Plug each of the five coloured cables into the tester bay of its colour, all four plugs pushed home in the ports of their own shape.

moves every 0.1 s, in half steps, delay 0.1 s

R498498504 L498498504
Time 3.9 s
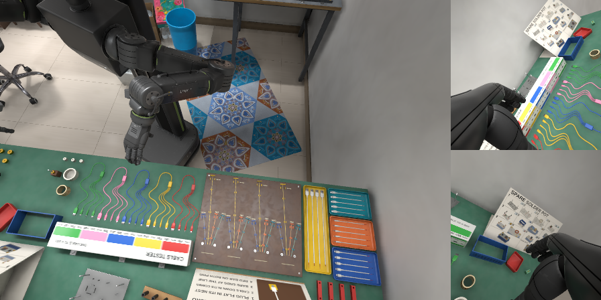C565 R324657328500600500449500414081t513490603i518589604m503590605r489590602l476588586e292600410 L434661327500600500551500586080t513510603i518411604m503410605r489410602l476412586e496650391

R498494504 L498494504
R498484504e502486498 L498484504e500484498
R500468502e502470498 L500466502e500468500
R500450502e502454498 L500450502e500452498
R500436504e502446500 L500436504e499444494
R498436504e502444500 L498436504e499444494
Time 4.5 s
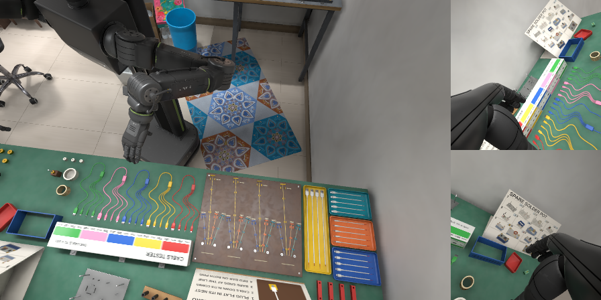C565 R324652328500600500449500414081t513490603i518589604m503590605r489590602l476588586e292596410 L434657326500600500551500586080t513510603i518411604m503410605r489410602l476412586e496646391

R498436504e502444500 L498436504e499444494
R498442504e502446498 L498442502e500444498
R500444502e502446498 L498444502e500446498
R500446504e502446498 L500444502e500446500
R500446504e502446498 L500444504e500446500
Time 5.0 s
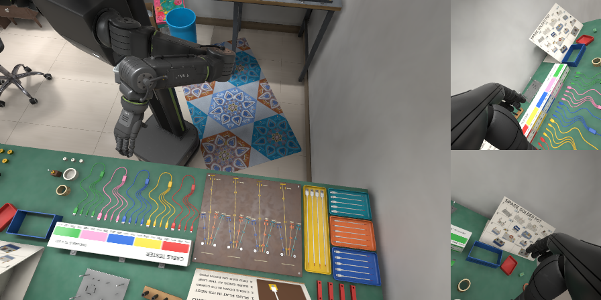C565 R324640328500600500449500414081t513490603i518589604m503590605r489590602l476588586e292585410 L434645326500600500551500586080t513510603i518411604m503410605r489410602l476412586e496635391

R498444504e500448498 L500444504e500444500
R498444504e500448498 L498444504e500444500
R498450504e500448496 L498450504e500446502
R498462504e502456496 L498462504e501452506
hold
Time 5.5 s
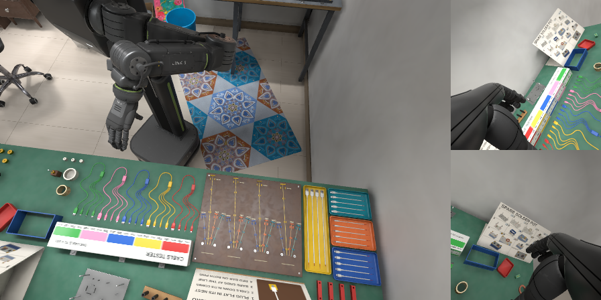C565 R324629328500600500449500414081t513490603i518589604m503590605r489590602l476588586e292574410 L434634327500600500551500586080t513510603i518411604m503410605r489410602l476412586e496624391

hold
hold
hold
B500501501
B500506507
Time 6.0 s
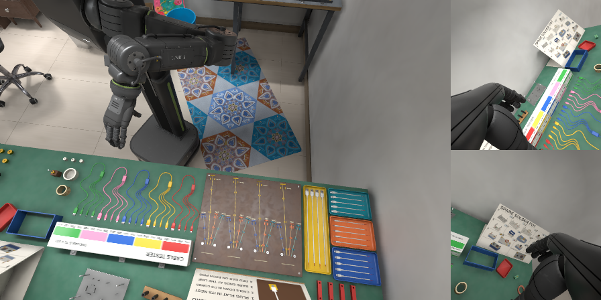C565 R324626328500600500449500414081t513490603i518589604m503590605r489590602l476588586e292570410 L434631327500600500551500586080t513510603i518411604m503410605r489410602l476412586e496620392

B501515517
B501524528
B501533537
B501541546
B502547553
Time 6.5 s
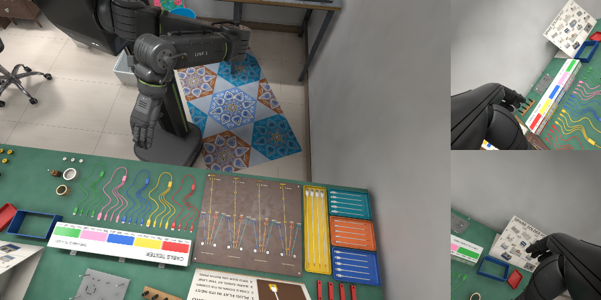C565 R345626317500600500457500410081t513490603i518589604m503590605r489590602l476588586e304570398 L454631326500600500543500590080t513510603i518411604m503410605r489410602l476412586e509620395

R506498502 B501551559
B500555563
B500557565
B501558565
B501556563
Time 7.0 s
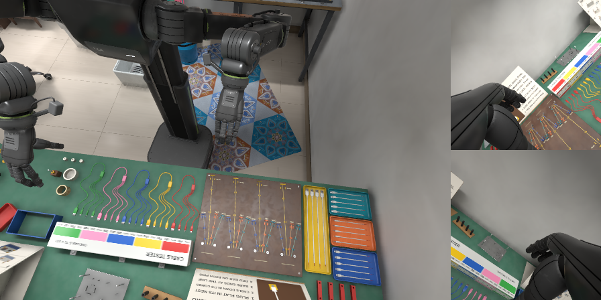C565 R402626297500600500478500402081t513490603i518589604m503590605r489590602l476588586e342569368 L506631331500600500522500598080t513510603i518411604m503410605r489410602l476412586e542621412

B501552560
B501547555
B501541548
B501534539
B501526530
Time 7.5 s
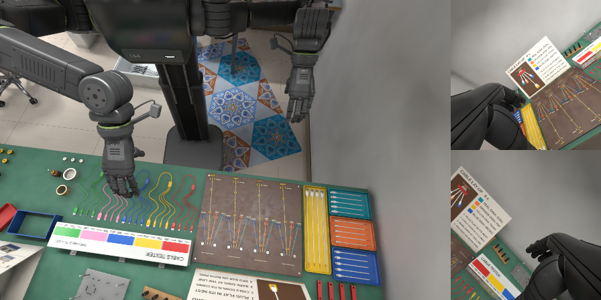C565 R453625292500600500498500400081t513490603i518589604m503590605r489590602l476588586e384570348 L549630346500600500502500600080t513510603i518411604m503410605r489410602l476412586e570620432

B501517519
B501508509
B504506508
B509512517
B516521531
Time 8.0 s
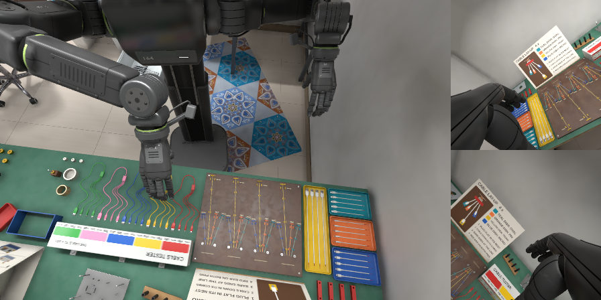C565 R469626291501600500505500400081t513490603i518589604m503590605r489590602l476588586e399570342 L561630351500600500495500600080t513510603i518411604m503410605r489410602l476412586e579620439

B522531545
B527541556
B531548565
B534552571
B535553575
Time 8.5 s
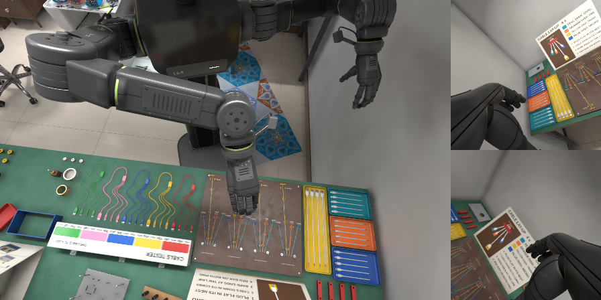C565 R519627284500600501524501403081t513490603i518589604m503590605r489590602l476588586e434570324 L598632360499600501476499597080t513510603i518411604m503410605r489410602l476412586e593621451

B534554575
B533552573
L506502503 B532549567
B529543560
B524536550
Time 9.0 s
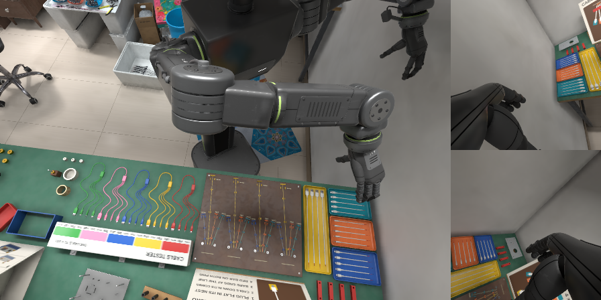C565 R583626292500600500549500413081t513490603i518589604m503590605r489590602l476588586e491569307 L639631386500600500451500587080t513510603i518411604m503410605r489410602l476412586e611621472

B518527537
B512517524
hold
hold
hold
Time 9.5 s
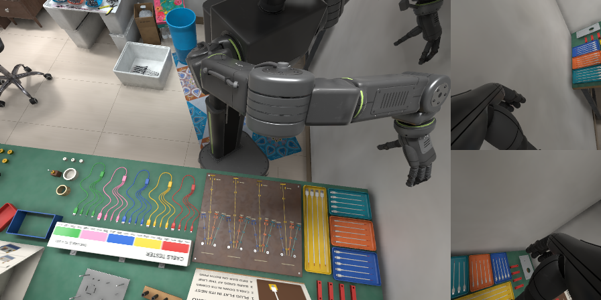C565 R606626300500600500557500418081t513490603i518589604m503590605r489590602l476588586e516569304 L652631399500600500443500582080t513510603i518411604m503410605r489410602l476412586e617621484

hold
hold
hold
hold
hold
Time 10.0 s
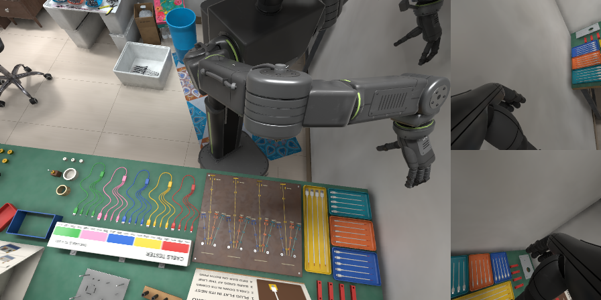C565 R606626299499600500557500418081t513490603i518589604m503590605r489590602l476588586e517569305 L653631399499600500443500582080t513510603i518411604m503410605r489410602l476412586e617621483

hold
hold
hold
hold
hold
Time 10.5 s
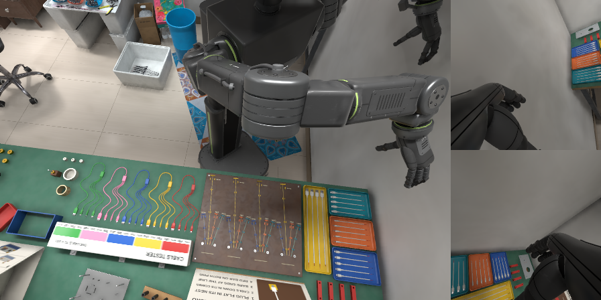C565 R606626299500600500557500418081t513490603i518589604m503590605r489590602l476588586e517569305 L652631398500600500443500582080t513510603i518411604m503410605r489410602l476412586e617621483

E498500
E486502
E462505
E431509
E400512
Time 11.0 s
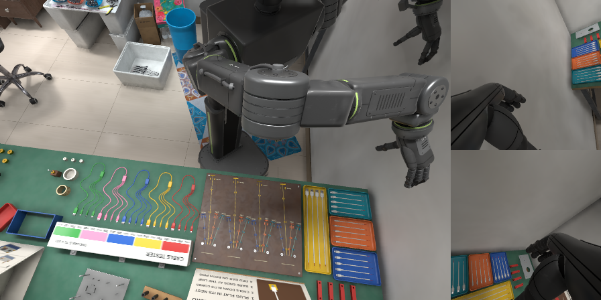C565 R605626299500600500557500418081t513490603i518589604m503590605r489590602l476588586e517569305 L652631398500600500443500582080t513510603i518411604m503410605r489410602l476412586e617621483

E373515
E353518
E342520
E340520
E348519
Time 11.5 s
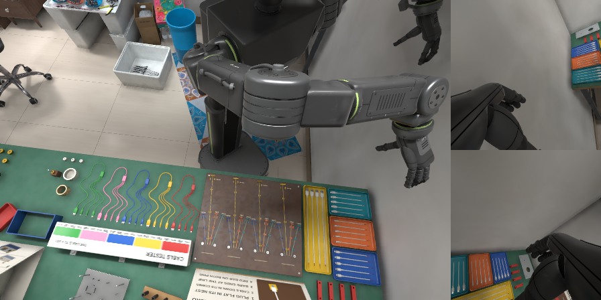C565 R606626299500600500557500418081t513490603i518589604m503590605r489590602l476588586e517569305 L652631398500600500443500582080t513510603i518411604m503410605r489410602l476412586e617621483

E365517
E389514
E420510
E453505
hold
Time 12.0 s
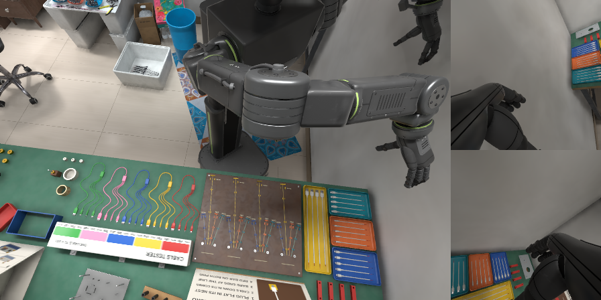C565 R606626299500600500557500418081t513490603i518589604m503590605r489590602l476588586e517569305 L652631398500600500443500582080t513510603i518411604m503410605r489410602l476412586e617621483

hold
hold
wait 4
Ri499500500m500493500r500498500
Ri497500500m500474495r500479500l501492504
Ri496500500m501455478r501454487l503466504
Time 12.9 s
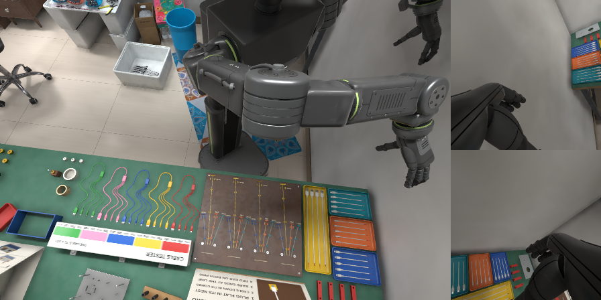C565 R606626299500600500557500418081t513490603i518589604m503588605r489589602l476588586e517569305 L652631398500600500443500582080t513510603i518411604m503410605r489410602l476412586e617621483

Ri496500500m502457461r502450465l506448486
Rm501475464r502467455l505456464
Rm501492479r501490469l503479463
Rm501498492r501499486l500497477
Rr500500496
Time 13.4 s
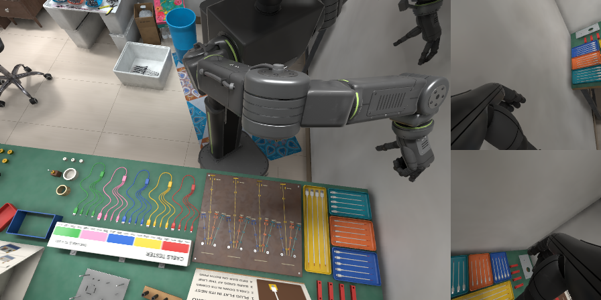C565 R606626299500600500557500418060t513489603i513588604m505537565r491534560l482532559e517569305 L652631398500600500443500582080t513510603i518411604m503410605r489410602l476412586e617621483

Rm500500499l500501497
R498504505504500498500r500500499
R504512518511502495500
R513524536523504487500
R521536559539506479500
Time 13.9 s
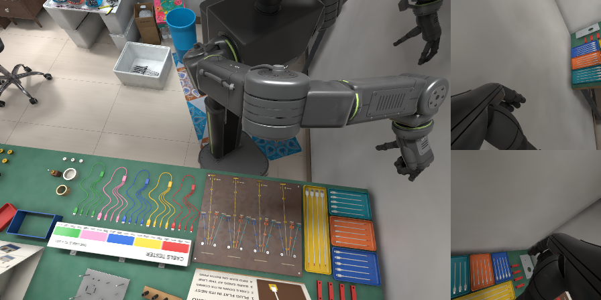C565 R606627300501600502557501418060t513489603i513588604m505537562r492534556l482533550e517570304 L652631398500600500443500582080t513510603i518411604m503410605r489410602l476412586e617621483

R527542580554510474500
R532544600571514468500e511580462
R535538616588520467500e511598457
R537526629607528465500e505614455
R537506633625536465500e503626459
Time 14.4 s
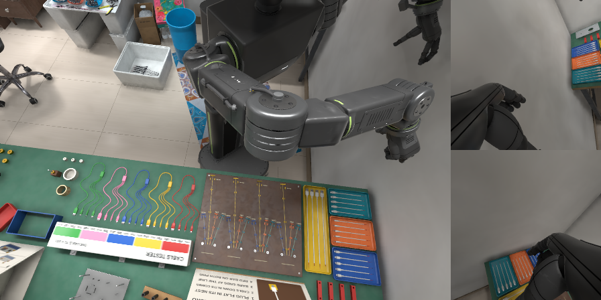C565 R613634317519590539552524418060t513489603i513588604m505537562r492534556l482533550e518580299 L652631398500600500443500582080t513510603i518411604m503410605r489410602l476412586e617621483

R530482629640544469500e495640462
R524456611656550475500e486656467
R516432581673554482500e477668475
R506414537688556491500e465678486
R494406487700556498500e453684500
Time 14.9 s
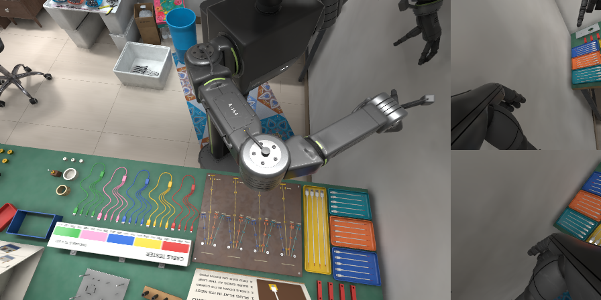C565 R622628343553517583542580457060t513489603i513588604m505537562r492534556l482533550e517606292 L652631398500600500443500582080t513510603i518411604m503410605r489410602l476412586e617621483

R479410432710554504500e441690515
R460430382718548507500e429690532
R440460336724542505500e416688551
R414498300727538499500
R388542277725534489500e396674589
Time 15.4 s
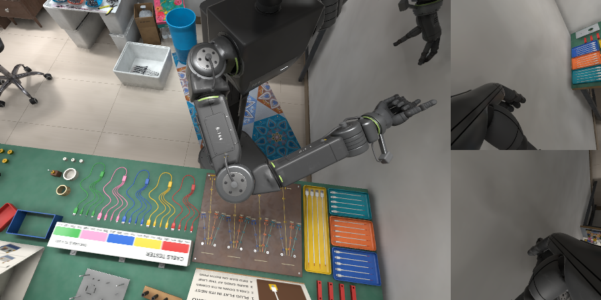C565 R619608328576436509544562565060t513489603i513588604m505537562r492534556l482533550e504639293 L652631398500600500443500582080t513510603i518411604m503410605r489410602l476412586e617621483

R358584271721534475500e389662608
R331620279710534462500e387644620
R304646301699540448500e383618626 L496500502
R280664325683546438500e381590627
R263670355665554428500e382562625
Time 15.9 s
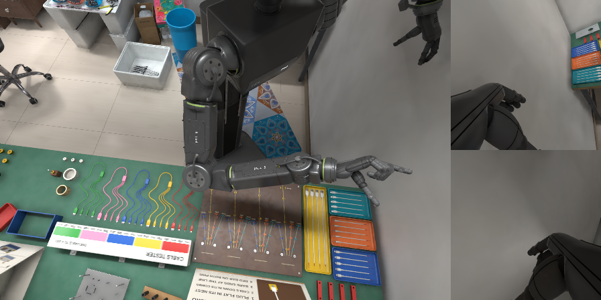C565 R591626279561491421558438553060t513489603i513588604m505537562r492534556l482533550e478667310 L652631398500600500443500582080t513510603i518411604m503410605r489410602l476412586e617621483

R251668386643562423500e385536617
R245656419622568422500e390516609
R245638448603572423500e397500600
R254618471583576428500e406486591
R266598491565576432500e418476579
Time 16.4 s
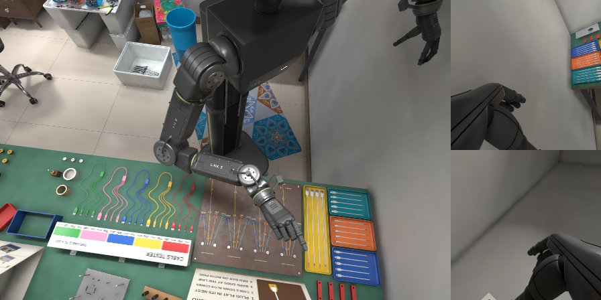C565 R542660257542549423514413452060t513489603i513588604m505537562r492534556l482533550e452674335 L652631398500600500443500582080t513510603i518411604m503410605r489410602l476412586e617621483

R283576505551574438500e428468567
R304558516537570447500e437466554
R327540522525564455500e447466543
R352528524518556463500e458468533
R377518525510548471500e467472524
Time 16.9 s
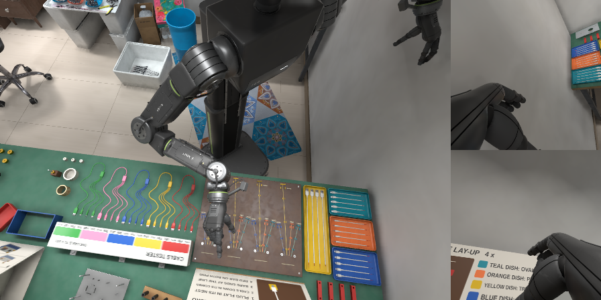C565 R499676257530561427452443433060t513489603i513588604m505537562r492534556l482533550e434666350 L652631398500600500443500582080t513510603i518411604m503410605r489410602l476412586e617621483

R402510522507540477500e476478516
R424506518503532483500e486486507
R451502512501522488500e493492499
R473502508e499500494
hold
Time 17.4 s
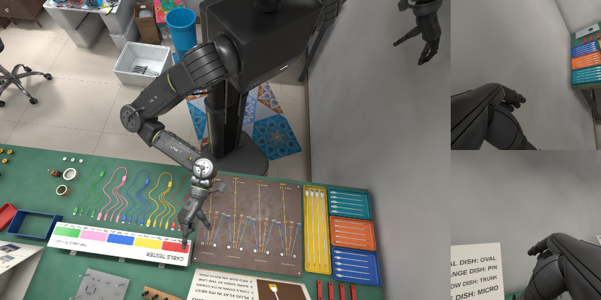C565 R479678261521561423428457446060t513489603i513588604m505537562r492534556l482533550e427660356 L652631398500600500443500582080t513510603i518411604m503410605r489410602l476412586e617621483

hold
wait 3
R495502503
R495502504
R495502504
hold
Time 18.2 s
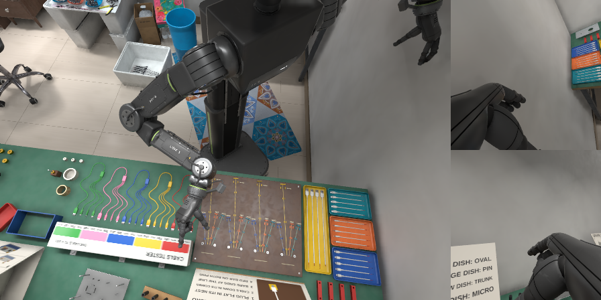C565 R478678261519561423426458448060t513489603i513588604m505537562r492534556l482533550e427660357 L652631398500600500443500582080t513510603i518411604m503410605r489410602l476412586e617621483

hold
R484524512506512495500t500501501i500498501e529532515
R473548522514522491500t500507501i500493501e554558543
R464566531520532486500t500511501i500488501e578576563
R461572534522534485500t500512501i500488500e593578565
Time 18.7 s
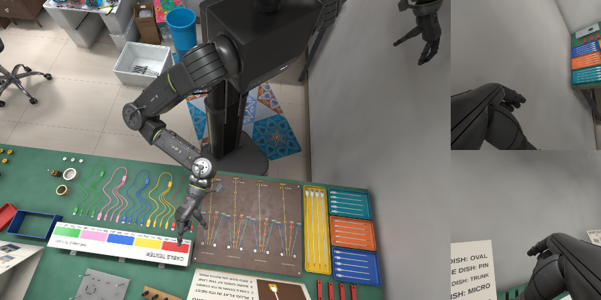C565 R476681262517562424423461451057t513491604i513585605m505537562r492534556l482533550e430663360 L652631398500600500443500582080t513510603i518411604m503410605r489410602l476412586e617621483

R459574535522536485500i500489500e600572561
R461574534522536485500t500505499i500489500e605566554
R461576534523536487500t500504498i500488500e601556541
R461576534523536487500t500508500i500489500e584542522
R458576533522536485500t500510500i500487500
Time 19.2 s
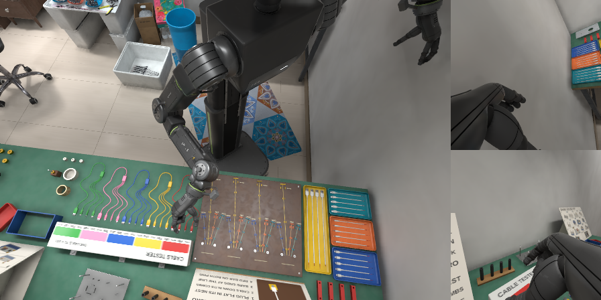C565 R468696269506572431409476467034t513505605i513565606m505537562r492534556l482533550e448676375 L652631398500600500443500582080t513510603i518411604m503410605r489410602l476412586e617621483

R458574533522536485500t500511500i500494500
R458574533522536485500t500510500i500494500
R458574533524536484500t500511500
R457574531523536487500t500502499i500495499
R457574531523536487500t501512497i502486496m500500498r500500498l501500498e551522480
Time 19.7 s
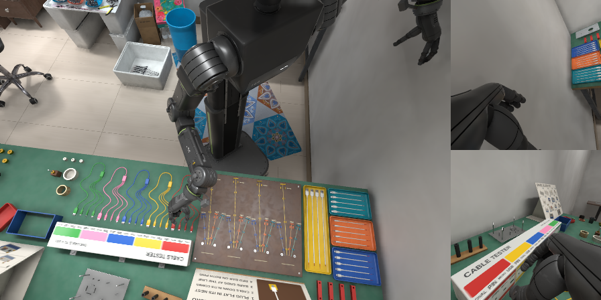C565 R459712276498582443401489488013t513519605i513554606m505537562r492534556l482533550e458680377 L652631398500600500443500582080t513510603i518411604m503410605r489410602l476412586e617621483

R457574531523536487500t500504500i500500499m500499500r500500499l501500500e566524480
R461570530522534485500t500508498i501495498l500500499e572524479
R474552524516524488500t501515495i502489495m500500498r500500498l500500498e557518480
R484528514t499499500i499503501m500501500r500500501l500500501
R493512508504506498500t500504500i500499500m500500499r500500499l501500500
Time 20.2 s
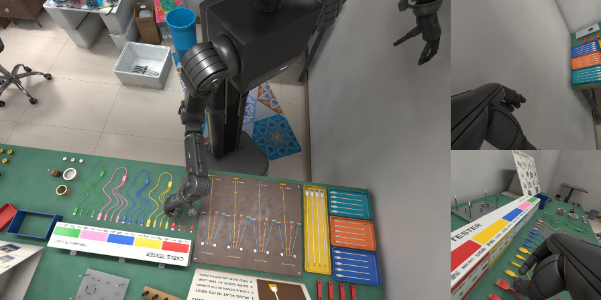C565 R451726282495590457401499511000t513531602i514543602m505536562r492534554l482533549e469684376 L652631398500600500443500582080t513510603i518411604m503410605r489410602l476412586e617621483

Rt499494503i498510503m500500502r500500502l500500501
R496502502
Ri499507502
hold
hold
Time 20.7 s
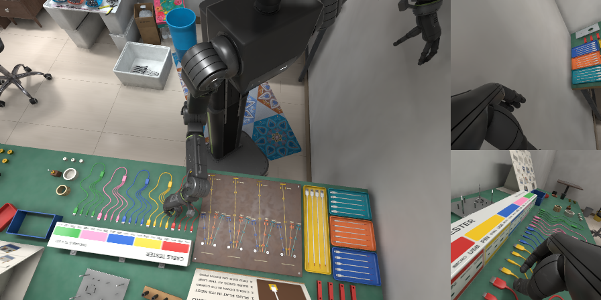C565 R451727283494591458401500513005t512527605i513552605m505537563r492534556l482533550e471685375 L652631398500600500443500582080t513510603i518411604m503410605r489410602l476412586e617621483

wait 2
R528514484513500498500e580516458
R559528470528500498500e645520423
R588542456539500495500e683510391
R596546455544498495500e668492383
R578548463533498495500e607488403
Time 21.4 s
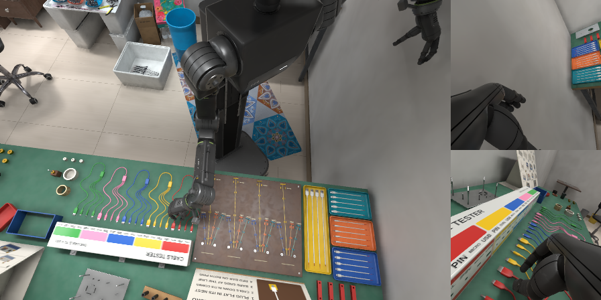C565 R457731279495595469401499514005t512527605i513552605m505537563r492534556l482533550e487687367 L652631398500600500443500582080t513510603i518411604m503410605r489410602l476412586e617621483

R549548472e542492434
R521540483e498498459
R505532491e484500472
R498520496
hold
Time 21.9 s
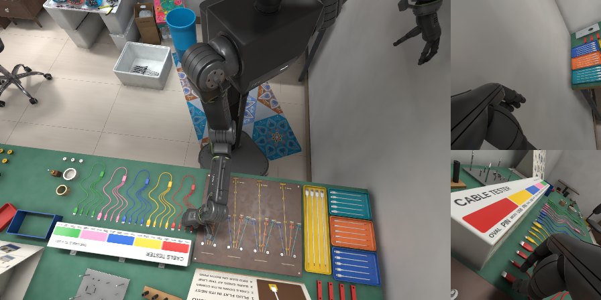C565 R467739274497598483401499513005t512527605i513552605m505537563r492534556l482533550e498686355 L652631398500600500443500582080t513510603i518411604m503410605r489410602l476412586e617621483

hold
hold
hold
R496508497
R497516493e487500477
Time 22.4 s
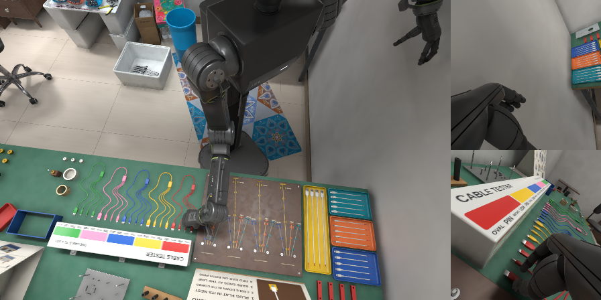C565 R467741273497598483401499513005t512527605i513552605m505537563r492534556l482533550e497686355 L652631398500600500443500582080t513510603i518411604m503410605r489410602l476412586e617621483

R497518493e480500476
R496516495e478500482
R491508500e484500485
R488504503e488500488
R484502503e489500490
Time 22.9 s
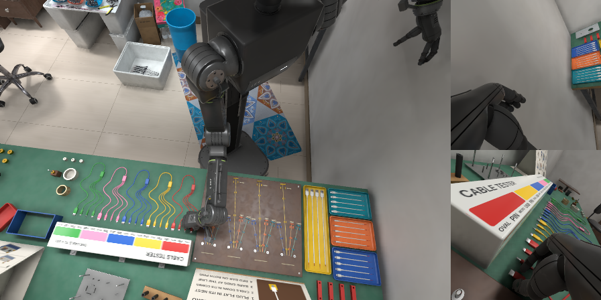C565 R467743272497598483401499513005t512527605i513552605m505537563r492534556l482533550e494686353 L652631398500600500443500582080t513510603i518411604m503410605r489410602l476412586e617621483

R482502504e487500491
R482502504
R486502504
R490500502
R494496501
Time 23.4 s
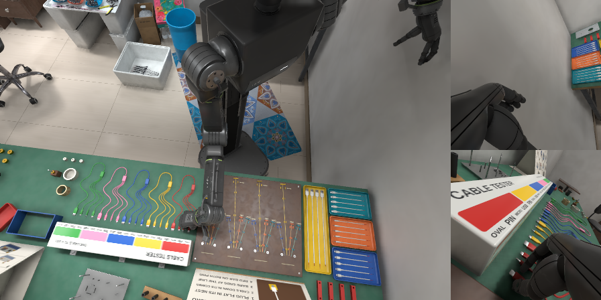C565 R464743273497598483401499513005t512526605i513552605m505537563r492534556l482533550e491687354 L652631398500600500443500582080t513510603i518411604m503410605r489410602l476412586e617621483

R496492502
R499486503e520498491
R500474509e539496497
R501462515e550494503
R501468515e540494501
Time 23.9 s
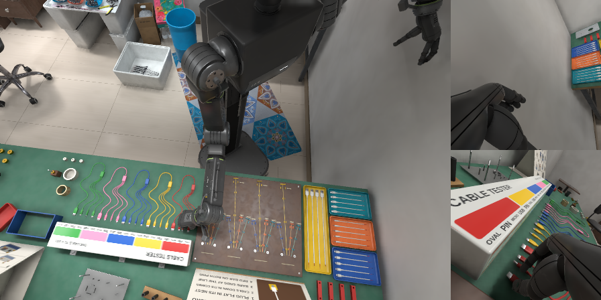C565 R464740273498598483401500513005t512526605i513552605m505537563r492534556l482533550e493686354 L652631398500600500443500582080t513510603i518411604m503410605r489410602l476412586e617621483

hold
hold
hold
hold
Rt500499500i499502500
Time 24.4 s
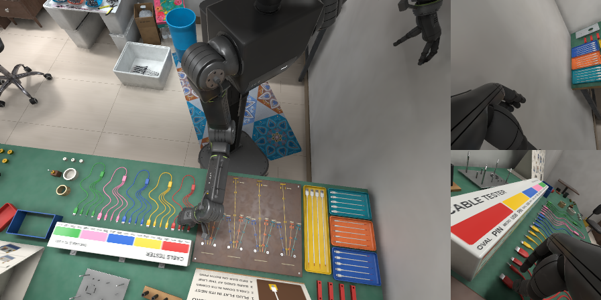C565 R464737275497598483401499513005t512526605i513552605m505537563r492534556l482533550e498686356 L652631398500600500443500582080t513510603i518411604m503410605r489410602l476412586e617621483

Rt500491501i499511502
Rt500478501i499524501
Rt500469500i499531499
Rt501472497i501526496
hold
hold
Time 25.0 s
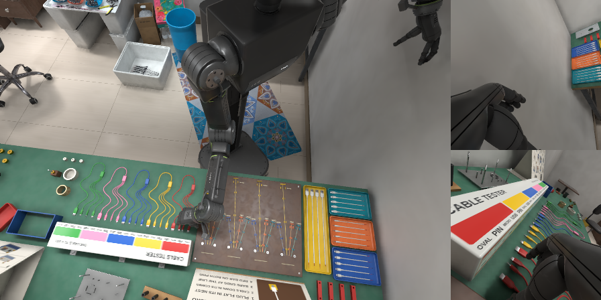C565 R464737275497598483401499513050t512498605i512584605m505537563r492534556l482533550e498686356 L652631398500600500443500582080t513510603i518411604m503410605r489410602l476412586e617621483

hold
hold
hold
Rt500507500i500495499
Rt500512497i500489493
Rt500517489i500488490
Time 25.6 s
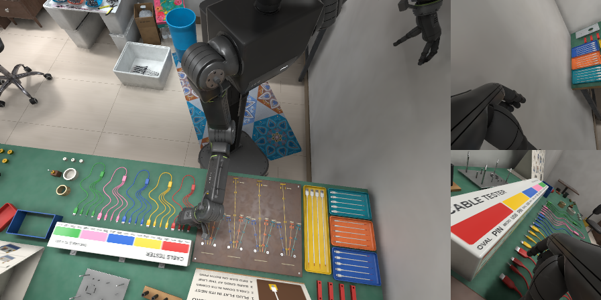C565 R464737275497598483401499513053t513494603i513582605m505537563r492534556l482533550e498686356 L652631398500600500443500582080t513510603i518411604m503410605r489410602l476412586e617621483

Rt500514488i500489487
Rt500511491i500490492
Rt500510496i501490496
Rt500510498i501491499
Rt501512499i501488500
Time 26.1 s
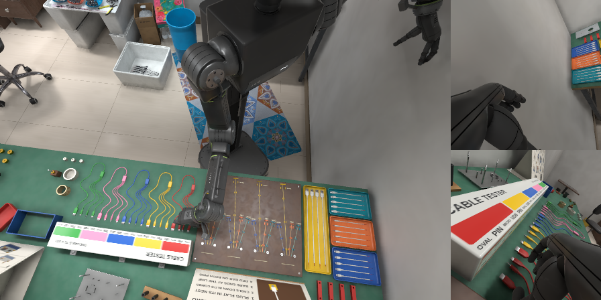C565 R464737275497598483401499513023t513515591i514563592m505537563r492534556l482533550e498686356 L652631398500600500443500582080t513510603i518411604m503410605r489410602l476412586e617621483

Ri501490500
Rt501505500i501495500
Rt500503500i500497500
Rt499495500i500497499
Rt500501498i501491496m500500498r500500498l500500499
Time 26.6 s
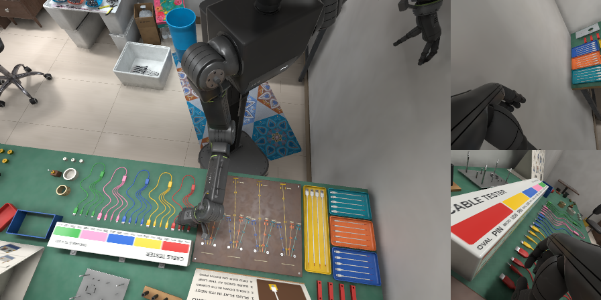C565 R464737275497598483401499513007t514525591i515553592m505537563r492534556l482533550e498686356 L652631398500600500443500582080t513510603i518411604m503410605r489410602l476412586e617621483

Rt500501500i500499500m499500500r499500500l500500501
Ri500502501m500500501r499500500l500500501
Rt500500501i499502501m500500501r500500501
R499502503496504502500t501502500i500502501
R500506504487508506500e494502501
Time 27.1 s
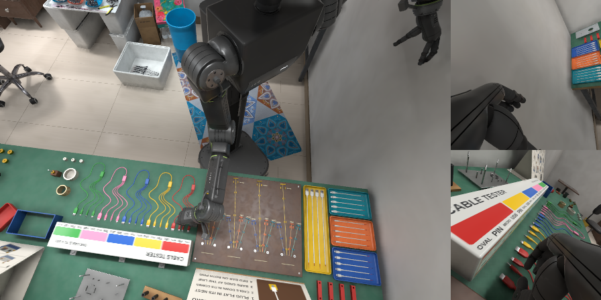C565 R464737275497598483401499513006t514525591i515551591m505537563r491534556l482533550e498686356 L652631398500600500443500582080t513510603i518411604m503410605r489410602l476412586e617621483

R501508506478512510500e485504510
R502510508474514515500e476506514
R502512508472516516500e474504510
R503514507472516516500e474504506
R503518501477514513500e472502493
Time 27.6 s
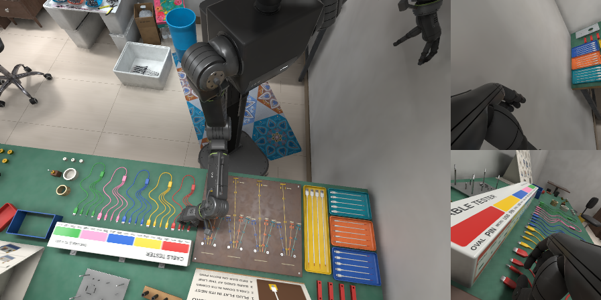C565 R464738275487594469403494522004t515527590i515552592m505537563r492534556l482533550e495687360 L652631398500600500443500582080t513510603i518411604m503410605r489410602l476412586e617621483

R499528494486510507500e469502477
R496532486493504503500e473500466
R496532486e482498467
R496524491
hold
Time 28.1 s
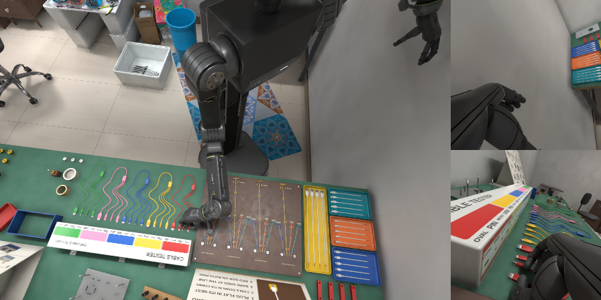C565 R464743273480590462404491528004t515527590i515552592m505537563r492534556l482533550e489687358 L652631398500600500443500582080t513510603i518411604m503410605r489410602l476412586e617621483

hold
hold
hold
R500510500
R499516498500498500500
R499518498
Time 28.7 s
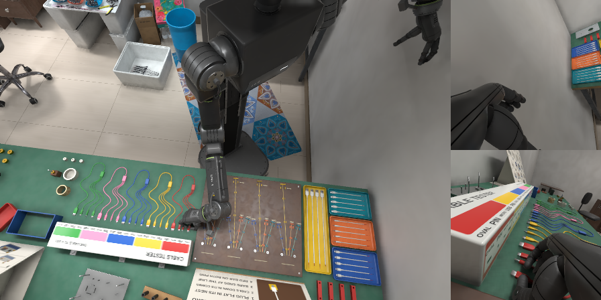C565 R464745273480590462404491528004t515528590i515552592m505537563r492534556l482533550e488687357 L652631398500600500443500582080t513510603i518411604m503410605r489410602l476412586e617621483

R500516500t499498501
R502510499500498500500
Rt498495502
R500508500t498502502i500495500
hold
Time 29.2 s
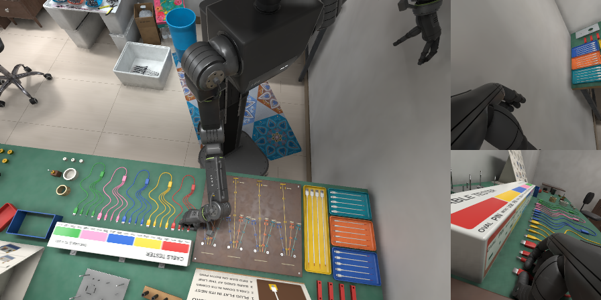C565 R464746272481590461404491527001t516531589i515552592m505537563r492534556l482533550e488687356 L652631399500600500443500582080t513510603i518411604m503410605r489410602l476412586e617621483

Ri500495500
Rt498501501i500499499
Rt499502501
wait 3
Rt498501501i500499499
hold
Rt499500500i501495498
Rt500506497i502488494m500500498r500500498l501500498
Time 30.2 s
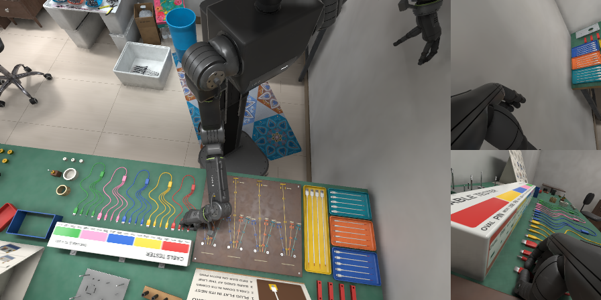C565 R465746272481590461404491527000t516535589i515552592m505536562r492534556l482533550e488687356 L652631399500600500443500582080t513510603i518411604m503410605r489410602l476412586e617621483

Rt501512492i504483489m500500497
Rt501514492i504482489r500500497
R499500503498500496500t501510495i503487493m500500497l501500498
R499494503498500490500t501511494i503487492r500500498
R499484503497500488500t501512493i503486492m500500497r500500498l500500498
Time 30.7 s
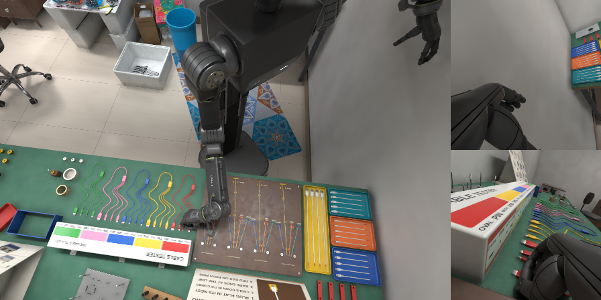C565 R464747272482590461404492527000t516538588i516545590m505536559r492534553l483533548e488687356 L652631398500600500443500582080t513510603i518411604m503410605r489410602l476412586e617621483

R498474501498498490500t501513491i503486491m500500497r500500498l500500498e491500504
R504470494498490496500t501514491r500500498l500500498e485500501
R507472488499482498500i503486490m500500498r500500498l500500498
R506484488500484500500m500500498r500500498
Ri503485490r500501498l500501498
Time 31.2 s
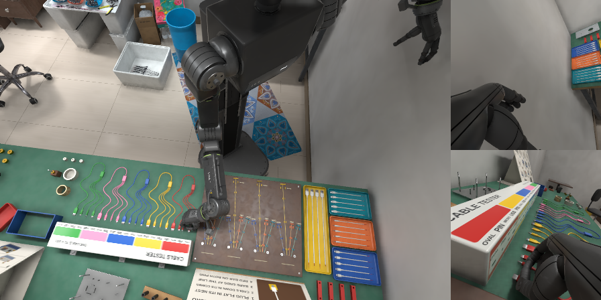C565 R465741271488591459402497521000t516538589i516545590m505537555r492534550l482533545e485687359 L652631398500600500443500582080t513510603i518411604m503410605r489410602l476412586e617621483

Rm500501498
Rt501512492i503488492m500501498r500501498l500501498
Rt500508495i502492495m500500498
R497494504t500505496i502495496m500499500
R498484505t499496499i500502499m500499505r500500502l501499503
R500472509t499488501i499509501m500499507r500499505l501498506
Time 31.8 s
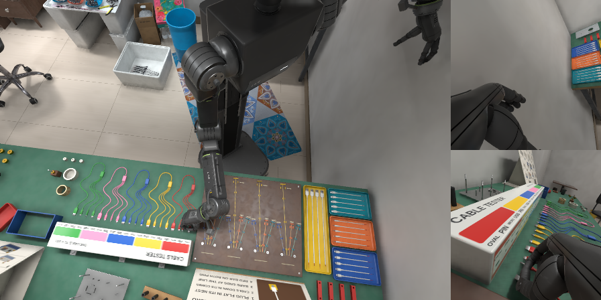C565 R466741271489591459402497518000t516537589i516545591m505537552r492535547l482534542e484687359 L652631398500600500443500582080t513510603i518411604m503410605r489410602l476412586e617621483

R500464513t499487502i499510502l500499505
R493458532i498507501m500500505e513500527
R483456552499496498500t499496501m500501504r500500502l500500502e509498551
R474456572i499500500
R471456580500494496500t500501500r500500502
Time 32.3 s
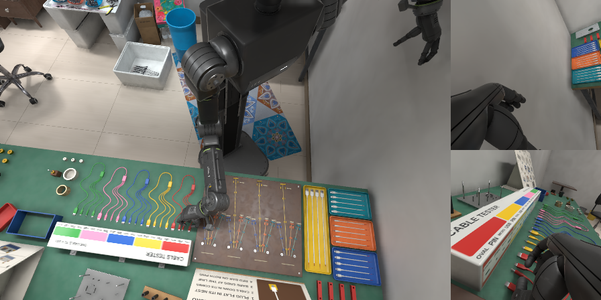C565 R465733275490591459402497518008t515524590i515554592m505536561r492534552l482533548e485687365 L652631398500600500443500582080t513510603i518411604m503410605r489410602l476412586e617621483

R469458583500494496500l500500501
R469458583500494496500i500499500r500500502l500500501
R475468565499494498500
R483482539t500501500
hold
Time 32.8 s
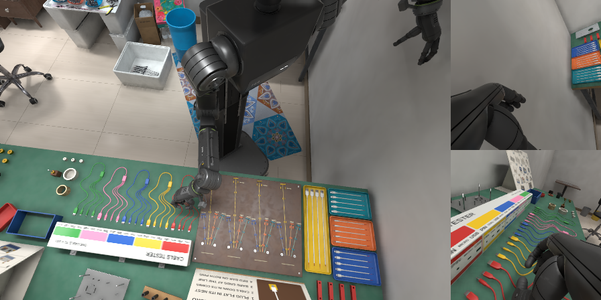C565 R460724291494591458401500513007t514525590i515554592m505537562r492534555l482533550e483684383 L652631398500600500443500582080t513510603i518411604m503410605r489410602l476412586e617621483

hold
hold
hold
hold
hold
R499502503
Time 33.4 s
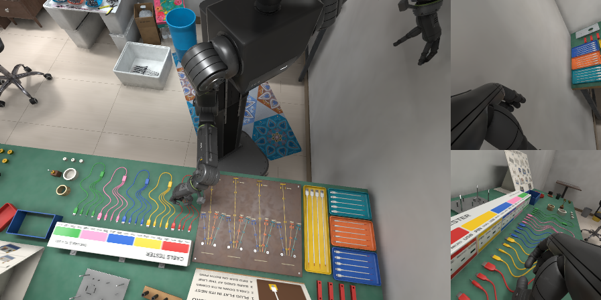C565 R459723293494591458401500513007t514526590i515554592m505537562r492534555l482533550e482683385 L652631398500600500443500582080t513510603i518411604m503410605r489410602l476412586e617621483

R499504503
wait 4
Rt500496505i499505506
Rt500485513i498517513
Rt499472514i498529512
Rt499470508i500526506
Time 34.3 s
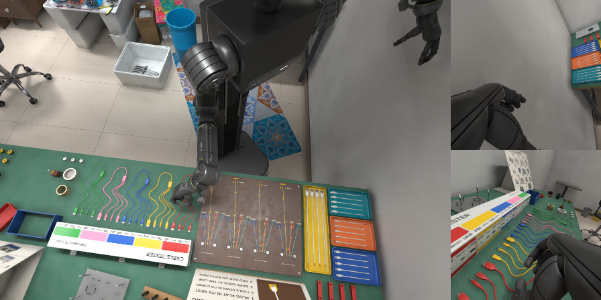C565 R459723293494591458401500513015t515521596i513560599m505537562r492534555l482533550e482683386 L652631398500600500443500582080t513510603i518411604m503410605r489410602l476412586e617621483

Rt498479501i500518499
Rt499489498
Ri500503499
hold
hold
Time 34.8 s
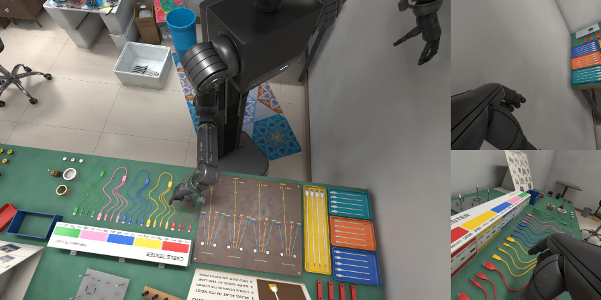C565 R459723293494591458401500513060t513490603i512589604m505537562r492534555l482533550e482683386 L652631398500600500443500582080t513510603i518411604m503410605r489410602l476412586e617621483

Rt500503501i500492502
Rt500509501i500489501
Rt500514501i500489501
Rt500513500i500489500
Rt500511500i500488500
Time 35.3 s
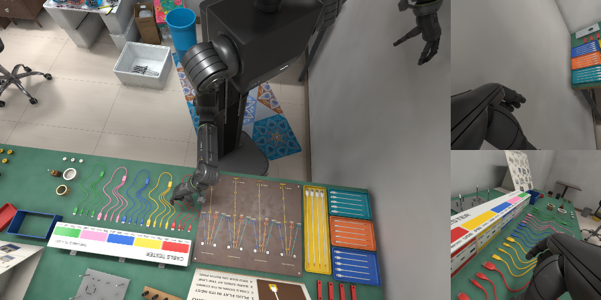C565 R459723293494591458401500513044t513501605i513577605m505537562r492534555l482533550e482683386 L652631398500600500443500582080t513510603i518411604m503410605r489410602l476412586e617621483

Rt500512500i500488500
Rt500513500i500489500
Rt500511500i500488500
Rt500509500i500489500
Rt500509500i500494500
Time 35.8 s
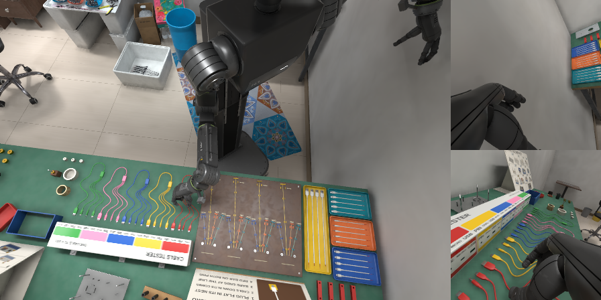C565 R459723293494591458401500513017t513518605i513559606m505537562r492534555l482533550e482683386 L652631398500600500443500582080t513510603i518411604m503410605r489410602l476412586e617621483

Rt500500499i500497499
Rt501510497i502488496m500500499r500500499l500500499
Rt500502500i500498500m500500501r499500500l501500500
Rl500500501
Rt499500501i499502501m500500501l500500501
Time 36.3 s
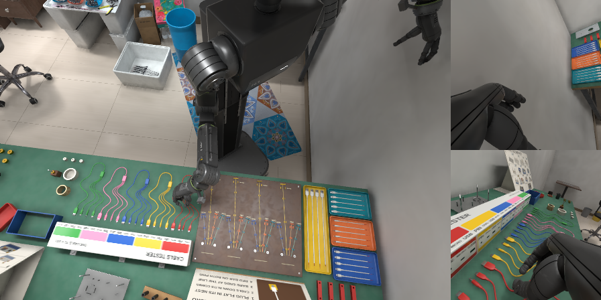C565 R459723293494591458401500513004t513526604i514549604m506537562r492534555l482533550e482683386 L652631398500600500443500582080t513510603i518411604m503410605r489410602l476412586e617621483

Rt501514496i502486495m500500498r500500499l500500499
R499506494t500501500i500501500m499500500r501500500l501500500e497506479
R503522470e489512454
R508536443t499494502m500500501r500500501e484518428
R510548422e482520407
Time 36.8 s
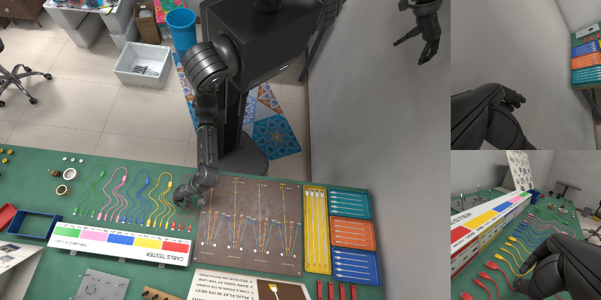C565 R460725290494591458401500513003t513528604i513550605m505537563r492534555l483533550e481684384 L652631399500600500443500582080t513510603i518411604m503410605r489410602l476412586e617621483

R508546423504502498500e500518402
R508534443512506497500e545514412
R510522464520510495500e593508421
R513514481526514494500e621500423
R516512488528516493500e627490418
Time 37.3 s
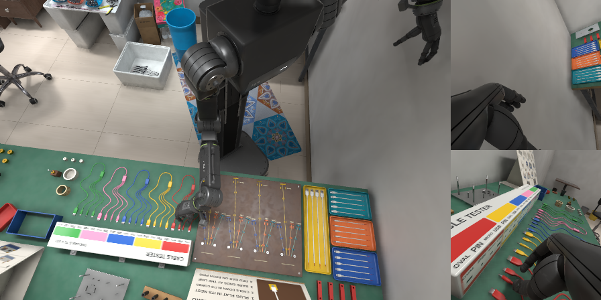C565 R462732278494593464401500516006t513526605i513552605m505537563r492534556l483533550e485687368 L652631398500600500443500582080t513510603i518411604m503410605r489410602l476412586e617621483

R516512492528514493500e614482417
R514516493524512495500e579480429
R513528490519508498500e543484437
R511538486513506498500e512490446
R507538488e496496458
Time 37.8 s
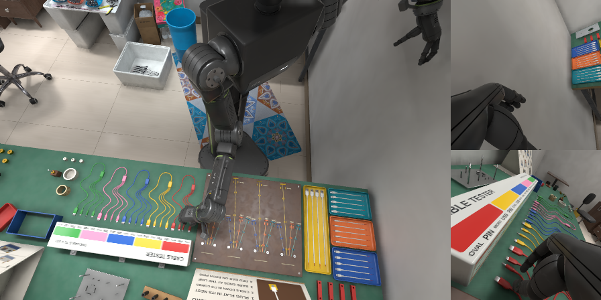C565 R465736276495598481403500525006t513526605i513552605m505537563r492534556l483533550e504685355 L652631398500600500443500582080t513510603i518411604m503410605r489410602l476412586e617621483

R503528492e486500471
R499516498
R498508501
hold
R498502501
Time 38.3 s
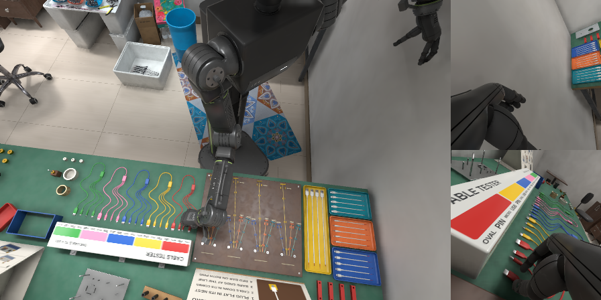C565 R466741274495598483403500526006t513526605i513552605m505537563r492534556l483533550e502684351 L652631398500600500443500582080t513510603i518411604m503410605r489410602l476412586e617621483

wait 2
R496506497
R494512492e488498475
R493514490e484500475
R495514494e483500479
R495510498e488500484
R496506500
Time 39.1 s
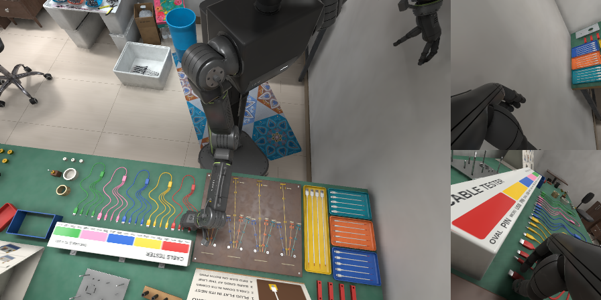C565 R465743272495598483403500526006t513526605i513552605m505537563r492534556l483533550e500685349 L652631398500600500443500582080t513510603i518411604m503410605r489410602l476412586e617621483

R494502501
R490502502
hold
R492502502
R495500503
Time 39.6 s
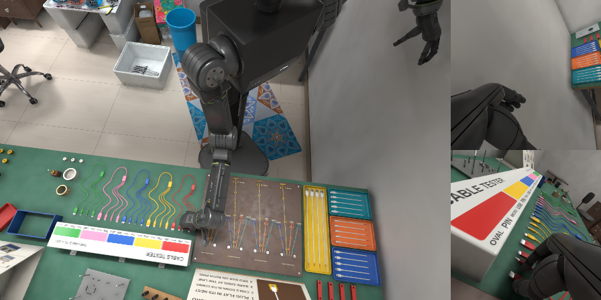C565 R464743272495598483403500526006t513526605i513552605m505537563r492534556l483533550e499685349 L652631398500600500443500582080t513510603i518411604m503410605r489410602l476412586e617621483

R496498502
R496494502
R499490503
R499478507e525494492
R501464515e542492500
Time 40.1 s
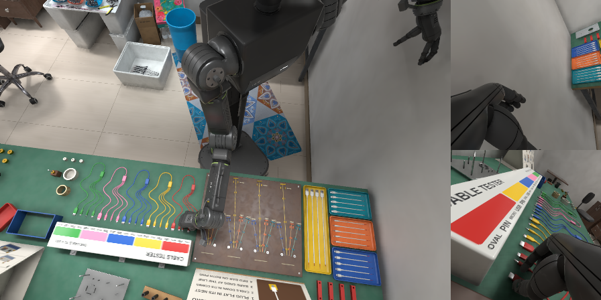C565 R464742272495598483403500526006t513526605i513552605m505537563r492534556l483533550e499685349 L652631398500600500443500582080t513510603i518411604m503410605r489410602l476412586e617621483

R501464515e542492500
R499476512
hold
hold
hold
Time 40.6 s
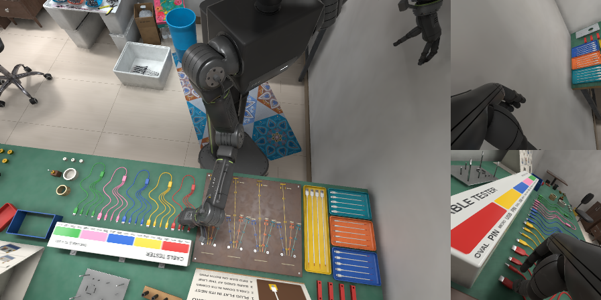C565 R464737274495598483403500526006t513526605i513552605m505537563r492534556l483533550e505684351 L652631398500600500443500582080t513510603i518411604m503410605r489410602l476412586e617621483

hold
Ri500501501
Rt500494501i499508502
Rt500482502i499520502
Rt500471500i499529499
Rt500470498i500528497
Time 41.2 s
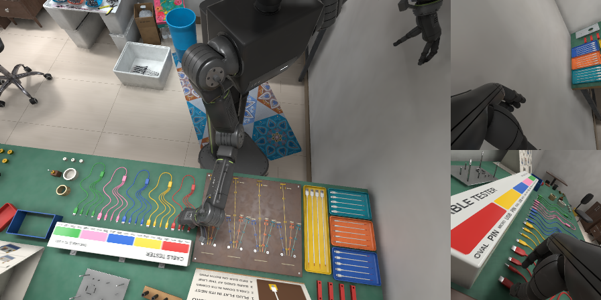C565 R464737274495598483403500526023t512516606i512566608m505537563r492534556l483533550e505684351 L652631398500600500443500582080t513510603i518411604m503410605r489410602l476412586e617621483

Rt500479497
Ri501508498
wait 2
Rt500507501i500496501
Rt500510498i500491500
Rt500514492i500489495
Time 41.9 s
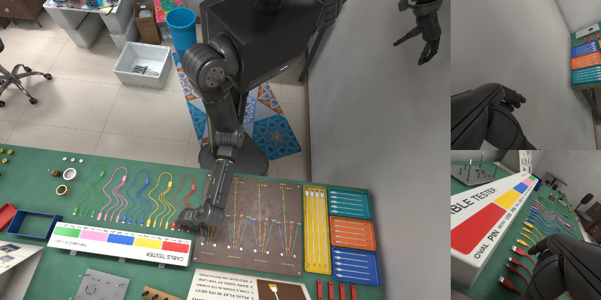C565 R464737274495598483403500526058t513491604i513588604m505537563r492534556l483533550e505684351 L652631398500600500443500582080t513510603i518411604m503410605r489410602l476412586e617621483

Rt500512487i500488488
Rt500511489i500489488
Rt501511493i501490492
Rt501511497i501490497
Rt501510499i501491499
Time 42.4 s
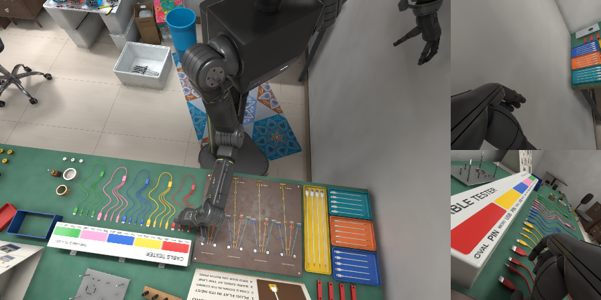C565 R464737274495598483403500526028t513511591i513568592m505537563r492534556l483533550e505684351 L652631398500600500443500582080t513510603i518411604m503410605r489410602l476412586e617621483

Rt501510500i501488500
Ri501494500
Ri501495500
Rt500504500i500496500
Rt499496499i500495498m500500499r500500499l500500499
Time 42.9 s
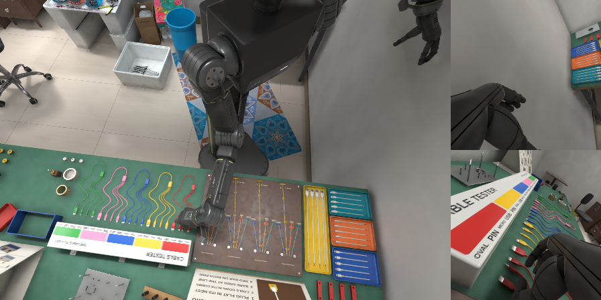C565 R464737274495598483403500526009t515525591i515555592m505537563r492534556l483533550e505684351 L652631398500600500443500582080t513510603i518411604m503410605r489410602l476412586e617621483

Rt500495500i500499500m500499500r500501500l499500500
Rt500501500i500499500m499500500r500501500
Rt501503500i500500501m500500501r500500501
Rt500504500
Rt501504498i501495498m500500499r500500499l501500499
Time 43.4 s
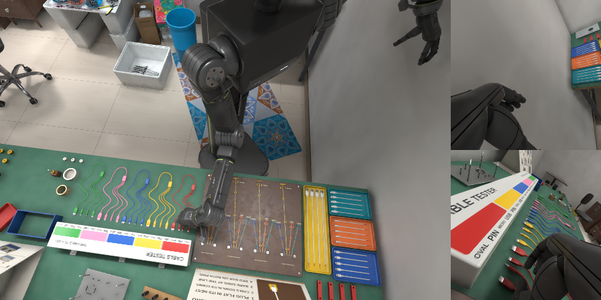C565 R464737274495598483403500526007t514525591i515552592m505536562r492534556l482533550e505684351 L652631398500600500443500582080t513510603i518411604m503410605r489410602l476412586e617621483

R499502503496502502500t500499500i500500499m500500499r500500499l501500500
R500508504485504510500t500500501i500501500m500501500e486504513
R503512507474506519500t500500501m500500501e472510529
R502516510465508525500t500501500e456514538
R503520507465508523500e451512528
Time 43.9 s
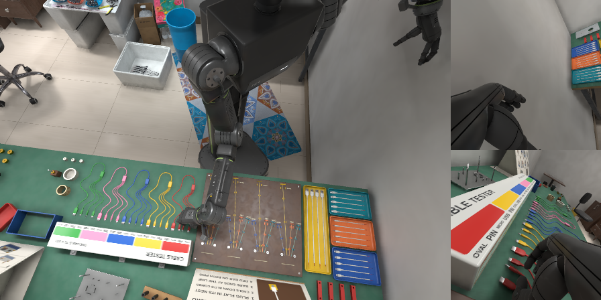C565 R464737275490597477404497528005t515526591i515551591m505537562r492534555l482533550e503685354 L652631398500600500443500582080t513510603i518411604m503410605r489410602l476412586e617621483

R501530497e451508503
R499536489488502508500e455504479
R496534486e466502470
R496526491e476500472
R496516495
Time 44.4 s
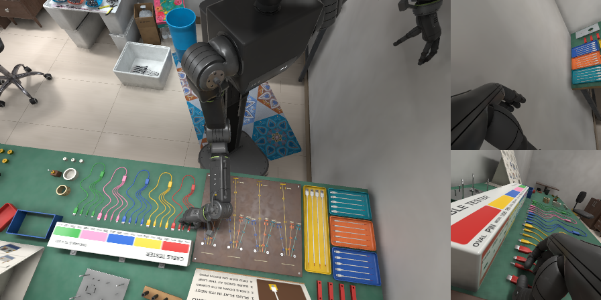C565 R464743273478590463406491532005t515527590i515552591m505536563r492534555l482533550e493687356 L652631398500600500443500582080t513510603i518411604m503410605r489410602l476412586e617621483

R497508499499500498500
hold
hold
R500508500497494495500e487500495
R500514500498488492500e473502499
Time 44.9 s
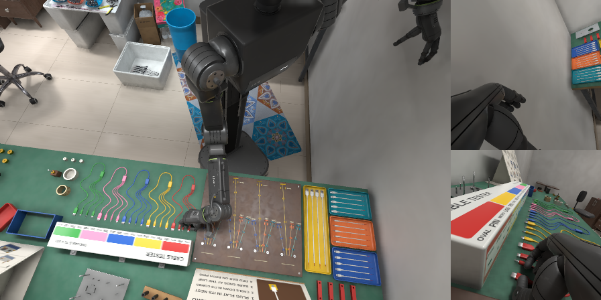C565 R464744272479590463406491532005t515527590i515552591m505536563r492534555l482533550e491687355 L652631398500600500443500582080t513510603i518411604m503410605r489410602l476412586e617621483

R500514500498488492500e473500499
R498512501
R500510500t498498501
R500510500
hold
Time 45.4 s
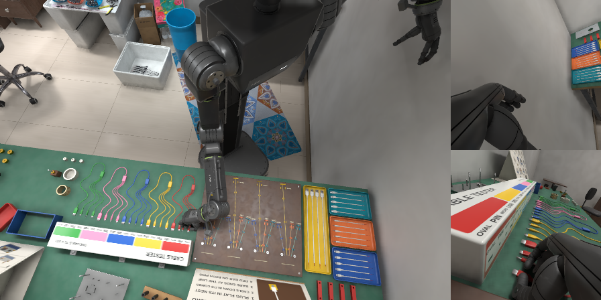C565 R464746272485591461404495527002t516529590i515552591m505536563r492534555l482533550e487687357 L652631398500600500443500582080t513510603i518411604m503410605r489410602l476412586e617621483

Rt498496502
R500506500500500500500t497495502
Rt498502501i500495500
hold
Rt499502501i500495500
Rt499502501i500500499
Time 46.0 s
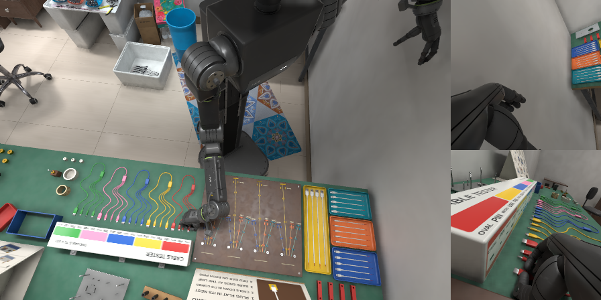C565 R464746272485590460404496527000t516532589i515550592m505536563r492534555l482533550e487687357 L652631398500600500443500582080t513510603i518411604m503410605r489410602l476412586e617621483

hold
Rt499502501
R496506502
Ri500499500
Rt499502501
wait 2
Rt499500500i501496498m500500499
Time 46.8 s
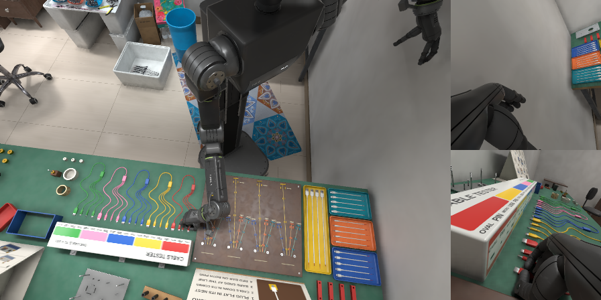C565 R465746272485590460404496527000t516535589i515551592m505536563r492534555l482533550e487687357 L652631399500600500443500582080t513510603i518411604m503410605r489410602l476412586e617621483

Rt500506496i502489494m500500498r500500498l500500498
Rt501512492i503484490m500500497
R496502502499500498500t501514491i504483488m500500497r500500497l501500498
R499492503497500495500t501512493i503486491m500500497l501500498
R501484502499498494500m500500497r500500498
R501474502t502513492r500500498l500500498
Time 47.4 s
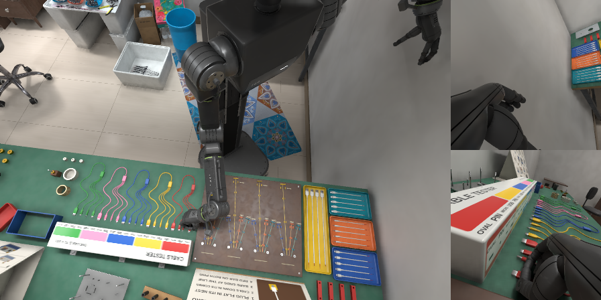C565 R464746272485590460404496527000t516537588i516545589m505536559r492534552l483533548e487687357 L652631398500600500443500582080t513510603i518411604m503410605r489410602l476412586e617621483

R502472495499490498500t499500503i500498502m500500504r500500504l499500503
R503478492t499497502i500500501m500500505
R502488495500492500500t500505497i501494497m500500503r500500502l500500502
Rt502513491i503486490m500500498r500500498l501501498
Rt503516489i504484488
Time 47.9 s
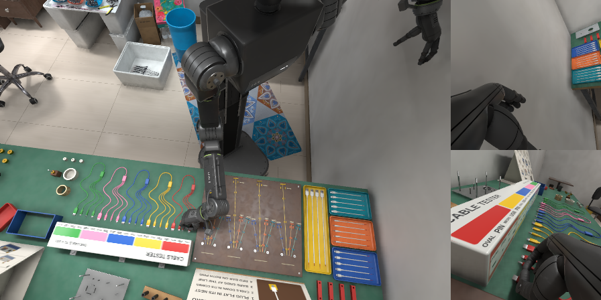C565 R465741271489591459403498522000t515536590i516545591m505536561r492534555l482533549e486687359 L652631398500600500443500582080t513510603i518411604m503410605r489410602l476412586e617621483

R498502501t502511493i503489493m500500497r500500498
Rt501506497i501494497m500500497r500500498l500500498
Rt500501500i500499500r500500498
R493500503t500499500i501500500
R481500511499502503500t500497500i500502500m500500501r500500501l500500501
R468500517500504504500t500494500i500505500m500500504r500501503l500500502
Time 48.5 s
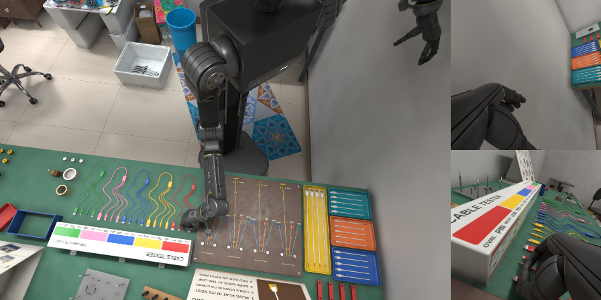C565 R465741271489591459402498522000t515535590i516545592m506536556r492533551l482533546e486687359 L652631398500600500443500582080t513510603i518411604m503410605r489410602l476412586e617621483

R463506515t500493500i499506500m500500505r500500503l500500503
R465514510t500495501m500500505r499501503
R475520503501502502500r500500502
R485520501i499500500l500500501
Ri500499500l500500501
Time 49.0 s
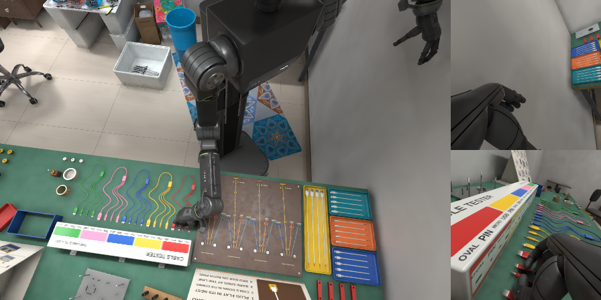C565 R459743273486591460403496524003t515528590i515551592m506536563r492534555l482533549e484687360 L652631398500600500443500582080t513510603i518411604m503410605r489410602l476412586e617621483

Ri500499500
hold
hold
R498508501
R499512498t500501500
R499512498
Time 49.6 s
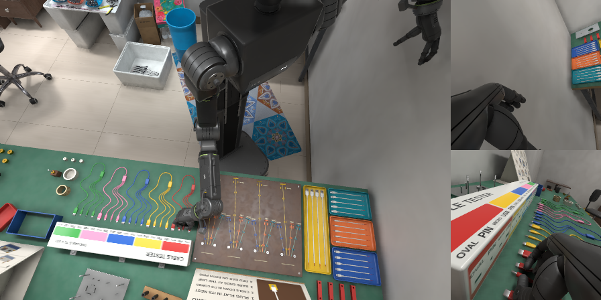C565 R458745273486590460403495524002t515528591i515550592m506536563r492534555l482533550e484687360 L652631398500600500443500582080t513510603i518411604m503410605r489410602l476412586e617621483

R499508498
R502506499
R504506500
hold
R503506501
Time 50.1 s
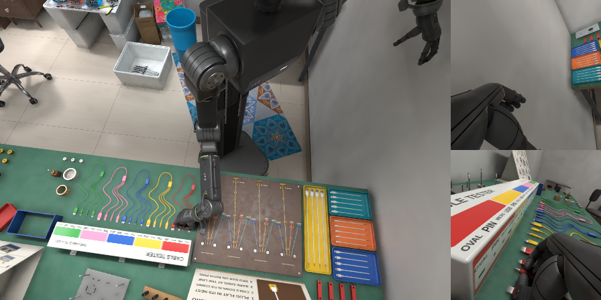C565 R459746272486590460403495524001t515529590i515550592m506536563r492534555l482533550e484687358 L652631398500600500443500582080t513510603i518411604m503410605r489410602l476412586e617621483

hold
Rt500504500
Ri499500500
hold
Rt499503500
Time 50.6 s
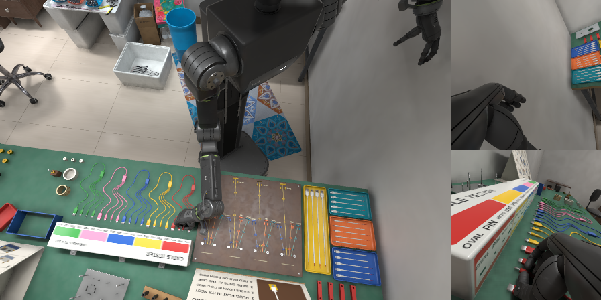C565 R459746272486590460403496524000t515533590i515551592m506536563r492534555l482533550e484687358 L652631398500600500443500582080t513510603i518411604m503410605r489410602l476412586e617621483

R496504502t499503500
hold
Rt499499500i500499500
Rt500502498i501495498m500500499r500500499
R497500504m500500498l500500499
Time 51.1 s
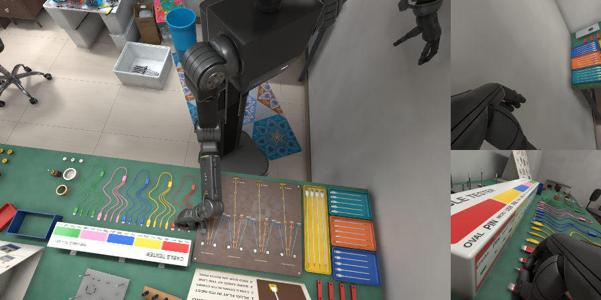C565 R459746272486590460403496524000t515534590i515551592m506536563r492534555l482533550e484687358 L652631398500600500443500582080t513510603i518411604m503410605r489410602l476412586e617621483

R498494505t500503498r500500498
R497492512499498498500t500504498m500500498l501500498
R494492525498492492500t500505497i501496498m500500498r499500498
R492496535498490490500i501495498m500500497r500500498l500500498
R492500535t501506496i501494497r500500498l500500498e479498530
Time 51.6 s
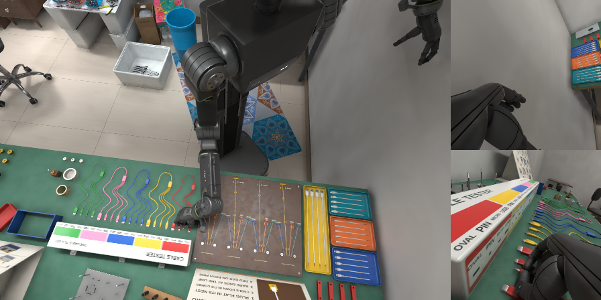C565 R459745275489591459402498522000t515534590i516549591m506536560r492534553l482533548e484687361 L652631398500600500443500582080t513510603i518411604m503410605r489410602l476412586e617621483

R495504527t501507496m500500497r500500498e481498516
R496506515t501508496i501493496r500500498l501501498
Rm500500497r500500498
hold
Rm500500498r500501498l500500498
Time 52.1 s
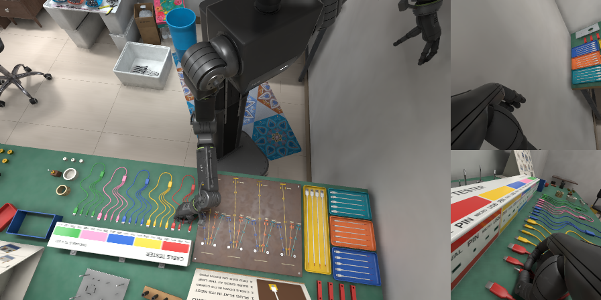C565 R459746279492591458402500520000t515534590i515549591m506536555r492534550l483534545e480687367 L652631398500600500443500582080t513510603i518411604m503410605r489410602l476412586e617621483

hold
hold
R500502500m500501499r499501499l500501499
R502504499t501506496i501494497
Rt500502499i500498499r500501500l500500501
R500504500t500499500i500501500m500499501r501499501l500499501
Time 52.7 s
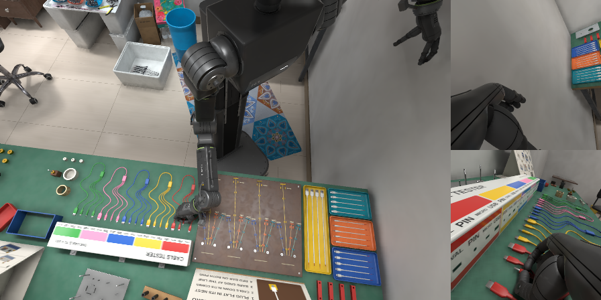C565 R459746279492591458402500520000t515534590i515549591m506537553r491535547l482535543e480687366 L652631398500600500443500582080t513510603i518411604m503410605r489410602l476412586e617621483

Rt500498500i500502500
Rt500497500i500503500
Rt500495500i500502500m500500502r500500502l500500501
R498500501i500499500m500500505r500499502l500499503
R498496501i500499500m500500505r499499505
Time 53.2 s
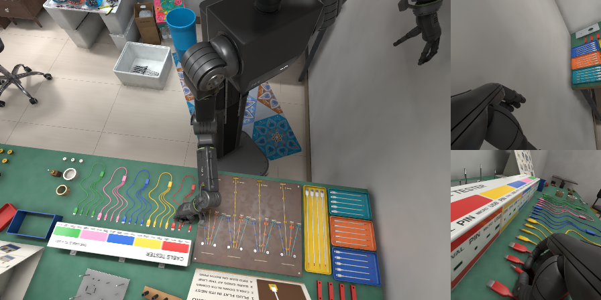C565 R459746278492591458402500520001t515530590i515552591m506536555r492534549l482534544e480687366 L652631398500600500443500582080t513510603i518411604m503410605r489410602l476412586e617621483

R500488500m500500505l500500501
R504476498r499500503l501499502
R510464498m500501503l501499502
R515456495r500500501
R517456494r500500501l500500501e500502487
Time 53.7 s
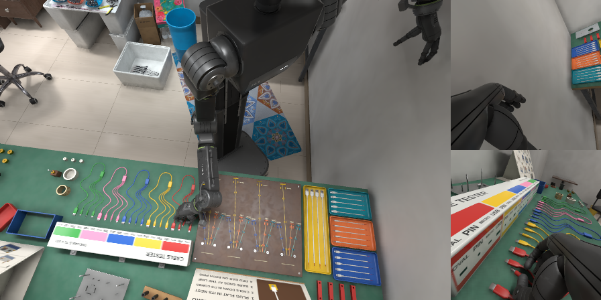C565 R460742278492591458402500520003t515528590i515551591m506536562r491533554l482532548e481687367 L652631398500600500443500582080t513510603i518411604m503410605r489410602l476412586e617621483

R513468494l500500501e497502484
Re495500485
Rl500500501
hold
hold
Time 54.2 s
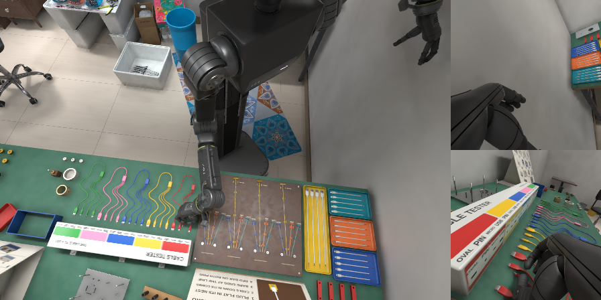C565 R462736277492591458402500520003t515528590i515551591m506537562r491533555l482532549e480687367 L652631398500600500443500582080t513510603i518411604m503410605r489410602l476412586e617621483

Rl500501501
Rt500497504i499504505
Rt499487511i497516512
Rt500472514i497529513
Rt499469509i499529507
Rt499475502i501522500
Rt498487499i501510498
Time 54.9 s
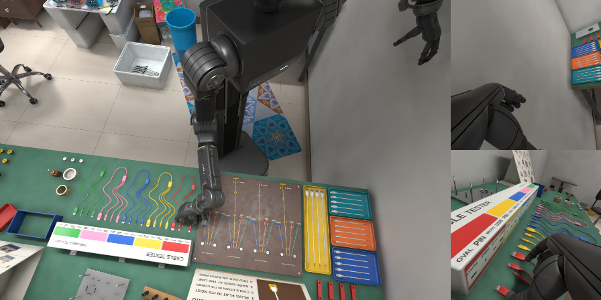C565 R462736277492591458402500520042t515504605i512579606m506537563r491533555l482533550e480687367 L652631398500600500443500582080t513510603i518411604m503410605r489410602l476412586e617621483

Rt498493499
hold
Rt500499500
Rt500502501i500492502
Rt500508501i500487501
Rt500512501i500484501
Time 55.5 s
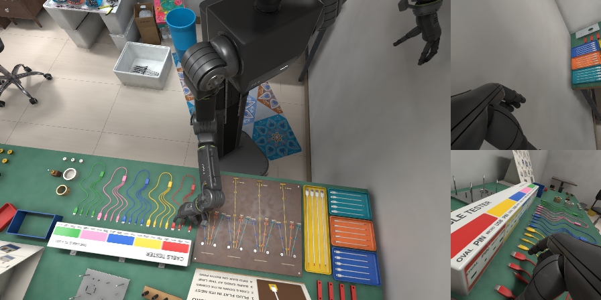C565 R462736277492591458402500520060t513490603i513587604m506537563r491533555l482533550e480687367 L652631398500600500443500582080t513510603i518411604m503410605r489410602l476412586e617621483

Rt500512500i500488500
Rt500512500i500488500
Rt500512500i500488500
Rt500514500i500488500
Rt500511500i500488500
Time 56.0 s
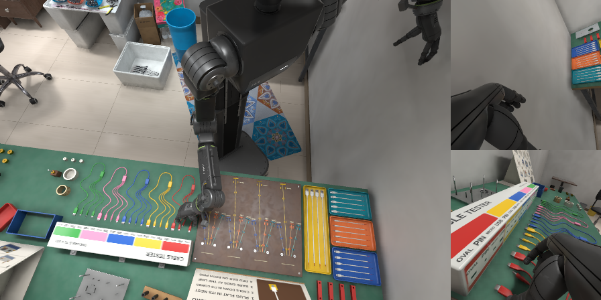C565 R462736277492591458402500520031t513508604i513565605m506537563r491533555l482533550e480687367 L652631398500600500443500582080t513510603i518411604m503410605r489410602l476412586e617621483

Rt500509500i500495500
Rt500509500i500495500
Rt500502499i500496499
Rt501511497i502484496m500500498r500501499l501500498
Rt500503500i500499500m499500500r500500501l501500500
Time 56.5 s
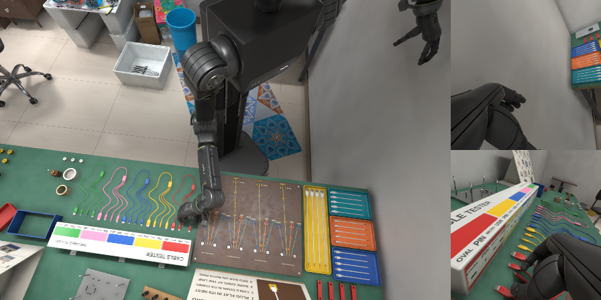C565 R462736277492591458402500520010t513522604i513554605m506537563r491533555l482533550e480687367 L652631398500600500443500582080t513510603i518411604m503410605r489410602l476412586e617621483

Rr500500501
Ri499504501m500500501r500500501l500500501
Rt501511497i502489496m500500498r500501498l500500499
R498500501502502499500t500501500i500502500m500499500r500501500l500499500e516502486
R503496496514504498500e563504470
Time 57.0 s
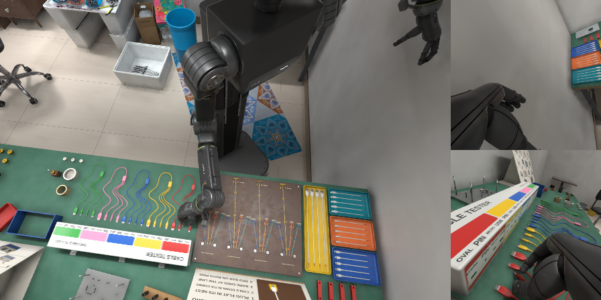C565 R462736277492591458402500520002t513527604i514548604m505537562r492534555l482533550e480687367 L652631398500600500443500582080t513510603i518411604m503410605r489410602l476412586e617621483

R508492494528506493500m500500501r500500501e617498447
R513492494538508491500e647488424
R515498495538508491500l500501500e634478419
R519514493530506493500e585480427
R515530490521502497500e536486441
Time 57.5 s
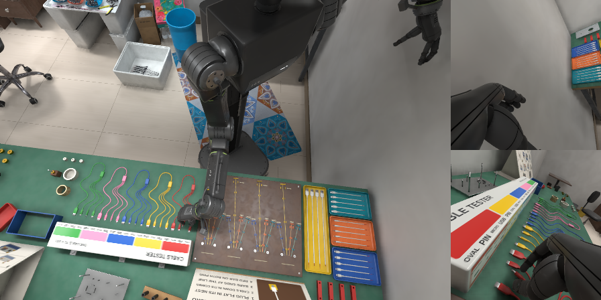C565 R464735276494597474403501524005t513526604i513552605m505537562r492534555l482532550e499686358 L652631398500600500443500582080t513510603i518411604m503410605r489410602l476412586e617621483

R508534489e502494457
R500530491e488498470
Re489500481
hold
hold
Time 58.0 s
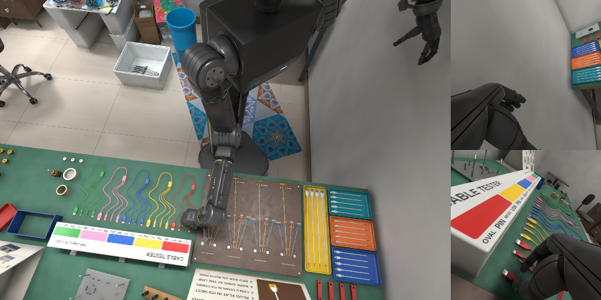C565 R466740274495599483403500524006t513526604i513552605m505537562r492534555l482533550e502684351 L652631398500600500443500582080t513510603i518411604m503410605r489410602l476412586e617621483

hold
hold
R496510495
R494516492500498500500e483500479
R494518492e477502480
R496514495e478502486
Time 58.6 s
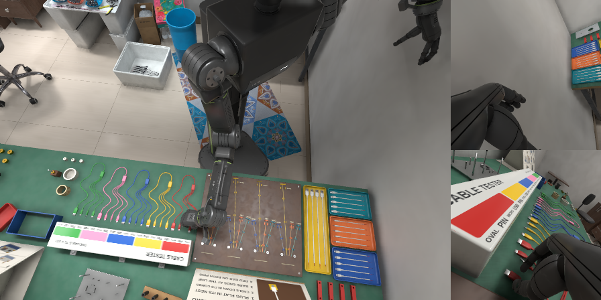C565 R466742273495598483403500524006t513526604i513552605m505537562r492534555l482533550e501685350 L652631398500600500443500582080t513510603i518411604m503410605r489410602l476412586e617621483

R496510500e483500488
R495506503
R490502502
R488500503
R488500503
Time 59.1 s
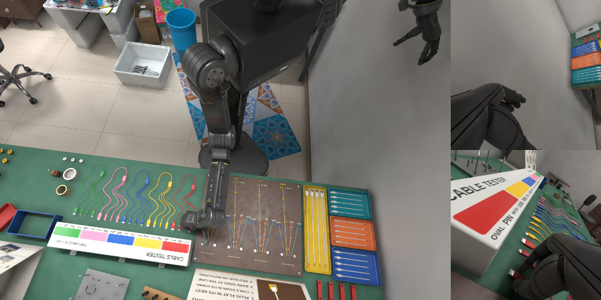C565 R465744273495599483403499524006t513526604i513552605m505537562r492534555l482533550e497685350 L652631398500600500443500582080t513510603i518411604m503410605r489410602l476412586e617621483

R490500502
hold
R496498502
R498494501
R499486503e515496490
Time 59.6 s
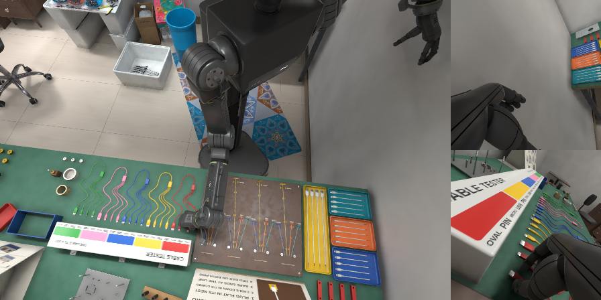C565 R463743273496598483403500524006t513526604i513552605m505537562r492534555l482533550e497685350 L652631398500600500443500582080t513510603i518411604m503410605r489410602l476412586e617621483

R500472509e532494498
R501462515e544492504
R501468515e537494503
Re522496496
R498494505500500500500
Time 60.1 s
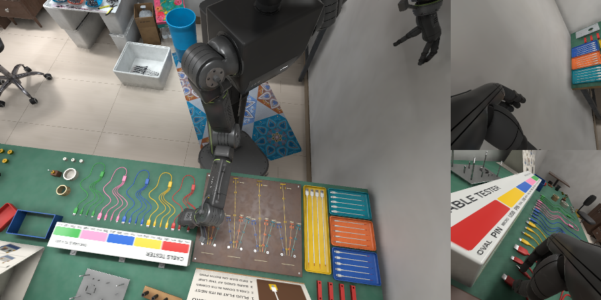C565 R464738274496598483403500524006t513526604i513552605m505537562r492534555l482533550e502685352 L652631398500600500443500582080t513510603i518411604m503410605r489410602l476412586e617621483

R496500502
hold
hold
Rt500499501i499502501
Rt500491502i499511502
Rt500479502i499523502
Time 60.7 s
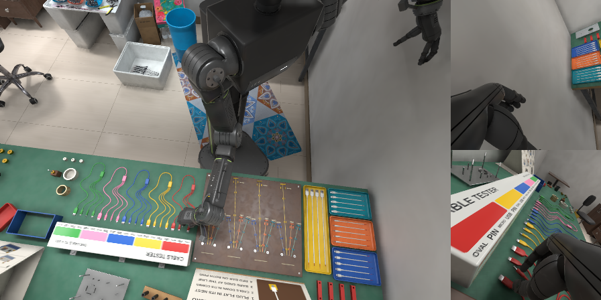C565 R464737275496598483403500524006t513526604i513553605m505537562r492534555l482533550e503685352 L652631398500600500443500582080t513510603i518411604m503410605r489410602l476412586e617621483

Rt500469499i500528499
Rt500472497i501526497
hold
Ri500507498
hold
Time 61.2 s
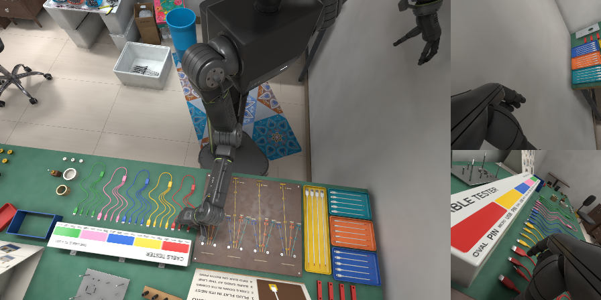C565 R464737275496598483403500524057t513492604i513587604m505537562r492534555l482533550e503685352 L652631398500600500443500582080t513510603i518411604m503410605r489410602l476412586e617621483

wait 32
Rt500507501i500493501
Rt500510499i500487495
Rt500513494i500484489
Rt500512487i500488487
Rt500510488i501490492
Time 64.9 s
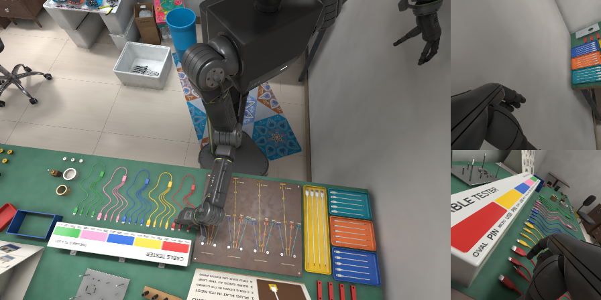C565 R464737275496598483403500524043t513500603i513574600m505537562r492534555l482533550e503685352 L652631398500600500443500582080t513510603i518411604m503410605r489410602l476412586e617621483

Rt500511492i501490497
Rt500510497i501490500
Rt501510499i501488500
Rt502510500i501495500
Ri501494500
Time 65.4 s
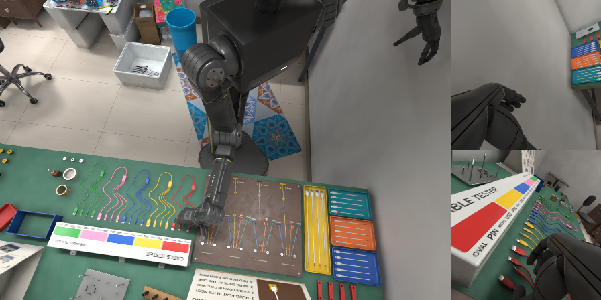C565 R464737275496598483403500524018t513517591i514558592m505537562r492534555l482533550e503685352 L652631398500600500443500582080t513510603i518411604m503410605r489410602l476412586e617621483

Rt501505500
Rt500501500i500499500
Rt500500498i501494497m500500499r500500499l500500499
Rt500498500i500499500m500500501r500499500l501500500
Rt500502500m500500501
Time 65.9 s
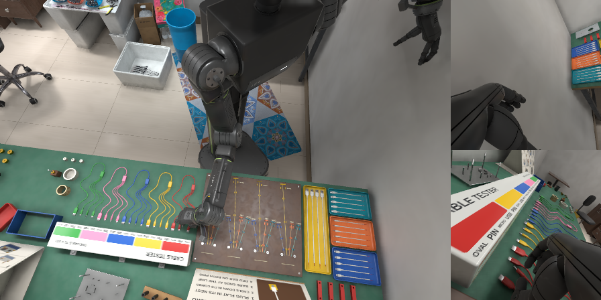C565 R464737275496598483403500524008t515524591i515552591m505537562r492534555l482533550e503685352 L652631398500600500443500582080t513510603i518411604m503410605r489410602l476412586e617621483

Rt500507498i501495498m500500499r500500499l500500499
R499502503497500499500t500502500i500501500m500500499r500501500l500499500
R500506504486494502500t500502499i500498499l500499500e485504520
R503512507471488505500t500499501i499503501m500500501r500500501l500500501e463510548
R504516509461484507500e442514569
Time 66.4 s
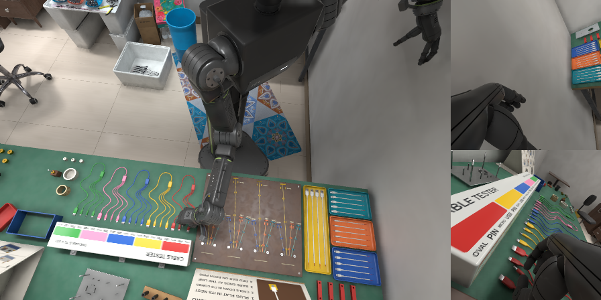C565 R464737275496598481403500523004t515527590i515550591m505537562r492534555l482532550e503685353 L652631398500600500443500582080t513510603i518411604m503410605r489410602l476412586e617621483

R506520508459482506500e432512567
R504526500469486504500e436508537
R500534491e444504502
R498534487e457502478
R497528488e469502473
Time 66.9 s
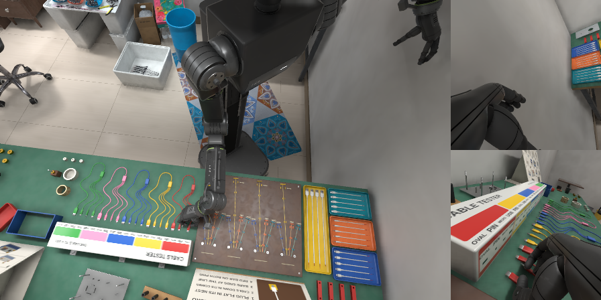C565 R465741274494591459401500513004t515527590i515551591m505537562r492534556l482533550e491687365 L652631399500600500443500582080t513510603i518411604m503410605r489410602l476412586e617621483

R497518493
hold
hold
hold
hold
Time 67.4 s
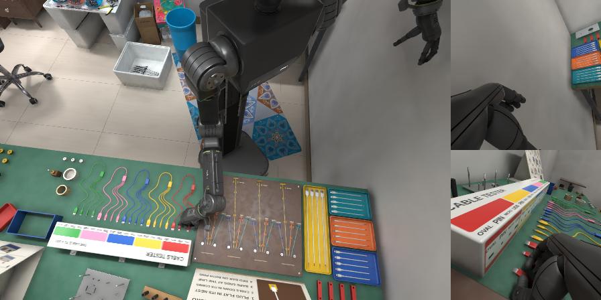C565 R465745273495591458401500513004t515527590i515551591m505537562r492534556l482533550e486687363 L652631398500600500443500582080t513510603i518411604m503410605r489410602l476412586e617621483

R497510499
R496518500e489500481
R496518500e482500480
R496516502e481500483
Re488500484
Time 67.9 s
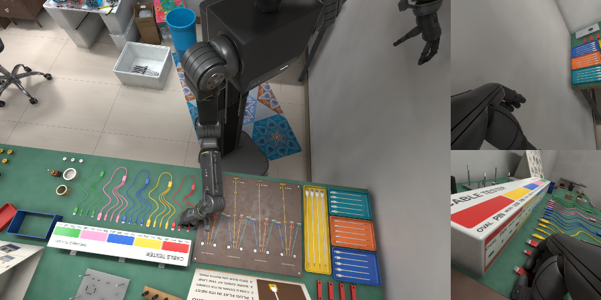C565 R464746272495591458401500513003t515528590i515551591m505537562r492534556l482533550e485687362 L652631398500600500443500582080t513510603i518411604m503410605r489410602l476412586e617621483

R500508500t499498501i500501501
hold
Rt499502501i500499501
Rt499504501i500496501
Ri500495500
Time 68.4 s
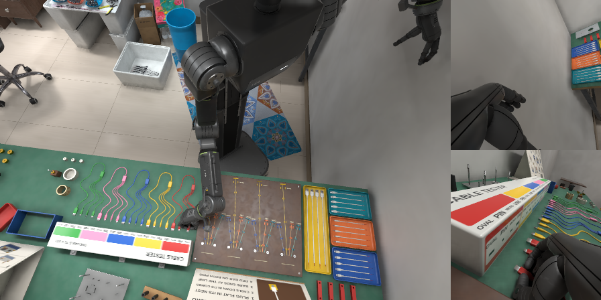C565 R464747272495591458401500513002t515530590i515551592m505537562r492534556l482533550e482687361 L652631398500600500443500582080t513510603i518411604m503410605r489410602l476412586e617621483

Rt500502499i500497499
Rt502508494i502491494m500500498r500500498l500500498
Rt502515490i503485490m500500497l501500498
Rt502517489i503484489r500500497
R499494503t502515491i502486491m500500497l501501498
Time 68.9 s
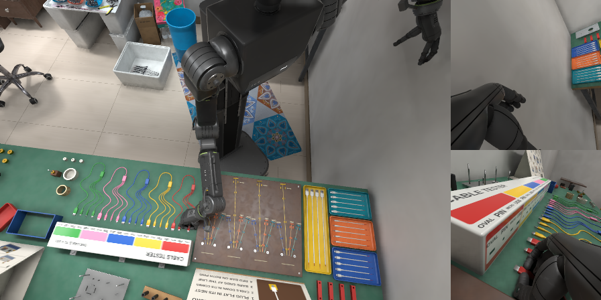C565 R464747272495591458401500513000t515531590i516550592m505537560r492534554l482533549e482687361 L652631398500600500443500582080t513510603i518411604m503410605r489410602l476412586e617621483

R499486503t502516490i502484489r500500498l501500498
R501478502t502515491i502486490m500500497r500500498l500500498
R502472499t502510495i501490494r500500498l500500498
R507470488t502507497i500493496m500500497r500500498l500500498
R512468474r500500498
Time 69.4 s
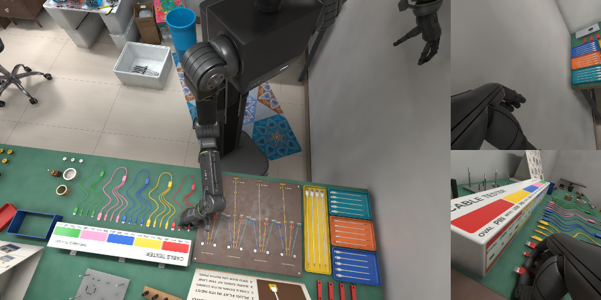C565 R465744272495591458401500513000t514531590i516550592m505537556r492534551l482533546e483687362 L652631398500600500443500582080t513510603i518411604m503410605r489410602l476412586e617621483

R511476468t502507496m500500498r500500498l500500498
R506486471m500500498r500501498
R501496479
hold
Rm500501499r500501499l500501499
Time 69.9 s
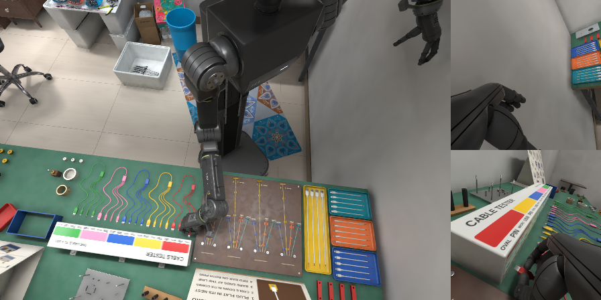C565 R467740267495591458401500513000t514531590i515550592m505537553r492535548l482533544e484687358 L652631398500600500443500582080t513510603i518411604m503410605r489410602l476412586e617621483

R498500501
hold
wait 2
R496502497504490503500
R496502491506482504500
R495502489506484504500
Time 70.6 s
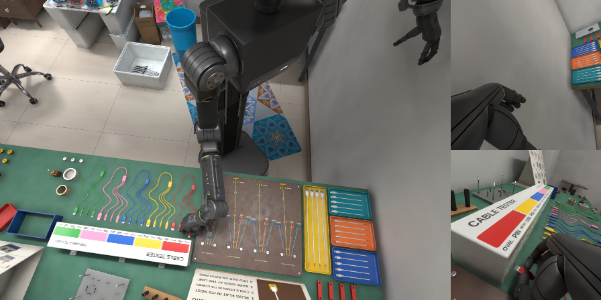C565 R467740266495591459401499510001t514531590i515550592m505538553r492535547l482534543e484687358 L652631398500600500443500582080t513510603i518411604m503410605r489410602l476412586e617621483

R496502491
R497502493501500502500
R497502495500506500500
R497500495500514500500
R497500495500518500500t502508496i502492496r499501499l500501500
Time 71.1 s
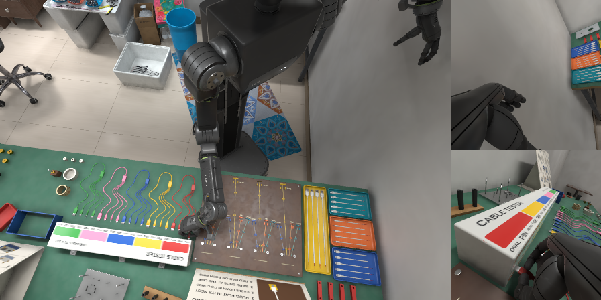C565 R466740264495592461400498507001t514531590i515550592m505538553r492535547l482534543e483687356 L652631398500600500443500582080t513510603i518411604m503410605r489410602l476412586e617621483

R497502495500516500500t503510495i502490495
Rt503512493i502489493
Rt503513492i502487492
Rt504515491i503486491
Rt504517490i503484490
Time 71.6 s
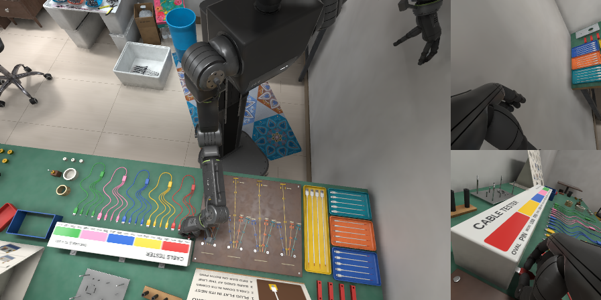C565 R466740264492592461401497515000t514531590i516550592m505538553r491536547l481535543e485687353 L652631398500600500443500582080t513510603i518411604m503410605r489410602l476412586e617621483

Ri503484489
Rt504517490i503483489
R501502497500506500500
R500502496499514498500
R500502496499518498500e530494466
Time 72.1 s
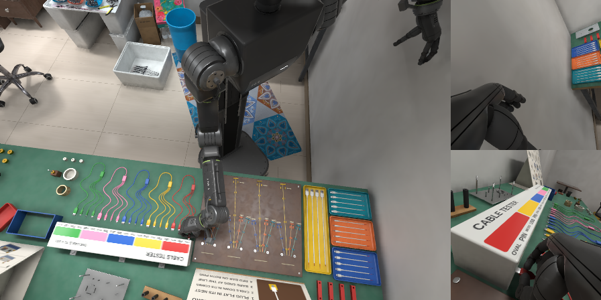C565 R466740264491592461401497517000t513531590i515550592m505538553r491536547l481535543e485687353 L652631398500600500443500582080t513510603i518411604m503410605r489410602l476412586e617621483

R499500494499514498500
Re528494476
hold
R497502495
hold
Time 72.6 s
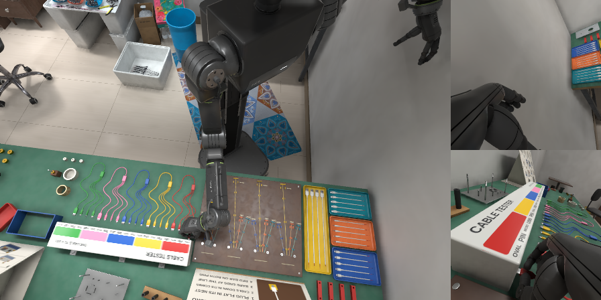C565 R466740263489592462403498524000t513531590i515550592m505538553r491536547l481535543e490686350 L652631399500600500443500582080t513510603i518411604m503410605r489410602l476412586e617621483

R498502496499500498500
hold
hold
R497502495500502500500
R498502492501504502500
R498502490501506502500
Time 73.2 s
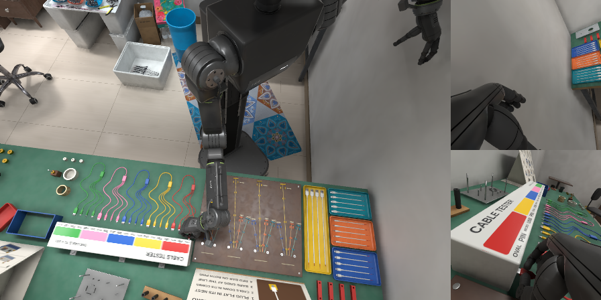C565 R466740263489592462403499524000t513531590i515550592m505538553r491536547l481535543e490686350 L652631399500600500443500582080t513510603i518411604m503410605r489410602l476412586e617621483

R497502488501506502500t506517490i504483488e519494469
R497502488e524494471
R497502488e523494474
R498502490e517494479
hold
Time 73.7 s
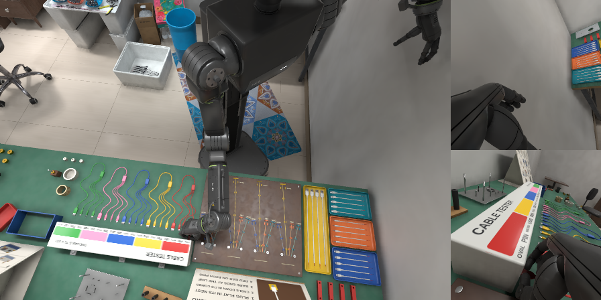C565 R466740262487592463404497527000t513531590i515550592m505538553r491536547l481535543e493685347 L652631398500600500443500582080t513510603i518411604m503410605r489410602l476412586e617621483

hold
hold
hold
R498502496t504509496i502490495
R497502499t501500500i500499500
R497500499t500499500i500501500
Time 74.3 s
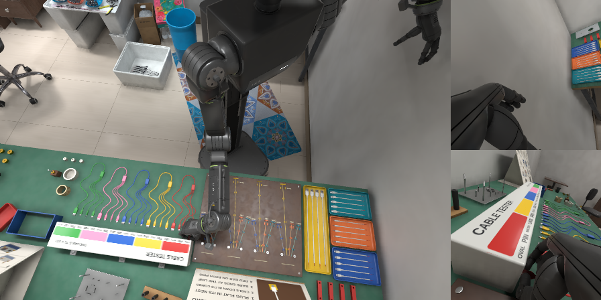C565 R466740262487592463404497527000t513531590i515550592m505538553r491536547l481535543e494685347 L652631399500600500443500582080t513510603i518411604m503410605r489410602l476412586e617621483

Rt500498500i500502500
R498496501t500497500i500503500
R498490505t500497500
R500480513e496500502
R501476521e495502513
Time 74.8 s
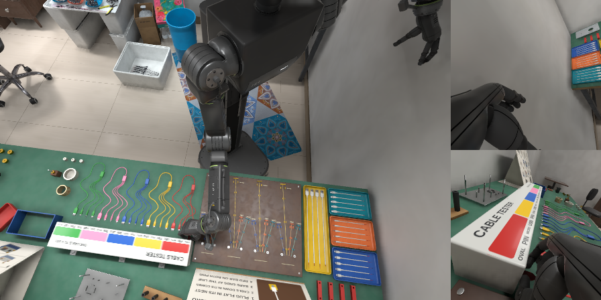C565 R466739262487592463404497527005t512528590i515553592m505538553r491536547l481535543e494685348 L652631398500600500443500582080t513510603i518411604m503410605r489410602l476412586e617621483

R503480539t501499500i500499499m500499504r500499504l500499503e502504528
R502488552500502500500m500500505r500499503e513504541
R492500562499508503500t502499501m500500505r500498506l501498505
R479508563497514504500m500500505r500500503l500500503
R468514564497518504500m500500504r500501503
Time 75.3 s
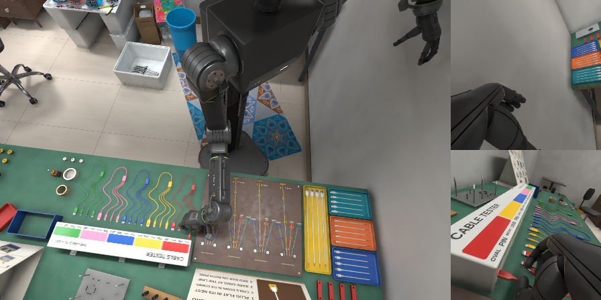C565 R466736271486592463404497529006t514527590i515553591m505537558r491534552l482533547e494686356 L652631398500600500443500582080t513510603i518411604m503410605r489410602l476412586e617621483

R465518561497520504500m500500502r500500502l500500501
R468518544m500500502r500500502
R474522525l501500501e489502501
R486528502498504501500r500500501l501500501e478502482
R490536489r500499501e469502468
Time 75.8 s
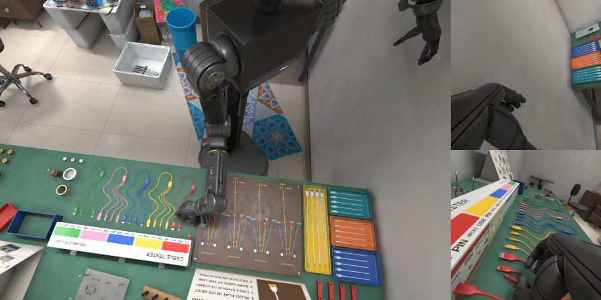C565 R460739280480591463408496539006t514526591i515553591m505537562r491535554l482534549e494687363 L652631398500600500443500582080t513510603i518411604m503410605r489410602l476412586e617621483

R493534486e470500465
R495528489l500499501e478500468
R496518495e489500477
Re496500482
hold
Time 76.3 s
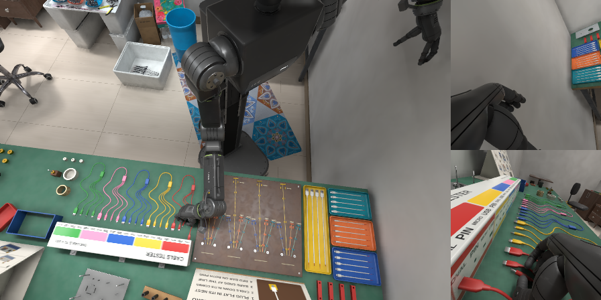C565 R459744277479590462408496539006t515526591i515553591m505537562r491534555l482533550e488687359 L652631398500600500443500582080t513510603i518411604m503410605r489410602l476412586e617621483

hold
R498508496502502499500
R497514495500504500500
R497516495500504500500
R498512496
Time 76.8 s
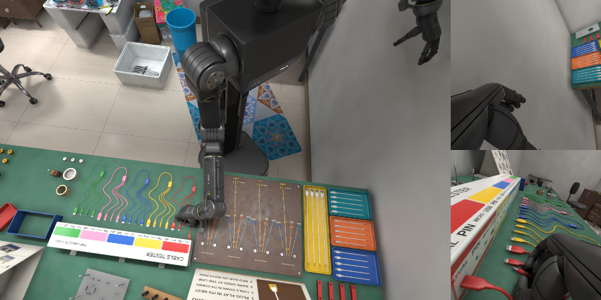C565 R459746277479590463409496540006t515526591i515553591m505537562r491534555l482533550e488687358 L652631398500600500443500582080t513510603i518411604m503410605r489410602l476412586e617621483

R497508499
Rt500500499
hold
Rt500502500i500498501
Rt500504500i501495500
hold
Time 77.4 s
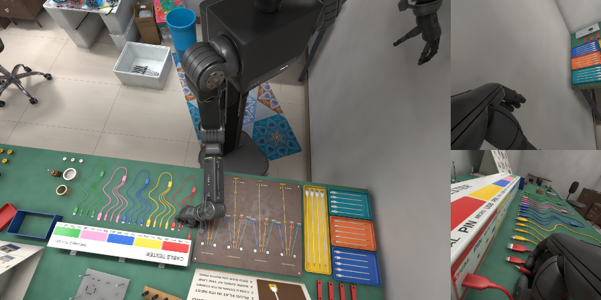C565 R459747276479590463409496541005t515527590i515552592m505537562r491534555l482533550e488687356 L652631398500600500443500582080t513510603i518411604m503410605r489410602l476412586e617621483

Rt500503500i501494499
Rt500502500i500495500
Rt500498500i499500500
Rt501506497i501494496m500500499r500500499l501500499
Rt502513492i503487491m500500497r500500497l501500498
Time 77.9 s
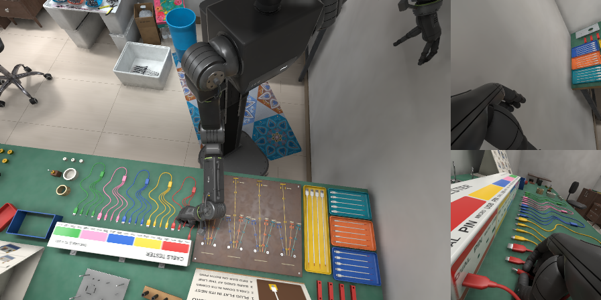C565 R459747276479590463409496541000t515530591i515547592m505537562r491534555l482533550e488687356 L652631398500600500443500582080t513510603i518411604m503410605r489410602l476412586e617621483

R498500501t502518489i504483488
R497494504498500496500m500500497l501500498
R495484504497500495500m500500497r500500498l501500498
R493476503497498495500r500500498
R490470502498492496500t503518489m500500497r500500498l500500498
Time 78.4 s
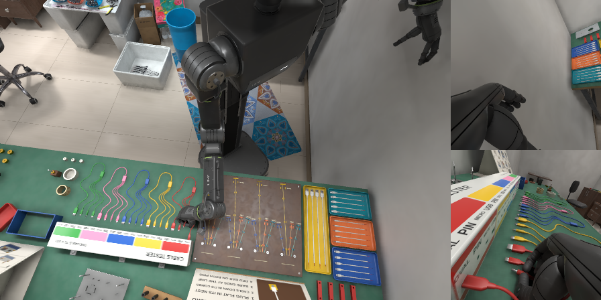C565 R459746277480591462409497541000t515530590i516546592m505537558r492534552l483533547e488687357 L652631398500600500443500582080t513510603i518411604m503410605r489410602l476412586e617621483

R487466502499478498500e470502521
R488464499499466498500m500500498r500500498l500500498e456500529
R497472488498464492500m500500498r500500498
R506484475498468486500
R512496464495474480500
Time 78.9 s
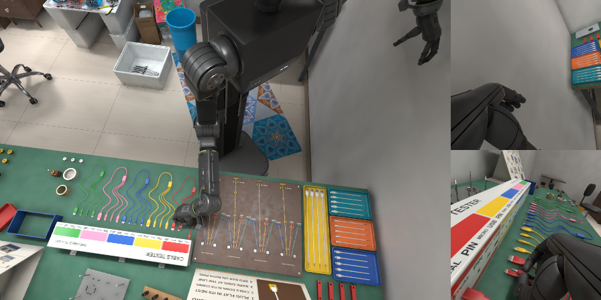C565 R458739276488591459404500527000t515531590i516546592m506537554r492534550l482533545e482687363 L652631398500600500443500582080t513510603i518411604m503410605r489410602l476412586e617621483

R512500459494478478500
R507504463497486484500m500501499r500501499l500501499
R502506472
R499506483
hold
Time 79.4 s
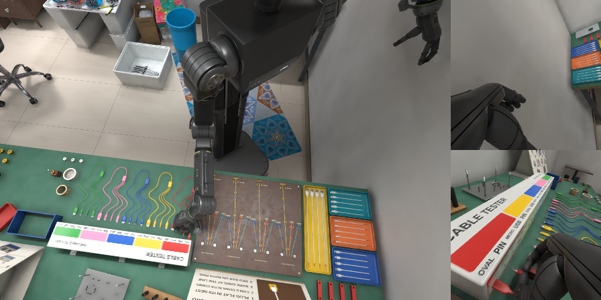C565 R460739268505590457402512513000t515531590i516546592m506538553r492534548l482533544e479687361 L652631398500600500443500582080t513510603i518411604m503410605r489410602l476412586e617621483

R497502499499500498500
R498502501r500501499l500501500
hold
hold
R498502501508506498500
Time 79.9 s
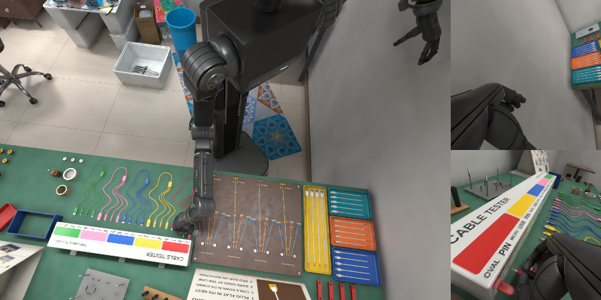C565 R460739267506590457402512513000t515531590i516546592m506538553r492535547l482534543e479687360 L652631398500600500443500582080t513510603i518411604m503410605r489410602l476412586e617621483

R496502500514514498500
R496502497515514499500
R496500495
R497500495
R497500495
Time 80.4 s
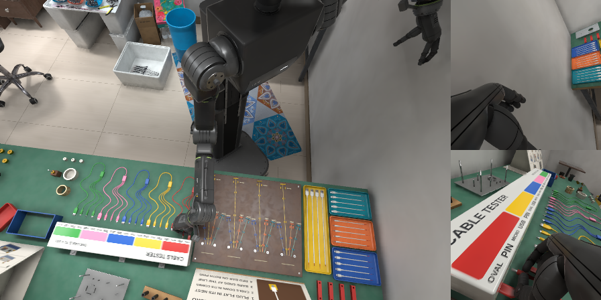C565 R460740267503593463403512520000t515531590i516546592m506538553r492535547l482535543e481687355 L652631398500600500443500582080t513510603i518411604m503410605r489410602l476412586e617621483

R497502495
R497502495500502500500
R497502495500504500500
R497502495500506500500
R497502495
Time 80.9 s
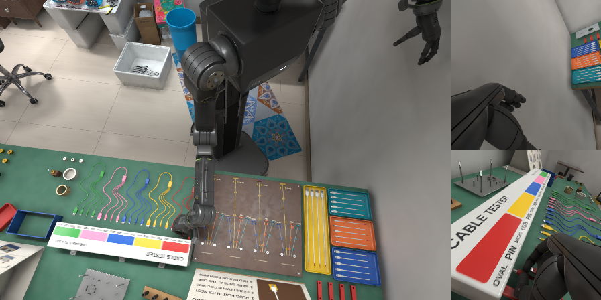C565 R460740266503593463403511522000t515531590i516546592m506538553r492535547l482535543e481686354 L652631398500600500443500582080t513510603i518411604m503410605r489410602l476412586e617621483

R497500495499504498500
R498500496
hold
hold
R497502495500502500500
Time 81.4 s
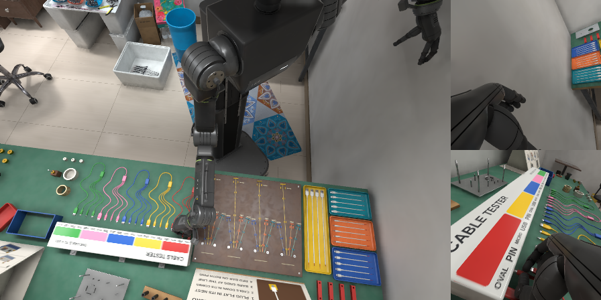C565 R459739266502593463404512524000t514531590i516546592m506538553r492535547l482535543e482686353 L652631398500600500443500582080t513510603i518411604m503410605r489410602l476412586e617621483

R498502492500504500500
R498502490
R498502490498506501500
R498502490498506501500
R497502488500506500500
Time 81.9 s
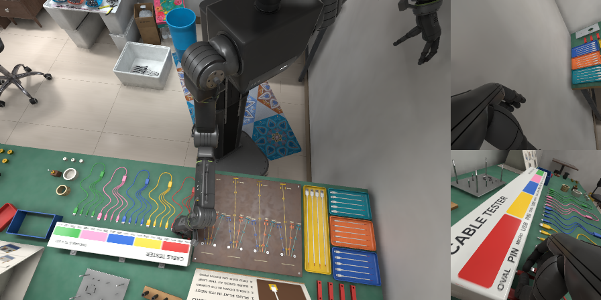C565 R459739265501593463404512527000t514531590i516546592m506538553r492535547l482535543e482686351 L652631399500600500443500582080t513510603i518411604m503410605r489410602l476412586e617621483

R498502487
R498502486
hold
hold
hold
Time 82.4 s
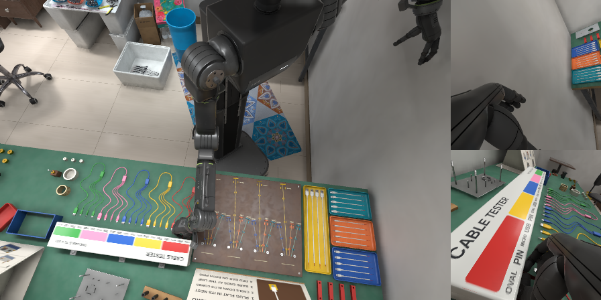C565 R459740263500593463405511529000t512531590i516546592m506538553r492535547l482535543e483686349 L652631398500600500443500582080t513510603i518411604m503410605r489410602l476412586e617621483

hold
R497502499t503509495i502490494
R498502501t500501500i500499500
R498500501t500499500i500501500
Rt500498500i500502500
R499496503t500497500i499502500
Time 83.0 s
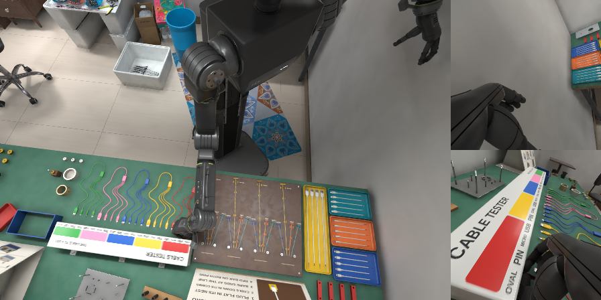C565 R459740263500593463405512529000t512531590i516547592m506538553r492535547l482535543e483686349 L652631398500600500443500582080t513510603i518411604m503410605r489410602l476412586e617621483

R498490505t500497500i499503500
R500482513t501496500i499505499m500499504r500499503l500500501e526502503
R502476523t502498500m500498506l501498503e541502512
R505478538m500498506r500498504l500499504e546504527
R502488552499500503500m500500505r500500505e532504540
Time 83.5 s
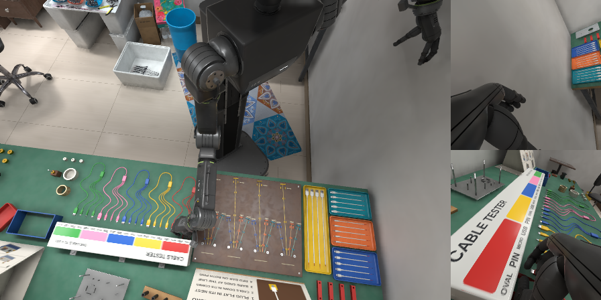C565 R459737265500593463405512529005t513527590i515552592m506537556r492534550l482534544e486686351 L652631398500600500443500582080t513510603i518411604m503410605r489410602l476412586e617621483

R494504552497492512500m500501504r500500504l500500502e501504548
R481516544496484524500e469502548
R473524537496476533500r500500502l501499502e445500544
R470530530496474533500l500500501e448498536
R478534515496480524500l500500502e466498512
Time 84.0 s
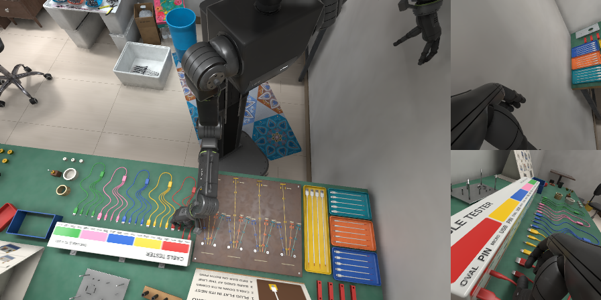C565 R458737274493592461402502522006t514526590i515553591m506537562r492534555l482533548e484687362 L652631398500600500443500582080t513510603i518411604m503410605r489410602l476412586e617621483

R487538500e485500487
R493534490
R497528488
R497518495500500500500
hold
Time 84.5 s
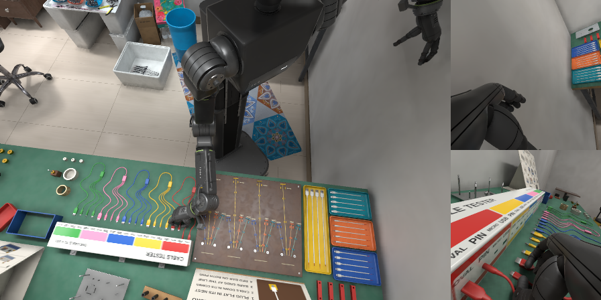C565 R455743274487590459401491513006t514526590i515553591m506537562r492534556l482533550e480687363 L652631398500600500443500582080t513510603i518411604m503410605r489410602l476412586e617621483

R498504501
Rt500499501
hold
hold
R499508494500506500500
R499514489500512500500
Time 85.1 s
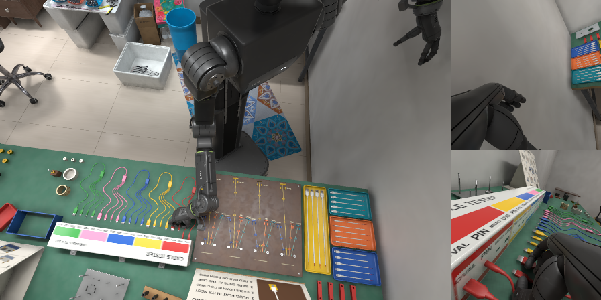C565 R455744274487590459401491514007t514526591i515553591m506537562r492534556l482533550e480687363 L652631398500600500443500582080t513510603i518411604m503410605r489410602l476412586e617621483

R499514489500512500500t501500500
R499510494
R500506500
R500504500
R501506502
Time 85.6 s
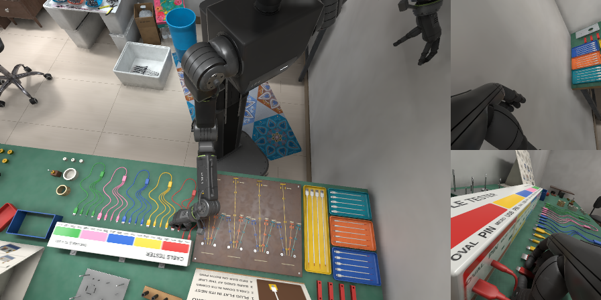C565 R455746272484590460402491519006t515526591i515553591m506537562r492534556l482533550e481687359 L652631398500600500443500582080t513510603i518411604m503410605r489410602l476412586e617621483

R500508500t499499500
hold
hold
hold
Rt499502500i500500501
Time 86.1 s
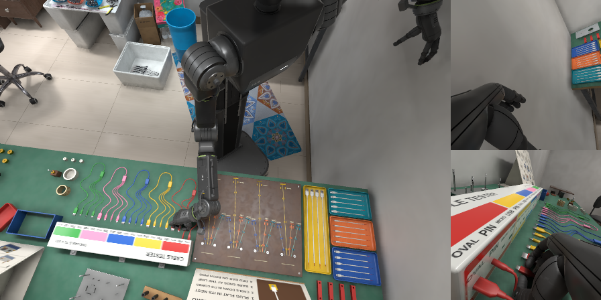C565 R455747272484590460402491519007t515526590i515553591m506537562r492534556l482533550e482687358 L652631398500600500443500582080t513510603i518411604m503410605r489410602l476412586e617621483

Rt499504500
hold
Rt500503500
Rt500502500
Rt500502500
Rt500502500
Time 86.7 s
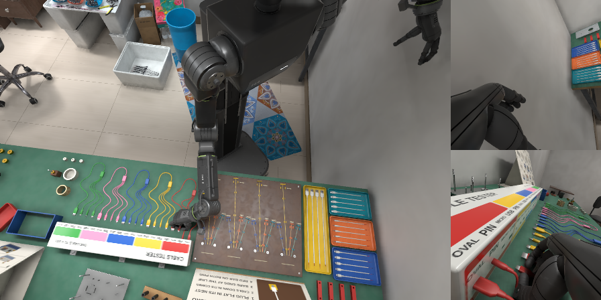C565 R455747272484590460402491519002t515531590i515554592m506537562r492534556l482533550e482687358 L652631398500600500443500582080t513510603i518411604m503410605r489410602l476412586e617621483

Rt500502500
Rt500502500
Rt500503500
hold
Rt500503500
Rt500503500
hold
Rt500501499i501497499
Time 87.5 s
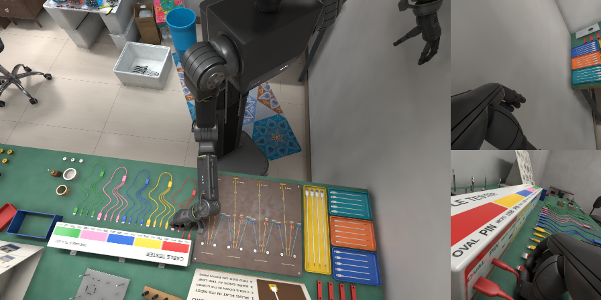C565 R455747272484590460402491519000t515535591i515554592m506537562r492534556l482533550e482687358 L652631398500600500443500582080t513510603i518411604m503410605r489410602l476412586e617621483

Rt500503497i501495498m500500499r500500499l500500499
Rm500500498r500500498l500500498
R496498502499500494500i500495498
R495488504498500487500t500504497i500494498m500500498r500500498l500500498
R491478504t501505497i501494498r500500498
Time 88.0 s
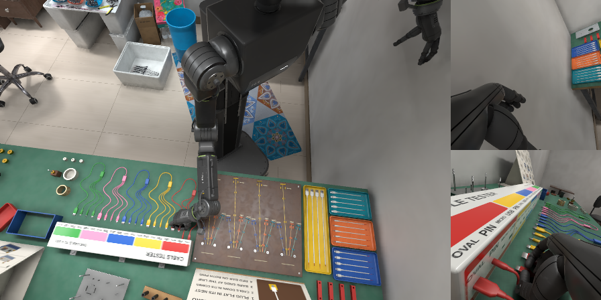C565 R455746272485590460402493519000t515535590i515553591m506537560r492534554l482533548e482687358 L652631398500600500443500582080t513510603i518411604m503410605r489410602l476412586e617621483

R489470505498498492500t501506497i501493498m500500498l501501498
R491464504498494496500t501507496i501493497m500500497r500500498
R494462501499492498500t501508495r500500498l501501498
R497470488500490500500t501509495i502492496m500500497r500500498l500500498
R495486480500492500500i502491495r500500498l500500498
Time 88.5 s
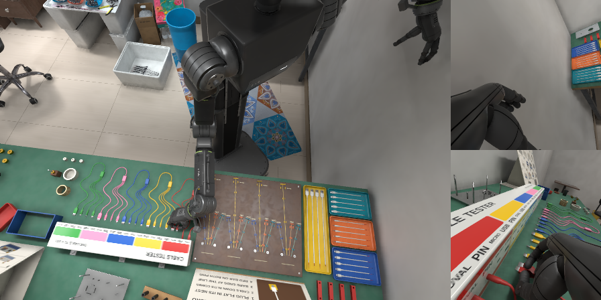C565 R454740272491591459401497516000t515534590i515552592m506537557r492534551l483534546e480687362 L652631398500600500443500582080t513510603i518411604m503410605r489410602l476412586e617621483

R496498478499494498500m500500498
R497506484i501492496m500500498r499501498l500501499
R498508490m500501498l500501499
hold
Rr500501499
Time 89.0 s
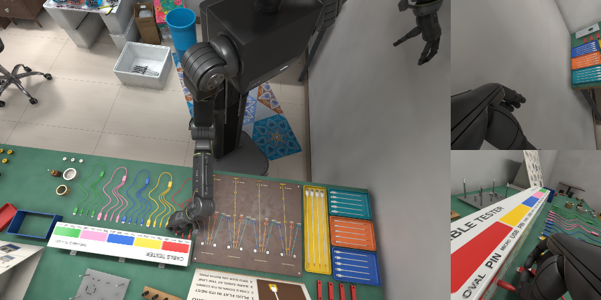C565 R454739269493591458401498513000t515534591i515552591m506538553r491535548l482535544e479687360 L652631398500600500443500582080t513510603i518411604m503410605r489410602l476412586e617621483

hold
hold
R499498494501504497500
R502496486502508495500
R501496484502508495500
R498500487501506497500
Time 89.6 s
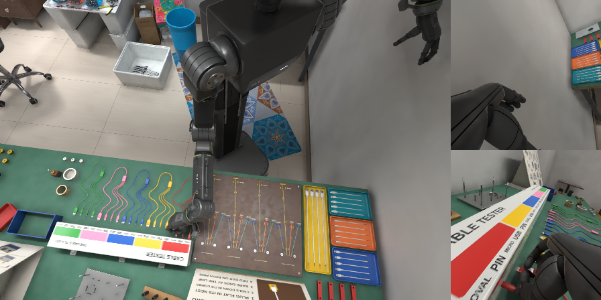C565 R454739267493591459401499515000t515534591i515552591m506538553r492535548l482535543e480687358 L652631398500600500443500582080t513510603i518411604m503410605r489410602l476412586e617621483

R498502492500504500500
R497502495500506500500
R498502496500508500500
R497502495500508500500i501491496r500501499
R498502496500506500500t503511493i502490495
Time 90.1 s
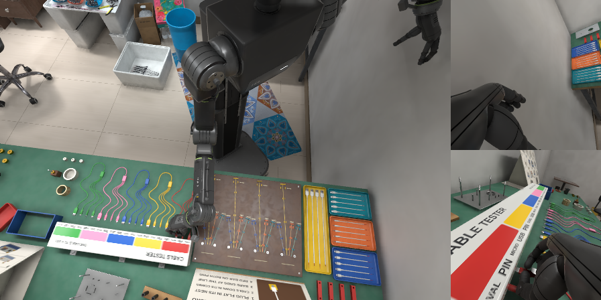C565 R454739266492591459402500520000t514534591i515552591m506538553r492535548l482535543e481687355 L652631399500600500443500582080t513510603i518411604m503410605r489410602l476412586e617621483

Rt503513492i502488494
Rt504515490i503486492
Rt504516489i503485491
Rt504518488i503483490
hold
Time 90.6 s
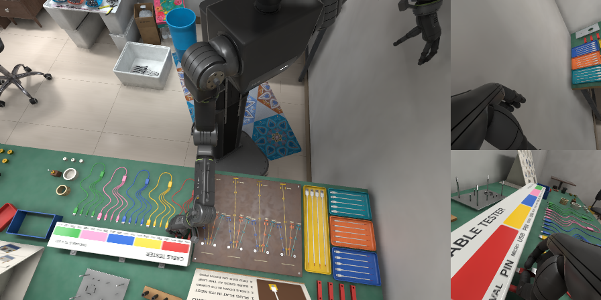C565 R454739265491591460402500522000t514534591i515552592m506538553r492536547l482535543e482687354 L652631398500600500443500582080t513510603i518411604m503410605r489410602l476412586e617621483

R498502496499502498500
R497502495500504500500t504517488i502483489
R497502493500506500500
R496504491500506500500
R496504491500506500500
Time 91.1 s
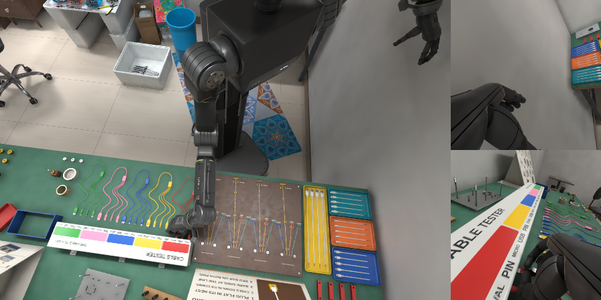C565 R454739265490591460403500524000t512535590i515553592m506538553r492536547l482535543e482687353 L652631399500600500443500582080t513510603i518411604m503410605r489410602l476412586e617621483

R497504488500506500500
R496506486500506500500
R496506486
R496506486499502498500
Rt507515490i504481488
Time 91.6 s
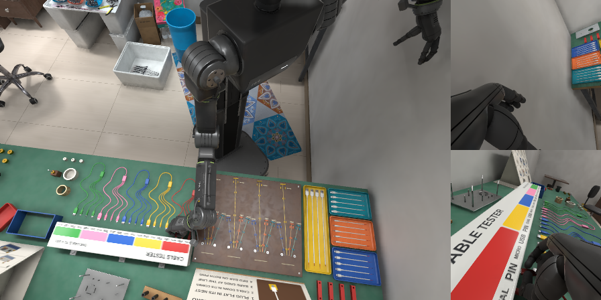C565 R454739264488591460404499528000t511536589i515553592m506538553r492536547l482535543e483686350 L652631399500600500443500582080t513510603i518411604m503410605r489410602l476412586e617621483

hold
hold
hold
R497504495500492500500
R498504501500484500500t509515491
hold
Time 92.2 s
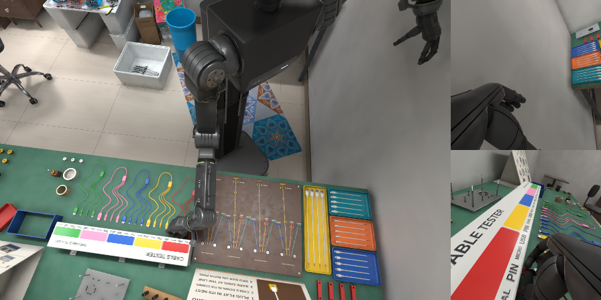C565 R454739264488591460404500528000t510536589i515553592m506538553r492536547l482535543e483686350 L652631399500600500443500582080t513510603i518411604m503410605r489410602l476412586e618621483

hold
R497504499
hold
hold
R499504498502502504500
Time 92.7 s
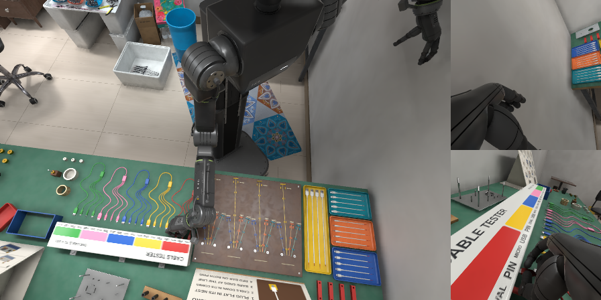C565 R454739264490591460402499522000t512536590i516553592m506538553r492536547l482535543e482686353 L652631399500600500443500582080t513510603i518411604m503410605r489410602l476412586e617621483

R501504497502504508500
R502506495502508508500
R501506493501508506500
hold
hold
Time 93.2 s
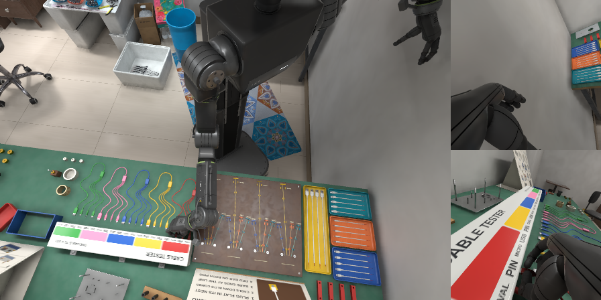C565 R454739264485591461404495526000t512536590i516553592m506538553r492536547l482535543e483686351 L652631399500600500443500582080t513510603i518411604m503410605r489410602l476412586e617621483

Rt509515491i504481487
hold
hold
hold
Rt507517489i504483488
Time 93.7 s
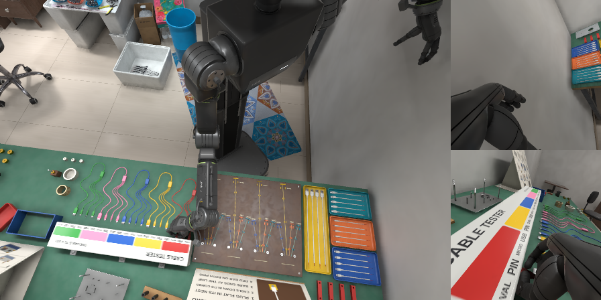C565 R454739264484591461404495526000t514534591i515552592m506538553r492536547l482535543e484686350 L652631399500600500443500582080t513510603i518411604m503410605r489410602l476412586e617621483

hold
hold
hold
R496502500499498498500
R494500501498494496500
hold
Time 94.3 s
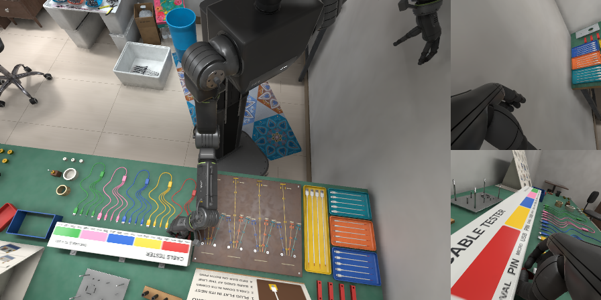C565 R454739264485591461404495526000t516534591i515552591m506538553r492536547l482535543e483686350 L652631399500600500443500582080t513510603i518411604m503410605r489410602l476412586e617621483

hold
hold
Rt504518488i504484489
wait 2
R497502504
R498502505
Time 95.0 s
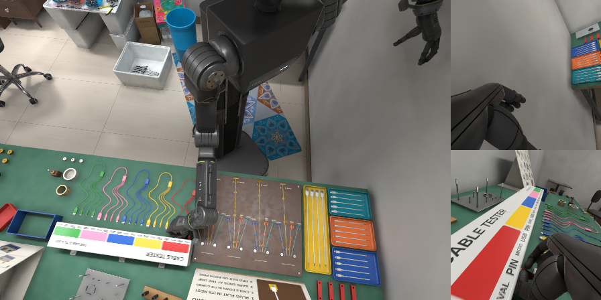C565 R454739264487591460403497524000t516534591i515551591m506538553r492536547l482535543e483686352 L652631398500600500443500582080t513510603i518411604m503410605r489410602l476412586e617621483

R499502507501498497500
R498502510500496496500
R498502514500492496500e490500507
R498500514499492494500t503518487e487500510
R497500512500492496500
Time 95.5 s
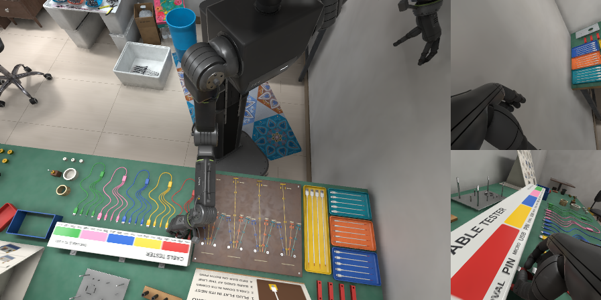C565 R454739265490591460402498521000t517533592i515550590m506538553r492536547l482535543e482687354 L652631398500600500443500582080t513510603i518411604m503410605r489410602l476412586e617621483

Rt501516489i502491496l500500499
Rt499510493i499501506m500500499
hold
Rt499509494
Rt500511491i499499504
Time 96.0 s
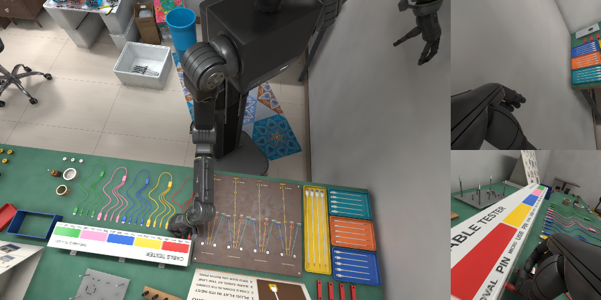C565 R454739266492591460402500519000t516537592i517541584m506538552r492536547l482535542e480687356 L652631398500600500443500582080t513510603i518411604m503410605r489410602l476412586e617621483

Rt501513490i500497503
Rt501515488i500496502m500500501
Rt501516487i500495502
Rt502517486l500500501
Rt502515487m500500499l500501500
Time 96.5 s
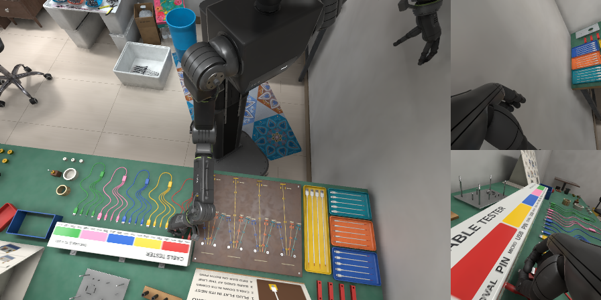C565 R454739266492591460402500519000t516537593i518540584m506538553r492536547l482535542e480687356 L652631398500600500443500582080t513510603i518411604m503410605r489410602l476412586e617621483

Rt500511492i499500505m500500498r500501498l500501499
Rt499505495i498505506
Rt499504496
R492498506500490500500t499501496i498507506m500500502r500499501l500499501
R484496512500480500500t499496497i498510507m500499506r500497504l500499503
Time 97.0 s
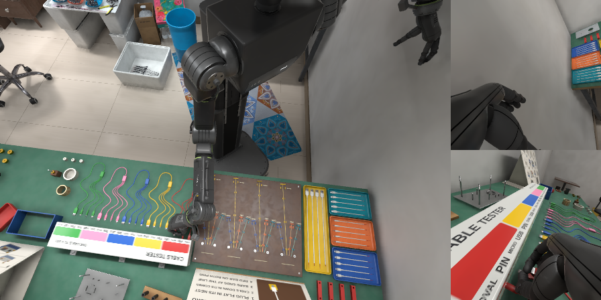C565 R454739266492591460402500518000t515535593i517540585m506538551r492537545l481536541e480687356 L652631398500600500443500582080t513510603i518411604m503410605r489410602l476412586e617621483

R475502518497468499500t499492499i497512507m500499510r500497509l501498506
R473512522497462499500t500493499i498510505m500499506
R480522514497464499500t500495499m499501504e451492528
R486528504498470501500m499500502r500500503e453492509
R493528499t500499499l500500501e463494493
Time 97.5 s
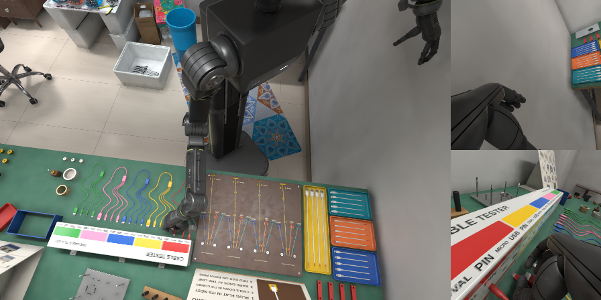C565 R451741269501591458400500497006t514527591i515552592m505537560r492534554l482534547e473686364 L652631398500600500443500582080t513510603i518411604m503410605r489410602l476412586e617621483

R496526497500490500500l500500501e475496485
Rm500500501l500500501
R498510501l500500501
hold
Rl500499501
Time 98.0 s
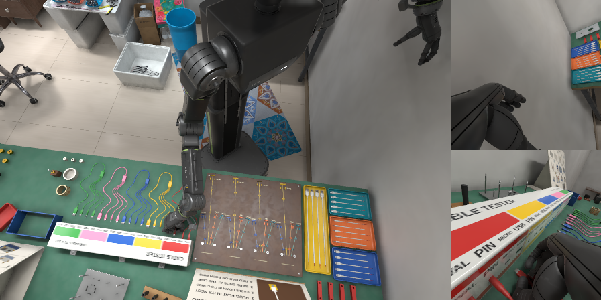C565 R450744269504591458400500490006t514526590i515553592m505537562r492533556l482534549e467685364 L652631398500600500443500582080t513510603i518411604m503410605r489410602l476412586e617621483

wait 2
R497510499e499500485
R497518499e494498478
R497518499e490496478
R498514501e489496481
hold
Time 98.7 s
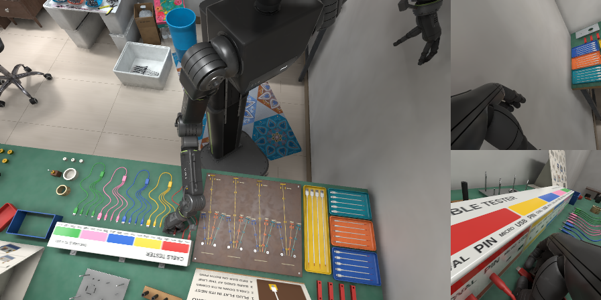C565 R450747268504591458400500490006t514526590i515553592m505537562r492533556l482533550e466684362 L652631398500600500443500582080t513510603i518411604m503410605r489410602l476412586e617621483

hold
hold
Rt500502500i500497500
Rt500504500i500495500
Rt500504500
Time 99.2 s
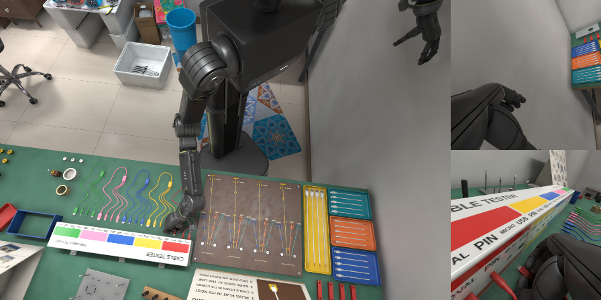C565 R450747268504591458400500490005t514527590i515552592m505537562r492533556l482533550e464684362 L652631398500600500443500582080t513510603i518411604m503410605r489410602l476412586e617621483

Rt500503500i501495500
Rt501501499i501497498
Rt501508495i502491494m500500498r500500498l501501499
Rt502514491i503486490m500500497l501500498
Rt502516490i503485490r500500497
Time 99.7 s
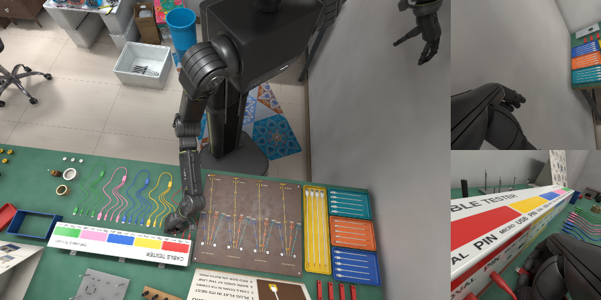C565 R450747268504591458400500490000t515529590i516548591m505537561r492534555l482533549e464684362 L652631398500600500443500582080t513510603i518411604m503410605r489410602l476412586e617621483

Rt502515492i503485491m500500497l500500498
R498494501t502512494i503488494r500500498l500500498e496498491
R498486505m500500497r500500498e486496493
R496478515499502498500t501508496i502492495r500500498l501501498e477492502
R497472526499506498500m500500498r500500498e482494513
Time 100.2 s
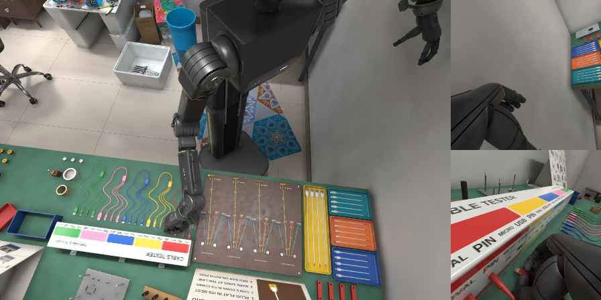C565 R450746269504591458400500490000t514529590i515547592m505537557r492533552l482533546e463684362 L652631398500600500443500582080t513510603i518411604m503410605r489410602l476412586e617621483

R499464531499516498500m500500498r500500498l500500498e500500513
R505462524500528500500m500500498r500500498l500500498e522508500
R520470504500534496500t502510495i501490494m500501498r500501498
R530486484499532494500t502512493i501488492l500501499
R527500474501522493500t503514492i502487491
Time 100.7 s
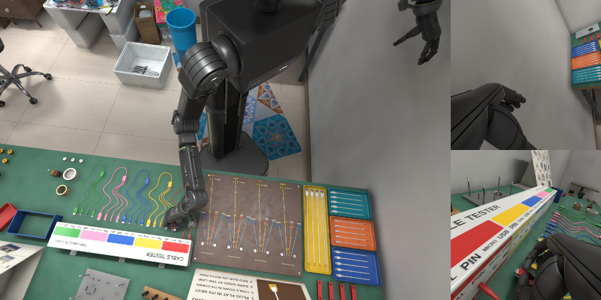C565 R451739272499591458400501505000t514530590i517547592m505537554r492534549l482534543e463684365 L652631398500600500443500582080t513510603i518411604m503410605r489410602l476412586e617621483

R514506473500512496500t502509495i501491494m500500499r499501499
R502506481t502507496i500493495l500501499
hold
Rr500501499
Ri501493496
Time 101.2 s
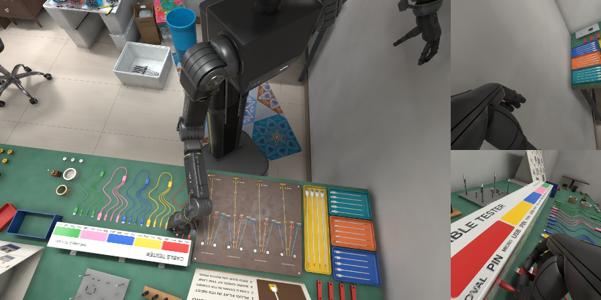C565 R454740268498591458401504513001t515529590i515547591m505538552r491535548l482535542e468685359 L652631398500600500443500582080t513510603i518411604m503410605r489410602l476412586e617621483

hold
hold
hold
R494500496507490501500
R490500489512482503500
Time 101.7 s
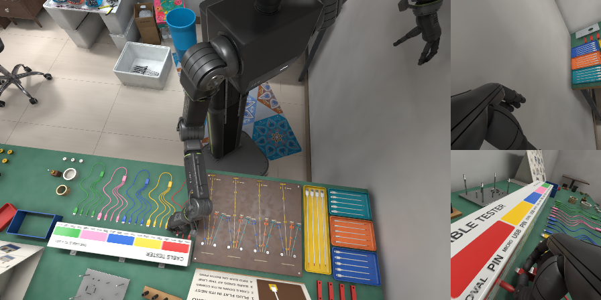C565 R454740268498591458401504513001t515529590i516547591m505538552r492536547l482535542e468685359 L652631398500600500443500582080t513510603i518411604m503410605r489410602l476412586e617621483

R491500486512482503500
R495500489
R497500493504500498500
R498500496502508499500
R500502496500514500500t501509496i501492496r500501500
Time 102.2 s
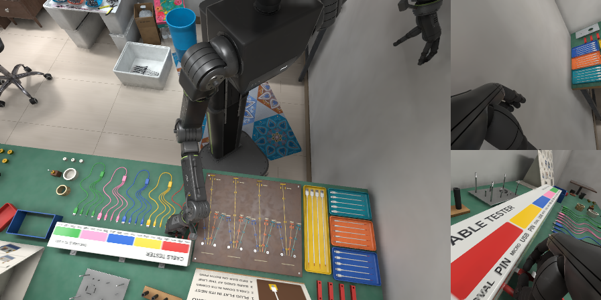C565 R453739266500593463400502505001t515529590i516547591m505538552r492536547l482535542e466684356 L652631398500600500443500582080t513510603i518411604m503410605r489410602l476412586e617621483

R499502494500518500500t502511495i502490495
R500502496499516498500t502512494i502488493
Rt503514492i503487491
Rt504514492i502485489
Rt504516490i502483487
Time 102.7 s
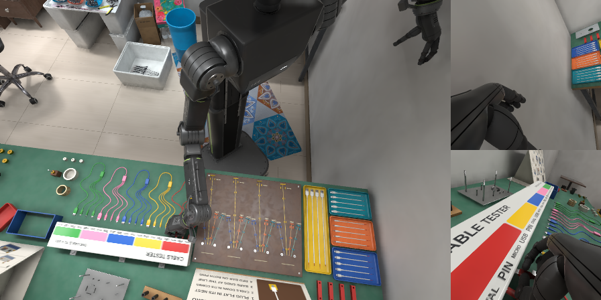C565 R453739265497593464401503515000t513530590i516548592m505538552r492536547l482535542e469685353 L652631398500600500443500582080t513510603i518411604m503410605r489410602l476412586e617621483

R497502499i504483488
hold
R496502497501504502500
R496502497501510502500
R497502495499514503500e535502472
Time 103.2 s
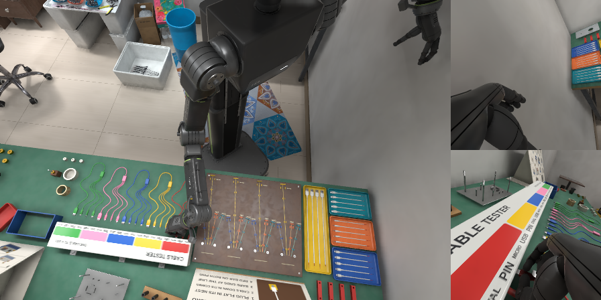C565 R453739265496593464401502516000t513530590i515548592m505538552r492536547l482535542e469685353 L652631399500600500443500582080t513510603i518411604m503410605r489410602l476412586e617621483

R497502495499516503500
R499504494501512502500e542502471
R499504494501508502500
hold
hold
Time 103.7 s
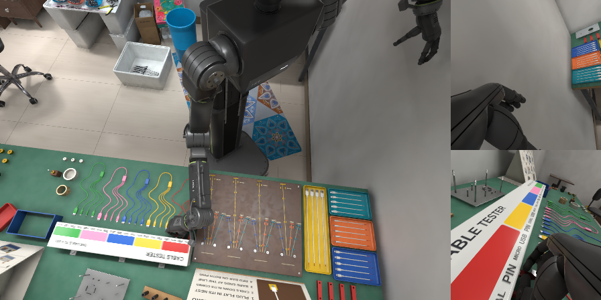C565 R453739265492593465403501524000t512530590i515548592m505538552r492536547l482535542e474685351 L652631399500600500443500582080t513510603i518411604m503410605r489410602l476412586e617621483

hold
R497502499500494500500
R497502504500488500500t507516491
R499504507500484500500
R498504510499484498500
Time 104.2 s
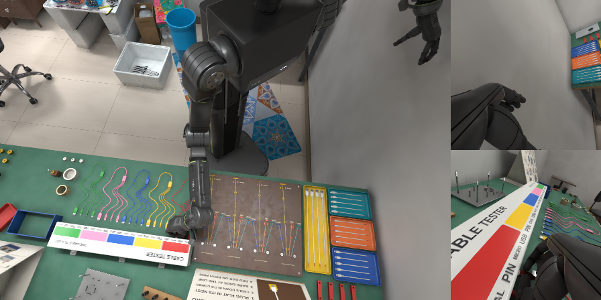C565 R453739265493593464402500520000t512530590i515548592m505538552r492536547l482535542e474685351 L652631398500600500443500582080t513510603i518411604m503410605r489410602l476412586e617621483

R498504510499488498500
hold
Rt504516491i503486490
Rt504511494i502490493r500500499
Rt503508496i501493495
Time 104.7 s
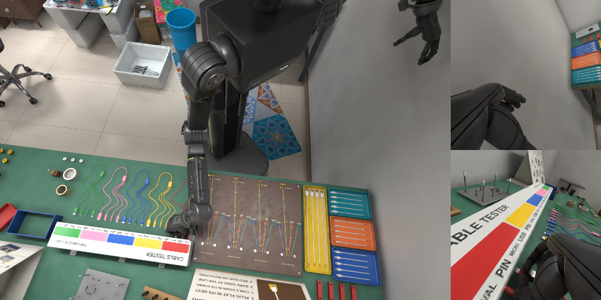C565 R453740266496593464401501514000t515529591i516547592m505538552r492536547l482535542e473686355 L652631398500600500443500582080t513510603i518411604m503410605r489410602l476412586e617621483

hold
Rt503508496i500492495
Ri501493496
Rt502508496
Ri501493496
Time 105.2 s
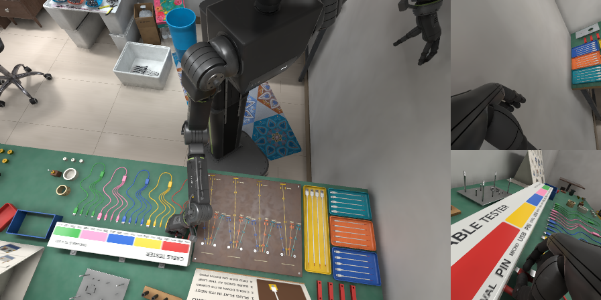C565 R453740266496593464401501514001t516529591i515547591m505538552r492536546l482535542e473686355 L652631398500600500443500582080t513510603i518411604m503410605r489410602l476412586e617621483

R497500499
R498502496500502500500
R498502496500506500500
R498502496500510500500
R498500496500512500500t502510495i502492495
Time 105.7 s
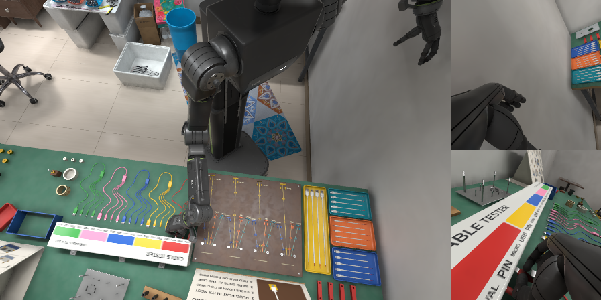C565 R453740266495593464401501516001t516529591i515547591m505538552r492536546l482535542e473686354 L652631398500600500443500582080t513510603i518411604m503410605r489410602l476412586e617621483

Rt502512494i502490494
Rt502513492i503488492
R497502495500502500500t502515491i502486491
Rt503516490i502485489
Ri503485490
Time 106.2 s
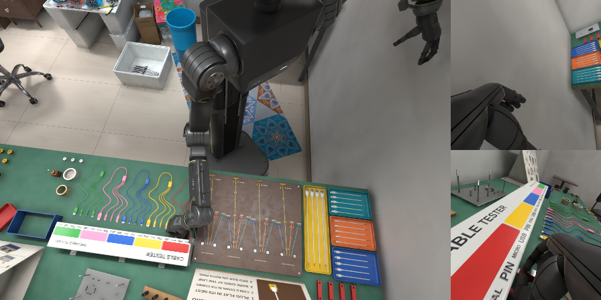C565 R453740265493593464402501521001t515529590i515547591m505538552r492536546l482535542e474686352 L652631398500600500443500582080t513510603i518411604m503410605r489410602l476412586e617621483

hold
Rt503518489i503484489
R497502499500494500500
R497502499500488500500
R497502499500482500500
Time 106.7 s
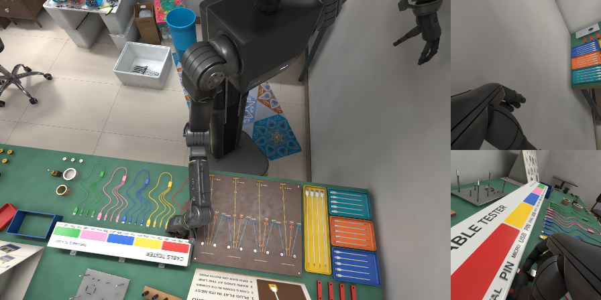C565 R453740266493593464402500519000t516530591i516547592m505538552r492536546l482535542e474686352 L652631399500600500443500582080t513510603i518411604m503410605r489410602l476412586e617621483

R498502501500480500500
R498502501500484500500
hold
hold
hold
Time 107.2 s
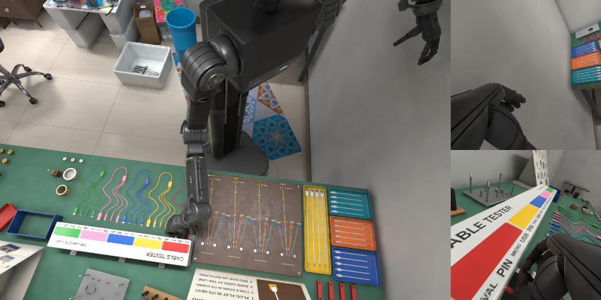C565 R453740266497593464400500509000t516530591i516547592m505538552r492536546l482535542e472685355 L652631398500600500443500582080t513510603i518411604m503410605r489410602l476412586e617621483

R500502500
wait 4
R502502499
hold
R501502497
R501502497499502498500
hold
hold
hold
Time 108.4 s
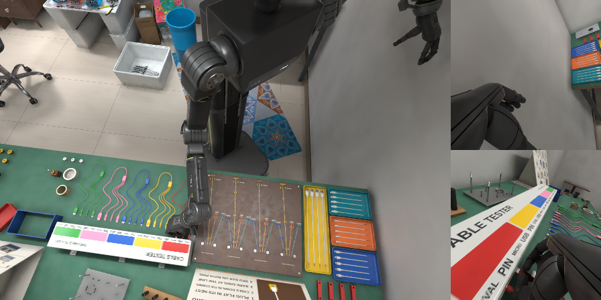C565 R453740266497593464401501510000t516530591i516547592m505538552r492536546l482535542e472685355 L652631398500600500443500582080t513510603i518411604m503410605r489410602l476412586e617621483

R499502498500500500500
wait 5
R500502500
hold
R500500500
hold
R501500497
R500500496500502500500
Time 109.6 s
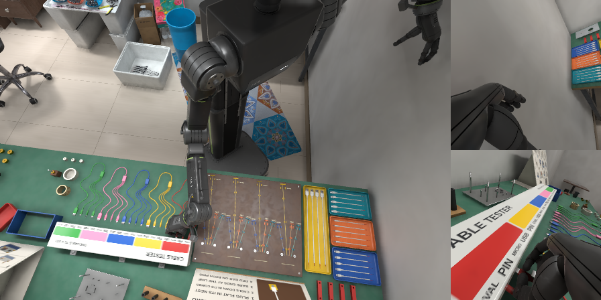C565 R453740266497593464401501510000t516530591i516547592m505538552r492536546l482535542e472686355 L652631398500600500443500582080t513510603i518411604m503410605r489410602l476412586e617621483

hold
hold
R500502496
hold
hold
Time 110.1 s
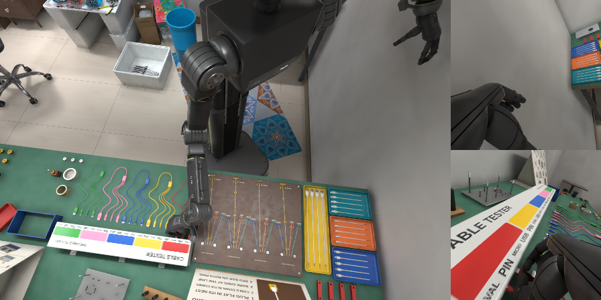C565 R453739265496593464401500511000t515530591i516548592m505538552r492536546l482535542e472686354 L652631399500600500443500582080t513510603i518411604m503410605r489410602l476412586e617621483

R499502498
R498500501
R499500503500494500500
R500500504500492500500
R500500504500492500500
hold
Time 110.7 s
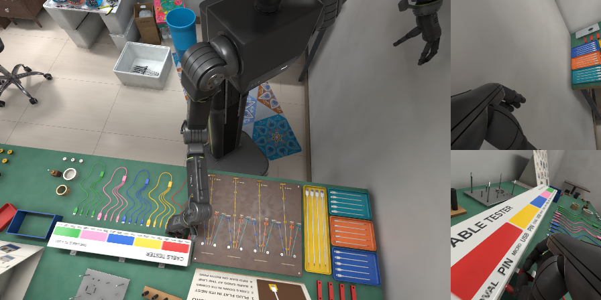C565 R453739266497593464400500509000t516530591i516547592m505538552r492536546l482535542e472686355 L652631398500600500443500582080t513510603i518411604m503410605r489410602l476412586e617621483

Rt503516490i503486491
Rt502511493i501490494
Rt502508495i501493497
hold
Ri501493496
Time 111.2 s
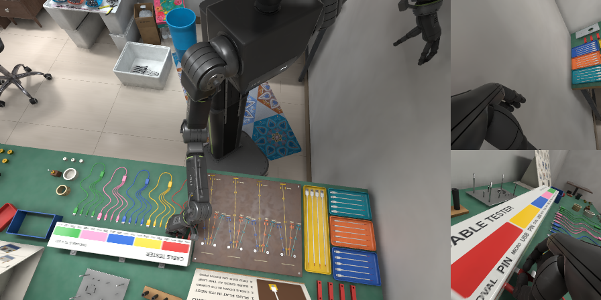C565 R453739266498593464400500507000t516530591i516547592m505538552r492536546l482535542e471685356 L652631398500600500443500582080t513510603i518411604m503410605r489410602l476412586e617621483

Rt501508495
R496500502500496500500
R495500503500492500500
R495500503500490500500
hold
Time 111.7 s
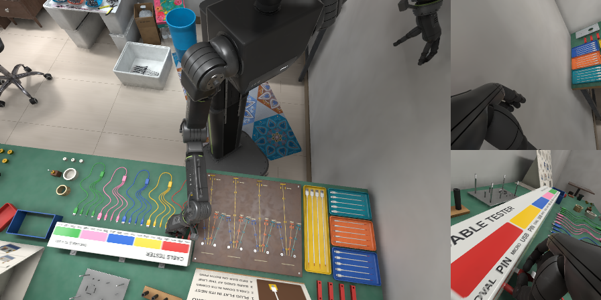C565 R453739266498593464400500505000t516529590i515547592m505538552r492536546l482535542e471685357 L652631398500600500443500582080t513510603i518411604m503410605r489410602l476412586e617621483

R496500502
hold
hold
hold
hold
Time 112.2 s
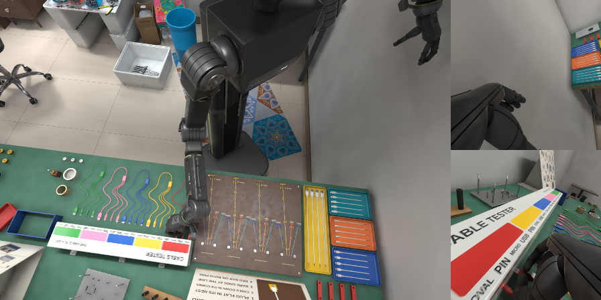C565 R453739266499593464400500502000t516529590i515547592m505538552r492536546l482535542e470685357 L652631398500600500443500582080t513510603i518411604m503410605r489410602l476412586e617621483

hold
R498500501
hold
hold
R497500499
hold
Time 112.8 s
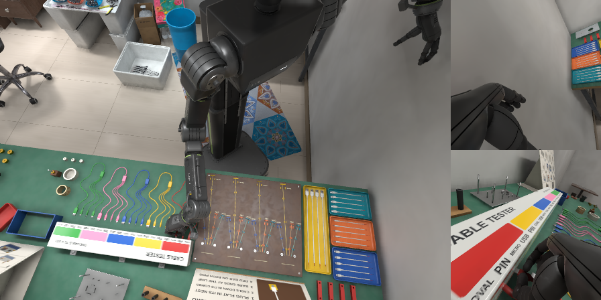C565 R453739266499593464400500502000t516529590i515547592m505538552r492536546l482535542e470685357 L652631398500600500443500582080t513510603i518411604m503410605r489410602l476412586e617621483

R499500498
R498500496
Rt501509495i502492496
R497502495t501511493i502491494
Rt501513493i502489493
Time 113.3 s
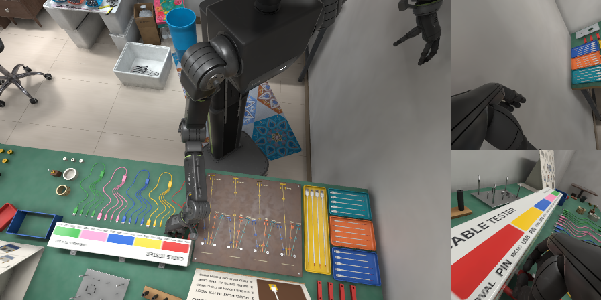C565 R453739266499593464400500503000t516530590i516547592m505538552r492536546l482535542e470685357 L652631398500600500443500582080t513510603i518411604m503410605r489410602l476412586e617621483

Rt501514491i502487491
Rt502515490i502485490
Rt503517489i503484488
hold
hold
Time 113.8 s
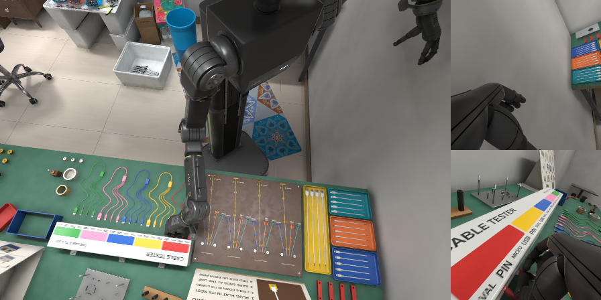C565 R453739265499593464400500503000t514530590i516548592m505538552r492536546l482535542e470685356 L652631398500600500443500582080t513510603i518411604m503410605r489410602l476412586e617621483

R502504499499508498500
R502504499499518498500
R502504499500524500500
R501506497500526500500
R501506497
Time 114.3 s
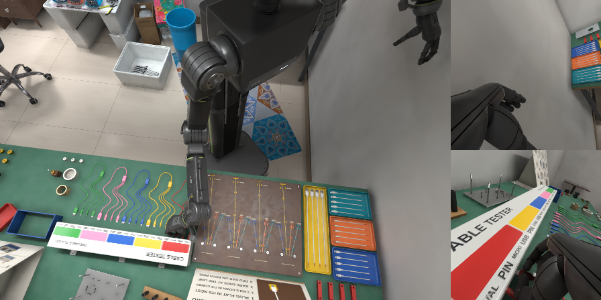C565 R453739265496593464401500512000t514530590i515548592m505538552r492536546l482535542e472686355 L652631398500600500443500582080t513510603i518411604m503410605r489410602l476412586e617621483

R501504497500512500500
hold
hold
hold
R497502499
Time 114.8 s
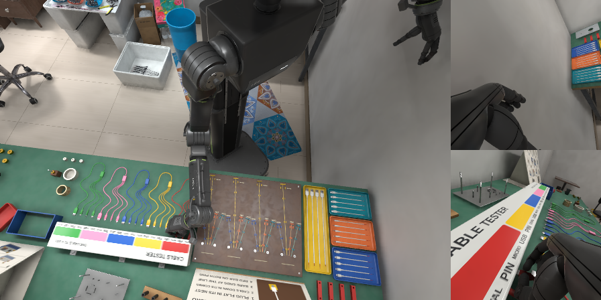C565 R453739265494593464402500519000t514530590i515548592m505538552r492536546l482535542e475686353 L652631399500600500443500582080t513510603i518411604m503410605r489410602l476412586e617621483

hold
R497500499
hold
hold
R498500501
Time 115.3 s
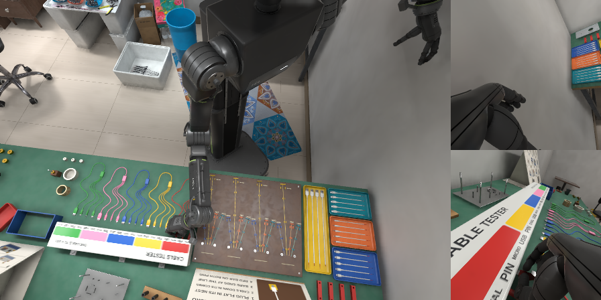C565 R453739265494593464402500519000t514530590i515548592m505538552r492536546l482535542e475686353 L652631398500600500443500582080t513510603i518411604m503410605r489410602l476412586e617621483

R497500499
hold
R498502496
hold
hold
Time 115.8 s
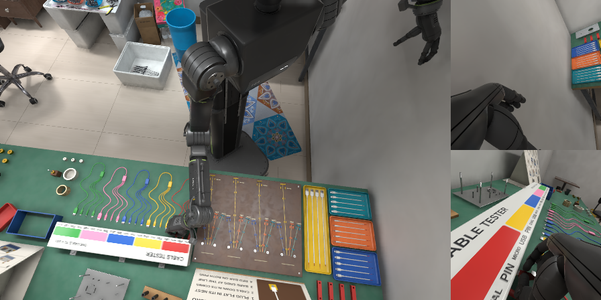C565 R453739265494593464402500519000t514530590i515548592m505538552r492536546l482535542e475686353 L652631398500600500443500582080t513510603i518411604m503410605r489410602l476412586e617621483

hold
R498502496
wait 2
R499504498492498502500e496500495
R499506498483500506500
R500506500477500508500
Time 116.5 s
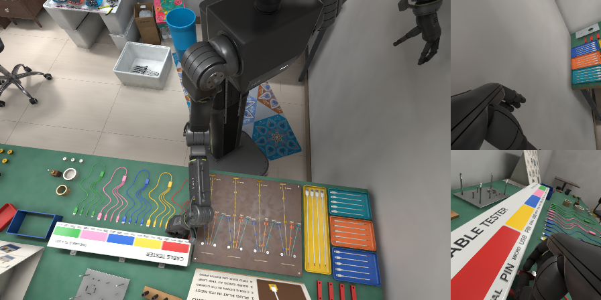C565 R453739265493592462402500518000t514530590i515548592m505538552r492536546l482535542e475686353 L652631398500600500443500582080t513510603i518411604m503410605r489410602l476412586e617621483

R500506500477500511500
R499506498484500512500
R500504496492500511500
R500502496497500508500
hold
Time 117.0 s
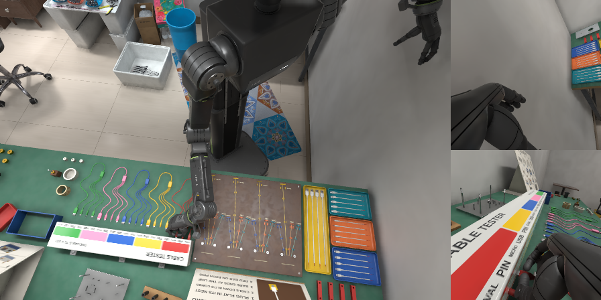C565 R453739265486587452402495519000t514530590i515548592m505538552r492536546l482535542e474686356 L652631399500600500443500582080t513510603i518411604m503410605r489410602l476412586e617621483

hold
hold
R499504494499504498500
R500504491499506498500
R499504489499508498500
R499504489499508498500
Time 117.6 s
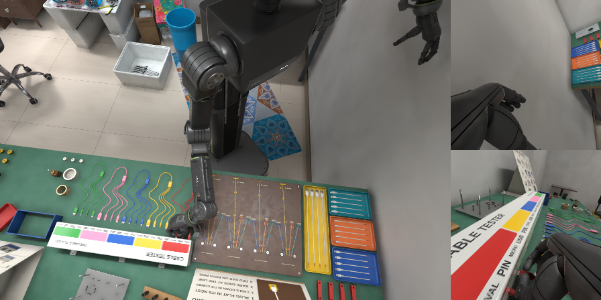C565 R453739265485586452402494520000t514530590i515548592m505538552r492536546l482535542e475686355 L652631399500600500443500582080t513510603i518411604m503410605r489410602l476412586e617621483

R499506489t505516490
hold
hold
R498504492
hold
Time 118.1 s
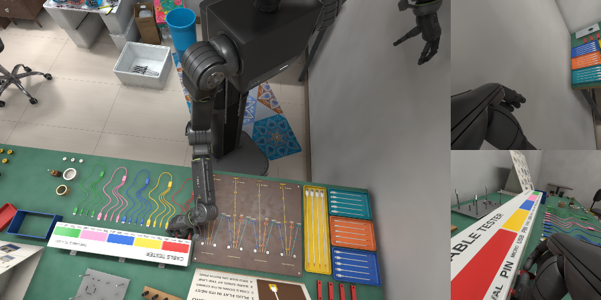C565 R453739264483586452403495524000t514531589i515549592m505538552r492536546l482535542e476686354 L652631399500600500443500582080t513510603i518411604m503410605r489410602l476412586e618621483

hold
R498504490500502500500
R498504487
R498504487499504498500
R498504486
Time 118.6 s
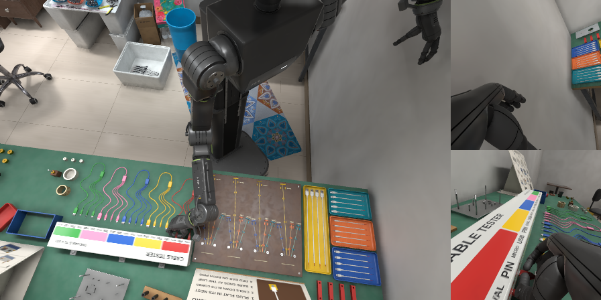C565 R453739264483586452403495525000t514531589i515549592m505538552r492536546l482535542e476686353 L652631399500600500443500582080t513510603i518411604m503410605r489410602l476412586e618621483

Rt504515491i504482487
hold
hold
hold
R499504494t503508496i502490494
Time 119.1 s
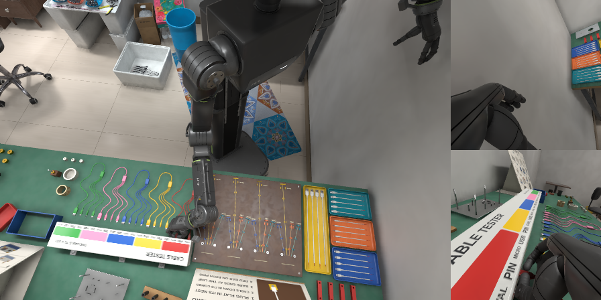C565 R453739264483586453404495526000t514531589i515549592m505538552r492536546l482535542e477686353 L652631399500600500443500582080t513510603i518411604m503410605r489410602l476412586e618621483

R498504496t501500500i500499500
Rt500499500i500501500
R498502496t500498500i499502500
R500498500t500497500i500503500
R499492503t500495501i499503500
R498482510t501491502i500507500m500499504r500498502l500498502
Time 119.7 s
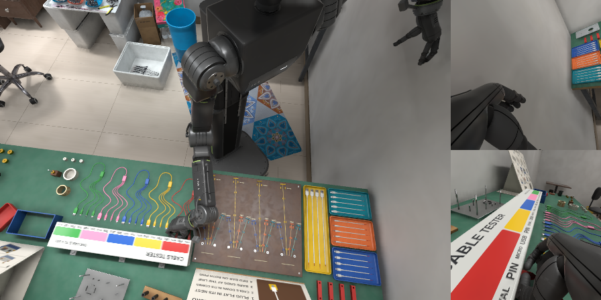C565 R453739263483586452403495526001t513530589i515551592m505538552r492536546l482535542e477686353 L652631398500600500443500582080t513510603i518411604m503410605r489410602l476412586e617621483

R499476521t501491502m500500505r500498505l500498504
R503480539t502492501i500503499m500500506r500499504
R502488552502500499500t501499500i500500499m500500505r500501504l501499505
R493502554505494496500t500502500m500500504r500500504
R479514550508486494500i500499500m500500503r500499504l500500503
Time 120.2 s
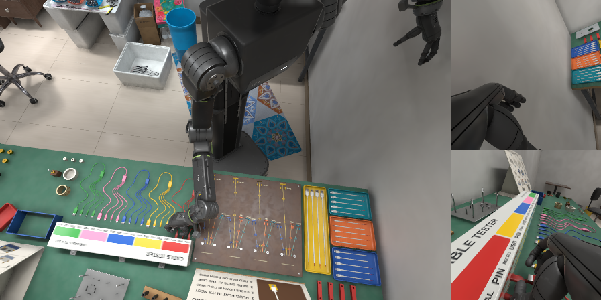C565 R454735268483586453403496526014t515520590i515556591m505537559r492535551l482533546e477687358 L652631398500600500443500582080t513510603i518411604m503410605r489410602l476412586e617621483

R470522543511480490500t500502500m500500502
R467528538513478490500l500500501
R474532519r500500501
R483536501
R491534491
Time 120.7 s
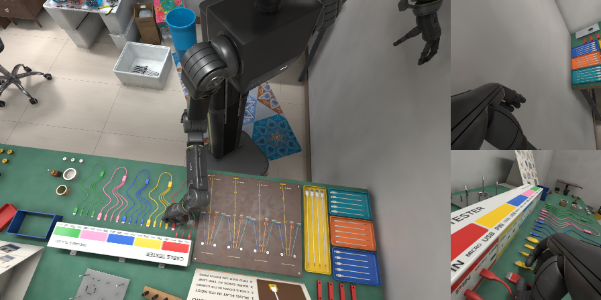C565 R449739276493590457401500514010t515523590i515556591m505537562r492534555l482533550e471686367 L652631398500600500443500582080t513510603i518411604m503410605r489410602l476412586e617621483

R495528489502498499500
R497518495
hold
hold
hold
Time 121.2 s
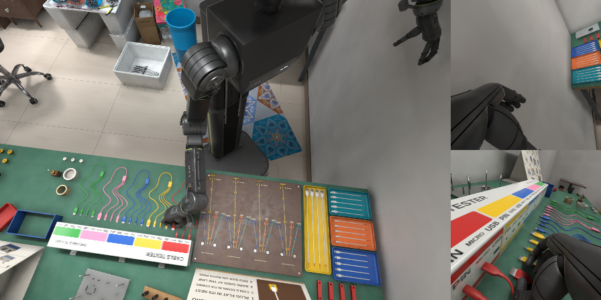C565 R448744275495591458401500513010t515523590i515556591m505537562r492534556l482533550e471686365 L652631398500600500443500582080t513510603i518411604m503410605r489410602l476412586e617621483

hold
R499510498
R501516497t499500500
R501516497
R500512500
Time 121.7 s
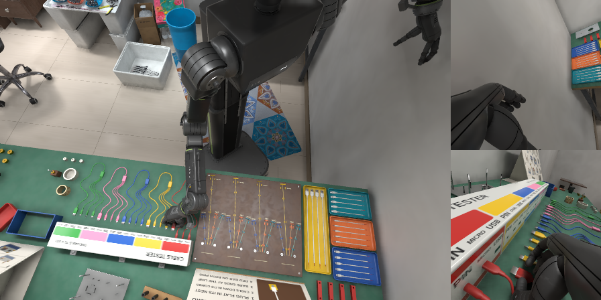C565 R448745274495591458401500513010t515524590i515556591m505537562r492534556l482533550e471686364 L652631398500600500443500582080t513510603i518411604m503410605r489410602l476412586e617621483

R502508499
R503506501
hold
R501504502
Rt500502500i500497500
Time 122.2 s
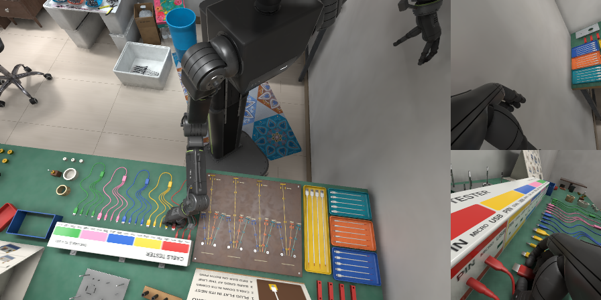C565 R449747274495591458401500513010t514524590i515556591m505537562r492534556l482533550e471686363 L652631398500600500443500582080t513510603i518411604m503410605r489410602l476412586e617621483

Rt500504500i500495500
hold
Rt500503500i500495500
Rt500499500i500499500
Rt501504498i501493497m500500499r500500499l500500499
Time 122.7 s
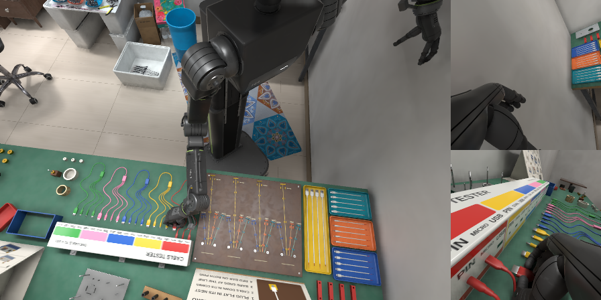C565 R449747274494591458401500513005t514527590i515552592m505537562r492534556l482533550e472686363 L652631398500600500443500582080t513510603i518411604m503410605r489410602l476412586e617621483

Rt502512494i503487493m500500497r500500497l500500498
Rt502517490i504483489l501500498
Rt502518490i503483489m500500497l501501498
R498496501t501514493i500487492m500500497r500500498l501501498
R497490504i502486492r500500498
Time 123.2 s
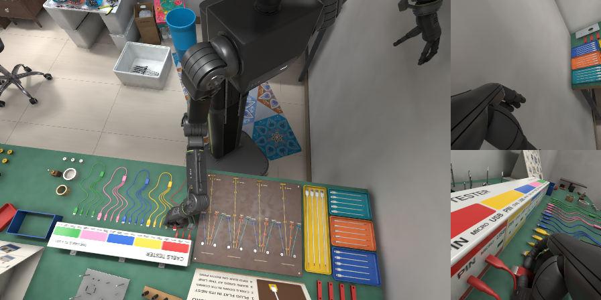C565 R449747274495591458401500513004t515527590i516551591m505537559r492534553l483533548e472686363 L652631398500600500443500582080t513510603i518411604m503410605r489410602l476412586e617621483

R493482503m500500497r500500498l500500498
R491474504t501509496i502491496r500500498l500500498
R492466502m500500498r500500498
R495462498m500500498r500500498l500500498
R495472489498500496500r500501498
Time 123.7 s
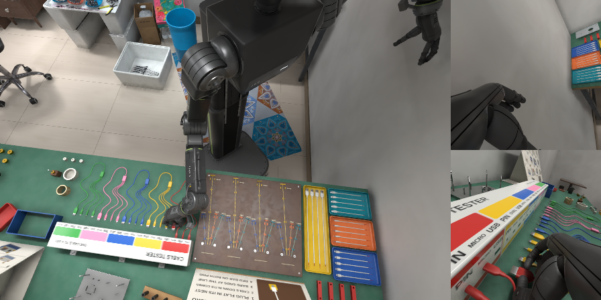C565 R448743275495591458401500513004t515527591i516550592m505537555r492534550l482534545e471686365 L652631398500600500443500582080t513510603i518411604m503410605r489410602l476412586e617621483

R492484479497500495500
R492498475m500501499l500501499
R495506476
R497508484r499501499
hold
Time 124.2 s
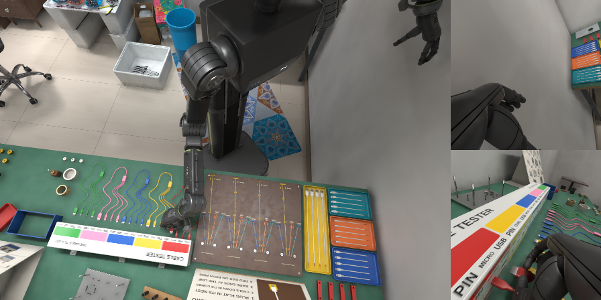C565 R448739271497590457401502513005t515527591i516550592m505538553r492535548l482534543e470686362 L652631398500600500443500582080t513510603i518411604m503410605r489410602l476412586e617621483

R497502499
hold
hold
R496500497501508502500
R494498492502514504500
R496496491502514504500
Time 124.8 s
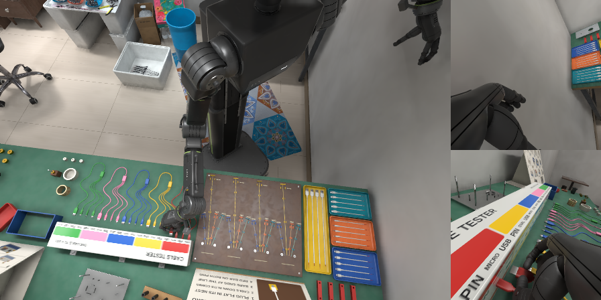C565 R447740269496590457401502513005t515527591i516550592m505538553r491535547l482534543e471686361 L652631398500600500443500582080t513510603i518411604m503410605r489410602l476412586e617621483

R496498491
R497500495501504502500
R497500495
R497500495500504500500
R497502493
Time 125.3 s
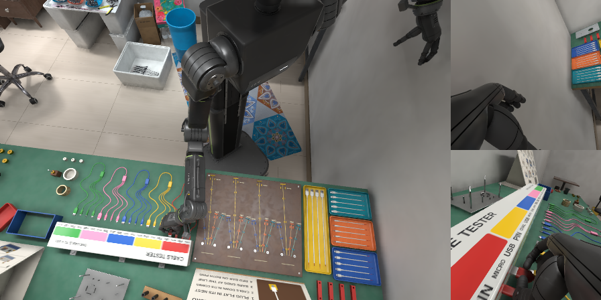C565 R447739268492591459402500520005t514527591i516550592m505538553r491535547l482534543e472686357 L652631398500600500443500582080t513510603i518411604m503410605r489410602l476412586e617621483

Rt502510495i501490494r500501500l500501500
Rt502512494i501488493
Rt502514493i502486492
Rt503516492i503485491
Rt504517490i504483489
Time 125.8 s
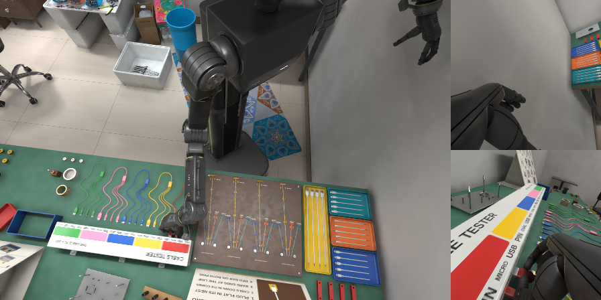C565 R447739267491591459402500521005t513527591i515550592m505538553r491536547l482535543e473686356 L652631398500600500443500582080t513510603i518411604m503410605r489410602l476412586e617621483

Rt503519489i503482487
hold
Rt504519489
hold
hold
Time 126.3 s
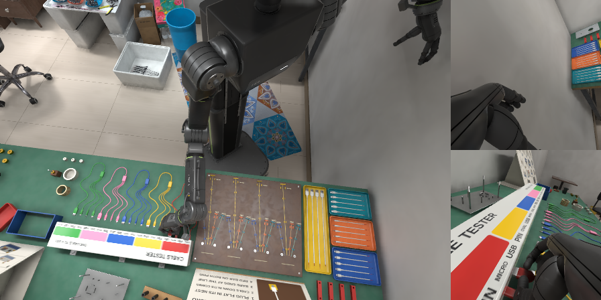C565 R446739267491591459402500521004t513527591i516551592m505538553r491536547l482535543e473686356 L652631398500600500443500582080t513510603i518411604m503410605r489410602l476412586e617621483

R499502494499502498500
R498502492
R498502490498502496500
R498502490499502498500
R497502488499502498500
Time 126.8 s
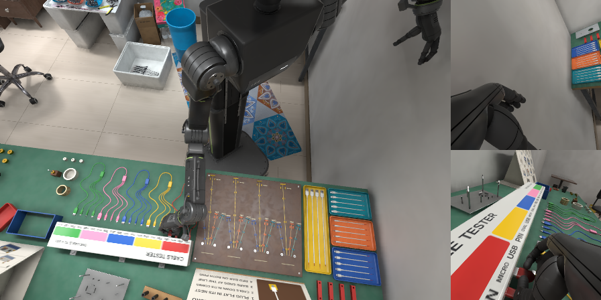C565 R446739267492591459403501522004t513527591i516551592m505538553r491536547l482535543e473686355 L652631399500600500443500582080t513510603i518411604m503410605r489410602l476412586e617621483

R498502487
R498504486500502500500
R498504486500502500500
R497502488
R498502490
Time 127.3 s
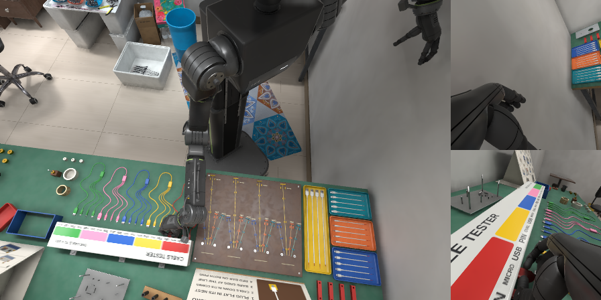C565 R446739265491591459403502524004t513527591i516551592m505538553r491536547l482535543e474686353 L652631398500600500443500582080t513510603i518411604m503410605r489410602l476412586e617621483

hold
hold
R498502490
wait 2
R498502492t503511495i502489494
R497502495t500501500i500499500
Rt500499500i499501500
R498500496t501498500i499502500
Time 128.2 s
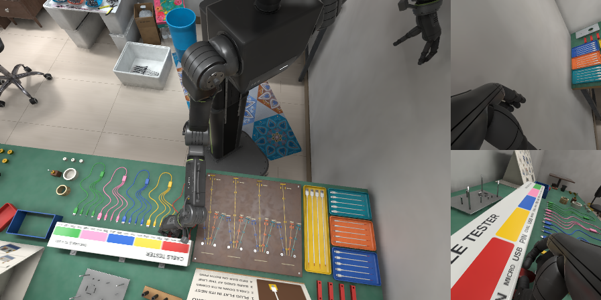C565 R446739265491591459403502524004t512528590i517551592m505538553r491536547l482535543e474686353 L652631399500600500443500582080t513510603i518411604m503410605r489410602l476412586e618621483

R498496501t501497500i500502500
R498490505t500496501i500503500
R500482513t500495501i500503500
R501476522t500499500i500499500
R503480539t501502500i499499500m500499504r500498502l500498502
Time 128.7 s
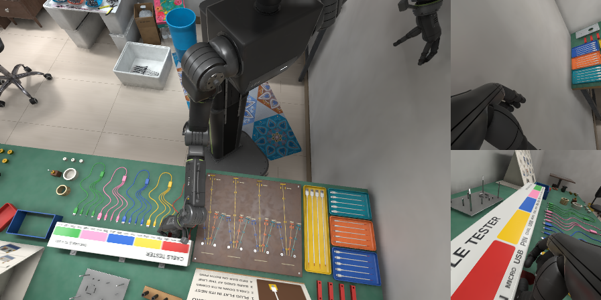C565 R446738265491591459403502524010t513523591i516555592m505538553r491536547l482535543e474686354 L652631398500600500443500582080t513510603i518411604m503410605r489410602l476412586e617621483

R501490553500498500500m500500505r500499503l500499502e494502543
R482512564501488502500t501502500i499500499m500500505r500498506l500499504
R462534564499478503500m500500505
R460546541501478502500t501501500m500499504r500500503l501498503
R471546514i500499500m500500502r500500502l501499503
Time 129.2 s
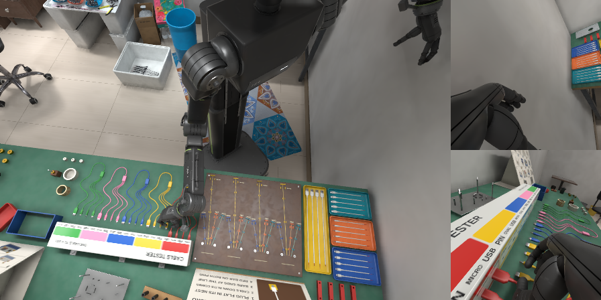C565 R445737275493591458402501519007t514525591i515554592m505537559r492534553l481534546e470686365 L652631398500600500443500582080t513510603i518411604m503410605r489410602l476412586e617621483

R487538495m500500502r500500502
R495530489
Rl500500501
hold
hold
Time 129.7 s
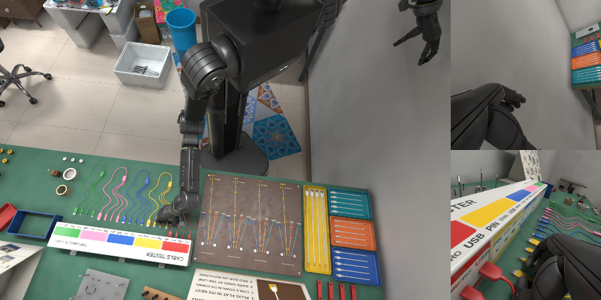C565 R442744275495591458401500513006t514526591i515553592m505537562r492534555l482533549e468685365 L652631398500600500443500582080t513510603i518411604m503410605r489410602l476412586e617621483

Rt500500499
R498504501
Rt501500499
hold
R498506501
R499512498498502501500
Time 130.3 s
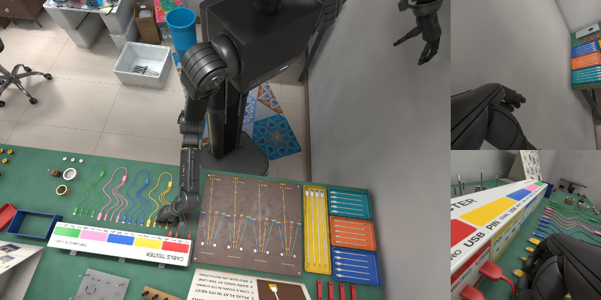C565 R441745275495591458401500513006t515526590i515553592m505537562r492534555l482533550e468685365 L652631398500600500443500582080t513510603i518411604m503410605r489410602l476412586e617621483

R499514498t500500501
R501512497
R502508499
R504506500
R506506499
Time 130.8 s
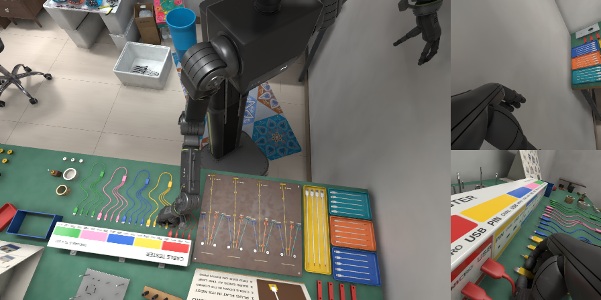C565 R442746275494590458401500514006t515526590i515553592m505537562r492534555l482533550e469685364 L652631398500600500443500582080t513510603i518411604m503410605r489410602l476412586e617621483

R509508500
R508508498t499499500
R504510500
hold
hold
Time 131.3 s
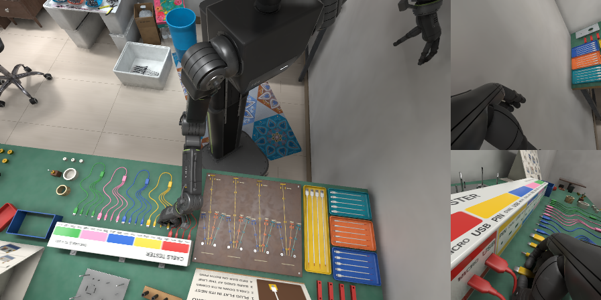C565 R443747275494590458401500514006t515527590i515553592m505537562r492534555l482533550e470686364 L652631398500600500443500582080t513510603i518411604m503410605r489410602l476412586e617621483

Ri500501500
R498506501t499502500i500498500
Rt500504500i501496500
hold
Rt500503500i501495500
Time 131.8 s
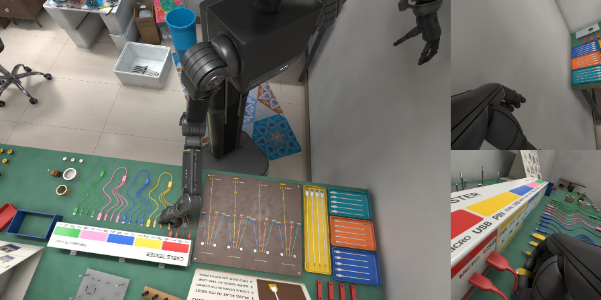C565 R443747275494590458401500514003t515528590i515550591m505537562r492534555l482533550e470686364 L652631398500600500443500582080t513510603i518411604m503410605r489410602l476412586e617621483

Rt500502499i500497499
Rt501510495i502490494m500500498r500500498l500500498
Rt502516490i503484489m500500497l501500498
Rt502518489i503483488r500500497
Rm500500497l501501498
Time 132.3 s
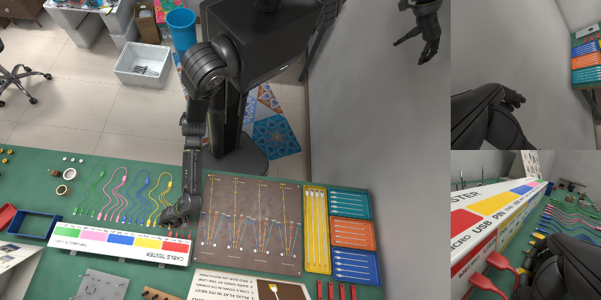C565 R443747275494590458401500514000t515530590i518548592m505537560r492534554l482533548e470686363 L652631398500600500443500582080t513510603i518411604m503410605r489410602l476412586e617621483

R497496504r500500498
R496488506m500500497r500500498l500500498
R494478505i504482488r500500498l500500498
R490472502t502514492i503486491m500500497r500500498
R482464500t502509495i502490495r500500498l500500498e485496496
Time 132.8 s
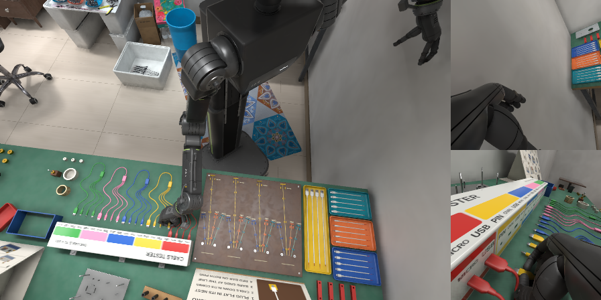C565 R443745275494590458401500514000t514530590i515549592m505537556r492534551l482533546e470686365 L652631398500600500443500582080t513510603i518411604m503410605r489410602l476412586e617621483

R473462499m500500498r500501498
R458470491500498500500m500501498r500501498l500501498
R448486485l500501499
R457500478
R472506478
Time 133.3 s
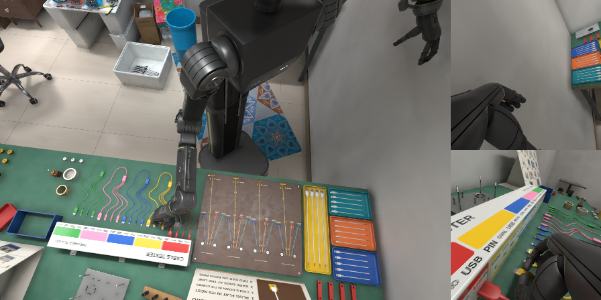C565 R437739274494590458401500513001t515530591i516548592m505538553r492535548l482534543e465684365 L652631398500600500443500582080t513510603i518411604m503410605r489410602l476412586e617621483

Rr500501499l500501500
R495504494
R497502499
hold
hold
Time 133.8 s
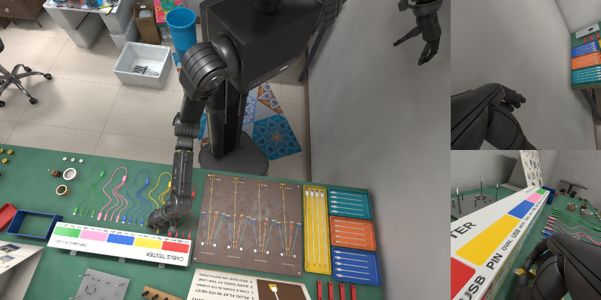C565 R434740271494590458401500513001t515530591i516548592m505538553r492536547l482535543e464684362 L652631398500600500443500582080t513510603i518411604m503410605r489410602l476412586e617621483

hold
R498500496497510504500
R496500491494518507500
R498500490494518507500
R497502493
R497502495499506503500
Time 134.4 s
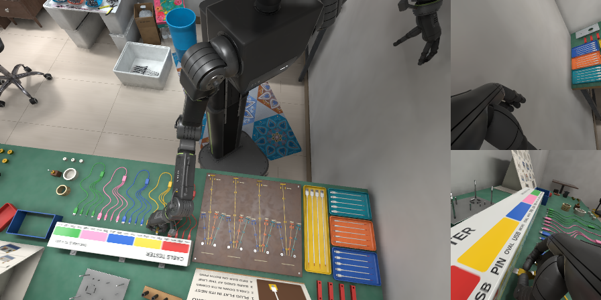C565 R433740269488589456402497521001t515530591i516548592m505538553r492536547l482535543e466685359 L652631398500600500443500582080t513510603i518411604m503410605r489410602l476412586e617621483

R496502495
R497500495500504500500
R498502492500506500500
R499502494t502511494i502489493
Rt502513493i502487492
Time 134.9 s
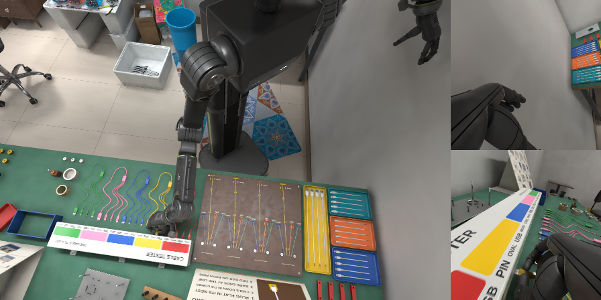C565 R433740268486589457403496524001t514530590i516548592m505538553r492536547l482535543e467685357 L652631398500600500443500582080t513510603i518411604m503410605r489410602l476412586e617621483

Rt503515492i503486491
Rt503516491i503484489
Rt504518490i504483488
Rt504518489i504482487
R498502496r499501500
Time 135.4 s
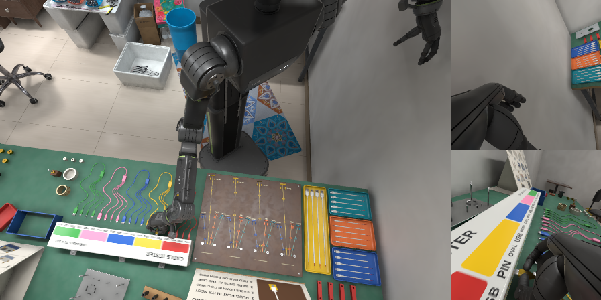C565 R433740268486589457403496525001t513530590i515549592m505538553r492536547l482535543e468685356 L652631398500600500443500582080t513510603i518411604m503410605r489410602l476412586e617621483

R497502495
R498502492500502500500
R498502490
R498502487498504501500
hold
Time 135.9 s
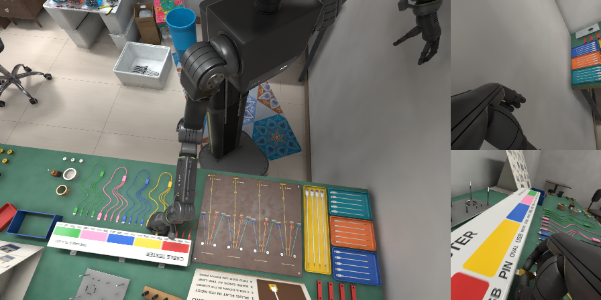C565 R433740268485589457403496526001t513530590i515549592m505538553r491536547l482535543e468685355 L652631399500600500443500582080t513510603i518411604m503410605r489410602l476412586e617621483

R498504487500504500500
R498504486500502500500
hold
hold
hold
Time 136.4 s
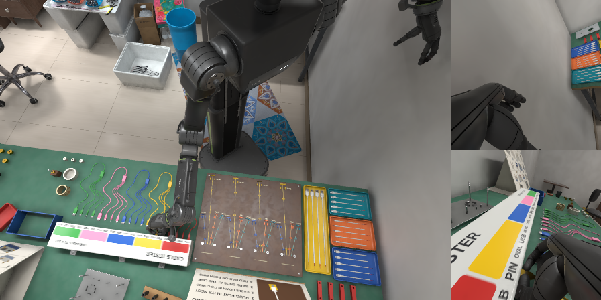C565 R433740267483589457404496528001t513530590i515549592m505538553r491536547l482535543e469685353 L652631399500600500443500582080t513510603i518411604m503410605r489410602l476412586e617621483

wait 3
R498502496t502510495i502490494
Rt500499500i500499500
R499502498i500501500
R497500499t501498500i500502500
R499496503t501497500i500503500
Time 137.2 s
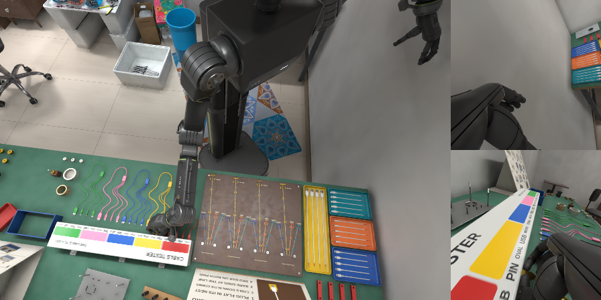C565 R433740266484589457404496528002t513529590i515549593m505538553r491536547l482535543e469685353 L652631398500600500443500582080t513510603i518411604m503410605r489410602l476412586e617621483

R498490505t500496500
R500482513t500496500i499503500
R501478522t500497500
R503480539t501500500i500502499m500499504r500500502l500500502
R504486551500498500500i500500499m500498506r500498505l500498504e496502542
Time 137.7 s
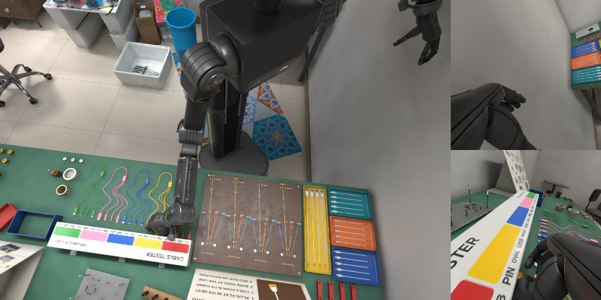C565 R433737268484589457404496528008t513525590i515553593m505538553r491536547l482535543e469685355 L652631398500600500443500582080t513510603i518411604m503410605r489410602l476412586e617621483

R498502552501492497500m500499506r500499503l500499503
R490514545504484494500t501500500m500500505r500499504l501498504
R482524537505478491500m500500504r500499504l501499503
R480526532505476491500m500500502r501499503
R485534516504482494500m500500501r500499502
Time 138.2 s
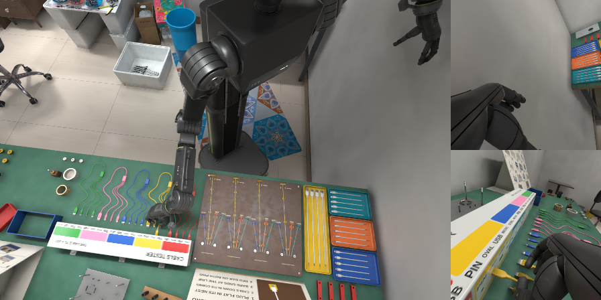C565 R433737277489590458402498521007t514525590i515554592m505536561r491534553l482533548e465684366 L652631398500600500443500582080t513510603i518411604m503410605r489410602l476412586e617621483

R490538498r500500501l500500501e480494485
R498536487e484496470
R505528487e485496469
R511518490m500500501
R515510495t500500501
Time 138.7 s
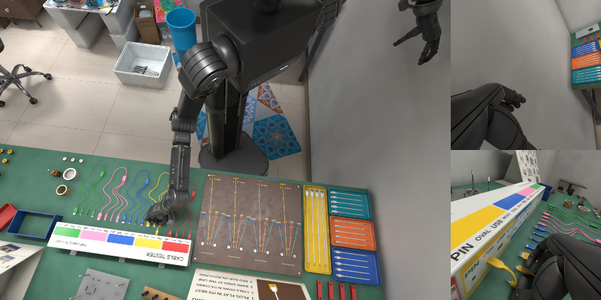C565 R431744277495591458401500513007t514525590i515554592m505536562r491534555l482533550e461683366 L652631398500600500443500582080t513510603i518411604m503410605r489410602l476412586e617621483

R519506498
R519504498
R513502498
hold
hold
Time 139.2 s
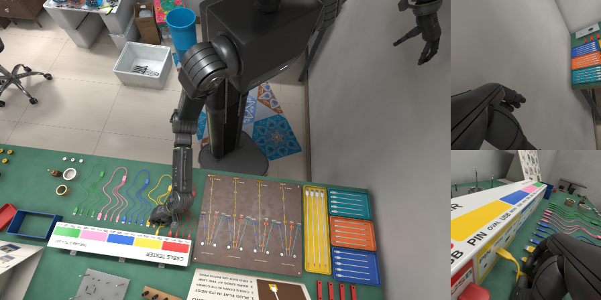C565 R435745276495591458401500513006t515527590i515554592m505536562r491534555l482533550e462683365 L652631398500600500443500582080t513510603i518411604m503410605r489410602l476412586e617621483

Rt500498501
hold
hold
hold
hold
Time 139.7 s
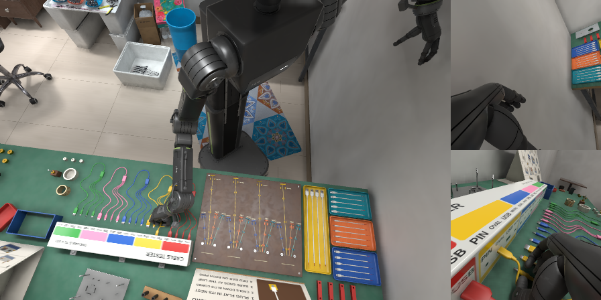C565 R435745276495591458401500513006t515526591i515554592m505536562r491534555l482533550e462683365 L652631398500600500443500582080t513510603i518411604m503410605r489410602l476412586e617621483

R500508500500508500500
R502514499500516500500
R502516499500516500500t499498500
R500512500
R498508501
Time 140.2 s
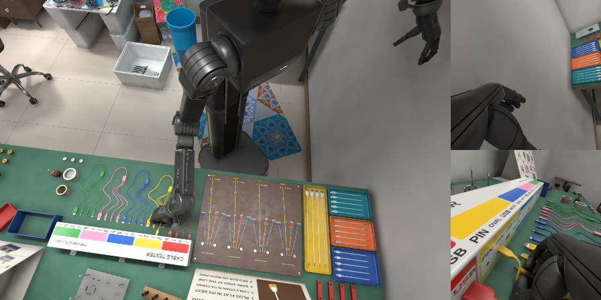C565 R435746275492591459402500519006t515526590i515554592m505536562r491534555l482533550e464684363 L652631398500600500443500582080t513510603i518411604m503410605r489410602l476412586e617621483

hold
hold
Rt500500501i500497500
Rt500503501i501495500
hold
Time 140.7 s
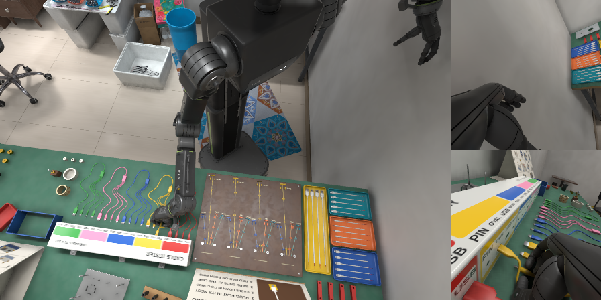C565 R435747275491591459402500521006t515526590i515553591m505536562r491534555l482533550e465684362 L652631398500600500443500582080t513510603i518411604m503410605r489410602l476412586e617621483

Rt500503500i501495500
Rt500503500i500495500
Ri500495500
Rt500503500i499500500
Rt500505497i501494496m500500499r500500499l501500499
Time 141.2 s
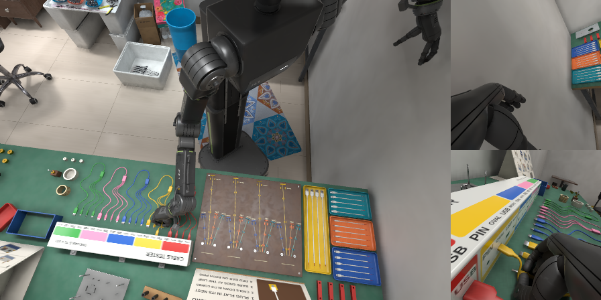C565 R435747275491591459402500521000t515530590i515547592m505536562r491534555l482533550e465684362 L652631398500600500443500582080t513510603i518411604m503410605r489410602l476412586e617621483

Rt502512493i503487492m500500497r500500497l501500498
Rt502517489i504482487
R497502504m500500497l501500498
R494494507m500500497r500500498l500500498
R491488513i504482487r500500498
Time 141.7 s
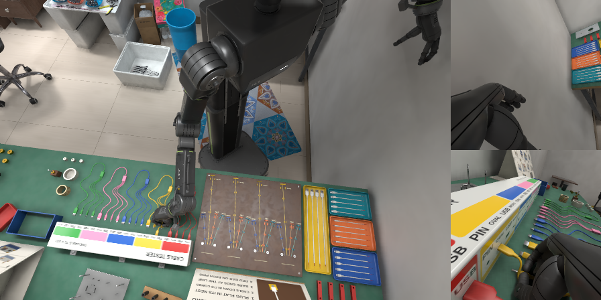C565 R435747276491591459402500521000t515531590i516546592m505536559r491534553l483533548e465684362 L652631398500600500443500582080t513510603i518411604m503410605r489410602l476412586e617621483

R483484521t502514492i503486491m500500497r500500498l500500498
R480482527498498501500t501509495i502490494r500500498
R483480521498496501500m500500497r500500498l501501498
R489476514500496500500i502490494r500501498
R496470506500494500500r500501498l500501498
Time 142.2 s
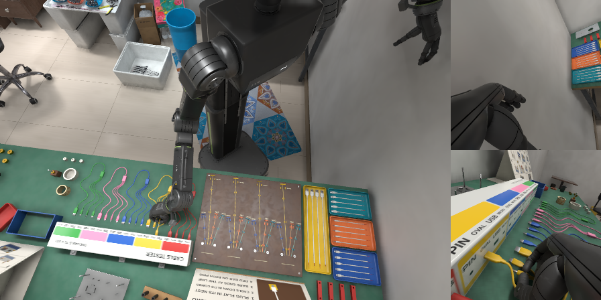C565 R433743279491591458402500520000t515531591i515546592m506536555r492534550l482533545e463683367 L652631398500600500443500582080t513510603i518411604m503410605r489410602l476412586e617621483

R503466501499494498500m500501499e488496503
R519470498498492492500
R533478495498490486500
R542490491498492487500m500501499r500501499l500501499
R541500487
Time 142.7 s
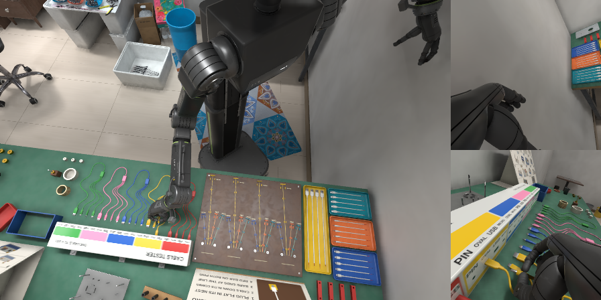C565 R435737279497591458401503515000t516531591i517546592m506537553r492534548l482534543e461682370 L652631398500600500443500582080t513510603i518411604m503410605r489410602l476412586e617621483

R527508474500498496500
R513514463
R502514457
R497512461
R497508475t500511494i501489493r500501500
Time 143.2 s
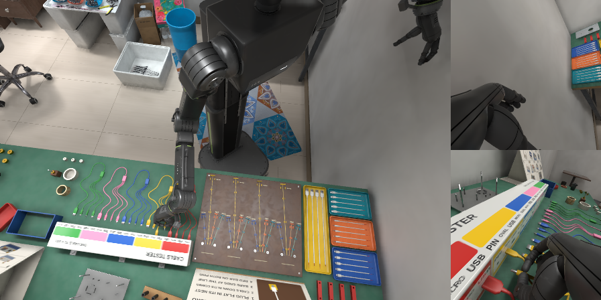C565 R441738274501591458401507513000t515531591i517546592m506538553r492535547l482535542e463684365 L652631398500600500443500582080t513510603i518411604m503410605r489410602l476412586e617621483

R497504488t500509495i501490494
hold
hold
hold
hold
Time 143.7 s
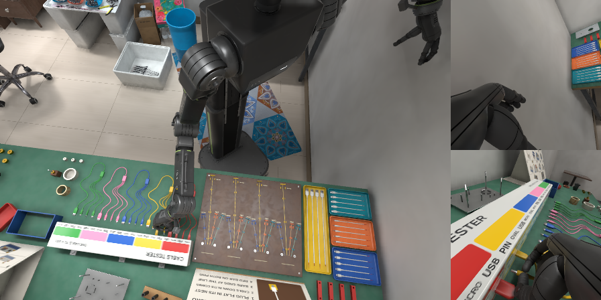C565 R440739270501591458401507513000t515531591i516546593m506538553r492536547l482535542e463684362 L652631398500600500443500582080t513510603i518411604m503410605r489410602l476412586e617621483

R497502499502508499500
R496502497506516499500
R496502495509522500500
R497502495509524500500
R497502495
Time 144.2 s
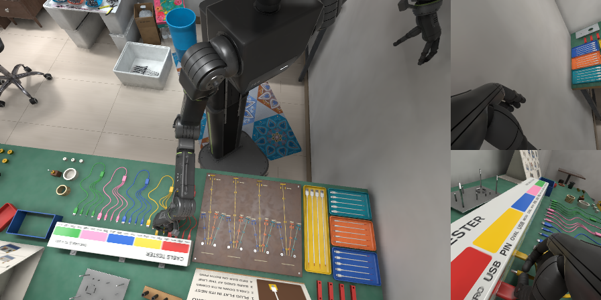C565 R440739270498592460402507520000t515531591i516546593m506538553r492536547l482535542e465684359 L652631398500600500443500582080t513510603i518411604m503410605r489410602l476412586e617621483

R497502495504510500500
R496500495
R496500495
R497502495
R498502492
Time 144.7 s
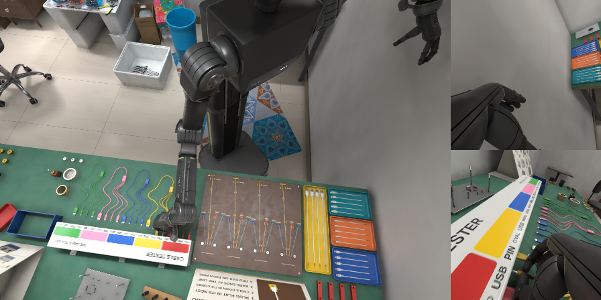C565 R440739269495593463404506528000t515531591i516546593m506538553r492536547l482535542e467684354 L652631398500600500443500582080t513510603i518411604m503410605r489410602l476412586e617621483

Rt502511494i502488492
Rt502512493i503487491
Rt503514492i503485490
Rt503516491i503484488
Rt503517489i504482486
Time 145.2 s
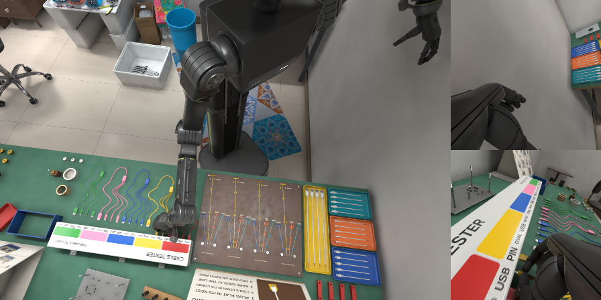C565 R439739268495593463404506528000t514531590i515546593m506538553r492536547l482535542e467684353 L652631398500600500443500582080t513510603i518411604m503410605r489410602l476412586e617621483

Rt504518488
hold
R497504495
R498504492
R498502490499502498500
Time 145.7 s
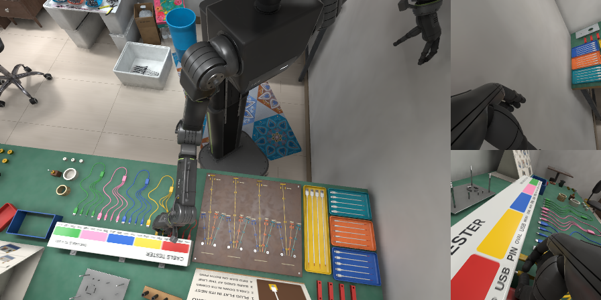C565 R439739268495593463404506528000t514531590i516546593m506538553r492536547l482535542e467684353 L652631399500600500443500582080t513510603i518411604m503410605r489410602l476412586e617621483

R497502488
R497504488e520502477
R498504486e523502478
R498504486
hold
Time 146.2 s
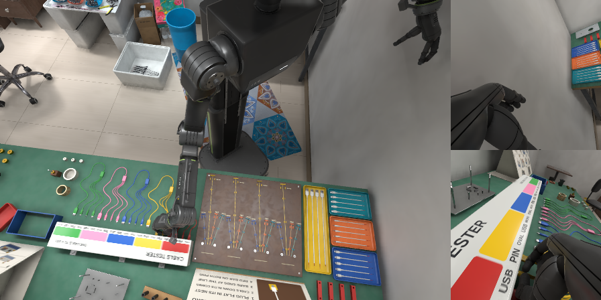C565 R439739267495593463404506529000t513531590i516546593m506538553r492536547l482535542e469685352 L652631399500600500443500582080t513510603i518411604m503410605r489410602l476412586e617621483

R498504490
hold
hold
R498504496t503509495i502490493
R499504498t499500500i500499500
Rt500499500i500501500
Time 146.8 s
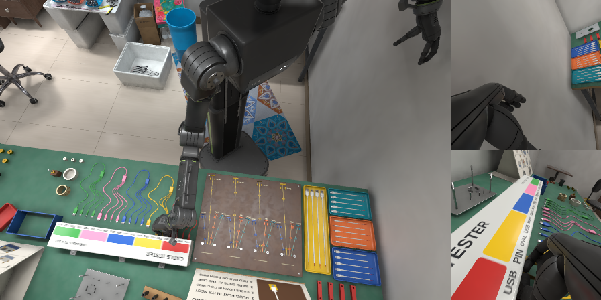C565 R439739266495593463404506529000t513531590i516546593m506538553r492536547l482535542e470685351 L652631399500600500443500582080t513510603i518411604m503410605r489410602l476412586e617621483

R500502500t500498500i500502500
R499498503500500500500t501497500i500503500
R498492505t501496500i500503500
R499482512t501496500i500506499m500499504r500498502l500498502
R501476522t501499500i500503499m500498506r500497503l500498504
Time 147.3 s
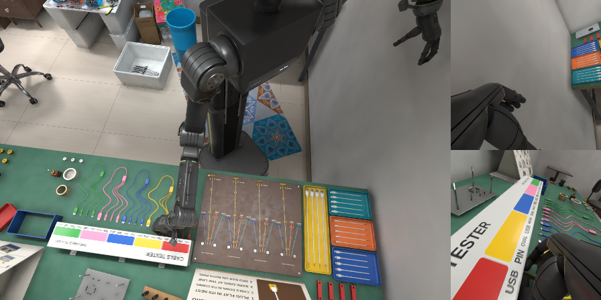C565 R439739266495593463404506529002t513528590i515549593m506538553r492536547l482535542e470685351 L652631398500600500443500582080t513510603i518411604m503410605r489410602l476412586e617621483

R503478539m500498506r500499505l500499503
R502488552501498502500i499500500m500500505r500500504l501500505
R485498553498490510500m500501504r500500503
R465508548497482517500
R448512540495474522500r500500502
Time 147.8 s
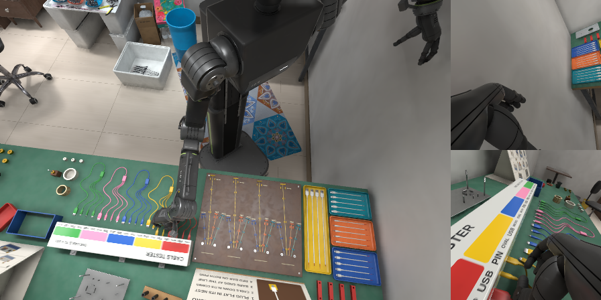C565 R439735273494593463404505527004t514527590i515552592m506536561r492534553l482533548e469685360 L652631398500600500443500582080t513510603i518411604m503410605r489410602l476412586e617621483

R442516536496472524500l500500501
R450520526498480519500r500500502
R463526515
R478534500
R488538488
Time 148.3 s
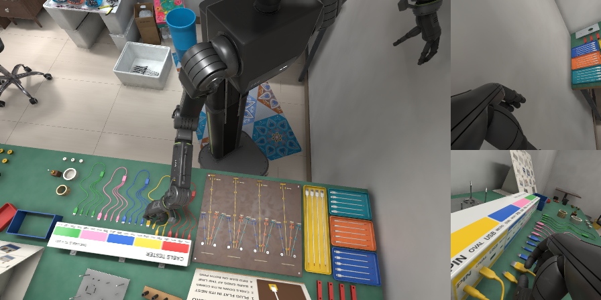C565 R430738279487591460401492512005t514527590i515552592m506537562r492534555l482533550e463683369 L652631398500600500443500582080t513510603i518411604m503410605r489410602l476412586e617621483

R493534486e494500465
R495528489e490498469
R497518495e490498478
Re497498484
hold
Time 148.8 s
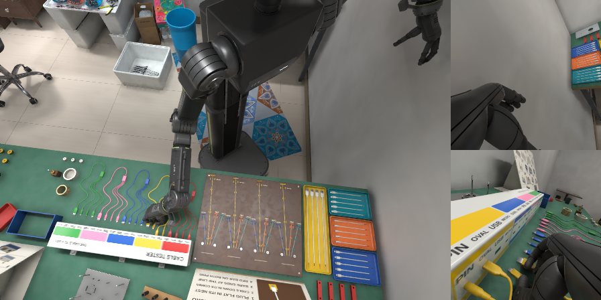C565 R428744277487590459401491512005t514527590i515552592m506537562r492534555l482533550e461683365 L652631398500600500443500582080t513510603i518411604m503410605r489410602l476412586e617621483

hold
hold
hold
R498502496499508503500
R499504489500516504500
R499506485502522508500
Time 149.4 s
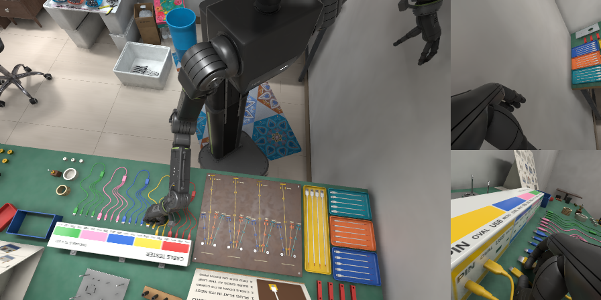C565 R428745277486590459401491513005t514527590i515552592m506537562r492534555l482533550e461683364 L652631398500600500443500582080t513510603i518411604m503410605r489410602l476412586e617621483

R499508483502524508500
R498508487501518506500
R499510494
R499510498t501499501
R498510501
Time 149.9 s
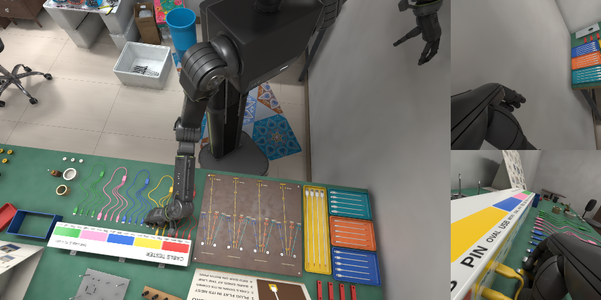C565 R428746274477590462404487526005t514527590i515552592m506537562r492534555l482533550e466684356 L652631398500600500443500582080t513510603i518411604m503410605r489410602l476412586e617621483

hold
hold
Rt501499500
Rt501502500i501497500
Rt500504500i500495500
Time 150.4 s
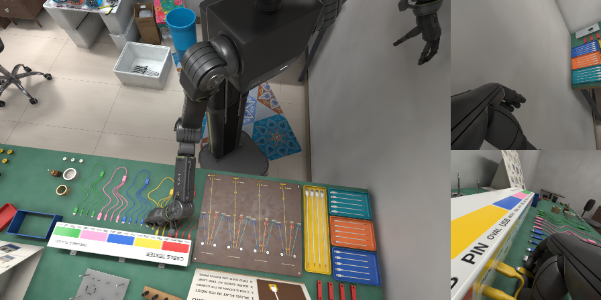C565 R428747274477590462405486526005t514527590i515552592m506537562r492534555l482533550e466684356 L652631398500600500443500582080t513510603i518411604m503410605r489410602l476412586e617621483

Ri501495500
Rt500504500i500501500
hold
Rt501502498i501496498
R498502501i501494498m500500499r500500499l500500499
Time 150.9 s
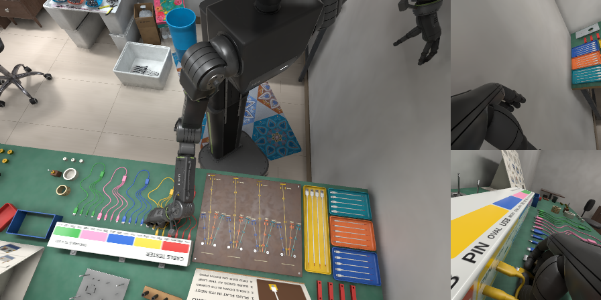C565 R428747274477590462405486526000t514531590i515551592m506537562r492534555l482533550e466684356 L652631398500600500443500582080t513510603i518411604m503410605r489410602l476412586e617621483

R495496503498500490500m500500498r500500498
R494488505496500482500l500500498
R492478511496498482500t501504498i500495498m500500498r500500498
R490470516498496490500t501505498m500500498l500500498
R487464515498490496500t501506497i501494497m500500497r500500498l500500498
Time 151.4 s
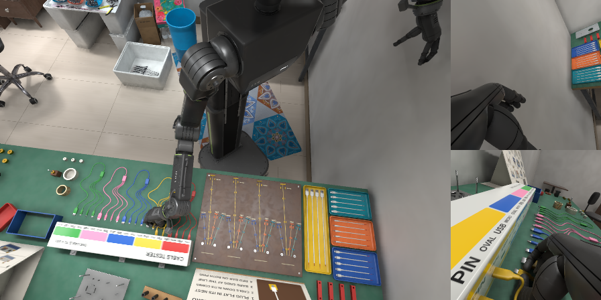C565 R427745275484591461404494526001t514529590i516547591m506537559r492534553l482533548e465684358 L652631398500600500443500582080t513510603i518411604m503410605r489410602l476412586e617621483

R480460509499484498500t501508497r500500498
R470470497499480498500t501508496i501493496m500500497r500500498l500500498
R462486485500480500500t501509496i501492496r500500498
R467500482500486500500m500500498r499500498l500501498
R480506485m500500498r499501498
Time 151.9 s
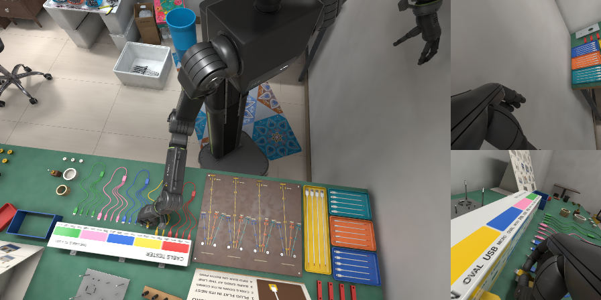C565 R423738274489590459401495515000t514529591i515547591m506537556r492534550l482533545e459682364 L652631398500600500443500582080t513510603i518411604m503410605r489410602l476412586e617621483

R492506493t502509495m500500498
R496504497m500501498r500501499l500501499
Rr500501499
Rl500501499
hold
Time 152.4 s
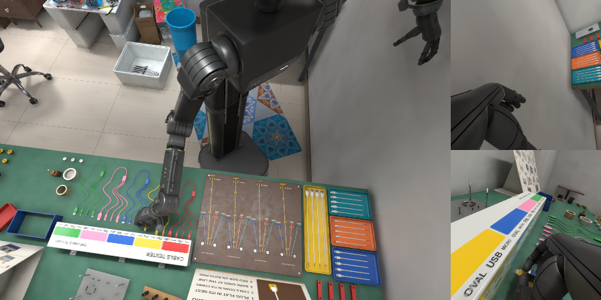C565 R421739273490591459401495513001t514529591i515547592m506538553r491535548l482535543e458682362 L652631398500600500443500582080t513510603i518411604m503410605r489410602l476412586e617621483

hold
R497500493499494498500
R493498486501488497500
R492498484
R495500489501494497500
R497500493499500498500
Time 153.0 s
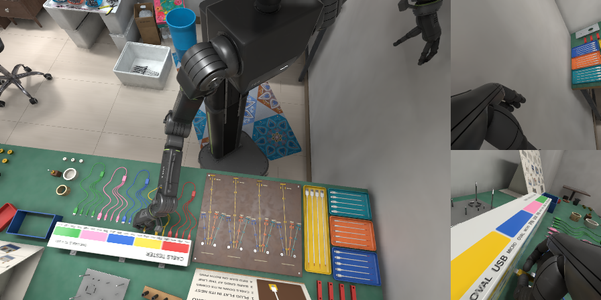C565 R420739271493591459400496508001t514529591i515547592m506538553r491535548l481535543e456681361 L652631398500600500443500582080t513510603i518411604m503410605r489410602l476412586e617621483

R497502495499506498500
R497502495500512500500
R500502496500516500500t501511494i502490494r500501499e513504467
R500502496500514500500t502513493i502489493
Rt503515492i503487492
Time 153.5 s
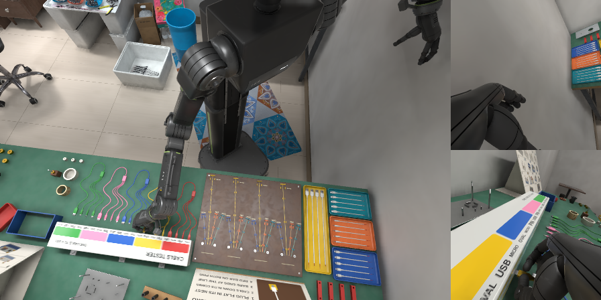C565 R420739270491591459401497514001t514530590i516547592m506538553r491536547l481535543e457681359 L652631398500600500443500582080t513510603i518411604m503410605r489410602l476412586e617621483

Rt503515491i501485490
Rt504517490i502484488
Rt505518489i504483487
hold
R499504503
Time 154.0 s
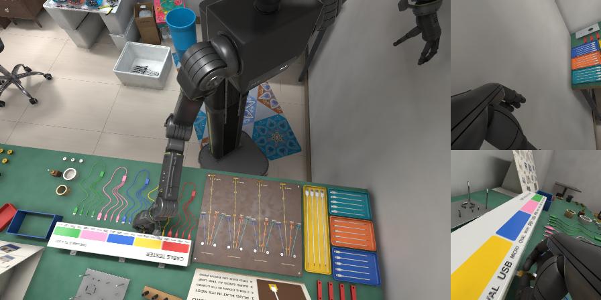C565 R420739270490591459401497517000t512530590i516548592m506538553r491536547l481535543e457681357 L652631398500600500443500582080t513510603i518411604m503410605r489410602l476412586e617620483

R499504507
R500504509
hold
Rt505516490i503485489
Rt505512494i503489493m500500499
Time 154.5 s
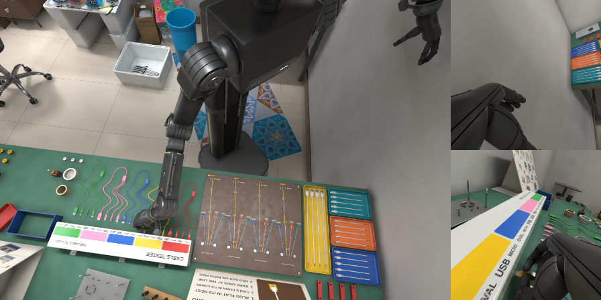C565 R420739270490591459401497517000t512530591i515547592m506538553r491536547l481535543e458682358 L652631398500600500443500582080t513510603i518411604m503410605r489410602l476412586e617621483

Rt504508496i501492495
Ri502492495
Rt502509495
R499502503499500498500m500500501
R497502504490496494500
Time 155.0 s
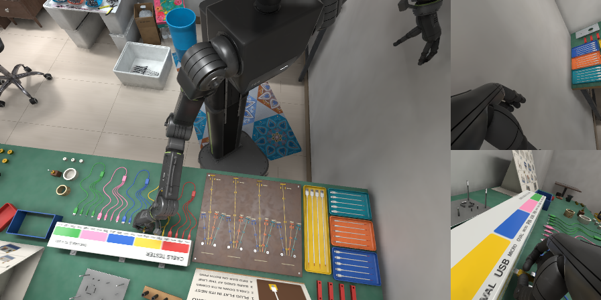C565 R420739270490591459401497517001t514529591i516547592m506538552r491536547l481535543e458682358 L652631398500600500443500582080t513510603i518411604m503410605r489410602l476412586e617621483

R496500502483494488500
R496500500483494488500
hold
R496500497494500496500
R498500496497504499500
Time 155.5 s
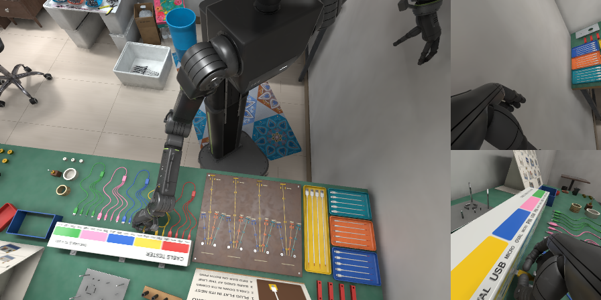C565 R420739270497588452401504514001t514529591i516547592m506538553r491536547l481535543e457681362 L652631398500600500443500582080t513510603i518411604m503410605r489410602l476412586e617621483

R499502494500510500500
R499502494500512500500t503511494i501490494
Rt503512494i502489493
Rt503514492i501487491
Rt504516491i502485490
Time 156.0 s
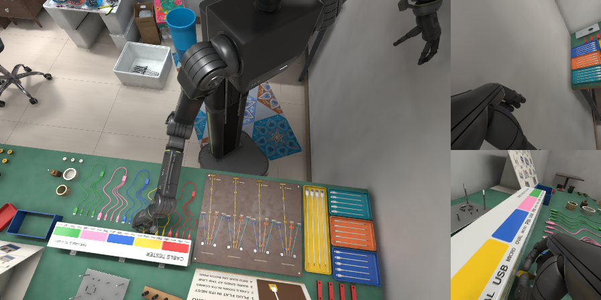C565 R420739269494587451402504519000t513530591i515547592m506538553r491536547l481535543e458682360 L652631398500600500443500582080t513510603i518411604m503410605r489410602l476412586e617620483

Rt505518489i504484489
Ri503483488
hold
hold
R500504496500506500500
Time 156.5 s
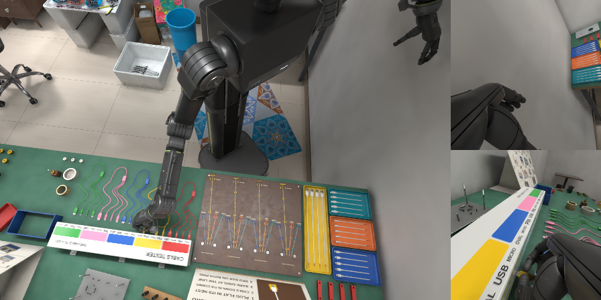C565 R420739270494587451402504520000t514530591i516547592m506538553r491536547l481535543e458682360 L652631398500600500443500582080t513510603i518411604m503410605r489410602l476412586e617620483

R499504494500512500500
R498504492501512502500
R498504490
hold
hold
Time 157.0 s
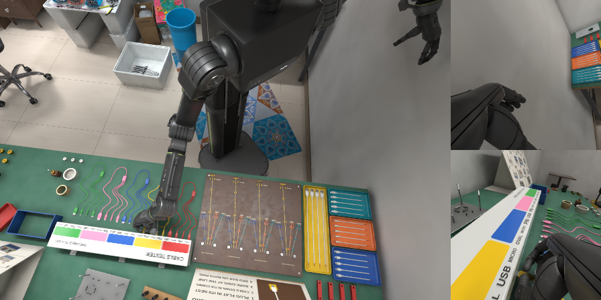C565 R420739269490587452403503525000t513530591i516547592m506538553r491536547l481535543e460682357 L652631399500600500443500582080t513510603i518411604m503410605r489410602l476412586e617620483

hold
R498504496
hold
R497506495500502500500
hold
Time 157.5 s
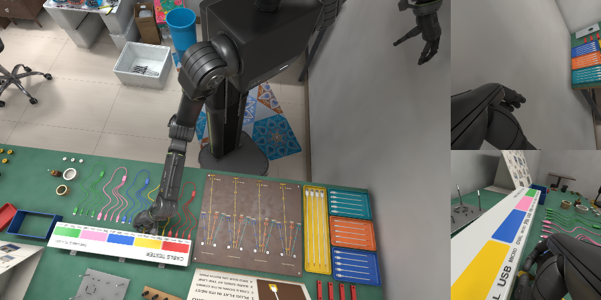C565 R420739269490587452403503526000t513530591i516547592m506538553r491536547l481535543e460682357 L652631399500600500443500582080t513510603i518411604m503410605r489410602l476412586e617620483

R496504491500504500500
hold
R497504488
R496506486500502500500
hold
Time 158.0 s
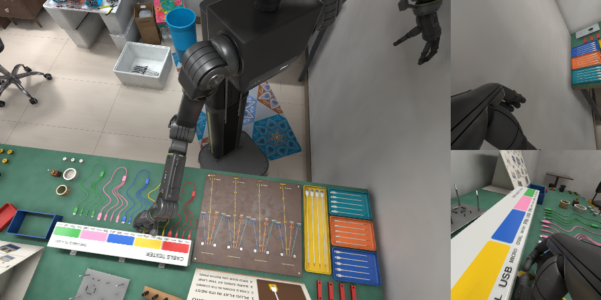C565 R420739269489587452404503528000t513530591i516547592m506538553r491536547l481535543e461683356 L652631399500600500443500582080t513510603i518411604m503410605r489410602l476412586e617620483

hold
hold
hold
hold
R497504495t503510495i501491494
R496504497t501500500i500499500
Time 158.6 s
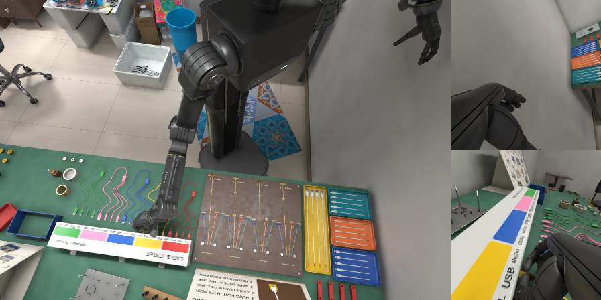C565 R420739268489587452404503528000t513530590i516547592m506538553r491536547l481535543e461683355 L652631399500600500443500582080t513510603i518411604m503410605r489410602l476412586e617620483

Rt500499500i500501500
R497502499t500498500i500502500
R499496503t500497500i500503500
R498490505t500496500i500503500
R499482512t501491501i499507500m500499503r500498502l501498502
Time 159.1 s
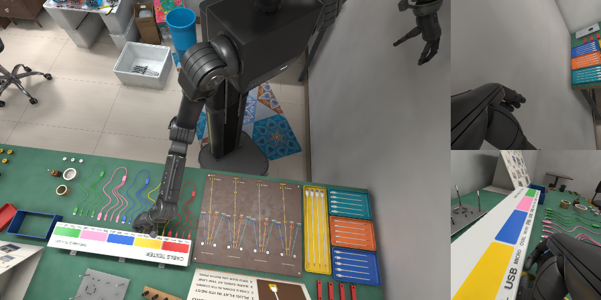C565 R420739268489587452404503528003t512528590i515550592m506538553r491536547l481535543e461683355 L652631398500600500443500582080t513510603i518411604m503410605r489410602l476412586e617621483

R501478522t501493501m500498506r500497503l500499502
R503480539t501497500m500498506r500500504l500498504e496502533
R502488552500498500500m500500505r500500503
R496502553504490500500t501501500m500500504r500500502l500500502
R487518548509482500500r500500502l501500501
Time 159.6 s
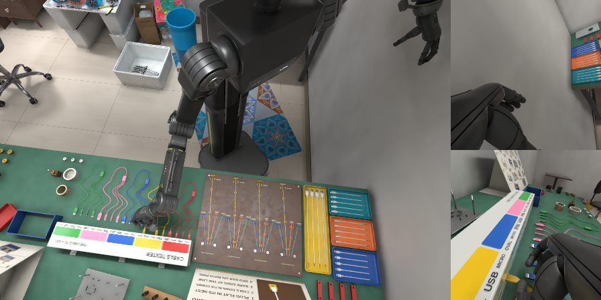C565 R420735274489587452404503527012t514522590i514556592m506536560r492534551l481533547e460683362 L652631398500600500443500582080t513510603i518411604m503410605r489410602l476412586e617621483

R479526541512476503500r500500502l501500501
R479530534512476503500l500500501
R482536518508482503500r500500502l500500501
R489538501504490500500l500500501
R498536490l500500501
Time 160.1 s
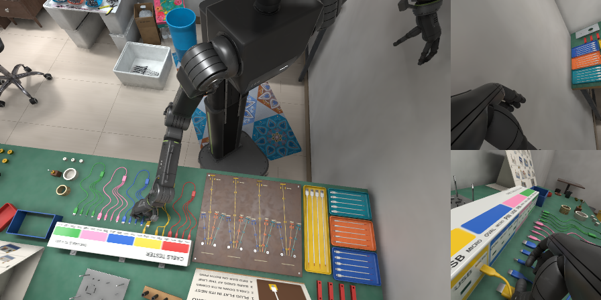C565 R417740281494590458401500514012t514522591i514556592m506536562r492534554l482533548e456681369 L652631398500600500443500582080t513510603i518411604m503410605r489410602l476412586e617621483

R506528488r500500501
R514518491l500500501
R521510492
R524506495
R521504499
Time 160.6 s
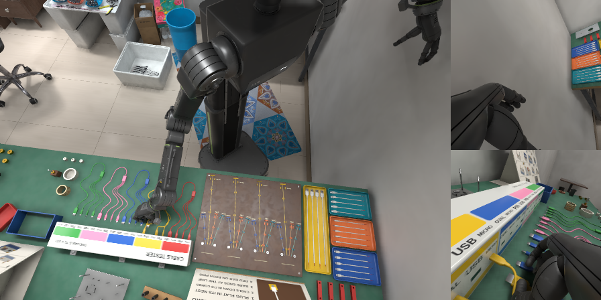C565 R419745278495591458401500513011t514522591i514556592m506536562r492534555l482533550e457682366 L652631398500600500443500582080t513510603i518411604m503410605r489410602l476412586e617621483

R515502499
hold
hold
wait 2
R500506500
R501510497500502500500
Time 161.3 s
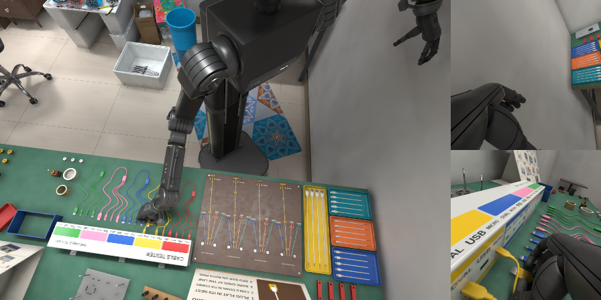C565 R422745278495591458401500513011t514523591i514556592m506536562r492534555l482533550e459682366 L652631398500600500443500582080t513510603i518411604m503410605r489410602l476412586e617621483

R501512497
R502510499
R503506501
R505504502
R505504502e499500489
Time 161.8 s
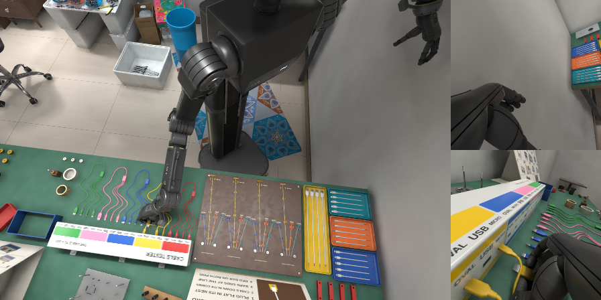C565 R422746277494591458401500514011t514523591i514556592m506536562r492534555l482533550e459683365 L652631398500600500443500582080t513510603i518411604m503410605r489410602l476412586e617621483

R503504501
hold
Rt499499500
hold
Rt500502500i500497500
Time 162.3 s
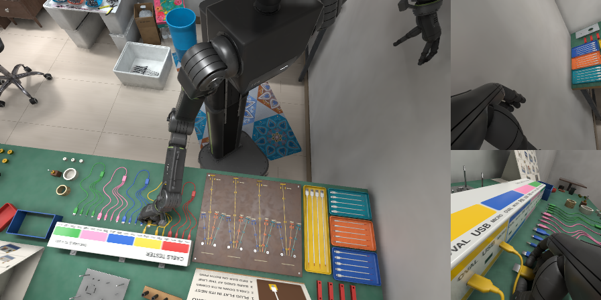C565 R423747277494591458401500514011t514523590i514556592m506536562r492534555l482533550e459682365 L652631398500600500443500582080t513510603i518411604m503410605r489410602l476412586e617621483

Rt501504500i501495500
Rt501504500i501495500
Ri501495500
Rt500502500i500495500
Rt500501499i500497498
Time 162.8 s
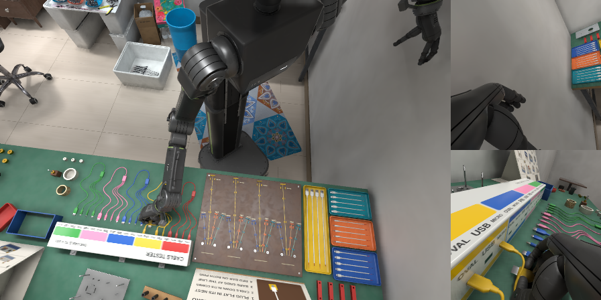C565 R423747277494591458401500514005t515526591i515551592m506536562r492534555l482533550e459682365 L652631398500600500443500582080t513510603i518411604m503410605r489410602l476412586e617621483

Rt501509495i502490494m500500498r500500498l501500499
Rt502516491i504484489m500500497l501500498
R499502503t503518490i504483489r500500498
R495496509t502518490m500500497r500500498l501500498
R492490515i504482489m500500497r500500498l500500498
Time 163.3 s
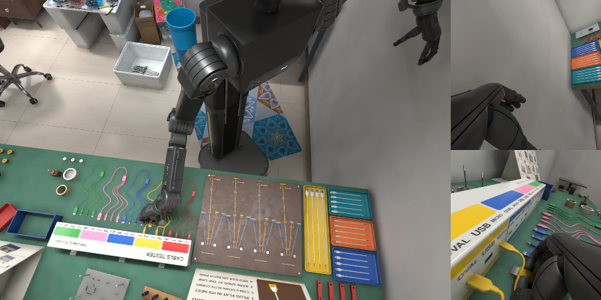C565 R423747277494591458401500514004t515526590i515550592m506536559r492534553l482533548e459682365 L652631398500600500443500582080t513510603i518411604m503410605r489410602l476412586e617621483

R482486522r500500498
R477486526t502519489i504482488m500500497r500500498l500500498
R479482521e483492515
R487478515i504481488m500500498r500500498l500501498e480490509
R496470506
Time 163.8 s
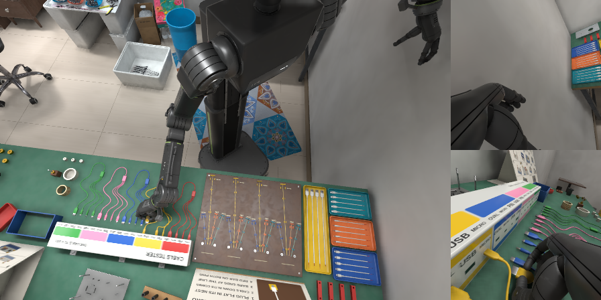C565 R420743281494591458401500514004t515526591i515550592m506536555r492534550l482533545e457681369 L652631398500600500443500582080t513510603i518411604m503410605r489410602l476412586e617621483

R504466500m500501499r500500498l500501498
R522470496500498500500e493498499
R539478493e501502493
R544490490t502520488i504482486m500501499r500501499l500501499e509506487
R541500487e517508481
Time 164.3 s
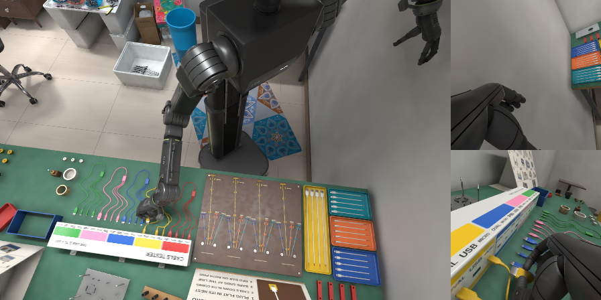C565 R424737281494591458401500513005t515526591i515549593m506537554r492534548l482535543e454680371 L652631398500600500443500582080t513510603i518411604m503410605r489410602l476412586e617621483

R526508475e519510465
R512514464e523514451
R500514458r499501499e521512446
R497512461
R497508475
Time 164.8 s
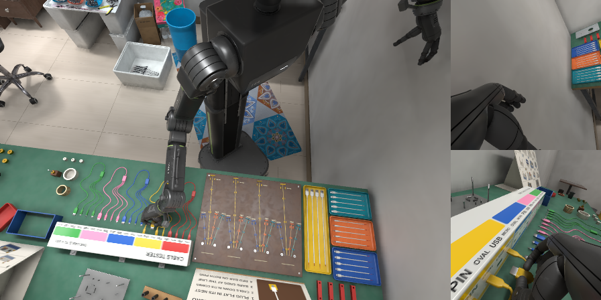C565 R428739275494591458401500513005t515526591i515549593m506538553r492535547l482535542e457682366 L652631398500600500443500582080t513510603i518411604m503410605r489410602l476412586e617621483

hold
hold
hold
hold
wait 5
R496500497503506501500
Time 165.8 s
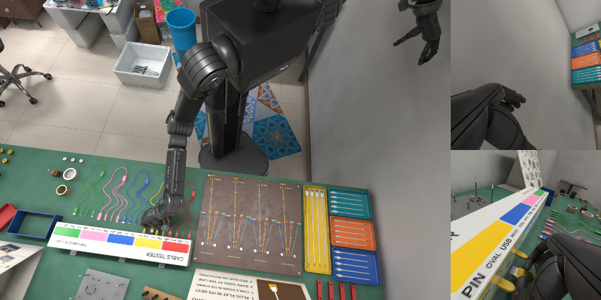C565 R428740272495591458401500513005t515526591i515549593m506538553r491536547l482535542e458682362 L652631398500600500443500582080t513510603i518411604m503410605r489410602l476412586e617621483

R494498492505510502500
R493498490
R494500492503506501500
R495500494
R497502495500504500500
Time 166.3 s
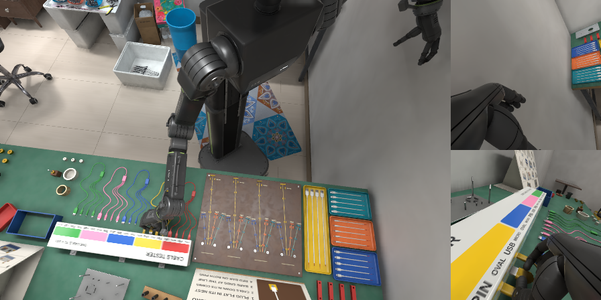C565 R427739271492591460402499517005t515526591i515549593m506538553r491536547l482535542e459682359 L652631398500600500443500582080t513510603i518411604m503410605r489410602l476412586e617621483

R497502495500504500500
R497502495500506500500
R497502495t503521488i504481486
hold
hold
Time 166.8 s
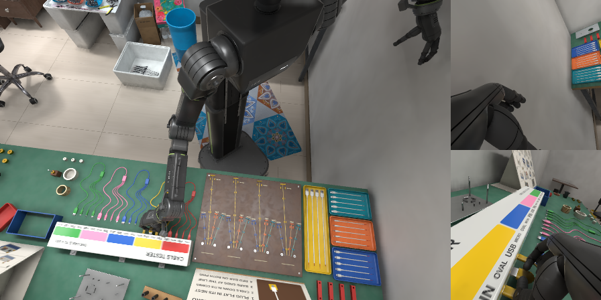C565 R427739270491592461402499520005t514526591i515549593m506538553r491536547l482535542e460682357 L652631399500600500443500582080t513510603i518411604m503410605r489410602l476412586e617621483

R498502501
R501502506
R499502507
hold
hold
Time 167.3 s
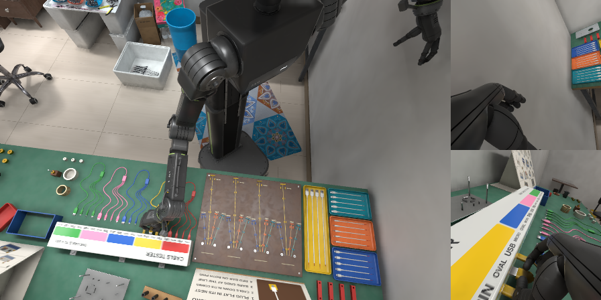C565 R427739270491592461402499520005t514526591i515549593m506538553r491536547l482535542e460683358 L652631398500600500443500582080t513510603i518411604m503410605r489410602l476412586e617621483

hold
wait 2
R500502504
R502502508
R500500509502502499500
R498500505501504497500
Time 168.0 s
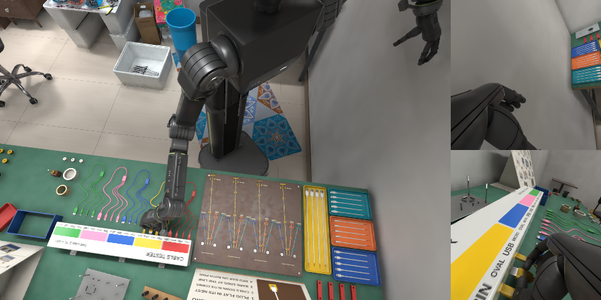C565 R427739271491591461402499520005t515526591i515549593m506538553r491536547l482535542e460683359 L652631398500600500443500582080t513510603i518411604m503410605r489410602l476412586e617621483

R498500501
R498500496
R498500496
R497500495
R497502495
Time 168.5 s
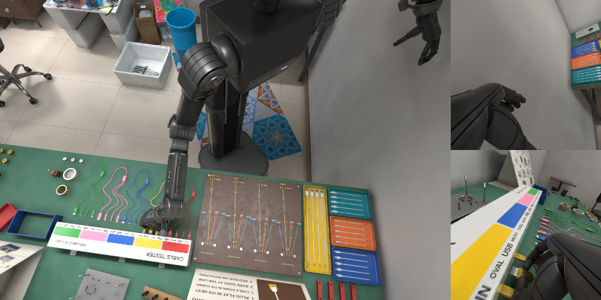C565 R427739271491592461402500522005t515526591i515549593m506538553r491536547l482535542e460683358 L652631398500600500443500582080t513510603i518411604m503410605r489410602l476412586e617621483

R499502494500502500500
R499502494
R497502495
R497502495
hold
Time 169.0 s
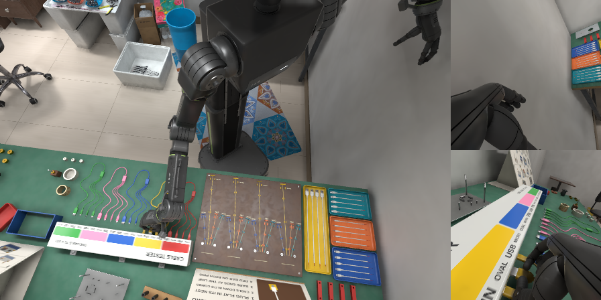C565 R427739270490592462403500523005t514526591i515549593m506538553r491536547l482535542e460683356 L652631398500600500443500582080t513510603i518411604m503410605r489410602l476412586e617621483

hold
hold
R498502496
R499502494499500498500
R498502492
R499502489
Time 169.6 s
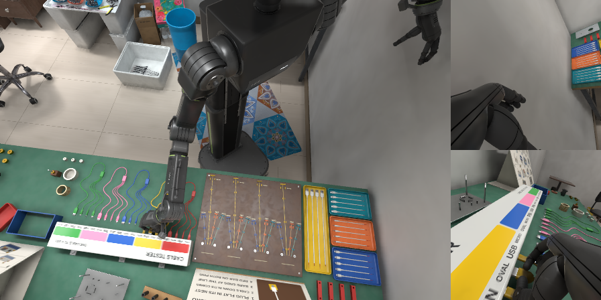C565 R427739270491592462403500523005t514526591i515550593m506538553r491536547l482535542e461683356 L652631399500600500443500582080t513510603i518411604m503410605r489410602l476412586e617621483

R498502487499500498500
R498502487
R498502486499502498500
R498502486
R497502484
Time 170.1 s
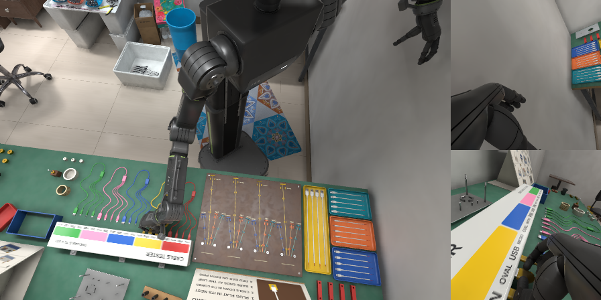C565 R426739269491592461403501524005t513527591i515550593m506538553r491536547l482535542e461683355 L652631399500600500443500582080t513510603i518411604m503410605r489410602l476412586e618621483

R498504486t505520489
hold
hold
hold
hold
R499502494t503511495i502489494
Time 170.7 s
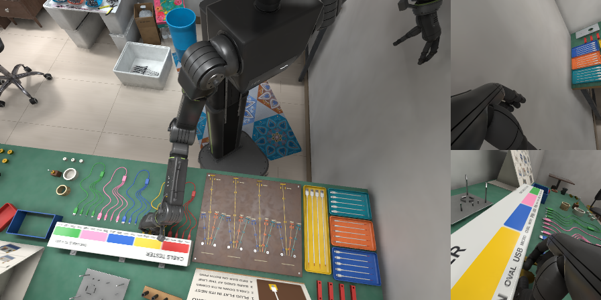C565 R426739268491592462403501525005t513527591i515550593m506538553r491536547l482535542e461682353 L652631399500600500443500582080t513510603i518411604m503410605r489410602l476412586e618621483

Rt501500500i500499500
R500502496t500499500i500501500
R498500496t500498500i500502500
R499498503t500497500i500502499
R500490504t501496501i500503500
R502482513t501494501i499505499m500499503r500500502l500499503
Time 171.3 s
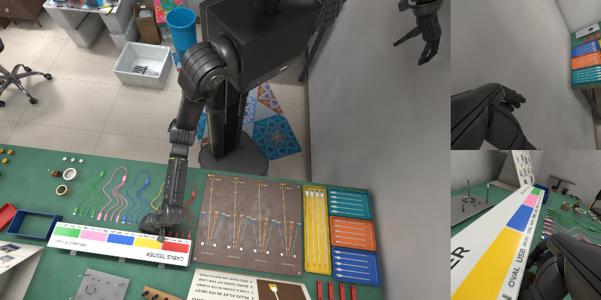C565 R426739267491592461403501524007t512526591i515552593m506538553r491536547l482535542e461682353 L652631398500600500443500582080t513510603i518411604m503410605r489410602l476412586e617621483

R501476522t502502500i500497499m499499510r501498509l501497508
R503480539t501503499i500495498
R498486552t502510496i502489496m500500504r500499504l501499503
R471496556498496501500t500503500i500498500m500500502r500500502l500500501
R441504552496492502500t500502501
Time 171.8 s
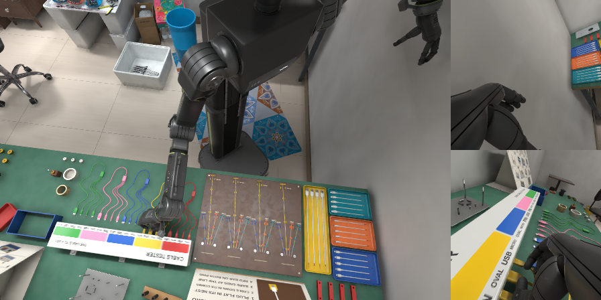C565 R427735272491592461403501524004t514526590i515549591m505537562r492534555l482533550e460683359 L652631398500600500443500582080t513510603i518411604m503410605r489410602l476412586e617621483

R417510548496490502500m500500501r500500501
R409512545496488502500t500501498i500497498
R422520532496492502500t500501500i500501500
R443530520
R466538503t500500501
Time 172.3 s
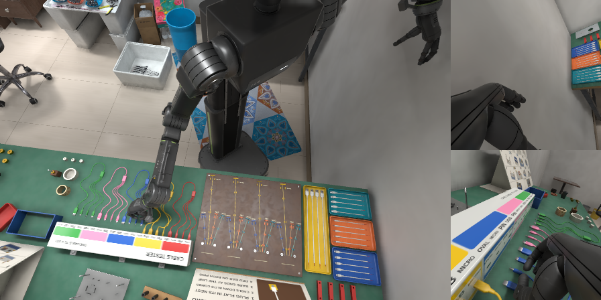C565 R413736281493591459402501518000t515529590i515548591m505536562r492534555l482533550e454680369 L652631398500600500443500582080t513510603i518411604m503410605r489410602l476412586e617621483

R482540491
R491536486
R497530488
hold
hold
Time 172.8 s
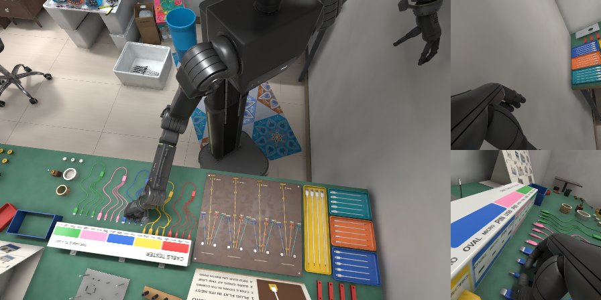C565 R408744280493591458402500517001t515529591i515550592m505536562r492534555l482533550e453680365 L652631398500600500443500582080t513510603i518411604m503410605r489410602l476412586e617621483

hold
R498502501
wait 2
R499510498500494500500
R498516496500490500500
R498516496500490500500
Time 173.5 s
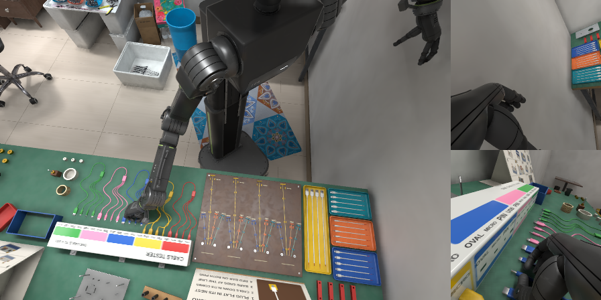C565 R408745280493591458401500517001t515529591i515550592m505536562r492534555l482533550e453680364 L652631398500600500443500582080t513510603i518411604m503410605r489410602l476412586e617621483

R497512499
hold
hold
hold
Rt500502500i500497500
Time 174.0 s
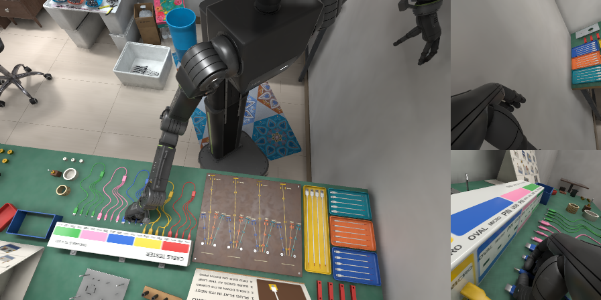C565 R408746279495591458401500512001t515530590i515550592m505536562r492534555l482533550e453680363 L652631398500600500443500582080t513510603i518411604m503410605r489410602l476412586e617621483

Rt499505500i500495500
Rt500505500
Rt500504500i501495500
Rt501502498i501496498
Rt501503497i501496497m500500499r500500499l500500499
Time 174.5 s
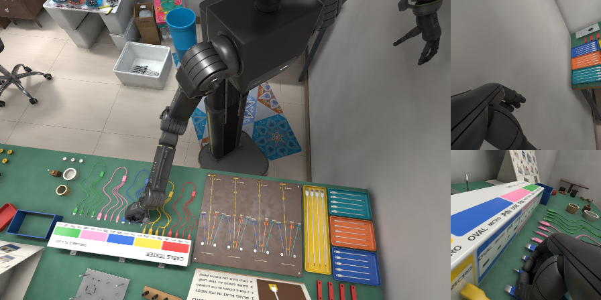C565 R408746279494591458401500512000t515532591i515548593m505536562r492534555l482533550e453680364 L652631398500600500443500582080t513510603i518411604m503410605r489410602l476412586e617621483

Ri501496497m500500498r500500498l500501498
R499498503t500506497i501494497m500500497
R499488503r500500498l500501498
R497478504t501507497i501494497m500500498r500500498
R495472503i501493496m500500498r500500498l500500498
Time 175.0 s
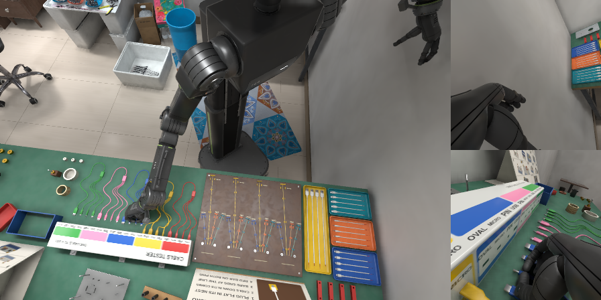C565 R408746279495591458401500513000t514532590i516547592m505537560r492534553l482534548e453680364 L652631398500600500443500582080t513510603i518411604m503410605r489410602l476412586e617621483

R486466502t501508496i501492495m500500497r500500498
R480462500t501509496r500500498l501501498e480490500
R468470493m500500497r500500498
R459486484r500500498l500501498
R464498480
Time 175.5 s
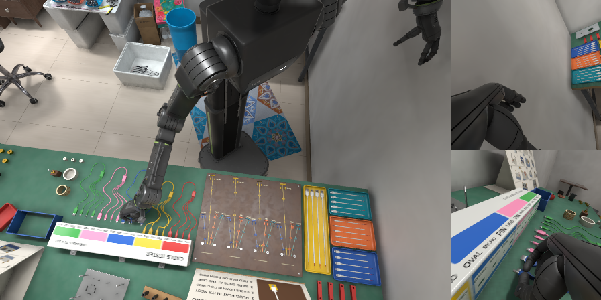C565 R406739279495591458401500513000t514532591i515547592m505537556r492534550l482534545e450678366 L652631398500600500443500582080t513510603i518411604m503410605r489410602l476412586e617621483

R475506479t502509495m500501498r500501498l500500498
hold
R495504494
hold
Rr499501499
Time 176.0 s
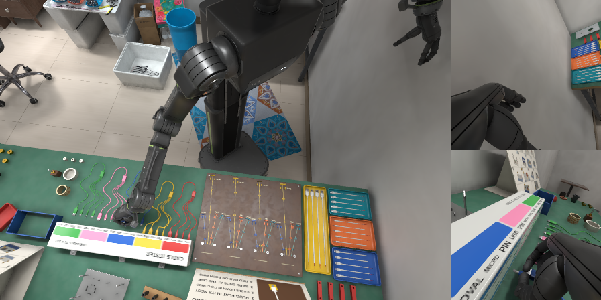C565 R401739275495591458401500513000t514532591i515547592m505538553r492535548l482535543e447677361 L652631398500600500443500582080t513510603i518411604m503410605r489410602l476412586e617621483

hold
hold
R499500494498504501500
R499498489498506501500
R498498487498506501500
R498500492
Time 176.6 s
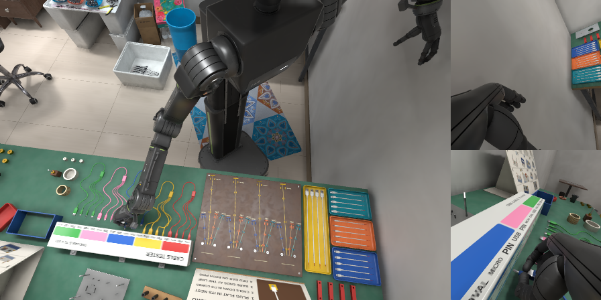C565 R401739274494590458401500514000t514532591i515547592m505538553r491535547l482535543e448677360 L652631398500600500443500582080t513510603i518411604m503410605r489410602l476412586e617621483

R499502494499504498500
R497502495499506498500
R499502494500508500500
R498502492500510500500t502510494i502491495r500501500
R499502494500508500500t503512493i502489493
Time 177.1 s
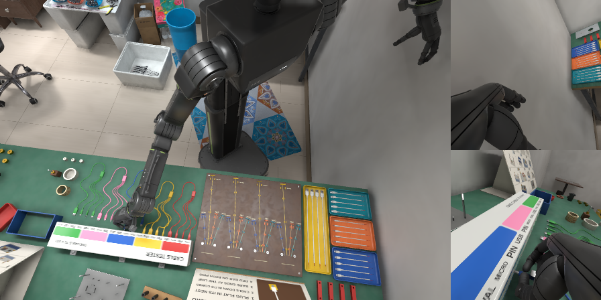C565 R400739273492590458402500519000t514532591i516547592m505538553r491535547l482535543e449678357 L652631398500600500443500582080t513510603i518411604m503410605r489410602l476412586e617621483

Rt503514492i502487492
Rt503515491i501486490
Rt504516490i502484489
Rt505518488i503483487
hold
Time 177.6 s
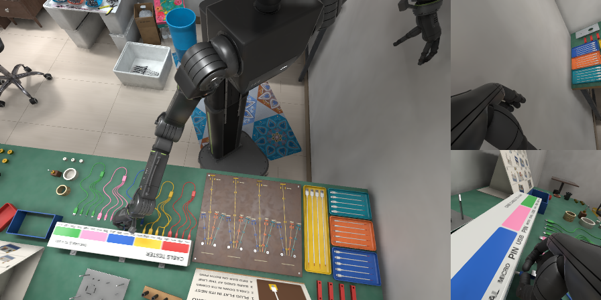C565 R400739272491590458402500522000t513532590i516547592m505538553r491536547l482535543e450678356 L652631398500600500443500582080t513510603i518411604m503410605r489410602l476412586e617621483

R499504498500502500500
R500506496500508500500
R501506493500510500500
R500506491
hold
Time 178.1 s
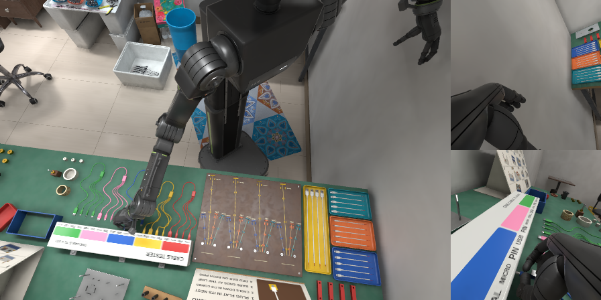C565 R400739272489590458403500525000t513533590i516547592m505538553r491536547l482535543e450678355 L652631399500600500443500582080t513510603i518411604m503410605r489410602l476412586e617621483

hold
hold
hold
R498506492500502500500
R499506489
R498506487500502500500
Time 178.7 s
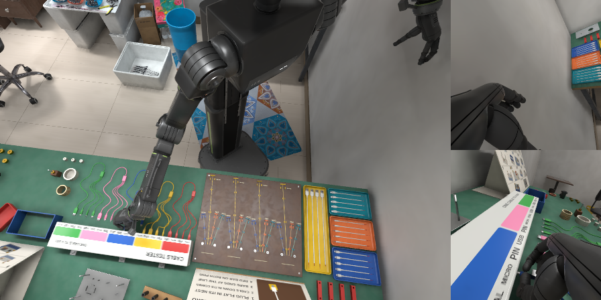C565 R400739272488590458404500527000t513533590i516547592m505538553r491536547l482535543e451678353 L652631399500600500443500582080t513510603i518411604m503410605r489410602l476412586e618621483

R499506485500502500500
R499506485
R498506486
Rt507518488
R498504492499500498500
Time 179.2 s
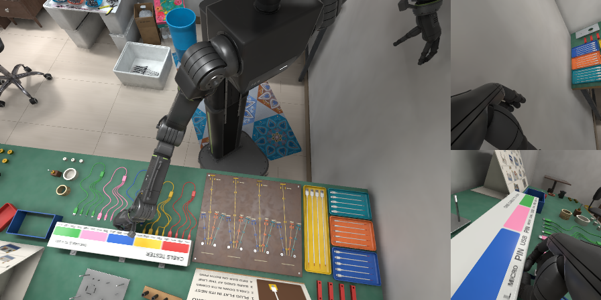C565 R400739270487590459404499528000t512533590i516548592m505538553r491536547l482535543e451678351 L652631398500600500443500582080t513510603i518411604m503410605r489410602l476412586e618621483

hold
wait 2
R499504494t504509495i502490494
R500504496t500499500i500499500
Ri500501500
R500502496t500498500i499502500
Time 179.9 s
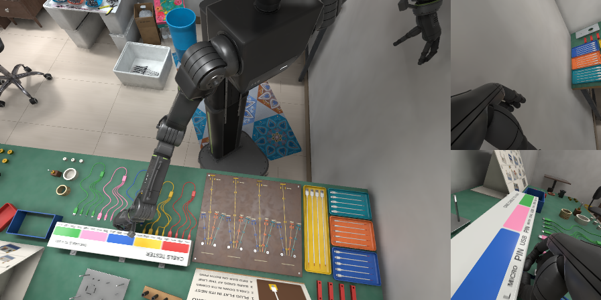C565 R400739270488590459404500529000t513533590i516547592m505538553r491536547l482535543e451678351 L652631399500600500443500582080t513510603i518411604m503410605r489410602l476412586e618621483

R499498498t500497500i500503500
R500490500t500496500i500503500
R500482509t501494500i499505500m500499503r500498502l500500502
R500476520t502494501i499505500m500500505r500498503l500499502
R503480539t503495501i499502500m500500505r500498506l500498505
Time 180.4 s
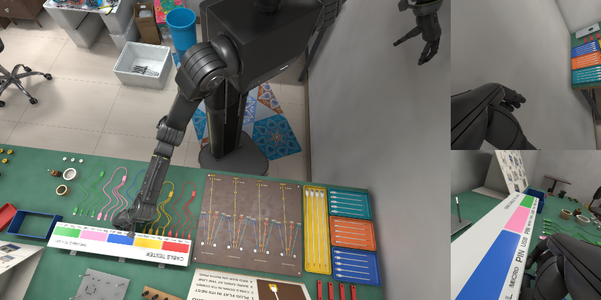C565 R401738270488590458404500528004t512528590i515552592m505537554r491536548l482535543e451678352 L652631398500600500443500582080t513510603i518411604m503410605r489410602l476412586e617621483

R509486551500498500500t501499501m500500505l500499503e499502549
R526498550500490500500t500501500i500499500m500499504e502504556
R547508542500482500500t500502500i500499500m500500503r500500502l501500501e507504557
R560512533502474499500r500500502
R564516527502472499500m500500501l500500501
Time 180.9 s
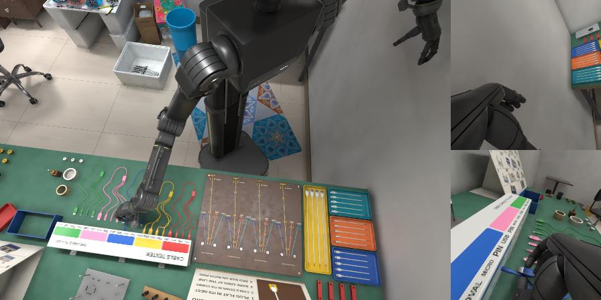C565 R404735278489590458403500524007t514525591i515554592m505536561r491534554l482533547e451679363 L652631398500600500443500582080t513510603i518411604m503410605r489410602l476412586e617621483

R553520519l500500501
R539528508l500500501
R520534495l500500501
R508538485500498500500l500500501
R499536485
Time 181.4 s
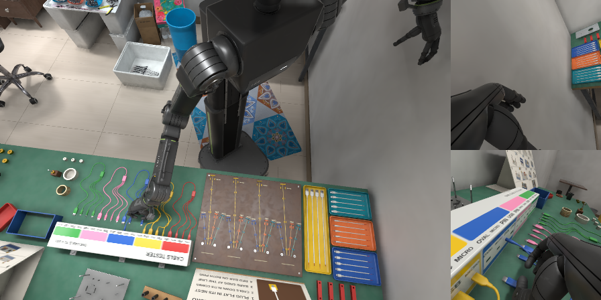C565 R415739281495591458401500512006t515526591i515553592m505536562r491534555l482533549e454680370 L652631398500600500443500582080t513510603i518411604m503410605r489410602l476412586e617621483

R498530487
R497518495
hold
hold
R498502501
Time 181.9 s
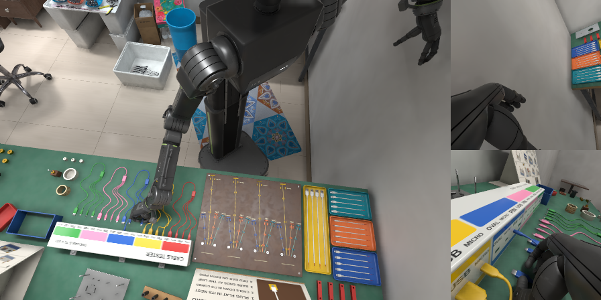C565 R415744279495591458401500512006t515526591i515553592m505536562r491534555l482533550e455681366 L652631398500600500443500582080t513510603i518411604m503410605r489410602l476412586e617621483

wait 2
R497512499499502498500
R499520498
R499520498500504500500
R499514498500502500500
hold
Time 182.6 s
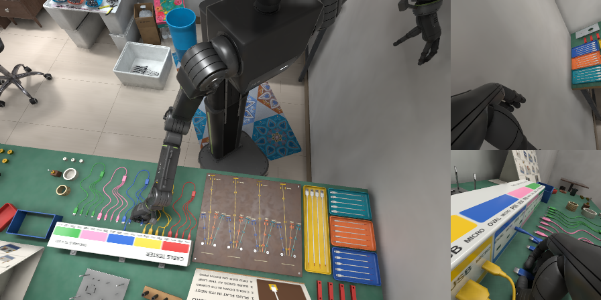C565 R415747278495590458401500513006t515526591i515553592m505536562r491534555l482533550e456681364 L652631398500600500443500582080t513510603i518411604m503410605r489410602l476412586e617621483

R498504501
hold
Rt500504500i501495500
hold
Ri501495500
Rt500498500i500499500
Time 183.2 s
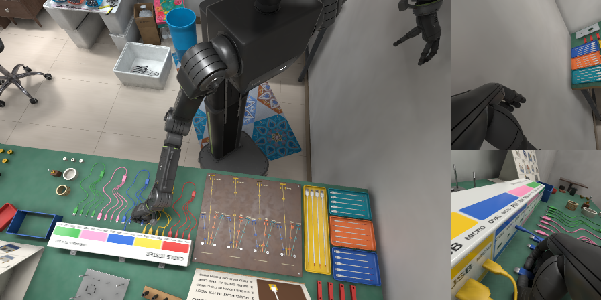C565 R415747278494591458401500513002t515529590i515550592m505536562r491534555l482533550e456681364 L652631398500600500443500582080t513510603i518411604m503410605r489410602l476412586e617621483

Rt500504497i501494496m500500499r500500499
Rt501511493i502488492m500500497r500500498l501500498
Rt502517490i503484489
Rt501512494i502489493m500500497r500500497
R499498503t500507497i500493496m500500497l501500498
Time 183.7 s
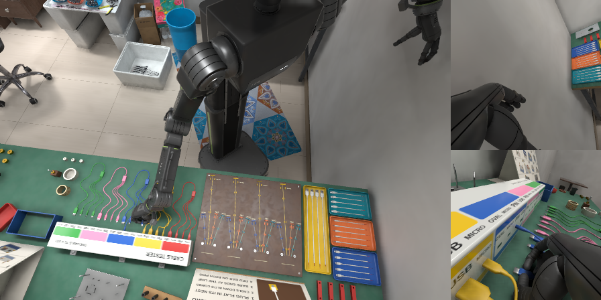C565 R415747278494591458401500513001t515529589i517548591m505536560r492534554l482533548e456681364 L652631398500600500443500582080t513510603i518411604m503410605r489410602l476412586e617621483

R497490504t501506497r500500498
R497482504m500500497r500500498l500500498
R495474503i501494497r500500498l500500498
R492468502t500508496i501492496m500500498r500500498
R493462499e486494502
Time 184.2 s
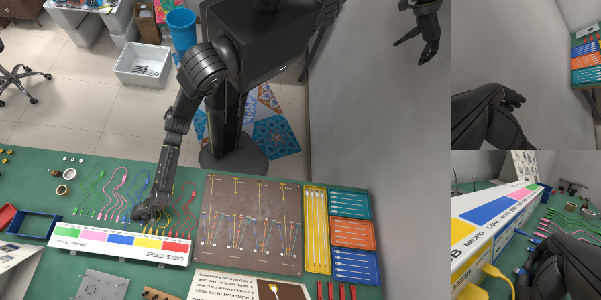C565 R414745278494591458401500513001t515529590i515548591m506537555r492533550l482533545e456681365 L652631398500600500443500582080t513510603i518411604m503410605r489410602l476412586e617621483

R497466493499500498500m500501498r500501498l500501498
R500478482499500494500
R500492476498500492500
R497502475
R495506480
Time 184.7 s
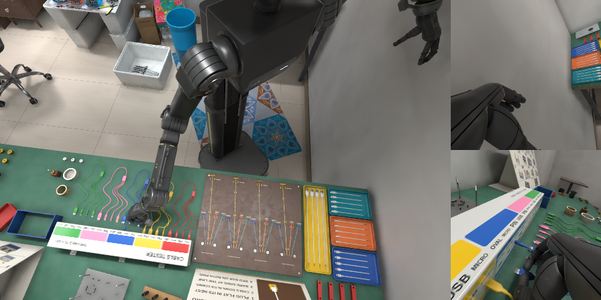C565 R414739276497590458401503513001t514529590i515548592m506537553r492534548l482534543e453680365 L652631398500600500443500582080t513510603i518411604m503410605r489410602l476412586e617621483

Rr500501499l500501500
hold
hold
hold
hold
R498504492503506505500
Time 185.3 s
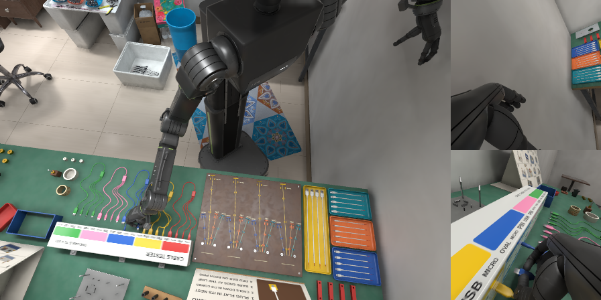C565 R414740274498590457401504513001t514529590i515548592m506538553r492535547l482535543e453680362 L652631398500600500443500582080t513510603i518411604m503410605r489410602l476412586e617621483

R498504486505514511500
R498504486505514511500
R498502490
R497502495502504504500
R497500495501504502500
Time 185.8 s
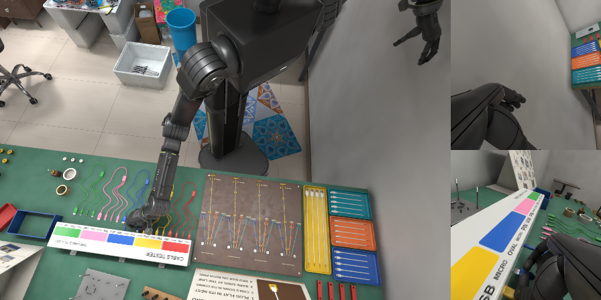C565 R413740271491591460402498520001t514529590i515548592m506538553r492535547l482535543e455681357 L652631398500600500443500582080t513510603i518411604m503410605r489410602l476412586e617621483

R497502495500506500500t502509496i502491495r499501500
R499502494500506500500t502511495i502489494
Rt503512494i503487492
Rt504514493i502486491
R498504496t504515491i501485489
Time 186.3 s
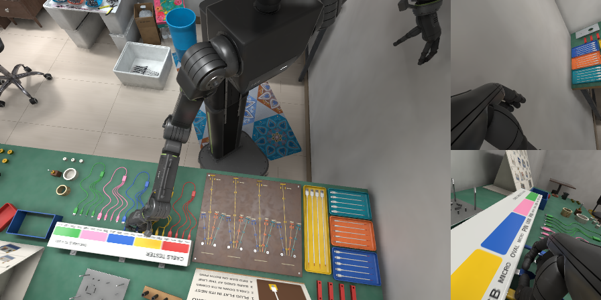C565 R413740271489591460403498523000t513530590i518548592m506538553r491536547l482535543e456681355 L652631398500600500443500582080t513510603i518411604m503410605r489410602l476412586e617621483

Rt505517490i503483488
hold
hold
R498504496500504500500t506517490
R497504495500508500500
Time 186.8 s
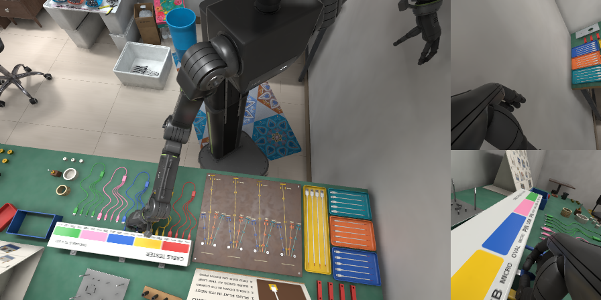C565 R413740270488591460403498523001t512530590i516548592m506538553r491536547l482535543e456681355 L652631399500600500443500582080t513510603i518411604m503410605r489410602l476412586e617621483

R498504492
R498504490
hold
hold
hold
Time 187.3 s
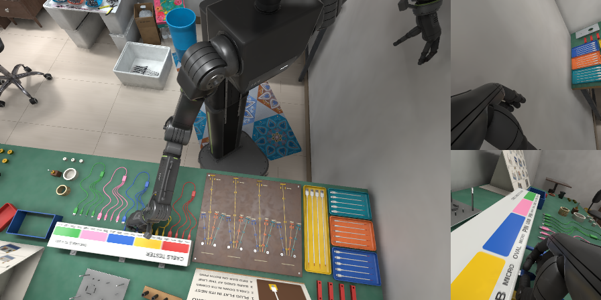C565 R413740270487591461404498526001t512530590i516548592m506538553r491536547l482535543e457681353 L652631399500600500443500582080t513510603i518411604m503410605r489410602l476412586e618621483

R497506493
R498506490
R497506488500502500500
hold
R496504486
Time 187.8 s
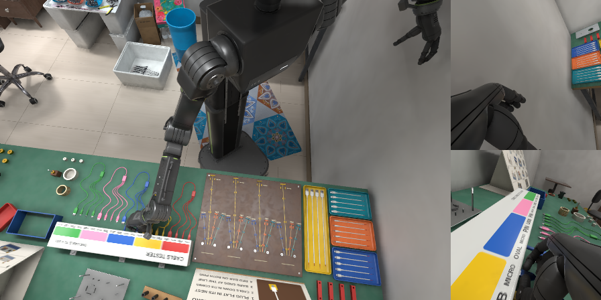C565 R413740270487591461404497527001t512530590i516548592m506538553r491536547l482535543e457681353 L652631399500600500443500582080t513510603i518411604m503410605r489410602l476412586e618621483

R498504486
hold
Rt508517490
hold
hold
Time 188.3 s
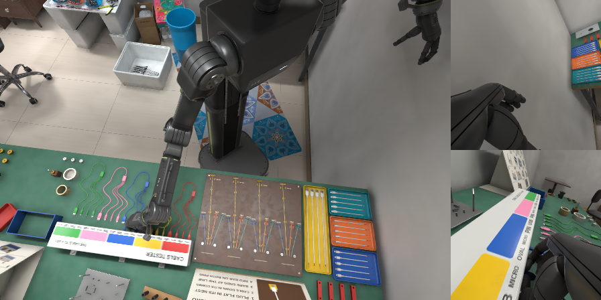C565 R413740269487591461404497527001t512530590i516548592m506538553r491536547l482535543e457681352 L652631399500600500443500582080t513510603i518411604m503410605r489410602l476412586e618621483

hold
hold
R497506495t504509496i501491495
R498506496t499500500i500499500
R498504496t500499500i500501500
Rt500498500i500502500
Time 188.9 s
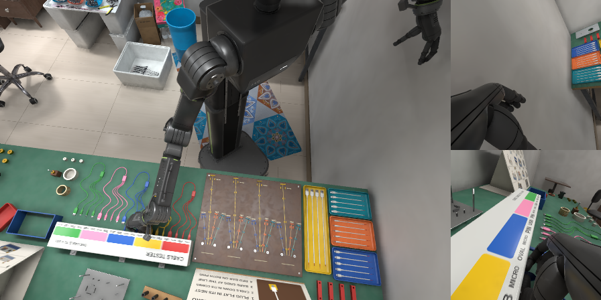C565 R413740269487591461404497527001t512530590i515548592m506538553r491536547l482535543e457681352 L652631399500600500443500582080t513510603i518411604m503410605r489410602l476412586e618621483

R497500499t501496500i500502500
R496494502t501495501i500503500
R498484510t501494501i500504500
R500476520t500495501
R503478539t500496501
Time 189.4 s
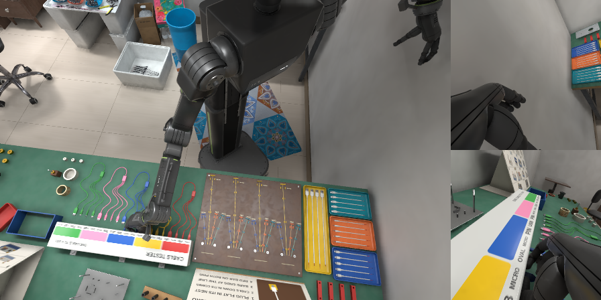C565 R413739269487591461404497527006t512526590i515552592m506538553r491536547l482535543e457681352 L652631398500600500443500582080t513510603i518411604m503410605r489410602l476412586e617621483

R501486553t501500501m500499504r500499503l500500502
R478496557499492503500t502502500m500499506l500500503e484494550
R452502554499484507500m500499506l500499503e468486549
R429504547500478509500m500500505r501498503l501497503e455478546
R423508543501476511500r501498503l501498504e454476539
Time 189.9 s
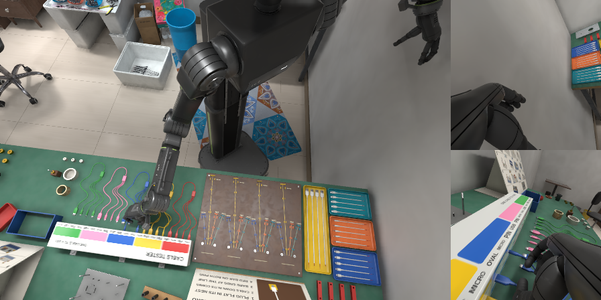C565 R411736278487591460403496524008t513524590i515554592m506536558r491535550l481535546e455680363 L652631398500600500443500582080t513510603i518411604m503410605r489410602l476412586e617621483

R434516533t501500500m500500502l501499502
R450528521500490504500r500500502l500500502
R470538503m500500501
R486542489
R497538484r500500501
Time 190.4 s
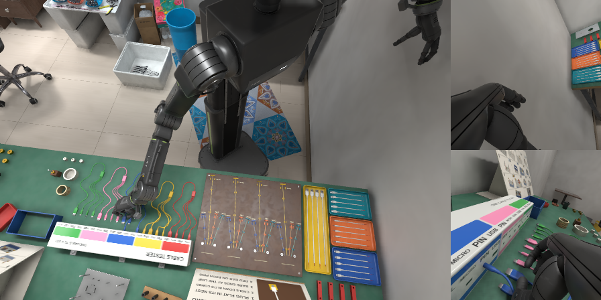C565 R398739283487590459401491513008t515525590i515554592m506536562r492533554l482532549e448677368 L652631398500600500443500582080t513510603i518411604m503410605r489410602l476412586e617621483

R505530487
R512518492r500501501
R519510493
R521504497
R519504498
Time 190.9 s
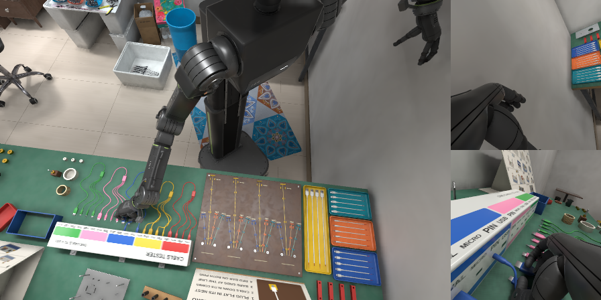C565 R399745280487590459401491513007t515525590i515554592m506536562r492534555l482533550e450678363 L652631398500600500443500582080t513510603i518411604m503410605r489410602l476412586e617621483

R513502498t500500501
hold
Rt499499501
hold
hold
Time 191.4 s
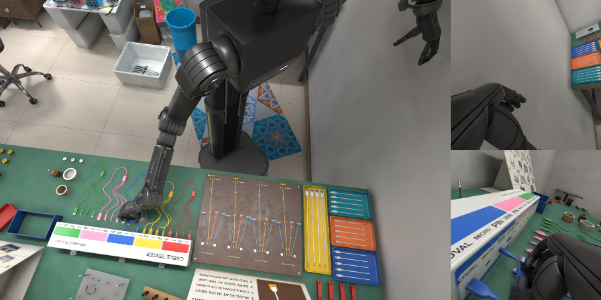C565 R402745280487590459401491513007t515526591i515554592m506536562r492534555l482533550e451679363 L652631398500600500443500582080t513510603i518411604m503410605r489410602l476412586e617621483

R501504497500510500500
R501504493500520500500
R502506490500526500500
R499506489500528500500t500499500
R499508494500520500500
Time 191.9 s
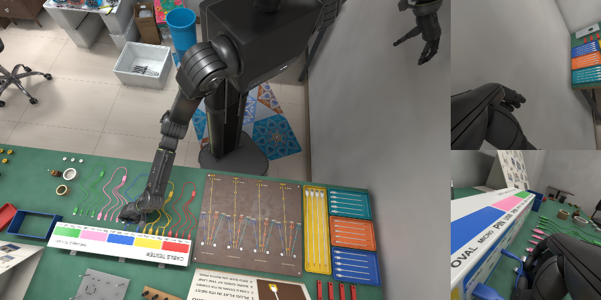C565 R402745279483590461403491523007t514525591i515554592m506536562r492534555l482533550e453680359 L652631398500600500443500582080t513510603i518411604m503410605r489410602l476412586e617621483

R498510496500512500500t501499500
R500510500
R501512502
R500508500t500498501
Ri499500500
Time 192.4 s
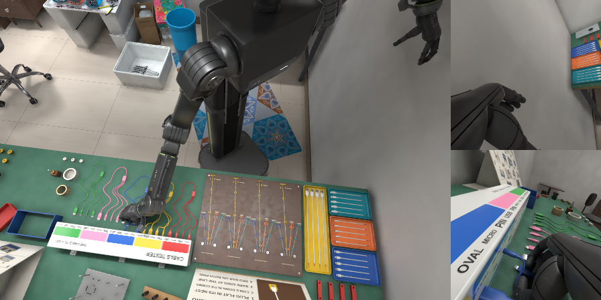C565 R402747278480590462405491530007t515526590i515554592m506536562r492534555l482533550e456681355 L652631398500600500443500582080t513510603i518411604m503410605r489410602l476412586e617621483

hold
Rt500501500i500497500
Rt500504500i501495500
hold
Ri500495500
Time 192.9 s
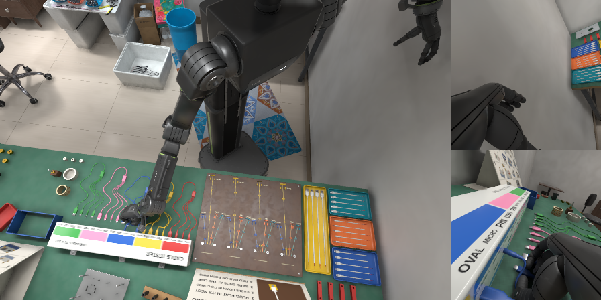C565 R402747278479590462405491530004t515528590i515552592m506536562r492534555l482533550e456681355 L652631398500600500443500582080t513510603i518411604m503410605r489410602l476412586e617621483

Rt500502500i500501500
Rt500502500
Rt500503500i500502500
Rt500503500
Rt500503500
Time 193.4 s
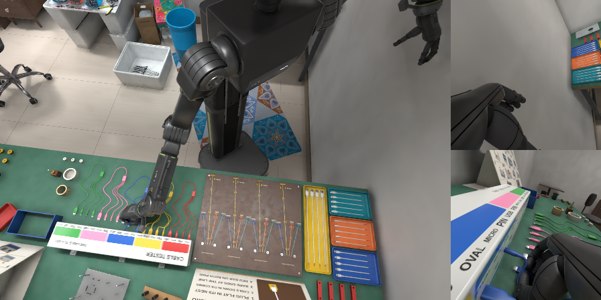C565 R402747278480590462405491530000t515531590i515552591m506536562r492534555l482533550e456681355 L652631398500600500443500582080t513510603i518411604m503410605r489410602l476412586e617621483

Rt500503500
Rt500503500
Rt500501499i500497499
R497504504t500503498i500495498m500500499r500500499l500500499
R494498510499500494500m500500498r500500498
R490490516497500488500t501503498l500501498
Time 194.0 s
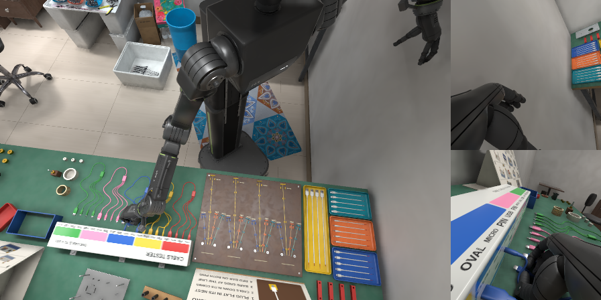C565 R402747278480590462405491530000t514533590i515551591m506536562r492534555l482533550e456681355 L652631398500600500443500582080t513510603i518411604m503410605r489410602l476412586e617621483

R485484525497498488500t501504497i501495498m500500498r500500498
R480482527497496493500t501505497m500500498
R482478524498492496500t501506497i501494498m500500498r500500498l501500498
R487474515499490498500t501507496i501494497m500500497r500500498e481490525
R494470507500488500500t501508496i501493497r500500498
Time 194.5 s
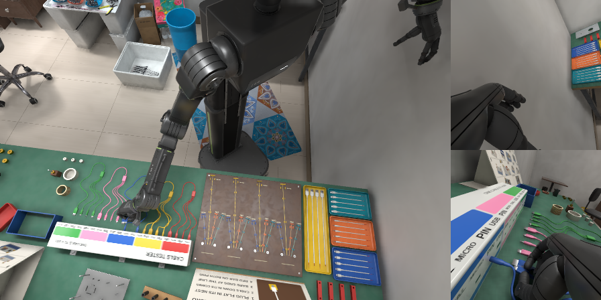C565 R400744282485590460404497528000t515532590i515551591m506536559r492534552l482533547e453680361 L652631398500600500443500582080t513510603i518411604m503410605r489410602l476412586e617621483

R503466501500486500500i501492496m500500497r500500498l500500498
R519470498500482500500r500500498
R535478494499478498500
R545490492499482498500t501509495m500501498r499501498l500501498
R543500488t501510494
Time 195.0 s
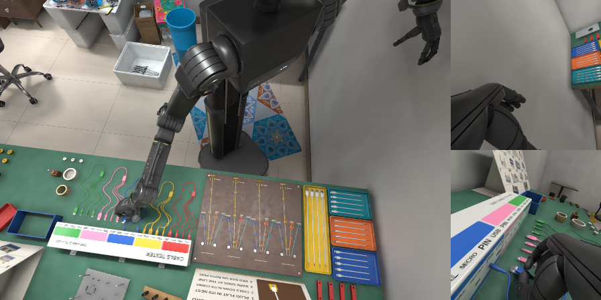C565 R402737282490591459402497518000t515532591i515550591m506536555r492534549l482533545e450678367 L652631398500600500443500582080t513510603i518411604m503410605r489410602l476412586e617621483

R529508477t501509495
R516514468m500501499r500501499l500501499
R502514468
R496512473
R495508485
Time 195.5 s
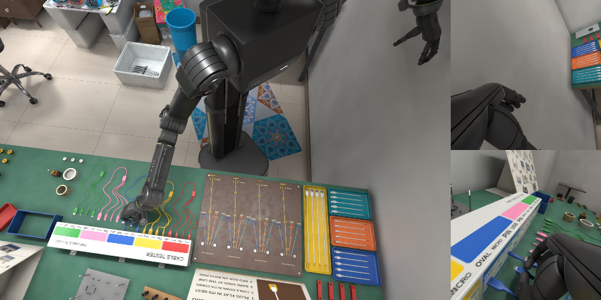C565 R408738277492591458401498513000t515532591i515550591m506538553r492535547l482535543e452679364 L652631398500600500443500582080t513510603i518411604m503410605r489410602l476412586e617621483

R497504493
hold
hold
hold
R500500496504494498500
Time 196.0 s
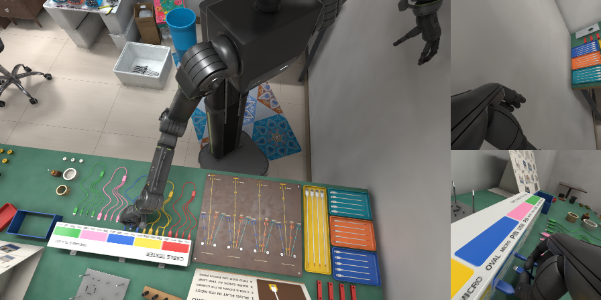C565 R407739275492591458401498513000t515532591i515550591m506538553r492536547l482535543e452679362 L652631398500600500443500582080t513510603i518411604m503410605r489410602l476412586e617621483

R504498489505490496500
R503498488505490496500
R500500491
R499502494502500499500
R497502495500506500500
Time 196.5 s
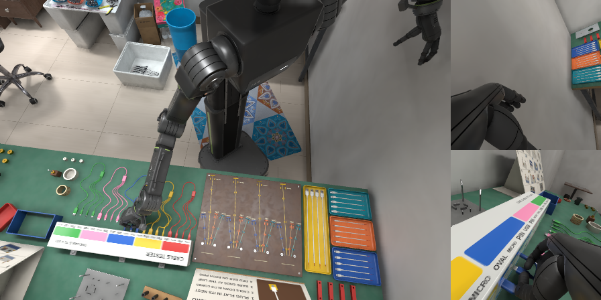C565 R408739273496592460400499508000t515532591i515550591m506538553r492536547l482535543e451679360 L652631398500600500443500582080t513510603i518411604m503410605r489410602l476412586e617621483

R498502496500512500500
R499500494500516500500t502510494r500501500e510504471
R500502496500514500500t502512493i502490495
Rt503513492i502488494
Rt504515490i503487492
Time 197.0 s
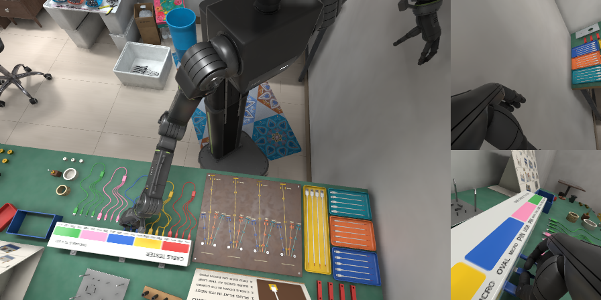C565 R408739272493592461401499516000t513532591i515551591m506538553r492536547l482535542e452679358 L652631398500600500443500582080t513510603i518411604m503410605r489410602l476412586e617621483

Rt504516489i503485491
Rt505518488i504484490
Rt504518488
R500502500
R500502504
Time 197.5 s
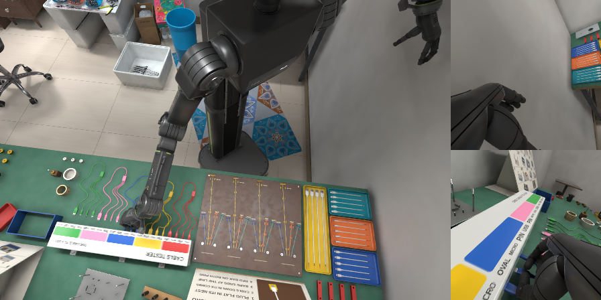C565 R408739272492592461401499517000t513533591i515551592m506538553r492536547l482535542e452679357 L652631398500600500443500582080t513510603i518411604m503410605r489410602l476412586e617621483

R499502507
R499502507
Rt504514491i503487493m500500499r500500499
Rt503509495i502492496
hold
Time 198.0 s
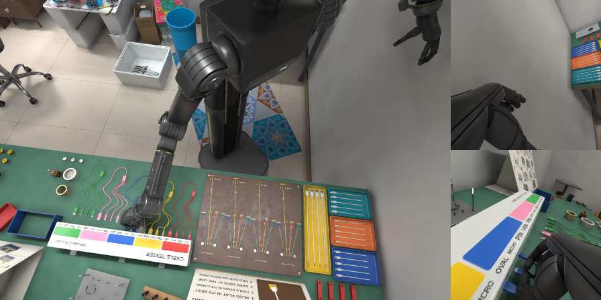C565 R408739273492592461401499517000t514533591i515551592m506538553r492536547l482535542e452679358 L652631398500600500443500582080t513510603i518411604m503410605r489410602l476412586e617621483

hold
hold
R500502504
R501502506
R499500507496496502500
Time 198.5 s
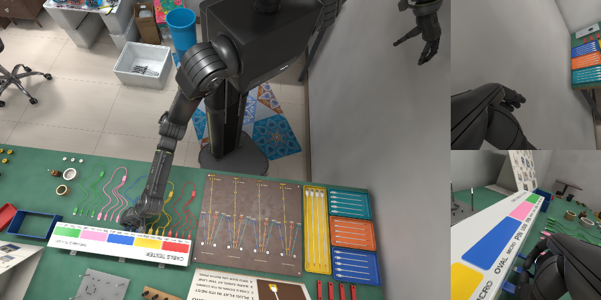C565 R408739273492592461401499517000t515533591i516551592m506538552r492536547l482535542e452679358 L652631398500600500443500582080t513510603i518411604m503410605r489410602l476412586e617621483

R498500505495492503500
R498500501495492503500
R499502498
R498502496
R497502495
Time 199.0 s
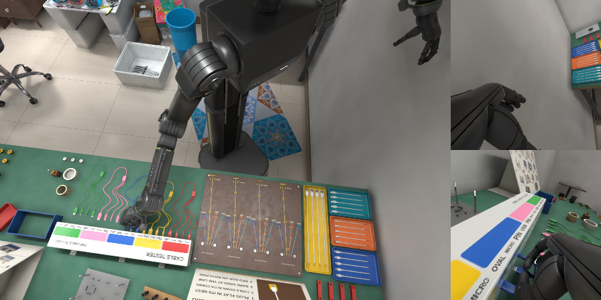C565 R408739273493591458401498513000t515533591i516551592m506538552r492536547l482535542e452679360 L652631398500600500443500582080t513510603i518411604m503410605r489410602l476412586e617621483

R497502495498502501500
R497500495498506501500
R497502495500510500500t502509494
R500502496500512500500t503511493i501490494
R500502496t503513492i501488493
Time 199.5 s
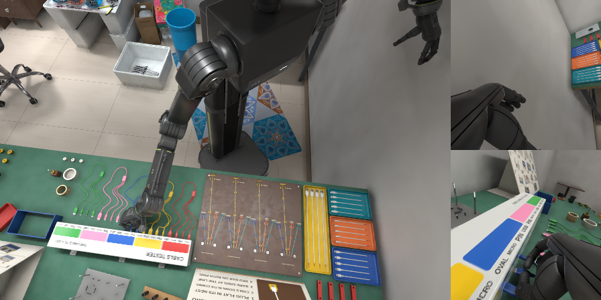C565 R408739272491590458401498516000t514533591i516551592m506538552r492536547l482535542e453680359 L652631398500600500443500582080t513510603i518411604m503410605r489410602l476412586e617621483

Rt504514491i502486492
Rt505516489i503485490
Rt506517488i504483489
hold
hold
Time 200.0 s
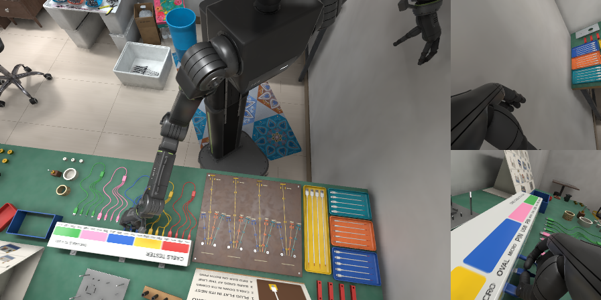C565 R408739272490590458402498520000t514533590i516551592m506538552r492536547l482535542e454680357 L652631398500600500443500582080t513510603i518411604m503410605r489410602l476412586e617621483

R499502503
R499502507
hold
R499504507
R498502505t503516490i503485491
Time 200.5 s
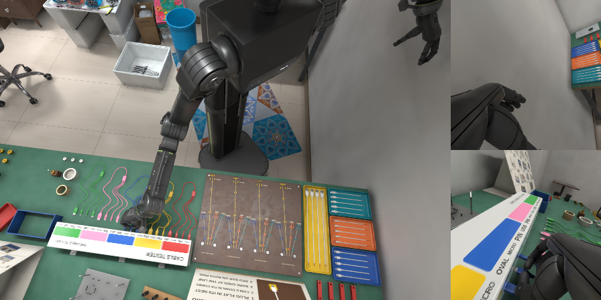C565 R408739272490590458402498519000t515533590i515551592m506538552r492536547l482535542e454680358 L652631398500600500443500582080t513510603i518411604m503410605r489410602l476412586e617621483

Rt502511493i502490494
Rt502508495i501493496
hold
R499502503
R501502506
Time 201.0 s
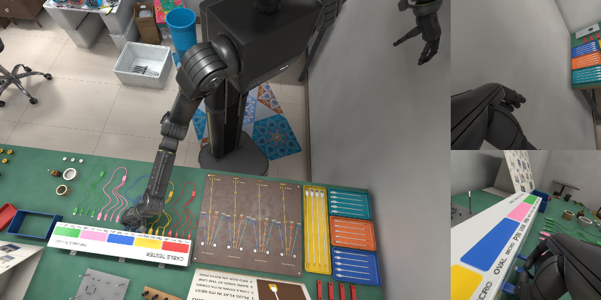C565 R408739273490590458402498519000t516533591i515551592m506538552r492536547l482535542e454680359 L652631398500600500443500582080t513510603i518411604m503410605r489410602l476412586e617621483

R500502509500496500500
R499502507498488501500
R498500505496480502500
R497500504495476503500
R498500501495478503500
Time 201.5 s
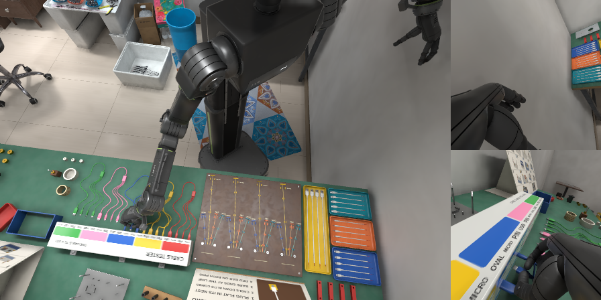C565 R408739274491590457401497514000t516533591i515551592m506538552r492536547l482535542e453680361 L652631398500600500443500582080t513510603i518411604m503410605r489410602l476412586e617621483

R499502498
R498502496
R497502495
R497500495
R498500496500506500500
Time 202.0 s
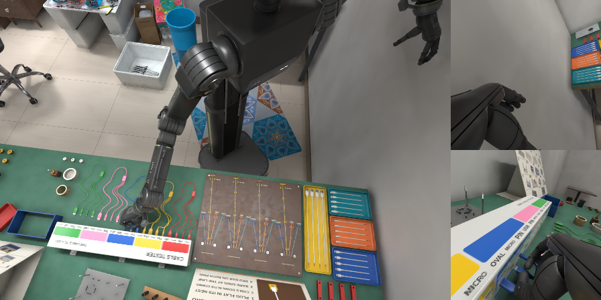C565 R408739273495589455400496505000t516533591i515551592m506538552r492536547l482535542e451679363 L652631398500600500443500582080t513510603i518411604m503410605r489410602l476412586e617621483

R498500496500512500500
R498502496500518500500t501509495i502492496
R500502496500518500500t501511493i502490494
Rt502513492i502488493
Rt502514491i502486492
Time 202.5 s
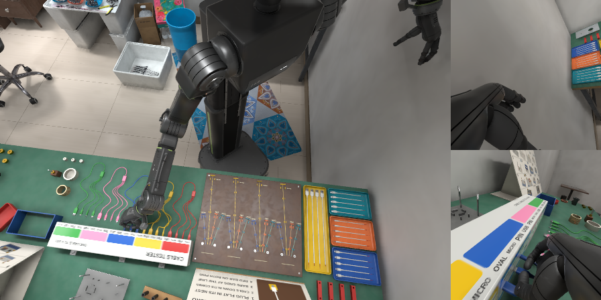C565 R408739272491589455401496513000t515533590i515551592m506538552r492536547l482535542e453680360 L652631398500600500443500582080t513510603i518411604m503410605r489410602l476412586e617621483

Rt503516490i503485491
Rt503518488i503484489
Rt503517488i502483489
R499502498500502500500
R498504496500510500500e506500475
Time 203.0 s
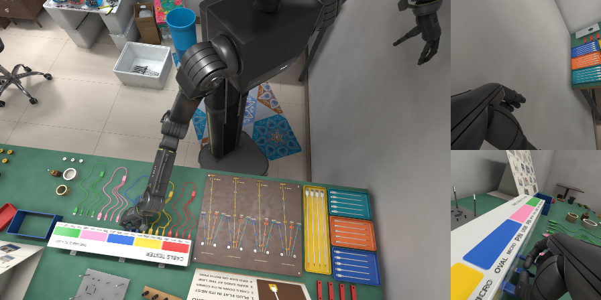C565 R408739272490589456401496515000t515533591i516551592m506538552r492536547l482535542e454680360 L652631398500600500443500582080t513510603i518411604m503410605r489410602l476412586e617621483

R497504495500520500500e512502465
R497504493500518500500
R498504490
hold
hold
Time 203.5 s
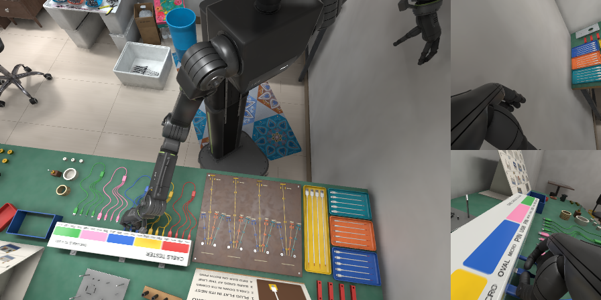C565 R407739272485589457403496524000t513533590i515551592m506538552r492536547l482535542e455681356 L652631399500600500443500582080t513510603i518411604m503410605r489410602l476412586e617621483

hold
R499506494499502498500
R498506492499504498500
R498506490499506498500
R497506488499506498500
R498506486
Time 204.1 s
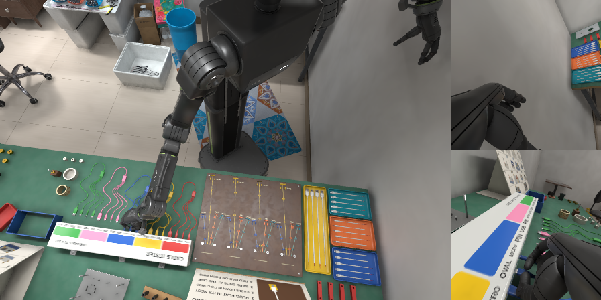C565 R407739271485589457404496526000t513533590i515551592m506538552r492536547l482535542e456681355 L652631399500600500443500582080t513510603i518411604m503410605r489410602l476412586e618621483

hold
R497506488
hold
hold
hold
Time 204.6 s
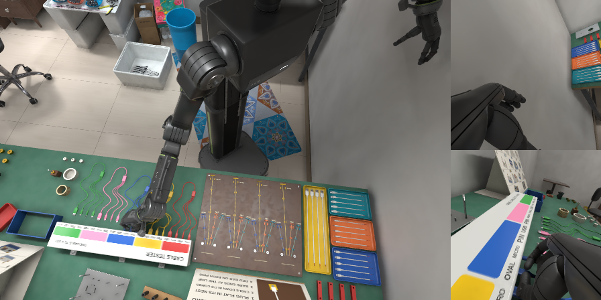C565 R407739270484589457404497528000t513533590i515551592m506538552r492536547l482535542e456681353 L652631399500600500443500582080t513510603i518411604m503410605r489410602l476412586e618621483

R497504495t505513492i503487492
R498504496t502505498i501495498
Rt500499500i500501500
R498502496t500498500
R499498498t501497500i500502500
R500492504t500496500i499503500
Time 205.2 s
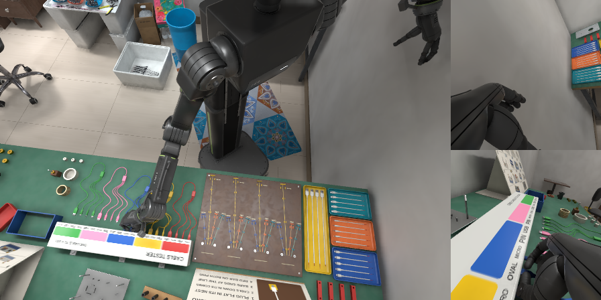C565 R407739270485589457404497528000t513533590i515552592m506538552r492536547l482535542e456681353 L652631398500600500443500582080t513510603i518411604m503410605r489410602l476412586e617621483

R500482513t500492501i499505500m500499502r500499501l500500501
R500476524t501493501i500502500m500499505l501498502
R504480540i500501500m500499507r500499504l500499503
R502488552m500499506l500499505
R484498554501492497500m500500505r500499506l500499505
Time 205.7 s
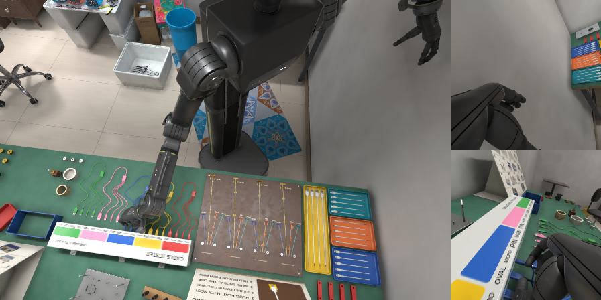C565 R408735274485589457404497528009t514524591i514556592m506537558r492535549l482534545e456681358 L652631398500600500443500582080t513510603i518411604m503410605r489410602l476412586e617621483

R461506549505484496500r500499504l500500503
R443512543506476495500r500499504
R437514539506474493500m500500501l501500501
R446518530e459476515
R459524517501490497500l500500501
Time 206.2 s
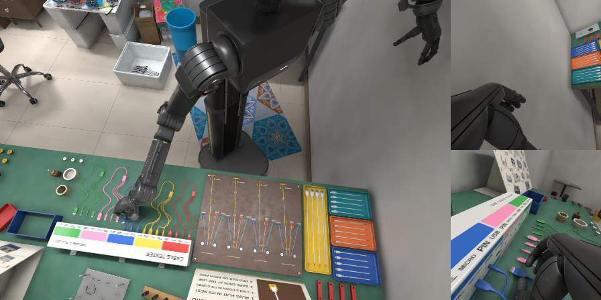C565 R400737283493591458401500516010t514524591i514556592m506537562r492534555l482533549e450678368 L652631398500600500443500582080t513510603i518411604m503410605r489410602l476412586e617621483

R477532502l500500501
R488538488
R495536485
R497528488
R497518495
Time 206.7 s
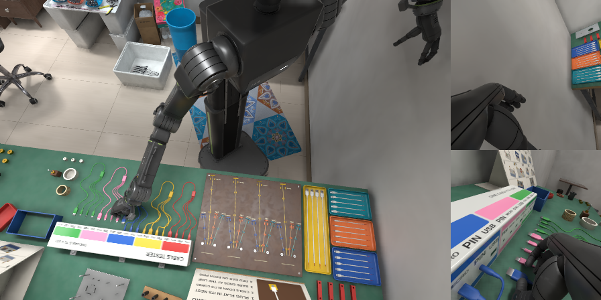C565 R396743282495591458401500513010t514524591i514556592m506537562r492534555l482533550e447677365 L652631398500600500443500582080t513510603i518411604m503410605r489410602l476412586e617620483

hold
hold
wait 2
R499506498
R501512497
R501512497
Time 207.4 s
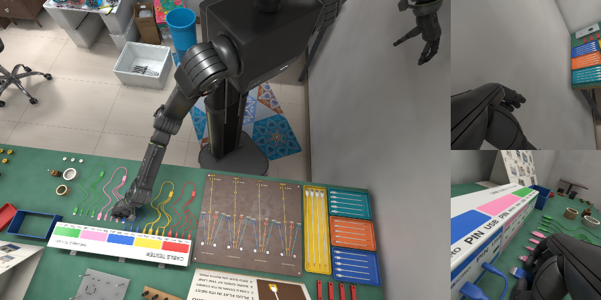C565 R396745282495591458401500513010t514524591i514556592m506537562r492534555l482533550e448677363 L652631398500600500443500582080t513510603i518411604m503410605r489410602l476412586e617621483

R502510499
R502506499
R504504500
R504504500
R503506501
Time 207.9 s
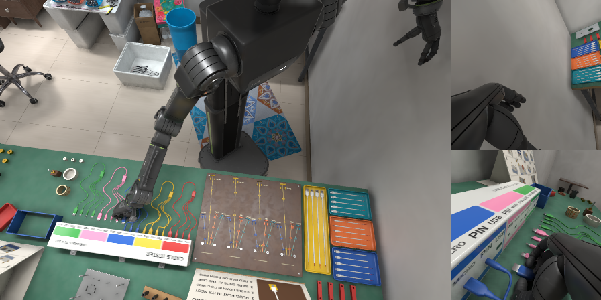C565 R396746281495591458401500513010t514524591i514556592m506537562r492534555l482533550e448677362 L652631398500600500443500582080t513510603i518411604m503410605r489410602l476412586e617621483

R501504502
hold
Rt500503500i500497500
Rt500505500i500495500
hold
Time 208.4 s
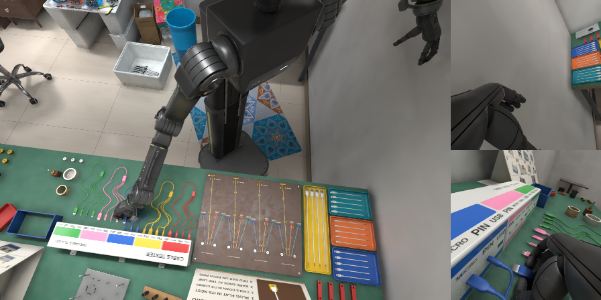C565 R397747281494591458401500513009t514524591i515555592m506537562r492534555l482533550e449678362 L652631398500600500443500582080t513510603i518411604m503410605r489410602l476412586e617621483

Ri501495500
Rt501500498i501497498
Rt501507495i502490494m500500498r500500498l500500498
Rt502514491i503485490m500500497
Ri503486492r500500497l501500498
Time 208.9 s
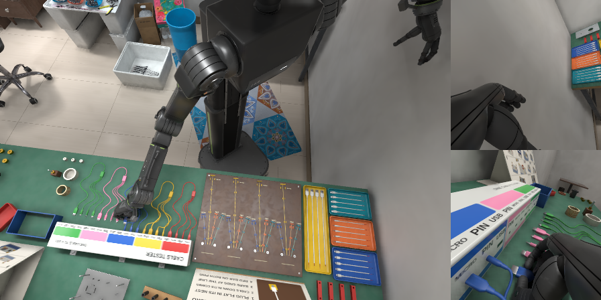C565 R397747281495591458401500513005t515527590i515551591m506537562r492534555l482533550e449678362 L652631398500600500443500582080t513510603i518411604m503410605r489410602l476412586e617621483

Rt501510495i502491495m500500497l501500498
R499496503t500506497i501494497r500500498
R497488504m500500497r500500498l500500498
R495480504r500500498l500500498
R493474503t501508497i502492497m500500497r500500498
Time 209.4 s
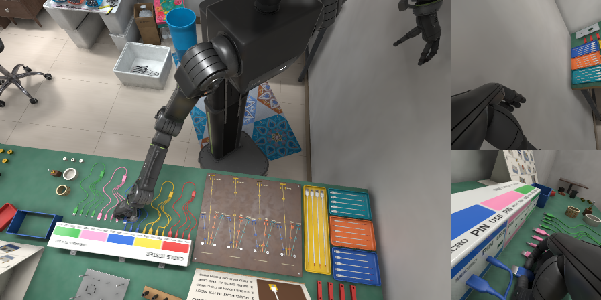C565 R397746281495591458401500513005t515527590i515551591m506537557r492533551l483533547e449678362 L652631398500600500443500582080t513510603i518411604m503410605r489410602l476412586e617621483

R495466503
R495462498m500500498r500501498l500500498
R493472490499500498500
R491486480497500495500
R491498476i500492495m500501499r499501499l500501499
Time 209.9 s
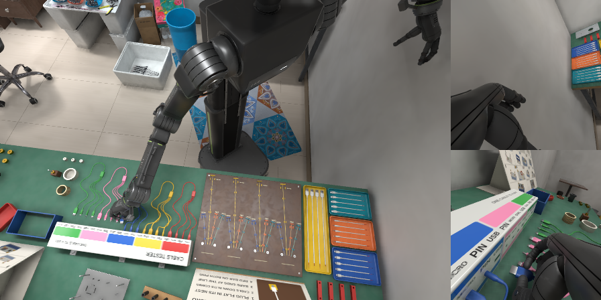C565 R396739281495591458401500513004t515527590i516551592m506537554r492534549l482533544e447677365 L652631398500600500443500582080t513510603i518411604m503410605r489410602l476412586e617621483

R492506477
R493506486
R497504493
Rr500501499l500501500
hold
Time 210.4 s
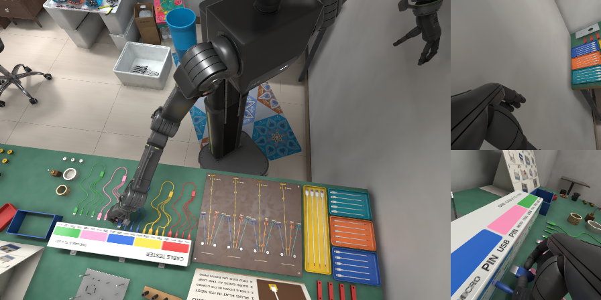C565 R394739277497590457401503513005t515527591i515550592m506538553r491535548l482534543e446676360 L652631398500600500443500582080t513510603i518411604m503410605r489410602l476412586e617621483

hold
R496500497504504498500
R496500491504506500500
R498500490504506500500
R498500490503504501500
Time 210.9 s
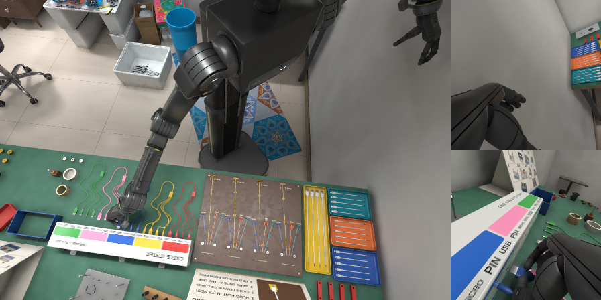C565 R394739276496591459401502515005t515527591i515550592m506538553r491536547l482535543e446676359 L652631398500600500443500582080t513510603i518411604m503410605r489410602l476412586e617621483

R499500494
R497502495500504500500
R497502495500506500500t500509496
R499502494500506500500
R499502494t501510495i502491495
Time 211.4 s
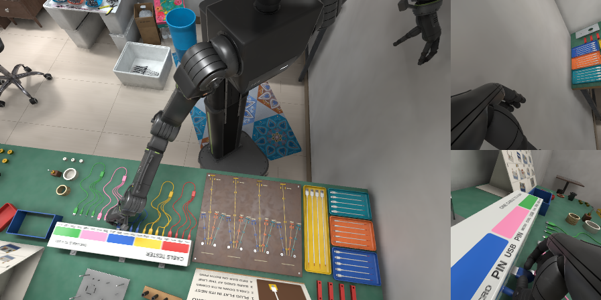C565 R394739274494591460402502518005t514527591i515551591m506538553r491536547l482535543e447676356 L652631398500600500443500582080t513510603i518411604m503410605r489410602l476412586e617621483

R498502496500502500500t502511494i502489494
Rt502513493i502487493
R499502498t503515492i503486492
Rt502516491i501484490
Rt504518490i498483489
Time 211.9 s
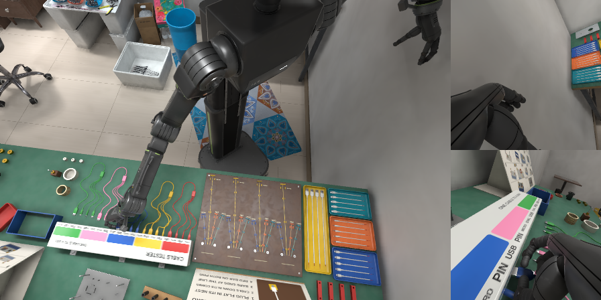C565 R394739274494591460402502520004t513528590i519550592m506538553r491536547l482535543e447676355 L652631398500600500443500582080t513510603i518411604m503410605r489410602l476412586e617621483

hold
Rt505516491i502484490
Rt506518489i503483488
hold
R498502501500502500500
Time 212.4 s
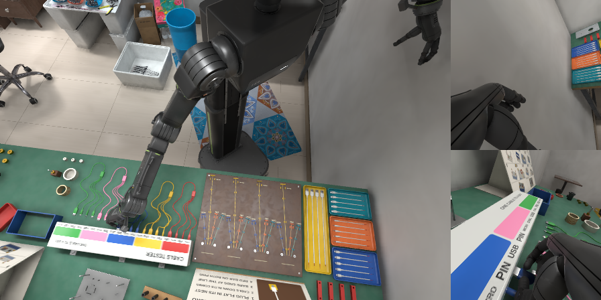C565 R394739274494591460402502519004t512527591i516550592m506538553r491536547l482535543e447676354 L652631398500600500443500582080t513510603i518411604m503410605r489410602l476412586e617621483

R496502497500506500500i503483489e499498485
R497502495501508502500
R497502493
R497502493
hold
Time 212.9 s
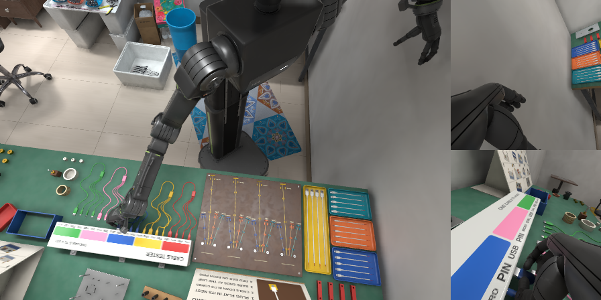C565 R394739273492592461403501523005t512527591i515550592m506538553r491536547l482535543e447676353 L652631398500600500443500582080t513510603i518411604m503410605r489410602l476412586e617621483

hold
R497502493
R495502489
R496502486
R496502486
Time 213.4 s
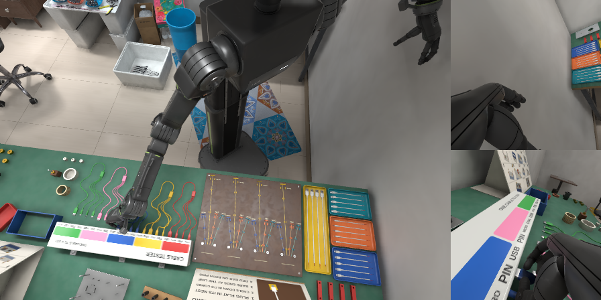C565 R394739273491592461403501523005t511527591i515550592m506538553r491536547l482535543e447676353 L652631399500600500443500582080t513510603i518411604m503410605r489410602l476412586e618621483

R496502486500502500500t508519489
R495502485
R497502484
R496502486
R497502488
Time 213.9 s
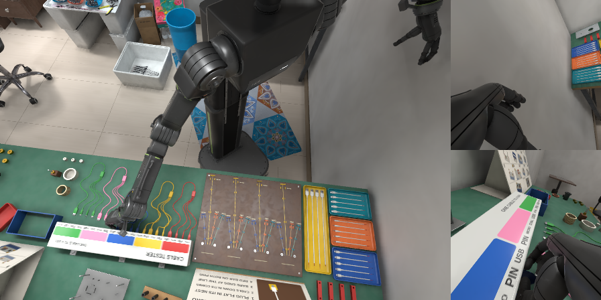C565 R393739272491592461403501524004t511527590i515550592m506538553r491536547l482535543e447676351 L652631398500600500443500582080t513510603i518411604m503410605r489410602l476412586e618621483

hold
Rt510519489i504484489
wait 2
R496504491t508515493i503487493
R497504493t503505498i501495498
R497502495t500499500i500501500
hold
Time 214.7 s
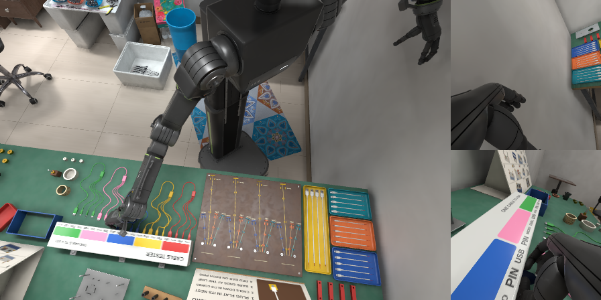C565 R393739271491592461403501524005t511527590i515550592m506538553r491536547l482535543e447676350 L652631399500600500443500582080t513510603i518411604m503410605r489410602l476412586e618621483

R498496496t500497500i500502500
R498490501t499497500i499503500
R499480507t499496500i499504500
R500476520t499500500i500501500
R503480539t501502500m500500501r500500501l500500501
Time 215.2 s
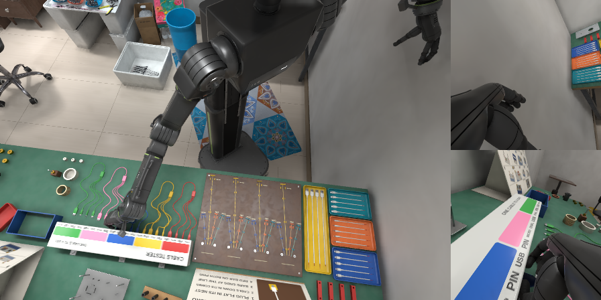C565 R393737271491592461403501524010t510523590i515554592m506538553r491536547l482535543e447676351 L652631398500600500443500582080t513510603i518411604m503410605r489410602l476412586e617621483

R504486551t502503500m500499504r500500503l500498502
R504492542t503502500m500500505r500499503l500499502
Rt503501500m500500505r500498505l501499504
Rm500500505r500499503
Rr500500503l500500502
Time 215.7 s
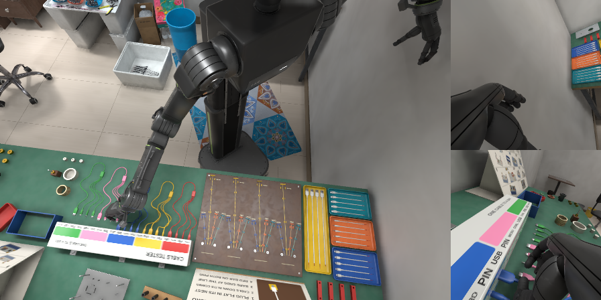C565 R394734278491592461403501524007t513526590i515553592m506537558r492534552l482534546e447677360 L652631398500600500443500582080t513510603i518411604m503410605r489410602l476412586e617621483

Rm499499503r500500502l500500501
Rl500500501
R499502503r500500502l500500501
R501502502l500500501 B499499500
R504502500r500500501 B498498500
R507502501 B497497500
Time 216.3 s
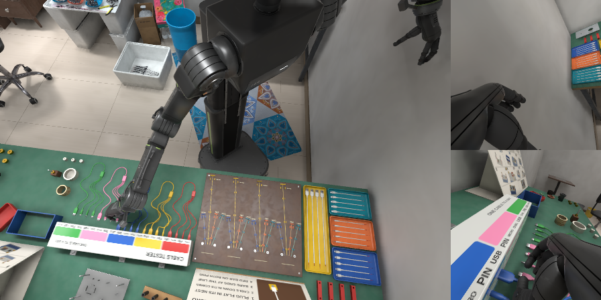C565 R394734278491592461403501524006t514526590i515553592m505536562r492534555l482534549e447677360 L652631398500600500443500582080t513510603i518411604m503410605r489410602l476412586e617621483

R509502500 B497496500
R513502500l501500501 B496496500
R518502496 B495495500
R521502497 B494494500
R523502498l500499500 B493493500
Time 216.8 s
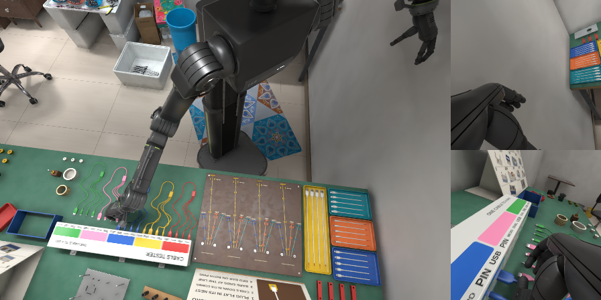C565 R394734279491592461403501524006t514526590i515553592m505536562r492534555l482534550e445677361 L649631399500600500443500582080t513510603i518411604m503410605r489410602l476412586e614621484

R525502497499500498500 B492492500
R528502498 B491491500
R531502496 B491490500
R533502495 B491490500
R537502494 B490490500
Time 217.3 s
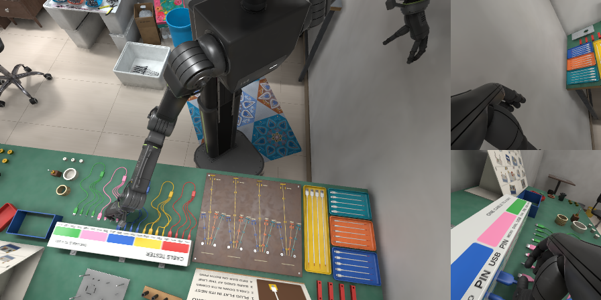C565 R393734279492592461403501524006t514526590i515553592m505536562r492534555l482533550e442679362 L643631400500600500443500582080t513510603i518411604m503410605r489410602l476412586e608621485

R542500496e514506493 B489490500
R545496496 B489489500
R545494496 B489488500
R544498495 B488488500
R544500495 B488488500
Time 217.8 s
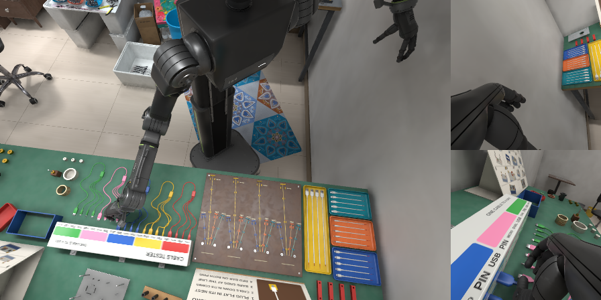C565 R393734278491592461403501524006t514526590i515553592m505536562r492534555l482533550e437680364 L635631401500600500443500582080t513510603i518411604m503410605r489410602l476412586e601620486

R543500497 B488488500
R545500496 B488487500
R546498494 B488487500
R546500494 B488488500
R544500495 B488488500
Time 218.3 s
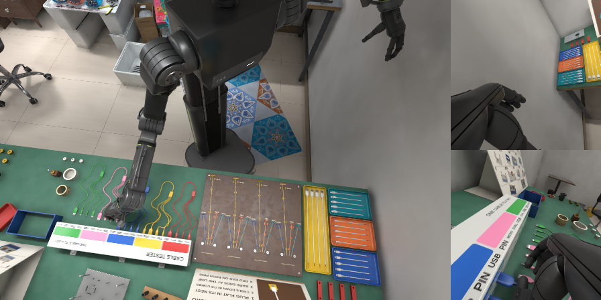C565 R393735278492592461403502524006t514526590i515553592m505536562r492534555l482533550e432682365 L625631403500600500443500582080t513510603i518411604m503410605r489410602l476412586e592620487

R544498495 B488488500
R543500497 B489488500
R540500496 B489489500
R539500495 B489489500
R539498495 B489490501
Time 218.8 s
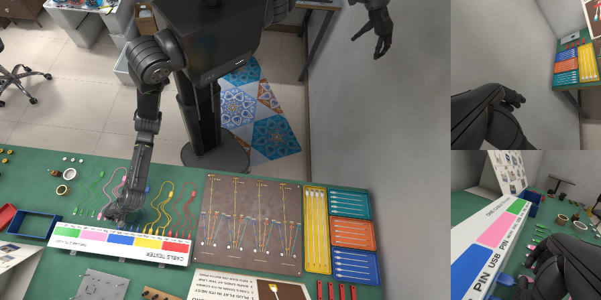C565 R393735278492592461403502524006t514526590i515553592m505536562r492534555l482533550e428684366 L616631404500600500443500582080t513510603i518411604m503410605r489410602l476412586e583620489

R540498496 B490491501
R539498497 B491491500
R536498496e507502488 B492491500
R531500496e504500489 B492492500
R525502497 B493493500
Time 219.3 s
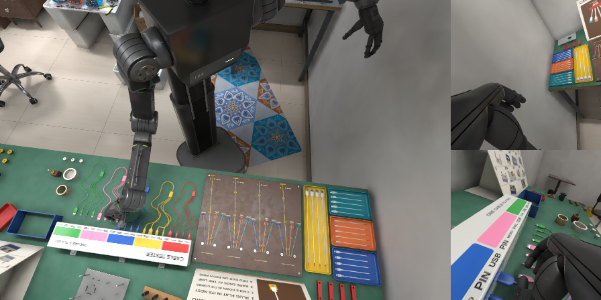C565 R393734278492592461403502524006t514526590i515553592m505536562r492534555l482533550e425685366 L610631405500600500443500582080t513510603i518411604m503410605r489410602l476412586e576620490

R524500500 B494494499
R522500500 B496495500
R520500500 B496496500
R517500499 B497496500
R511500499 B498497500
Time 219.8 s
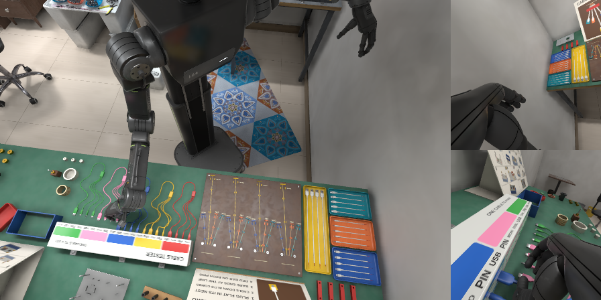C565 R394734278492592461403502524006t514526590i515553592m505536562r492534555l482533550e423685366 L605631406500600500443500582080t513510603i518411604m503410605r489410602l476412586e572620491

R507500501 B499498500
hold
R505500502
hold
hold
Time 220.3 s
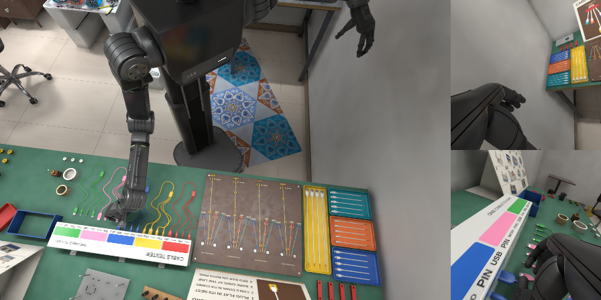C565 R394734278492592461403502524006t514526590i515553592m505536562r492534555l482533550e422685366 L604631406500600500443500582080t513510603i518411604m503410605r489410602l476412586e571620491

hold
R481504516498494501500t500501501i500498500
R462508531497488504500t501501500i500498499
R447512543497482504500t501507497i501492496m500500499r500500499l500500499
R444514544497482504500t500501500i500499500m500501500r500499500l500500501
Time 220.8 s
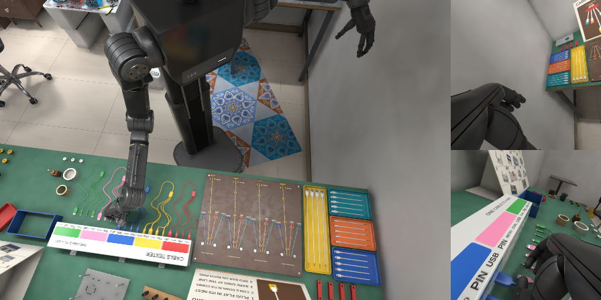C565 R392735280492591460402501522005t514527591i515552592m505536562r492534555l482533550e421685369 L604631406500600500443500582080t513510603i518411604m503410605r489410602l476412586e571620491

R452520534496486502500t501505498i501494498m500500499r500500499l500500499
R465526519498492501500t500498502i500501502m500500501r500500501l500500501
R480532500t500502499i500496499r500501500l501500500e482494486
R490536489t499498501i499502501r500500501e481496469
R498534486t500499501e484496466
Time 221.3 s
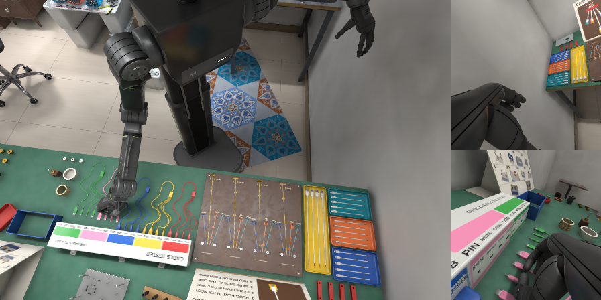C565 R383739285495591458401500513000t515530590i516548591m505536562r492534555l482533550e415683375 L604631406500600500443500582080t513510603i518411604m503410605r489410602l476412586e571620491

R499528489
R500518496i500501501
hold
hold
hold
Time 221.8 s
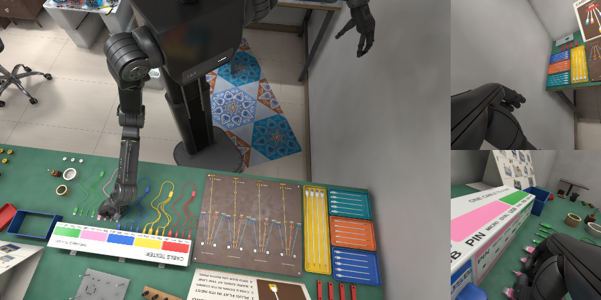C565 R382745283495591458401500513001t515529591i515550592m505536562r492534556l483533550e413683372 L604631406500600500443500582080t513510603i518411604m503410605r489410602l476412586e571620491

hold
hold
R503498501
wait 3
R503506501
R502512499
R502514499
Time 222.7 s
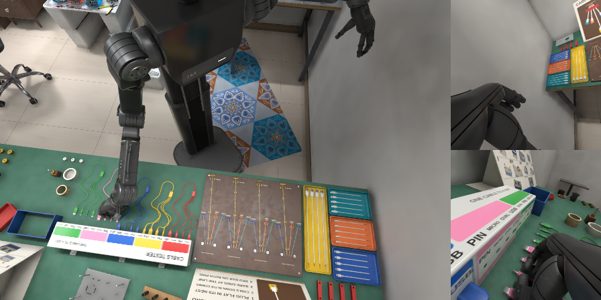C565 R382745283495591458401500513001t515529591i515550592m505536562r492534556l483533550e414683371 L604631406500600500443500582080t513510603i518411604m503410605r489410602l476412586e571620491

hold
R501506502
hold
hold
Rt499503500i500497500
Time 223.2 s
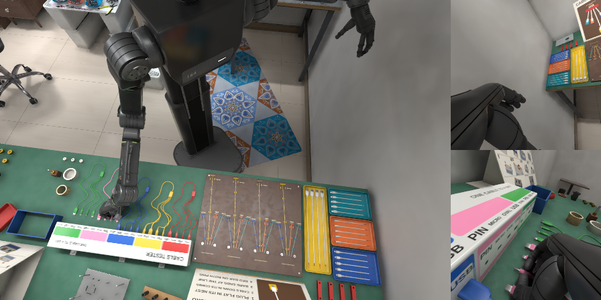C565 R382746283495591458401500513001t515529591i515550592m505536562r492534556l483533550e414683371 L604631406500600500443500582080t513510603i518411604m503410605r489410602l476412586e571620491

Rt499505500i500495500
Ri500495500
Rt500504500i500499500
Rt501504497i501495497m500500499r500500499
Rr500500498l500500499
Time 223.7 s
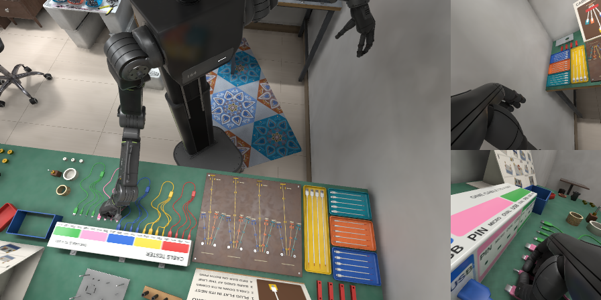C565 R382746283495591458401500513000t514532591i515548593m505536562r492534556l483533550e414683371 L604631406500600500443500582080t513510603i518411604m503410605r489410602l476412586e571620491

R503500501t501504497i501494497m500500498
R504494503t501505497i501494497r500500498l500500498
R504486505t501506497i501493497m500500498r500500498
R506476504t501507496i502493496m500500498r500500498l500500498
R505470502t501508496i502492496m500500497r500500498l500500498
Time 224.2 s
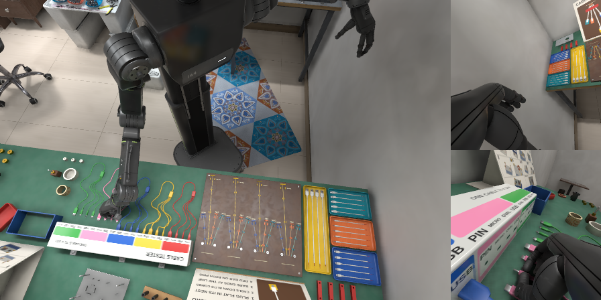C565 R382745283495591458401500513000t515532591i515547592m505536560r492534553l482533548e414683371 L604631406500600500443500582080t513510603i518411604m503410605r489410602l476412586e571620491

R504464500t501509495i502492495r500500498
R507460497499500498500i501491494m500500497r500500498l501501498
R522470485498500486500r500500498
R536484474496500473500
R533498471496500473500t502509495m500500498r500501498l500501498
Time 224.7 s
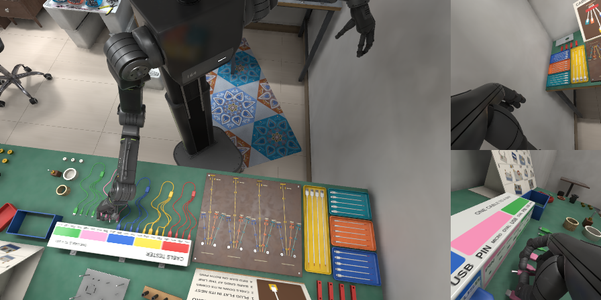C565 R385738281498591458401504513000t514532591i522545592m505536556r492534550l483534545e414683373 L604631406500600500443500582080t513510603i518411604m503410605r489410602l476412586e571620491

R518504474
R506504484e490496474
R500502491t503509495i495492494m500501499r500501499l500501499
hold
hold
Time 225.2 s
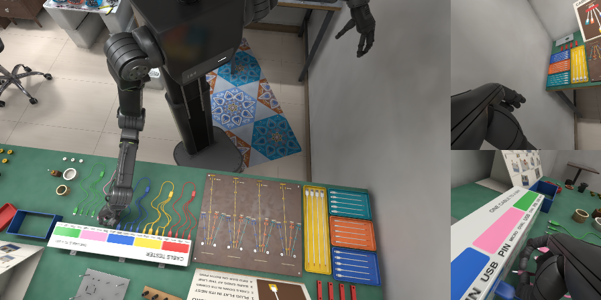C565 R388739277507590456402514513000t514532590i521545592m505537554r492535548l482535543e414683369 L604631406500600500443500582080t513510603i518411604m503410605r489410602l476412586e571620491

Rt505509495i497491494m500501499r499501499
hold
R503500501503508501500
R501500497507520501500i502492495
R502502495512532501500
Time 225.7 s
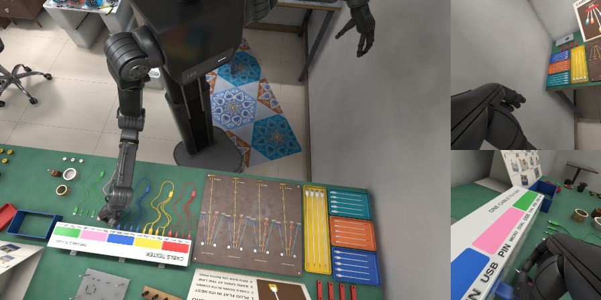C565 R388739277506590457402514515000t516531591i516546592m505538552r491536547l482535543e414683368 L604631406500600500443500582080t513510603i518411604m503410605r489410602l476412586e571620491

R501502493513540500500e547508431
R503502492513536500500t501512493i501490494
R504500494509524500500t502514492i502489493
R503500496t502515490i502487491
R501498497t502511494i501491494
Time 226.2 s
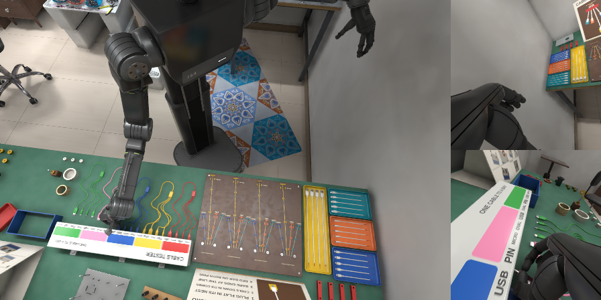C565 R387739275497593464408512537000t516532591i515546592m505538552r491536547l482535543e421684359 L604631406500600500443500582080t513510603i518411604m503410605r489410602l476412586e571620491

R500500496500500500500t502510494i502492495
R502500495500498500500t501510494
R501500493t501510494i501490494
Rt501512493i501489493
R502502495500498500500t502514492i502487492
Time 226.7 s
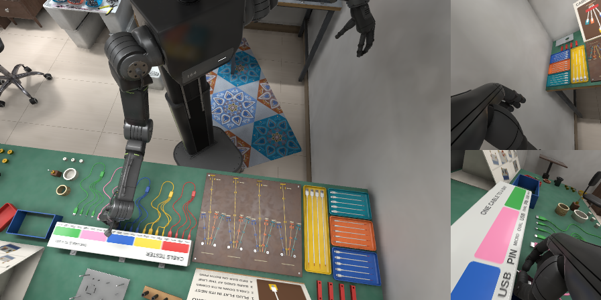C565 R387739275497593464408511537000t516532591i515547592m505538552r491536547l482535543e422684357 L604631406500600500443500582080t513510603i518411604m503410605r489410602l476412586e571620491

R501502497t502516490i503486491
Rt503517488i504484489
Rt503519487i504483487
hold
R502502504
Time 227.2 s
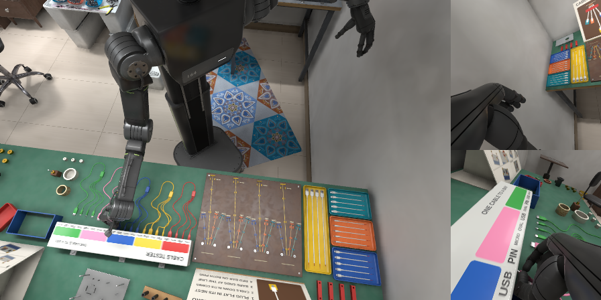C565 R388739275497593464408511537000t516532591i515547592m505538552r491536547l482535543e422684357 L604631406500600500443500582080t513510603i518411604m503410605r489410602l476412586e571620491

R502502508
hold
R502500508t502515491i503486491
Rt501510494i502491494r500501499
Rt501509495i502491495
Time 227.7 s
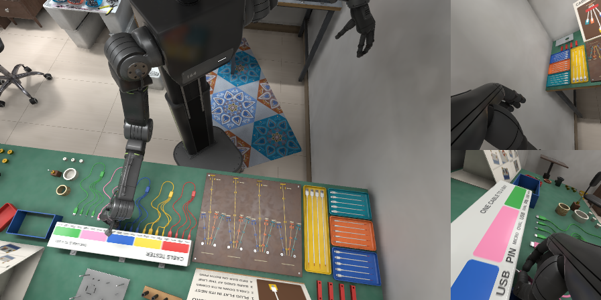C565 R387739275497593464408511536000t516532591i515547592m505538552r491536547l482535543e422684358 L604631406500600500443500582080t513510603i518411604m503410605r489410602l476412586e571620491

hold
hold
hold
R502498504498486501500
R500498504496472500500
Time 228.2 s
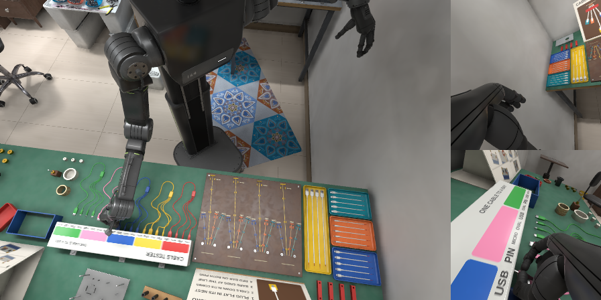C565 R387739275498593464407512536000t517532591i518546593m505538552r491537546l482535542e422684358 L604631406500600500443500582080t513510603i518411604m503410605r489410602l476412586e571620491

R499498507494460501500
R498496505492458502500
R499496503495468503500t500510494i499490494
R499498498
R500500496t500509495i498491494
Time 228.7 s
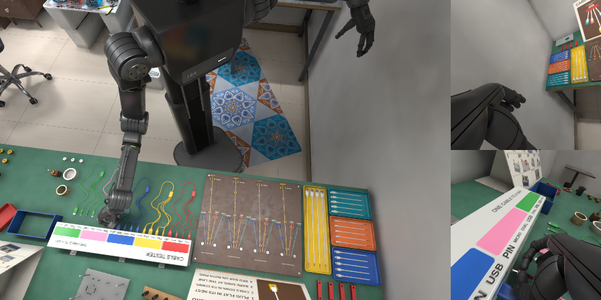C565 R387739276506592461401511513000t517533590i521545592m505538552r491537546l482535542e417684365 L604631406500600500443500582080t513510603i518411604m503410605r489410602l476412586e571620491

R500500496t500508496i497495497
R500500496499502498500t500509495i497494496r500500501
R501500497499504498500t501512493i498491494
Rt502513492i500488492
Rt504515490i503485489
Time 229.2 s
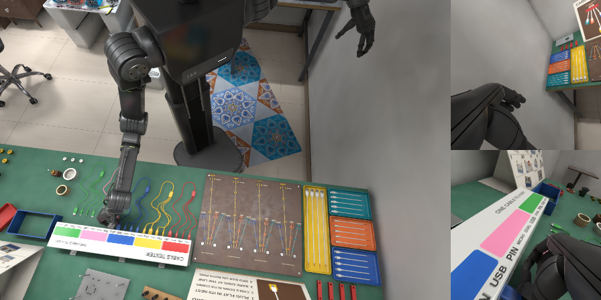C565 R387739275506592461401512512000t513536589i516543591m505538552r491536547l482535543e416684365 L604631406500600500443500582080t513510603i518411604m503410605r489410602l476412586e571620491

Rt504516489r500500499
R500498504t504513492i503487491m500501499r500501498l499500499
R496492511t503508495i502492495m500501498
R491486522499498503500t502506496i501494496r500500499l500500499
R483482543494492512500t502501498i501499498m500499502r500498502l501499501
R476482562492486519500t501494500i500506500m500498507r500498506l501498506
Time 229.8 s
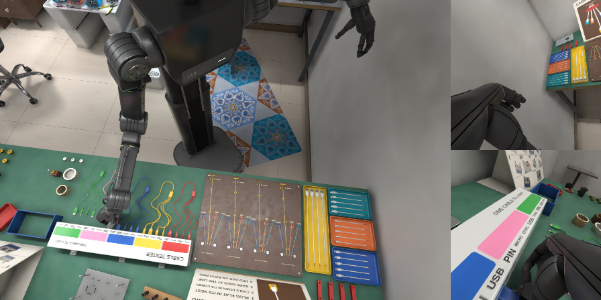C565 R386738276506592461401512512000t513536590i516543591m505539551r492537546l481535542e416684366 L604631406500600500443500582080t513510603i518411604m503410605r489410602l476412586e571620491

R472488573492484521500t501490501i499510501m500498510r500498509e461482581
R474494567497486517500m500500506e448474569
R482498546t500495501m500500505r500499504e455478541
R491500524500496504500m500500503l500500501e473488517
Rt500501500l500500501
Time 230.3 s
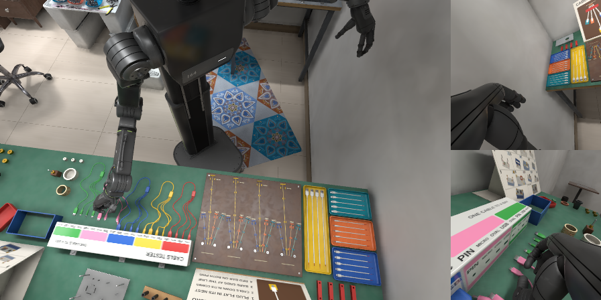C565 R381735288499591458400501503006t514526590i515552592m505537560r492534555l482533547e410681381 L604631406500600500443500582080t513510603i518411604m503410605r489410602l476412586e571620491

Ri500499500l500500501
Rl500500501
Rl501499502
R514506496500496500500i500499499e491498486
R531514485500492500500t501505498i501494497m500500499r500500499l501500500e492498479
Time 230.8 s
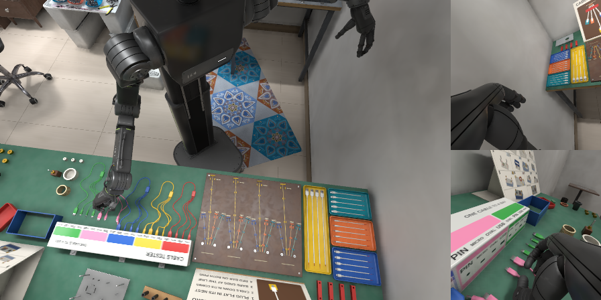C565 R381735289499591458400500503005t514527590i515552592m505537562r492534555l482533550e408680382 L604631406500600500443500582080t513510603i518411604m503410605r489410602l476412586e571620491

R539526479500490500500t500502500i500497500m500500501r500501500l500501500e498502472
R537534476500490500500t500504498i500496498m500500499
R530538479500492500500t500498501i499501501m500500501r500500501
R525534484t501500500i500499500m500500499
R517526490t501506498i501494498m500500498r500500498l500500499
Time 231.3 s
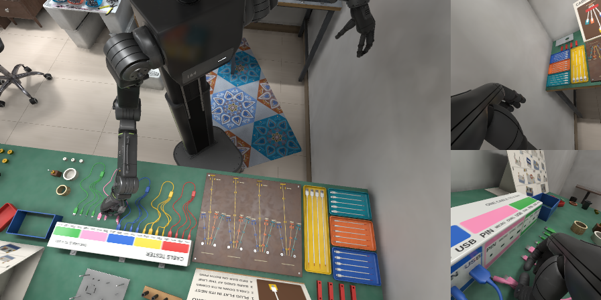C565 R387741284501591458400500497000t515530589i515548591m505536562r492534556l482533550e409681378 L604631406500600500443500582080t513510603i518411604m503410605r489410602l476412586e571620491

R513516494500498500500t500500501i500500501m500500501r500500499l500499500
R508508498m500500501
Ri499504502r500500501
hold
hold
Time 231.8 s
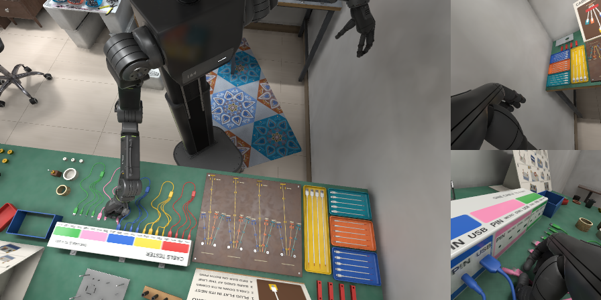C565 R389744283502591458400500496000t515530590i515549592m505536562r492534555l482532550e411682376 L604631406500600500443500582080t513510603i518411604m503410605r489410602l476412586e571620491

R503506501500504500500
R504512503500506500500
R504514503500506500500
R503510501
R503506501
hold
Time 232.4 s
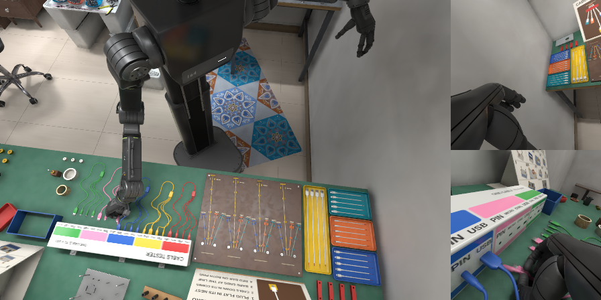C565 R389746283501591458400500499000t515530591i515549592m505536562r492534555l482532550e412682375 L604631406500600500443500582080t513510603i518411604m503410605r489410602l476412586e571620491

hold
Rt500503500i500497500
Rt500506500i501495500
Ri501495500
Rt500504500i501495499
Rt500504500i501495499
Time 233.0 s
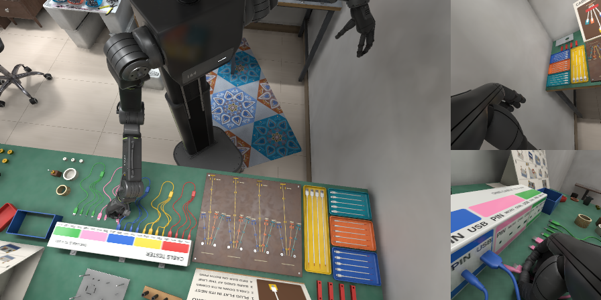C565 R390746283501591458400500499000t515534591i516545592m505536562r492534555l482532550e413682375 L604631406500600500443500582080t513510603i518411604m503410605r489410602l476412586e571620491

R501496502
R500490504500502500500t500505499i501494498
R496482511500506500500t500506496i500493495m500500499r500500499e487496500
R491478518500514500500t501511492i501488491m500500497r500500497l501500498e481494502
R482484522498522501500t502516489i503485488e480492496
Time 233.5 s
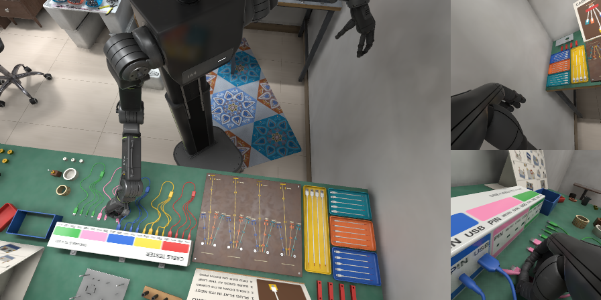C565 R389744284500591458400500501000t514535592i515544593m505536562r492534555l482532550e412682375 L604631406500600500443500582080t513510603i518411604m503410605r489410602l476412586e571620491

R474496524498528501500i504485488m500500497e490496489
R473512522500532500500t503517488i504484487m500500497r500500498l501500498e502502481
R475522518500530500500r500500498
R485520511500522500500m500500497r500500498l500500498
R494512507t503517487r500500498l500500498
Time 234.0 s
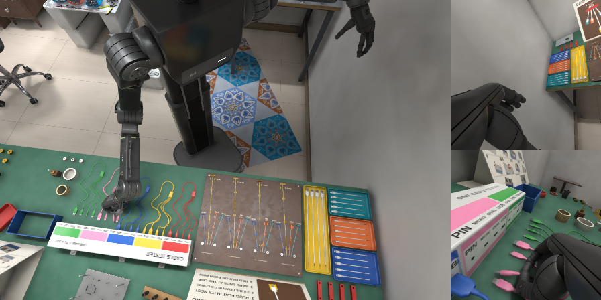C565 R384745288492591458402500520000t514535592i516544593m505537557r492534551l483532547e411682375 L604631406500600500443500582080t513510603i518411604m503410605r489410602l476412586e571620491

Rt503518487i504483486m500500497r500500498
Rr500500498l500501498
R501500502r500501498
Rt503519486i504482485m500501499
Rm500501499l500501499
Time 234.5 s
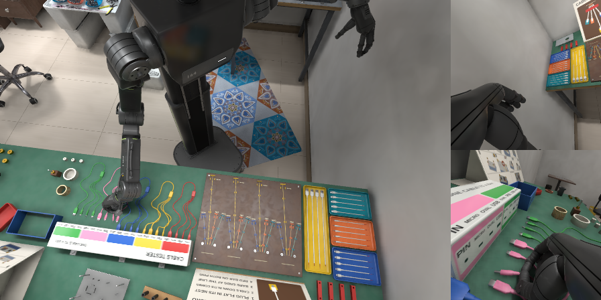C565 R383746288490590459403500523000t514535592i516544593m505537554r492534548l482533544e412683374 L604631406500600500443500582080t513510603i518411604m503410605r489410602l476412586e571620491

Rr499501499
Rt504519485
Rt504518487i504484486l500501499
Rr500501499
hold
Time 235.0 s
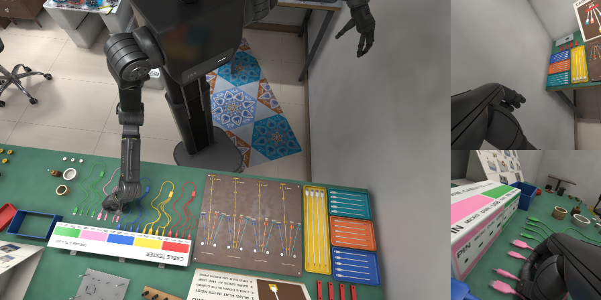C565 R383746288490590459403500523000t514537590i516541592m505538553r491535547l482535543e412683374 L604631406500600500443500582080t513510603i518411604m503410605r489410602l476412586e571620491

Rt501501499i500500499m500500502r500500502l500499502
Rm500499505r500499505l501498504
Rt502504498i501497498m500499506r500498505l501498505
Rt505516490i504485489m500500501r500501500l500501500
Rt503512493i502488492m500500498r500500498l500500499
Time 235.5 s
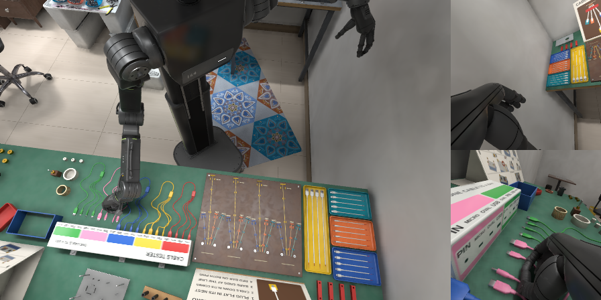C565 R383746288490590459403500523000t513536591i516544592m505536558r492534551l482533547e412683374 L604631406500600500443500582080t513510603i518411604m503410605r489410602l476412586e571620491

R502496499t503508494i502492493r500500498
R500492496t503500497i501499497m500500502r500499502l500500501
R504488485500496500500t502492499i500507499m500498504r500499504l500500502
R509488476500492500500t502491501i500509501m500500506l500499505
R511494473500492500500i499507501
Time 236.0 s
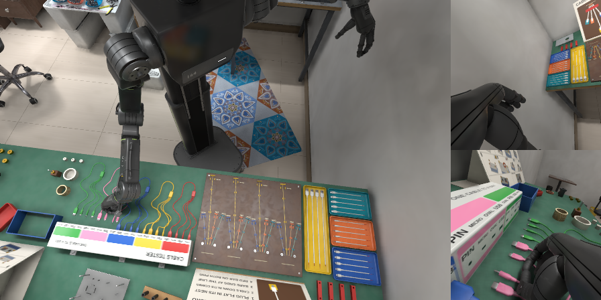C565 R383744287491591459403500522000t514533589i516547591m506536559r492534552l482533547e412682373 L604631406500600500443500582080t513510603i518411604m503410605r489410602l476412586e571620491

R510502473r500500502l501499502
R507506481t500499500l501500501
Ri500499500r500500502
R503502496t500501500
hold
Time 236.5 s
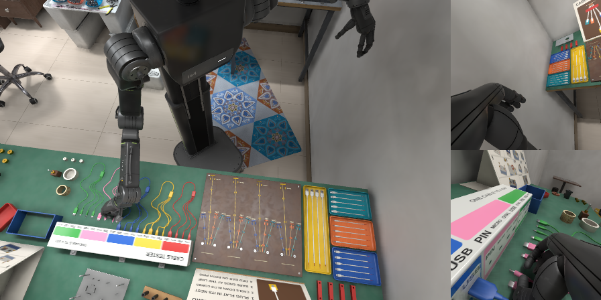C565 R385744282492591458402500520004t514528590i515551592m506537562r492534555l482532550e413683369 L604631406500600500443500582080t513510603i518411604m503410605r489410602l476412586e571620491

Rt500501500i500499500
Rt500501500
R500502500
R500504496
R501508493
R499508494500498500500
hold
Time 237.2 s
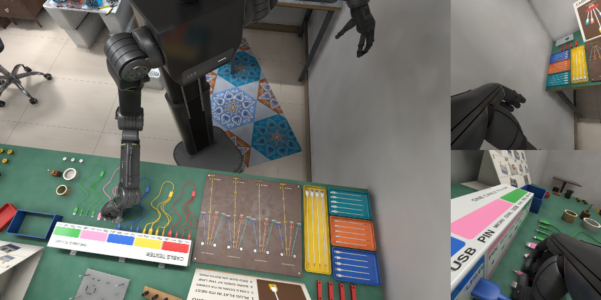C565 R384745281492591458402500519002t515529590i515550592m506537562r492534556l482532550e413683368 L604631406500600500443500582080t513510603i518411604m503410605r489410602l476412586e571620491

R496504502
R493504503
R489504505
R489506505
R493506503
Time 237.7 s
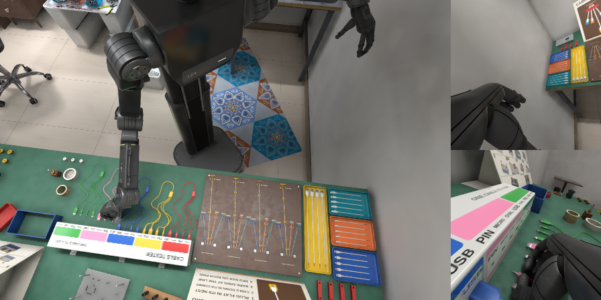C565 R383746281493591458402500519002t515529590i515550592m506537562r492534556l482532550e412683368 L604631406500600500443500582080t513510603i518411604m503410605r489410602l476412586e571620491

R496506502
hold
hold
Ri499499500
Rt499504500i500495500
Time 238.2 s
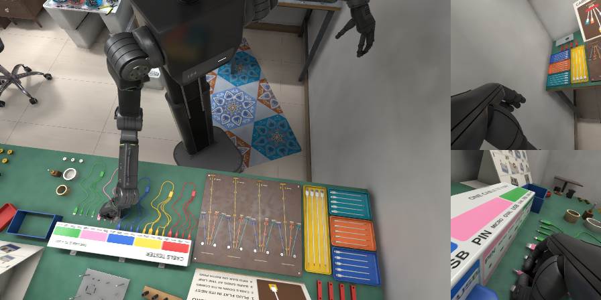C565 R382746281493591458402501519002t515529590i515550592m506537562r492534556l482532550e412682368 L604631406500600500443500582080t513510603i518411604m503410605r489410602l476412586e571620491

hold
Rt500499500i501495500
Rt500499500i500499500
Rt500506497i501494496m500500499r500500499l500501499
Rt500505499i501497498m500500498r500500498l500500498
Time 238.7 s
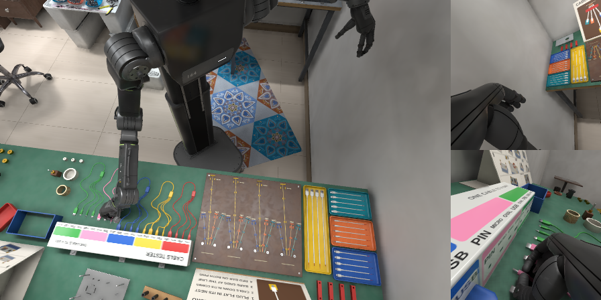C565 R382747281492591458402500519000t515530590i516546592m506537562r492534556l482532550e412682368 L604631406500600500443500582080t513510603i518411604m503410605r489410602l476412586e571620491

R504496503t500505498
R504488503t500505498i501496498m500500498r500500498l500500498
R505480506t500506498i500494497m500500498
R507472510t501507497i501494496m500500498r500501498l500501498
R505466511500496500500i501493496m500500497r500500498
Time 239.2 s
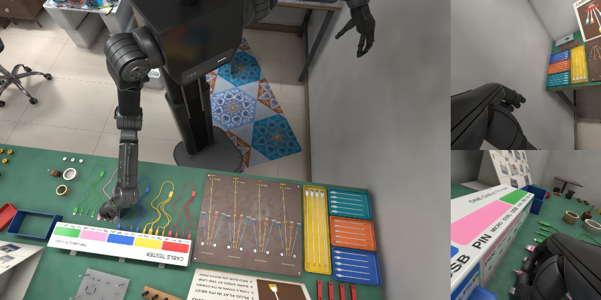C565 R382745282493591458402500519000t514531590i515546592m506537559r492534553l482533548e412682368 L604631406500600500443500582080t513510603i518411604m503410605r489410602l476412586e571620491

R503460505500494500500t502508496i502492495r500500498l501501498
R507466497500492496500t501509496i501491495m500500497r500500498e479490503
R517480490498494487500r500500498l500501498
R525492484498494481500
R531498481496496478500m500501498r500501498l500500498
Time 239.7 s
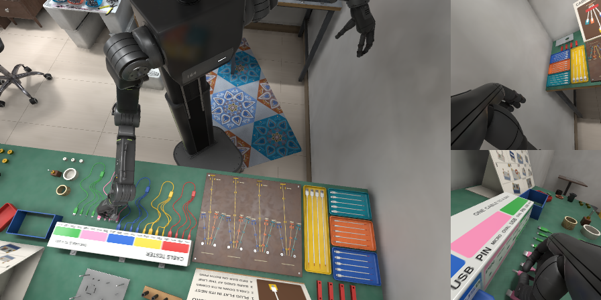C565 R384738282497591458401504515000t514531591i515546592m506537555r492534550l482534545e409681371 L604631406500600500443500582080t513510603i518411604m503410605r489410602l476412586e571620491

R524502480496496482500
R510504480
R501506484
Rt502509495m500500499r499501499l500501499
hold
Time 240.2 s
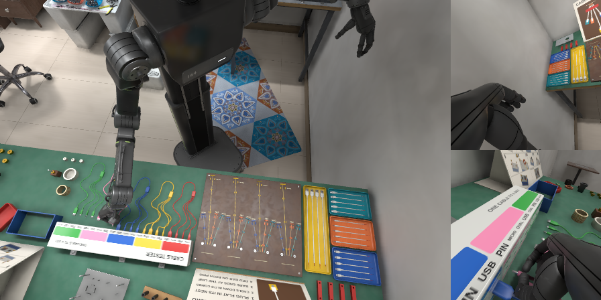C565 R388739277507590456402514513000t514531591i516546592m506538553r492535548l482534543e410681369 L604631406500600500443500582080t513510603i518411604m503410605r489410602l476412586e571620491

R501500502
hold
hold
R501498497504508500500
R501496493506516499500
R499496489506516499500
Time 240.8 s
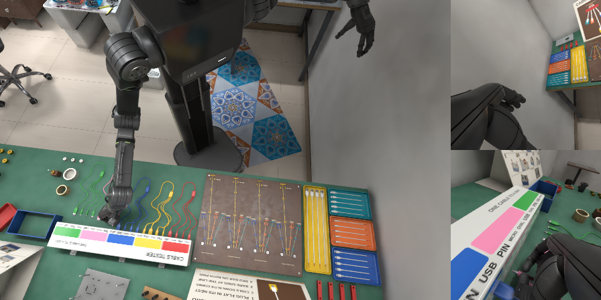C565 R387739277507590457402514514000t514531591i516546592m506538552r491536547l482535543e410682368 L604631406500600500443500582080t513510603i518411604m503410605r489410602l476412586e571620491

R500500491
R500500496503506501500
R502500495500504500500
R502500495500506500500
R501500493500506500500
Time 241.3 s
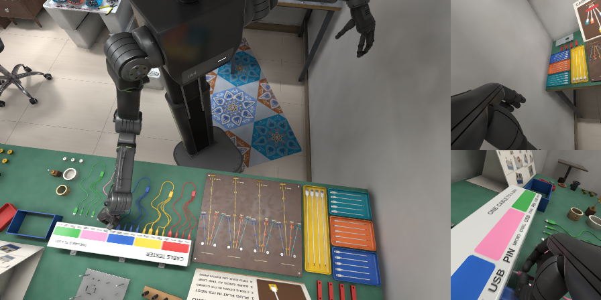C565 R387739275504591459403514522000t514531591i516546592m506538552r491536547l482535543e412682364 L604631406500600500443500582080t513510603i518411604m503410605r489410602l476412586e571620491

Rt502511493i502490493
Rt503513492i503488492
Rt503514491i503486490
Rt503516490i503485489
Rt504517489i504483488
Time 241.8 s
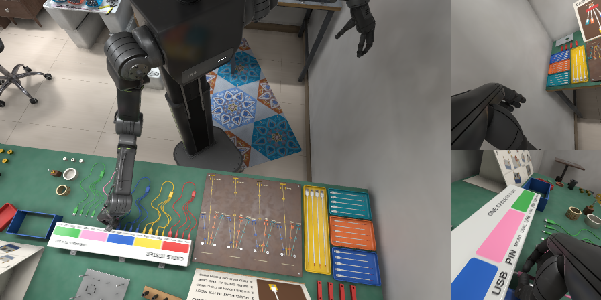C565 R387739275503591459404514524000t514531590i515546592m506538552r491536547l482535543e413682362 L604631406500600500443500582080t513510603i518411604m503410605r489410602l476412586e571620491

Rt504518488i504483487
R501502497500502500500
R503502496500506500500
R502502495
R501504493
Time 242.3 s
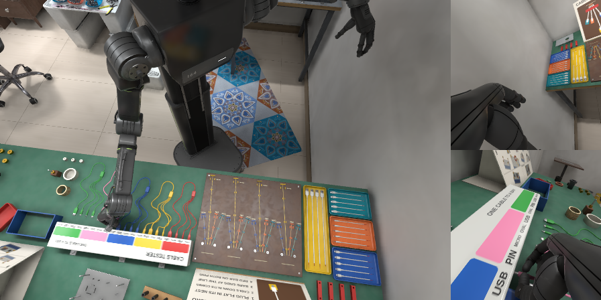C565 R387739275502591459404514525000t514531590i516546592m506538552r491536547l482535543e413682362 L604631406500600500443500582080t513510603i518411604m503410605r489410602l476412586e571620491

R501504493
hold
hold
R501502493500502500500
R502502490
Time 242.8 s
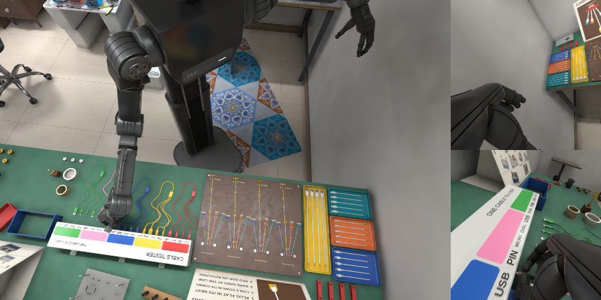C565 R387739274501591459405514527000t514531590i516546592m506538552r491536547l482535543e414682361 L604631407500600500443500582080t513510603i518411604m503410605r489410602l476412586e571620491

R501502488
R502502486498502501500
R501502484
hold
R502502490
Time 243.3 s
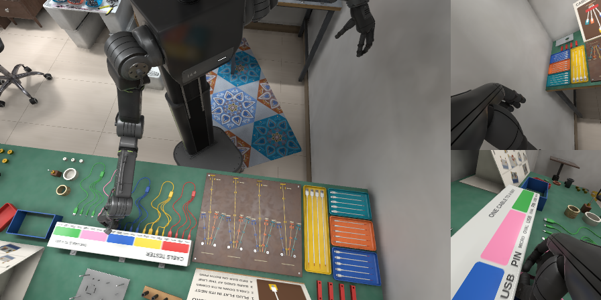C565 R387739273501591459405514529000t513532590i515547593m506538552r491536547l482535543e414682359 L604631406500600500443500582080t513510603i518411604m503410605r489410602l476412586e571620491

hold
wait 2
R502502495t504513492i503486490
Rt502505498i501495497
R503500496t500499500i500501500
Rt500498500
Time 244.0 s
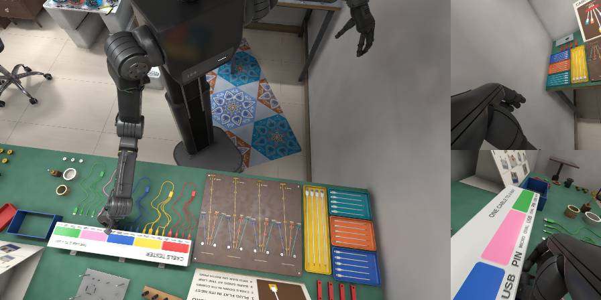C565 R387739273501591458405514529000t513532590i515547593m506538552r491536547l482535543e414682359 L604631407500600500443500582080t513510603i518411604m503410605r489410602l476412586e571620491

R502494499t500497500i500502500
R503488505t500496500i500503500
R503480512t500493502i499507500m500500502r500499501l500499501
R504476522t501492501i499506499m500499505r500499504e485498516
R505478539t501496500i499503499m500498506r500499503l500498504
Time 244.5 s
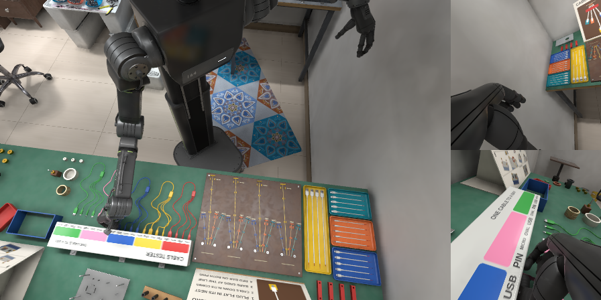C565 R387737272501591458405514528004t513528590i515551592m506538553r491536547l482535543e414682360 L604631406500600500443500582080t513510603i518411604m503410605r489410602l476412586e571620491

R507486552t501500500m500499506r500499506e496504544
R499502554501492506500t501502500m500500505e501502548
R491516546501486515500r500499504l501500504e495500545
R484526541500480522500r500500502e486494540
R483530535500480522500l501500502
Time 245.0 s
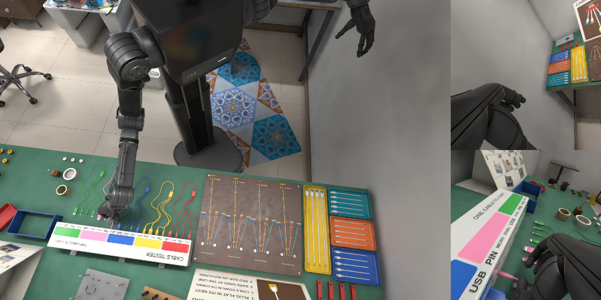C565 R387735281499591459404511525008t514525591i515554592m506536561r491534554l482533547e413683369 L604631406500600500443500582080t513510603i518411604m503410605r489410602l476412586e571620491

R487536519500484518500l500500501
R492538502
R500536491
R507528488
R515518490
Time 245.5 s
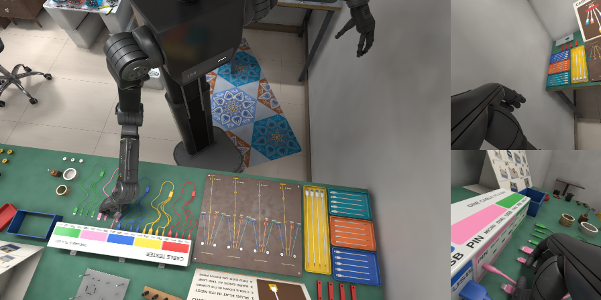C565 R384742284493591458401500516007t515525591i515554592m506536562r491534555l482533550e412682373 L604631406500600500443500582080t513510603i518411604m503410605r489410602l476412586e571620491

R522508494
R523504498
R523502498
Rt499499500
Rt499498500
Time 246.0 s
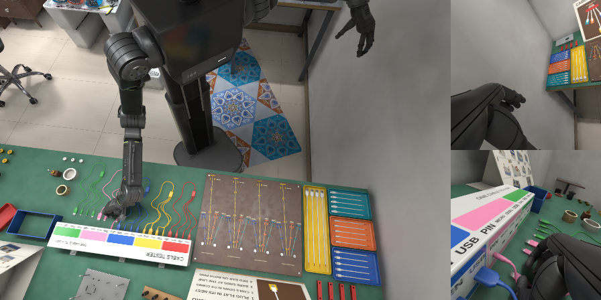C565 R387745283493590458401500516006t515526590i515554592m506536562r491534555l482533550e415683371 L604631406500600500443500582080t513510603i518411604m503410605r489410602l476412586e571620491

hold
hold
Rt500498501
R503500501500502500500t500498501
R503504501500510500500t500497502
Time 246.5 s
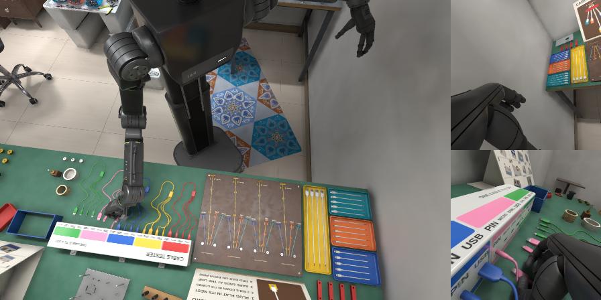C565 R388745282493591458401500516007t514526590i515554592m506536562r491534555l482533550e415683370 L604631406500600500443500582080t513510603i518411604m503410605r489410602l476412586e571620491

R504508498500520500500
R503512496500526500500
R505514496500530500500
R503512496500524500500
hold
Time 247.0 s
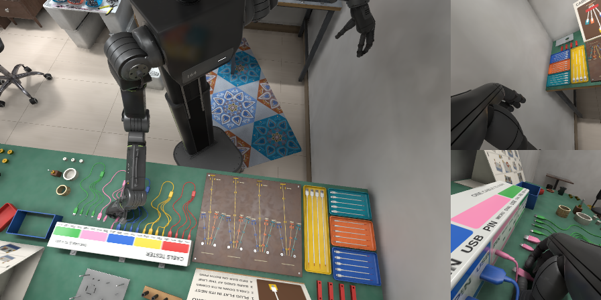C565 R388746282488590459404500528008t514525591i515554592m506536562r491534555l482533550e419684366 L604631406500600500443500582080t513510603i518411604m503410605r489410602l476412586e571620491

R502506499
hold
Rt500498501
Rt500500501i500498500
Rt500504500i500495500
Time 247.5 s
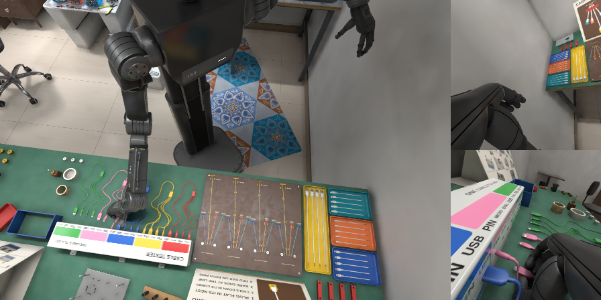C565 R388747282486590460406500534008t514525590i515554592m506536562r491534555l482533550e421685364 L604631406500600500443500582080t513510603i518411604m503410605r489410602l476412586e571620491

hold
Ri500495500
Ri500495500
Rt500501501i500495500
Rt501500499i501497498
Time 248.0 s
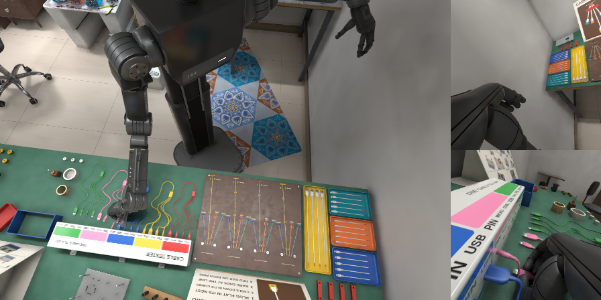C565 R389747281486590460406500534001t514529590i515548592m506536562r491534555l482533550e421685364 L604631406500600500443500582080t513510603i518411604m503410605r489410602l476412586e571620491

Rt501504498i501494496m500500499r500500499l501500499
R499504503t501506498i501493496m500500498r500500498l501500498
R497496508t501507498r500500497
R493488514i502492496m500500498l500500498
R486484522500498500500t501508497m500500498r500500498
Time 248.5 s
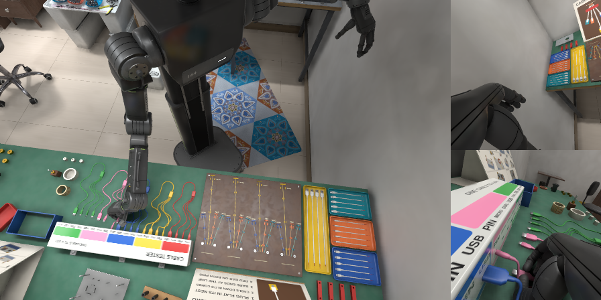C565 R388747282486591460406500534001t514528590i515547592m506536560r491534553l482533548e421685364 L604631406500600500443500582080t513510603i518411604m503410605r489410602l476412586e571620491

R482482526500494500500t501509496i502491494r500501498l500501499e472494524
R482480524500492500500
R486474518500488500500t501510495i500490493m500500498r500501498l500501498
R493468508500486500500t501509496i500491495m500500497r500500498
R495464504500484500500r500500498
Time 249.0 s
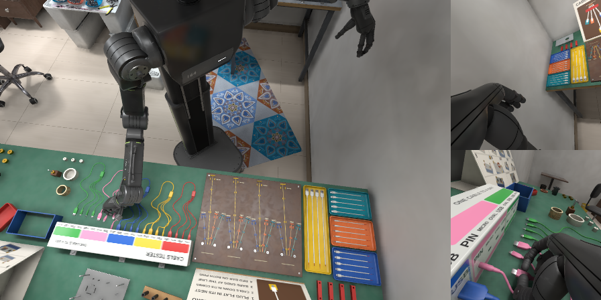C565 R385742286488591459404500529000t515528590i519546592m506536557r491535551l482534546e417684370 L604631406500600500443500582080t513510603i518411604m503410605r489410602l476412586e571620491

R488460503500480500500m500500497r500501498l500501498
R474460506500474500500r500501498
R461472505500478500500
R452488501m500501499r500501498l500500499
R457508485
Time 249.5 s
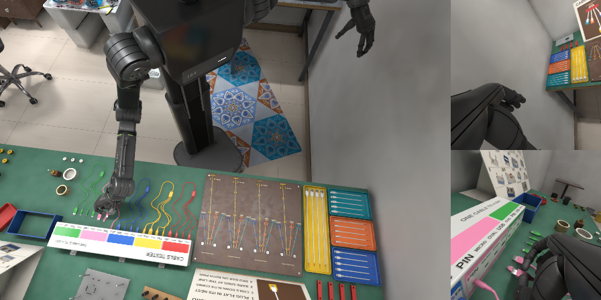C565 R381735286494591458401500515000t515529590i518546592m506537554r492535548l482535543e410681376 L604631406500600500443500582080t513510603i518411604m503410605r489410602l476412586e571620491

R470522470
R483524459t501510495i500490493
R488522461t501512494i500488492e492498446
R493514472t502514493i501487491
Rt502516491i503485489
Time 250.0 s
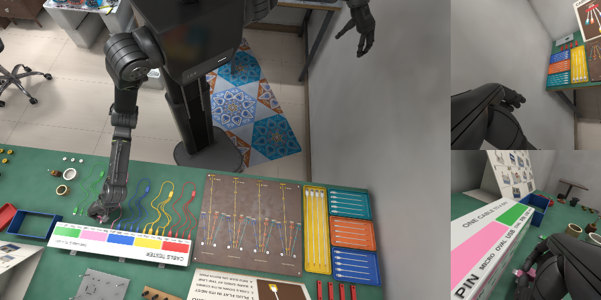C565 R375739280495591458401500514001t514528591i516547592m506537553r492536547l481535543e407681370 L604631406500600500443500582080t513510603i518411604m503410605r489410602l476412586e571620491

Rt502515492
Rt502510495i502490494m500501499
Rt502509495
R502500504501498502500
hold
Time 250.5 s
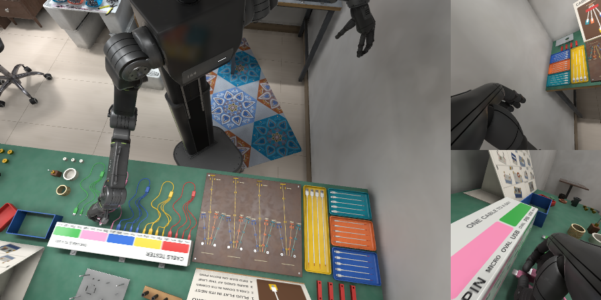C565 R375739279495591458401501514002t514528591i515546592m506538552r492536547l481535543e407680368 L604631406500600500443500582080t513510603i518411604m503410605r489410602l476412586e571620491

hold
R498496496503502496500
R496494491507504492500
R497494488
R498496492
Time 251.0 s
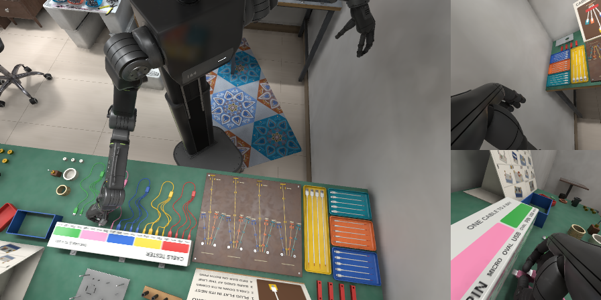C565 R374739278496592460401502514002t514528591i515546592m506538552r492536547l481535543e406680367 L604631406500600500443500582080t513510603i518411604m503410605r489410602l476412586e571620491

R501498493502504499500
R502498495
R502500495500508500500
R502502495500510500500
Rt501512494i502489493
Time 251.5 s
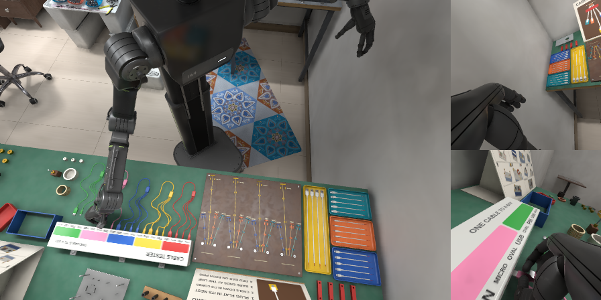C565 R374739277496592462402503518002t513528591i516546592m506538552r492536547l481535543e407680364 L604631406500600500443500582080t513510603i518411604m503410605r489410602l476412586e571620491

Rt502514493i503487491
R503500496500502500500t503515492i503486490
Rt503517491i503484489
Rt504518490i504483487
Rt504519489i504482486
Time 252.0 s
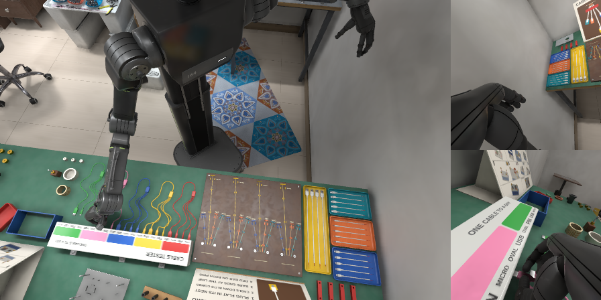C565 R374739276495592462402503521002t512528591i515547593m506538552r492536547l481535543e408680362 L604631406500600500443500582080t513510603i518411604m503410605r489410602l476412586e571620491

R501502497501502502500
R502502495501508502500
R504502494501510502500
R503502492
hold
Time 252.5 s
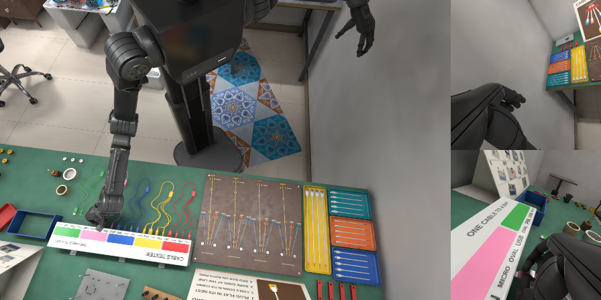C565 R374739276493593463403502525001t512528591i516547593m506538552r492536547l481535543e409681361 L604631407500600500443500582080t513510603i518411604m503410605r489410602l476412586e571620491

hold
hold
R502502495
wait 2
R503504492499502503500
R502504490500502504500
R502504490501502506500
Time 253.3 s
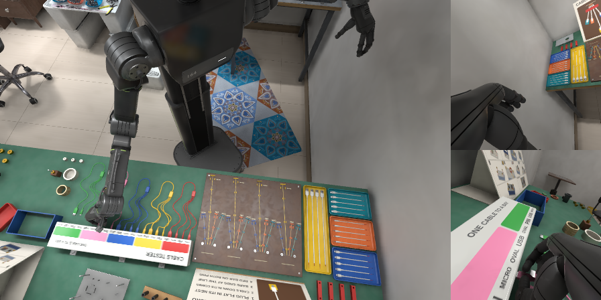C565 R374739276492592463403502526001t512528591i516547593m506538552r492536547l481535543e409681360 L604631407500600500443500582080t513510603i518411604m503410605r489410602l476412586e571620491

R503504488500502504500
R503504488
R500504487
hold
hold
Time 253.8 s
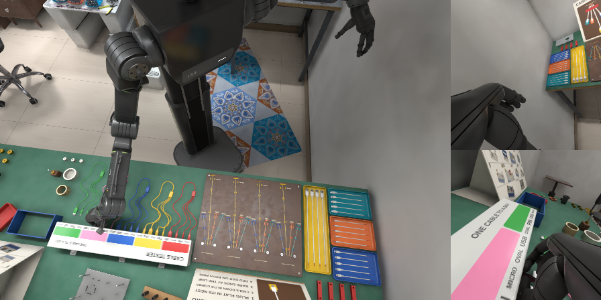C565 R374739274489592463404499527001t511529590i516547593m506538552r492536547l481535543e410681358 L604631406500600500443500582080t513510603i518411604m503410605r489410602l476412586e571620491

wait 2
R503502492
R502502490
R503502488
R502502486500500500500
hold
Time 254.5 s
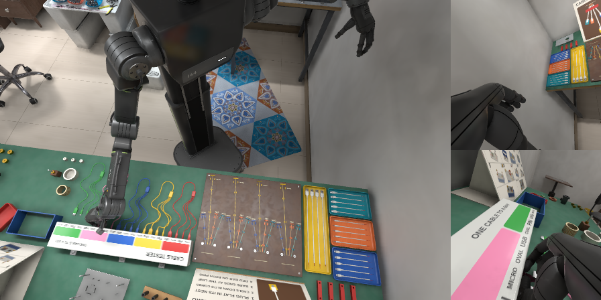C565 R373739274489592463404499527001t511529590i516547593m506538552r492536547l481535543e410681358 L604631407500600500443500582080t513510603i518411604m503410605r489410602l476412586e571620491

hold
hold
R503502492t504510496i502490494
R502502495t501500500i500499500
Rt500499500i500501500
R503500496t500498500i500502500
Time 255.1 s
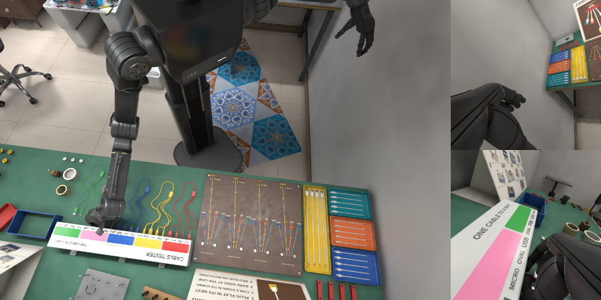C565 R373739274489592463404499527001t510529590i515547593m506538552r492536547l481535543e410681357 L604631407500600500443500582080t513510603i518411604m503410605r489410602l476412586e571620491

R503496496t500497500i500503500
R502490499t500496500i500503500
R502480508t502496500i500507499m500499504r500499503l501499502
R504474518t503499500i499507499m500499505l501498503
R506478537t503500500i499505499r500498506l501498505
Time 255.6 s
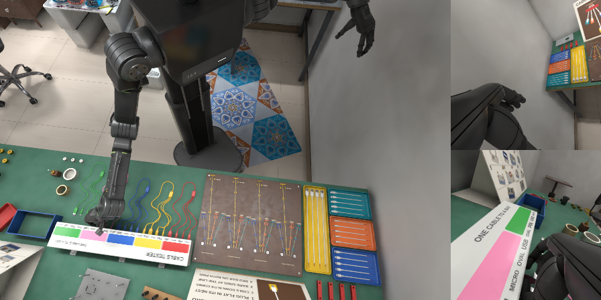C565 R374737274489592463404499527008t511524590i515553592m506538554r492535548l482534544e410681358 L604631406500600500443500582080t513510603i518411604m503410605r489410602l476412586e571620491

R507486552t503501500i499500500m499500505e511508546
R501502555498492505500i500498500m499500505r500500503e511508552
R495516551498484510500r500500502l500500502
R488526545498478514500r500500502
R486530540496478515500m500500501
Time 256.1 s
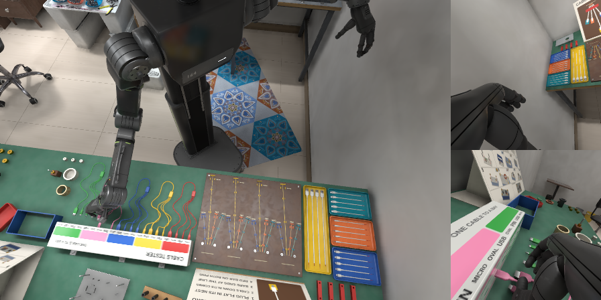C565 R374736283488592462403497522008t514525590i515555592m505537561r492534554l482533549e411682368 L604631406500600500443500582080t513510603i518411604m503410605r489410602l476412586e571620491

R488534521496484511500l500500501
R495538503r500500501
R502536490m500500501
R507528488
R515516490
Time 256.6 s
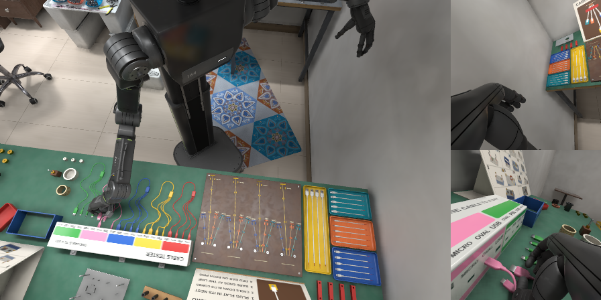C565 R372743285486590459401491514008t514525590i515554592m505537562r492534555l482533550e410682373 L604631406500600500443500582080t513510603i518411604m503410605r489410602l476412586e571620491

R522508494
R525504497t500499501
R523502498
R517500499
hold
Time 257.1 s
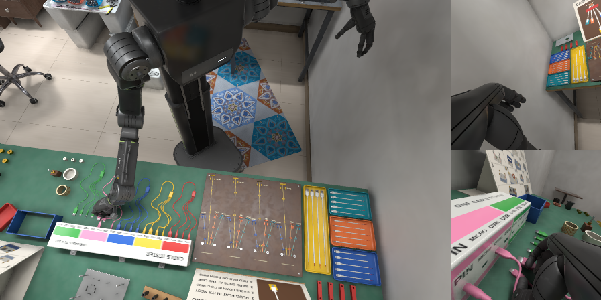C565 R376745284486590459401491514008t514525591i515554592m505537562r492534555l482533550e413683371 L604631406500600500443500582080t513510603i518411604m503410605r489410602l476412586e571620491

hold
hold
R500502496500506500500
R500504491500514500500t501500500
R499506485500520500500
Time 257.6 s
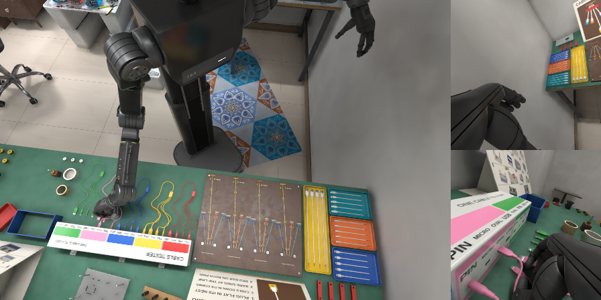C565 R376745283486590459402492515008t514525591i515554592m505537562r492534555l482533550e413683370 L604631406500600500443500582080t513510603i518411604m503410605r489410602l476412586e571620491

R501506484500522500500
R501506488
R502506495
R502508499
R501508502t500499500
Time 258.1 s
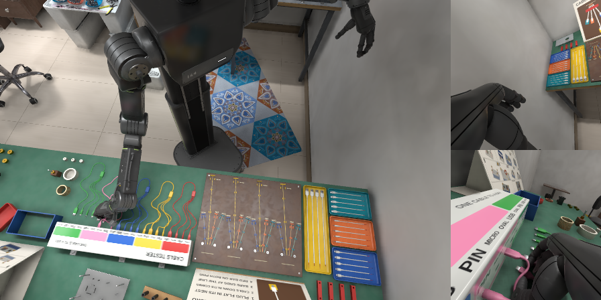C565 R376746281482590461404492526008t515525590i515554592m505537562r492534556l482533550e417684364 L604631406500600500443500582080t513510603i518411604m503410605r489410602l476412586e571620491

hold
hold
R503504501
Rt499501500i500498500
Rt500504500i501496500
hold
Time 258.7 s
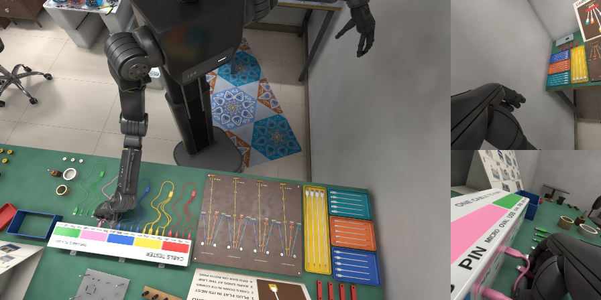C565 R376747281481590461404491526007t515525590i515554591m505537562r492534556l482533550e417684363 L604631406500600500443500582080t513510603i518411604m503410605r489410602l476412586e571620491

Ri500496500
Ri500496500
Rt500502500i500496500
Rt500502500i500497500
Rt500503500i500501500
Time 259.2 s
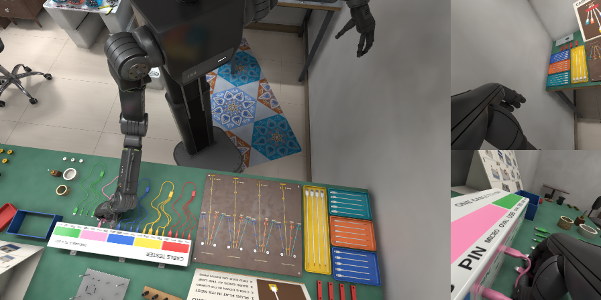C565 R376746281481590461404491526002t515529590i515551592m505537562r492534556l482533550e417684363 L604631406500600500443500582080t513510603i518411604m503410605r489410602l476412586e571620491

Rt500503500i500501500
Rt500503500
Rt500504500
hold
Rt500499500
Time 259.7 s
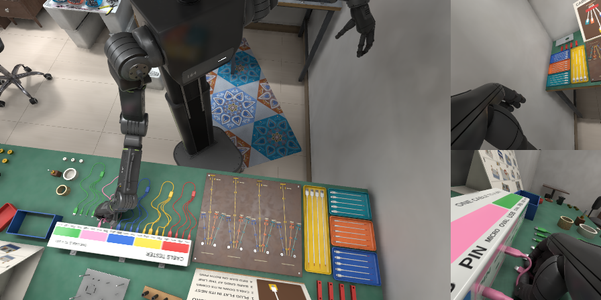C565 R376747281481590461404491526000t515533591i515552592m505537562r492534556l482533550e417684363 L604631406500600500443500582080t513510603i518411604m503410605r489410602l476412586e571620491

R501504502t501503497i501495498m500500499r500500499l500500499
Rm500500498r500500498
R497496508499500494500l500500498
R493488514497500488500t500504498i500495498m500500498r500500498
R488484526t500505498m500500498l501501498e475494527
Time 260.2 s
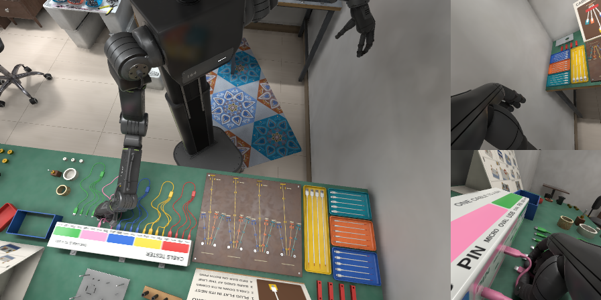C565 R376747281482590461404492526000t515533590i516551591m505537561r492534554l482533549e417684363 L604631406500600500443500582080t513510603i518411604m503410605r489410602l476412586e571620491

R482480533497498493500t501506497i501494497m500500498r500501498
R485478529498494496500t501507496m500500497r500500498l501501498
R491474518499492498500i501493497r500500498l500500498
R497468508500490500500t501508495i501492496m500500497r500500498l500500498
R505464502500490500500r500500498l500500498
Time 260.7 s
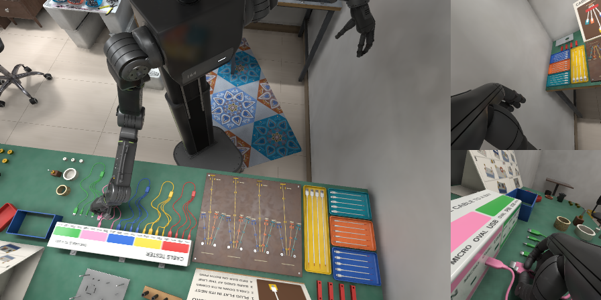C565 R373743286488591459403497524000t514533590i516551591m505537557r492534551l482534546e413683371 L604631406500600500443500582080t513510603i518411604m503410605r489410602l476412586e571620491

R523468498500486500500
R541476494500482500500m500500498r500501498l500501498
R549488490500484500500
R547498487
R534508477m500501498r499501499
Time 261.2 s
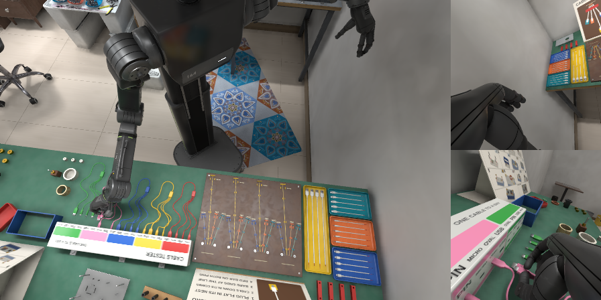C565 R378737285492591459401497514000t514532590i515551591m505537554r492535548l482534543e412682375 L604631406500600500443500582080t513510603i518411604m503410605r489410602l476412586e571620491

R519512469
R505514469
R499510474
R497506484
hold
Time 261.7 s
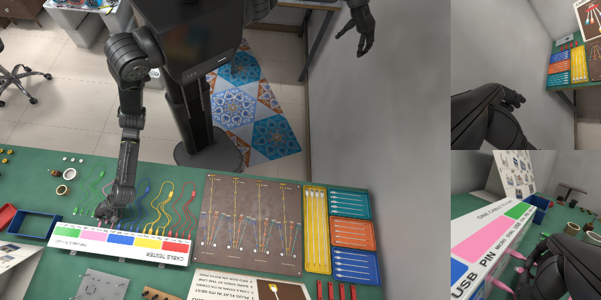C565 R381739279492591459401497513000t514532590i515551591m505538552r491536548l482535543e414683369 L604631406500600500443500582080t513510603i518411604m503410605r489410602l476412586e571620491

hold
hold
R504500494500498496500
R504498485501494493500
R503498483503494492500
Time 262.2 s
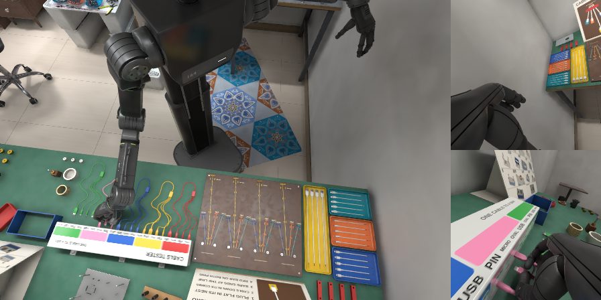C565 R381739278493591459401498512000t514532590i515551591m505538552r491536548l482535543e414683368 L604631406500600500443500582080t513510603i518411604m503410605r489410602l476412586e571620491

R501498488502498495500
R501500493501502497500
R502500495500506500500
R502500495500510500500t502509495
R502500495500514500500t502511494i502490495
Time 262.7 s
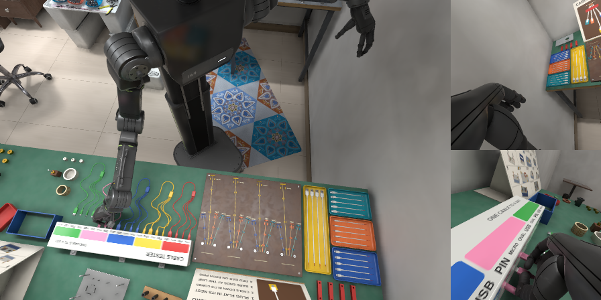C565 R381739276497591460401501512000t514533590i515551591m505538552r491536548l482535543e413683365 L604631406500600500443500582080t513510603i518411604m503410605r489410602l476412586e571620491

R503502496500512500500t503513492i502488493
Rt503514491i502486492
Rt504516490i503485491
Rt505517488i504483489
Ri502483489
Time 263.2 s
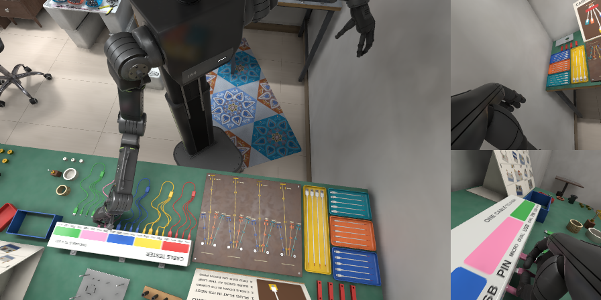C565 R381739275494591460402501518000t513533590i516551592m505538552r491536548l482535543e415683363 L604631406500600500443500582080t513510603i518411604m503410605r489410602l476412586e571620491

hold
hold
R502500504
R504500509499502498500e491496500
R504500509500508496500
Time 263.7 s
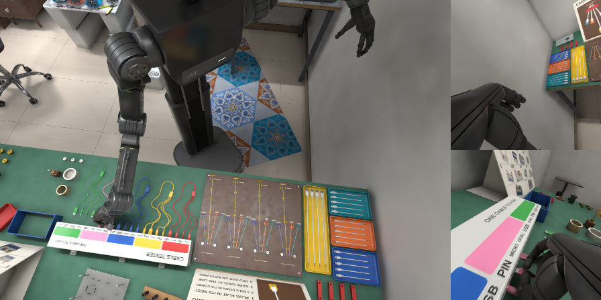C565 R381739275494591460402501518000t513533590i516551592m505538552r491536548l482535543e415683363 L604631406500600500443500582080t513510603i518411604m503410605r489410602l476412586e571620491

R503498507500514491500t504515490i502485490
R501498502501514493500t504511494i501489494r500501499l500501499
R499500498t503508496i500492496
R498500496501504497500
R500500496
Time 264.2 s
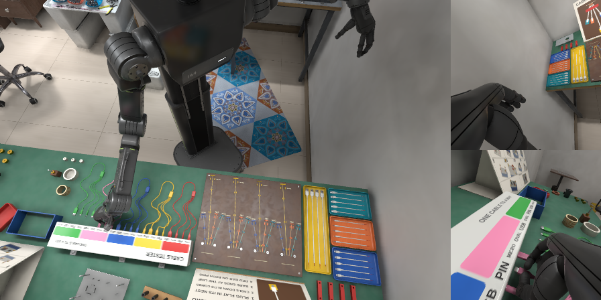C565 R382739276495592461403505525000t514533591i515551592m505538552r491537547l482536542e416683362 L604631406500600500443500582080t513510603i518411604m503410605r489410602l476412586e571620491

R501500497
R503500496
R502500495500502500500t503510494i502491495
Rt503512493i502489494l500499501
Rt503514491i503487493
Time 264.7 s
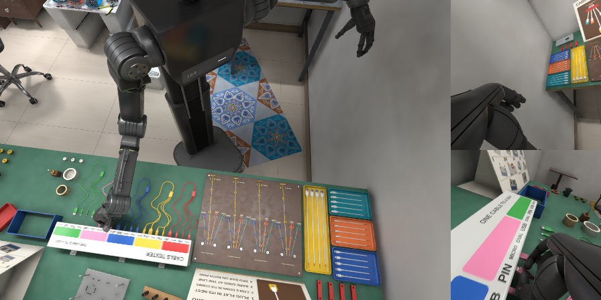C565 R381739275495592461404506526000t514532591i515551591m505538552r491537547l482536542e416683361 L604631406500600500443500582080t513510603i518411604m503410605r489410602l476412586e571620491

Rt503516490i503486492
Rt504517488i504484490
Rt504518487
hold
hold
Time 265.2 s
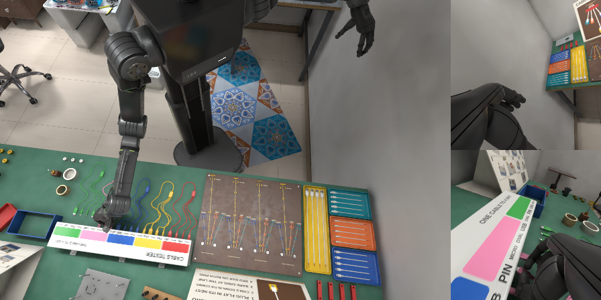C565 R381739275495592461404506527000t514533591i515551591m505538552r491537547l481535543e416683361 L604631406500600500443500582080t513510603i518411604m503410605r489410602l476412586e571620491

R503500501
R503500505
R502502508
hold
Rt503514491i502487493
Rt502509494i501492496l500501499
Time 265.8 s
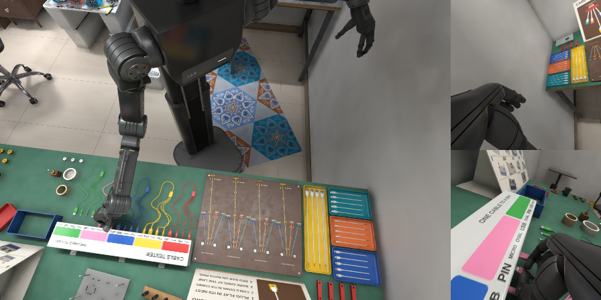C565 R382739276495592461404506527000t514532591i515550591m505538552r491537547l481535543e416683362 L604631406500600500443500582080t513510603i518411604m503410605r489410602l476412586e571620491

Rt502508495
Rt502510494i497491494l501500500
Rt503508495i500492495
hold
hold
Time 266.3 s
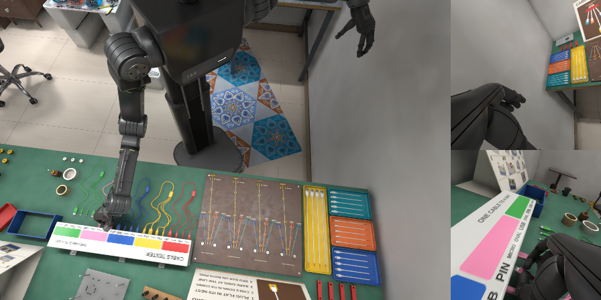C565 R381739276495592461404506527000t514533591i516550592m505538552r491537547l482535542e416683362 L604631406500600500443500582080t513510603i518411604m503410605r489410602l476412586e571620491

Ri501493496
hold
R503500505
R503498507498496501500
R502498508496484500500
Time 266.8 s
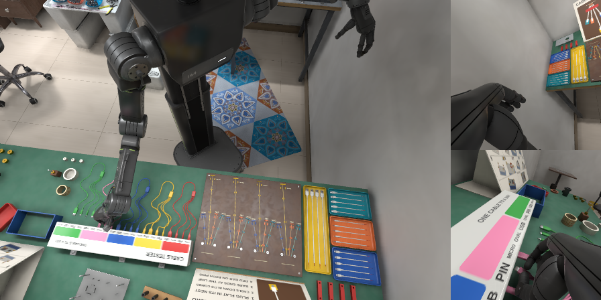C565 R382739276495592461404506527000t514532591i515550592m505538552r491537547l482535543e416683362 L604631406500600500443500582080t513510603i518411604m503410605r489410602l476412586e571620491

R500498504496472500500
R498500505495466498500
R498498501495468498500
R500500500t502510495i502492496
R501500497t502509495
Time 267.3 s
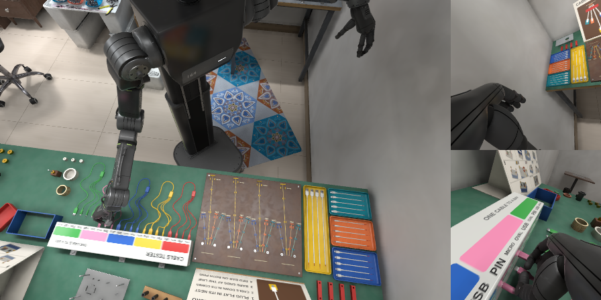C565 R382739277502591458401507510000t515532590i515550592m505538552r491537547l482535543e412682368 L604631406500600500443500582080t513510603i518411604m503410605r489410602l476412586e571620491

R502500495
hold
R500498496498504501500
R500500496498510501500
R502500495500518500500t502511493i501490494
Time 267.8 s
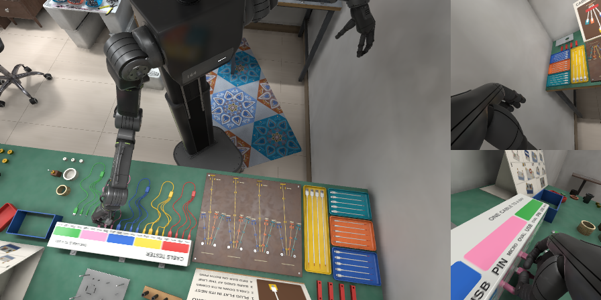C565 R381739276504590457400507506000t515533591i516550592m505538552r491537547l482535543e411682368 L604631406500600500443500582080t513510603i518411604m503410605r489410602l476412586e571620491

R504502494500518500500t503513492i501488493
Rt504514491i502486492
Rt504516490i503485491
Rt505518488i504483489
hold
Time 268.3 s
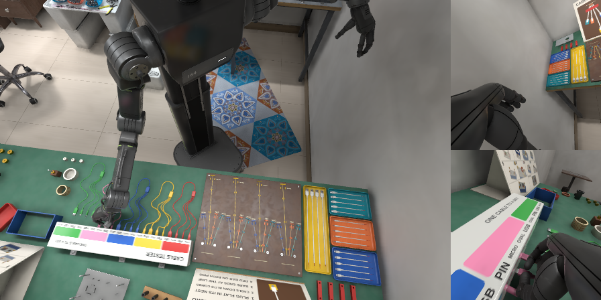C565 R381739275500590457401507515000t513533590i515551592m505538552r491537547l482535543e414683365 L604631406500600500443500582080t513510603i518411604m503410605r489410602l476412586e571620491

hold
R502500504
R502502508
R502502508
Rt505516490i503485491
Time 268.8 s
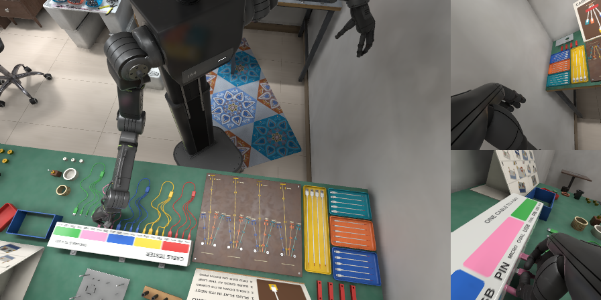C565 R381739275500590457401507515000t513533590i515551592m505538552r491537547l482535543e414683366 L604631406500600500443500582080t513510603i518411604m503410605r489410602l476412586e571620491

Rt504511493i502490494
R502500504t503508495i501492496
hold
hold
R503500505
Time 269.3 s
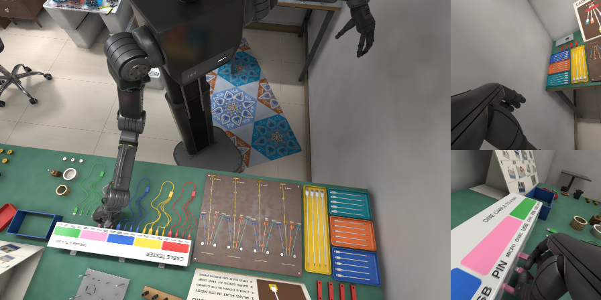C565 R381739276500590457401507515000t515532591i515550592m505538552r491537547l482535543e414683366 L604631406500600500443500582080t513510603i518411604m503410605r489410602l476412586e571620491

R503500507
R502500508496498497500
R501498506494496496500
R501498502494496496500
R501498497
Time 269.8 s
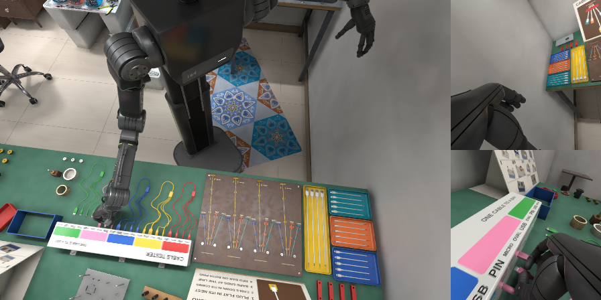C565 R381739277501590456401509515000t515532591i515550592m505538552r491537547l482535543e414683368 L604631406500600500443500582080t513510603i518411604m503410605r489410602l476412586e571620491

R500500496
R500500496
R500500496500502500500e490496485
R500500496500506500500
R501500497500510500500
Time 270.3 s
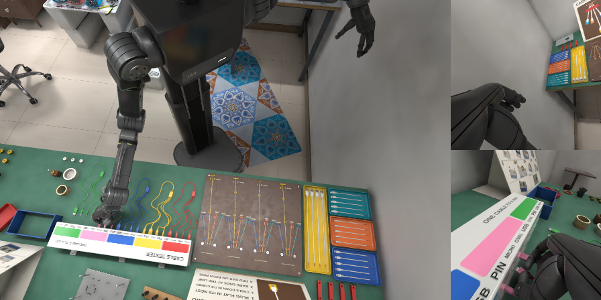C565 R381739276503589454401510513000t515532591i515550592m505538552r491537547l482535543e414683367 L604631406500600500443500582080t513510603i518411604m503410605r489410602l476412586e571620491

R502500495500512500500t501509495i502492495
Rt502511494i502490494
Rt502513493i502488493
Rt503514491i503486491
Rt503516490i503485490
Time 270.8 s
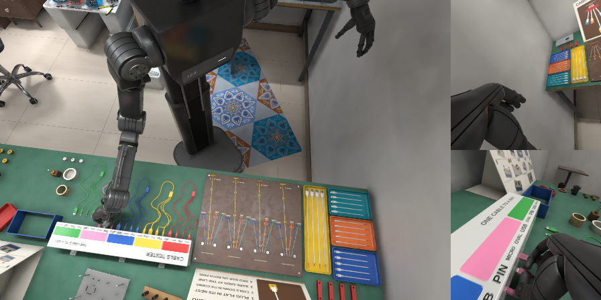C565 R381739275500589454402510520000t514533590i515551592m505538552r491537547l482535543e414683365 L604631406500600500443500582080t513510603i518411604m503410605r489410602l476412586e571620491

Rt504518488i504483489
hold
hold
R504502505
R502500510
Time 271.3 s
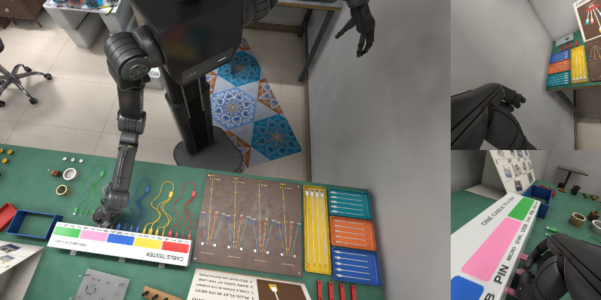C565 R381739275500589454402510520000t513533590i515551592m505538552r491537547l482535543e415683365 L604631406500600500443500582080t513510603i518411604m503410605r489410602l476412586e571620491

R502500510
R502500508t504514492i503487492
Rt503509495i502492495
Rt502508496
Rt501508495
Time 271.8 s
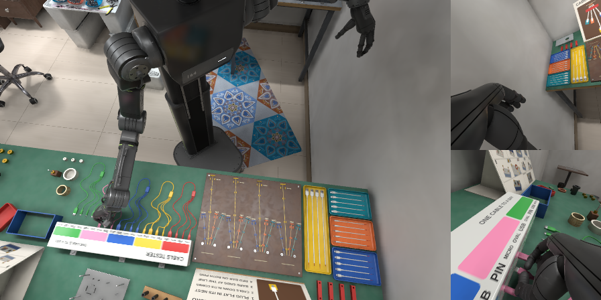C565 R381739276500589454402510520000t515533591i515550591m505538552r491537547l482535543e415683366 L604631406500600500443500582080t513510603i518411604m503410605r489410602l476412586e571620491

Ri501492496
R501500502496494502500
R502502504492480506500
R504502503492474506500
R503500501494478505500
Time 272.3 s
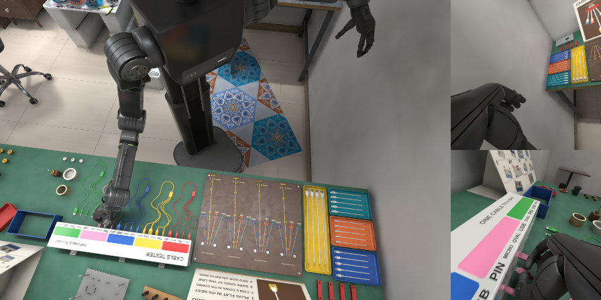C565 R381739276500588453402509516000t515532591i515550591m505538552r491537547l482535543e414683368 L604631406500600500443500582080t513510603i518411604m503410605r489410602l476412586e571620491

R502500499496486502500
hold
hold
hold
hold
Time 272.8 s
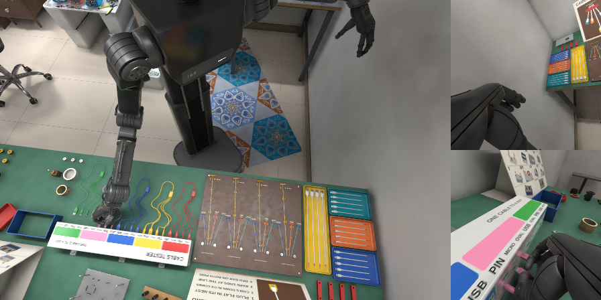C565 R382739276504587451400507505000t515532591i515550591m505538552r491537547l482535543e412682371 L604631406500600500443500582080t513510603i518411604m503410605r489410602l476412586e571620491

R502498499
hold
hold
R501500497t501509494i501494497
R501500497500502500500
R500500496500506500500
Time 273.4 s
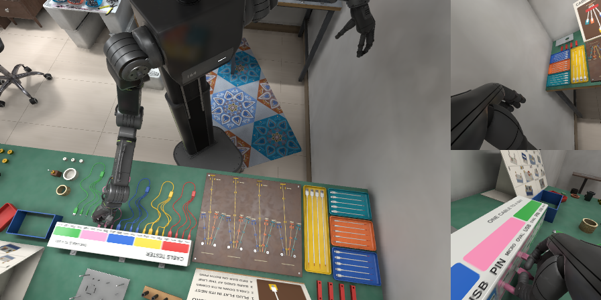C565 R382739276504587451400507505000t515532591i515550591m505538552r491537547l482535543e412682370 L604631406500600500443500582080t513510603i518411604m503410605r489410602l476412586e571620491

R500500496500512500500t501510494i501492497
R502502495498514501500t502512493i502490496
R503502496t503513492i503488494
R504502498501506502500t504514491i503486492
Rt504515490i501484490
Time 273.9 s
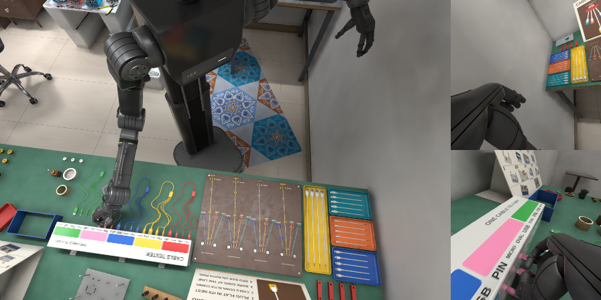C565 R381739275500587450401507512000t514534590i518551592m505538552r491537547l482535543e414683368 L604631406500600500443500582080t513510603i518411604m503410605r489410602l476412586e571620491

Rt504515489i498483488
R502502499500500500500t505514491i502483488
R501500502t504512493i503485489
Rt502505499i502489492
R501500502t500499504i501492495
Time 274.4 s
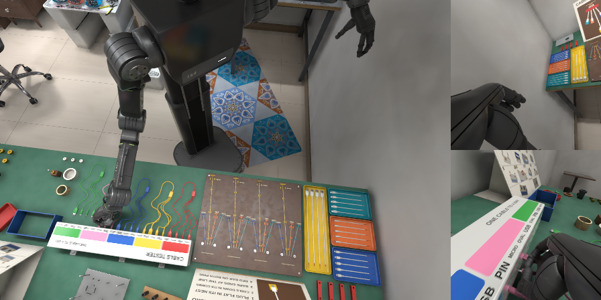C565 R381739274500587451401507513000t515541583i515549593m505538552r491537547l482535543e414683368 L604631406500600500443500582080t513510603i518411604m503410605r489410602l476412586e571620491

hold
Rt500497506
Rt500498505i502492494
R503500505504500500500
R503498512511500499500
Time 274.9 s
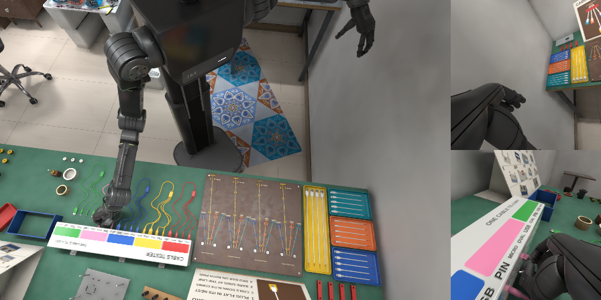C565 R381739274500587451401507513000t516544582i515548593m505538552r491537547l482535543e414683368 L604631406500600500443500582080t513510603i518411604m503410605r489410602l476412586e571620491

R504496522514502498500
R502494532513504498500
R499492540506508499500
R490490545502510499500e491498524
R480490543500510500500e487496524
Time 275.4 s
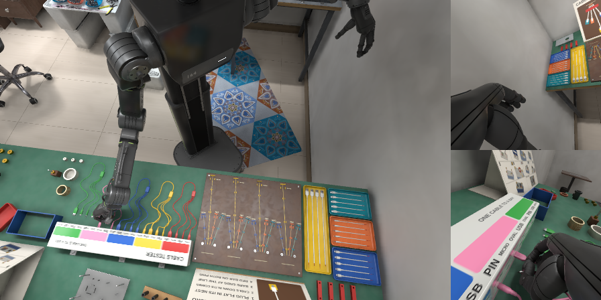C565 R381738279500590457401507515000t516544582i516548593m505538552r491537547l482535543e414683369 L604631406500600500443500582080t513510603i518411604m503410605r489410602l476412586e571620491

R470496539500510500500e482494517
R465506530500508500500
R466520521500508500500
R472528511
R485534505
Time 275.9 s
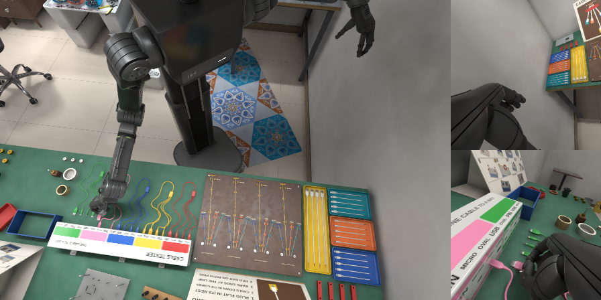C565 R376738286497590457403507522000t516545582i516548593m505538552r491537547l482535543e412682374 L604631406500600500443500582080t513510603i518411604m503410605r489410602l476412586e571620491

R496532500500502500500
R506524495500504500500t500499505i501491494
R514516491
R518512487
R519510489
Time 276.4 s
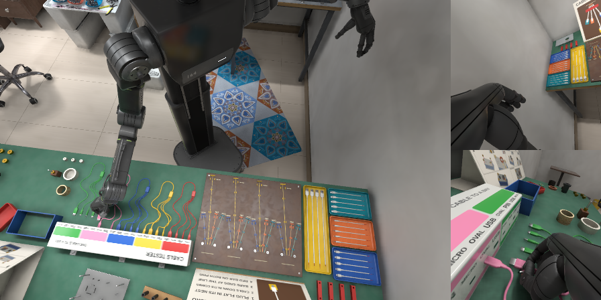C565 R374744286496590457403507524000t516545583i515548594m505538552r491537547l482535543e413683372 L604631406500600500443500582080t513510603i518411604m503410605r489410602l476412586e571620491

R514510491t500499503i502489492
R509510496
hold
R503504501t500498503i502491493m500500501r500499501
Rt499492505i501496495m500499504r500498503l500500502
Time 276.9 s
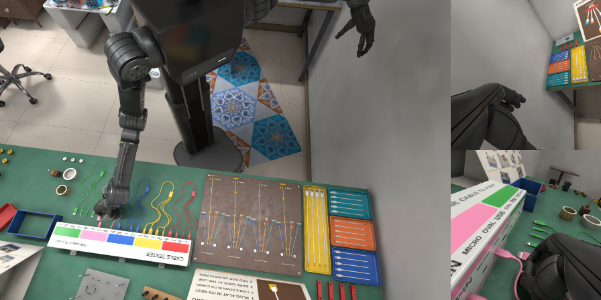C565 R376745284496590457403507525000t516545583i515548594m505538552r491537547l482535543e415683369 L604631406500600500443500582080t513510603i518411604m503410605r489410602l476412586e571620491

Rt499484507i500503497m500499508r500498506l501498506
Rt499481508i499506498m500499505r500498507l500499504
Rt500480508i500506497m500500503
Rt500490503i499506500m500500502l500500501
Rt500497501i499506501r500500502
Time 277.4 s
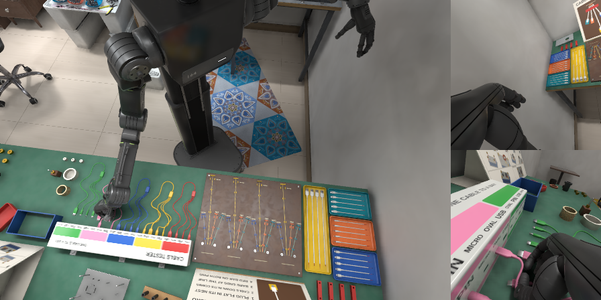C565 R377746283496590457403507525003t515528590i515551590m505537559r491534554l482534547e415684369 L604631406500600500443500582080t513510603i518411604m503410605r489410602l476412586e571620491

R501502502m500500502r500500501l500500501
R501500502502498504500m500500502l500500501
R499496503502492508500t500500499l500500501
R497494504503486512500
R495492504501480511500i500500501
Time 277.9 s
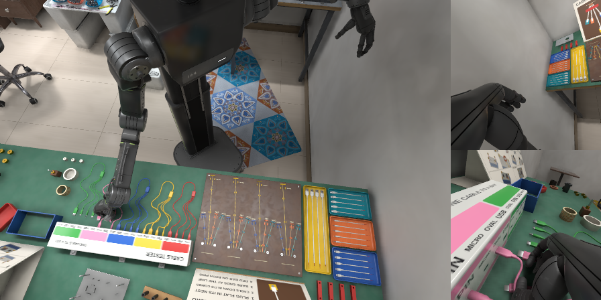C565 R377746284495591458403505524009t515525591i514556591m505537562r491534555l482533549e415683369 L604631406500600500443500582080t513510603i518411604m503410605r489410602l476412586e571620491

R496494506502482508500i500498500l501500501
R498496505500488504500i500497500
hold
Rl500499501
hold
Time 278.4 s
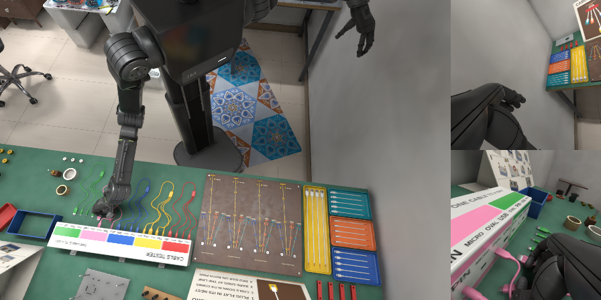C565 R376745284494591458401500514008t515525590i515554592m505537562r491534556l482533550e413683372 L604631406500600500443500582080t513510603i518411604m503410605r489410602l476412586e571620491

hold
R504496503500492500500
R506492504500482500500
R511490504500474500500e468486517
R517494503500468500500
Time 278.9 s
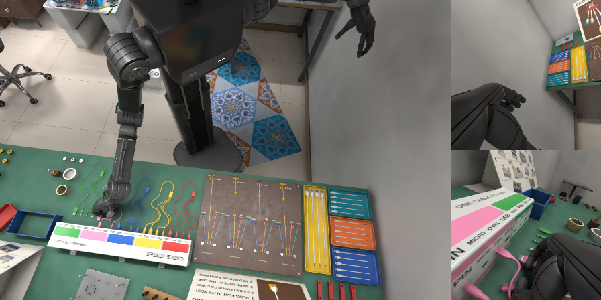C565 R376744284497591458400500508008t515525590i515554592m505537562r491534556l482532550e412682373 L604631406500600500443500582080t513510603i518411604m503410605r489410602l476412586e571620491

R519496502500466500500
R519502502500468500500
R516506501500476500500
R510510502500484500500
R504510500
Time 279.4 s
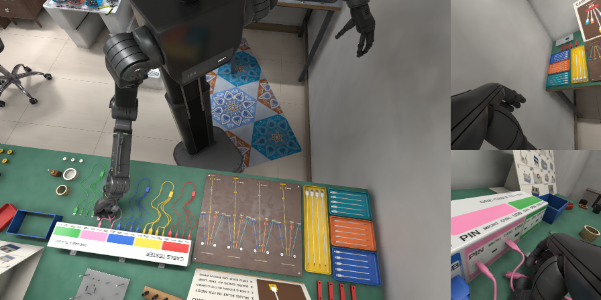C565 R380744284505591458401500487008t515525590i515554592m505537562r491534556l482532550e406680378 L604631406500600500443500582080t513510603i518411604m503410605r489410602l476412586e571620491

R503510501
hold
hold
hold
hold
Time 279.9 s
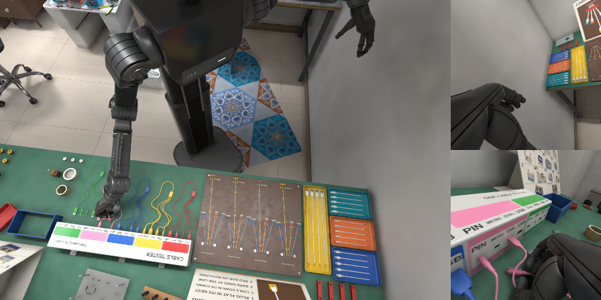C565 R380745284506591458401500485008t515525590i515554592m505537562r491534556l482532550e406679378 L604631406500600500443500582080t513510603i518411604m503410605r489410602l476412586e571620491

R503506501505494497500
R502510499513488494500t500504499i501495498m500500499r500500499l500500499
R504510494518484491500t500501501i500498500m500500501r500501500
R504506489521484492500t500503499i501496498m500500501r500500499
R504502485521486492500t501509496i502492496m500500498r500500498l501501498
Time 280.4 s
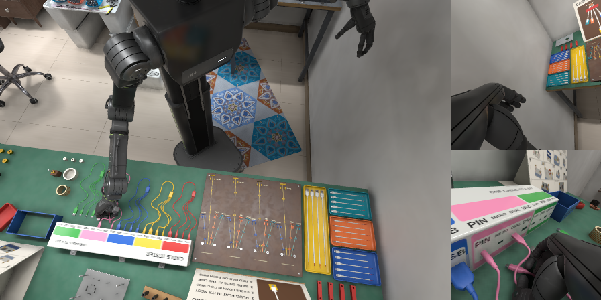C565 R380747284512593465402504479005t515527590i515551591m505536562r492534555l482532550e404678376 L604631406500600500443500582080t513510603i518411604m503410605r489410602l476412586e571620491

R505498482520488491500t500499500i500499500m500501500r500500501l501500500
R504496489522494481500t500498502i499503502m500500501r500500501
R502496495523500474500t499495503i498506503
R502496499518502476500i499503501l500500501
Rt500497501
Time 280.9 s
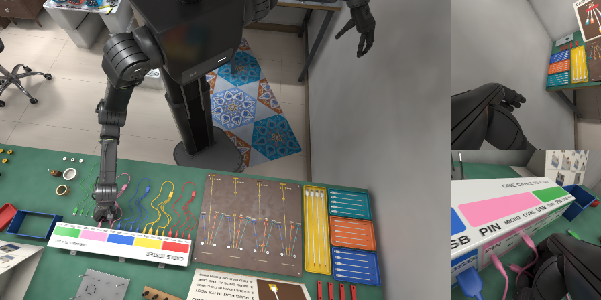C565 R381746282524595480405519476004t514527590i515552592m505536563r492534555l483533550e398675370 L604631406500600500443500582080t513510603i518411604m503410605r489410602l476412586e571620491

hold
hold
hold
Rt500503500i500497500
Rt500506500i501495500
hold
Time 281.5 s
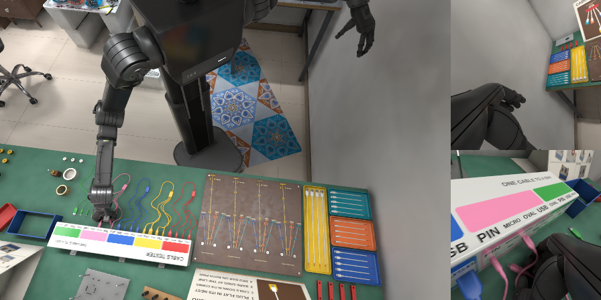C565 R381746282528594483406524477004t515527591i515551592m505536563r492534555l482533550e396674368 L604631406500600500443500582080t513510603i518411604m503410605r489410602l476412586e571620491

Ri501495500
Rt500503500i500495500
Rt500500499i499500500
Rt501505497i501494497m500500499r500500499l500500499
Rt501509494i502490494m500500497r500500497l500500498
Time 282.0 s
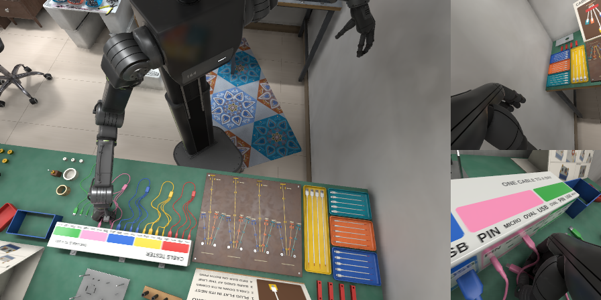C565 R381746282528594483406524477000t514531591i515546592m505536563r492534555l482533550e396675368 L604631406500600500443500582080t513510603i518411604m503410605r489410602l476412586e571620491

Rt502511494i503489493l501500498
Rt501507496i501493496m500500497l501500498
Rm500500497r500500498l501500498
Rr500500498
Ri500494497m500500497r500500498l500500498
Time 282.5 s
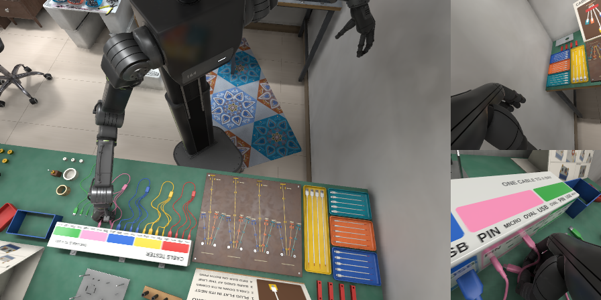C565 R381746282528594483406524477000t515535589i517542590m505536558r492534552l483533547e396675368 L604631406500600500443500582080t513510603i518411604m503410605r489410602l476412586e571620491

Rr500500498l500500498
Rt501507497m500500497r500500498
Rt500505498i499495497m500500499
Rt500499500i499501499m500500503r500500501l500500501
Rt499492501i497508501m500500505r500501504l500500503
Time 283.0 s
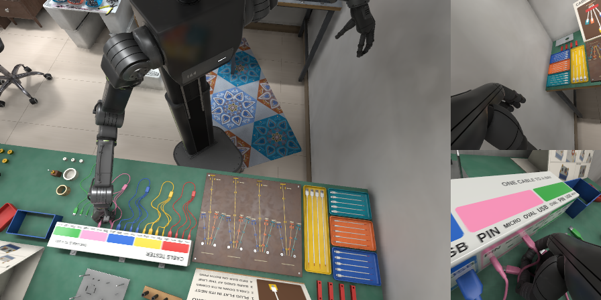C565 R381746282528594483406524477000t515535589i519541591m505536555r492533550l482533545e396675368 L604631406500600500443500582080t513510603i518411604m503410605r489410602l476412586e571620491

R503498501t499490501i496513501m500500505l500499503
Rt500490502i497512501m500500505r500500503l500500502
Rt500492501i497508500l500500501
Ri499502500r500500502l500500501
Rl500500501
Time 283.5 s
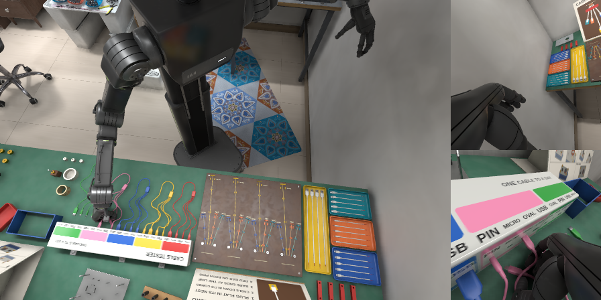C565 R381746282528594483406524477009t514524590i514556592m505536562r492534554l482532548e396674368 L604631406500600500443500582080t513510603i518411604m503410605r489410602l476412586e571620491

R503500501494498501500
R504500503486492504500t501498501i500499500l500500501e494496510
R502500504483492506500t501499501
hold
Rt500500501
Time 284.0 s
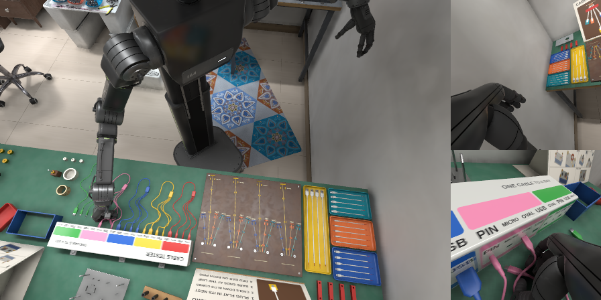C565 R381746282527594478406520472010t515522591i515555592m505536563r492534555l482532550e396674370 L604631406500600500443500582080t513510603i518411604m503410605r489410602l476412586e571620491

R504500503498498501500
Rt500501500
hold
R503500501
Rt499500499
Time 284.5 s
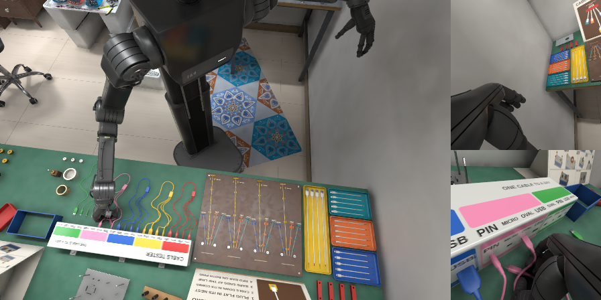C565 R381746282526593476406519471009t515524591i515555592m505536563r492534555l482532550e396674371 L604631406500600500443500582080t513510603i518411604m503410605r489410602l476412586e571620491

R504500498
R505502496t499500500
R507502492501502502500
R508500489
R508500489
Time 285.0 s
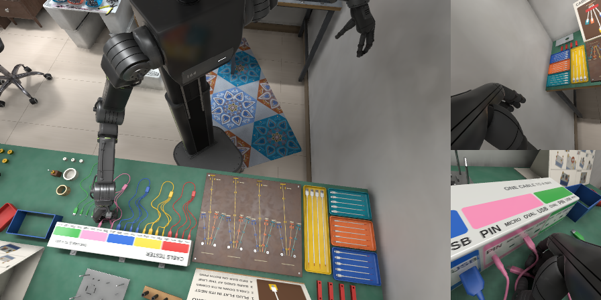C565 R381746281526594476406519471008t514525590i515555592m505536563r492534555l482532550e396674370 L604631406500600500443500582080t513510603i518411604m503410605r489410602l476412586e571620491

R508500489503502501500t501500500
R507500492
hold
hold
R504500498t501499500
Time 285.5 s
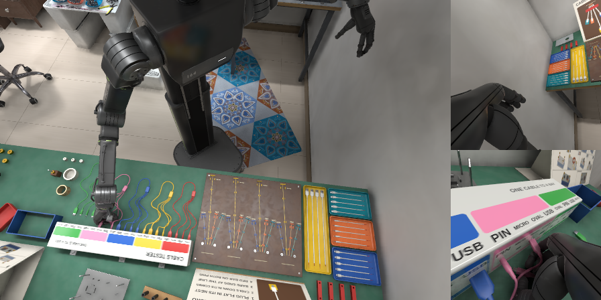C565 R382746279525594477406519473007t514525590i515555592m505536563r492534555l482532550e397675368 L604631406500600500443500582080t513510603i518411604m503410605r489410602l476412586e571620491

hold
hold
Rm500501500
Rt500499501
R503500501499502498500
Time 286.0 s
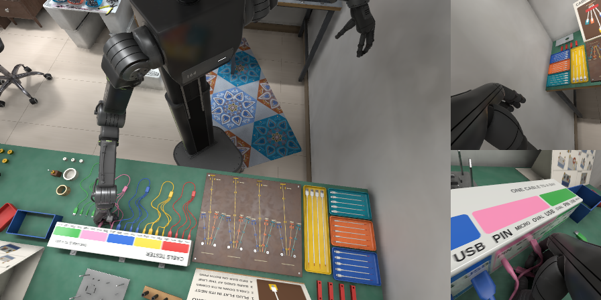C565 R383746279525594477406519473008t515525590i515555592m505537562r492534555l482532550e397675368 L604631406500600500443500582080t513510603i518411604m503410605r489410602l476412586e571620491

R502500499497510495500
R503500496497518488500
R503502496497516488500t501498500
hold
Rm499500500
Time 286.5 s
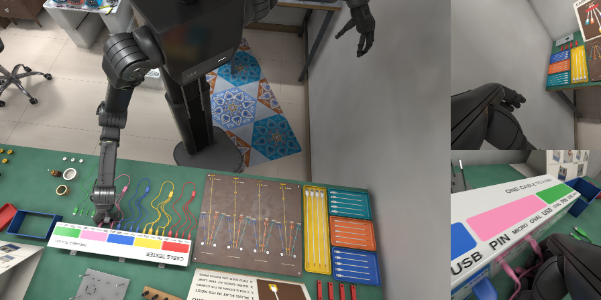C565 R383746278529592473405524480008t514525590i515555592m505537562r492534555l482532550e399676367 L604631406500600500443500582080t513510603i518411604m503410605r489410602l476412586e571620491

hold
Rt501499500
Rt501503501i501495500
Rt500503501m501500500
Rt500503501i500495500
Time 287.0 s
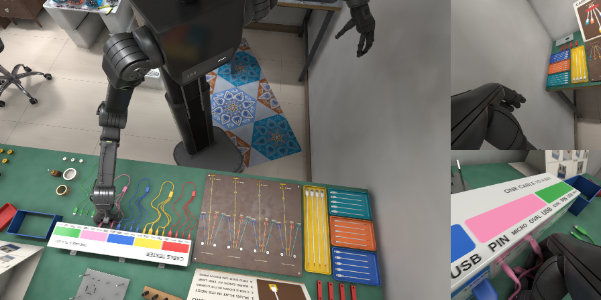C565 R383746278529592473405524480007t514525590i515552592m505537562r492534555l482532550e399676367 L604631406500600500443500582080t513510603i518411604m503410605r489410602l476412586e571620491

Rt500503500i500495500
Ri501495500
Rt501502500i501495500
Rt502502499i501496498
Rt502510495i502489493m500500498r500500498l501501499
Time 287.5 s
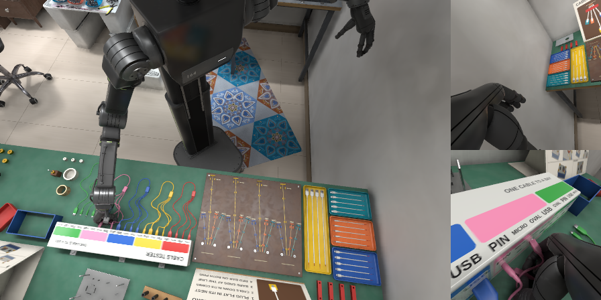C565 R383746278529592473405524480002t513528591i516547593m506537562r492534555l482532550e399676367 L604631406500600500443500582080t513510603i518411604m503410605r489410602l476412586e571620491

Rt503517490i503484488m500500497l501501498
Rt503519489i504483488r500500497
Rm500500497l501500498
Rr500500498l500500498
Rm500500497r500500498
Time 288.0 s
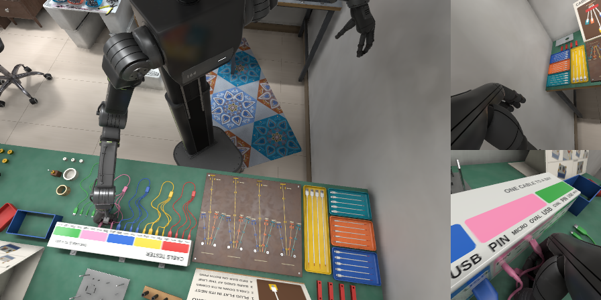C565 R383746278529592473405524480000t514528591i516545592m506537559r492534552l483533547e399676367 L604631406500600500443500582080t513510603i518411604m503410605r489410602l476412586e571620491

Ri504482487r500500498l500500498
hold
Rt503520488m500500497r500500498l500501498
R501500502
R500498509497502504500
R497498517494502507500m500501498r499501498l500501499
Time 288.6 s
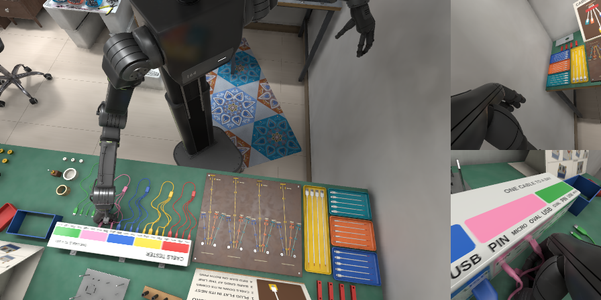C565 R383746278529592473405524480000t513528591i516545592m506537555r492534549l482534544e399676367 L604631406500600500443500582080t513510603i518411604m503410605r489410602l476412586e571620491

R494496529490508511500
R491496537487516515500
R492496544485524516500
R496494544483530515500
R500488538483532515500e541518531
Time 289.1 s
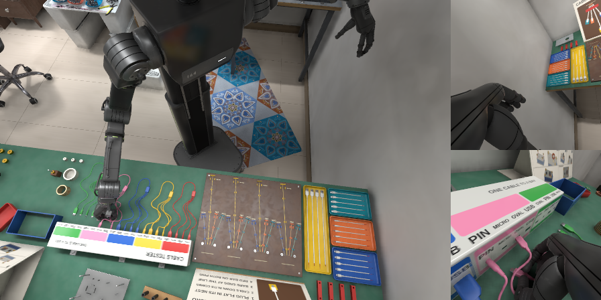C565 R381745283520592465402516486001t513528591i516545592m506538553r491535548l482535543e402678374 L604631406500600500443500582080t513510603i518411604m503410605r489410602l476412586e571620491

R502482528484532514500t504520487r500501499e529512519
R504476514485528511500e512504506
R507472501487524506500e505502496
R507478497490516502500
R505486497
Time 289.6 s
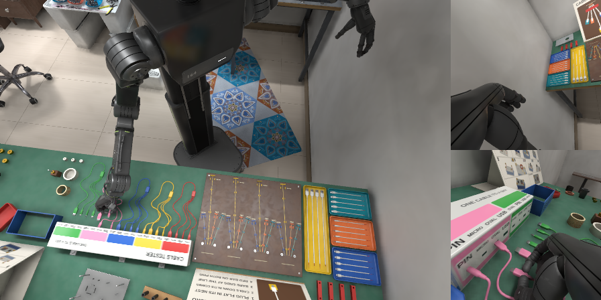C565 R380741287504588453400507506001t513528591i516545592m506538553r491536547l482535543e408680380 L604631406500600500443500582080t513510603i518411604m503410605r489410602l476412586e571620491

hold
hold
hold
R503496492499498512500
R503492483496498520500
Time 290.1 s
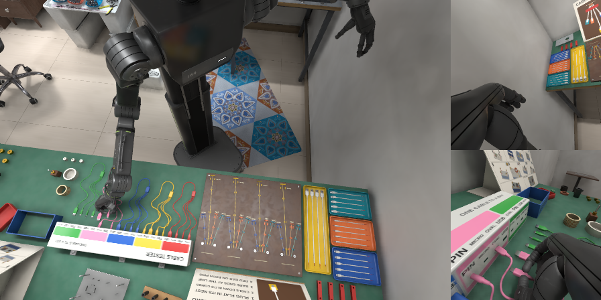C565 R381740287502587451401507509001t513528591i516545592m506538553r491536547l482535543e409680380 L604631406500600500443500582080t513510603i518411604m503410605r489410602l476412586e571620491

R504494471496498520500
R502498466
R501502464498500505500
R499504470
R500504480
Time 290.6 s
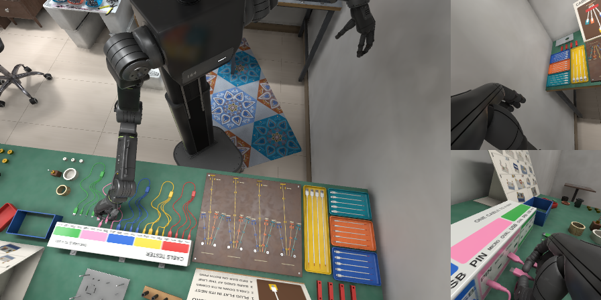C565 R380739280494586449400498508001t513528591i516545592m506538553r491536547l482535543e411682375 L604631406500600500443500582080t513510603i518411604m503410605r489410602l476412586e571620491

hold
hold
hold
R503500496
R503502492499500503500
R502502490
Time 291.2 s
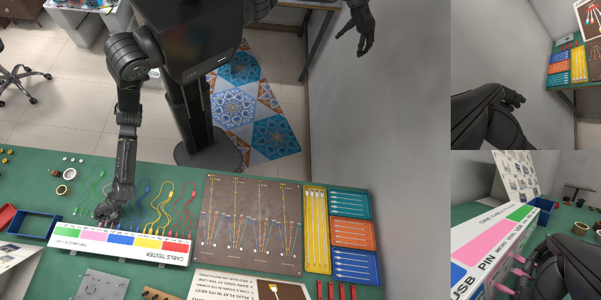C565 R380739278494586449400498508001t513528591i516545592m506538553r491536547l482535543e411682372 L604631406500600500443500582080t513510603i518411604m503410605r489410602l476412586e571620491

R503502492
R501500493501502502500
R502500495500504500500
R500500496500508500500
R501500493500510500500
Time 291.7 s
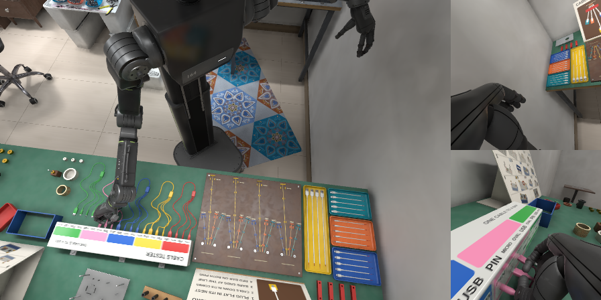C565 R380740277492586449400496509001t513528591i516545592m506538553r491536547l482535543e412682370 L604631406500600500443500582080t513510603i518411604m503410605r489410602l476412586e571620491

hold
hold
hold
hold
R502502499
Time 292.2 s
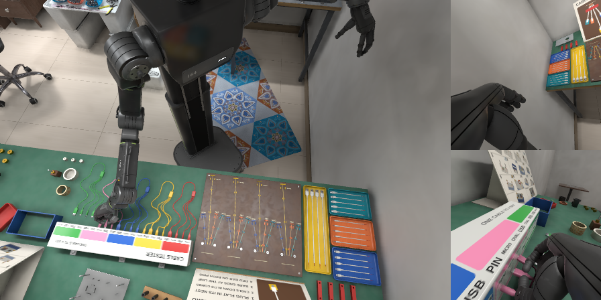C565 R380740277490586450401496513001t513528591i516545592m506538553r491536547l482535543e413683369 L604631407500600500443500582080t513510603i518411604m503410605r489410602l476412586e571620491

R502502504
hold
R502502504
R502500504
hold
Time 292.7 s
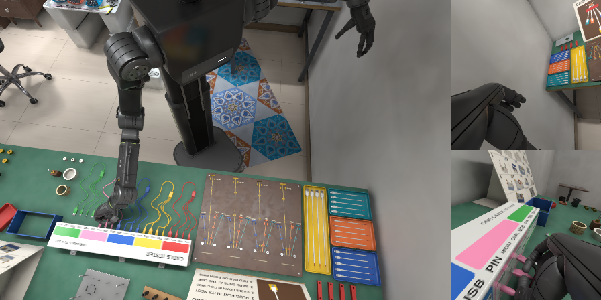C565 R380740277490586450401496513001t513528591i516545592m506538553r491536547l482535543e413683369 L604631406500600500443500582080t513510603i518411604m503410605r489410602l476412586e571620491

hold
hold
R500500504491494495500
R500502504483490492500e480494518
R500502504483490492500
R500500500
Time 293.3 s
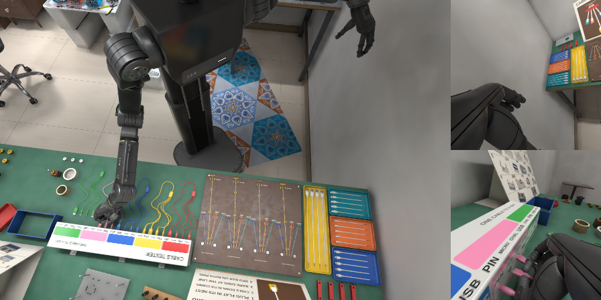C565 R380740277494583445401499510001t513528591i516545592m506538553r491536547l482535543e412682371 L604631406500600500443500582080t513510603i518411604m503410605r489410602l476412586e571620491

R501500497496498497500
R501500497499502498500
R500500496500504500500
R500500496500506500500
hold
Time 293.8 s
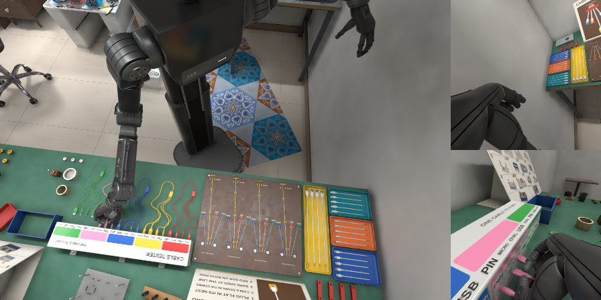C565 R380740277495582443401501510001t513528591i516545592m506538553r491536547l482535543e411682373 L604631406500600500443500582080t513510603i518411604m503410605r489410602l476412586e571620491

hold
hold
R502500495498508501500
R502502495499516503500
R503502492
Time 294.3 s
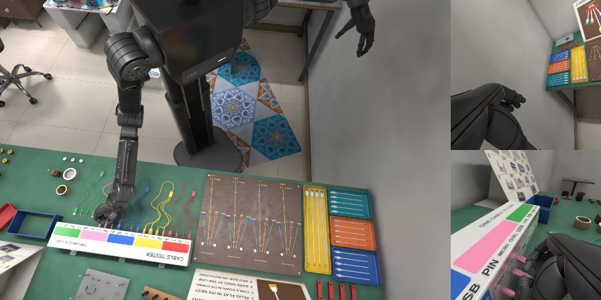C565 R380740276493582443401501513001t513528591i516545592m506538553r491536547l482535543e412683372 L604631406500600500443500582080t513510603i518411604m503410605r489410602l476412586e571620491

R502502490501510502500
hold
R500500491
hold
hold
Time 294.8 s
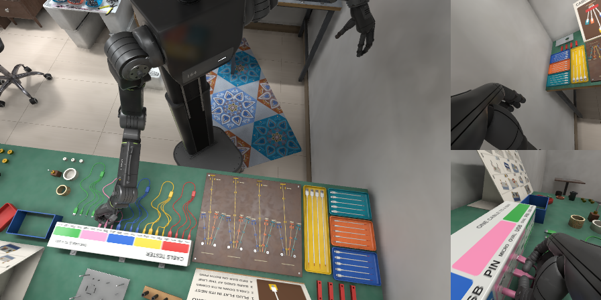C565 R380740276490582444402500519001t512528591i516545592m506538553r491536547l482535543e415683369 L604631407500600500443500582080t513510603i518411604m503410605r489410602l476412586e571620491

R499500494
R500500496
R500500496498502501500
R502498495500506500500
R501498493
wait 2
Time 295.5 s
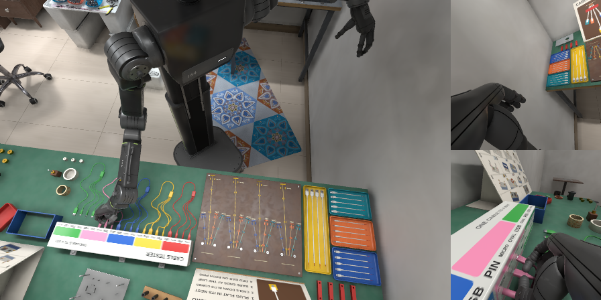C565 R380740276488582444402501521001t512528591i516545592m506538553r491536547l482535543e415684369 L604631406500600500443500582080t513510603i518411604m503410605r489410602l476412586e571620491

hold
hold
hold
R498498492498502501500
hold
hold
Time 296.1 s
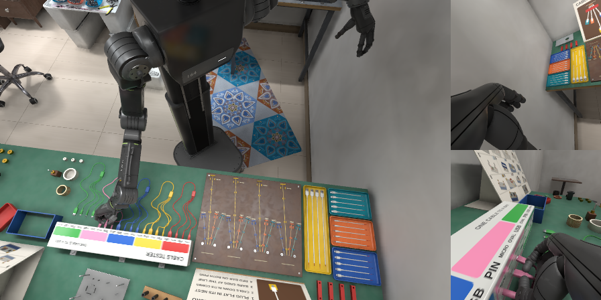C565 R380740276488582444402501522001t512528591i516545592m506538553r491536547l482535543e415684369 L604631407500600500443500582080t513510603i518411604m503410605r489410602l476412586e571620491

hold
R500500496
hold
hold
R502500495
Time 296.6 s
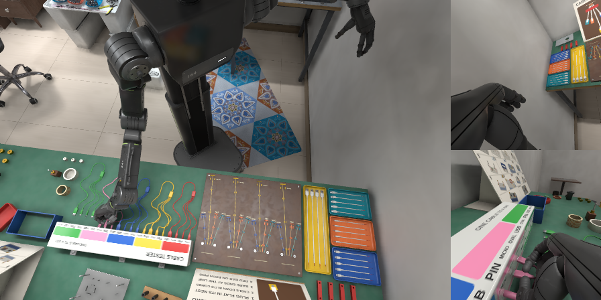C565 R380740276488582443402500522000t511529591i516545592m506538553r491536547l482535543e416684368 L604631406500600500443500582080t513510603i518411604m503410605r489410602l476412586e571620491

R500500491
R499500489
R500500487
R500500487
hold
hold
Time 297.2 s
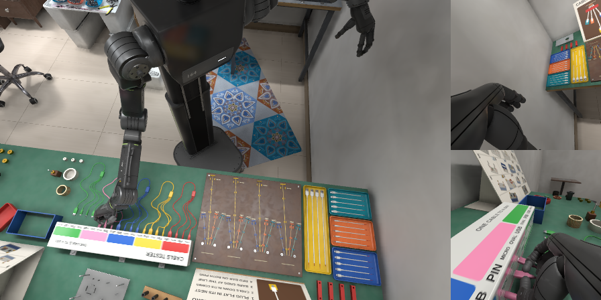C565 R380740276487582444403500522000t510529591i516545592m506538553r491536547l482535543e416684368 L604631407500600500443500582080t513510603i518411604m503410605r489410602l476412586e571620491

R501502488
hold
hold
R503502492
R504502494
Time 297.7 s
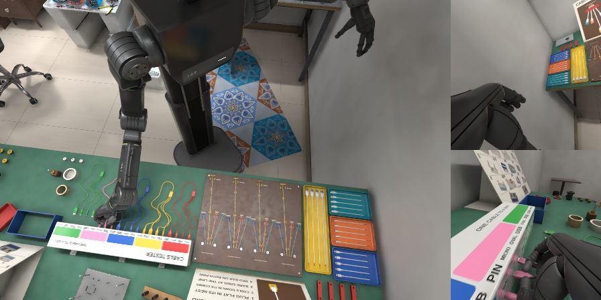C565 R380740275488582444402500522001t510529591i516545592m506538553r491536547l482535543e416684368 L604631407500600500443500582080t513510603i518411604m503410605r489410602l476412586e571620491

R504502494501500497500
R505502491499500494500
R503502488499500494500
R502502486499500494500
hold
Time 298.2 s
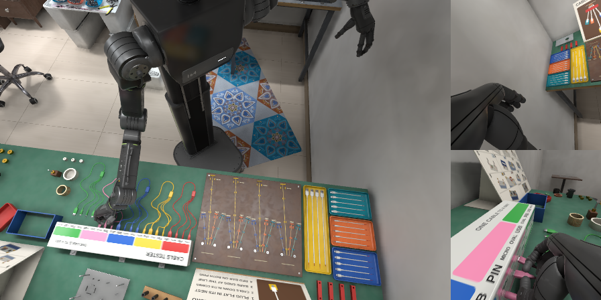C565 R380740275490582444403503522001t510529591i516546592m506538553r491536547l482535543e415684368 L604631407500600500443500582080t513510603i518411604m503410605r489410602l476412586e571620491

hold
hold
hold
hold
hold
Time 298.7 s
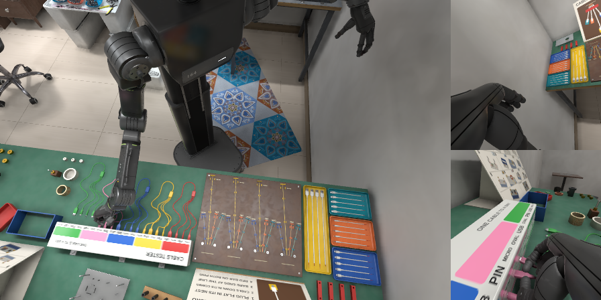C565 R380740275491582444403504522000t510529591i516546592m506538553r491536547l482535543e415684367 L604631407500600500443500582080t513510603i518411604m503410605r489410602l476412586e571620491

R504502494t503511495i502489494
R505500496t499500500i500499500
Rt500499500i500501500
Rt500498500i500502500
R504496500t501497500i500502500
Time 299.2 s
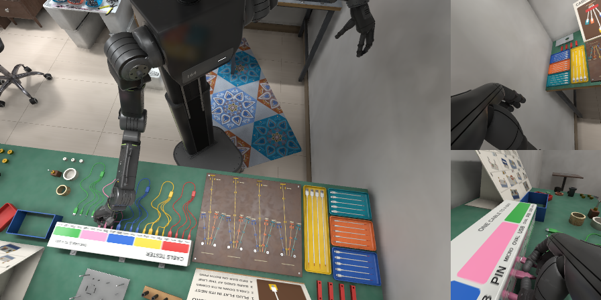C565 R380740274491582443403505522001t509528591i516547593m506538553r491536547l482535543e415684367 L604631406500600500443500582080t513510603i518411604m503410605r489410602l476412586e571620491

R504490503t501496500i500503500
R502482510t502491501i499510499m500499503r500500502l500500501
R503476521t503493500m500500505r500499503l501498503e486494518
R505478539t503498500i499505499m500500505r500499506l500498504e478492533
R504484551t503502500m500500505r500499505l500499502e476490542
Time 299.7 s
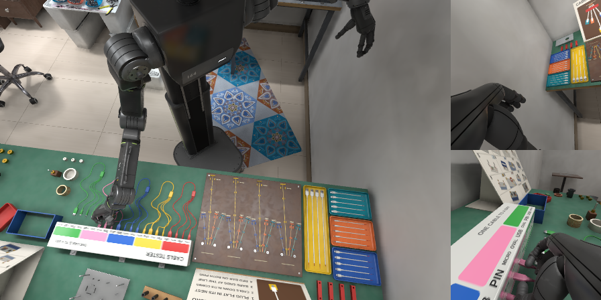C565 R380737276491582443403505522014t512520591i515556592m506537557r491535549l482534545e415683369 L604631406500600500443500582080t513510603i518411604m503410605r489410602l476412586e571620491

R489496552509496500500m500499504r500500503l500500501e468486535
R469504546519490502500t501502500m500499504r500500502l500500501
R452508538528486502500r500500502
R447510534529484502500l500500501
R457514525522488500500l501500501
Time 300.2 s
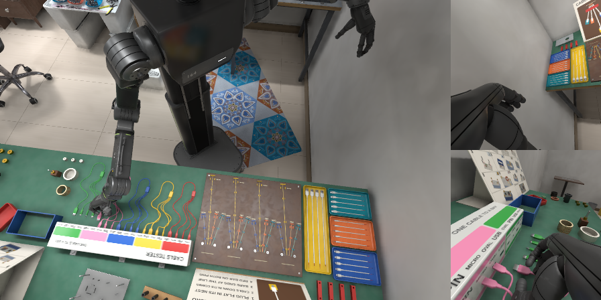C565 R375736285493587452402502517010t514523591i514556592m506536562r492534554l482533548e409681377 L604631406500600500443500582080t513510603i518411604m503410605r489410602l476412586e571620491

R467520515l501500501
R480530500l500500501
R490536489l500500502
R498534486
R500528487
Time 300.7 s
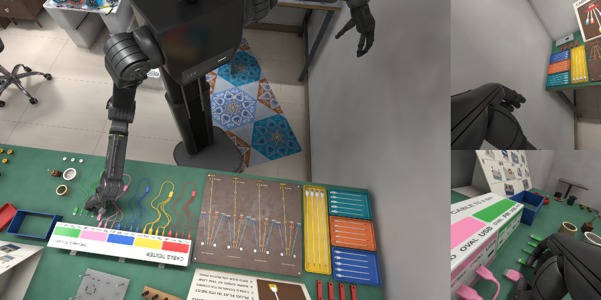C565 R370742287495591458401500513010t514523591i514556592m506536562r492534555l482533549e404679375 L604631406500600500443500582080t513510603i518411604m503410605r489410602l476412586e571620491

hold
hold
hold
hold
R502508499500498500500
R500516496500496500500
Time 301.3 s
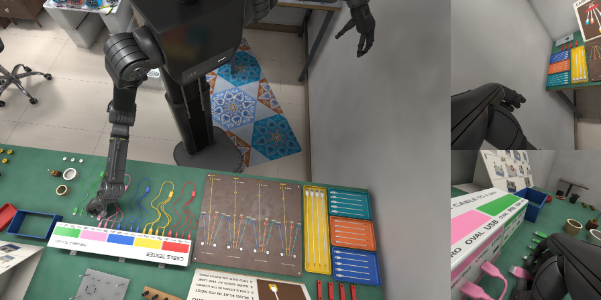C565 R370744285495591458401500513010t514523591i514556592m506536562r492534555l482533550e405680372 L604631406500600500443500582080t513510603i518411604m503410605r489410602l476412586e571620491

R500516496
R501510497
hold
R503502501
Rt500504500i500495500
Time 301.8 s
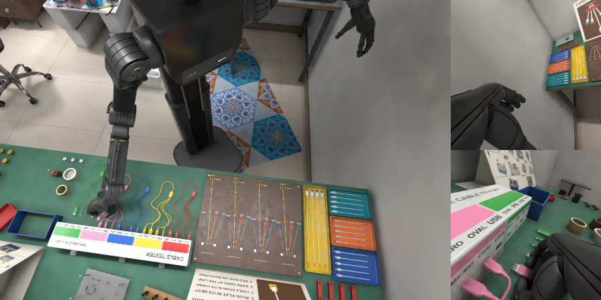C565 R369747285495591458401500512010t514523591i514556591m506536562r492534555l482533550e406680371 L604631406500600500443500582080t513510603i518411604m503410605r489410602l476412586e571620491

hold
Rt500504500
Ri500495500
Rt500500499i500497499
Rt501507495i502491495m500500498r500500499l500500498
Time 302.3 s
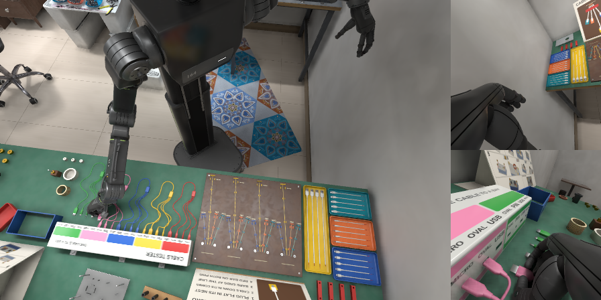C565 R369747285495591458401500512005t514527591i515552592m506536562r492534555l482533550e406680371 L604631406500600500443500582080t513510603i518411604m503410605r489410602l476412586e571620491

Rt502514492i503486491m500500497r500500498l501500498
R503502501t502514492
R501498502t501509495i501491495m500500497r500500498l501501498
R499492503t501506497i501494497m500500497r500500498l501500498
R498484505r500500498l500500498
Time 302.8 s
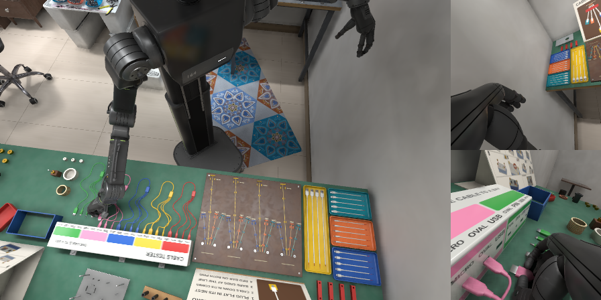C565 R370747284495591458401500512004t515527590i515551591m506536559r492534553l482533548e406680371 L604631406500600500443500582080t513510603i518411604m503410605r489410602l476412586e571620491

R496476506i501494497m500500497r500500498l500500498e484492503
R495468504t500508497i501492497r500500498l500500498e482490504
R496460502e481490502
R499464494500502500500m500500498r500500498l500500498e486494493
R501476484498502496500
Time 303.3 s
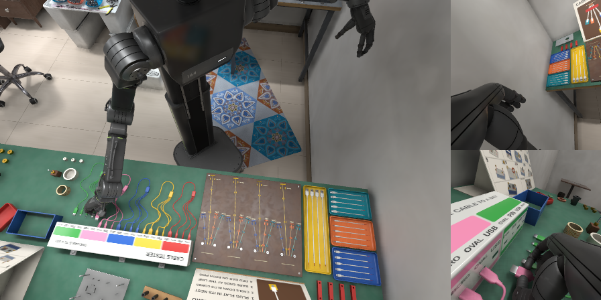C565 R369742285496591458401501512004t515527590i515551592m506537555r492534550l482533545e403679373 L604631406500600500443500582080t513510603i518411604m503410605r489410602l476412586e571620491

R502492477
R500502476498502496500i501492495m500501499r500501498l500501499
R498506481
hold
hold
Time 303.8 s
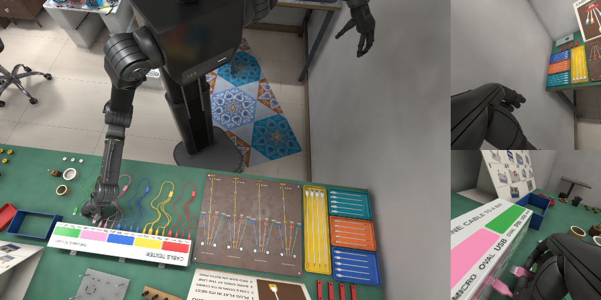C565 R368739281497590457401503513005t514527590i515550592m506537553r492535547l482534543e403678370 L604631406500600500443500582080t513510603i518411604m503410605r489410602l476412586e571620491

R502500499
hold
hold
R501498497503504501500
R501496493504510505500
R500496491
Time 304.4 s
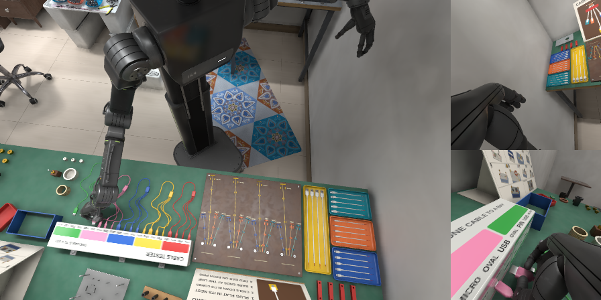C565 R368740280497591458401503514005t514526590i515550592m506537553r492535547l482534543e403679369 L604631406500600500443500582080t513510603i518411604m503410605r489410602l476412586e571620491

R500498491
R501500493
R502500495500504500500
R502500495500504500500
R501500493500506500500
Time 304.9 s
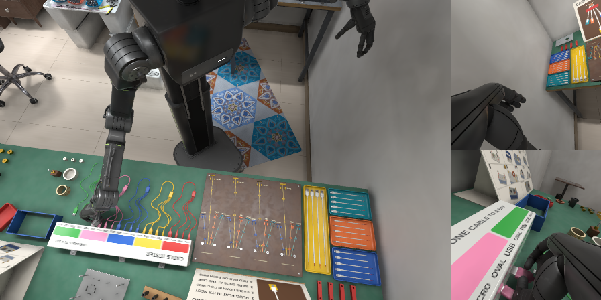C565 R368739278493591460402501518005t514526590i515550591m506537553r492535547l482534543e404679365 L604631406500600500443500582080t513510603i518411604m503410605r489410602l476412586e571620491

Rt502511495i502490495r499501500l500501500
Rt502512494i502489494
Rt503514493i503487492
Rt503516492i503485491
Rt504517491i504484490
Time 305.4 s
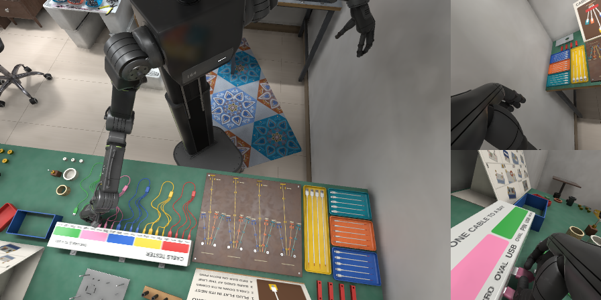C565 R368739278492591460402501521005t514527590i515550592m506537553r491536547l481535543e405679364 L604631406500600500443500582080t513510603i518411604m503410605r489410602l476412586e571620491

Rt504518490i504483489
R501500497500500500500
R502500495
R501500493499502498500
R502500490
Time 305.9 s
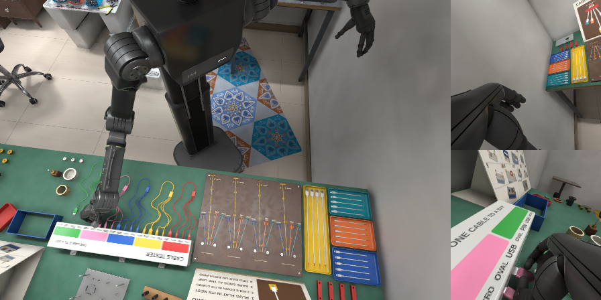C565 R368739278492591460402501521005t514527590i515551592m506537553r491536547l481535543e405679364 L604631406500600500443500582080t513510603i518411604m503410605r489410602l476412586e571620491

R500502491499504498500
R501502488
R501502488500504500500
R500502487
R500502487
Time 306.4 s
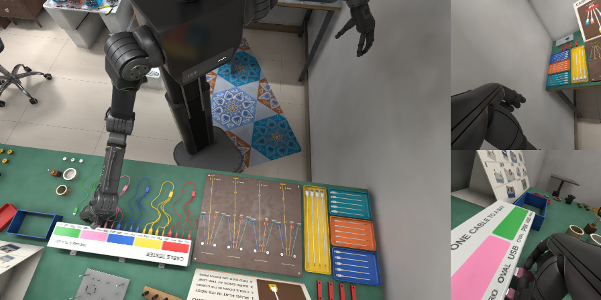C565 R368739277492591460403502523004t513527590i515550591m506537553r491536547l481535543e406679362 L604631407500600500443500582080t513510603i518411604m503410605r489410602l476412586e571620491

R500502487
hold
R502502490
hold
R502502490500500500500
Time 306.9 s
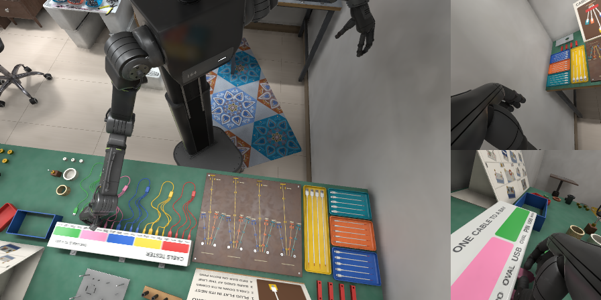C565 R367739276492591460403502524004t513527590i515550591m506537553r491536547l481535543e406679361 L604631407500600500443500582080t513510603i518411604m503410605r489410602l476412586e571620491

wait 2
R501502493t503510495i502491495
R502502495t501500500i500499500
Rt500499500i500501500
R503500496t501498500i500502500
R504496503t500497500i500502500
R503488507t500496501i500503500
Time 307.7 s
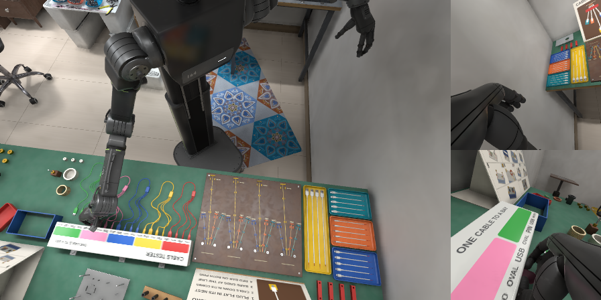C565 R367739275492591460403502524006t513526590i515552592m506537553r491536547l481535543e406679360 L604631406500600500443500582080t513510603i518411604m503410605r489410602l476412586e571620491

R502480514t500496501
R508474521t502501500i499500500m499499509r501498508l501497507
R530478521499494503500t502504499i500496499
R552486517497488504500t501502500i500499500e504502527
R548500504497488504500t501503499i501496499l500500502e504502509
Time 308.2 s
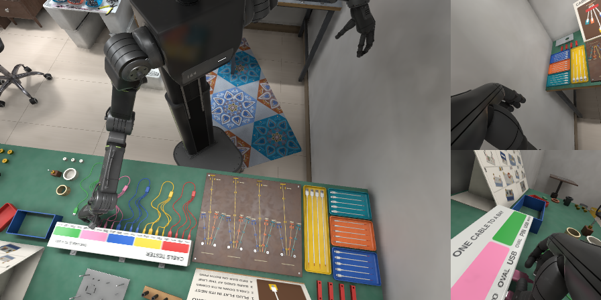C565 R369736277492591460403502523008t514524590i515553592m505536560r492534553l482533548e405680364 L604631406500600500443500582080t513510603i518411604m503410605r489410602l476412586e571620491

R531510490t500501500i500501500
R510520484
R501524484t500499501
R500520491
R503514496
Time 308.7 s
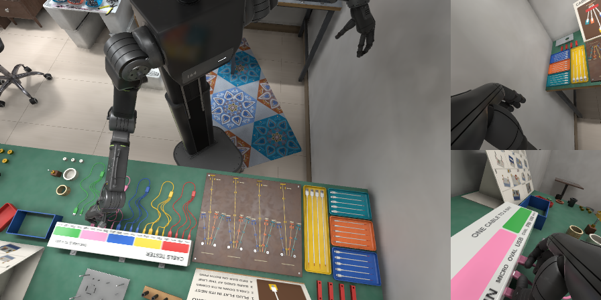C565 R374738276493591458402500518006t515526590i515553591m505536562r492534555l482532550e407680364 L604631406500600500443500582080t513510603i518411604m503410605r489410602l476412586e571620491

R503508501
R503504501
hold
Rt500503500i500498501
Rt500505500i500496501
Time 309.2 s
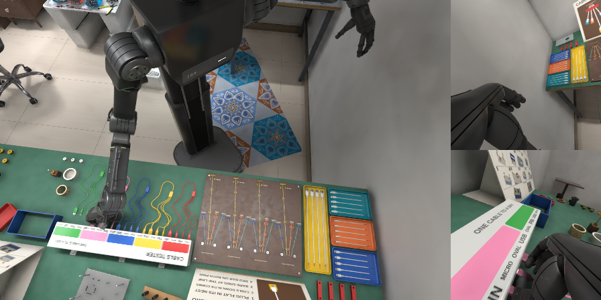C565 R374739275493591458402500518006t515526591i515553591m505536562r492534555l482532550e407680363 L604631406500600500443500582080t513510603i518411604m503410605r489410602l476412586e571620491

hold
Rt500503500i501495500
Rt500503500i501495500
Ri501494500
Rt500502497i500496497
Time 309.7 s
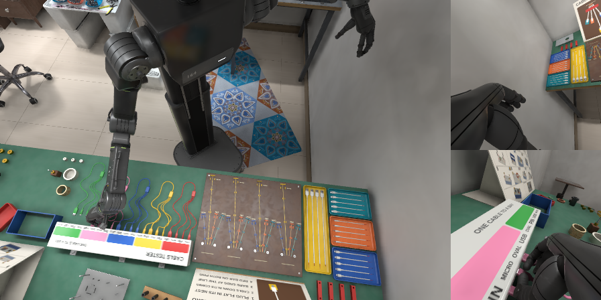C565 R374739275493591458402500518000t515530591i516549593m505536562r492534555l482532550e407680363 L604631406500600500443500582080t513510603i518411604m503410605r489410602l476412586e571620491

Rt501509493i502490493m500500498r500500498l500501498
Rt502516488i503485488m500500497l501500498
Rt502518488i503484488r500500497l501500498
Ri502482488m501500497l501500498
R504502498500504500500r500500498
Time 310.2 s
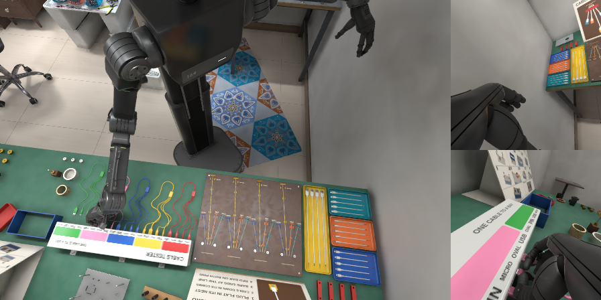C565 R374739275493591458402500518000t515530590i516548592m505536559r492534553l483533548e407680363 L604631406500600500443500582080t513510603i518411604m503410605r489410602l476412586e571620491

R503502496500506500500m500500497r500500498l500500498
R501502493500510500500r500500498l500500498
R500504491500510500500
R499504489500510500500t503518488m500500498r500500498l500500498
hold
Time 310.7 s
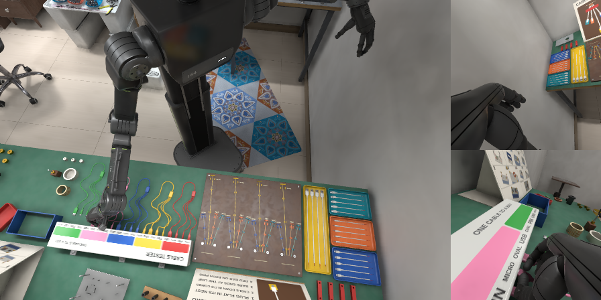C565 R374739275491591459403500522000t514530591i515549592m505536556r492534550l483533545e409681361 L604631407500600500443500582080t513510603i518411604m503410605r489410602l476412586e571620491

R500504491500504500500
Rm500501498r499501499l500501499
hold
hold
R502504495t502510495i502490494
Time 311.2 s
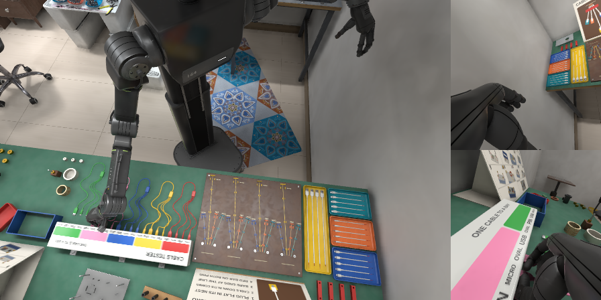C565 R374739274489591459403500526000t513530590i515549592m505538553r491534548l482534543e409681360 L604631407500600500443500582080t513510603i518411604m503410605r489410602l476412586e571620491

R503504496t501500500i500499500m500499501r501499500l500499500
R503502496t500499500i500501500
Rt500498500i500502500
R504496498t500497500i500503500
R504490503t500496500i500503500
R503482512t500495500i499504500
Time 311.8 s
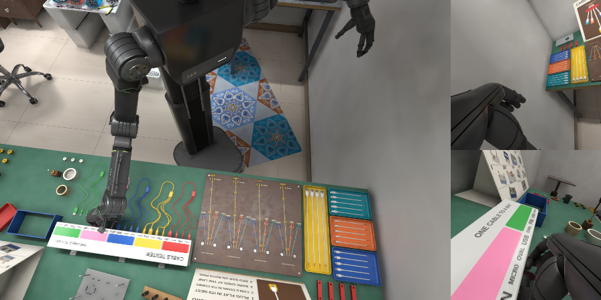C565 R374739274490591459403500525003t513529590i515551592m505537554r492533548l482533543e410681360 L604631406500600500443500582080t513510603i518411604m503410605r489410602l476412586e571620491

R504474522i499502500
R505476539t501499500m500500503r499500502l500500502
R503484554m500500505r499500503
R485496558500496504500i500499500m500500505r499500505l500500505e477492551
R462504556501490506500t501501500m500500505r500501504
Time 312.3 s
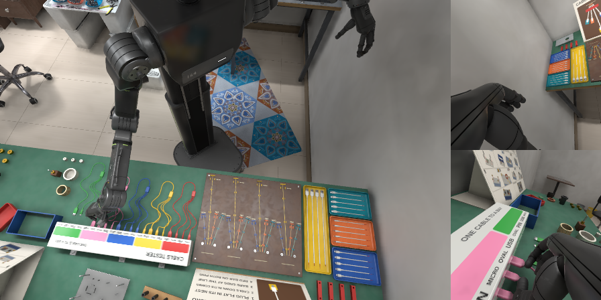C565 R375735280490591459403500525007t514525590i515554592m505536557r492533550l482533545e409681366 L604631406500600500443500582080t513510603i518411604m503410605r489410602l476412586e571620491

R443510553502488508500m500500504
R437512550501486506500m500500502r500500502
R447518538m500500502l501500501
R462524522
R479532503501498502500r500500501l500500501
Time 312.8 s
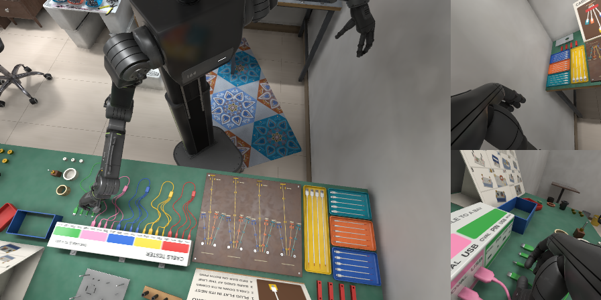C565 R364737290489590459402496518006t514526590i515553592m505536562r492534555l482533549e403678376 L604631406500600500443500582080t513510603i518411604m503410605r489410602l476412586e571620491

R490536489l500500501
R497534484
R498528487
hold
R502508499
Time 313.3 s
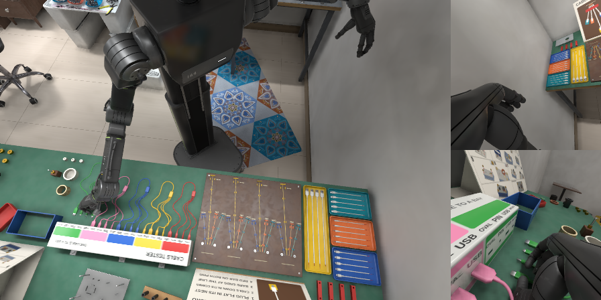C565 R362744288489591459402496517006t514526590i515553592m505536563r492534555l482533550e403678373 L604631406500600500443500582080t513510603i518411604m503410605r489410602l476412586e571620491

hold
hold
hold
R502508499500498500500
R502516499
R502516499
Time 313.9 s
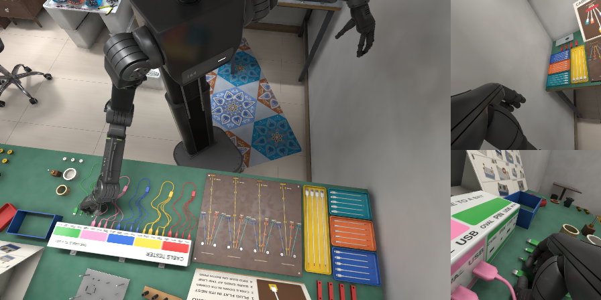C565 R362745287489591459402496517006t514526590i515553592m505536563r492534555l482533550e403679372 L604631406500600500443500582080t513510603i518411604m503410605r489410602l476412586e571620491

R501510502500498500500
R501504502
hold
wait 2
Rt500504501i501495500
hold
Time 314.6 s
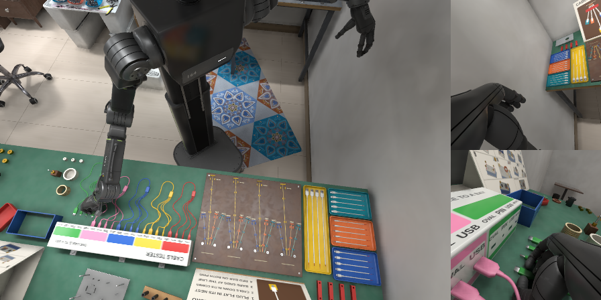C565 R362747287489591459401496516006t514526590i515553592m505536563r492534555l482533550e404679371 L604631406500600500443500582080t513510603i518411604m503410605r489410602l476412586e571620491

Rt500504500i501495500
Rt500503500i500495500
Rt500501498i500497498
Rt501503497i501496497m500500498r500500499l500500499
R501500502499500498500t501504497i501495497r500500498l500500498
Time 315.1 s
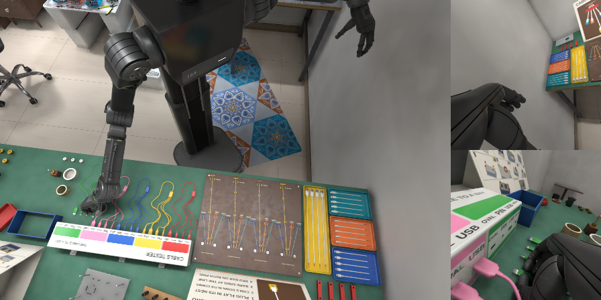C565 R362746287489591459401496516000t514529591i515548592m505536563r492534555l482533550e404679371 L604631406500600500443500582080t513510603i518411604m503410605r489410602l476412586e571620491

R502492504498500496500t501505498m500500498
R499484503499500494500t500506498i500495498m500500498r500500498
R497474504t501507497i501494497m500500498r500500498l500501498e480490500
R496466502499498498500i501493497m500500497r500500498l501501498e477488502
R497460499500496500500t501508496r500500498
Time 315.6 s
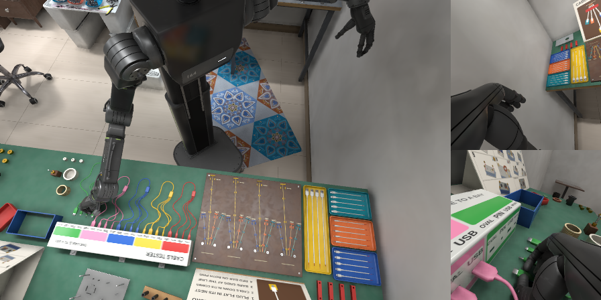C565 R361745287492591459401498516001t514529591i515548592m505536559r492534553l482533548e403678372 L604631406500600500443500582080t513510603i518411604m503410605r489410602l476412586e571620491

R499464489499496498500t501509496i502492496m500500497r500500498l500501498
R505476473499496494500t501510495i502491495r500500498
R505490464498496492500
R503502463m500500498r500501498l500501498
R499504474
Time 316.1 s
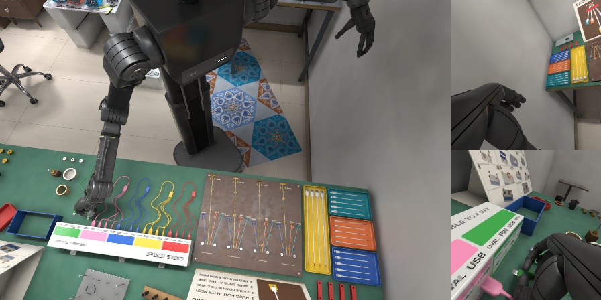C565 R361739284495591458401501513000t514529591i516548592m505536556r492534550l482534545e400677372 L604631406500600500443500582080t513510603i518411604m503410605r489410602l476412586e571620491

hold
Rm500501499r500501499
hold
R503500501
hold
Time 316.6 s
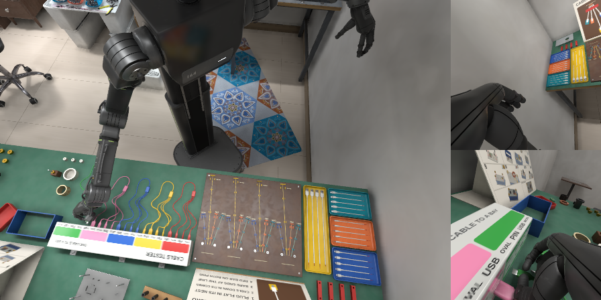C565 R361739280497591458401502513001t514529591i516548592m505537554r492535548l482535543e399677368 L604631406500600500443500582080t513510603i518411604m503410605r489410602l476412586e571620491

R502500499501502502500m500501499r500501499
R502500495504516503500
R500498491507528506500
R502498490507526506500
R503498492t502510495i501490494
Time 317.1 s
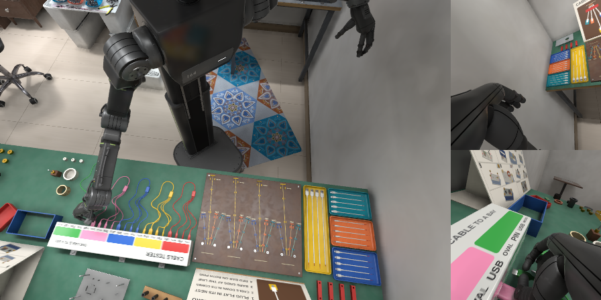C565 R361739279491591460402500522001t514529591i516548592m505538553r492536547l482535543e401677365 L604631406500600500443500582080t513510603i518411604m503410605r489410602l476412586e571620491

R502500495503508501500t502509496i501491495
R502500495
R500500496t502511494i501489493
R501500493t503513493i501488492
Rt503514492i502486491
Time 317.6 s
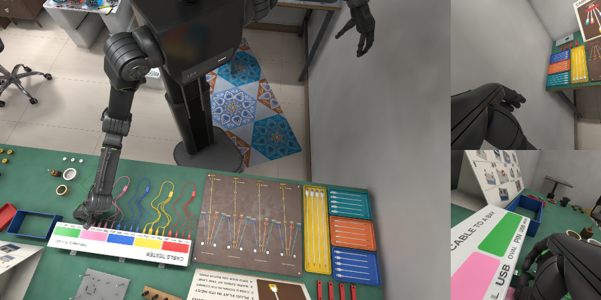C565 R361739278489592462404499527001t514529591i516548592m505538553r492536547l482535543e403678361 L604631406500600500443500582080t513510603i518411604m503410605r489410602l476412586e571620491

Rt504517491i503485490
R501502497t505518489i504483488
Rt505519488
hold
hold
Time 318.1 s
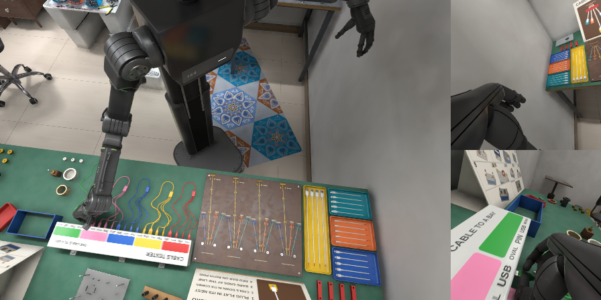C565 R361739278489592462404499527001t513529591i515548592m505538553r492536547l482535543e403678360 L604631406500600500443500582080t513510603i518411604m503410605r489410602l476412586e571620491

hold
R502502495
R501502493
hold
R501502493
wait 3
R501502493
R502502490
R501504488
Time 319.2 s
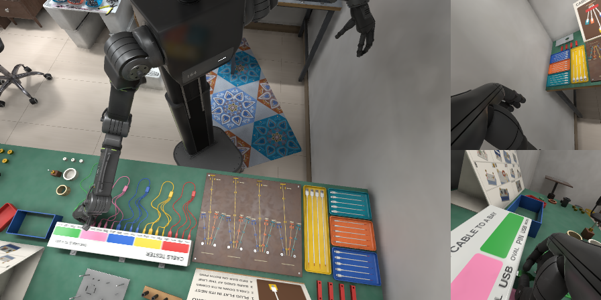C565 R360739278489592462404499527001t513529591i515548592m505538553r492536547l482535543e403678360 L604631407500600500443500582080t513510603i518411604m503410605r489410602l476412586e571620491

R501504488
R500504487
hold
R502502490
hold
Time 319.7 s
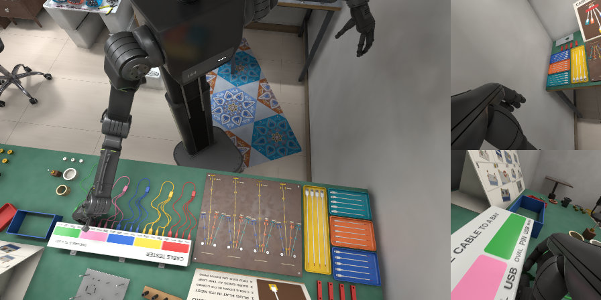C565 R360739276489592462404499527001t513529590i515548592m505538553r492536547l482535543e403678358 L604631407500600500443500582080t513510603i518411604m503410605r489410602l476412586e571620491

hold
hold
R502502495t505514492i503486491
R503502496t502505498i501495498
Rt500499500i500501500
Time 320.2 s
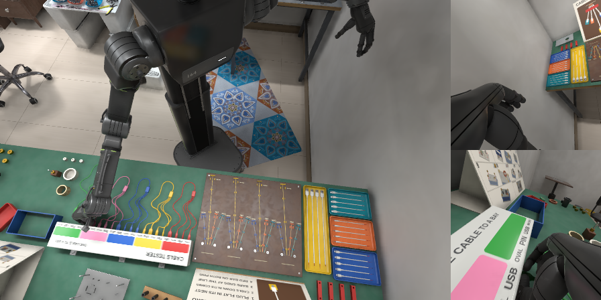C565 R360739276489592462404499527001t513529591i515548592m505538553r492536547l482535543e403678358 L604631407500600500443500582080t513510603i518411604m503410605r489410602l476412586e571620491

R503500496t500498500
R502496499t500497500i499502500
R503490505t500496501i499503500
R504480514t500495501i499504500
R505474524i500502500
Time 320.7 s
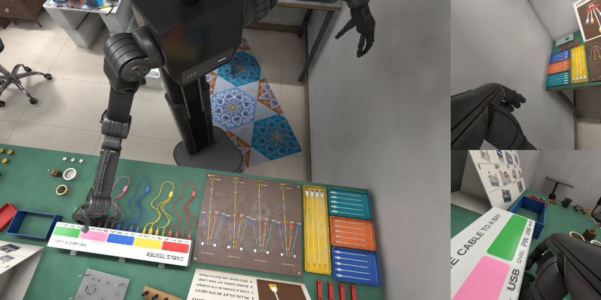C565 R360738276489592462404499527005t512527591i515551592m505538553r492536547l482535543e403678359 L604631406500600500443500582080t513510603i518411604m503410605r489410602l476412586e571620491

R507478539t501500500i500502500m500499503r500498502l500499502e487496533
R503488554500498500500m500498506r500498503l500499503e485496547
R484512569496486500500i500500499m500498506r500499505l501498504e475488569
R464532574493472499500t501501499m500500506r500499503l500499502e468482577
R465544552493474499500t501501500r500500502l501498503e474484548
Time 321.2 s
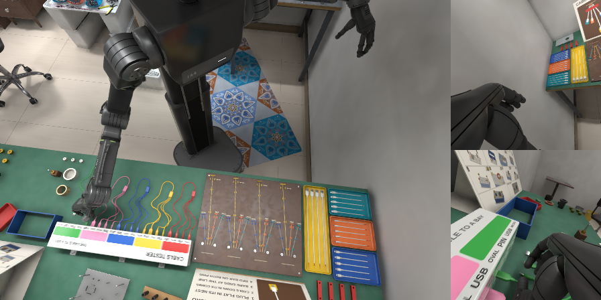C565 R360736285490592461403499523006t513526591i515553592m505536559r492534551l482534547e401677368 L604631406500600500443500582080t513510603i518411604m503410605r489410602l476412586e571620491

R477544522m500501503r500500502
R492538497r500500502
R498528490m500500501l500500501
R501516493r500500502
hold
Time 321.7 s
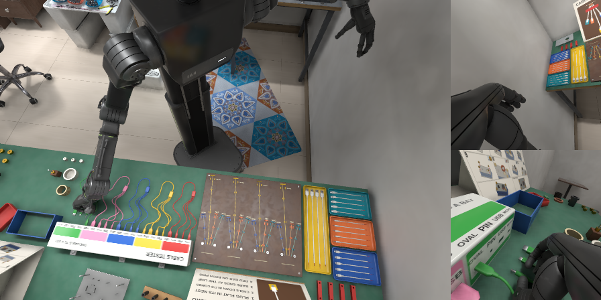C565 R356744288494591458401500514006t514526591i515553592m505537562r492534554l482532549e399676373 L604631406500600500443500582080t513510603i518411604m503410605r489410602l476412586e571620491

Rl500501501
hold
hold
hold
R502508499500506500500
R501514497500514500500t501500499
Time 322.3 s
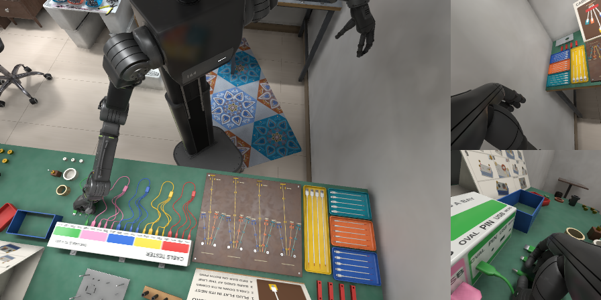C565 R356745288494591458401500514006t514526591i515553592m505537562r492534555l482533550e399676372 L604631406500600500443500582080t513510603i518411604m503410605r489410602l476412586e571620491

R503516496
R504512498
hold
hold
hold
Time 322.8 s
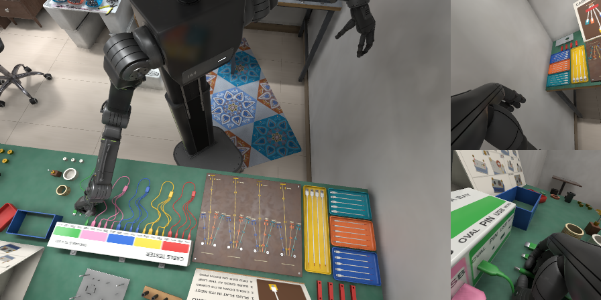C565 R356747287492591458402500520005t515527590i515553591m505537562r492534555l482533550e401677369 L604631406500600500443500582080t513510603i518411604m503410605r489410602l476412586e571620491

Rt500499501
Rt499504501i500495501
Ri500496500
Ri501495500
Rt500503500i501494500
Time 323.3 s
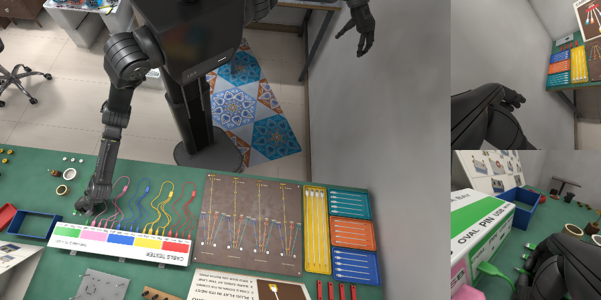C565 R356746288492591458402500520001t515530591i515550592m505537562r492534555l482533550e401677369 L604631406500600500443500582080t513510603i518411604m503410605r489410602l476412586e571620491

Rt500503500i501495500
Ri500497500
R501504502500500500500t500503498i500496498
Rt501510494i502489493m500500498r500500498l500500498
Rt503516489i504483488m500500497
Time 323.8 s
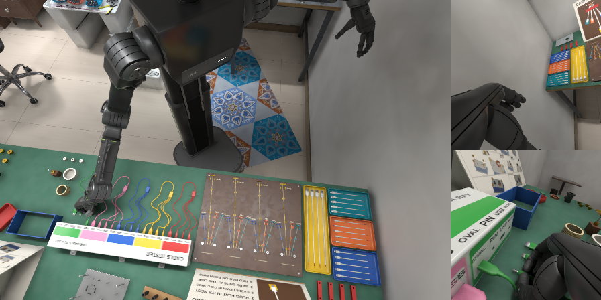C565 R356747287492591458402500520000t515531591i515546592m505537562r492534555l482533550e401677369 L604631406500600500443500582080t513510603i518411604m503410605r489410602l476412586e571620491

Rt503518488i504482487r500500497l501500498
R502498504m500500497l501500498
R502490504r500500498
R499482503m500500497r500500498l500500498
R496474502t502515491i503485490r500500498l500500498
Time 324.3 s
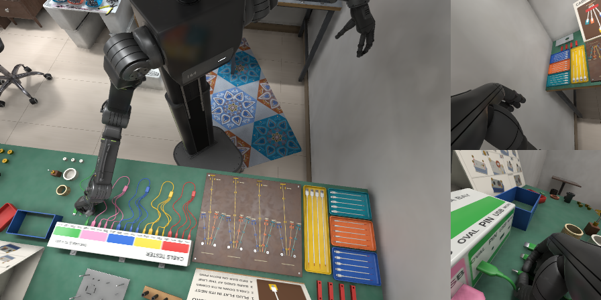C565 R355746288492591459402500520000t515531591i516546592m506537558r492534552l483533547e401677370 L604631406500600500443500582080t513510603i518411604m503410605r489410602l476412586e571620491

R496466500500496500500t501510495i502490494m500500497r500500498
R496460500500492500500r500500498l500500498
R498464496498490496500m500500498r499500498
R501476488498492490500m500500498l500501498
R505488482496492482500
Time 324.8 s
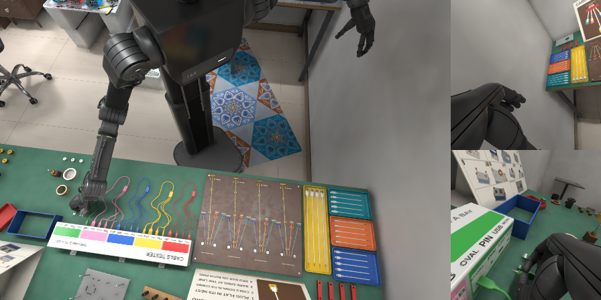C565 R355739287494591458401501516000t515531591i515546593m506537554r492534549l482533544e399676373 L604631406500600500443500582080t513510603i518411604m503410605r489410602l476412586e571620491

R505496478496494478500m500501499r500501499
R504500476497494479500
R500504478
R498504481
hold
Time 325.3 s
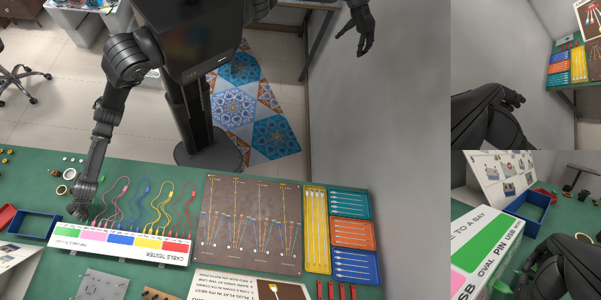C565 R355739282507590456402514512000t515531591i515546593m506538553r492535548l482534543e396674370 L604631406500600500443500582080t513510603i518411604m503410605r489410602l476412586e571620491

hold
hold
hold
R500500496504506500500e496496473
R500500491506512499500
R499500489506512499500
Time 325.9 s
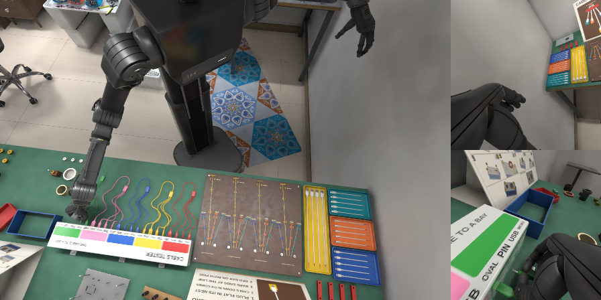C565 R354739281507590457402514514000t515531591i515546593m506538553r492535548l482534543e395674368 L604631406500600500443500582080t513510603i518411604m503410605r489410602l476412586e571620491

R503500492
R502500495503504501500
R502500495500504500500
R501500493500506500500
R501500493500508500500t501512493i502488492r500501499l500501500
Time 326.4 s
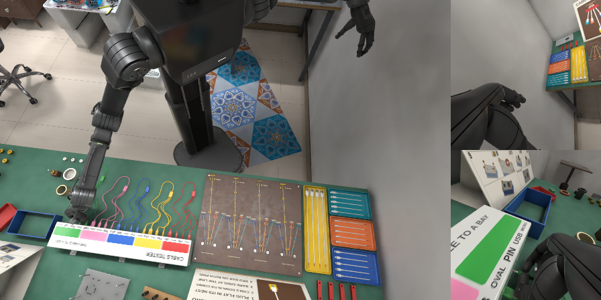C565 R354739279505591459403514520000t515531591i515546593m506538553r492535548l482534543e396674364 L604631406500600500443500582080t513510603i518411604m503410605r489410602l476412586e571620491

Rt502513492i503487491
Rt503515491i503485490
R503500496t504516490i503484488r500501500
Rt504518488i504482486
Rt504519488
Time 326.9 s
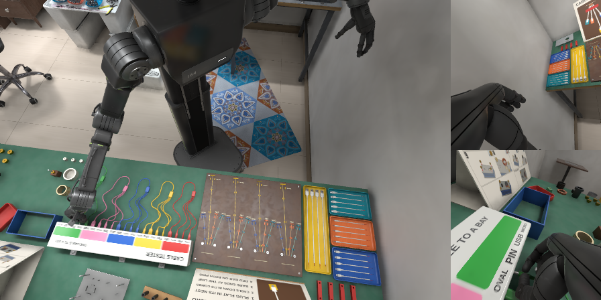C565 R354739279503591459404514523000t513531591i516546593m506538553r492536547l482535543e397674362 L604631406500600500443500582080t513510603i518411604m503410605r489410602l476412586e571620491

hold
R503500496500502500500t505519488
R505502496500506500500
R506502493500508500500
R505502491
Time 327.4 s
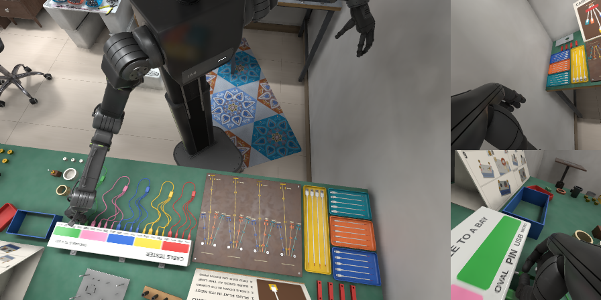C565 R354739279503591459404514524000t513531591i516546593m506538553r492536547l482535543e397674362 L604631407500600500443500582080t513510603i518411604m503410605r489410602l476412586e571620491

hold
R503500492
hold
hold
R503500492498502501500
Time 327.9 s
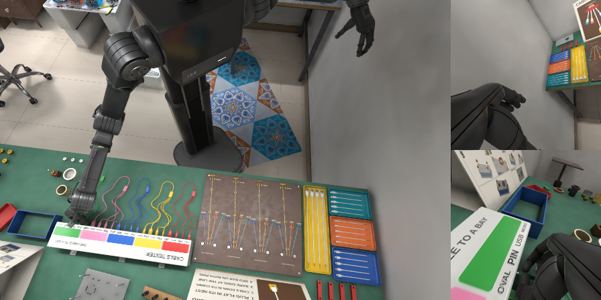C565 R354739278502591459405514527000t513531591i516546593m506538553r492536547l482535543e397675361 L604631407500600500443500582080t513510603i518411604m503410605r489410602l476412586e571620491

hold
R504500489
R503500488500502500500
R502500486
R503502488
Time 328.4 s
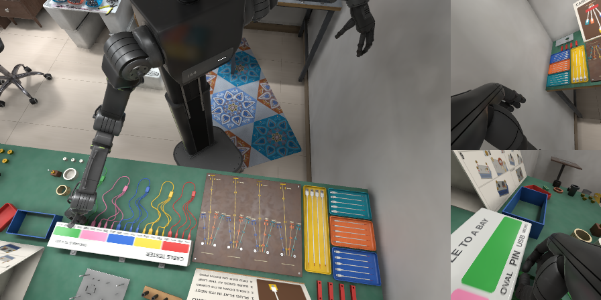C565 R354739277501591458405514528000t513531591i515546593m506538553r492536547l482535543e398675360 L604631407500600500443500582080t513510603i518411604m503410605r489410602l476412586e571620491

hold
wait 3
R504500494t503510495i502490494
R503500496t501500500i500499500
Rt500499500i500501500
R504498498t500498500i499502500
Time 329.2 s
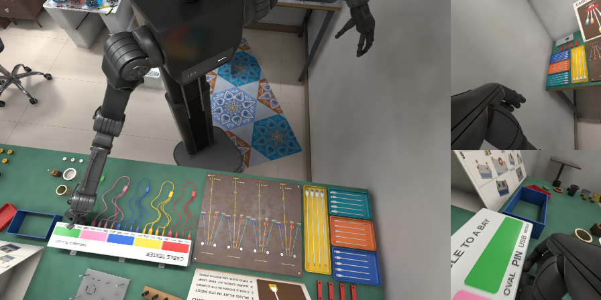C565 R354739277501591459405514528000t513531591i516546593m506538553r492536547l482535543e398675359 L604631407500600500443500582080t513510603i518411604m503410605r489410602l476412586e571620491

R505494502t500497500i500503500
R504488505t500496500i500503500
R504480514t501493500i499506499m500499503r500500501l500499502
R504476522t502496500i500502499m500499505l500498502
R505478539i500502499m500500505r500498505l500499502
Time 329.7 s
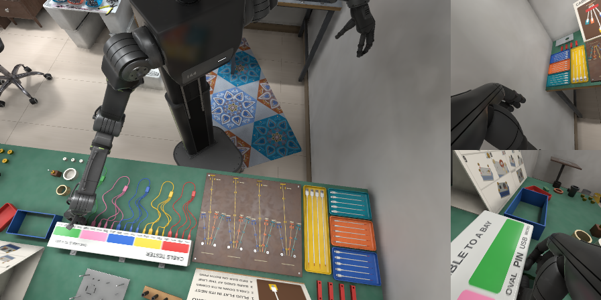C565 R354738277501591458405514528005t513527591i515551593m506538554r492536547l482535543e398675360 L604631406500600500443500582080t513510603i518411604m503410605r489410602l476412586e571620491

R506486550499500503500t501502500m500500505r500499503l501498503
R495502555501492511500m500500504r500497504l501499504e489496547
R484516554500486520500m500500503r500498503e487492544
R473526550502480528500i500499500m500500502l500500502
R470528543500480529500l500500501
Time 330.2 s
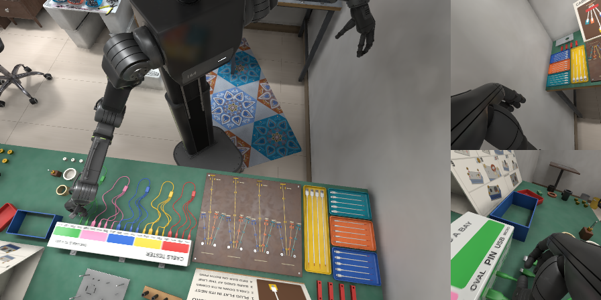C565 R354736286498591459404509525005t515527590i515553592m506537561r492533553l482532548e396675370 L604631406500600500443500582080t513510603i518411604m503410605r489410602l476412586e571620491

R478532524501484521500r500501501l500500501
R488536503
R496534491r500501501
R499528489
Rr500500501
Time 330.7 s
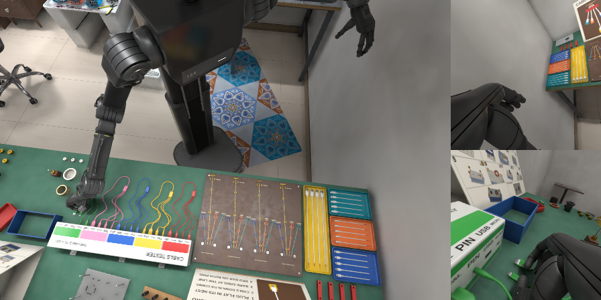C565 R349742290490591459401496515005t515527591i515552592m506537562r492533555l482532550e397675372 L604631406500600500443500582080t513510603i518411604m503410605r489410602l476412586e571620491

hold
R503502501
hold
hold
hold
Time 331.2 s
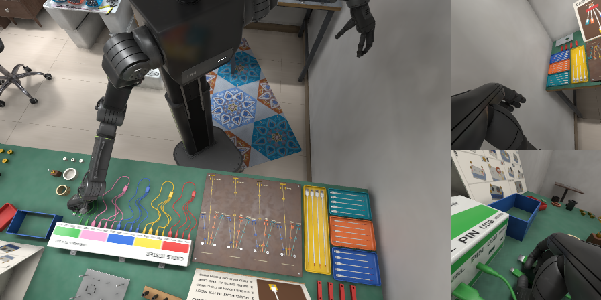C565 R349745289490591459401496515005t515527591i515552592m506537562r492533555l482532550e397675371 L604631406500600500443500582080t513510603i518411604m503410605r489410602l476412586e571620491

hold
hold
R501500497500508500500
R500502491500516500500
R500502487500524500500
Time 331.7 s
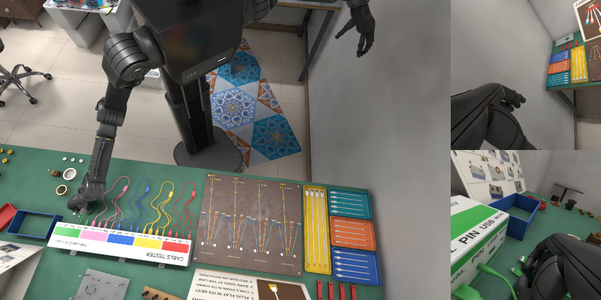C565 R349745289489591459402496517005t515527591i515552592m506537562r492533555l482532550e398675370 L604631406500600500443500582080t513510603i518411604m503410605r489410602l476412586e571620491

R500504487501524502500
R502504490501518502500
R502506495
R502506499500504500500
R503504501
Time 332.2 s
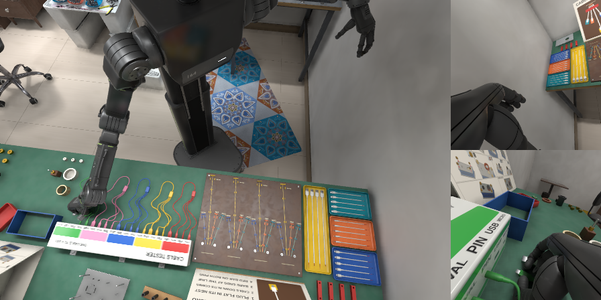C565 R348746286484591461405495530005t514527591i515552592m506537562r492533555l482532550e401677364 L604631406500600500443500582080t513510603i518411604m503410605r489410602l476412586e571620491

R504504500
R509504500t501500500
R511504499
R511504499
R509504500
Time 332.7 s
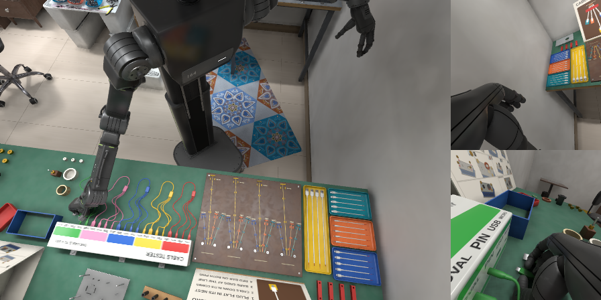C565 R349746286483591461405496530005t515527590i515552592m506537562r492533555l482532550e401677363 L604631406500600500443500582080t513510603i518411604m503410605r489410602l476412586e571620491

hold
hold
hold
R503504501
hold
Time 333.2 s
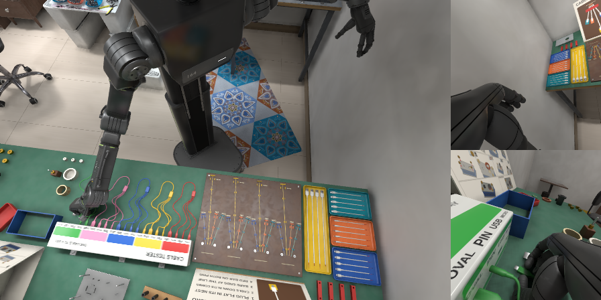C565 R350746286483591461405495530005t515527590i515552592m506537562r492533555l482532550e402677363 L604631406500600500443500582080t513510603i518411604m503410605r489410602l476412586e571620491

Ri499499500
R504504500500498500500
R508504498499496498500
R510504498499494498500
R511504495499494498500
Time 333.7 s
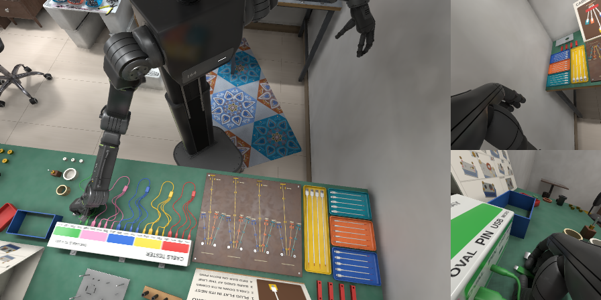C565 R350746286484591461404495529005t515527590i515552592m506537562r492533555l482532550e402677363 L604631406500600500443500582080t513510603i518411604m503410605r489410602l476412586e571620491

R509504496499496498500
Rt499500500
hold
Rt499499500
hold
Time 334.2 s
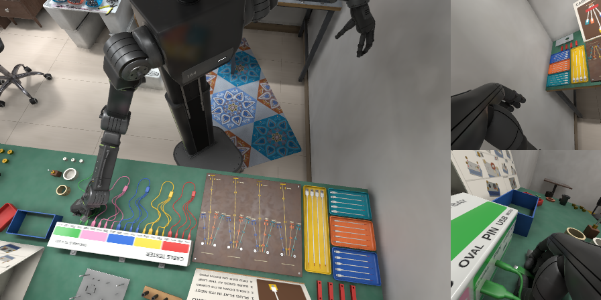C565 R351747285485591460404496527004t514528590i515551592m506537562r492533555l482532550e402677363 L604631406500600500443500582080t513510603i518411604m503410605r489410602l476412586e571620491

hold
hold
R499502498499502498500t500499500
R498504496498502496500i499501500
hold
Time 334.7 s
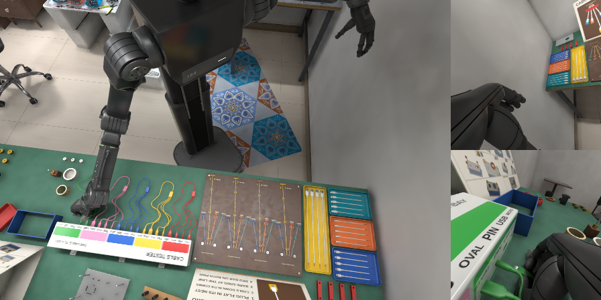C565 R351747285486591460404497527004t514527590i515551592m506537562r492533555l482532550e402677363 L604631406500600500443500582080t513510603i518411604m503410605r489410602l476412586e571620491

R501504497499502498500
hold
Rt501500501
R500502500i499502501m499500501
Rt501502501i500499501
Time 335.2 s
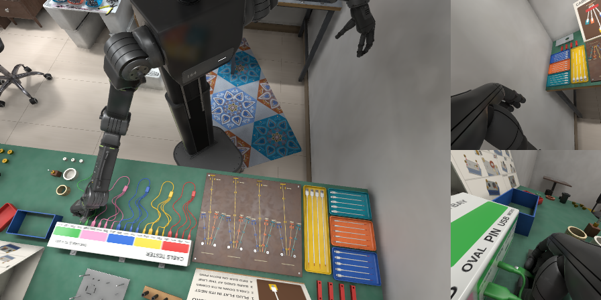C565 R351747284486590460404498528004t514527590i515551591m506537562r492533555l482532550e402677362 L604631406500600500443500582080t513510603i518411604m503410605r489410602l476412586e571620491

Rt500505500i500496501
hold
Rt500504500i501495500
Rt500503498i501496497
Rt501510494i502489493m500500498r500501498l500501498
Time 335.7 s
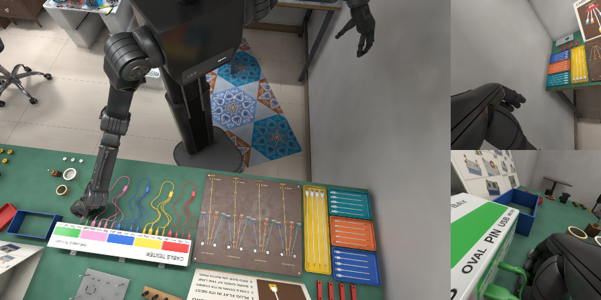C565 R351747284486590460404498528000t515530591i515548593m505537563r492533555l482532550e402677362 L604631406500600500443500582080t513510603i518411604m503410605r489410602l476412586e571620491

Rt502517489i503484488m501500497r500500497l501500498
Rt503518489i504483488l501500498
R502500504m500500497r500500498l501500498
R501494506m500500497r500500498
R501486511r500500498l500500498
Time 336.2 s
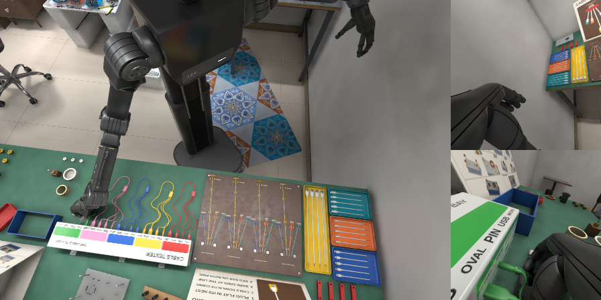C565 R351747284486590460404498528000t515530590i515548592m505537559r492534552l483533547e402677362 L604631406500600500443500582080t513510603i518411604m503410605r489410602l476412586e571620491

R498478519500498500500t501514492i503486492m500500497r500500498l500500498
R494472525500496500500t501510495i502491495r500500498
R484464523500488500500t501509495m500500497r500500498l500500498e468482531
R476460514500482500500r500501498l500501498e459476526
R466468498500478500500m500500498e455472508
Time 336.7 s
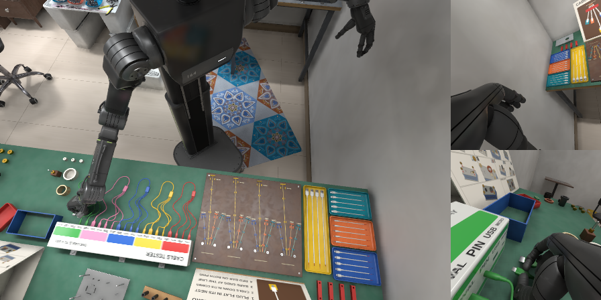C565 R349742288488591459403498525000t515530591i516548592m505537555r492533549l482533544e400676368 L604631406500600500443500582080t513510603i518411604m503410605r489410602l476412586e571620491

R461480483500478500500
R466494474500484500500
R474502473500490500500m500501499r499501499l500501500
R487504482t501511494i501489493
Rt501510495i501490494
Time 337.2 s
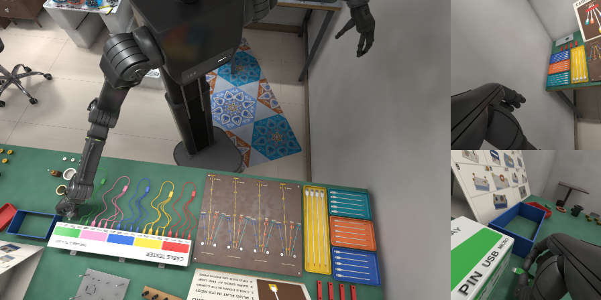C565 R342739284493591458401498513000t515530591i517548592m505537553r492535548l482534543e393672367 L604631406500600500443500582080t513510603i518411604m503410605r489410602l476412586e571620491

Rt501509496i501491495r500501499l500501499
hold
hold
hold
hold
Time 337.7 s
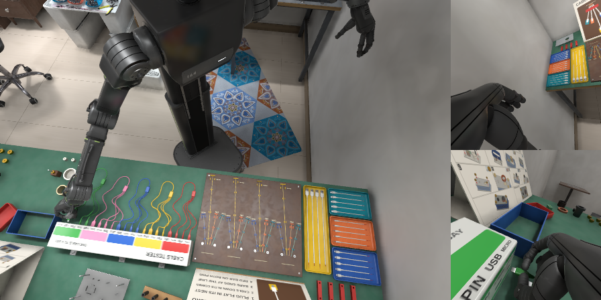C565 R342740283493591458401498513000t515530591i518547592m505538552r492536547l482536542e393672366 L604631406500600500443500582080t513510603i518411604m503410605r489410602l476412586e571620491

R503500501504508503500
R504500498506516504500
R503500496509522505500
R502500495511522504500
R502498495509516505500
R503500496
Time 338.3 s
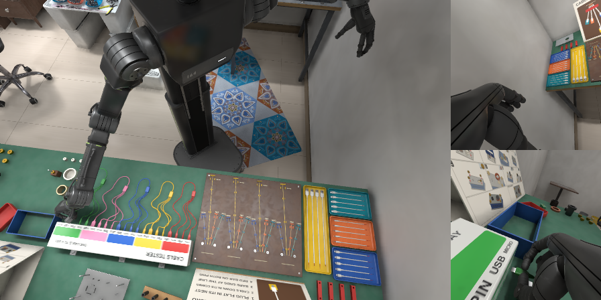C565 R341740282487592463403496522000t515530591i518547592m505538552r492536547l482536542e395673361 L604631406500600500443500582080t513510603i518411604m503410605r489410602l476412586e571620491

R503498496
R503500496500502500500
R502500495500504500500
R504500494500504500500t502510495i499490494
R503500496500504500500t503512493i500488492
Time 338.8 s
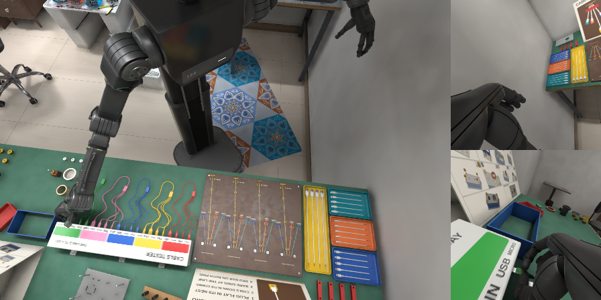C565 R341740282485593466404494527000t514530591i518547592m505538552r492536547l482536542e396673358 L604631406500600500443500582080t513510603i518411604m503410605r489410602l476412586e571620491

Rt504514492i501487491
R502500499t505516491i503485490
Rt505517489i504484489
Rt505519488i504482487
hold
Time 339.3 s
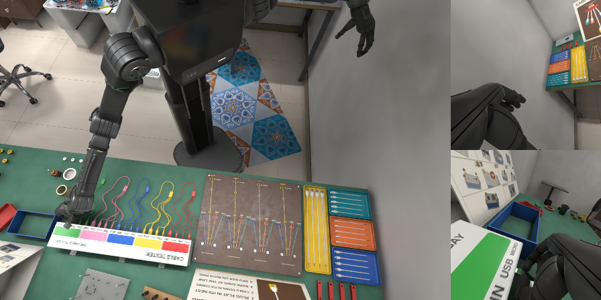C565 R341740281484593466404494528000t513530591i515548592m505538552r492536547l482536542e396673357 L604631406500600500443500582080t513510603i518411604m503410605r489410602l476412586e571620491

R503500501
R502500504
R503498505502494499500
R502498508507484497500
R501498506509480496500t504515491i503486490
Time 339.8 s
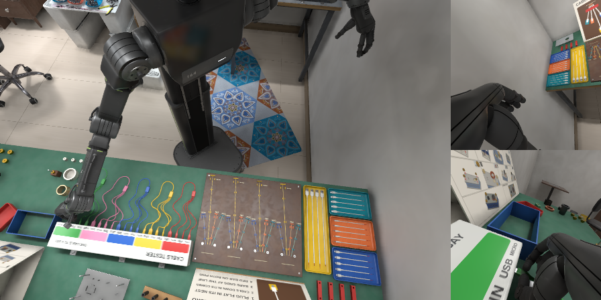C565 R341740281484593466404494528000t514530591i516547592m505538552r492536547l482536542e396673357 L604631406500600500443500582080t513510603i518411604m503410605r489410602l476412586e571620491

R500498504507484497500t503510495i502490494
Ri502491495
R504498503
Rt502511494i499489493
Rt502509495i499491494
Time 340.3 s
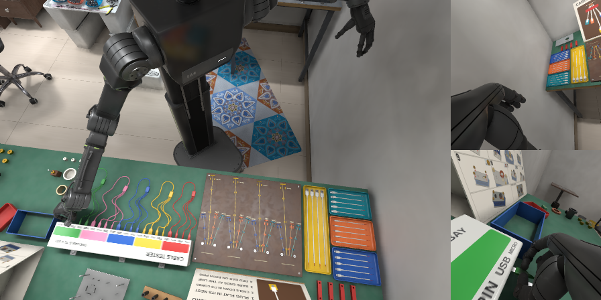C565 R341740282489594469402495519000t515530591i519547593m505538552r492536547l482536542e394672359 L604631406500600500443500582080t513510603i518411604m503410605r489410602l476412586e571620491

hold
hold
Rt501510495i498490494
Rt501509495i497491494
Rt502509495
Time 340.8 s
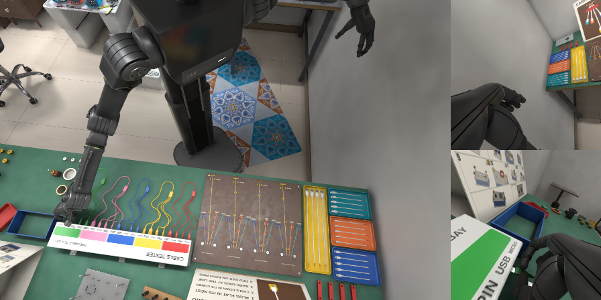C565 R341740282489595469402495519000t515530591i521547592m505538552r492536547l482536542e394672359 L604631406500600500443500582080t513510603i518411604m503410605r489410602l476412586e571620491

hold
hold
Ri502492495
hold
R502500504503494501500
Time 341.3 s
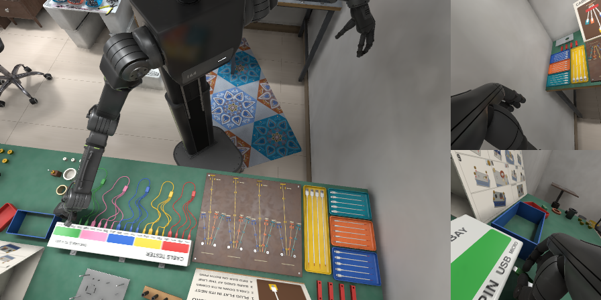C565 R342740282489594469402495519000t515529591i516547592m505538552r492536547l482536542e394672359 L604631406500600500443500582080t513510603i518411604m503410605r489410602l476412586e571620491

R500502504505486502500
R499502503505484502500
hold
R502500499
R501500497
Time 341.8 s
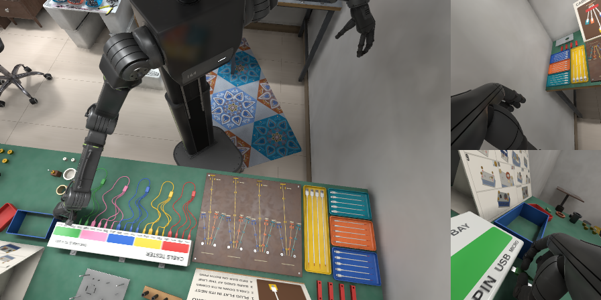C565 R341740282491595471401494512000t516530591i519547592m505538552r492536547l482536542e393671360 L604631406500600500443500582080t513510603i518411604m503410605r489410602l476412586e571620491

hold
R502500495500502500500t502512494i499490494
R502500495500506500500t502513492i499488492
R502500495500510500500t503515491i500486491
R503500496500510500500t504517490i502485490
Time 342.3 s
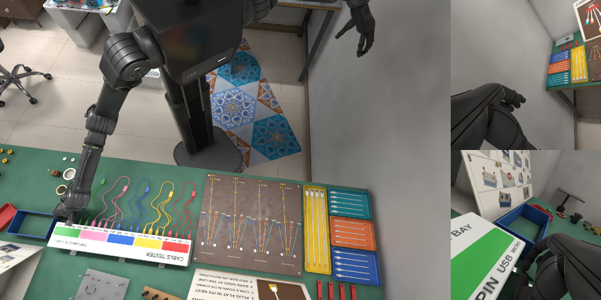C565 R341740281491595471401494512000t514530591i517547592m505538552r492536547l482536542e393671359 L604631406500600500443500582080t513510603i518411604m503410605r489410602l476412586e571620491

Rt505519488i503483488
Rt505519487
hold
hold
R499498498
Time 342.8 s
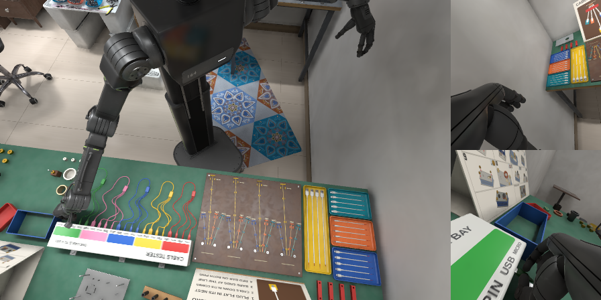C565 R341740281490595471401494516000t514530591i515547592m505538552r492536547l482536542e394672357 L604631406500600500443500582080t513510603i518411604m503410605r489410602l476412586e571620491

R499498498502502499500
R501496497504502500500
R501496497504502500500
R500496496506504499500
R500496496506504499500
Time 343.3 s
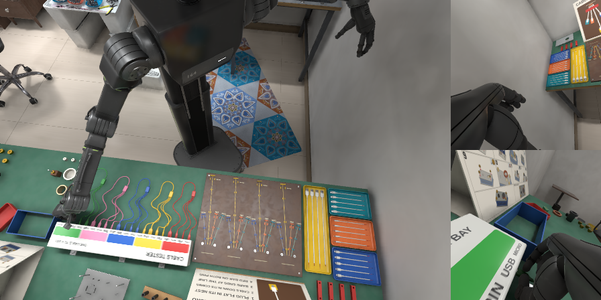C565 R341740281490596473402494517000t513530591i515547593m505538552r492536547l482536542e394671357 L604631406500600500443500582080t513510603i518411604m503410605r489410602l476412586e571620491

R502498495504506500500
R502498495504504500500
hold
hold
hold
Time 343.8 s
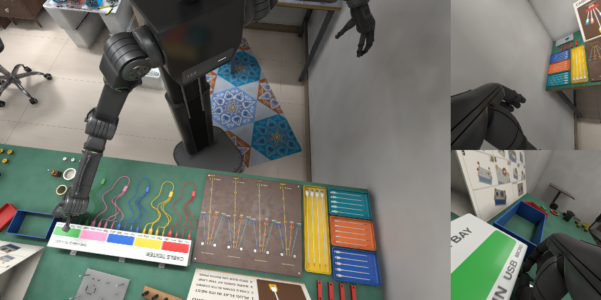C565 R341739281489597477402494520000t513530591i515547593m505538552r492536547l482536542e394671354 L604631406500600500443500582080t513510603i518411604m503410605r489410602l476412586e571620491

R502498495499504498500
R502498495498506496500
R501498493
hold
hold
R502498495
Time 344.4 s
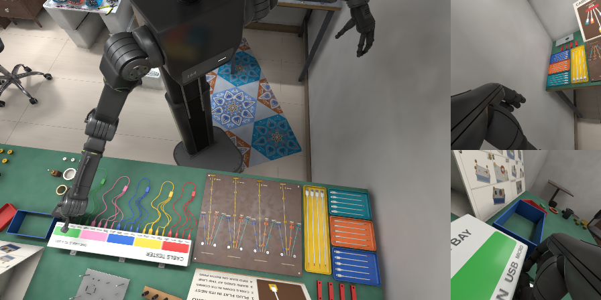C565 R341739281490597477403495522000t513530591i515548593m505538552r492536547l482536542e394671353 L604631406500600500443500582080t513510603i518411604m503410605r489410602l476412586e571620491

hold
hold
R503496492
R502496490499502503500
R503496488
R503496488499504503500
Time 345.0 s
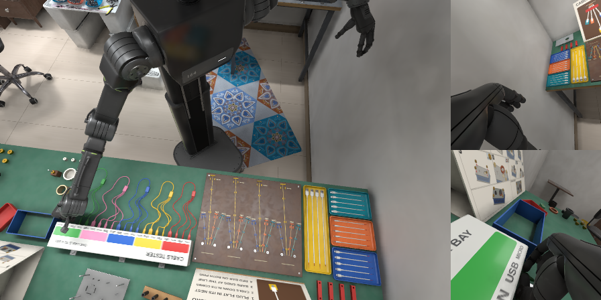C565 R341739280490597477403495523000t513530591i515548593m505538552r492536547l482536542e394671353 L604631407500600500443500582080t513510603i518411604m503410605r489410602l476412586e571620491

R502496486
R500498487
R502498490
hold
hold
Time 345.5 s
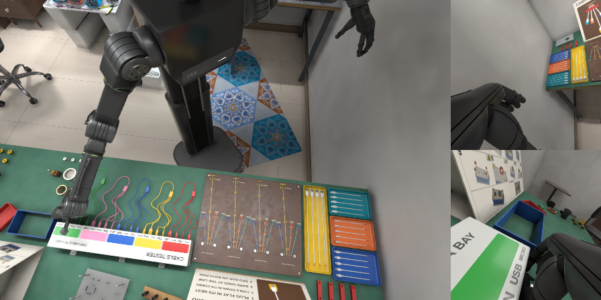C565 R341739280489597477403494524000t513531590i515548593m505538552r492536547l482536542e395671351 L604631407500600500443500582080t513510603i518411604m503410605r489410602l476412586e571620491

Rt507518488i505482486
hold
hold
R501498493t504510495i502490494
R502498495t499500500i500499500
Rt500499500i500501500
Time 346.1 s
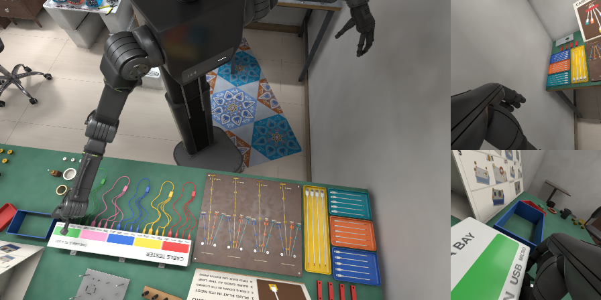C565 R341739279489597477403494524000t513530590i515548593m505538552r492536547l482536542e395671351 L604631407500600500443500582080t513510603i518411604m503410605r489410602l476412586e571620491

R503496496t501498500i500502500
R504492503t501497500i500503500
R503486507t500496500i499504500
R504478514t501491501i499510499m500499504r500499503l500499503
R505474524i499507499m500500505l500499502e483494521
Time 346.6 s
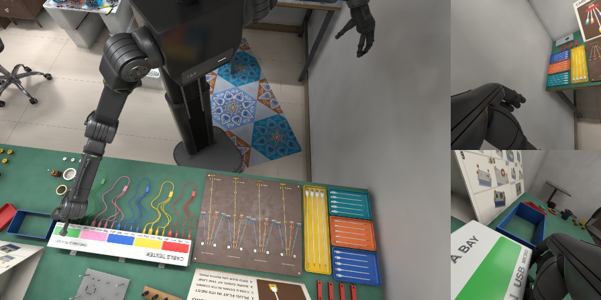C565 R341738278489597477403494524004t512528590i515551593m505538552r492536547l482536542e395671351 L604631406500600500443500582080t513510603i518411604m503410605r489410602l476412586e571620491

R507478539t502497500i500504499m500500506r500498506l500499504
R507488552498498501500i500500499m500500505r500500504l501498505
R499504558490494498500m500500504r500500502
R489518556479488499500i500499500m500499503r500500502
R481528553471486496500r500499502l500500502
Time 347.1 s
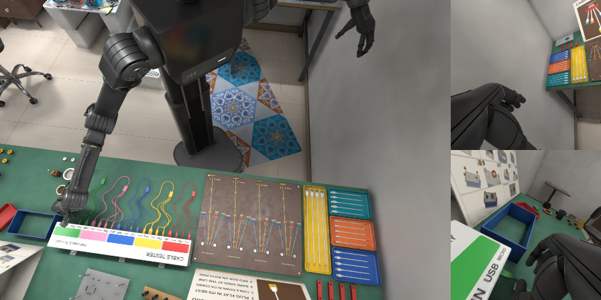C565 R342735286489596475403495523012t514522591i514557592m505537560r492534553l482533548e392671362 L604631406500600500443500582080t513510603i518411604m503410605r489410602l476412586e571620491

R479532550470484497500m500500501r500499502
R483536530477488498500r500500502
R491538509
R500536491
R507528488
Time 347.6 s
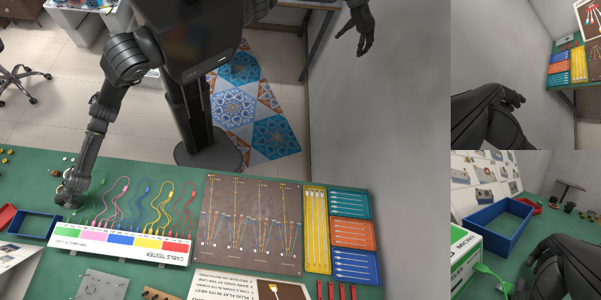C565 R338741293494591459401500515011t514523591i514556592m505537562r492534555l482533550e393672373 L604631407500600500443500582080t513510603i518411604m503410605r489410602l476412586e571620491

R515516490
R520508495
R523502498
R521500499
R517500499
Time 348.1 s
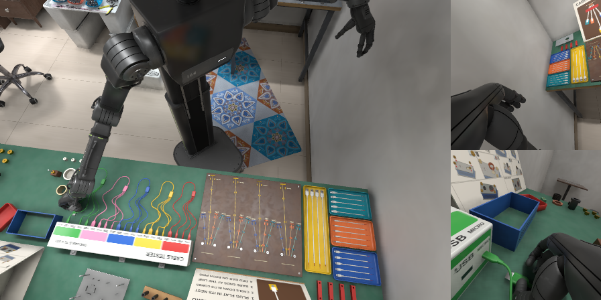C565 R340745291494591458401500515011t514523591i514556592m505537562r492534556l482533550e395674370 L604631406500600500443500582080t513510603i518411604m503410605r489410602l476412586e571620491

hold
hold
hold
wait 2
R502504499500498500500
R501510497500494500500
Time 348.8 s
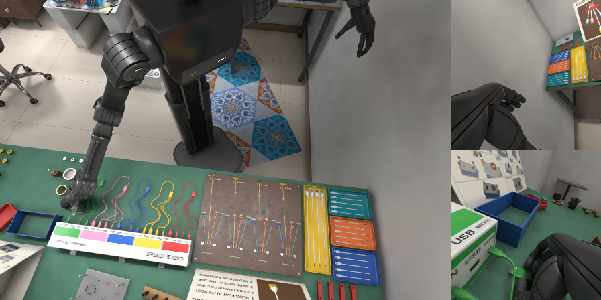C565 R342745291494591458401500515011t514523590i514556592m505537562r492534556l482533550e396674370 L604631406500600500443500582080t513510603i518411604m503410605r489410602l476412586e571620491

R501510497
R502508499
hold
hold
hold
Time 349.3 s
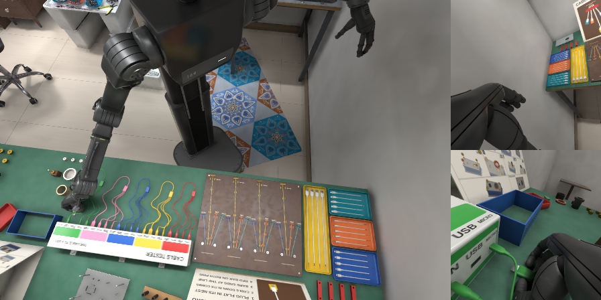C565 R342747290495591458401500512011t514523590i514556592m505537562r492534556l482533550e396674369 L604631406500600500443500582080t513510603i518411604m503410605r489410602l476412586e571620491

Rt500502500i500497500
Rt500505500i501495500
Ri501495500
Ri501495500
Rt500498500i500499500
Rt501505497i501492496m500500499r500500499l500500499
Rt502513493i503486491m500500497r500500497l500500498
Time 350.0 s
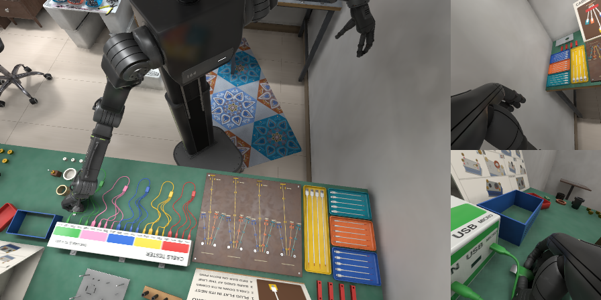C565 R342747290495591458401500512006t514526591i515552593m505537562r492534556l482533550e396674369 L604631406500600500443500582080t513510603i518411604m503410605r489410602l476412586e571620491

Rt503518490i504483488l501500498
R503498501i504483489m500500497l501500498
R501492506t502518490m500500497r500500498l501500498
R495486513i504482489r500500498
R490484520m500500497r500500498l500500498
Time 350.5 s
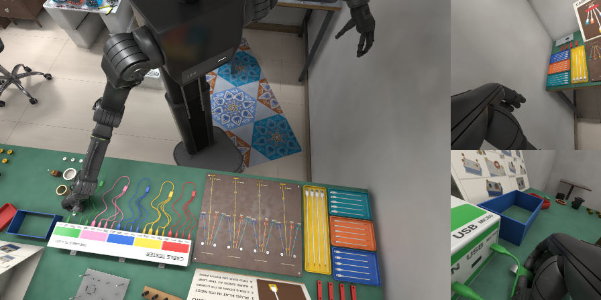C565 R342747290495591458401500512004t516527590i515550592m506537558r492534552l483533548e396674369 L604631406500600500443500582080t513510603i518411604m503410605r489410602l476412586e571620491

R486484522e479486508
R487482515t501519489i504481488m500500498r500500498l500500498
R493476508m500500498r500500498
R501468502
R508464498i504481487m500501498r500501498l500501498
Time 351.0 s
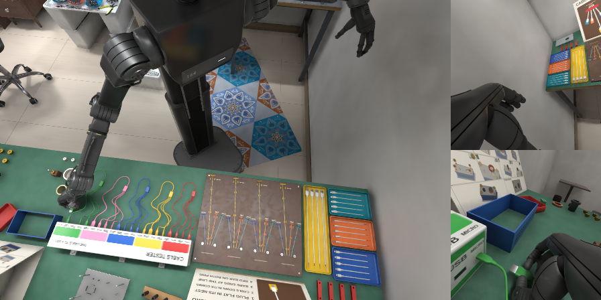C565 R339743293495591458401500512004t515527591i515550593m506537554r492534550l482533545e393672373 L604631406500600500443500582080t513510603i518411604m503410605r489410602l476412586e571620491

R527466496
R543476493500502500500
R555488490
R552498484r499501499l500501500
R538506473
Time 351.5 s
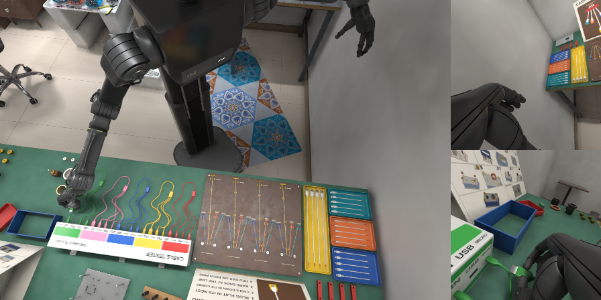C565 R345737292494591458401500513005t515527591i515550593m506538553r492534548l482534543e394672376 L604631406500600500443500582080t513510603i518411604m503410605r489410602l476412586e571620491

R521512461
R508514456
R499512461
R497506475
R498502487
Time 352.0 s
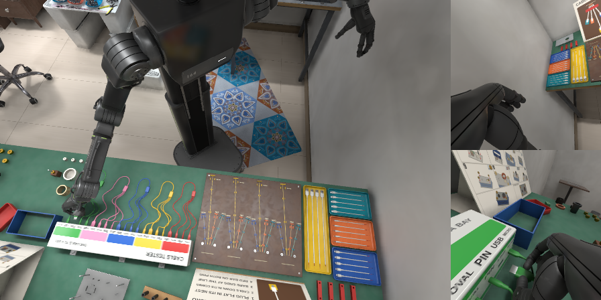C565 R349739284494591458401500513005t514527591i515550593m506538553r491535547l482535543e396674369 L604631406500600500443500582080t513510603i518411604m503410605r489410602l476412586e571620491

hold
hold
hold
hold
R501500497502504504500
R499498494503508507500
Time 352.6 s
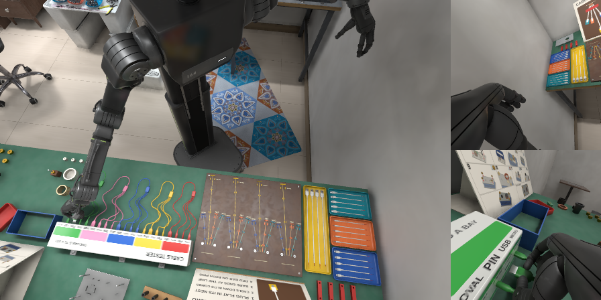C565 R348739283494591458401500513005t514527591i515550593m506538553r491535547l482535543e396674367 L604631406500600500443500582080t513510603i518411604m503410605r489410602l476412586e571620491

R501498493503508507500
R501498493
R502500495501504502500
R502500495
R502498495500504500500
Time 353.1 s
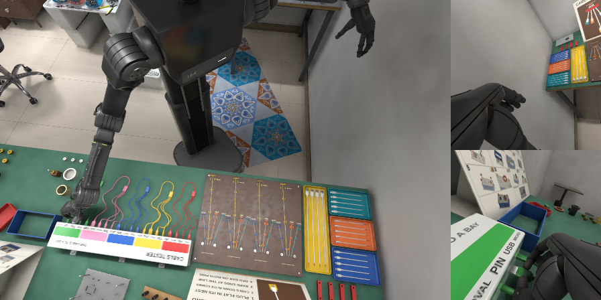C565 R348739281490591460402496517005t514527591i515550593m506538553r491535547l482535543e398675364 L604631406500600500443500582080t513510603i518411604m503410605r489410602l476412586e571620491

R502500495500506500500
R502500495
hold
hold
hold
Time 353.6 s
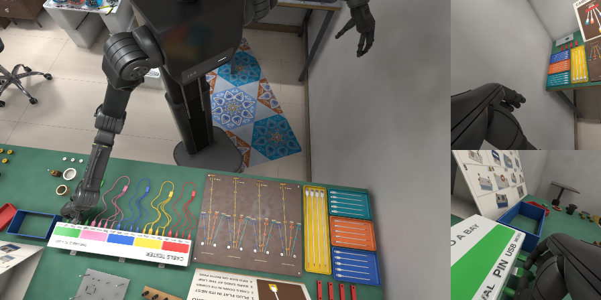C565 R348739281489591461402496520004t513527591i515550593m506538553r491535547l482535543e398675362 L604631406500600500443500582080t513510603i518411604m503410605r489410602l476412586e571620491

R502500495500502500500
R504502494501506497500
R505502491
R504502489500504496500
hold
R503500492
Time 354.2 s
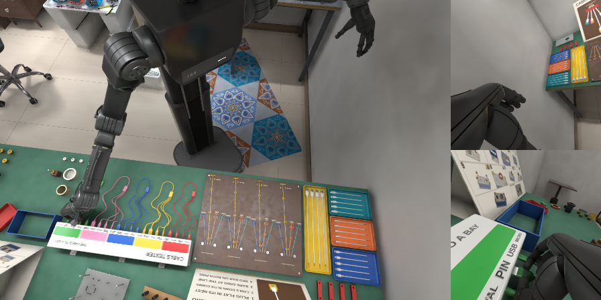C565 R348740280489592462403498523004t513527591i515550593m506538553r491535547l482535543e399675361 L604631407500600500443500582080t513510603i518411604m503410605r489410602l476412586e571620491

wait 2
R503500492
R504500489498500501500
R503500488
R504500485499500503500
R503500483
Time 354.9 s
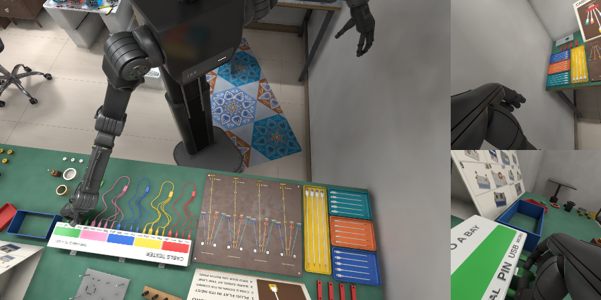C565 R348739280489591461403498524004t513527591i515550593m506538553r491535547l482535543e399675360 L604631407500600500443500582080t513510603i518411604m503410605r489410602l476412586e571620491

R502500481
R503502483500500500500
R504502489
hold
hold
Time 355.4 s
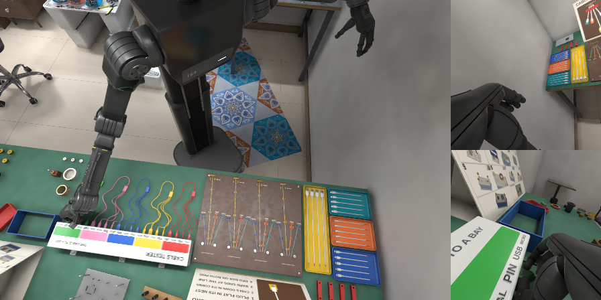C565 R347739278488592462403498524004t512527591i515550593m506538553r491535547l482535543e399675358 L604631407500600500443500582080t513510603i518411604m503410605r489410602l476412586e571620491

hold
R504502494t503510495i502489494e493494486
R505502496t500499500i500499500
Ri500501500
R505500496t500498500i500502500
R504496500t501497501i500502500
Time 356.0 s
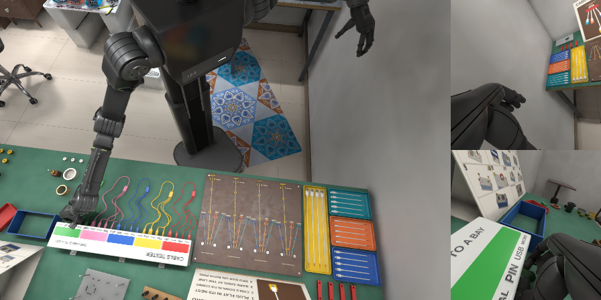C565 R348739278488591461403498524005t511527590i515552594m506538553r491535547l482535543e398675358 L604631406500600500443500582080t513510603i518411604m503410605r489410602l476412586e571620491

R504490503t501495501i500502500
R503482512t501493502i499505499m500499504r500500502l500500501
R506474522t502495500i500503498m500500505r500499503l501498503
R507476539t502500500m500500505r500499506l501498504
R510480555i500499499m500500505l500499502
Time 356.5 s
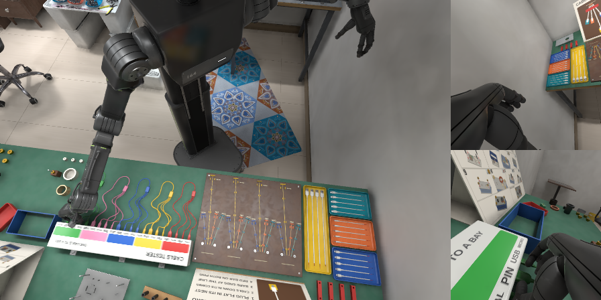C565 R348736279488591461403498524014t513521591i514556592m506537556r491535549l482534545e398675361 L604631406500600500443500582080t513510603i518411604m503410605r489410602l476412586e571620491

R517470565499496498500m500499504l500500501
R525452572497492499500t500497500i499503500m500499504r500500502l500500501
R531436574497488499500t499491500i499509500r500500502e484482596
R535430574497486499500t499486501i499514501l500500501e484476596
R535430574496486497500t499484507i499517507l500500501e485470594
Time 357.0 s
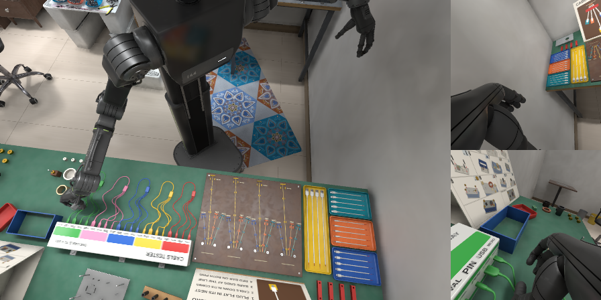C565 R352727293490591460402498520019t513517591i514562592m506536562r491534554l482533548e397674377 L604631406500600500443500582080t513510603i518411604m503410605r489410602l476412586e571620491

R535434570496488497500t499485511i499517513r500500501l500500501
R527452552499490498500t500484511i500514511l500500501
Rt502486506i500510505l500500501
Rt501491502i501507500
Rt499495500i500504499l501500501
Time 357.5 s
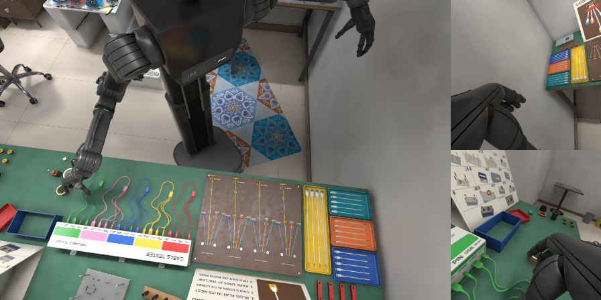C565 R358717303494591458401500513056t514493604i513586605m506536562r491534555l482533549e395669394 L604631407500600500443500582080t513510603i518411604m503410605r489410602l476412586e571620491

R501500502
hold
Rt500508500i500495501
Rt500512497i500490499
Rt500515491i500489495
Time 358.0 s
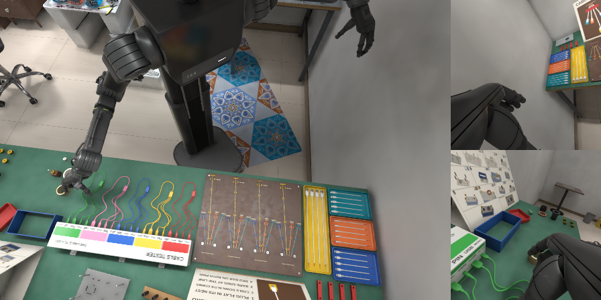C565 R358717303495591458401500513054t513494604i513585605m506536562r491534556l482533550e395669395 L604631406500600500443500582080t513510603i518411604m503410605r489410602l476412586e571620491

Rt500513487i500488488
Rt500511490i500489488
Rt501511494i501490492
Rt501510498i501490497
R503500501t501512500i501489500
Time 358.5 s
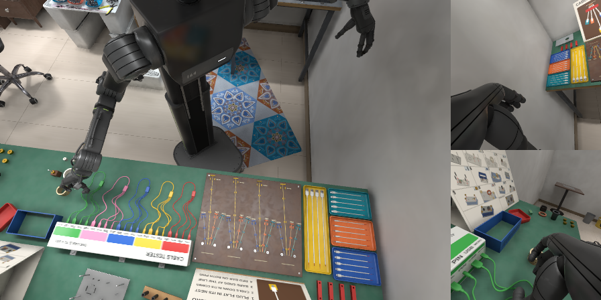C565 R358717303495591458401500513024t513514591i513566592m506536562r491534556l482533550e395669395 L604631406500600500443500582080t513510603i518411604m503410605r489410602l476412586e571620491

Rt500505500i500497500
Rt500504499i501495498m500500498r500500498l500500499
Rt500496500i501496500m499500500r500499500l500500501
Rt500499500l500500501
Rt501501500m500500501r500500501
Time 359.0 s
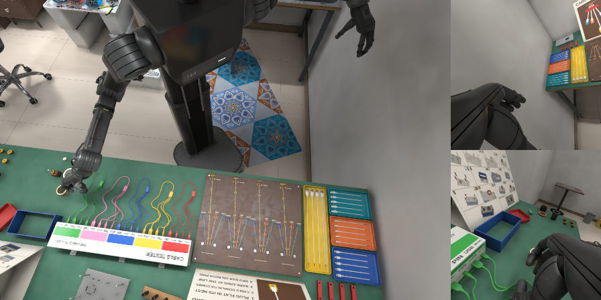C565 R358717303495591458401500513013t514521590i515556591m505536562r492534555l482533550e395669395 L604631406500600500443500582080t513510603i518411604m503410605r489410602l476412586e571620491

Rt501504500i500499500
Rt500503499i500495499l500500499
Rt501509496i502489495m500500498r500500498l500500498
R510510489t500501500i500498500m500501500r500500499l500499500
R521528466500502500500i499504501m500500501r500500501l500500501
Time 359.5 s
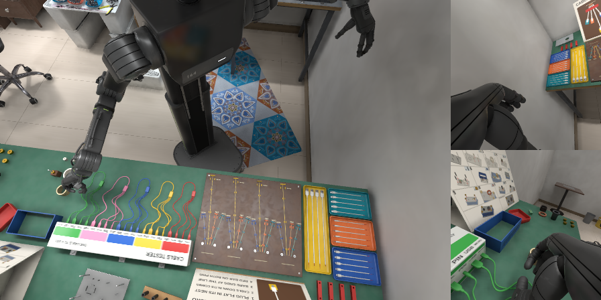C565 R358717303495591458401500513002t515527589i516548589m505536561r492534555l482533549e395669395 L604631406500600500443500582080t513510603i518411604m503410605r489410602l476412586e571620491

R533546444500504500500r500500501
R541556432e521536419
R544560428500504500500e523534414
R544560428500504500500e525530413
R538554436498504501500e525524417
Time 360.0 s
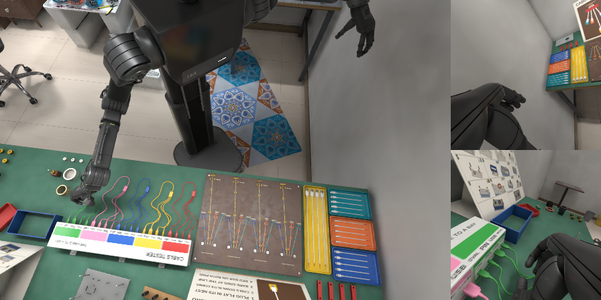C565 R364727292494591459401500515008t514525590i515554591m505536563r492534556l482533551e399675383 L604631406500600500443500582080t513510603i518411604m503410605r489410602l476412586e571620491

R529544449
R519532465
R511522477
R507514486
hold
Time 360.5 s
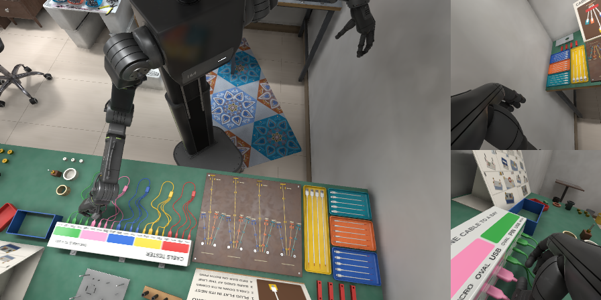C565 R368735282493591458401500516008t514525590i515554591m505536563r492534556l482533551e403679372 L604631406500600500443500582080t513510603i518411604m503410605r489410602l476412586e571620491

hold
hold
hold
R500506491
R497514479
R498520477
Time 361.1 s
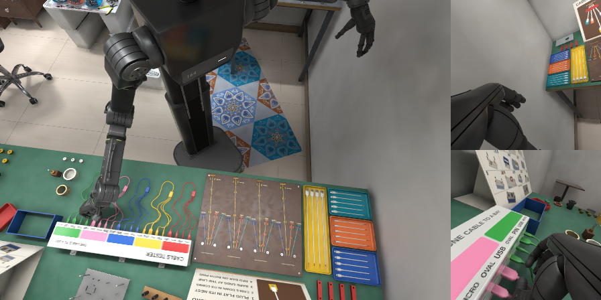C565 R368736281493591458401500516008t514525590i515554591m505536563r492534556l482533551e404679370 L604631406500600500443500582080t513510603i518411604m503410605r489410602l476412586e571620491

R498522481
R499518489
R500512496
hold
hold
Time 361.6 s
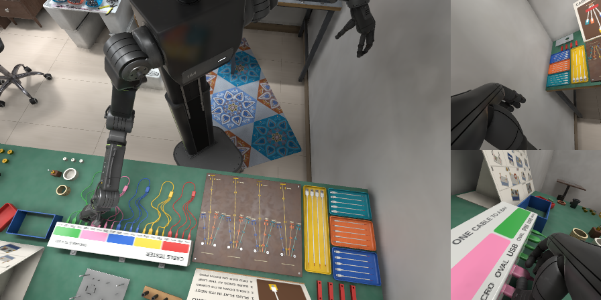C565 R368739277493591458401500516008t514525590i515554591m505536563r492534556l482533551e405679365 L604631406500600500443500582080t513510603i518411604m503410605r489410602l476412586e571620491

R503502501
Rt500502500i500498500
Rt500505500i500496500
Ri500496500
Ri501495500
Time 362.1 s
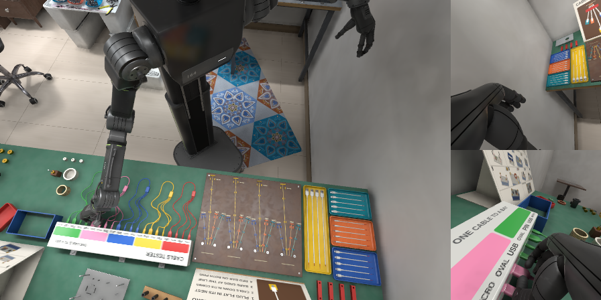C565 R368740277493591458401500516004t515527590i515552591m505536563r492534556l482533551e405679365 L604631406500600500443500582080t513510603i518411604m503410605r489410602l476412586e571620491

Rt500500499i500497499l501500499
Rt501502498i501496498m500500498r500500499l501500498
Rt501503498i501495498r500500498
R502500499500502500500m500500498l500500498
R503500496500506500500t500504498m500500498r500501498
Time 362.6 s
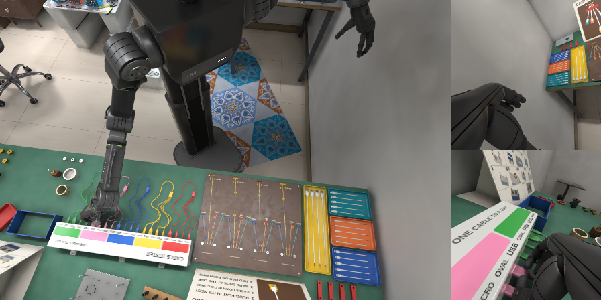C565 R368740277493591458401500516004t515527590i515551592m505536561r492534554l482533549e405679365 L604631406500600500443500582080t513510603i518411604m503410605r489410602l476412586e571620491

R502500495500508500500t500505498i501495498
R501500493500508500500t501506498i501494497m500500498r500501498l500500499
R501502493500508500500
R501502493t502507497i501492496
R501502493
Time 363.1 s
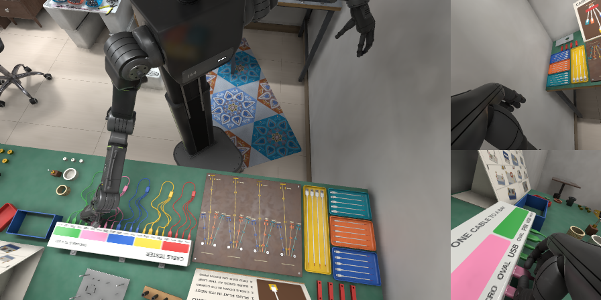C565 R368739277491591459402500521004t513527590i515551592m505536558r492535552l482533547e406680363 L604631407500600500443500582080t513510603i518411604m503410605r489410602l476412586e571620491

Rt503508497i502491496m500501499r500500499l500501499
hold
Rt503510496i502490494m500500498r500500499
hold
Rt504511496i502488494r500500499l500500499
hold
Rt504512495i501487493m500501499r500501499
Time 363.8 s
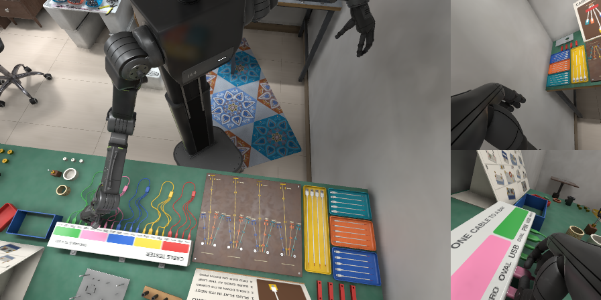C565 R368739277491591459403500522004t513528590i516551592m505537556r492535551l482534546e407680362 L604631407500600500443500582080t513510603i518411604m503410605r489410602l476412586e571620491

Rt504513494i499487492r500501499l501500499
hold
Rt506515492i503486491m500500499r500500499
hold
Rt504509496i502491495
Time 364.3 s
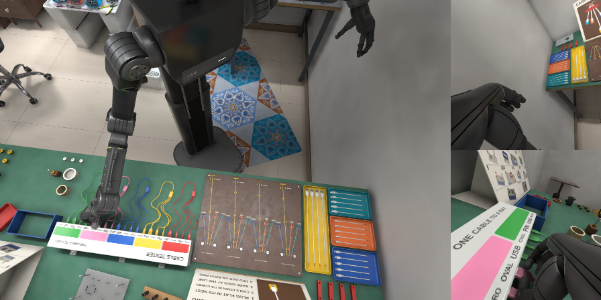C565 R368739276491591459402500522004t512527590i515551592m505537555r492535549l482534545e407680362 L604631406500600500443500582080t513510603i518411604m503410605r489410602l476412586e571620491

Rt500501500i500499500m500500501
R503502501t500499500i500501500
Rt500498500i500502500
R501498502t500497500i500503500
R501492502t500496500
R502486504t500496501
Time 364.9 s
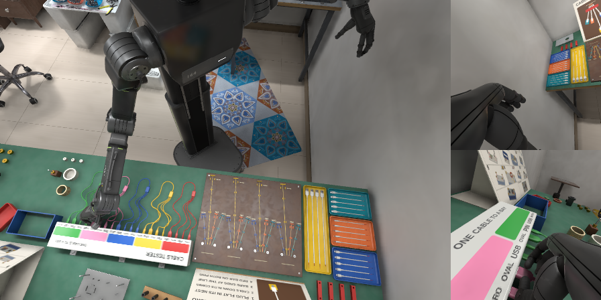C565 R368739276491591459402500522006t512527589i515553592m505537556r492535549l482534545e407680362 L604631406500600500443500582080t513510603i518411604m503410605r489410602l476412586e571620491

R502480510i499502500r500500501l500500501
R505478520500498500500t501500501m500499503r500500503l500499502
R509480533500492500500t502500501i500501500m500500504l500498502
R510484535500488500500m500500505r500500503l500498503
R508490527500490500500i500499500m500500504
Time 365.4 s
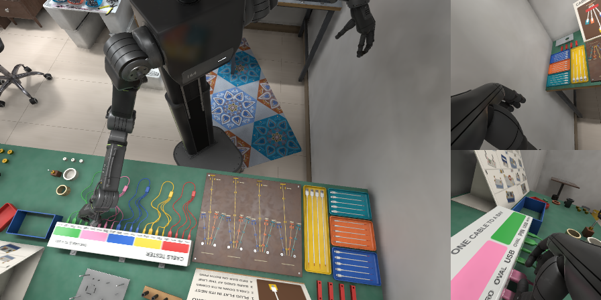C565 R368736278491591459402500521010t513524591i514556592m505537558r492535551l482533546e406680366 L604631406500600500443500582080t513510603i518411604m503410605r489410602l476412586e571620491

Rt501500500
Rr500500502l500500501
hold
hold
R497484521t500498500i500502500r500499501l500501501e483492515
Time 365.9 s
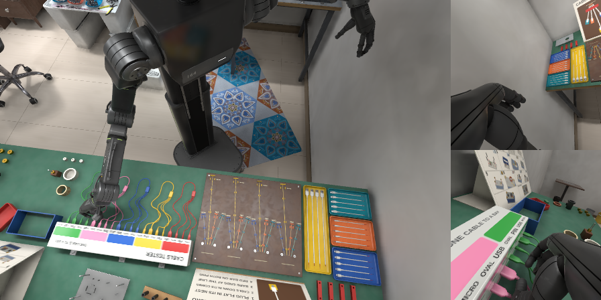C565 R369735282493591458401500517010t514523591i514555592m505537562r492535554l482532549e405679371 L604631406500600500443500582080t513510603i518411604m503410605r489410602l476412586e571620491

R493466541500498500500t499493499i499508499
R490452558500496500500t499488500i499513499
R490448562t498484504i498516504
R491448564500496500500t499484510i499517512
R490448562t500484513i500517513
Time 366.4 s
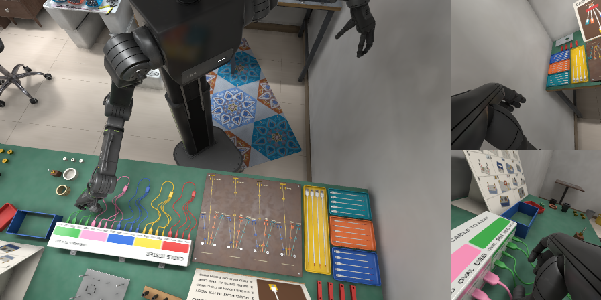C565 R368728289494591458401500515027t513512592i513567593m505537562r492534555l482533550e401677380 L604631406500600500443500582080t513510603i518411604m503410605r489410602l476412586e571620491

R490450562500496500500t502484508i501513507e480472560
R489452561t501489503i501508501e480470556
R493466545t500494500
Rt499497499
R500494509
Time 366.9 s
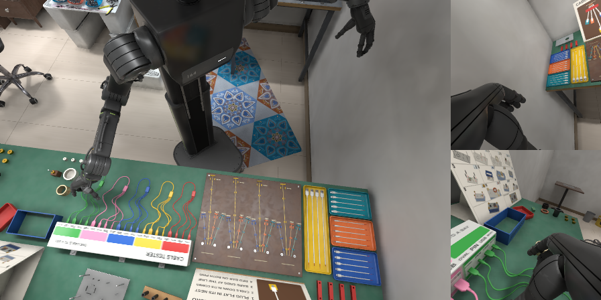C565 R365718301495591458401500513059t514491604i513588604m505537562r492534555l482533550e399672393 L604631406500600500443500582080t513510603i518411604m503410605r489410602l476412586e571620491

hold
hold
hold
hold
hold
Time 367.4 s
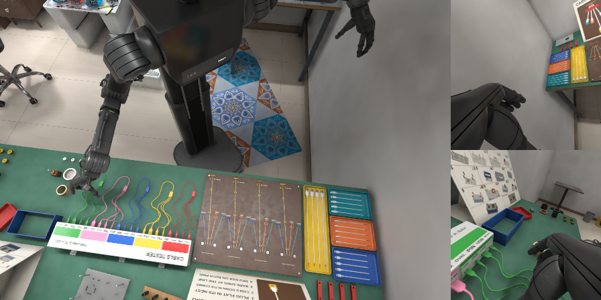C565 R365717302495591458401500513061t513489603i513589604m505537562r492534555l482533550e398671394 L604631406500600500443500582080t513510603i518411604m503410605r489410602l476412586e571620491

hold
hold
hold
hold
hold
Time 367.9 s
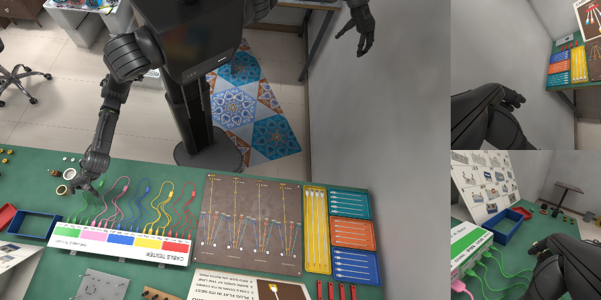C565 R365717302495591458401500513061t513489603i513589604m505537562r492534555l482533550e398671394 L604631406500600500443500582080t513510603i518411604m503410605r489410602l476412586e571620491

hold
hold
hold
hold
hold
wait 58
done
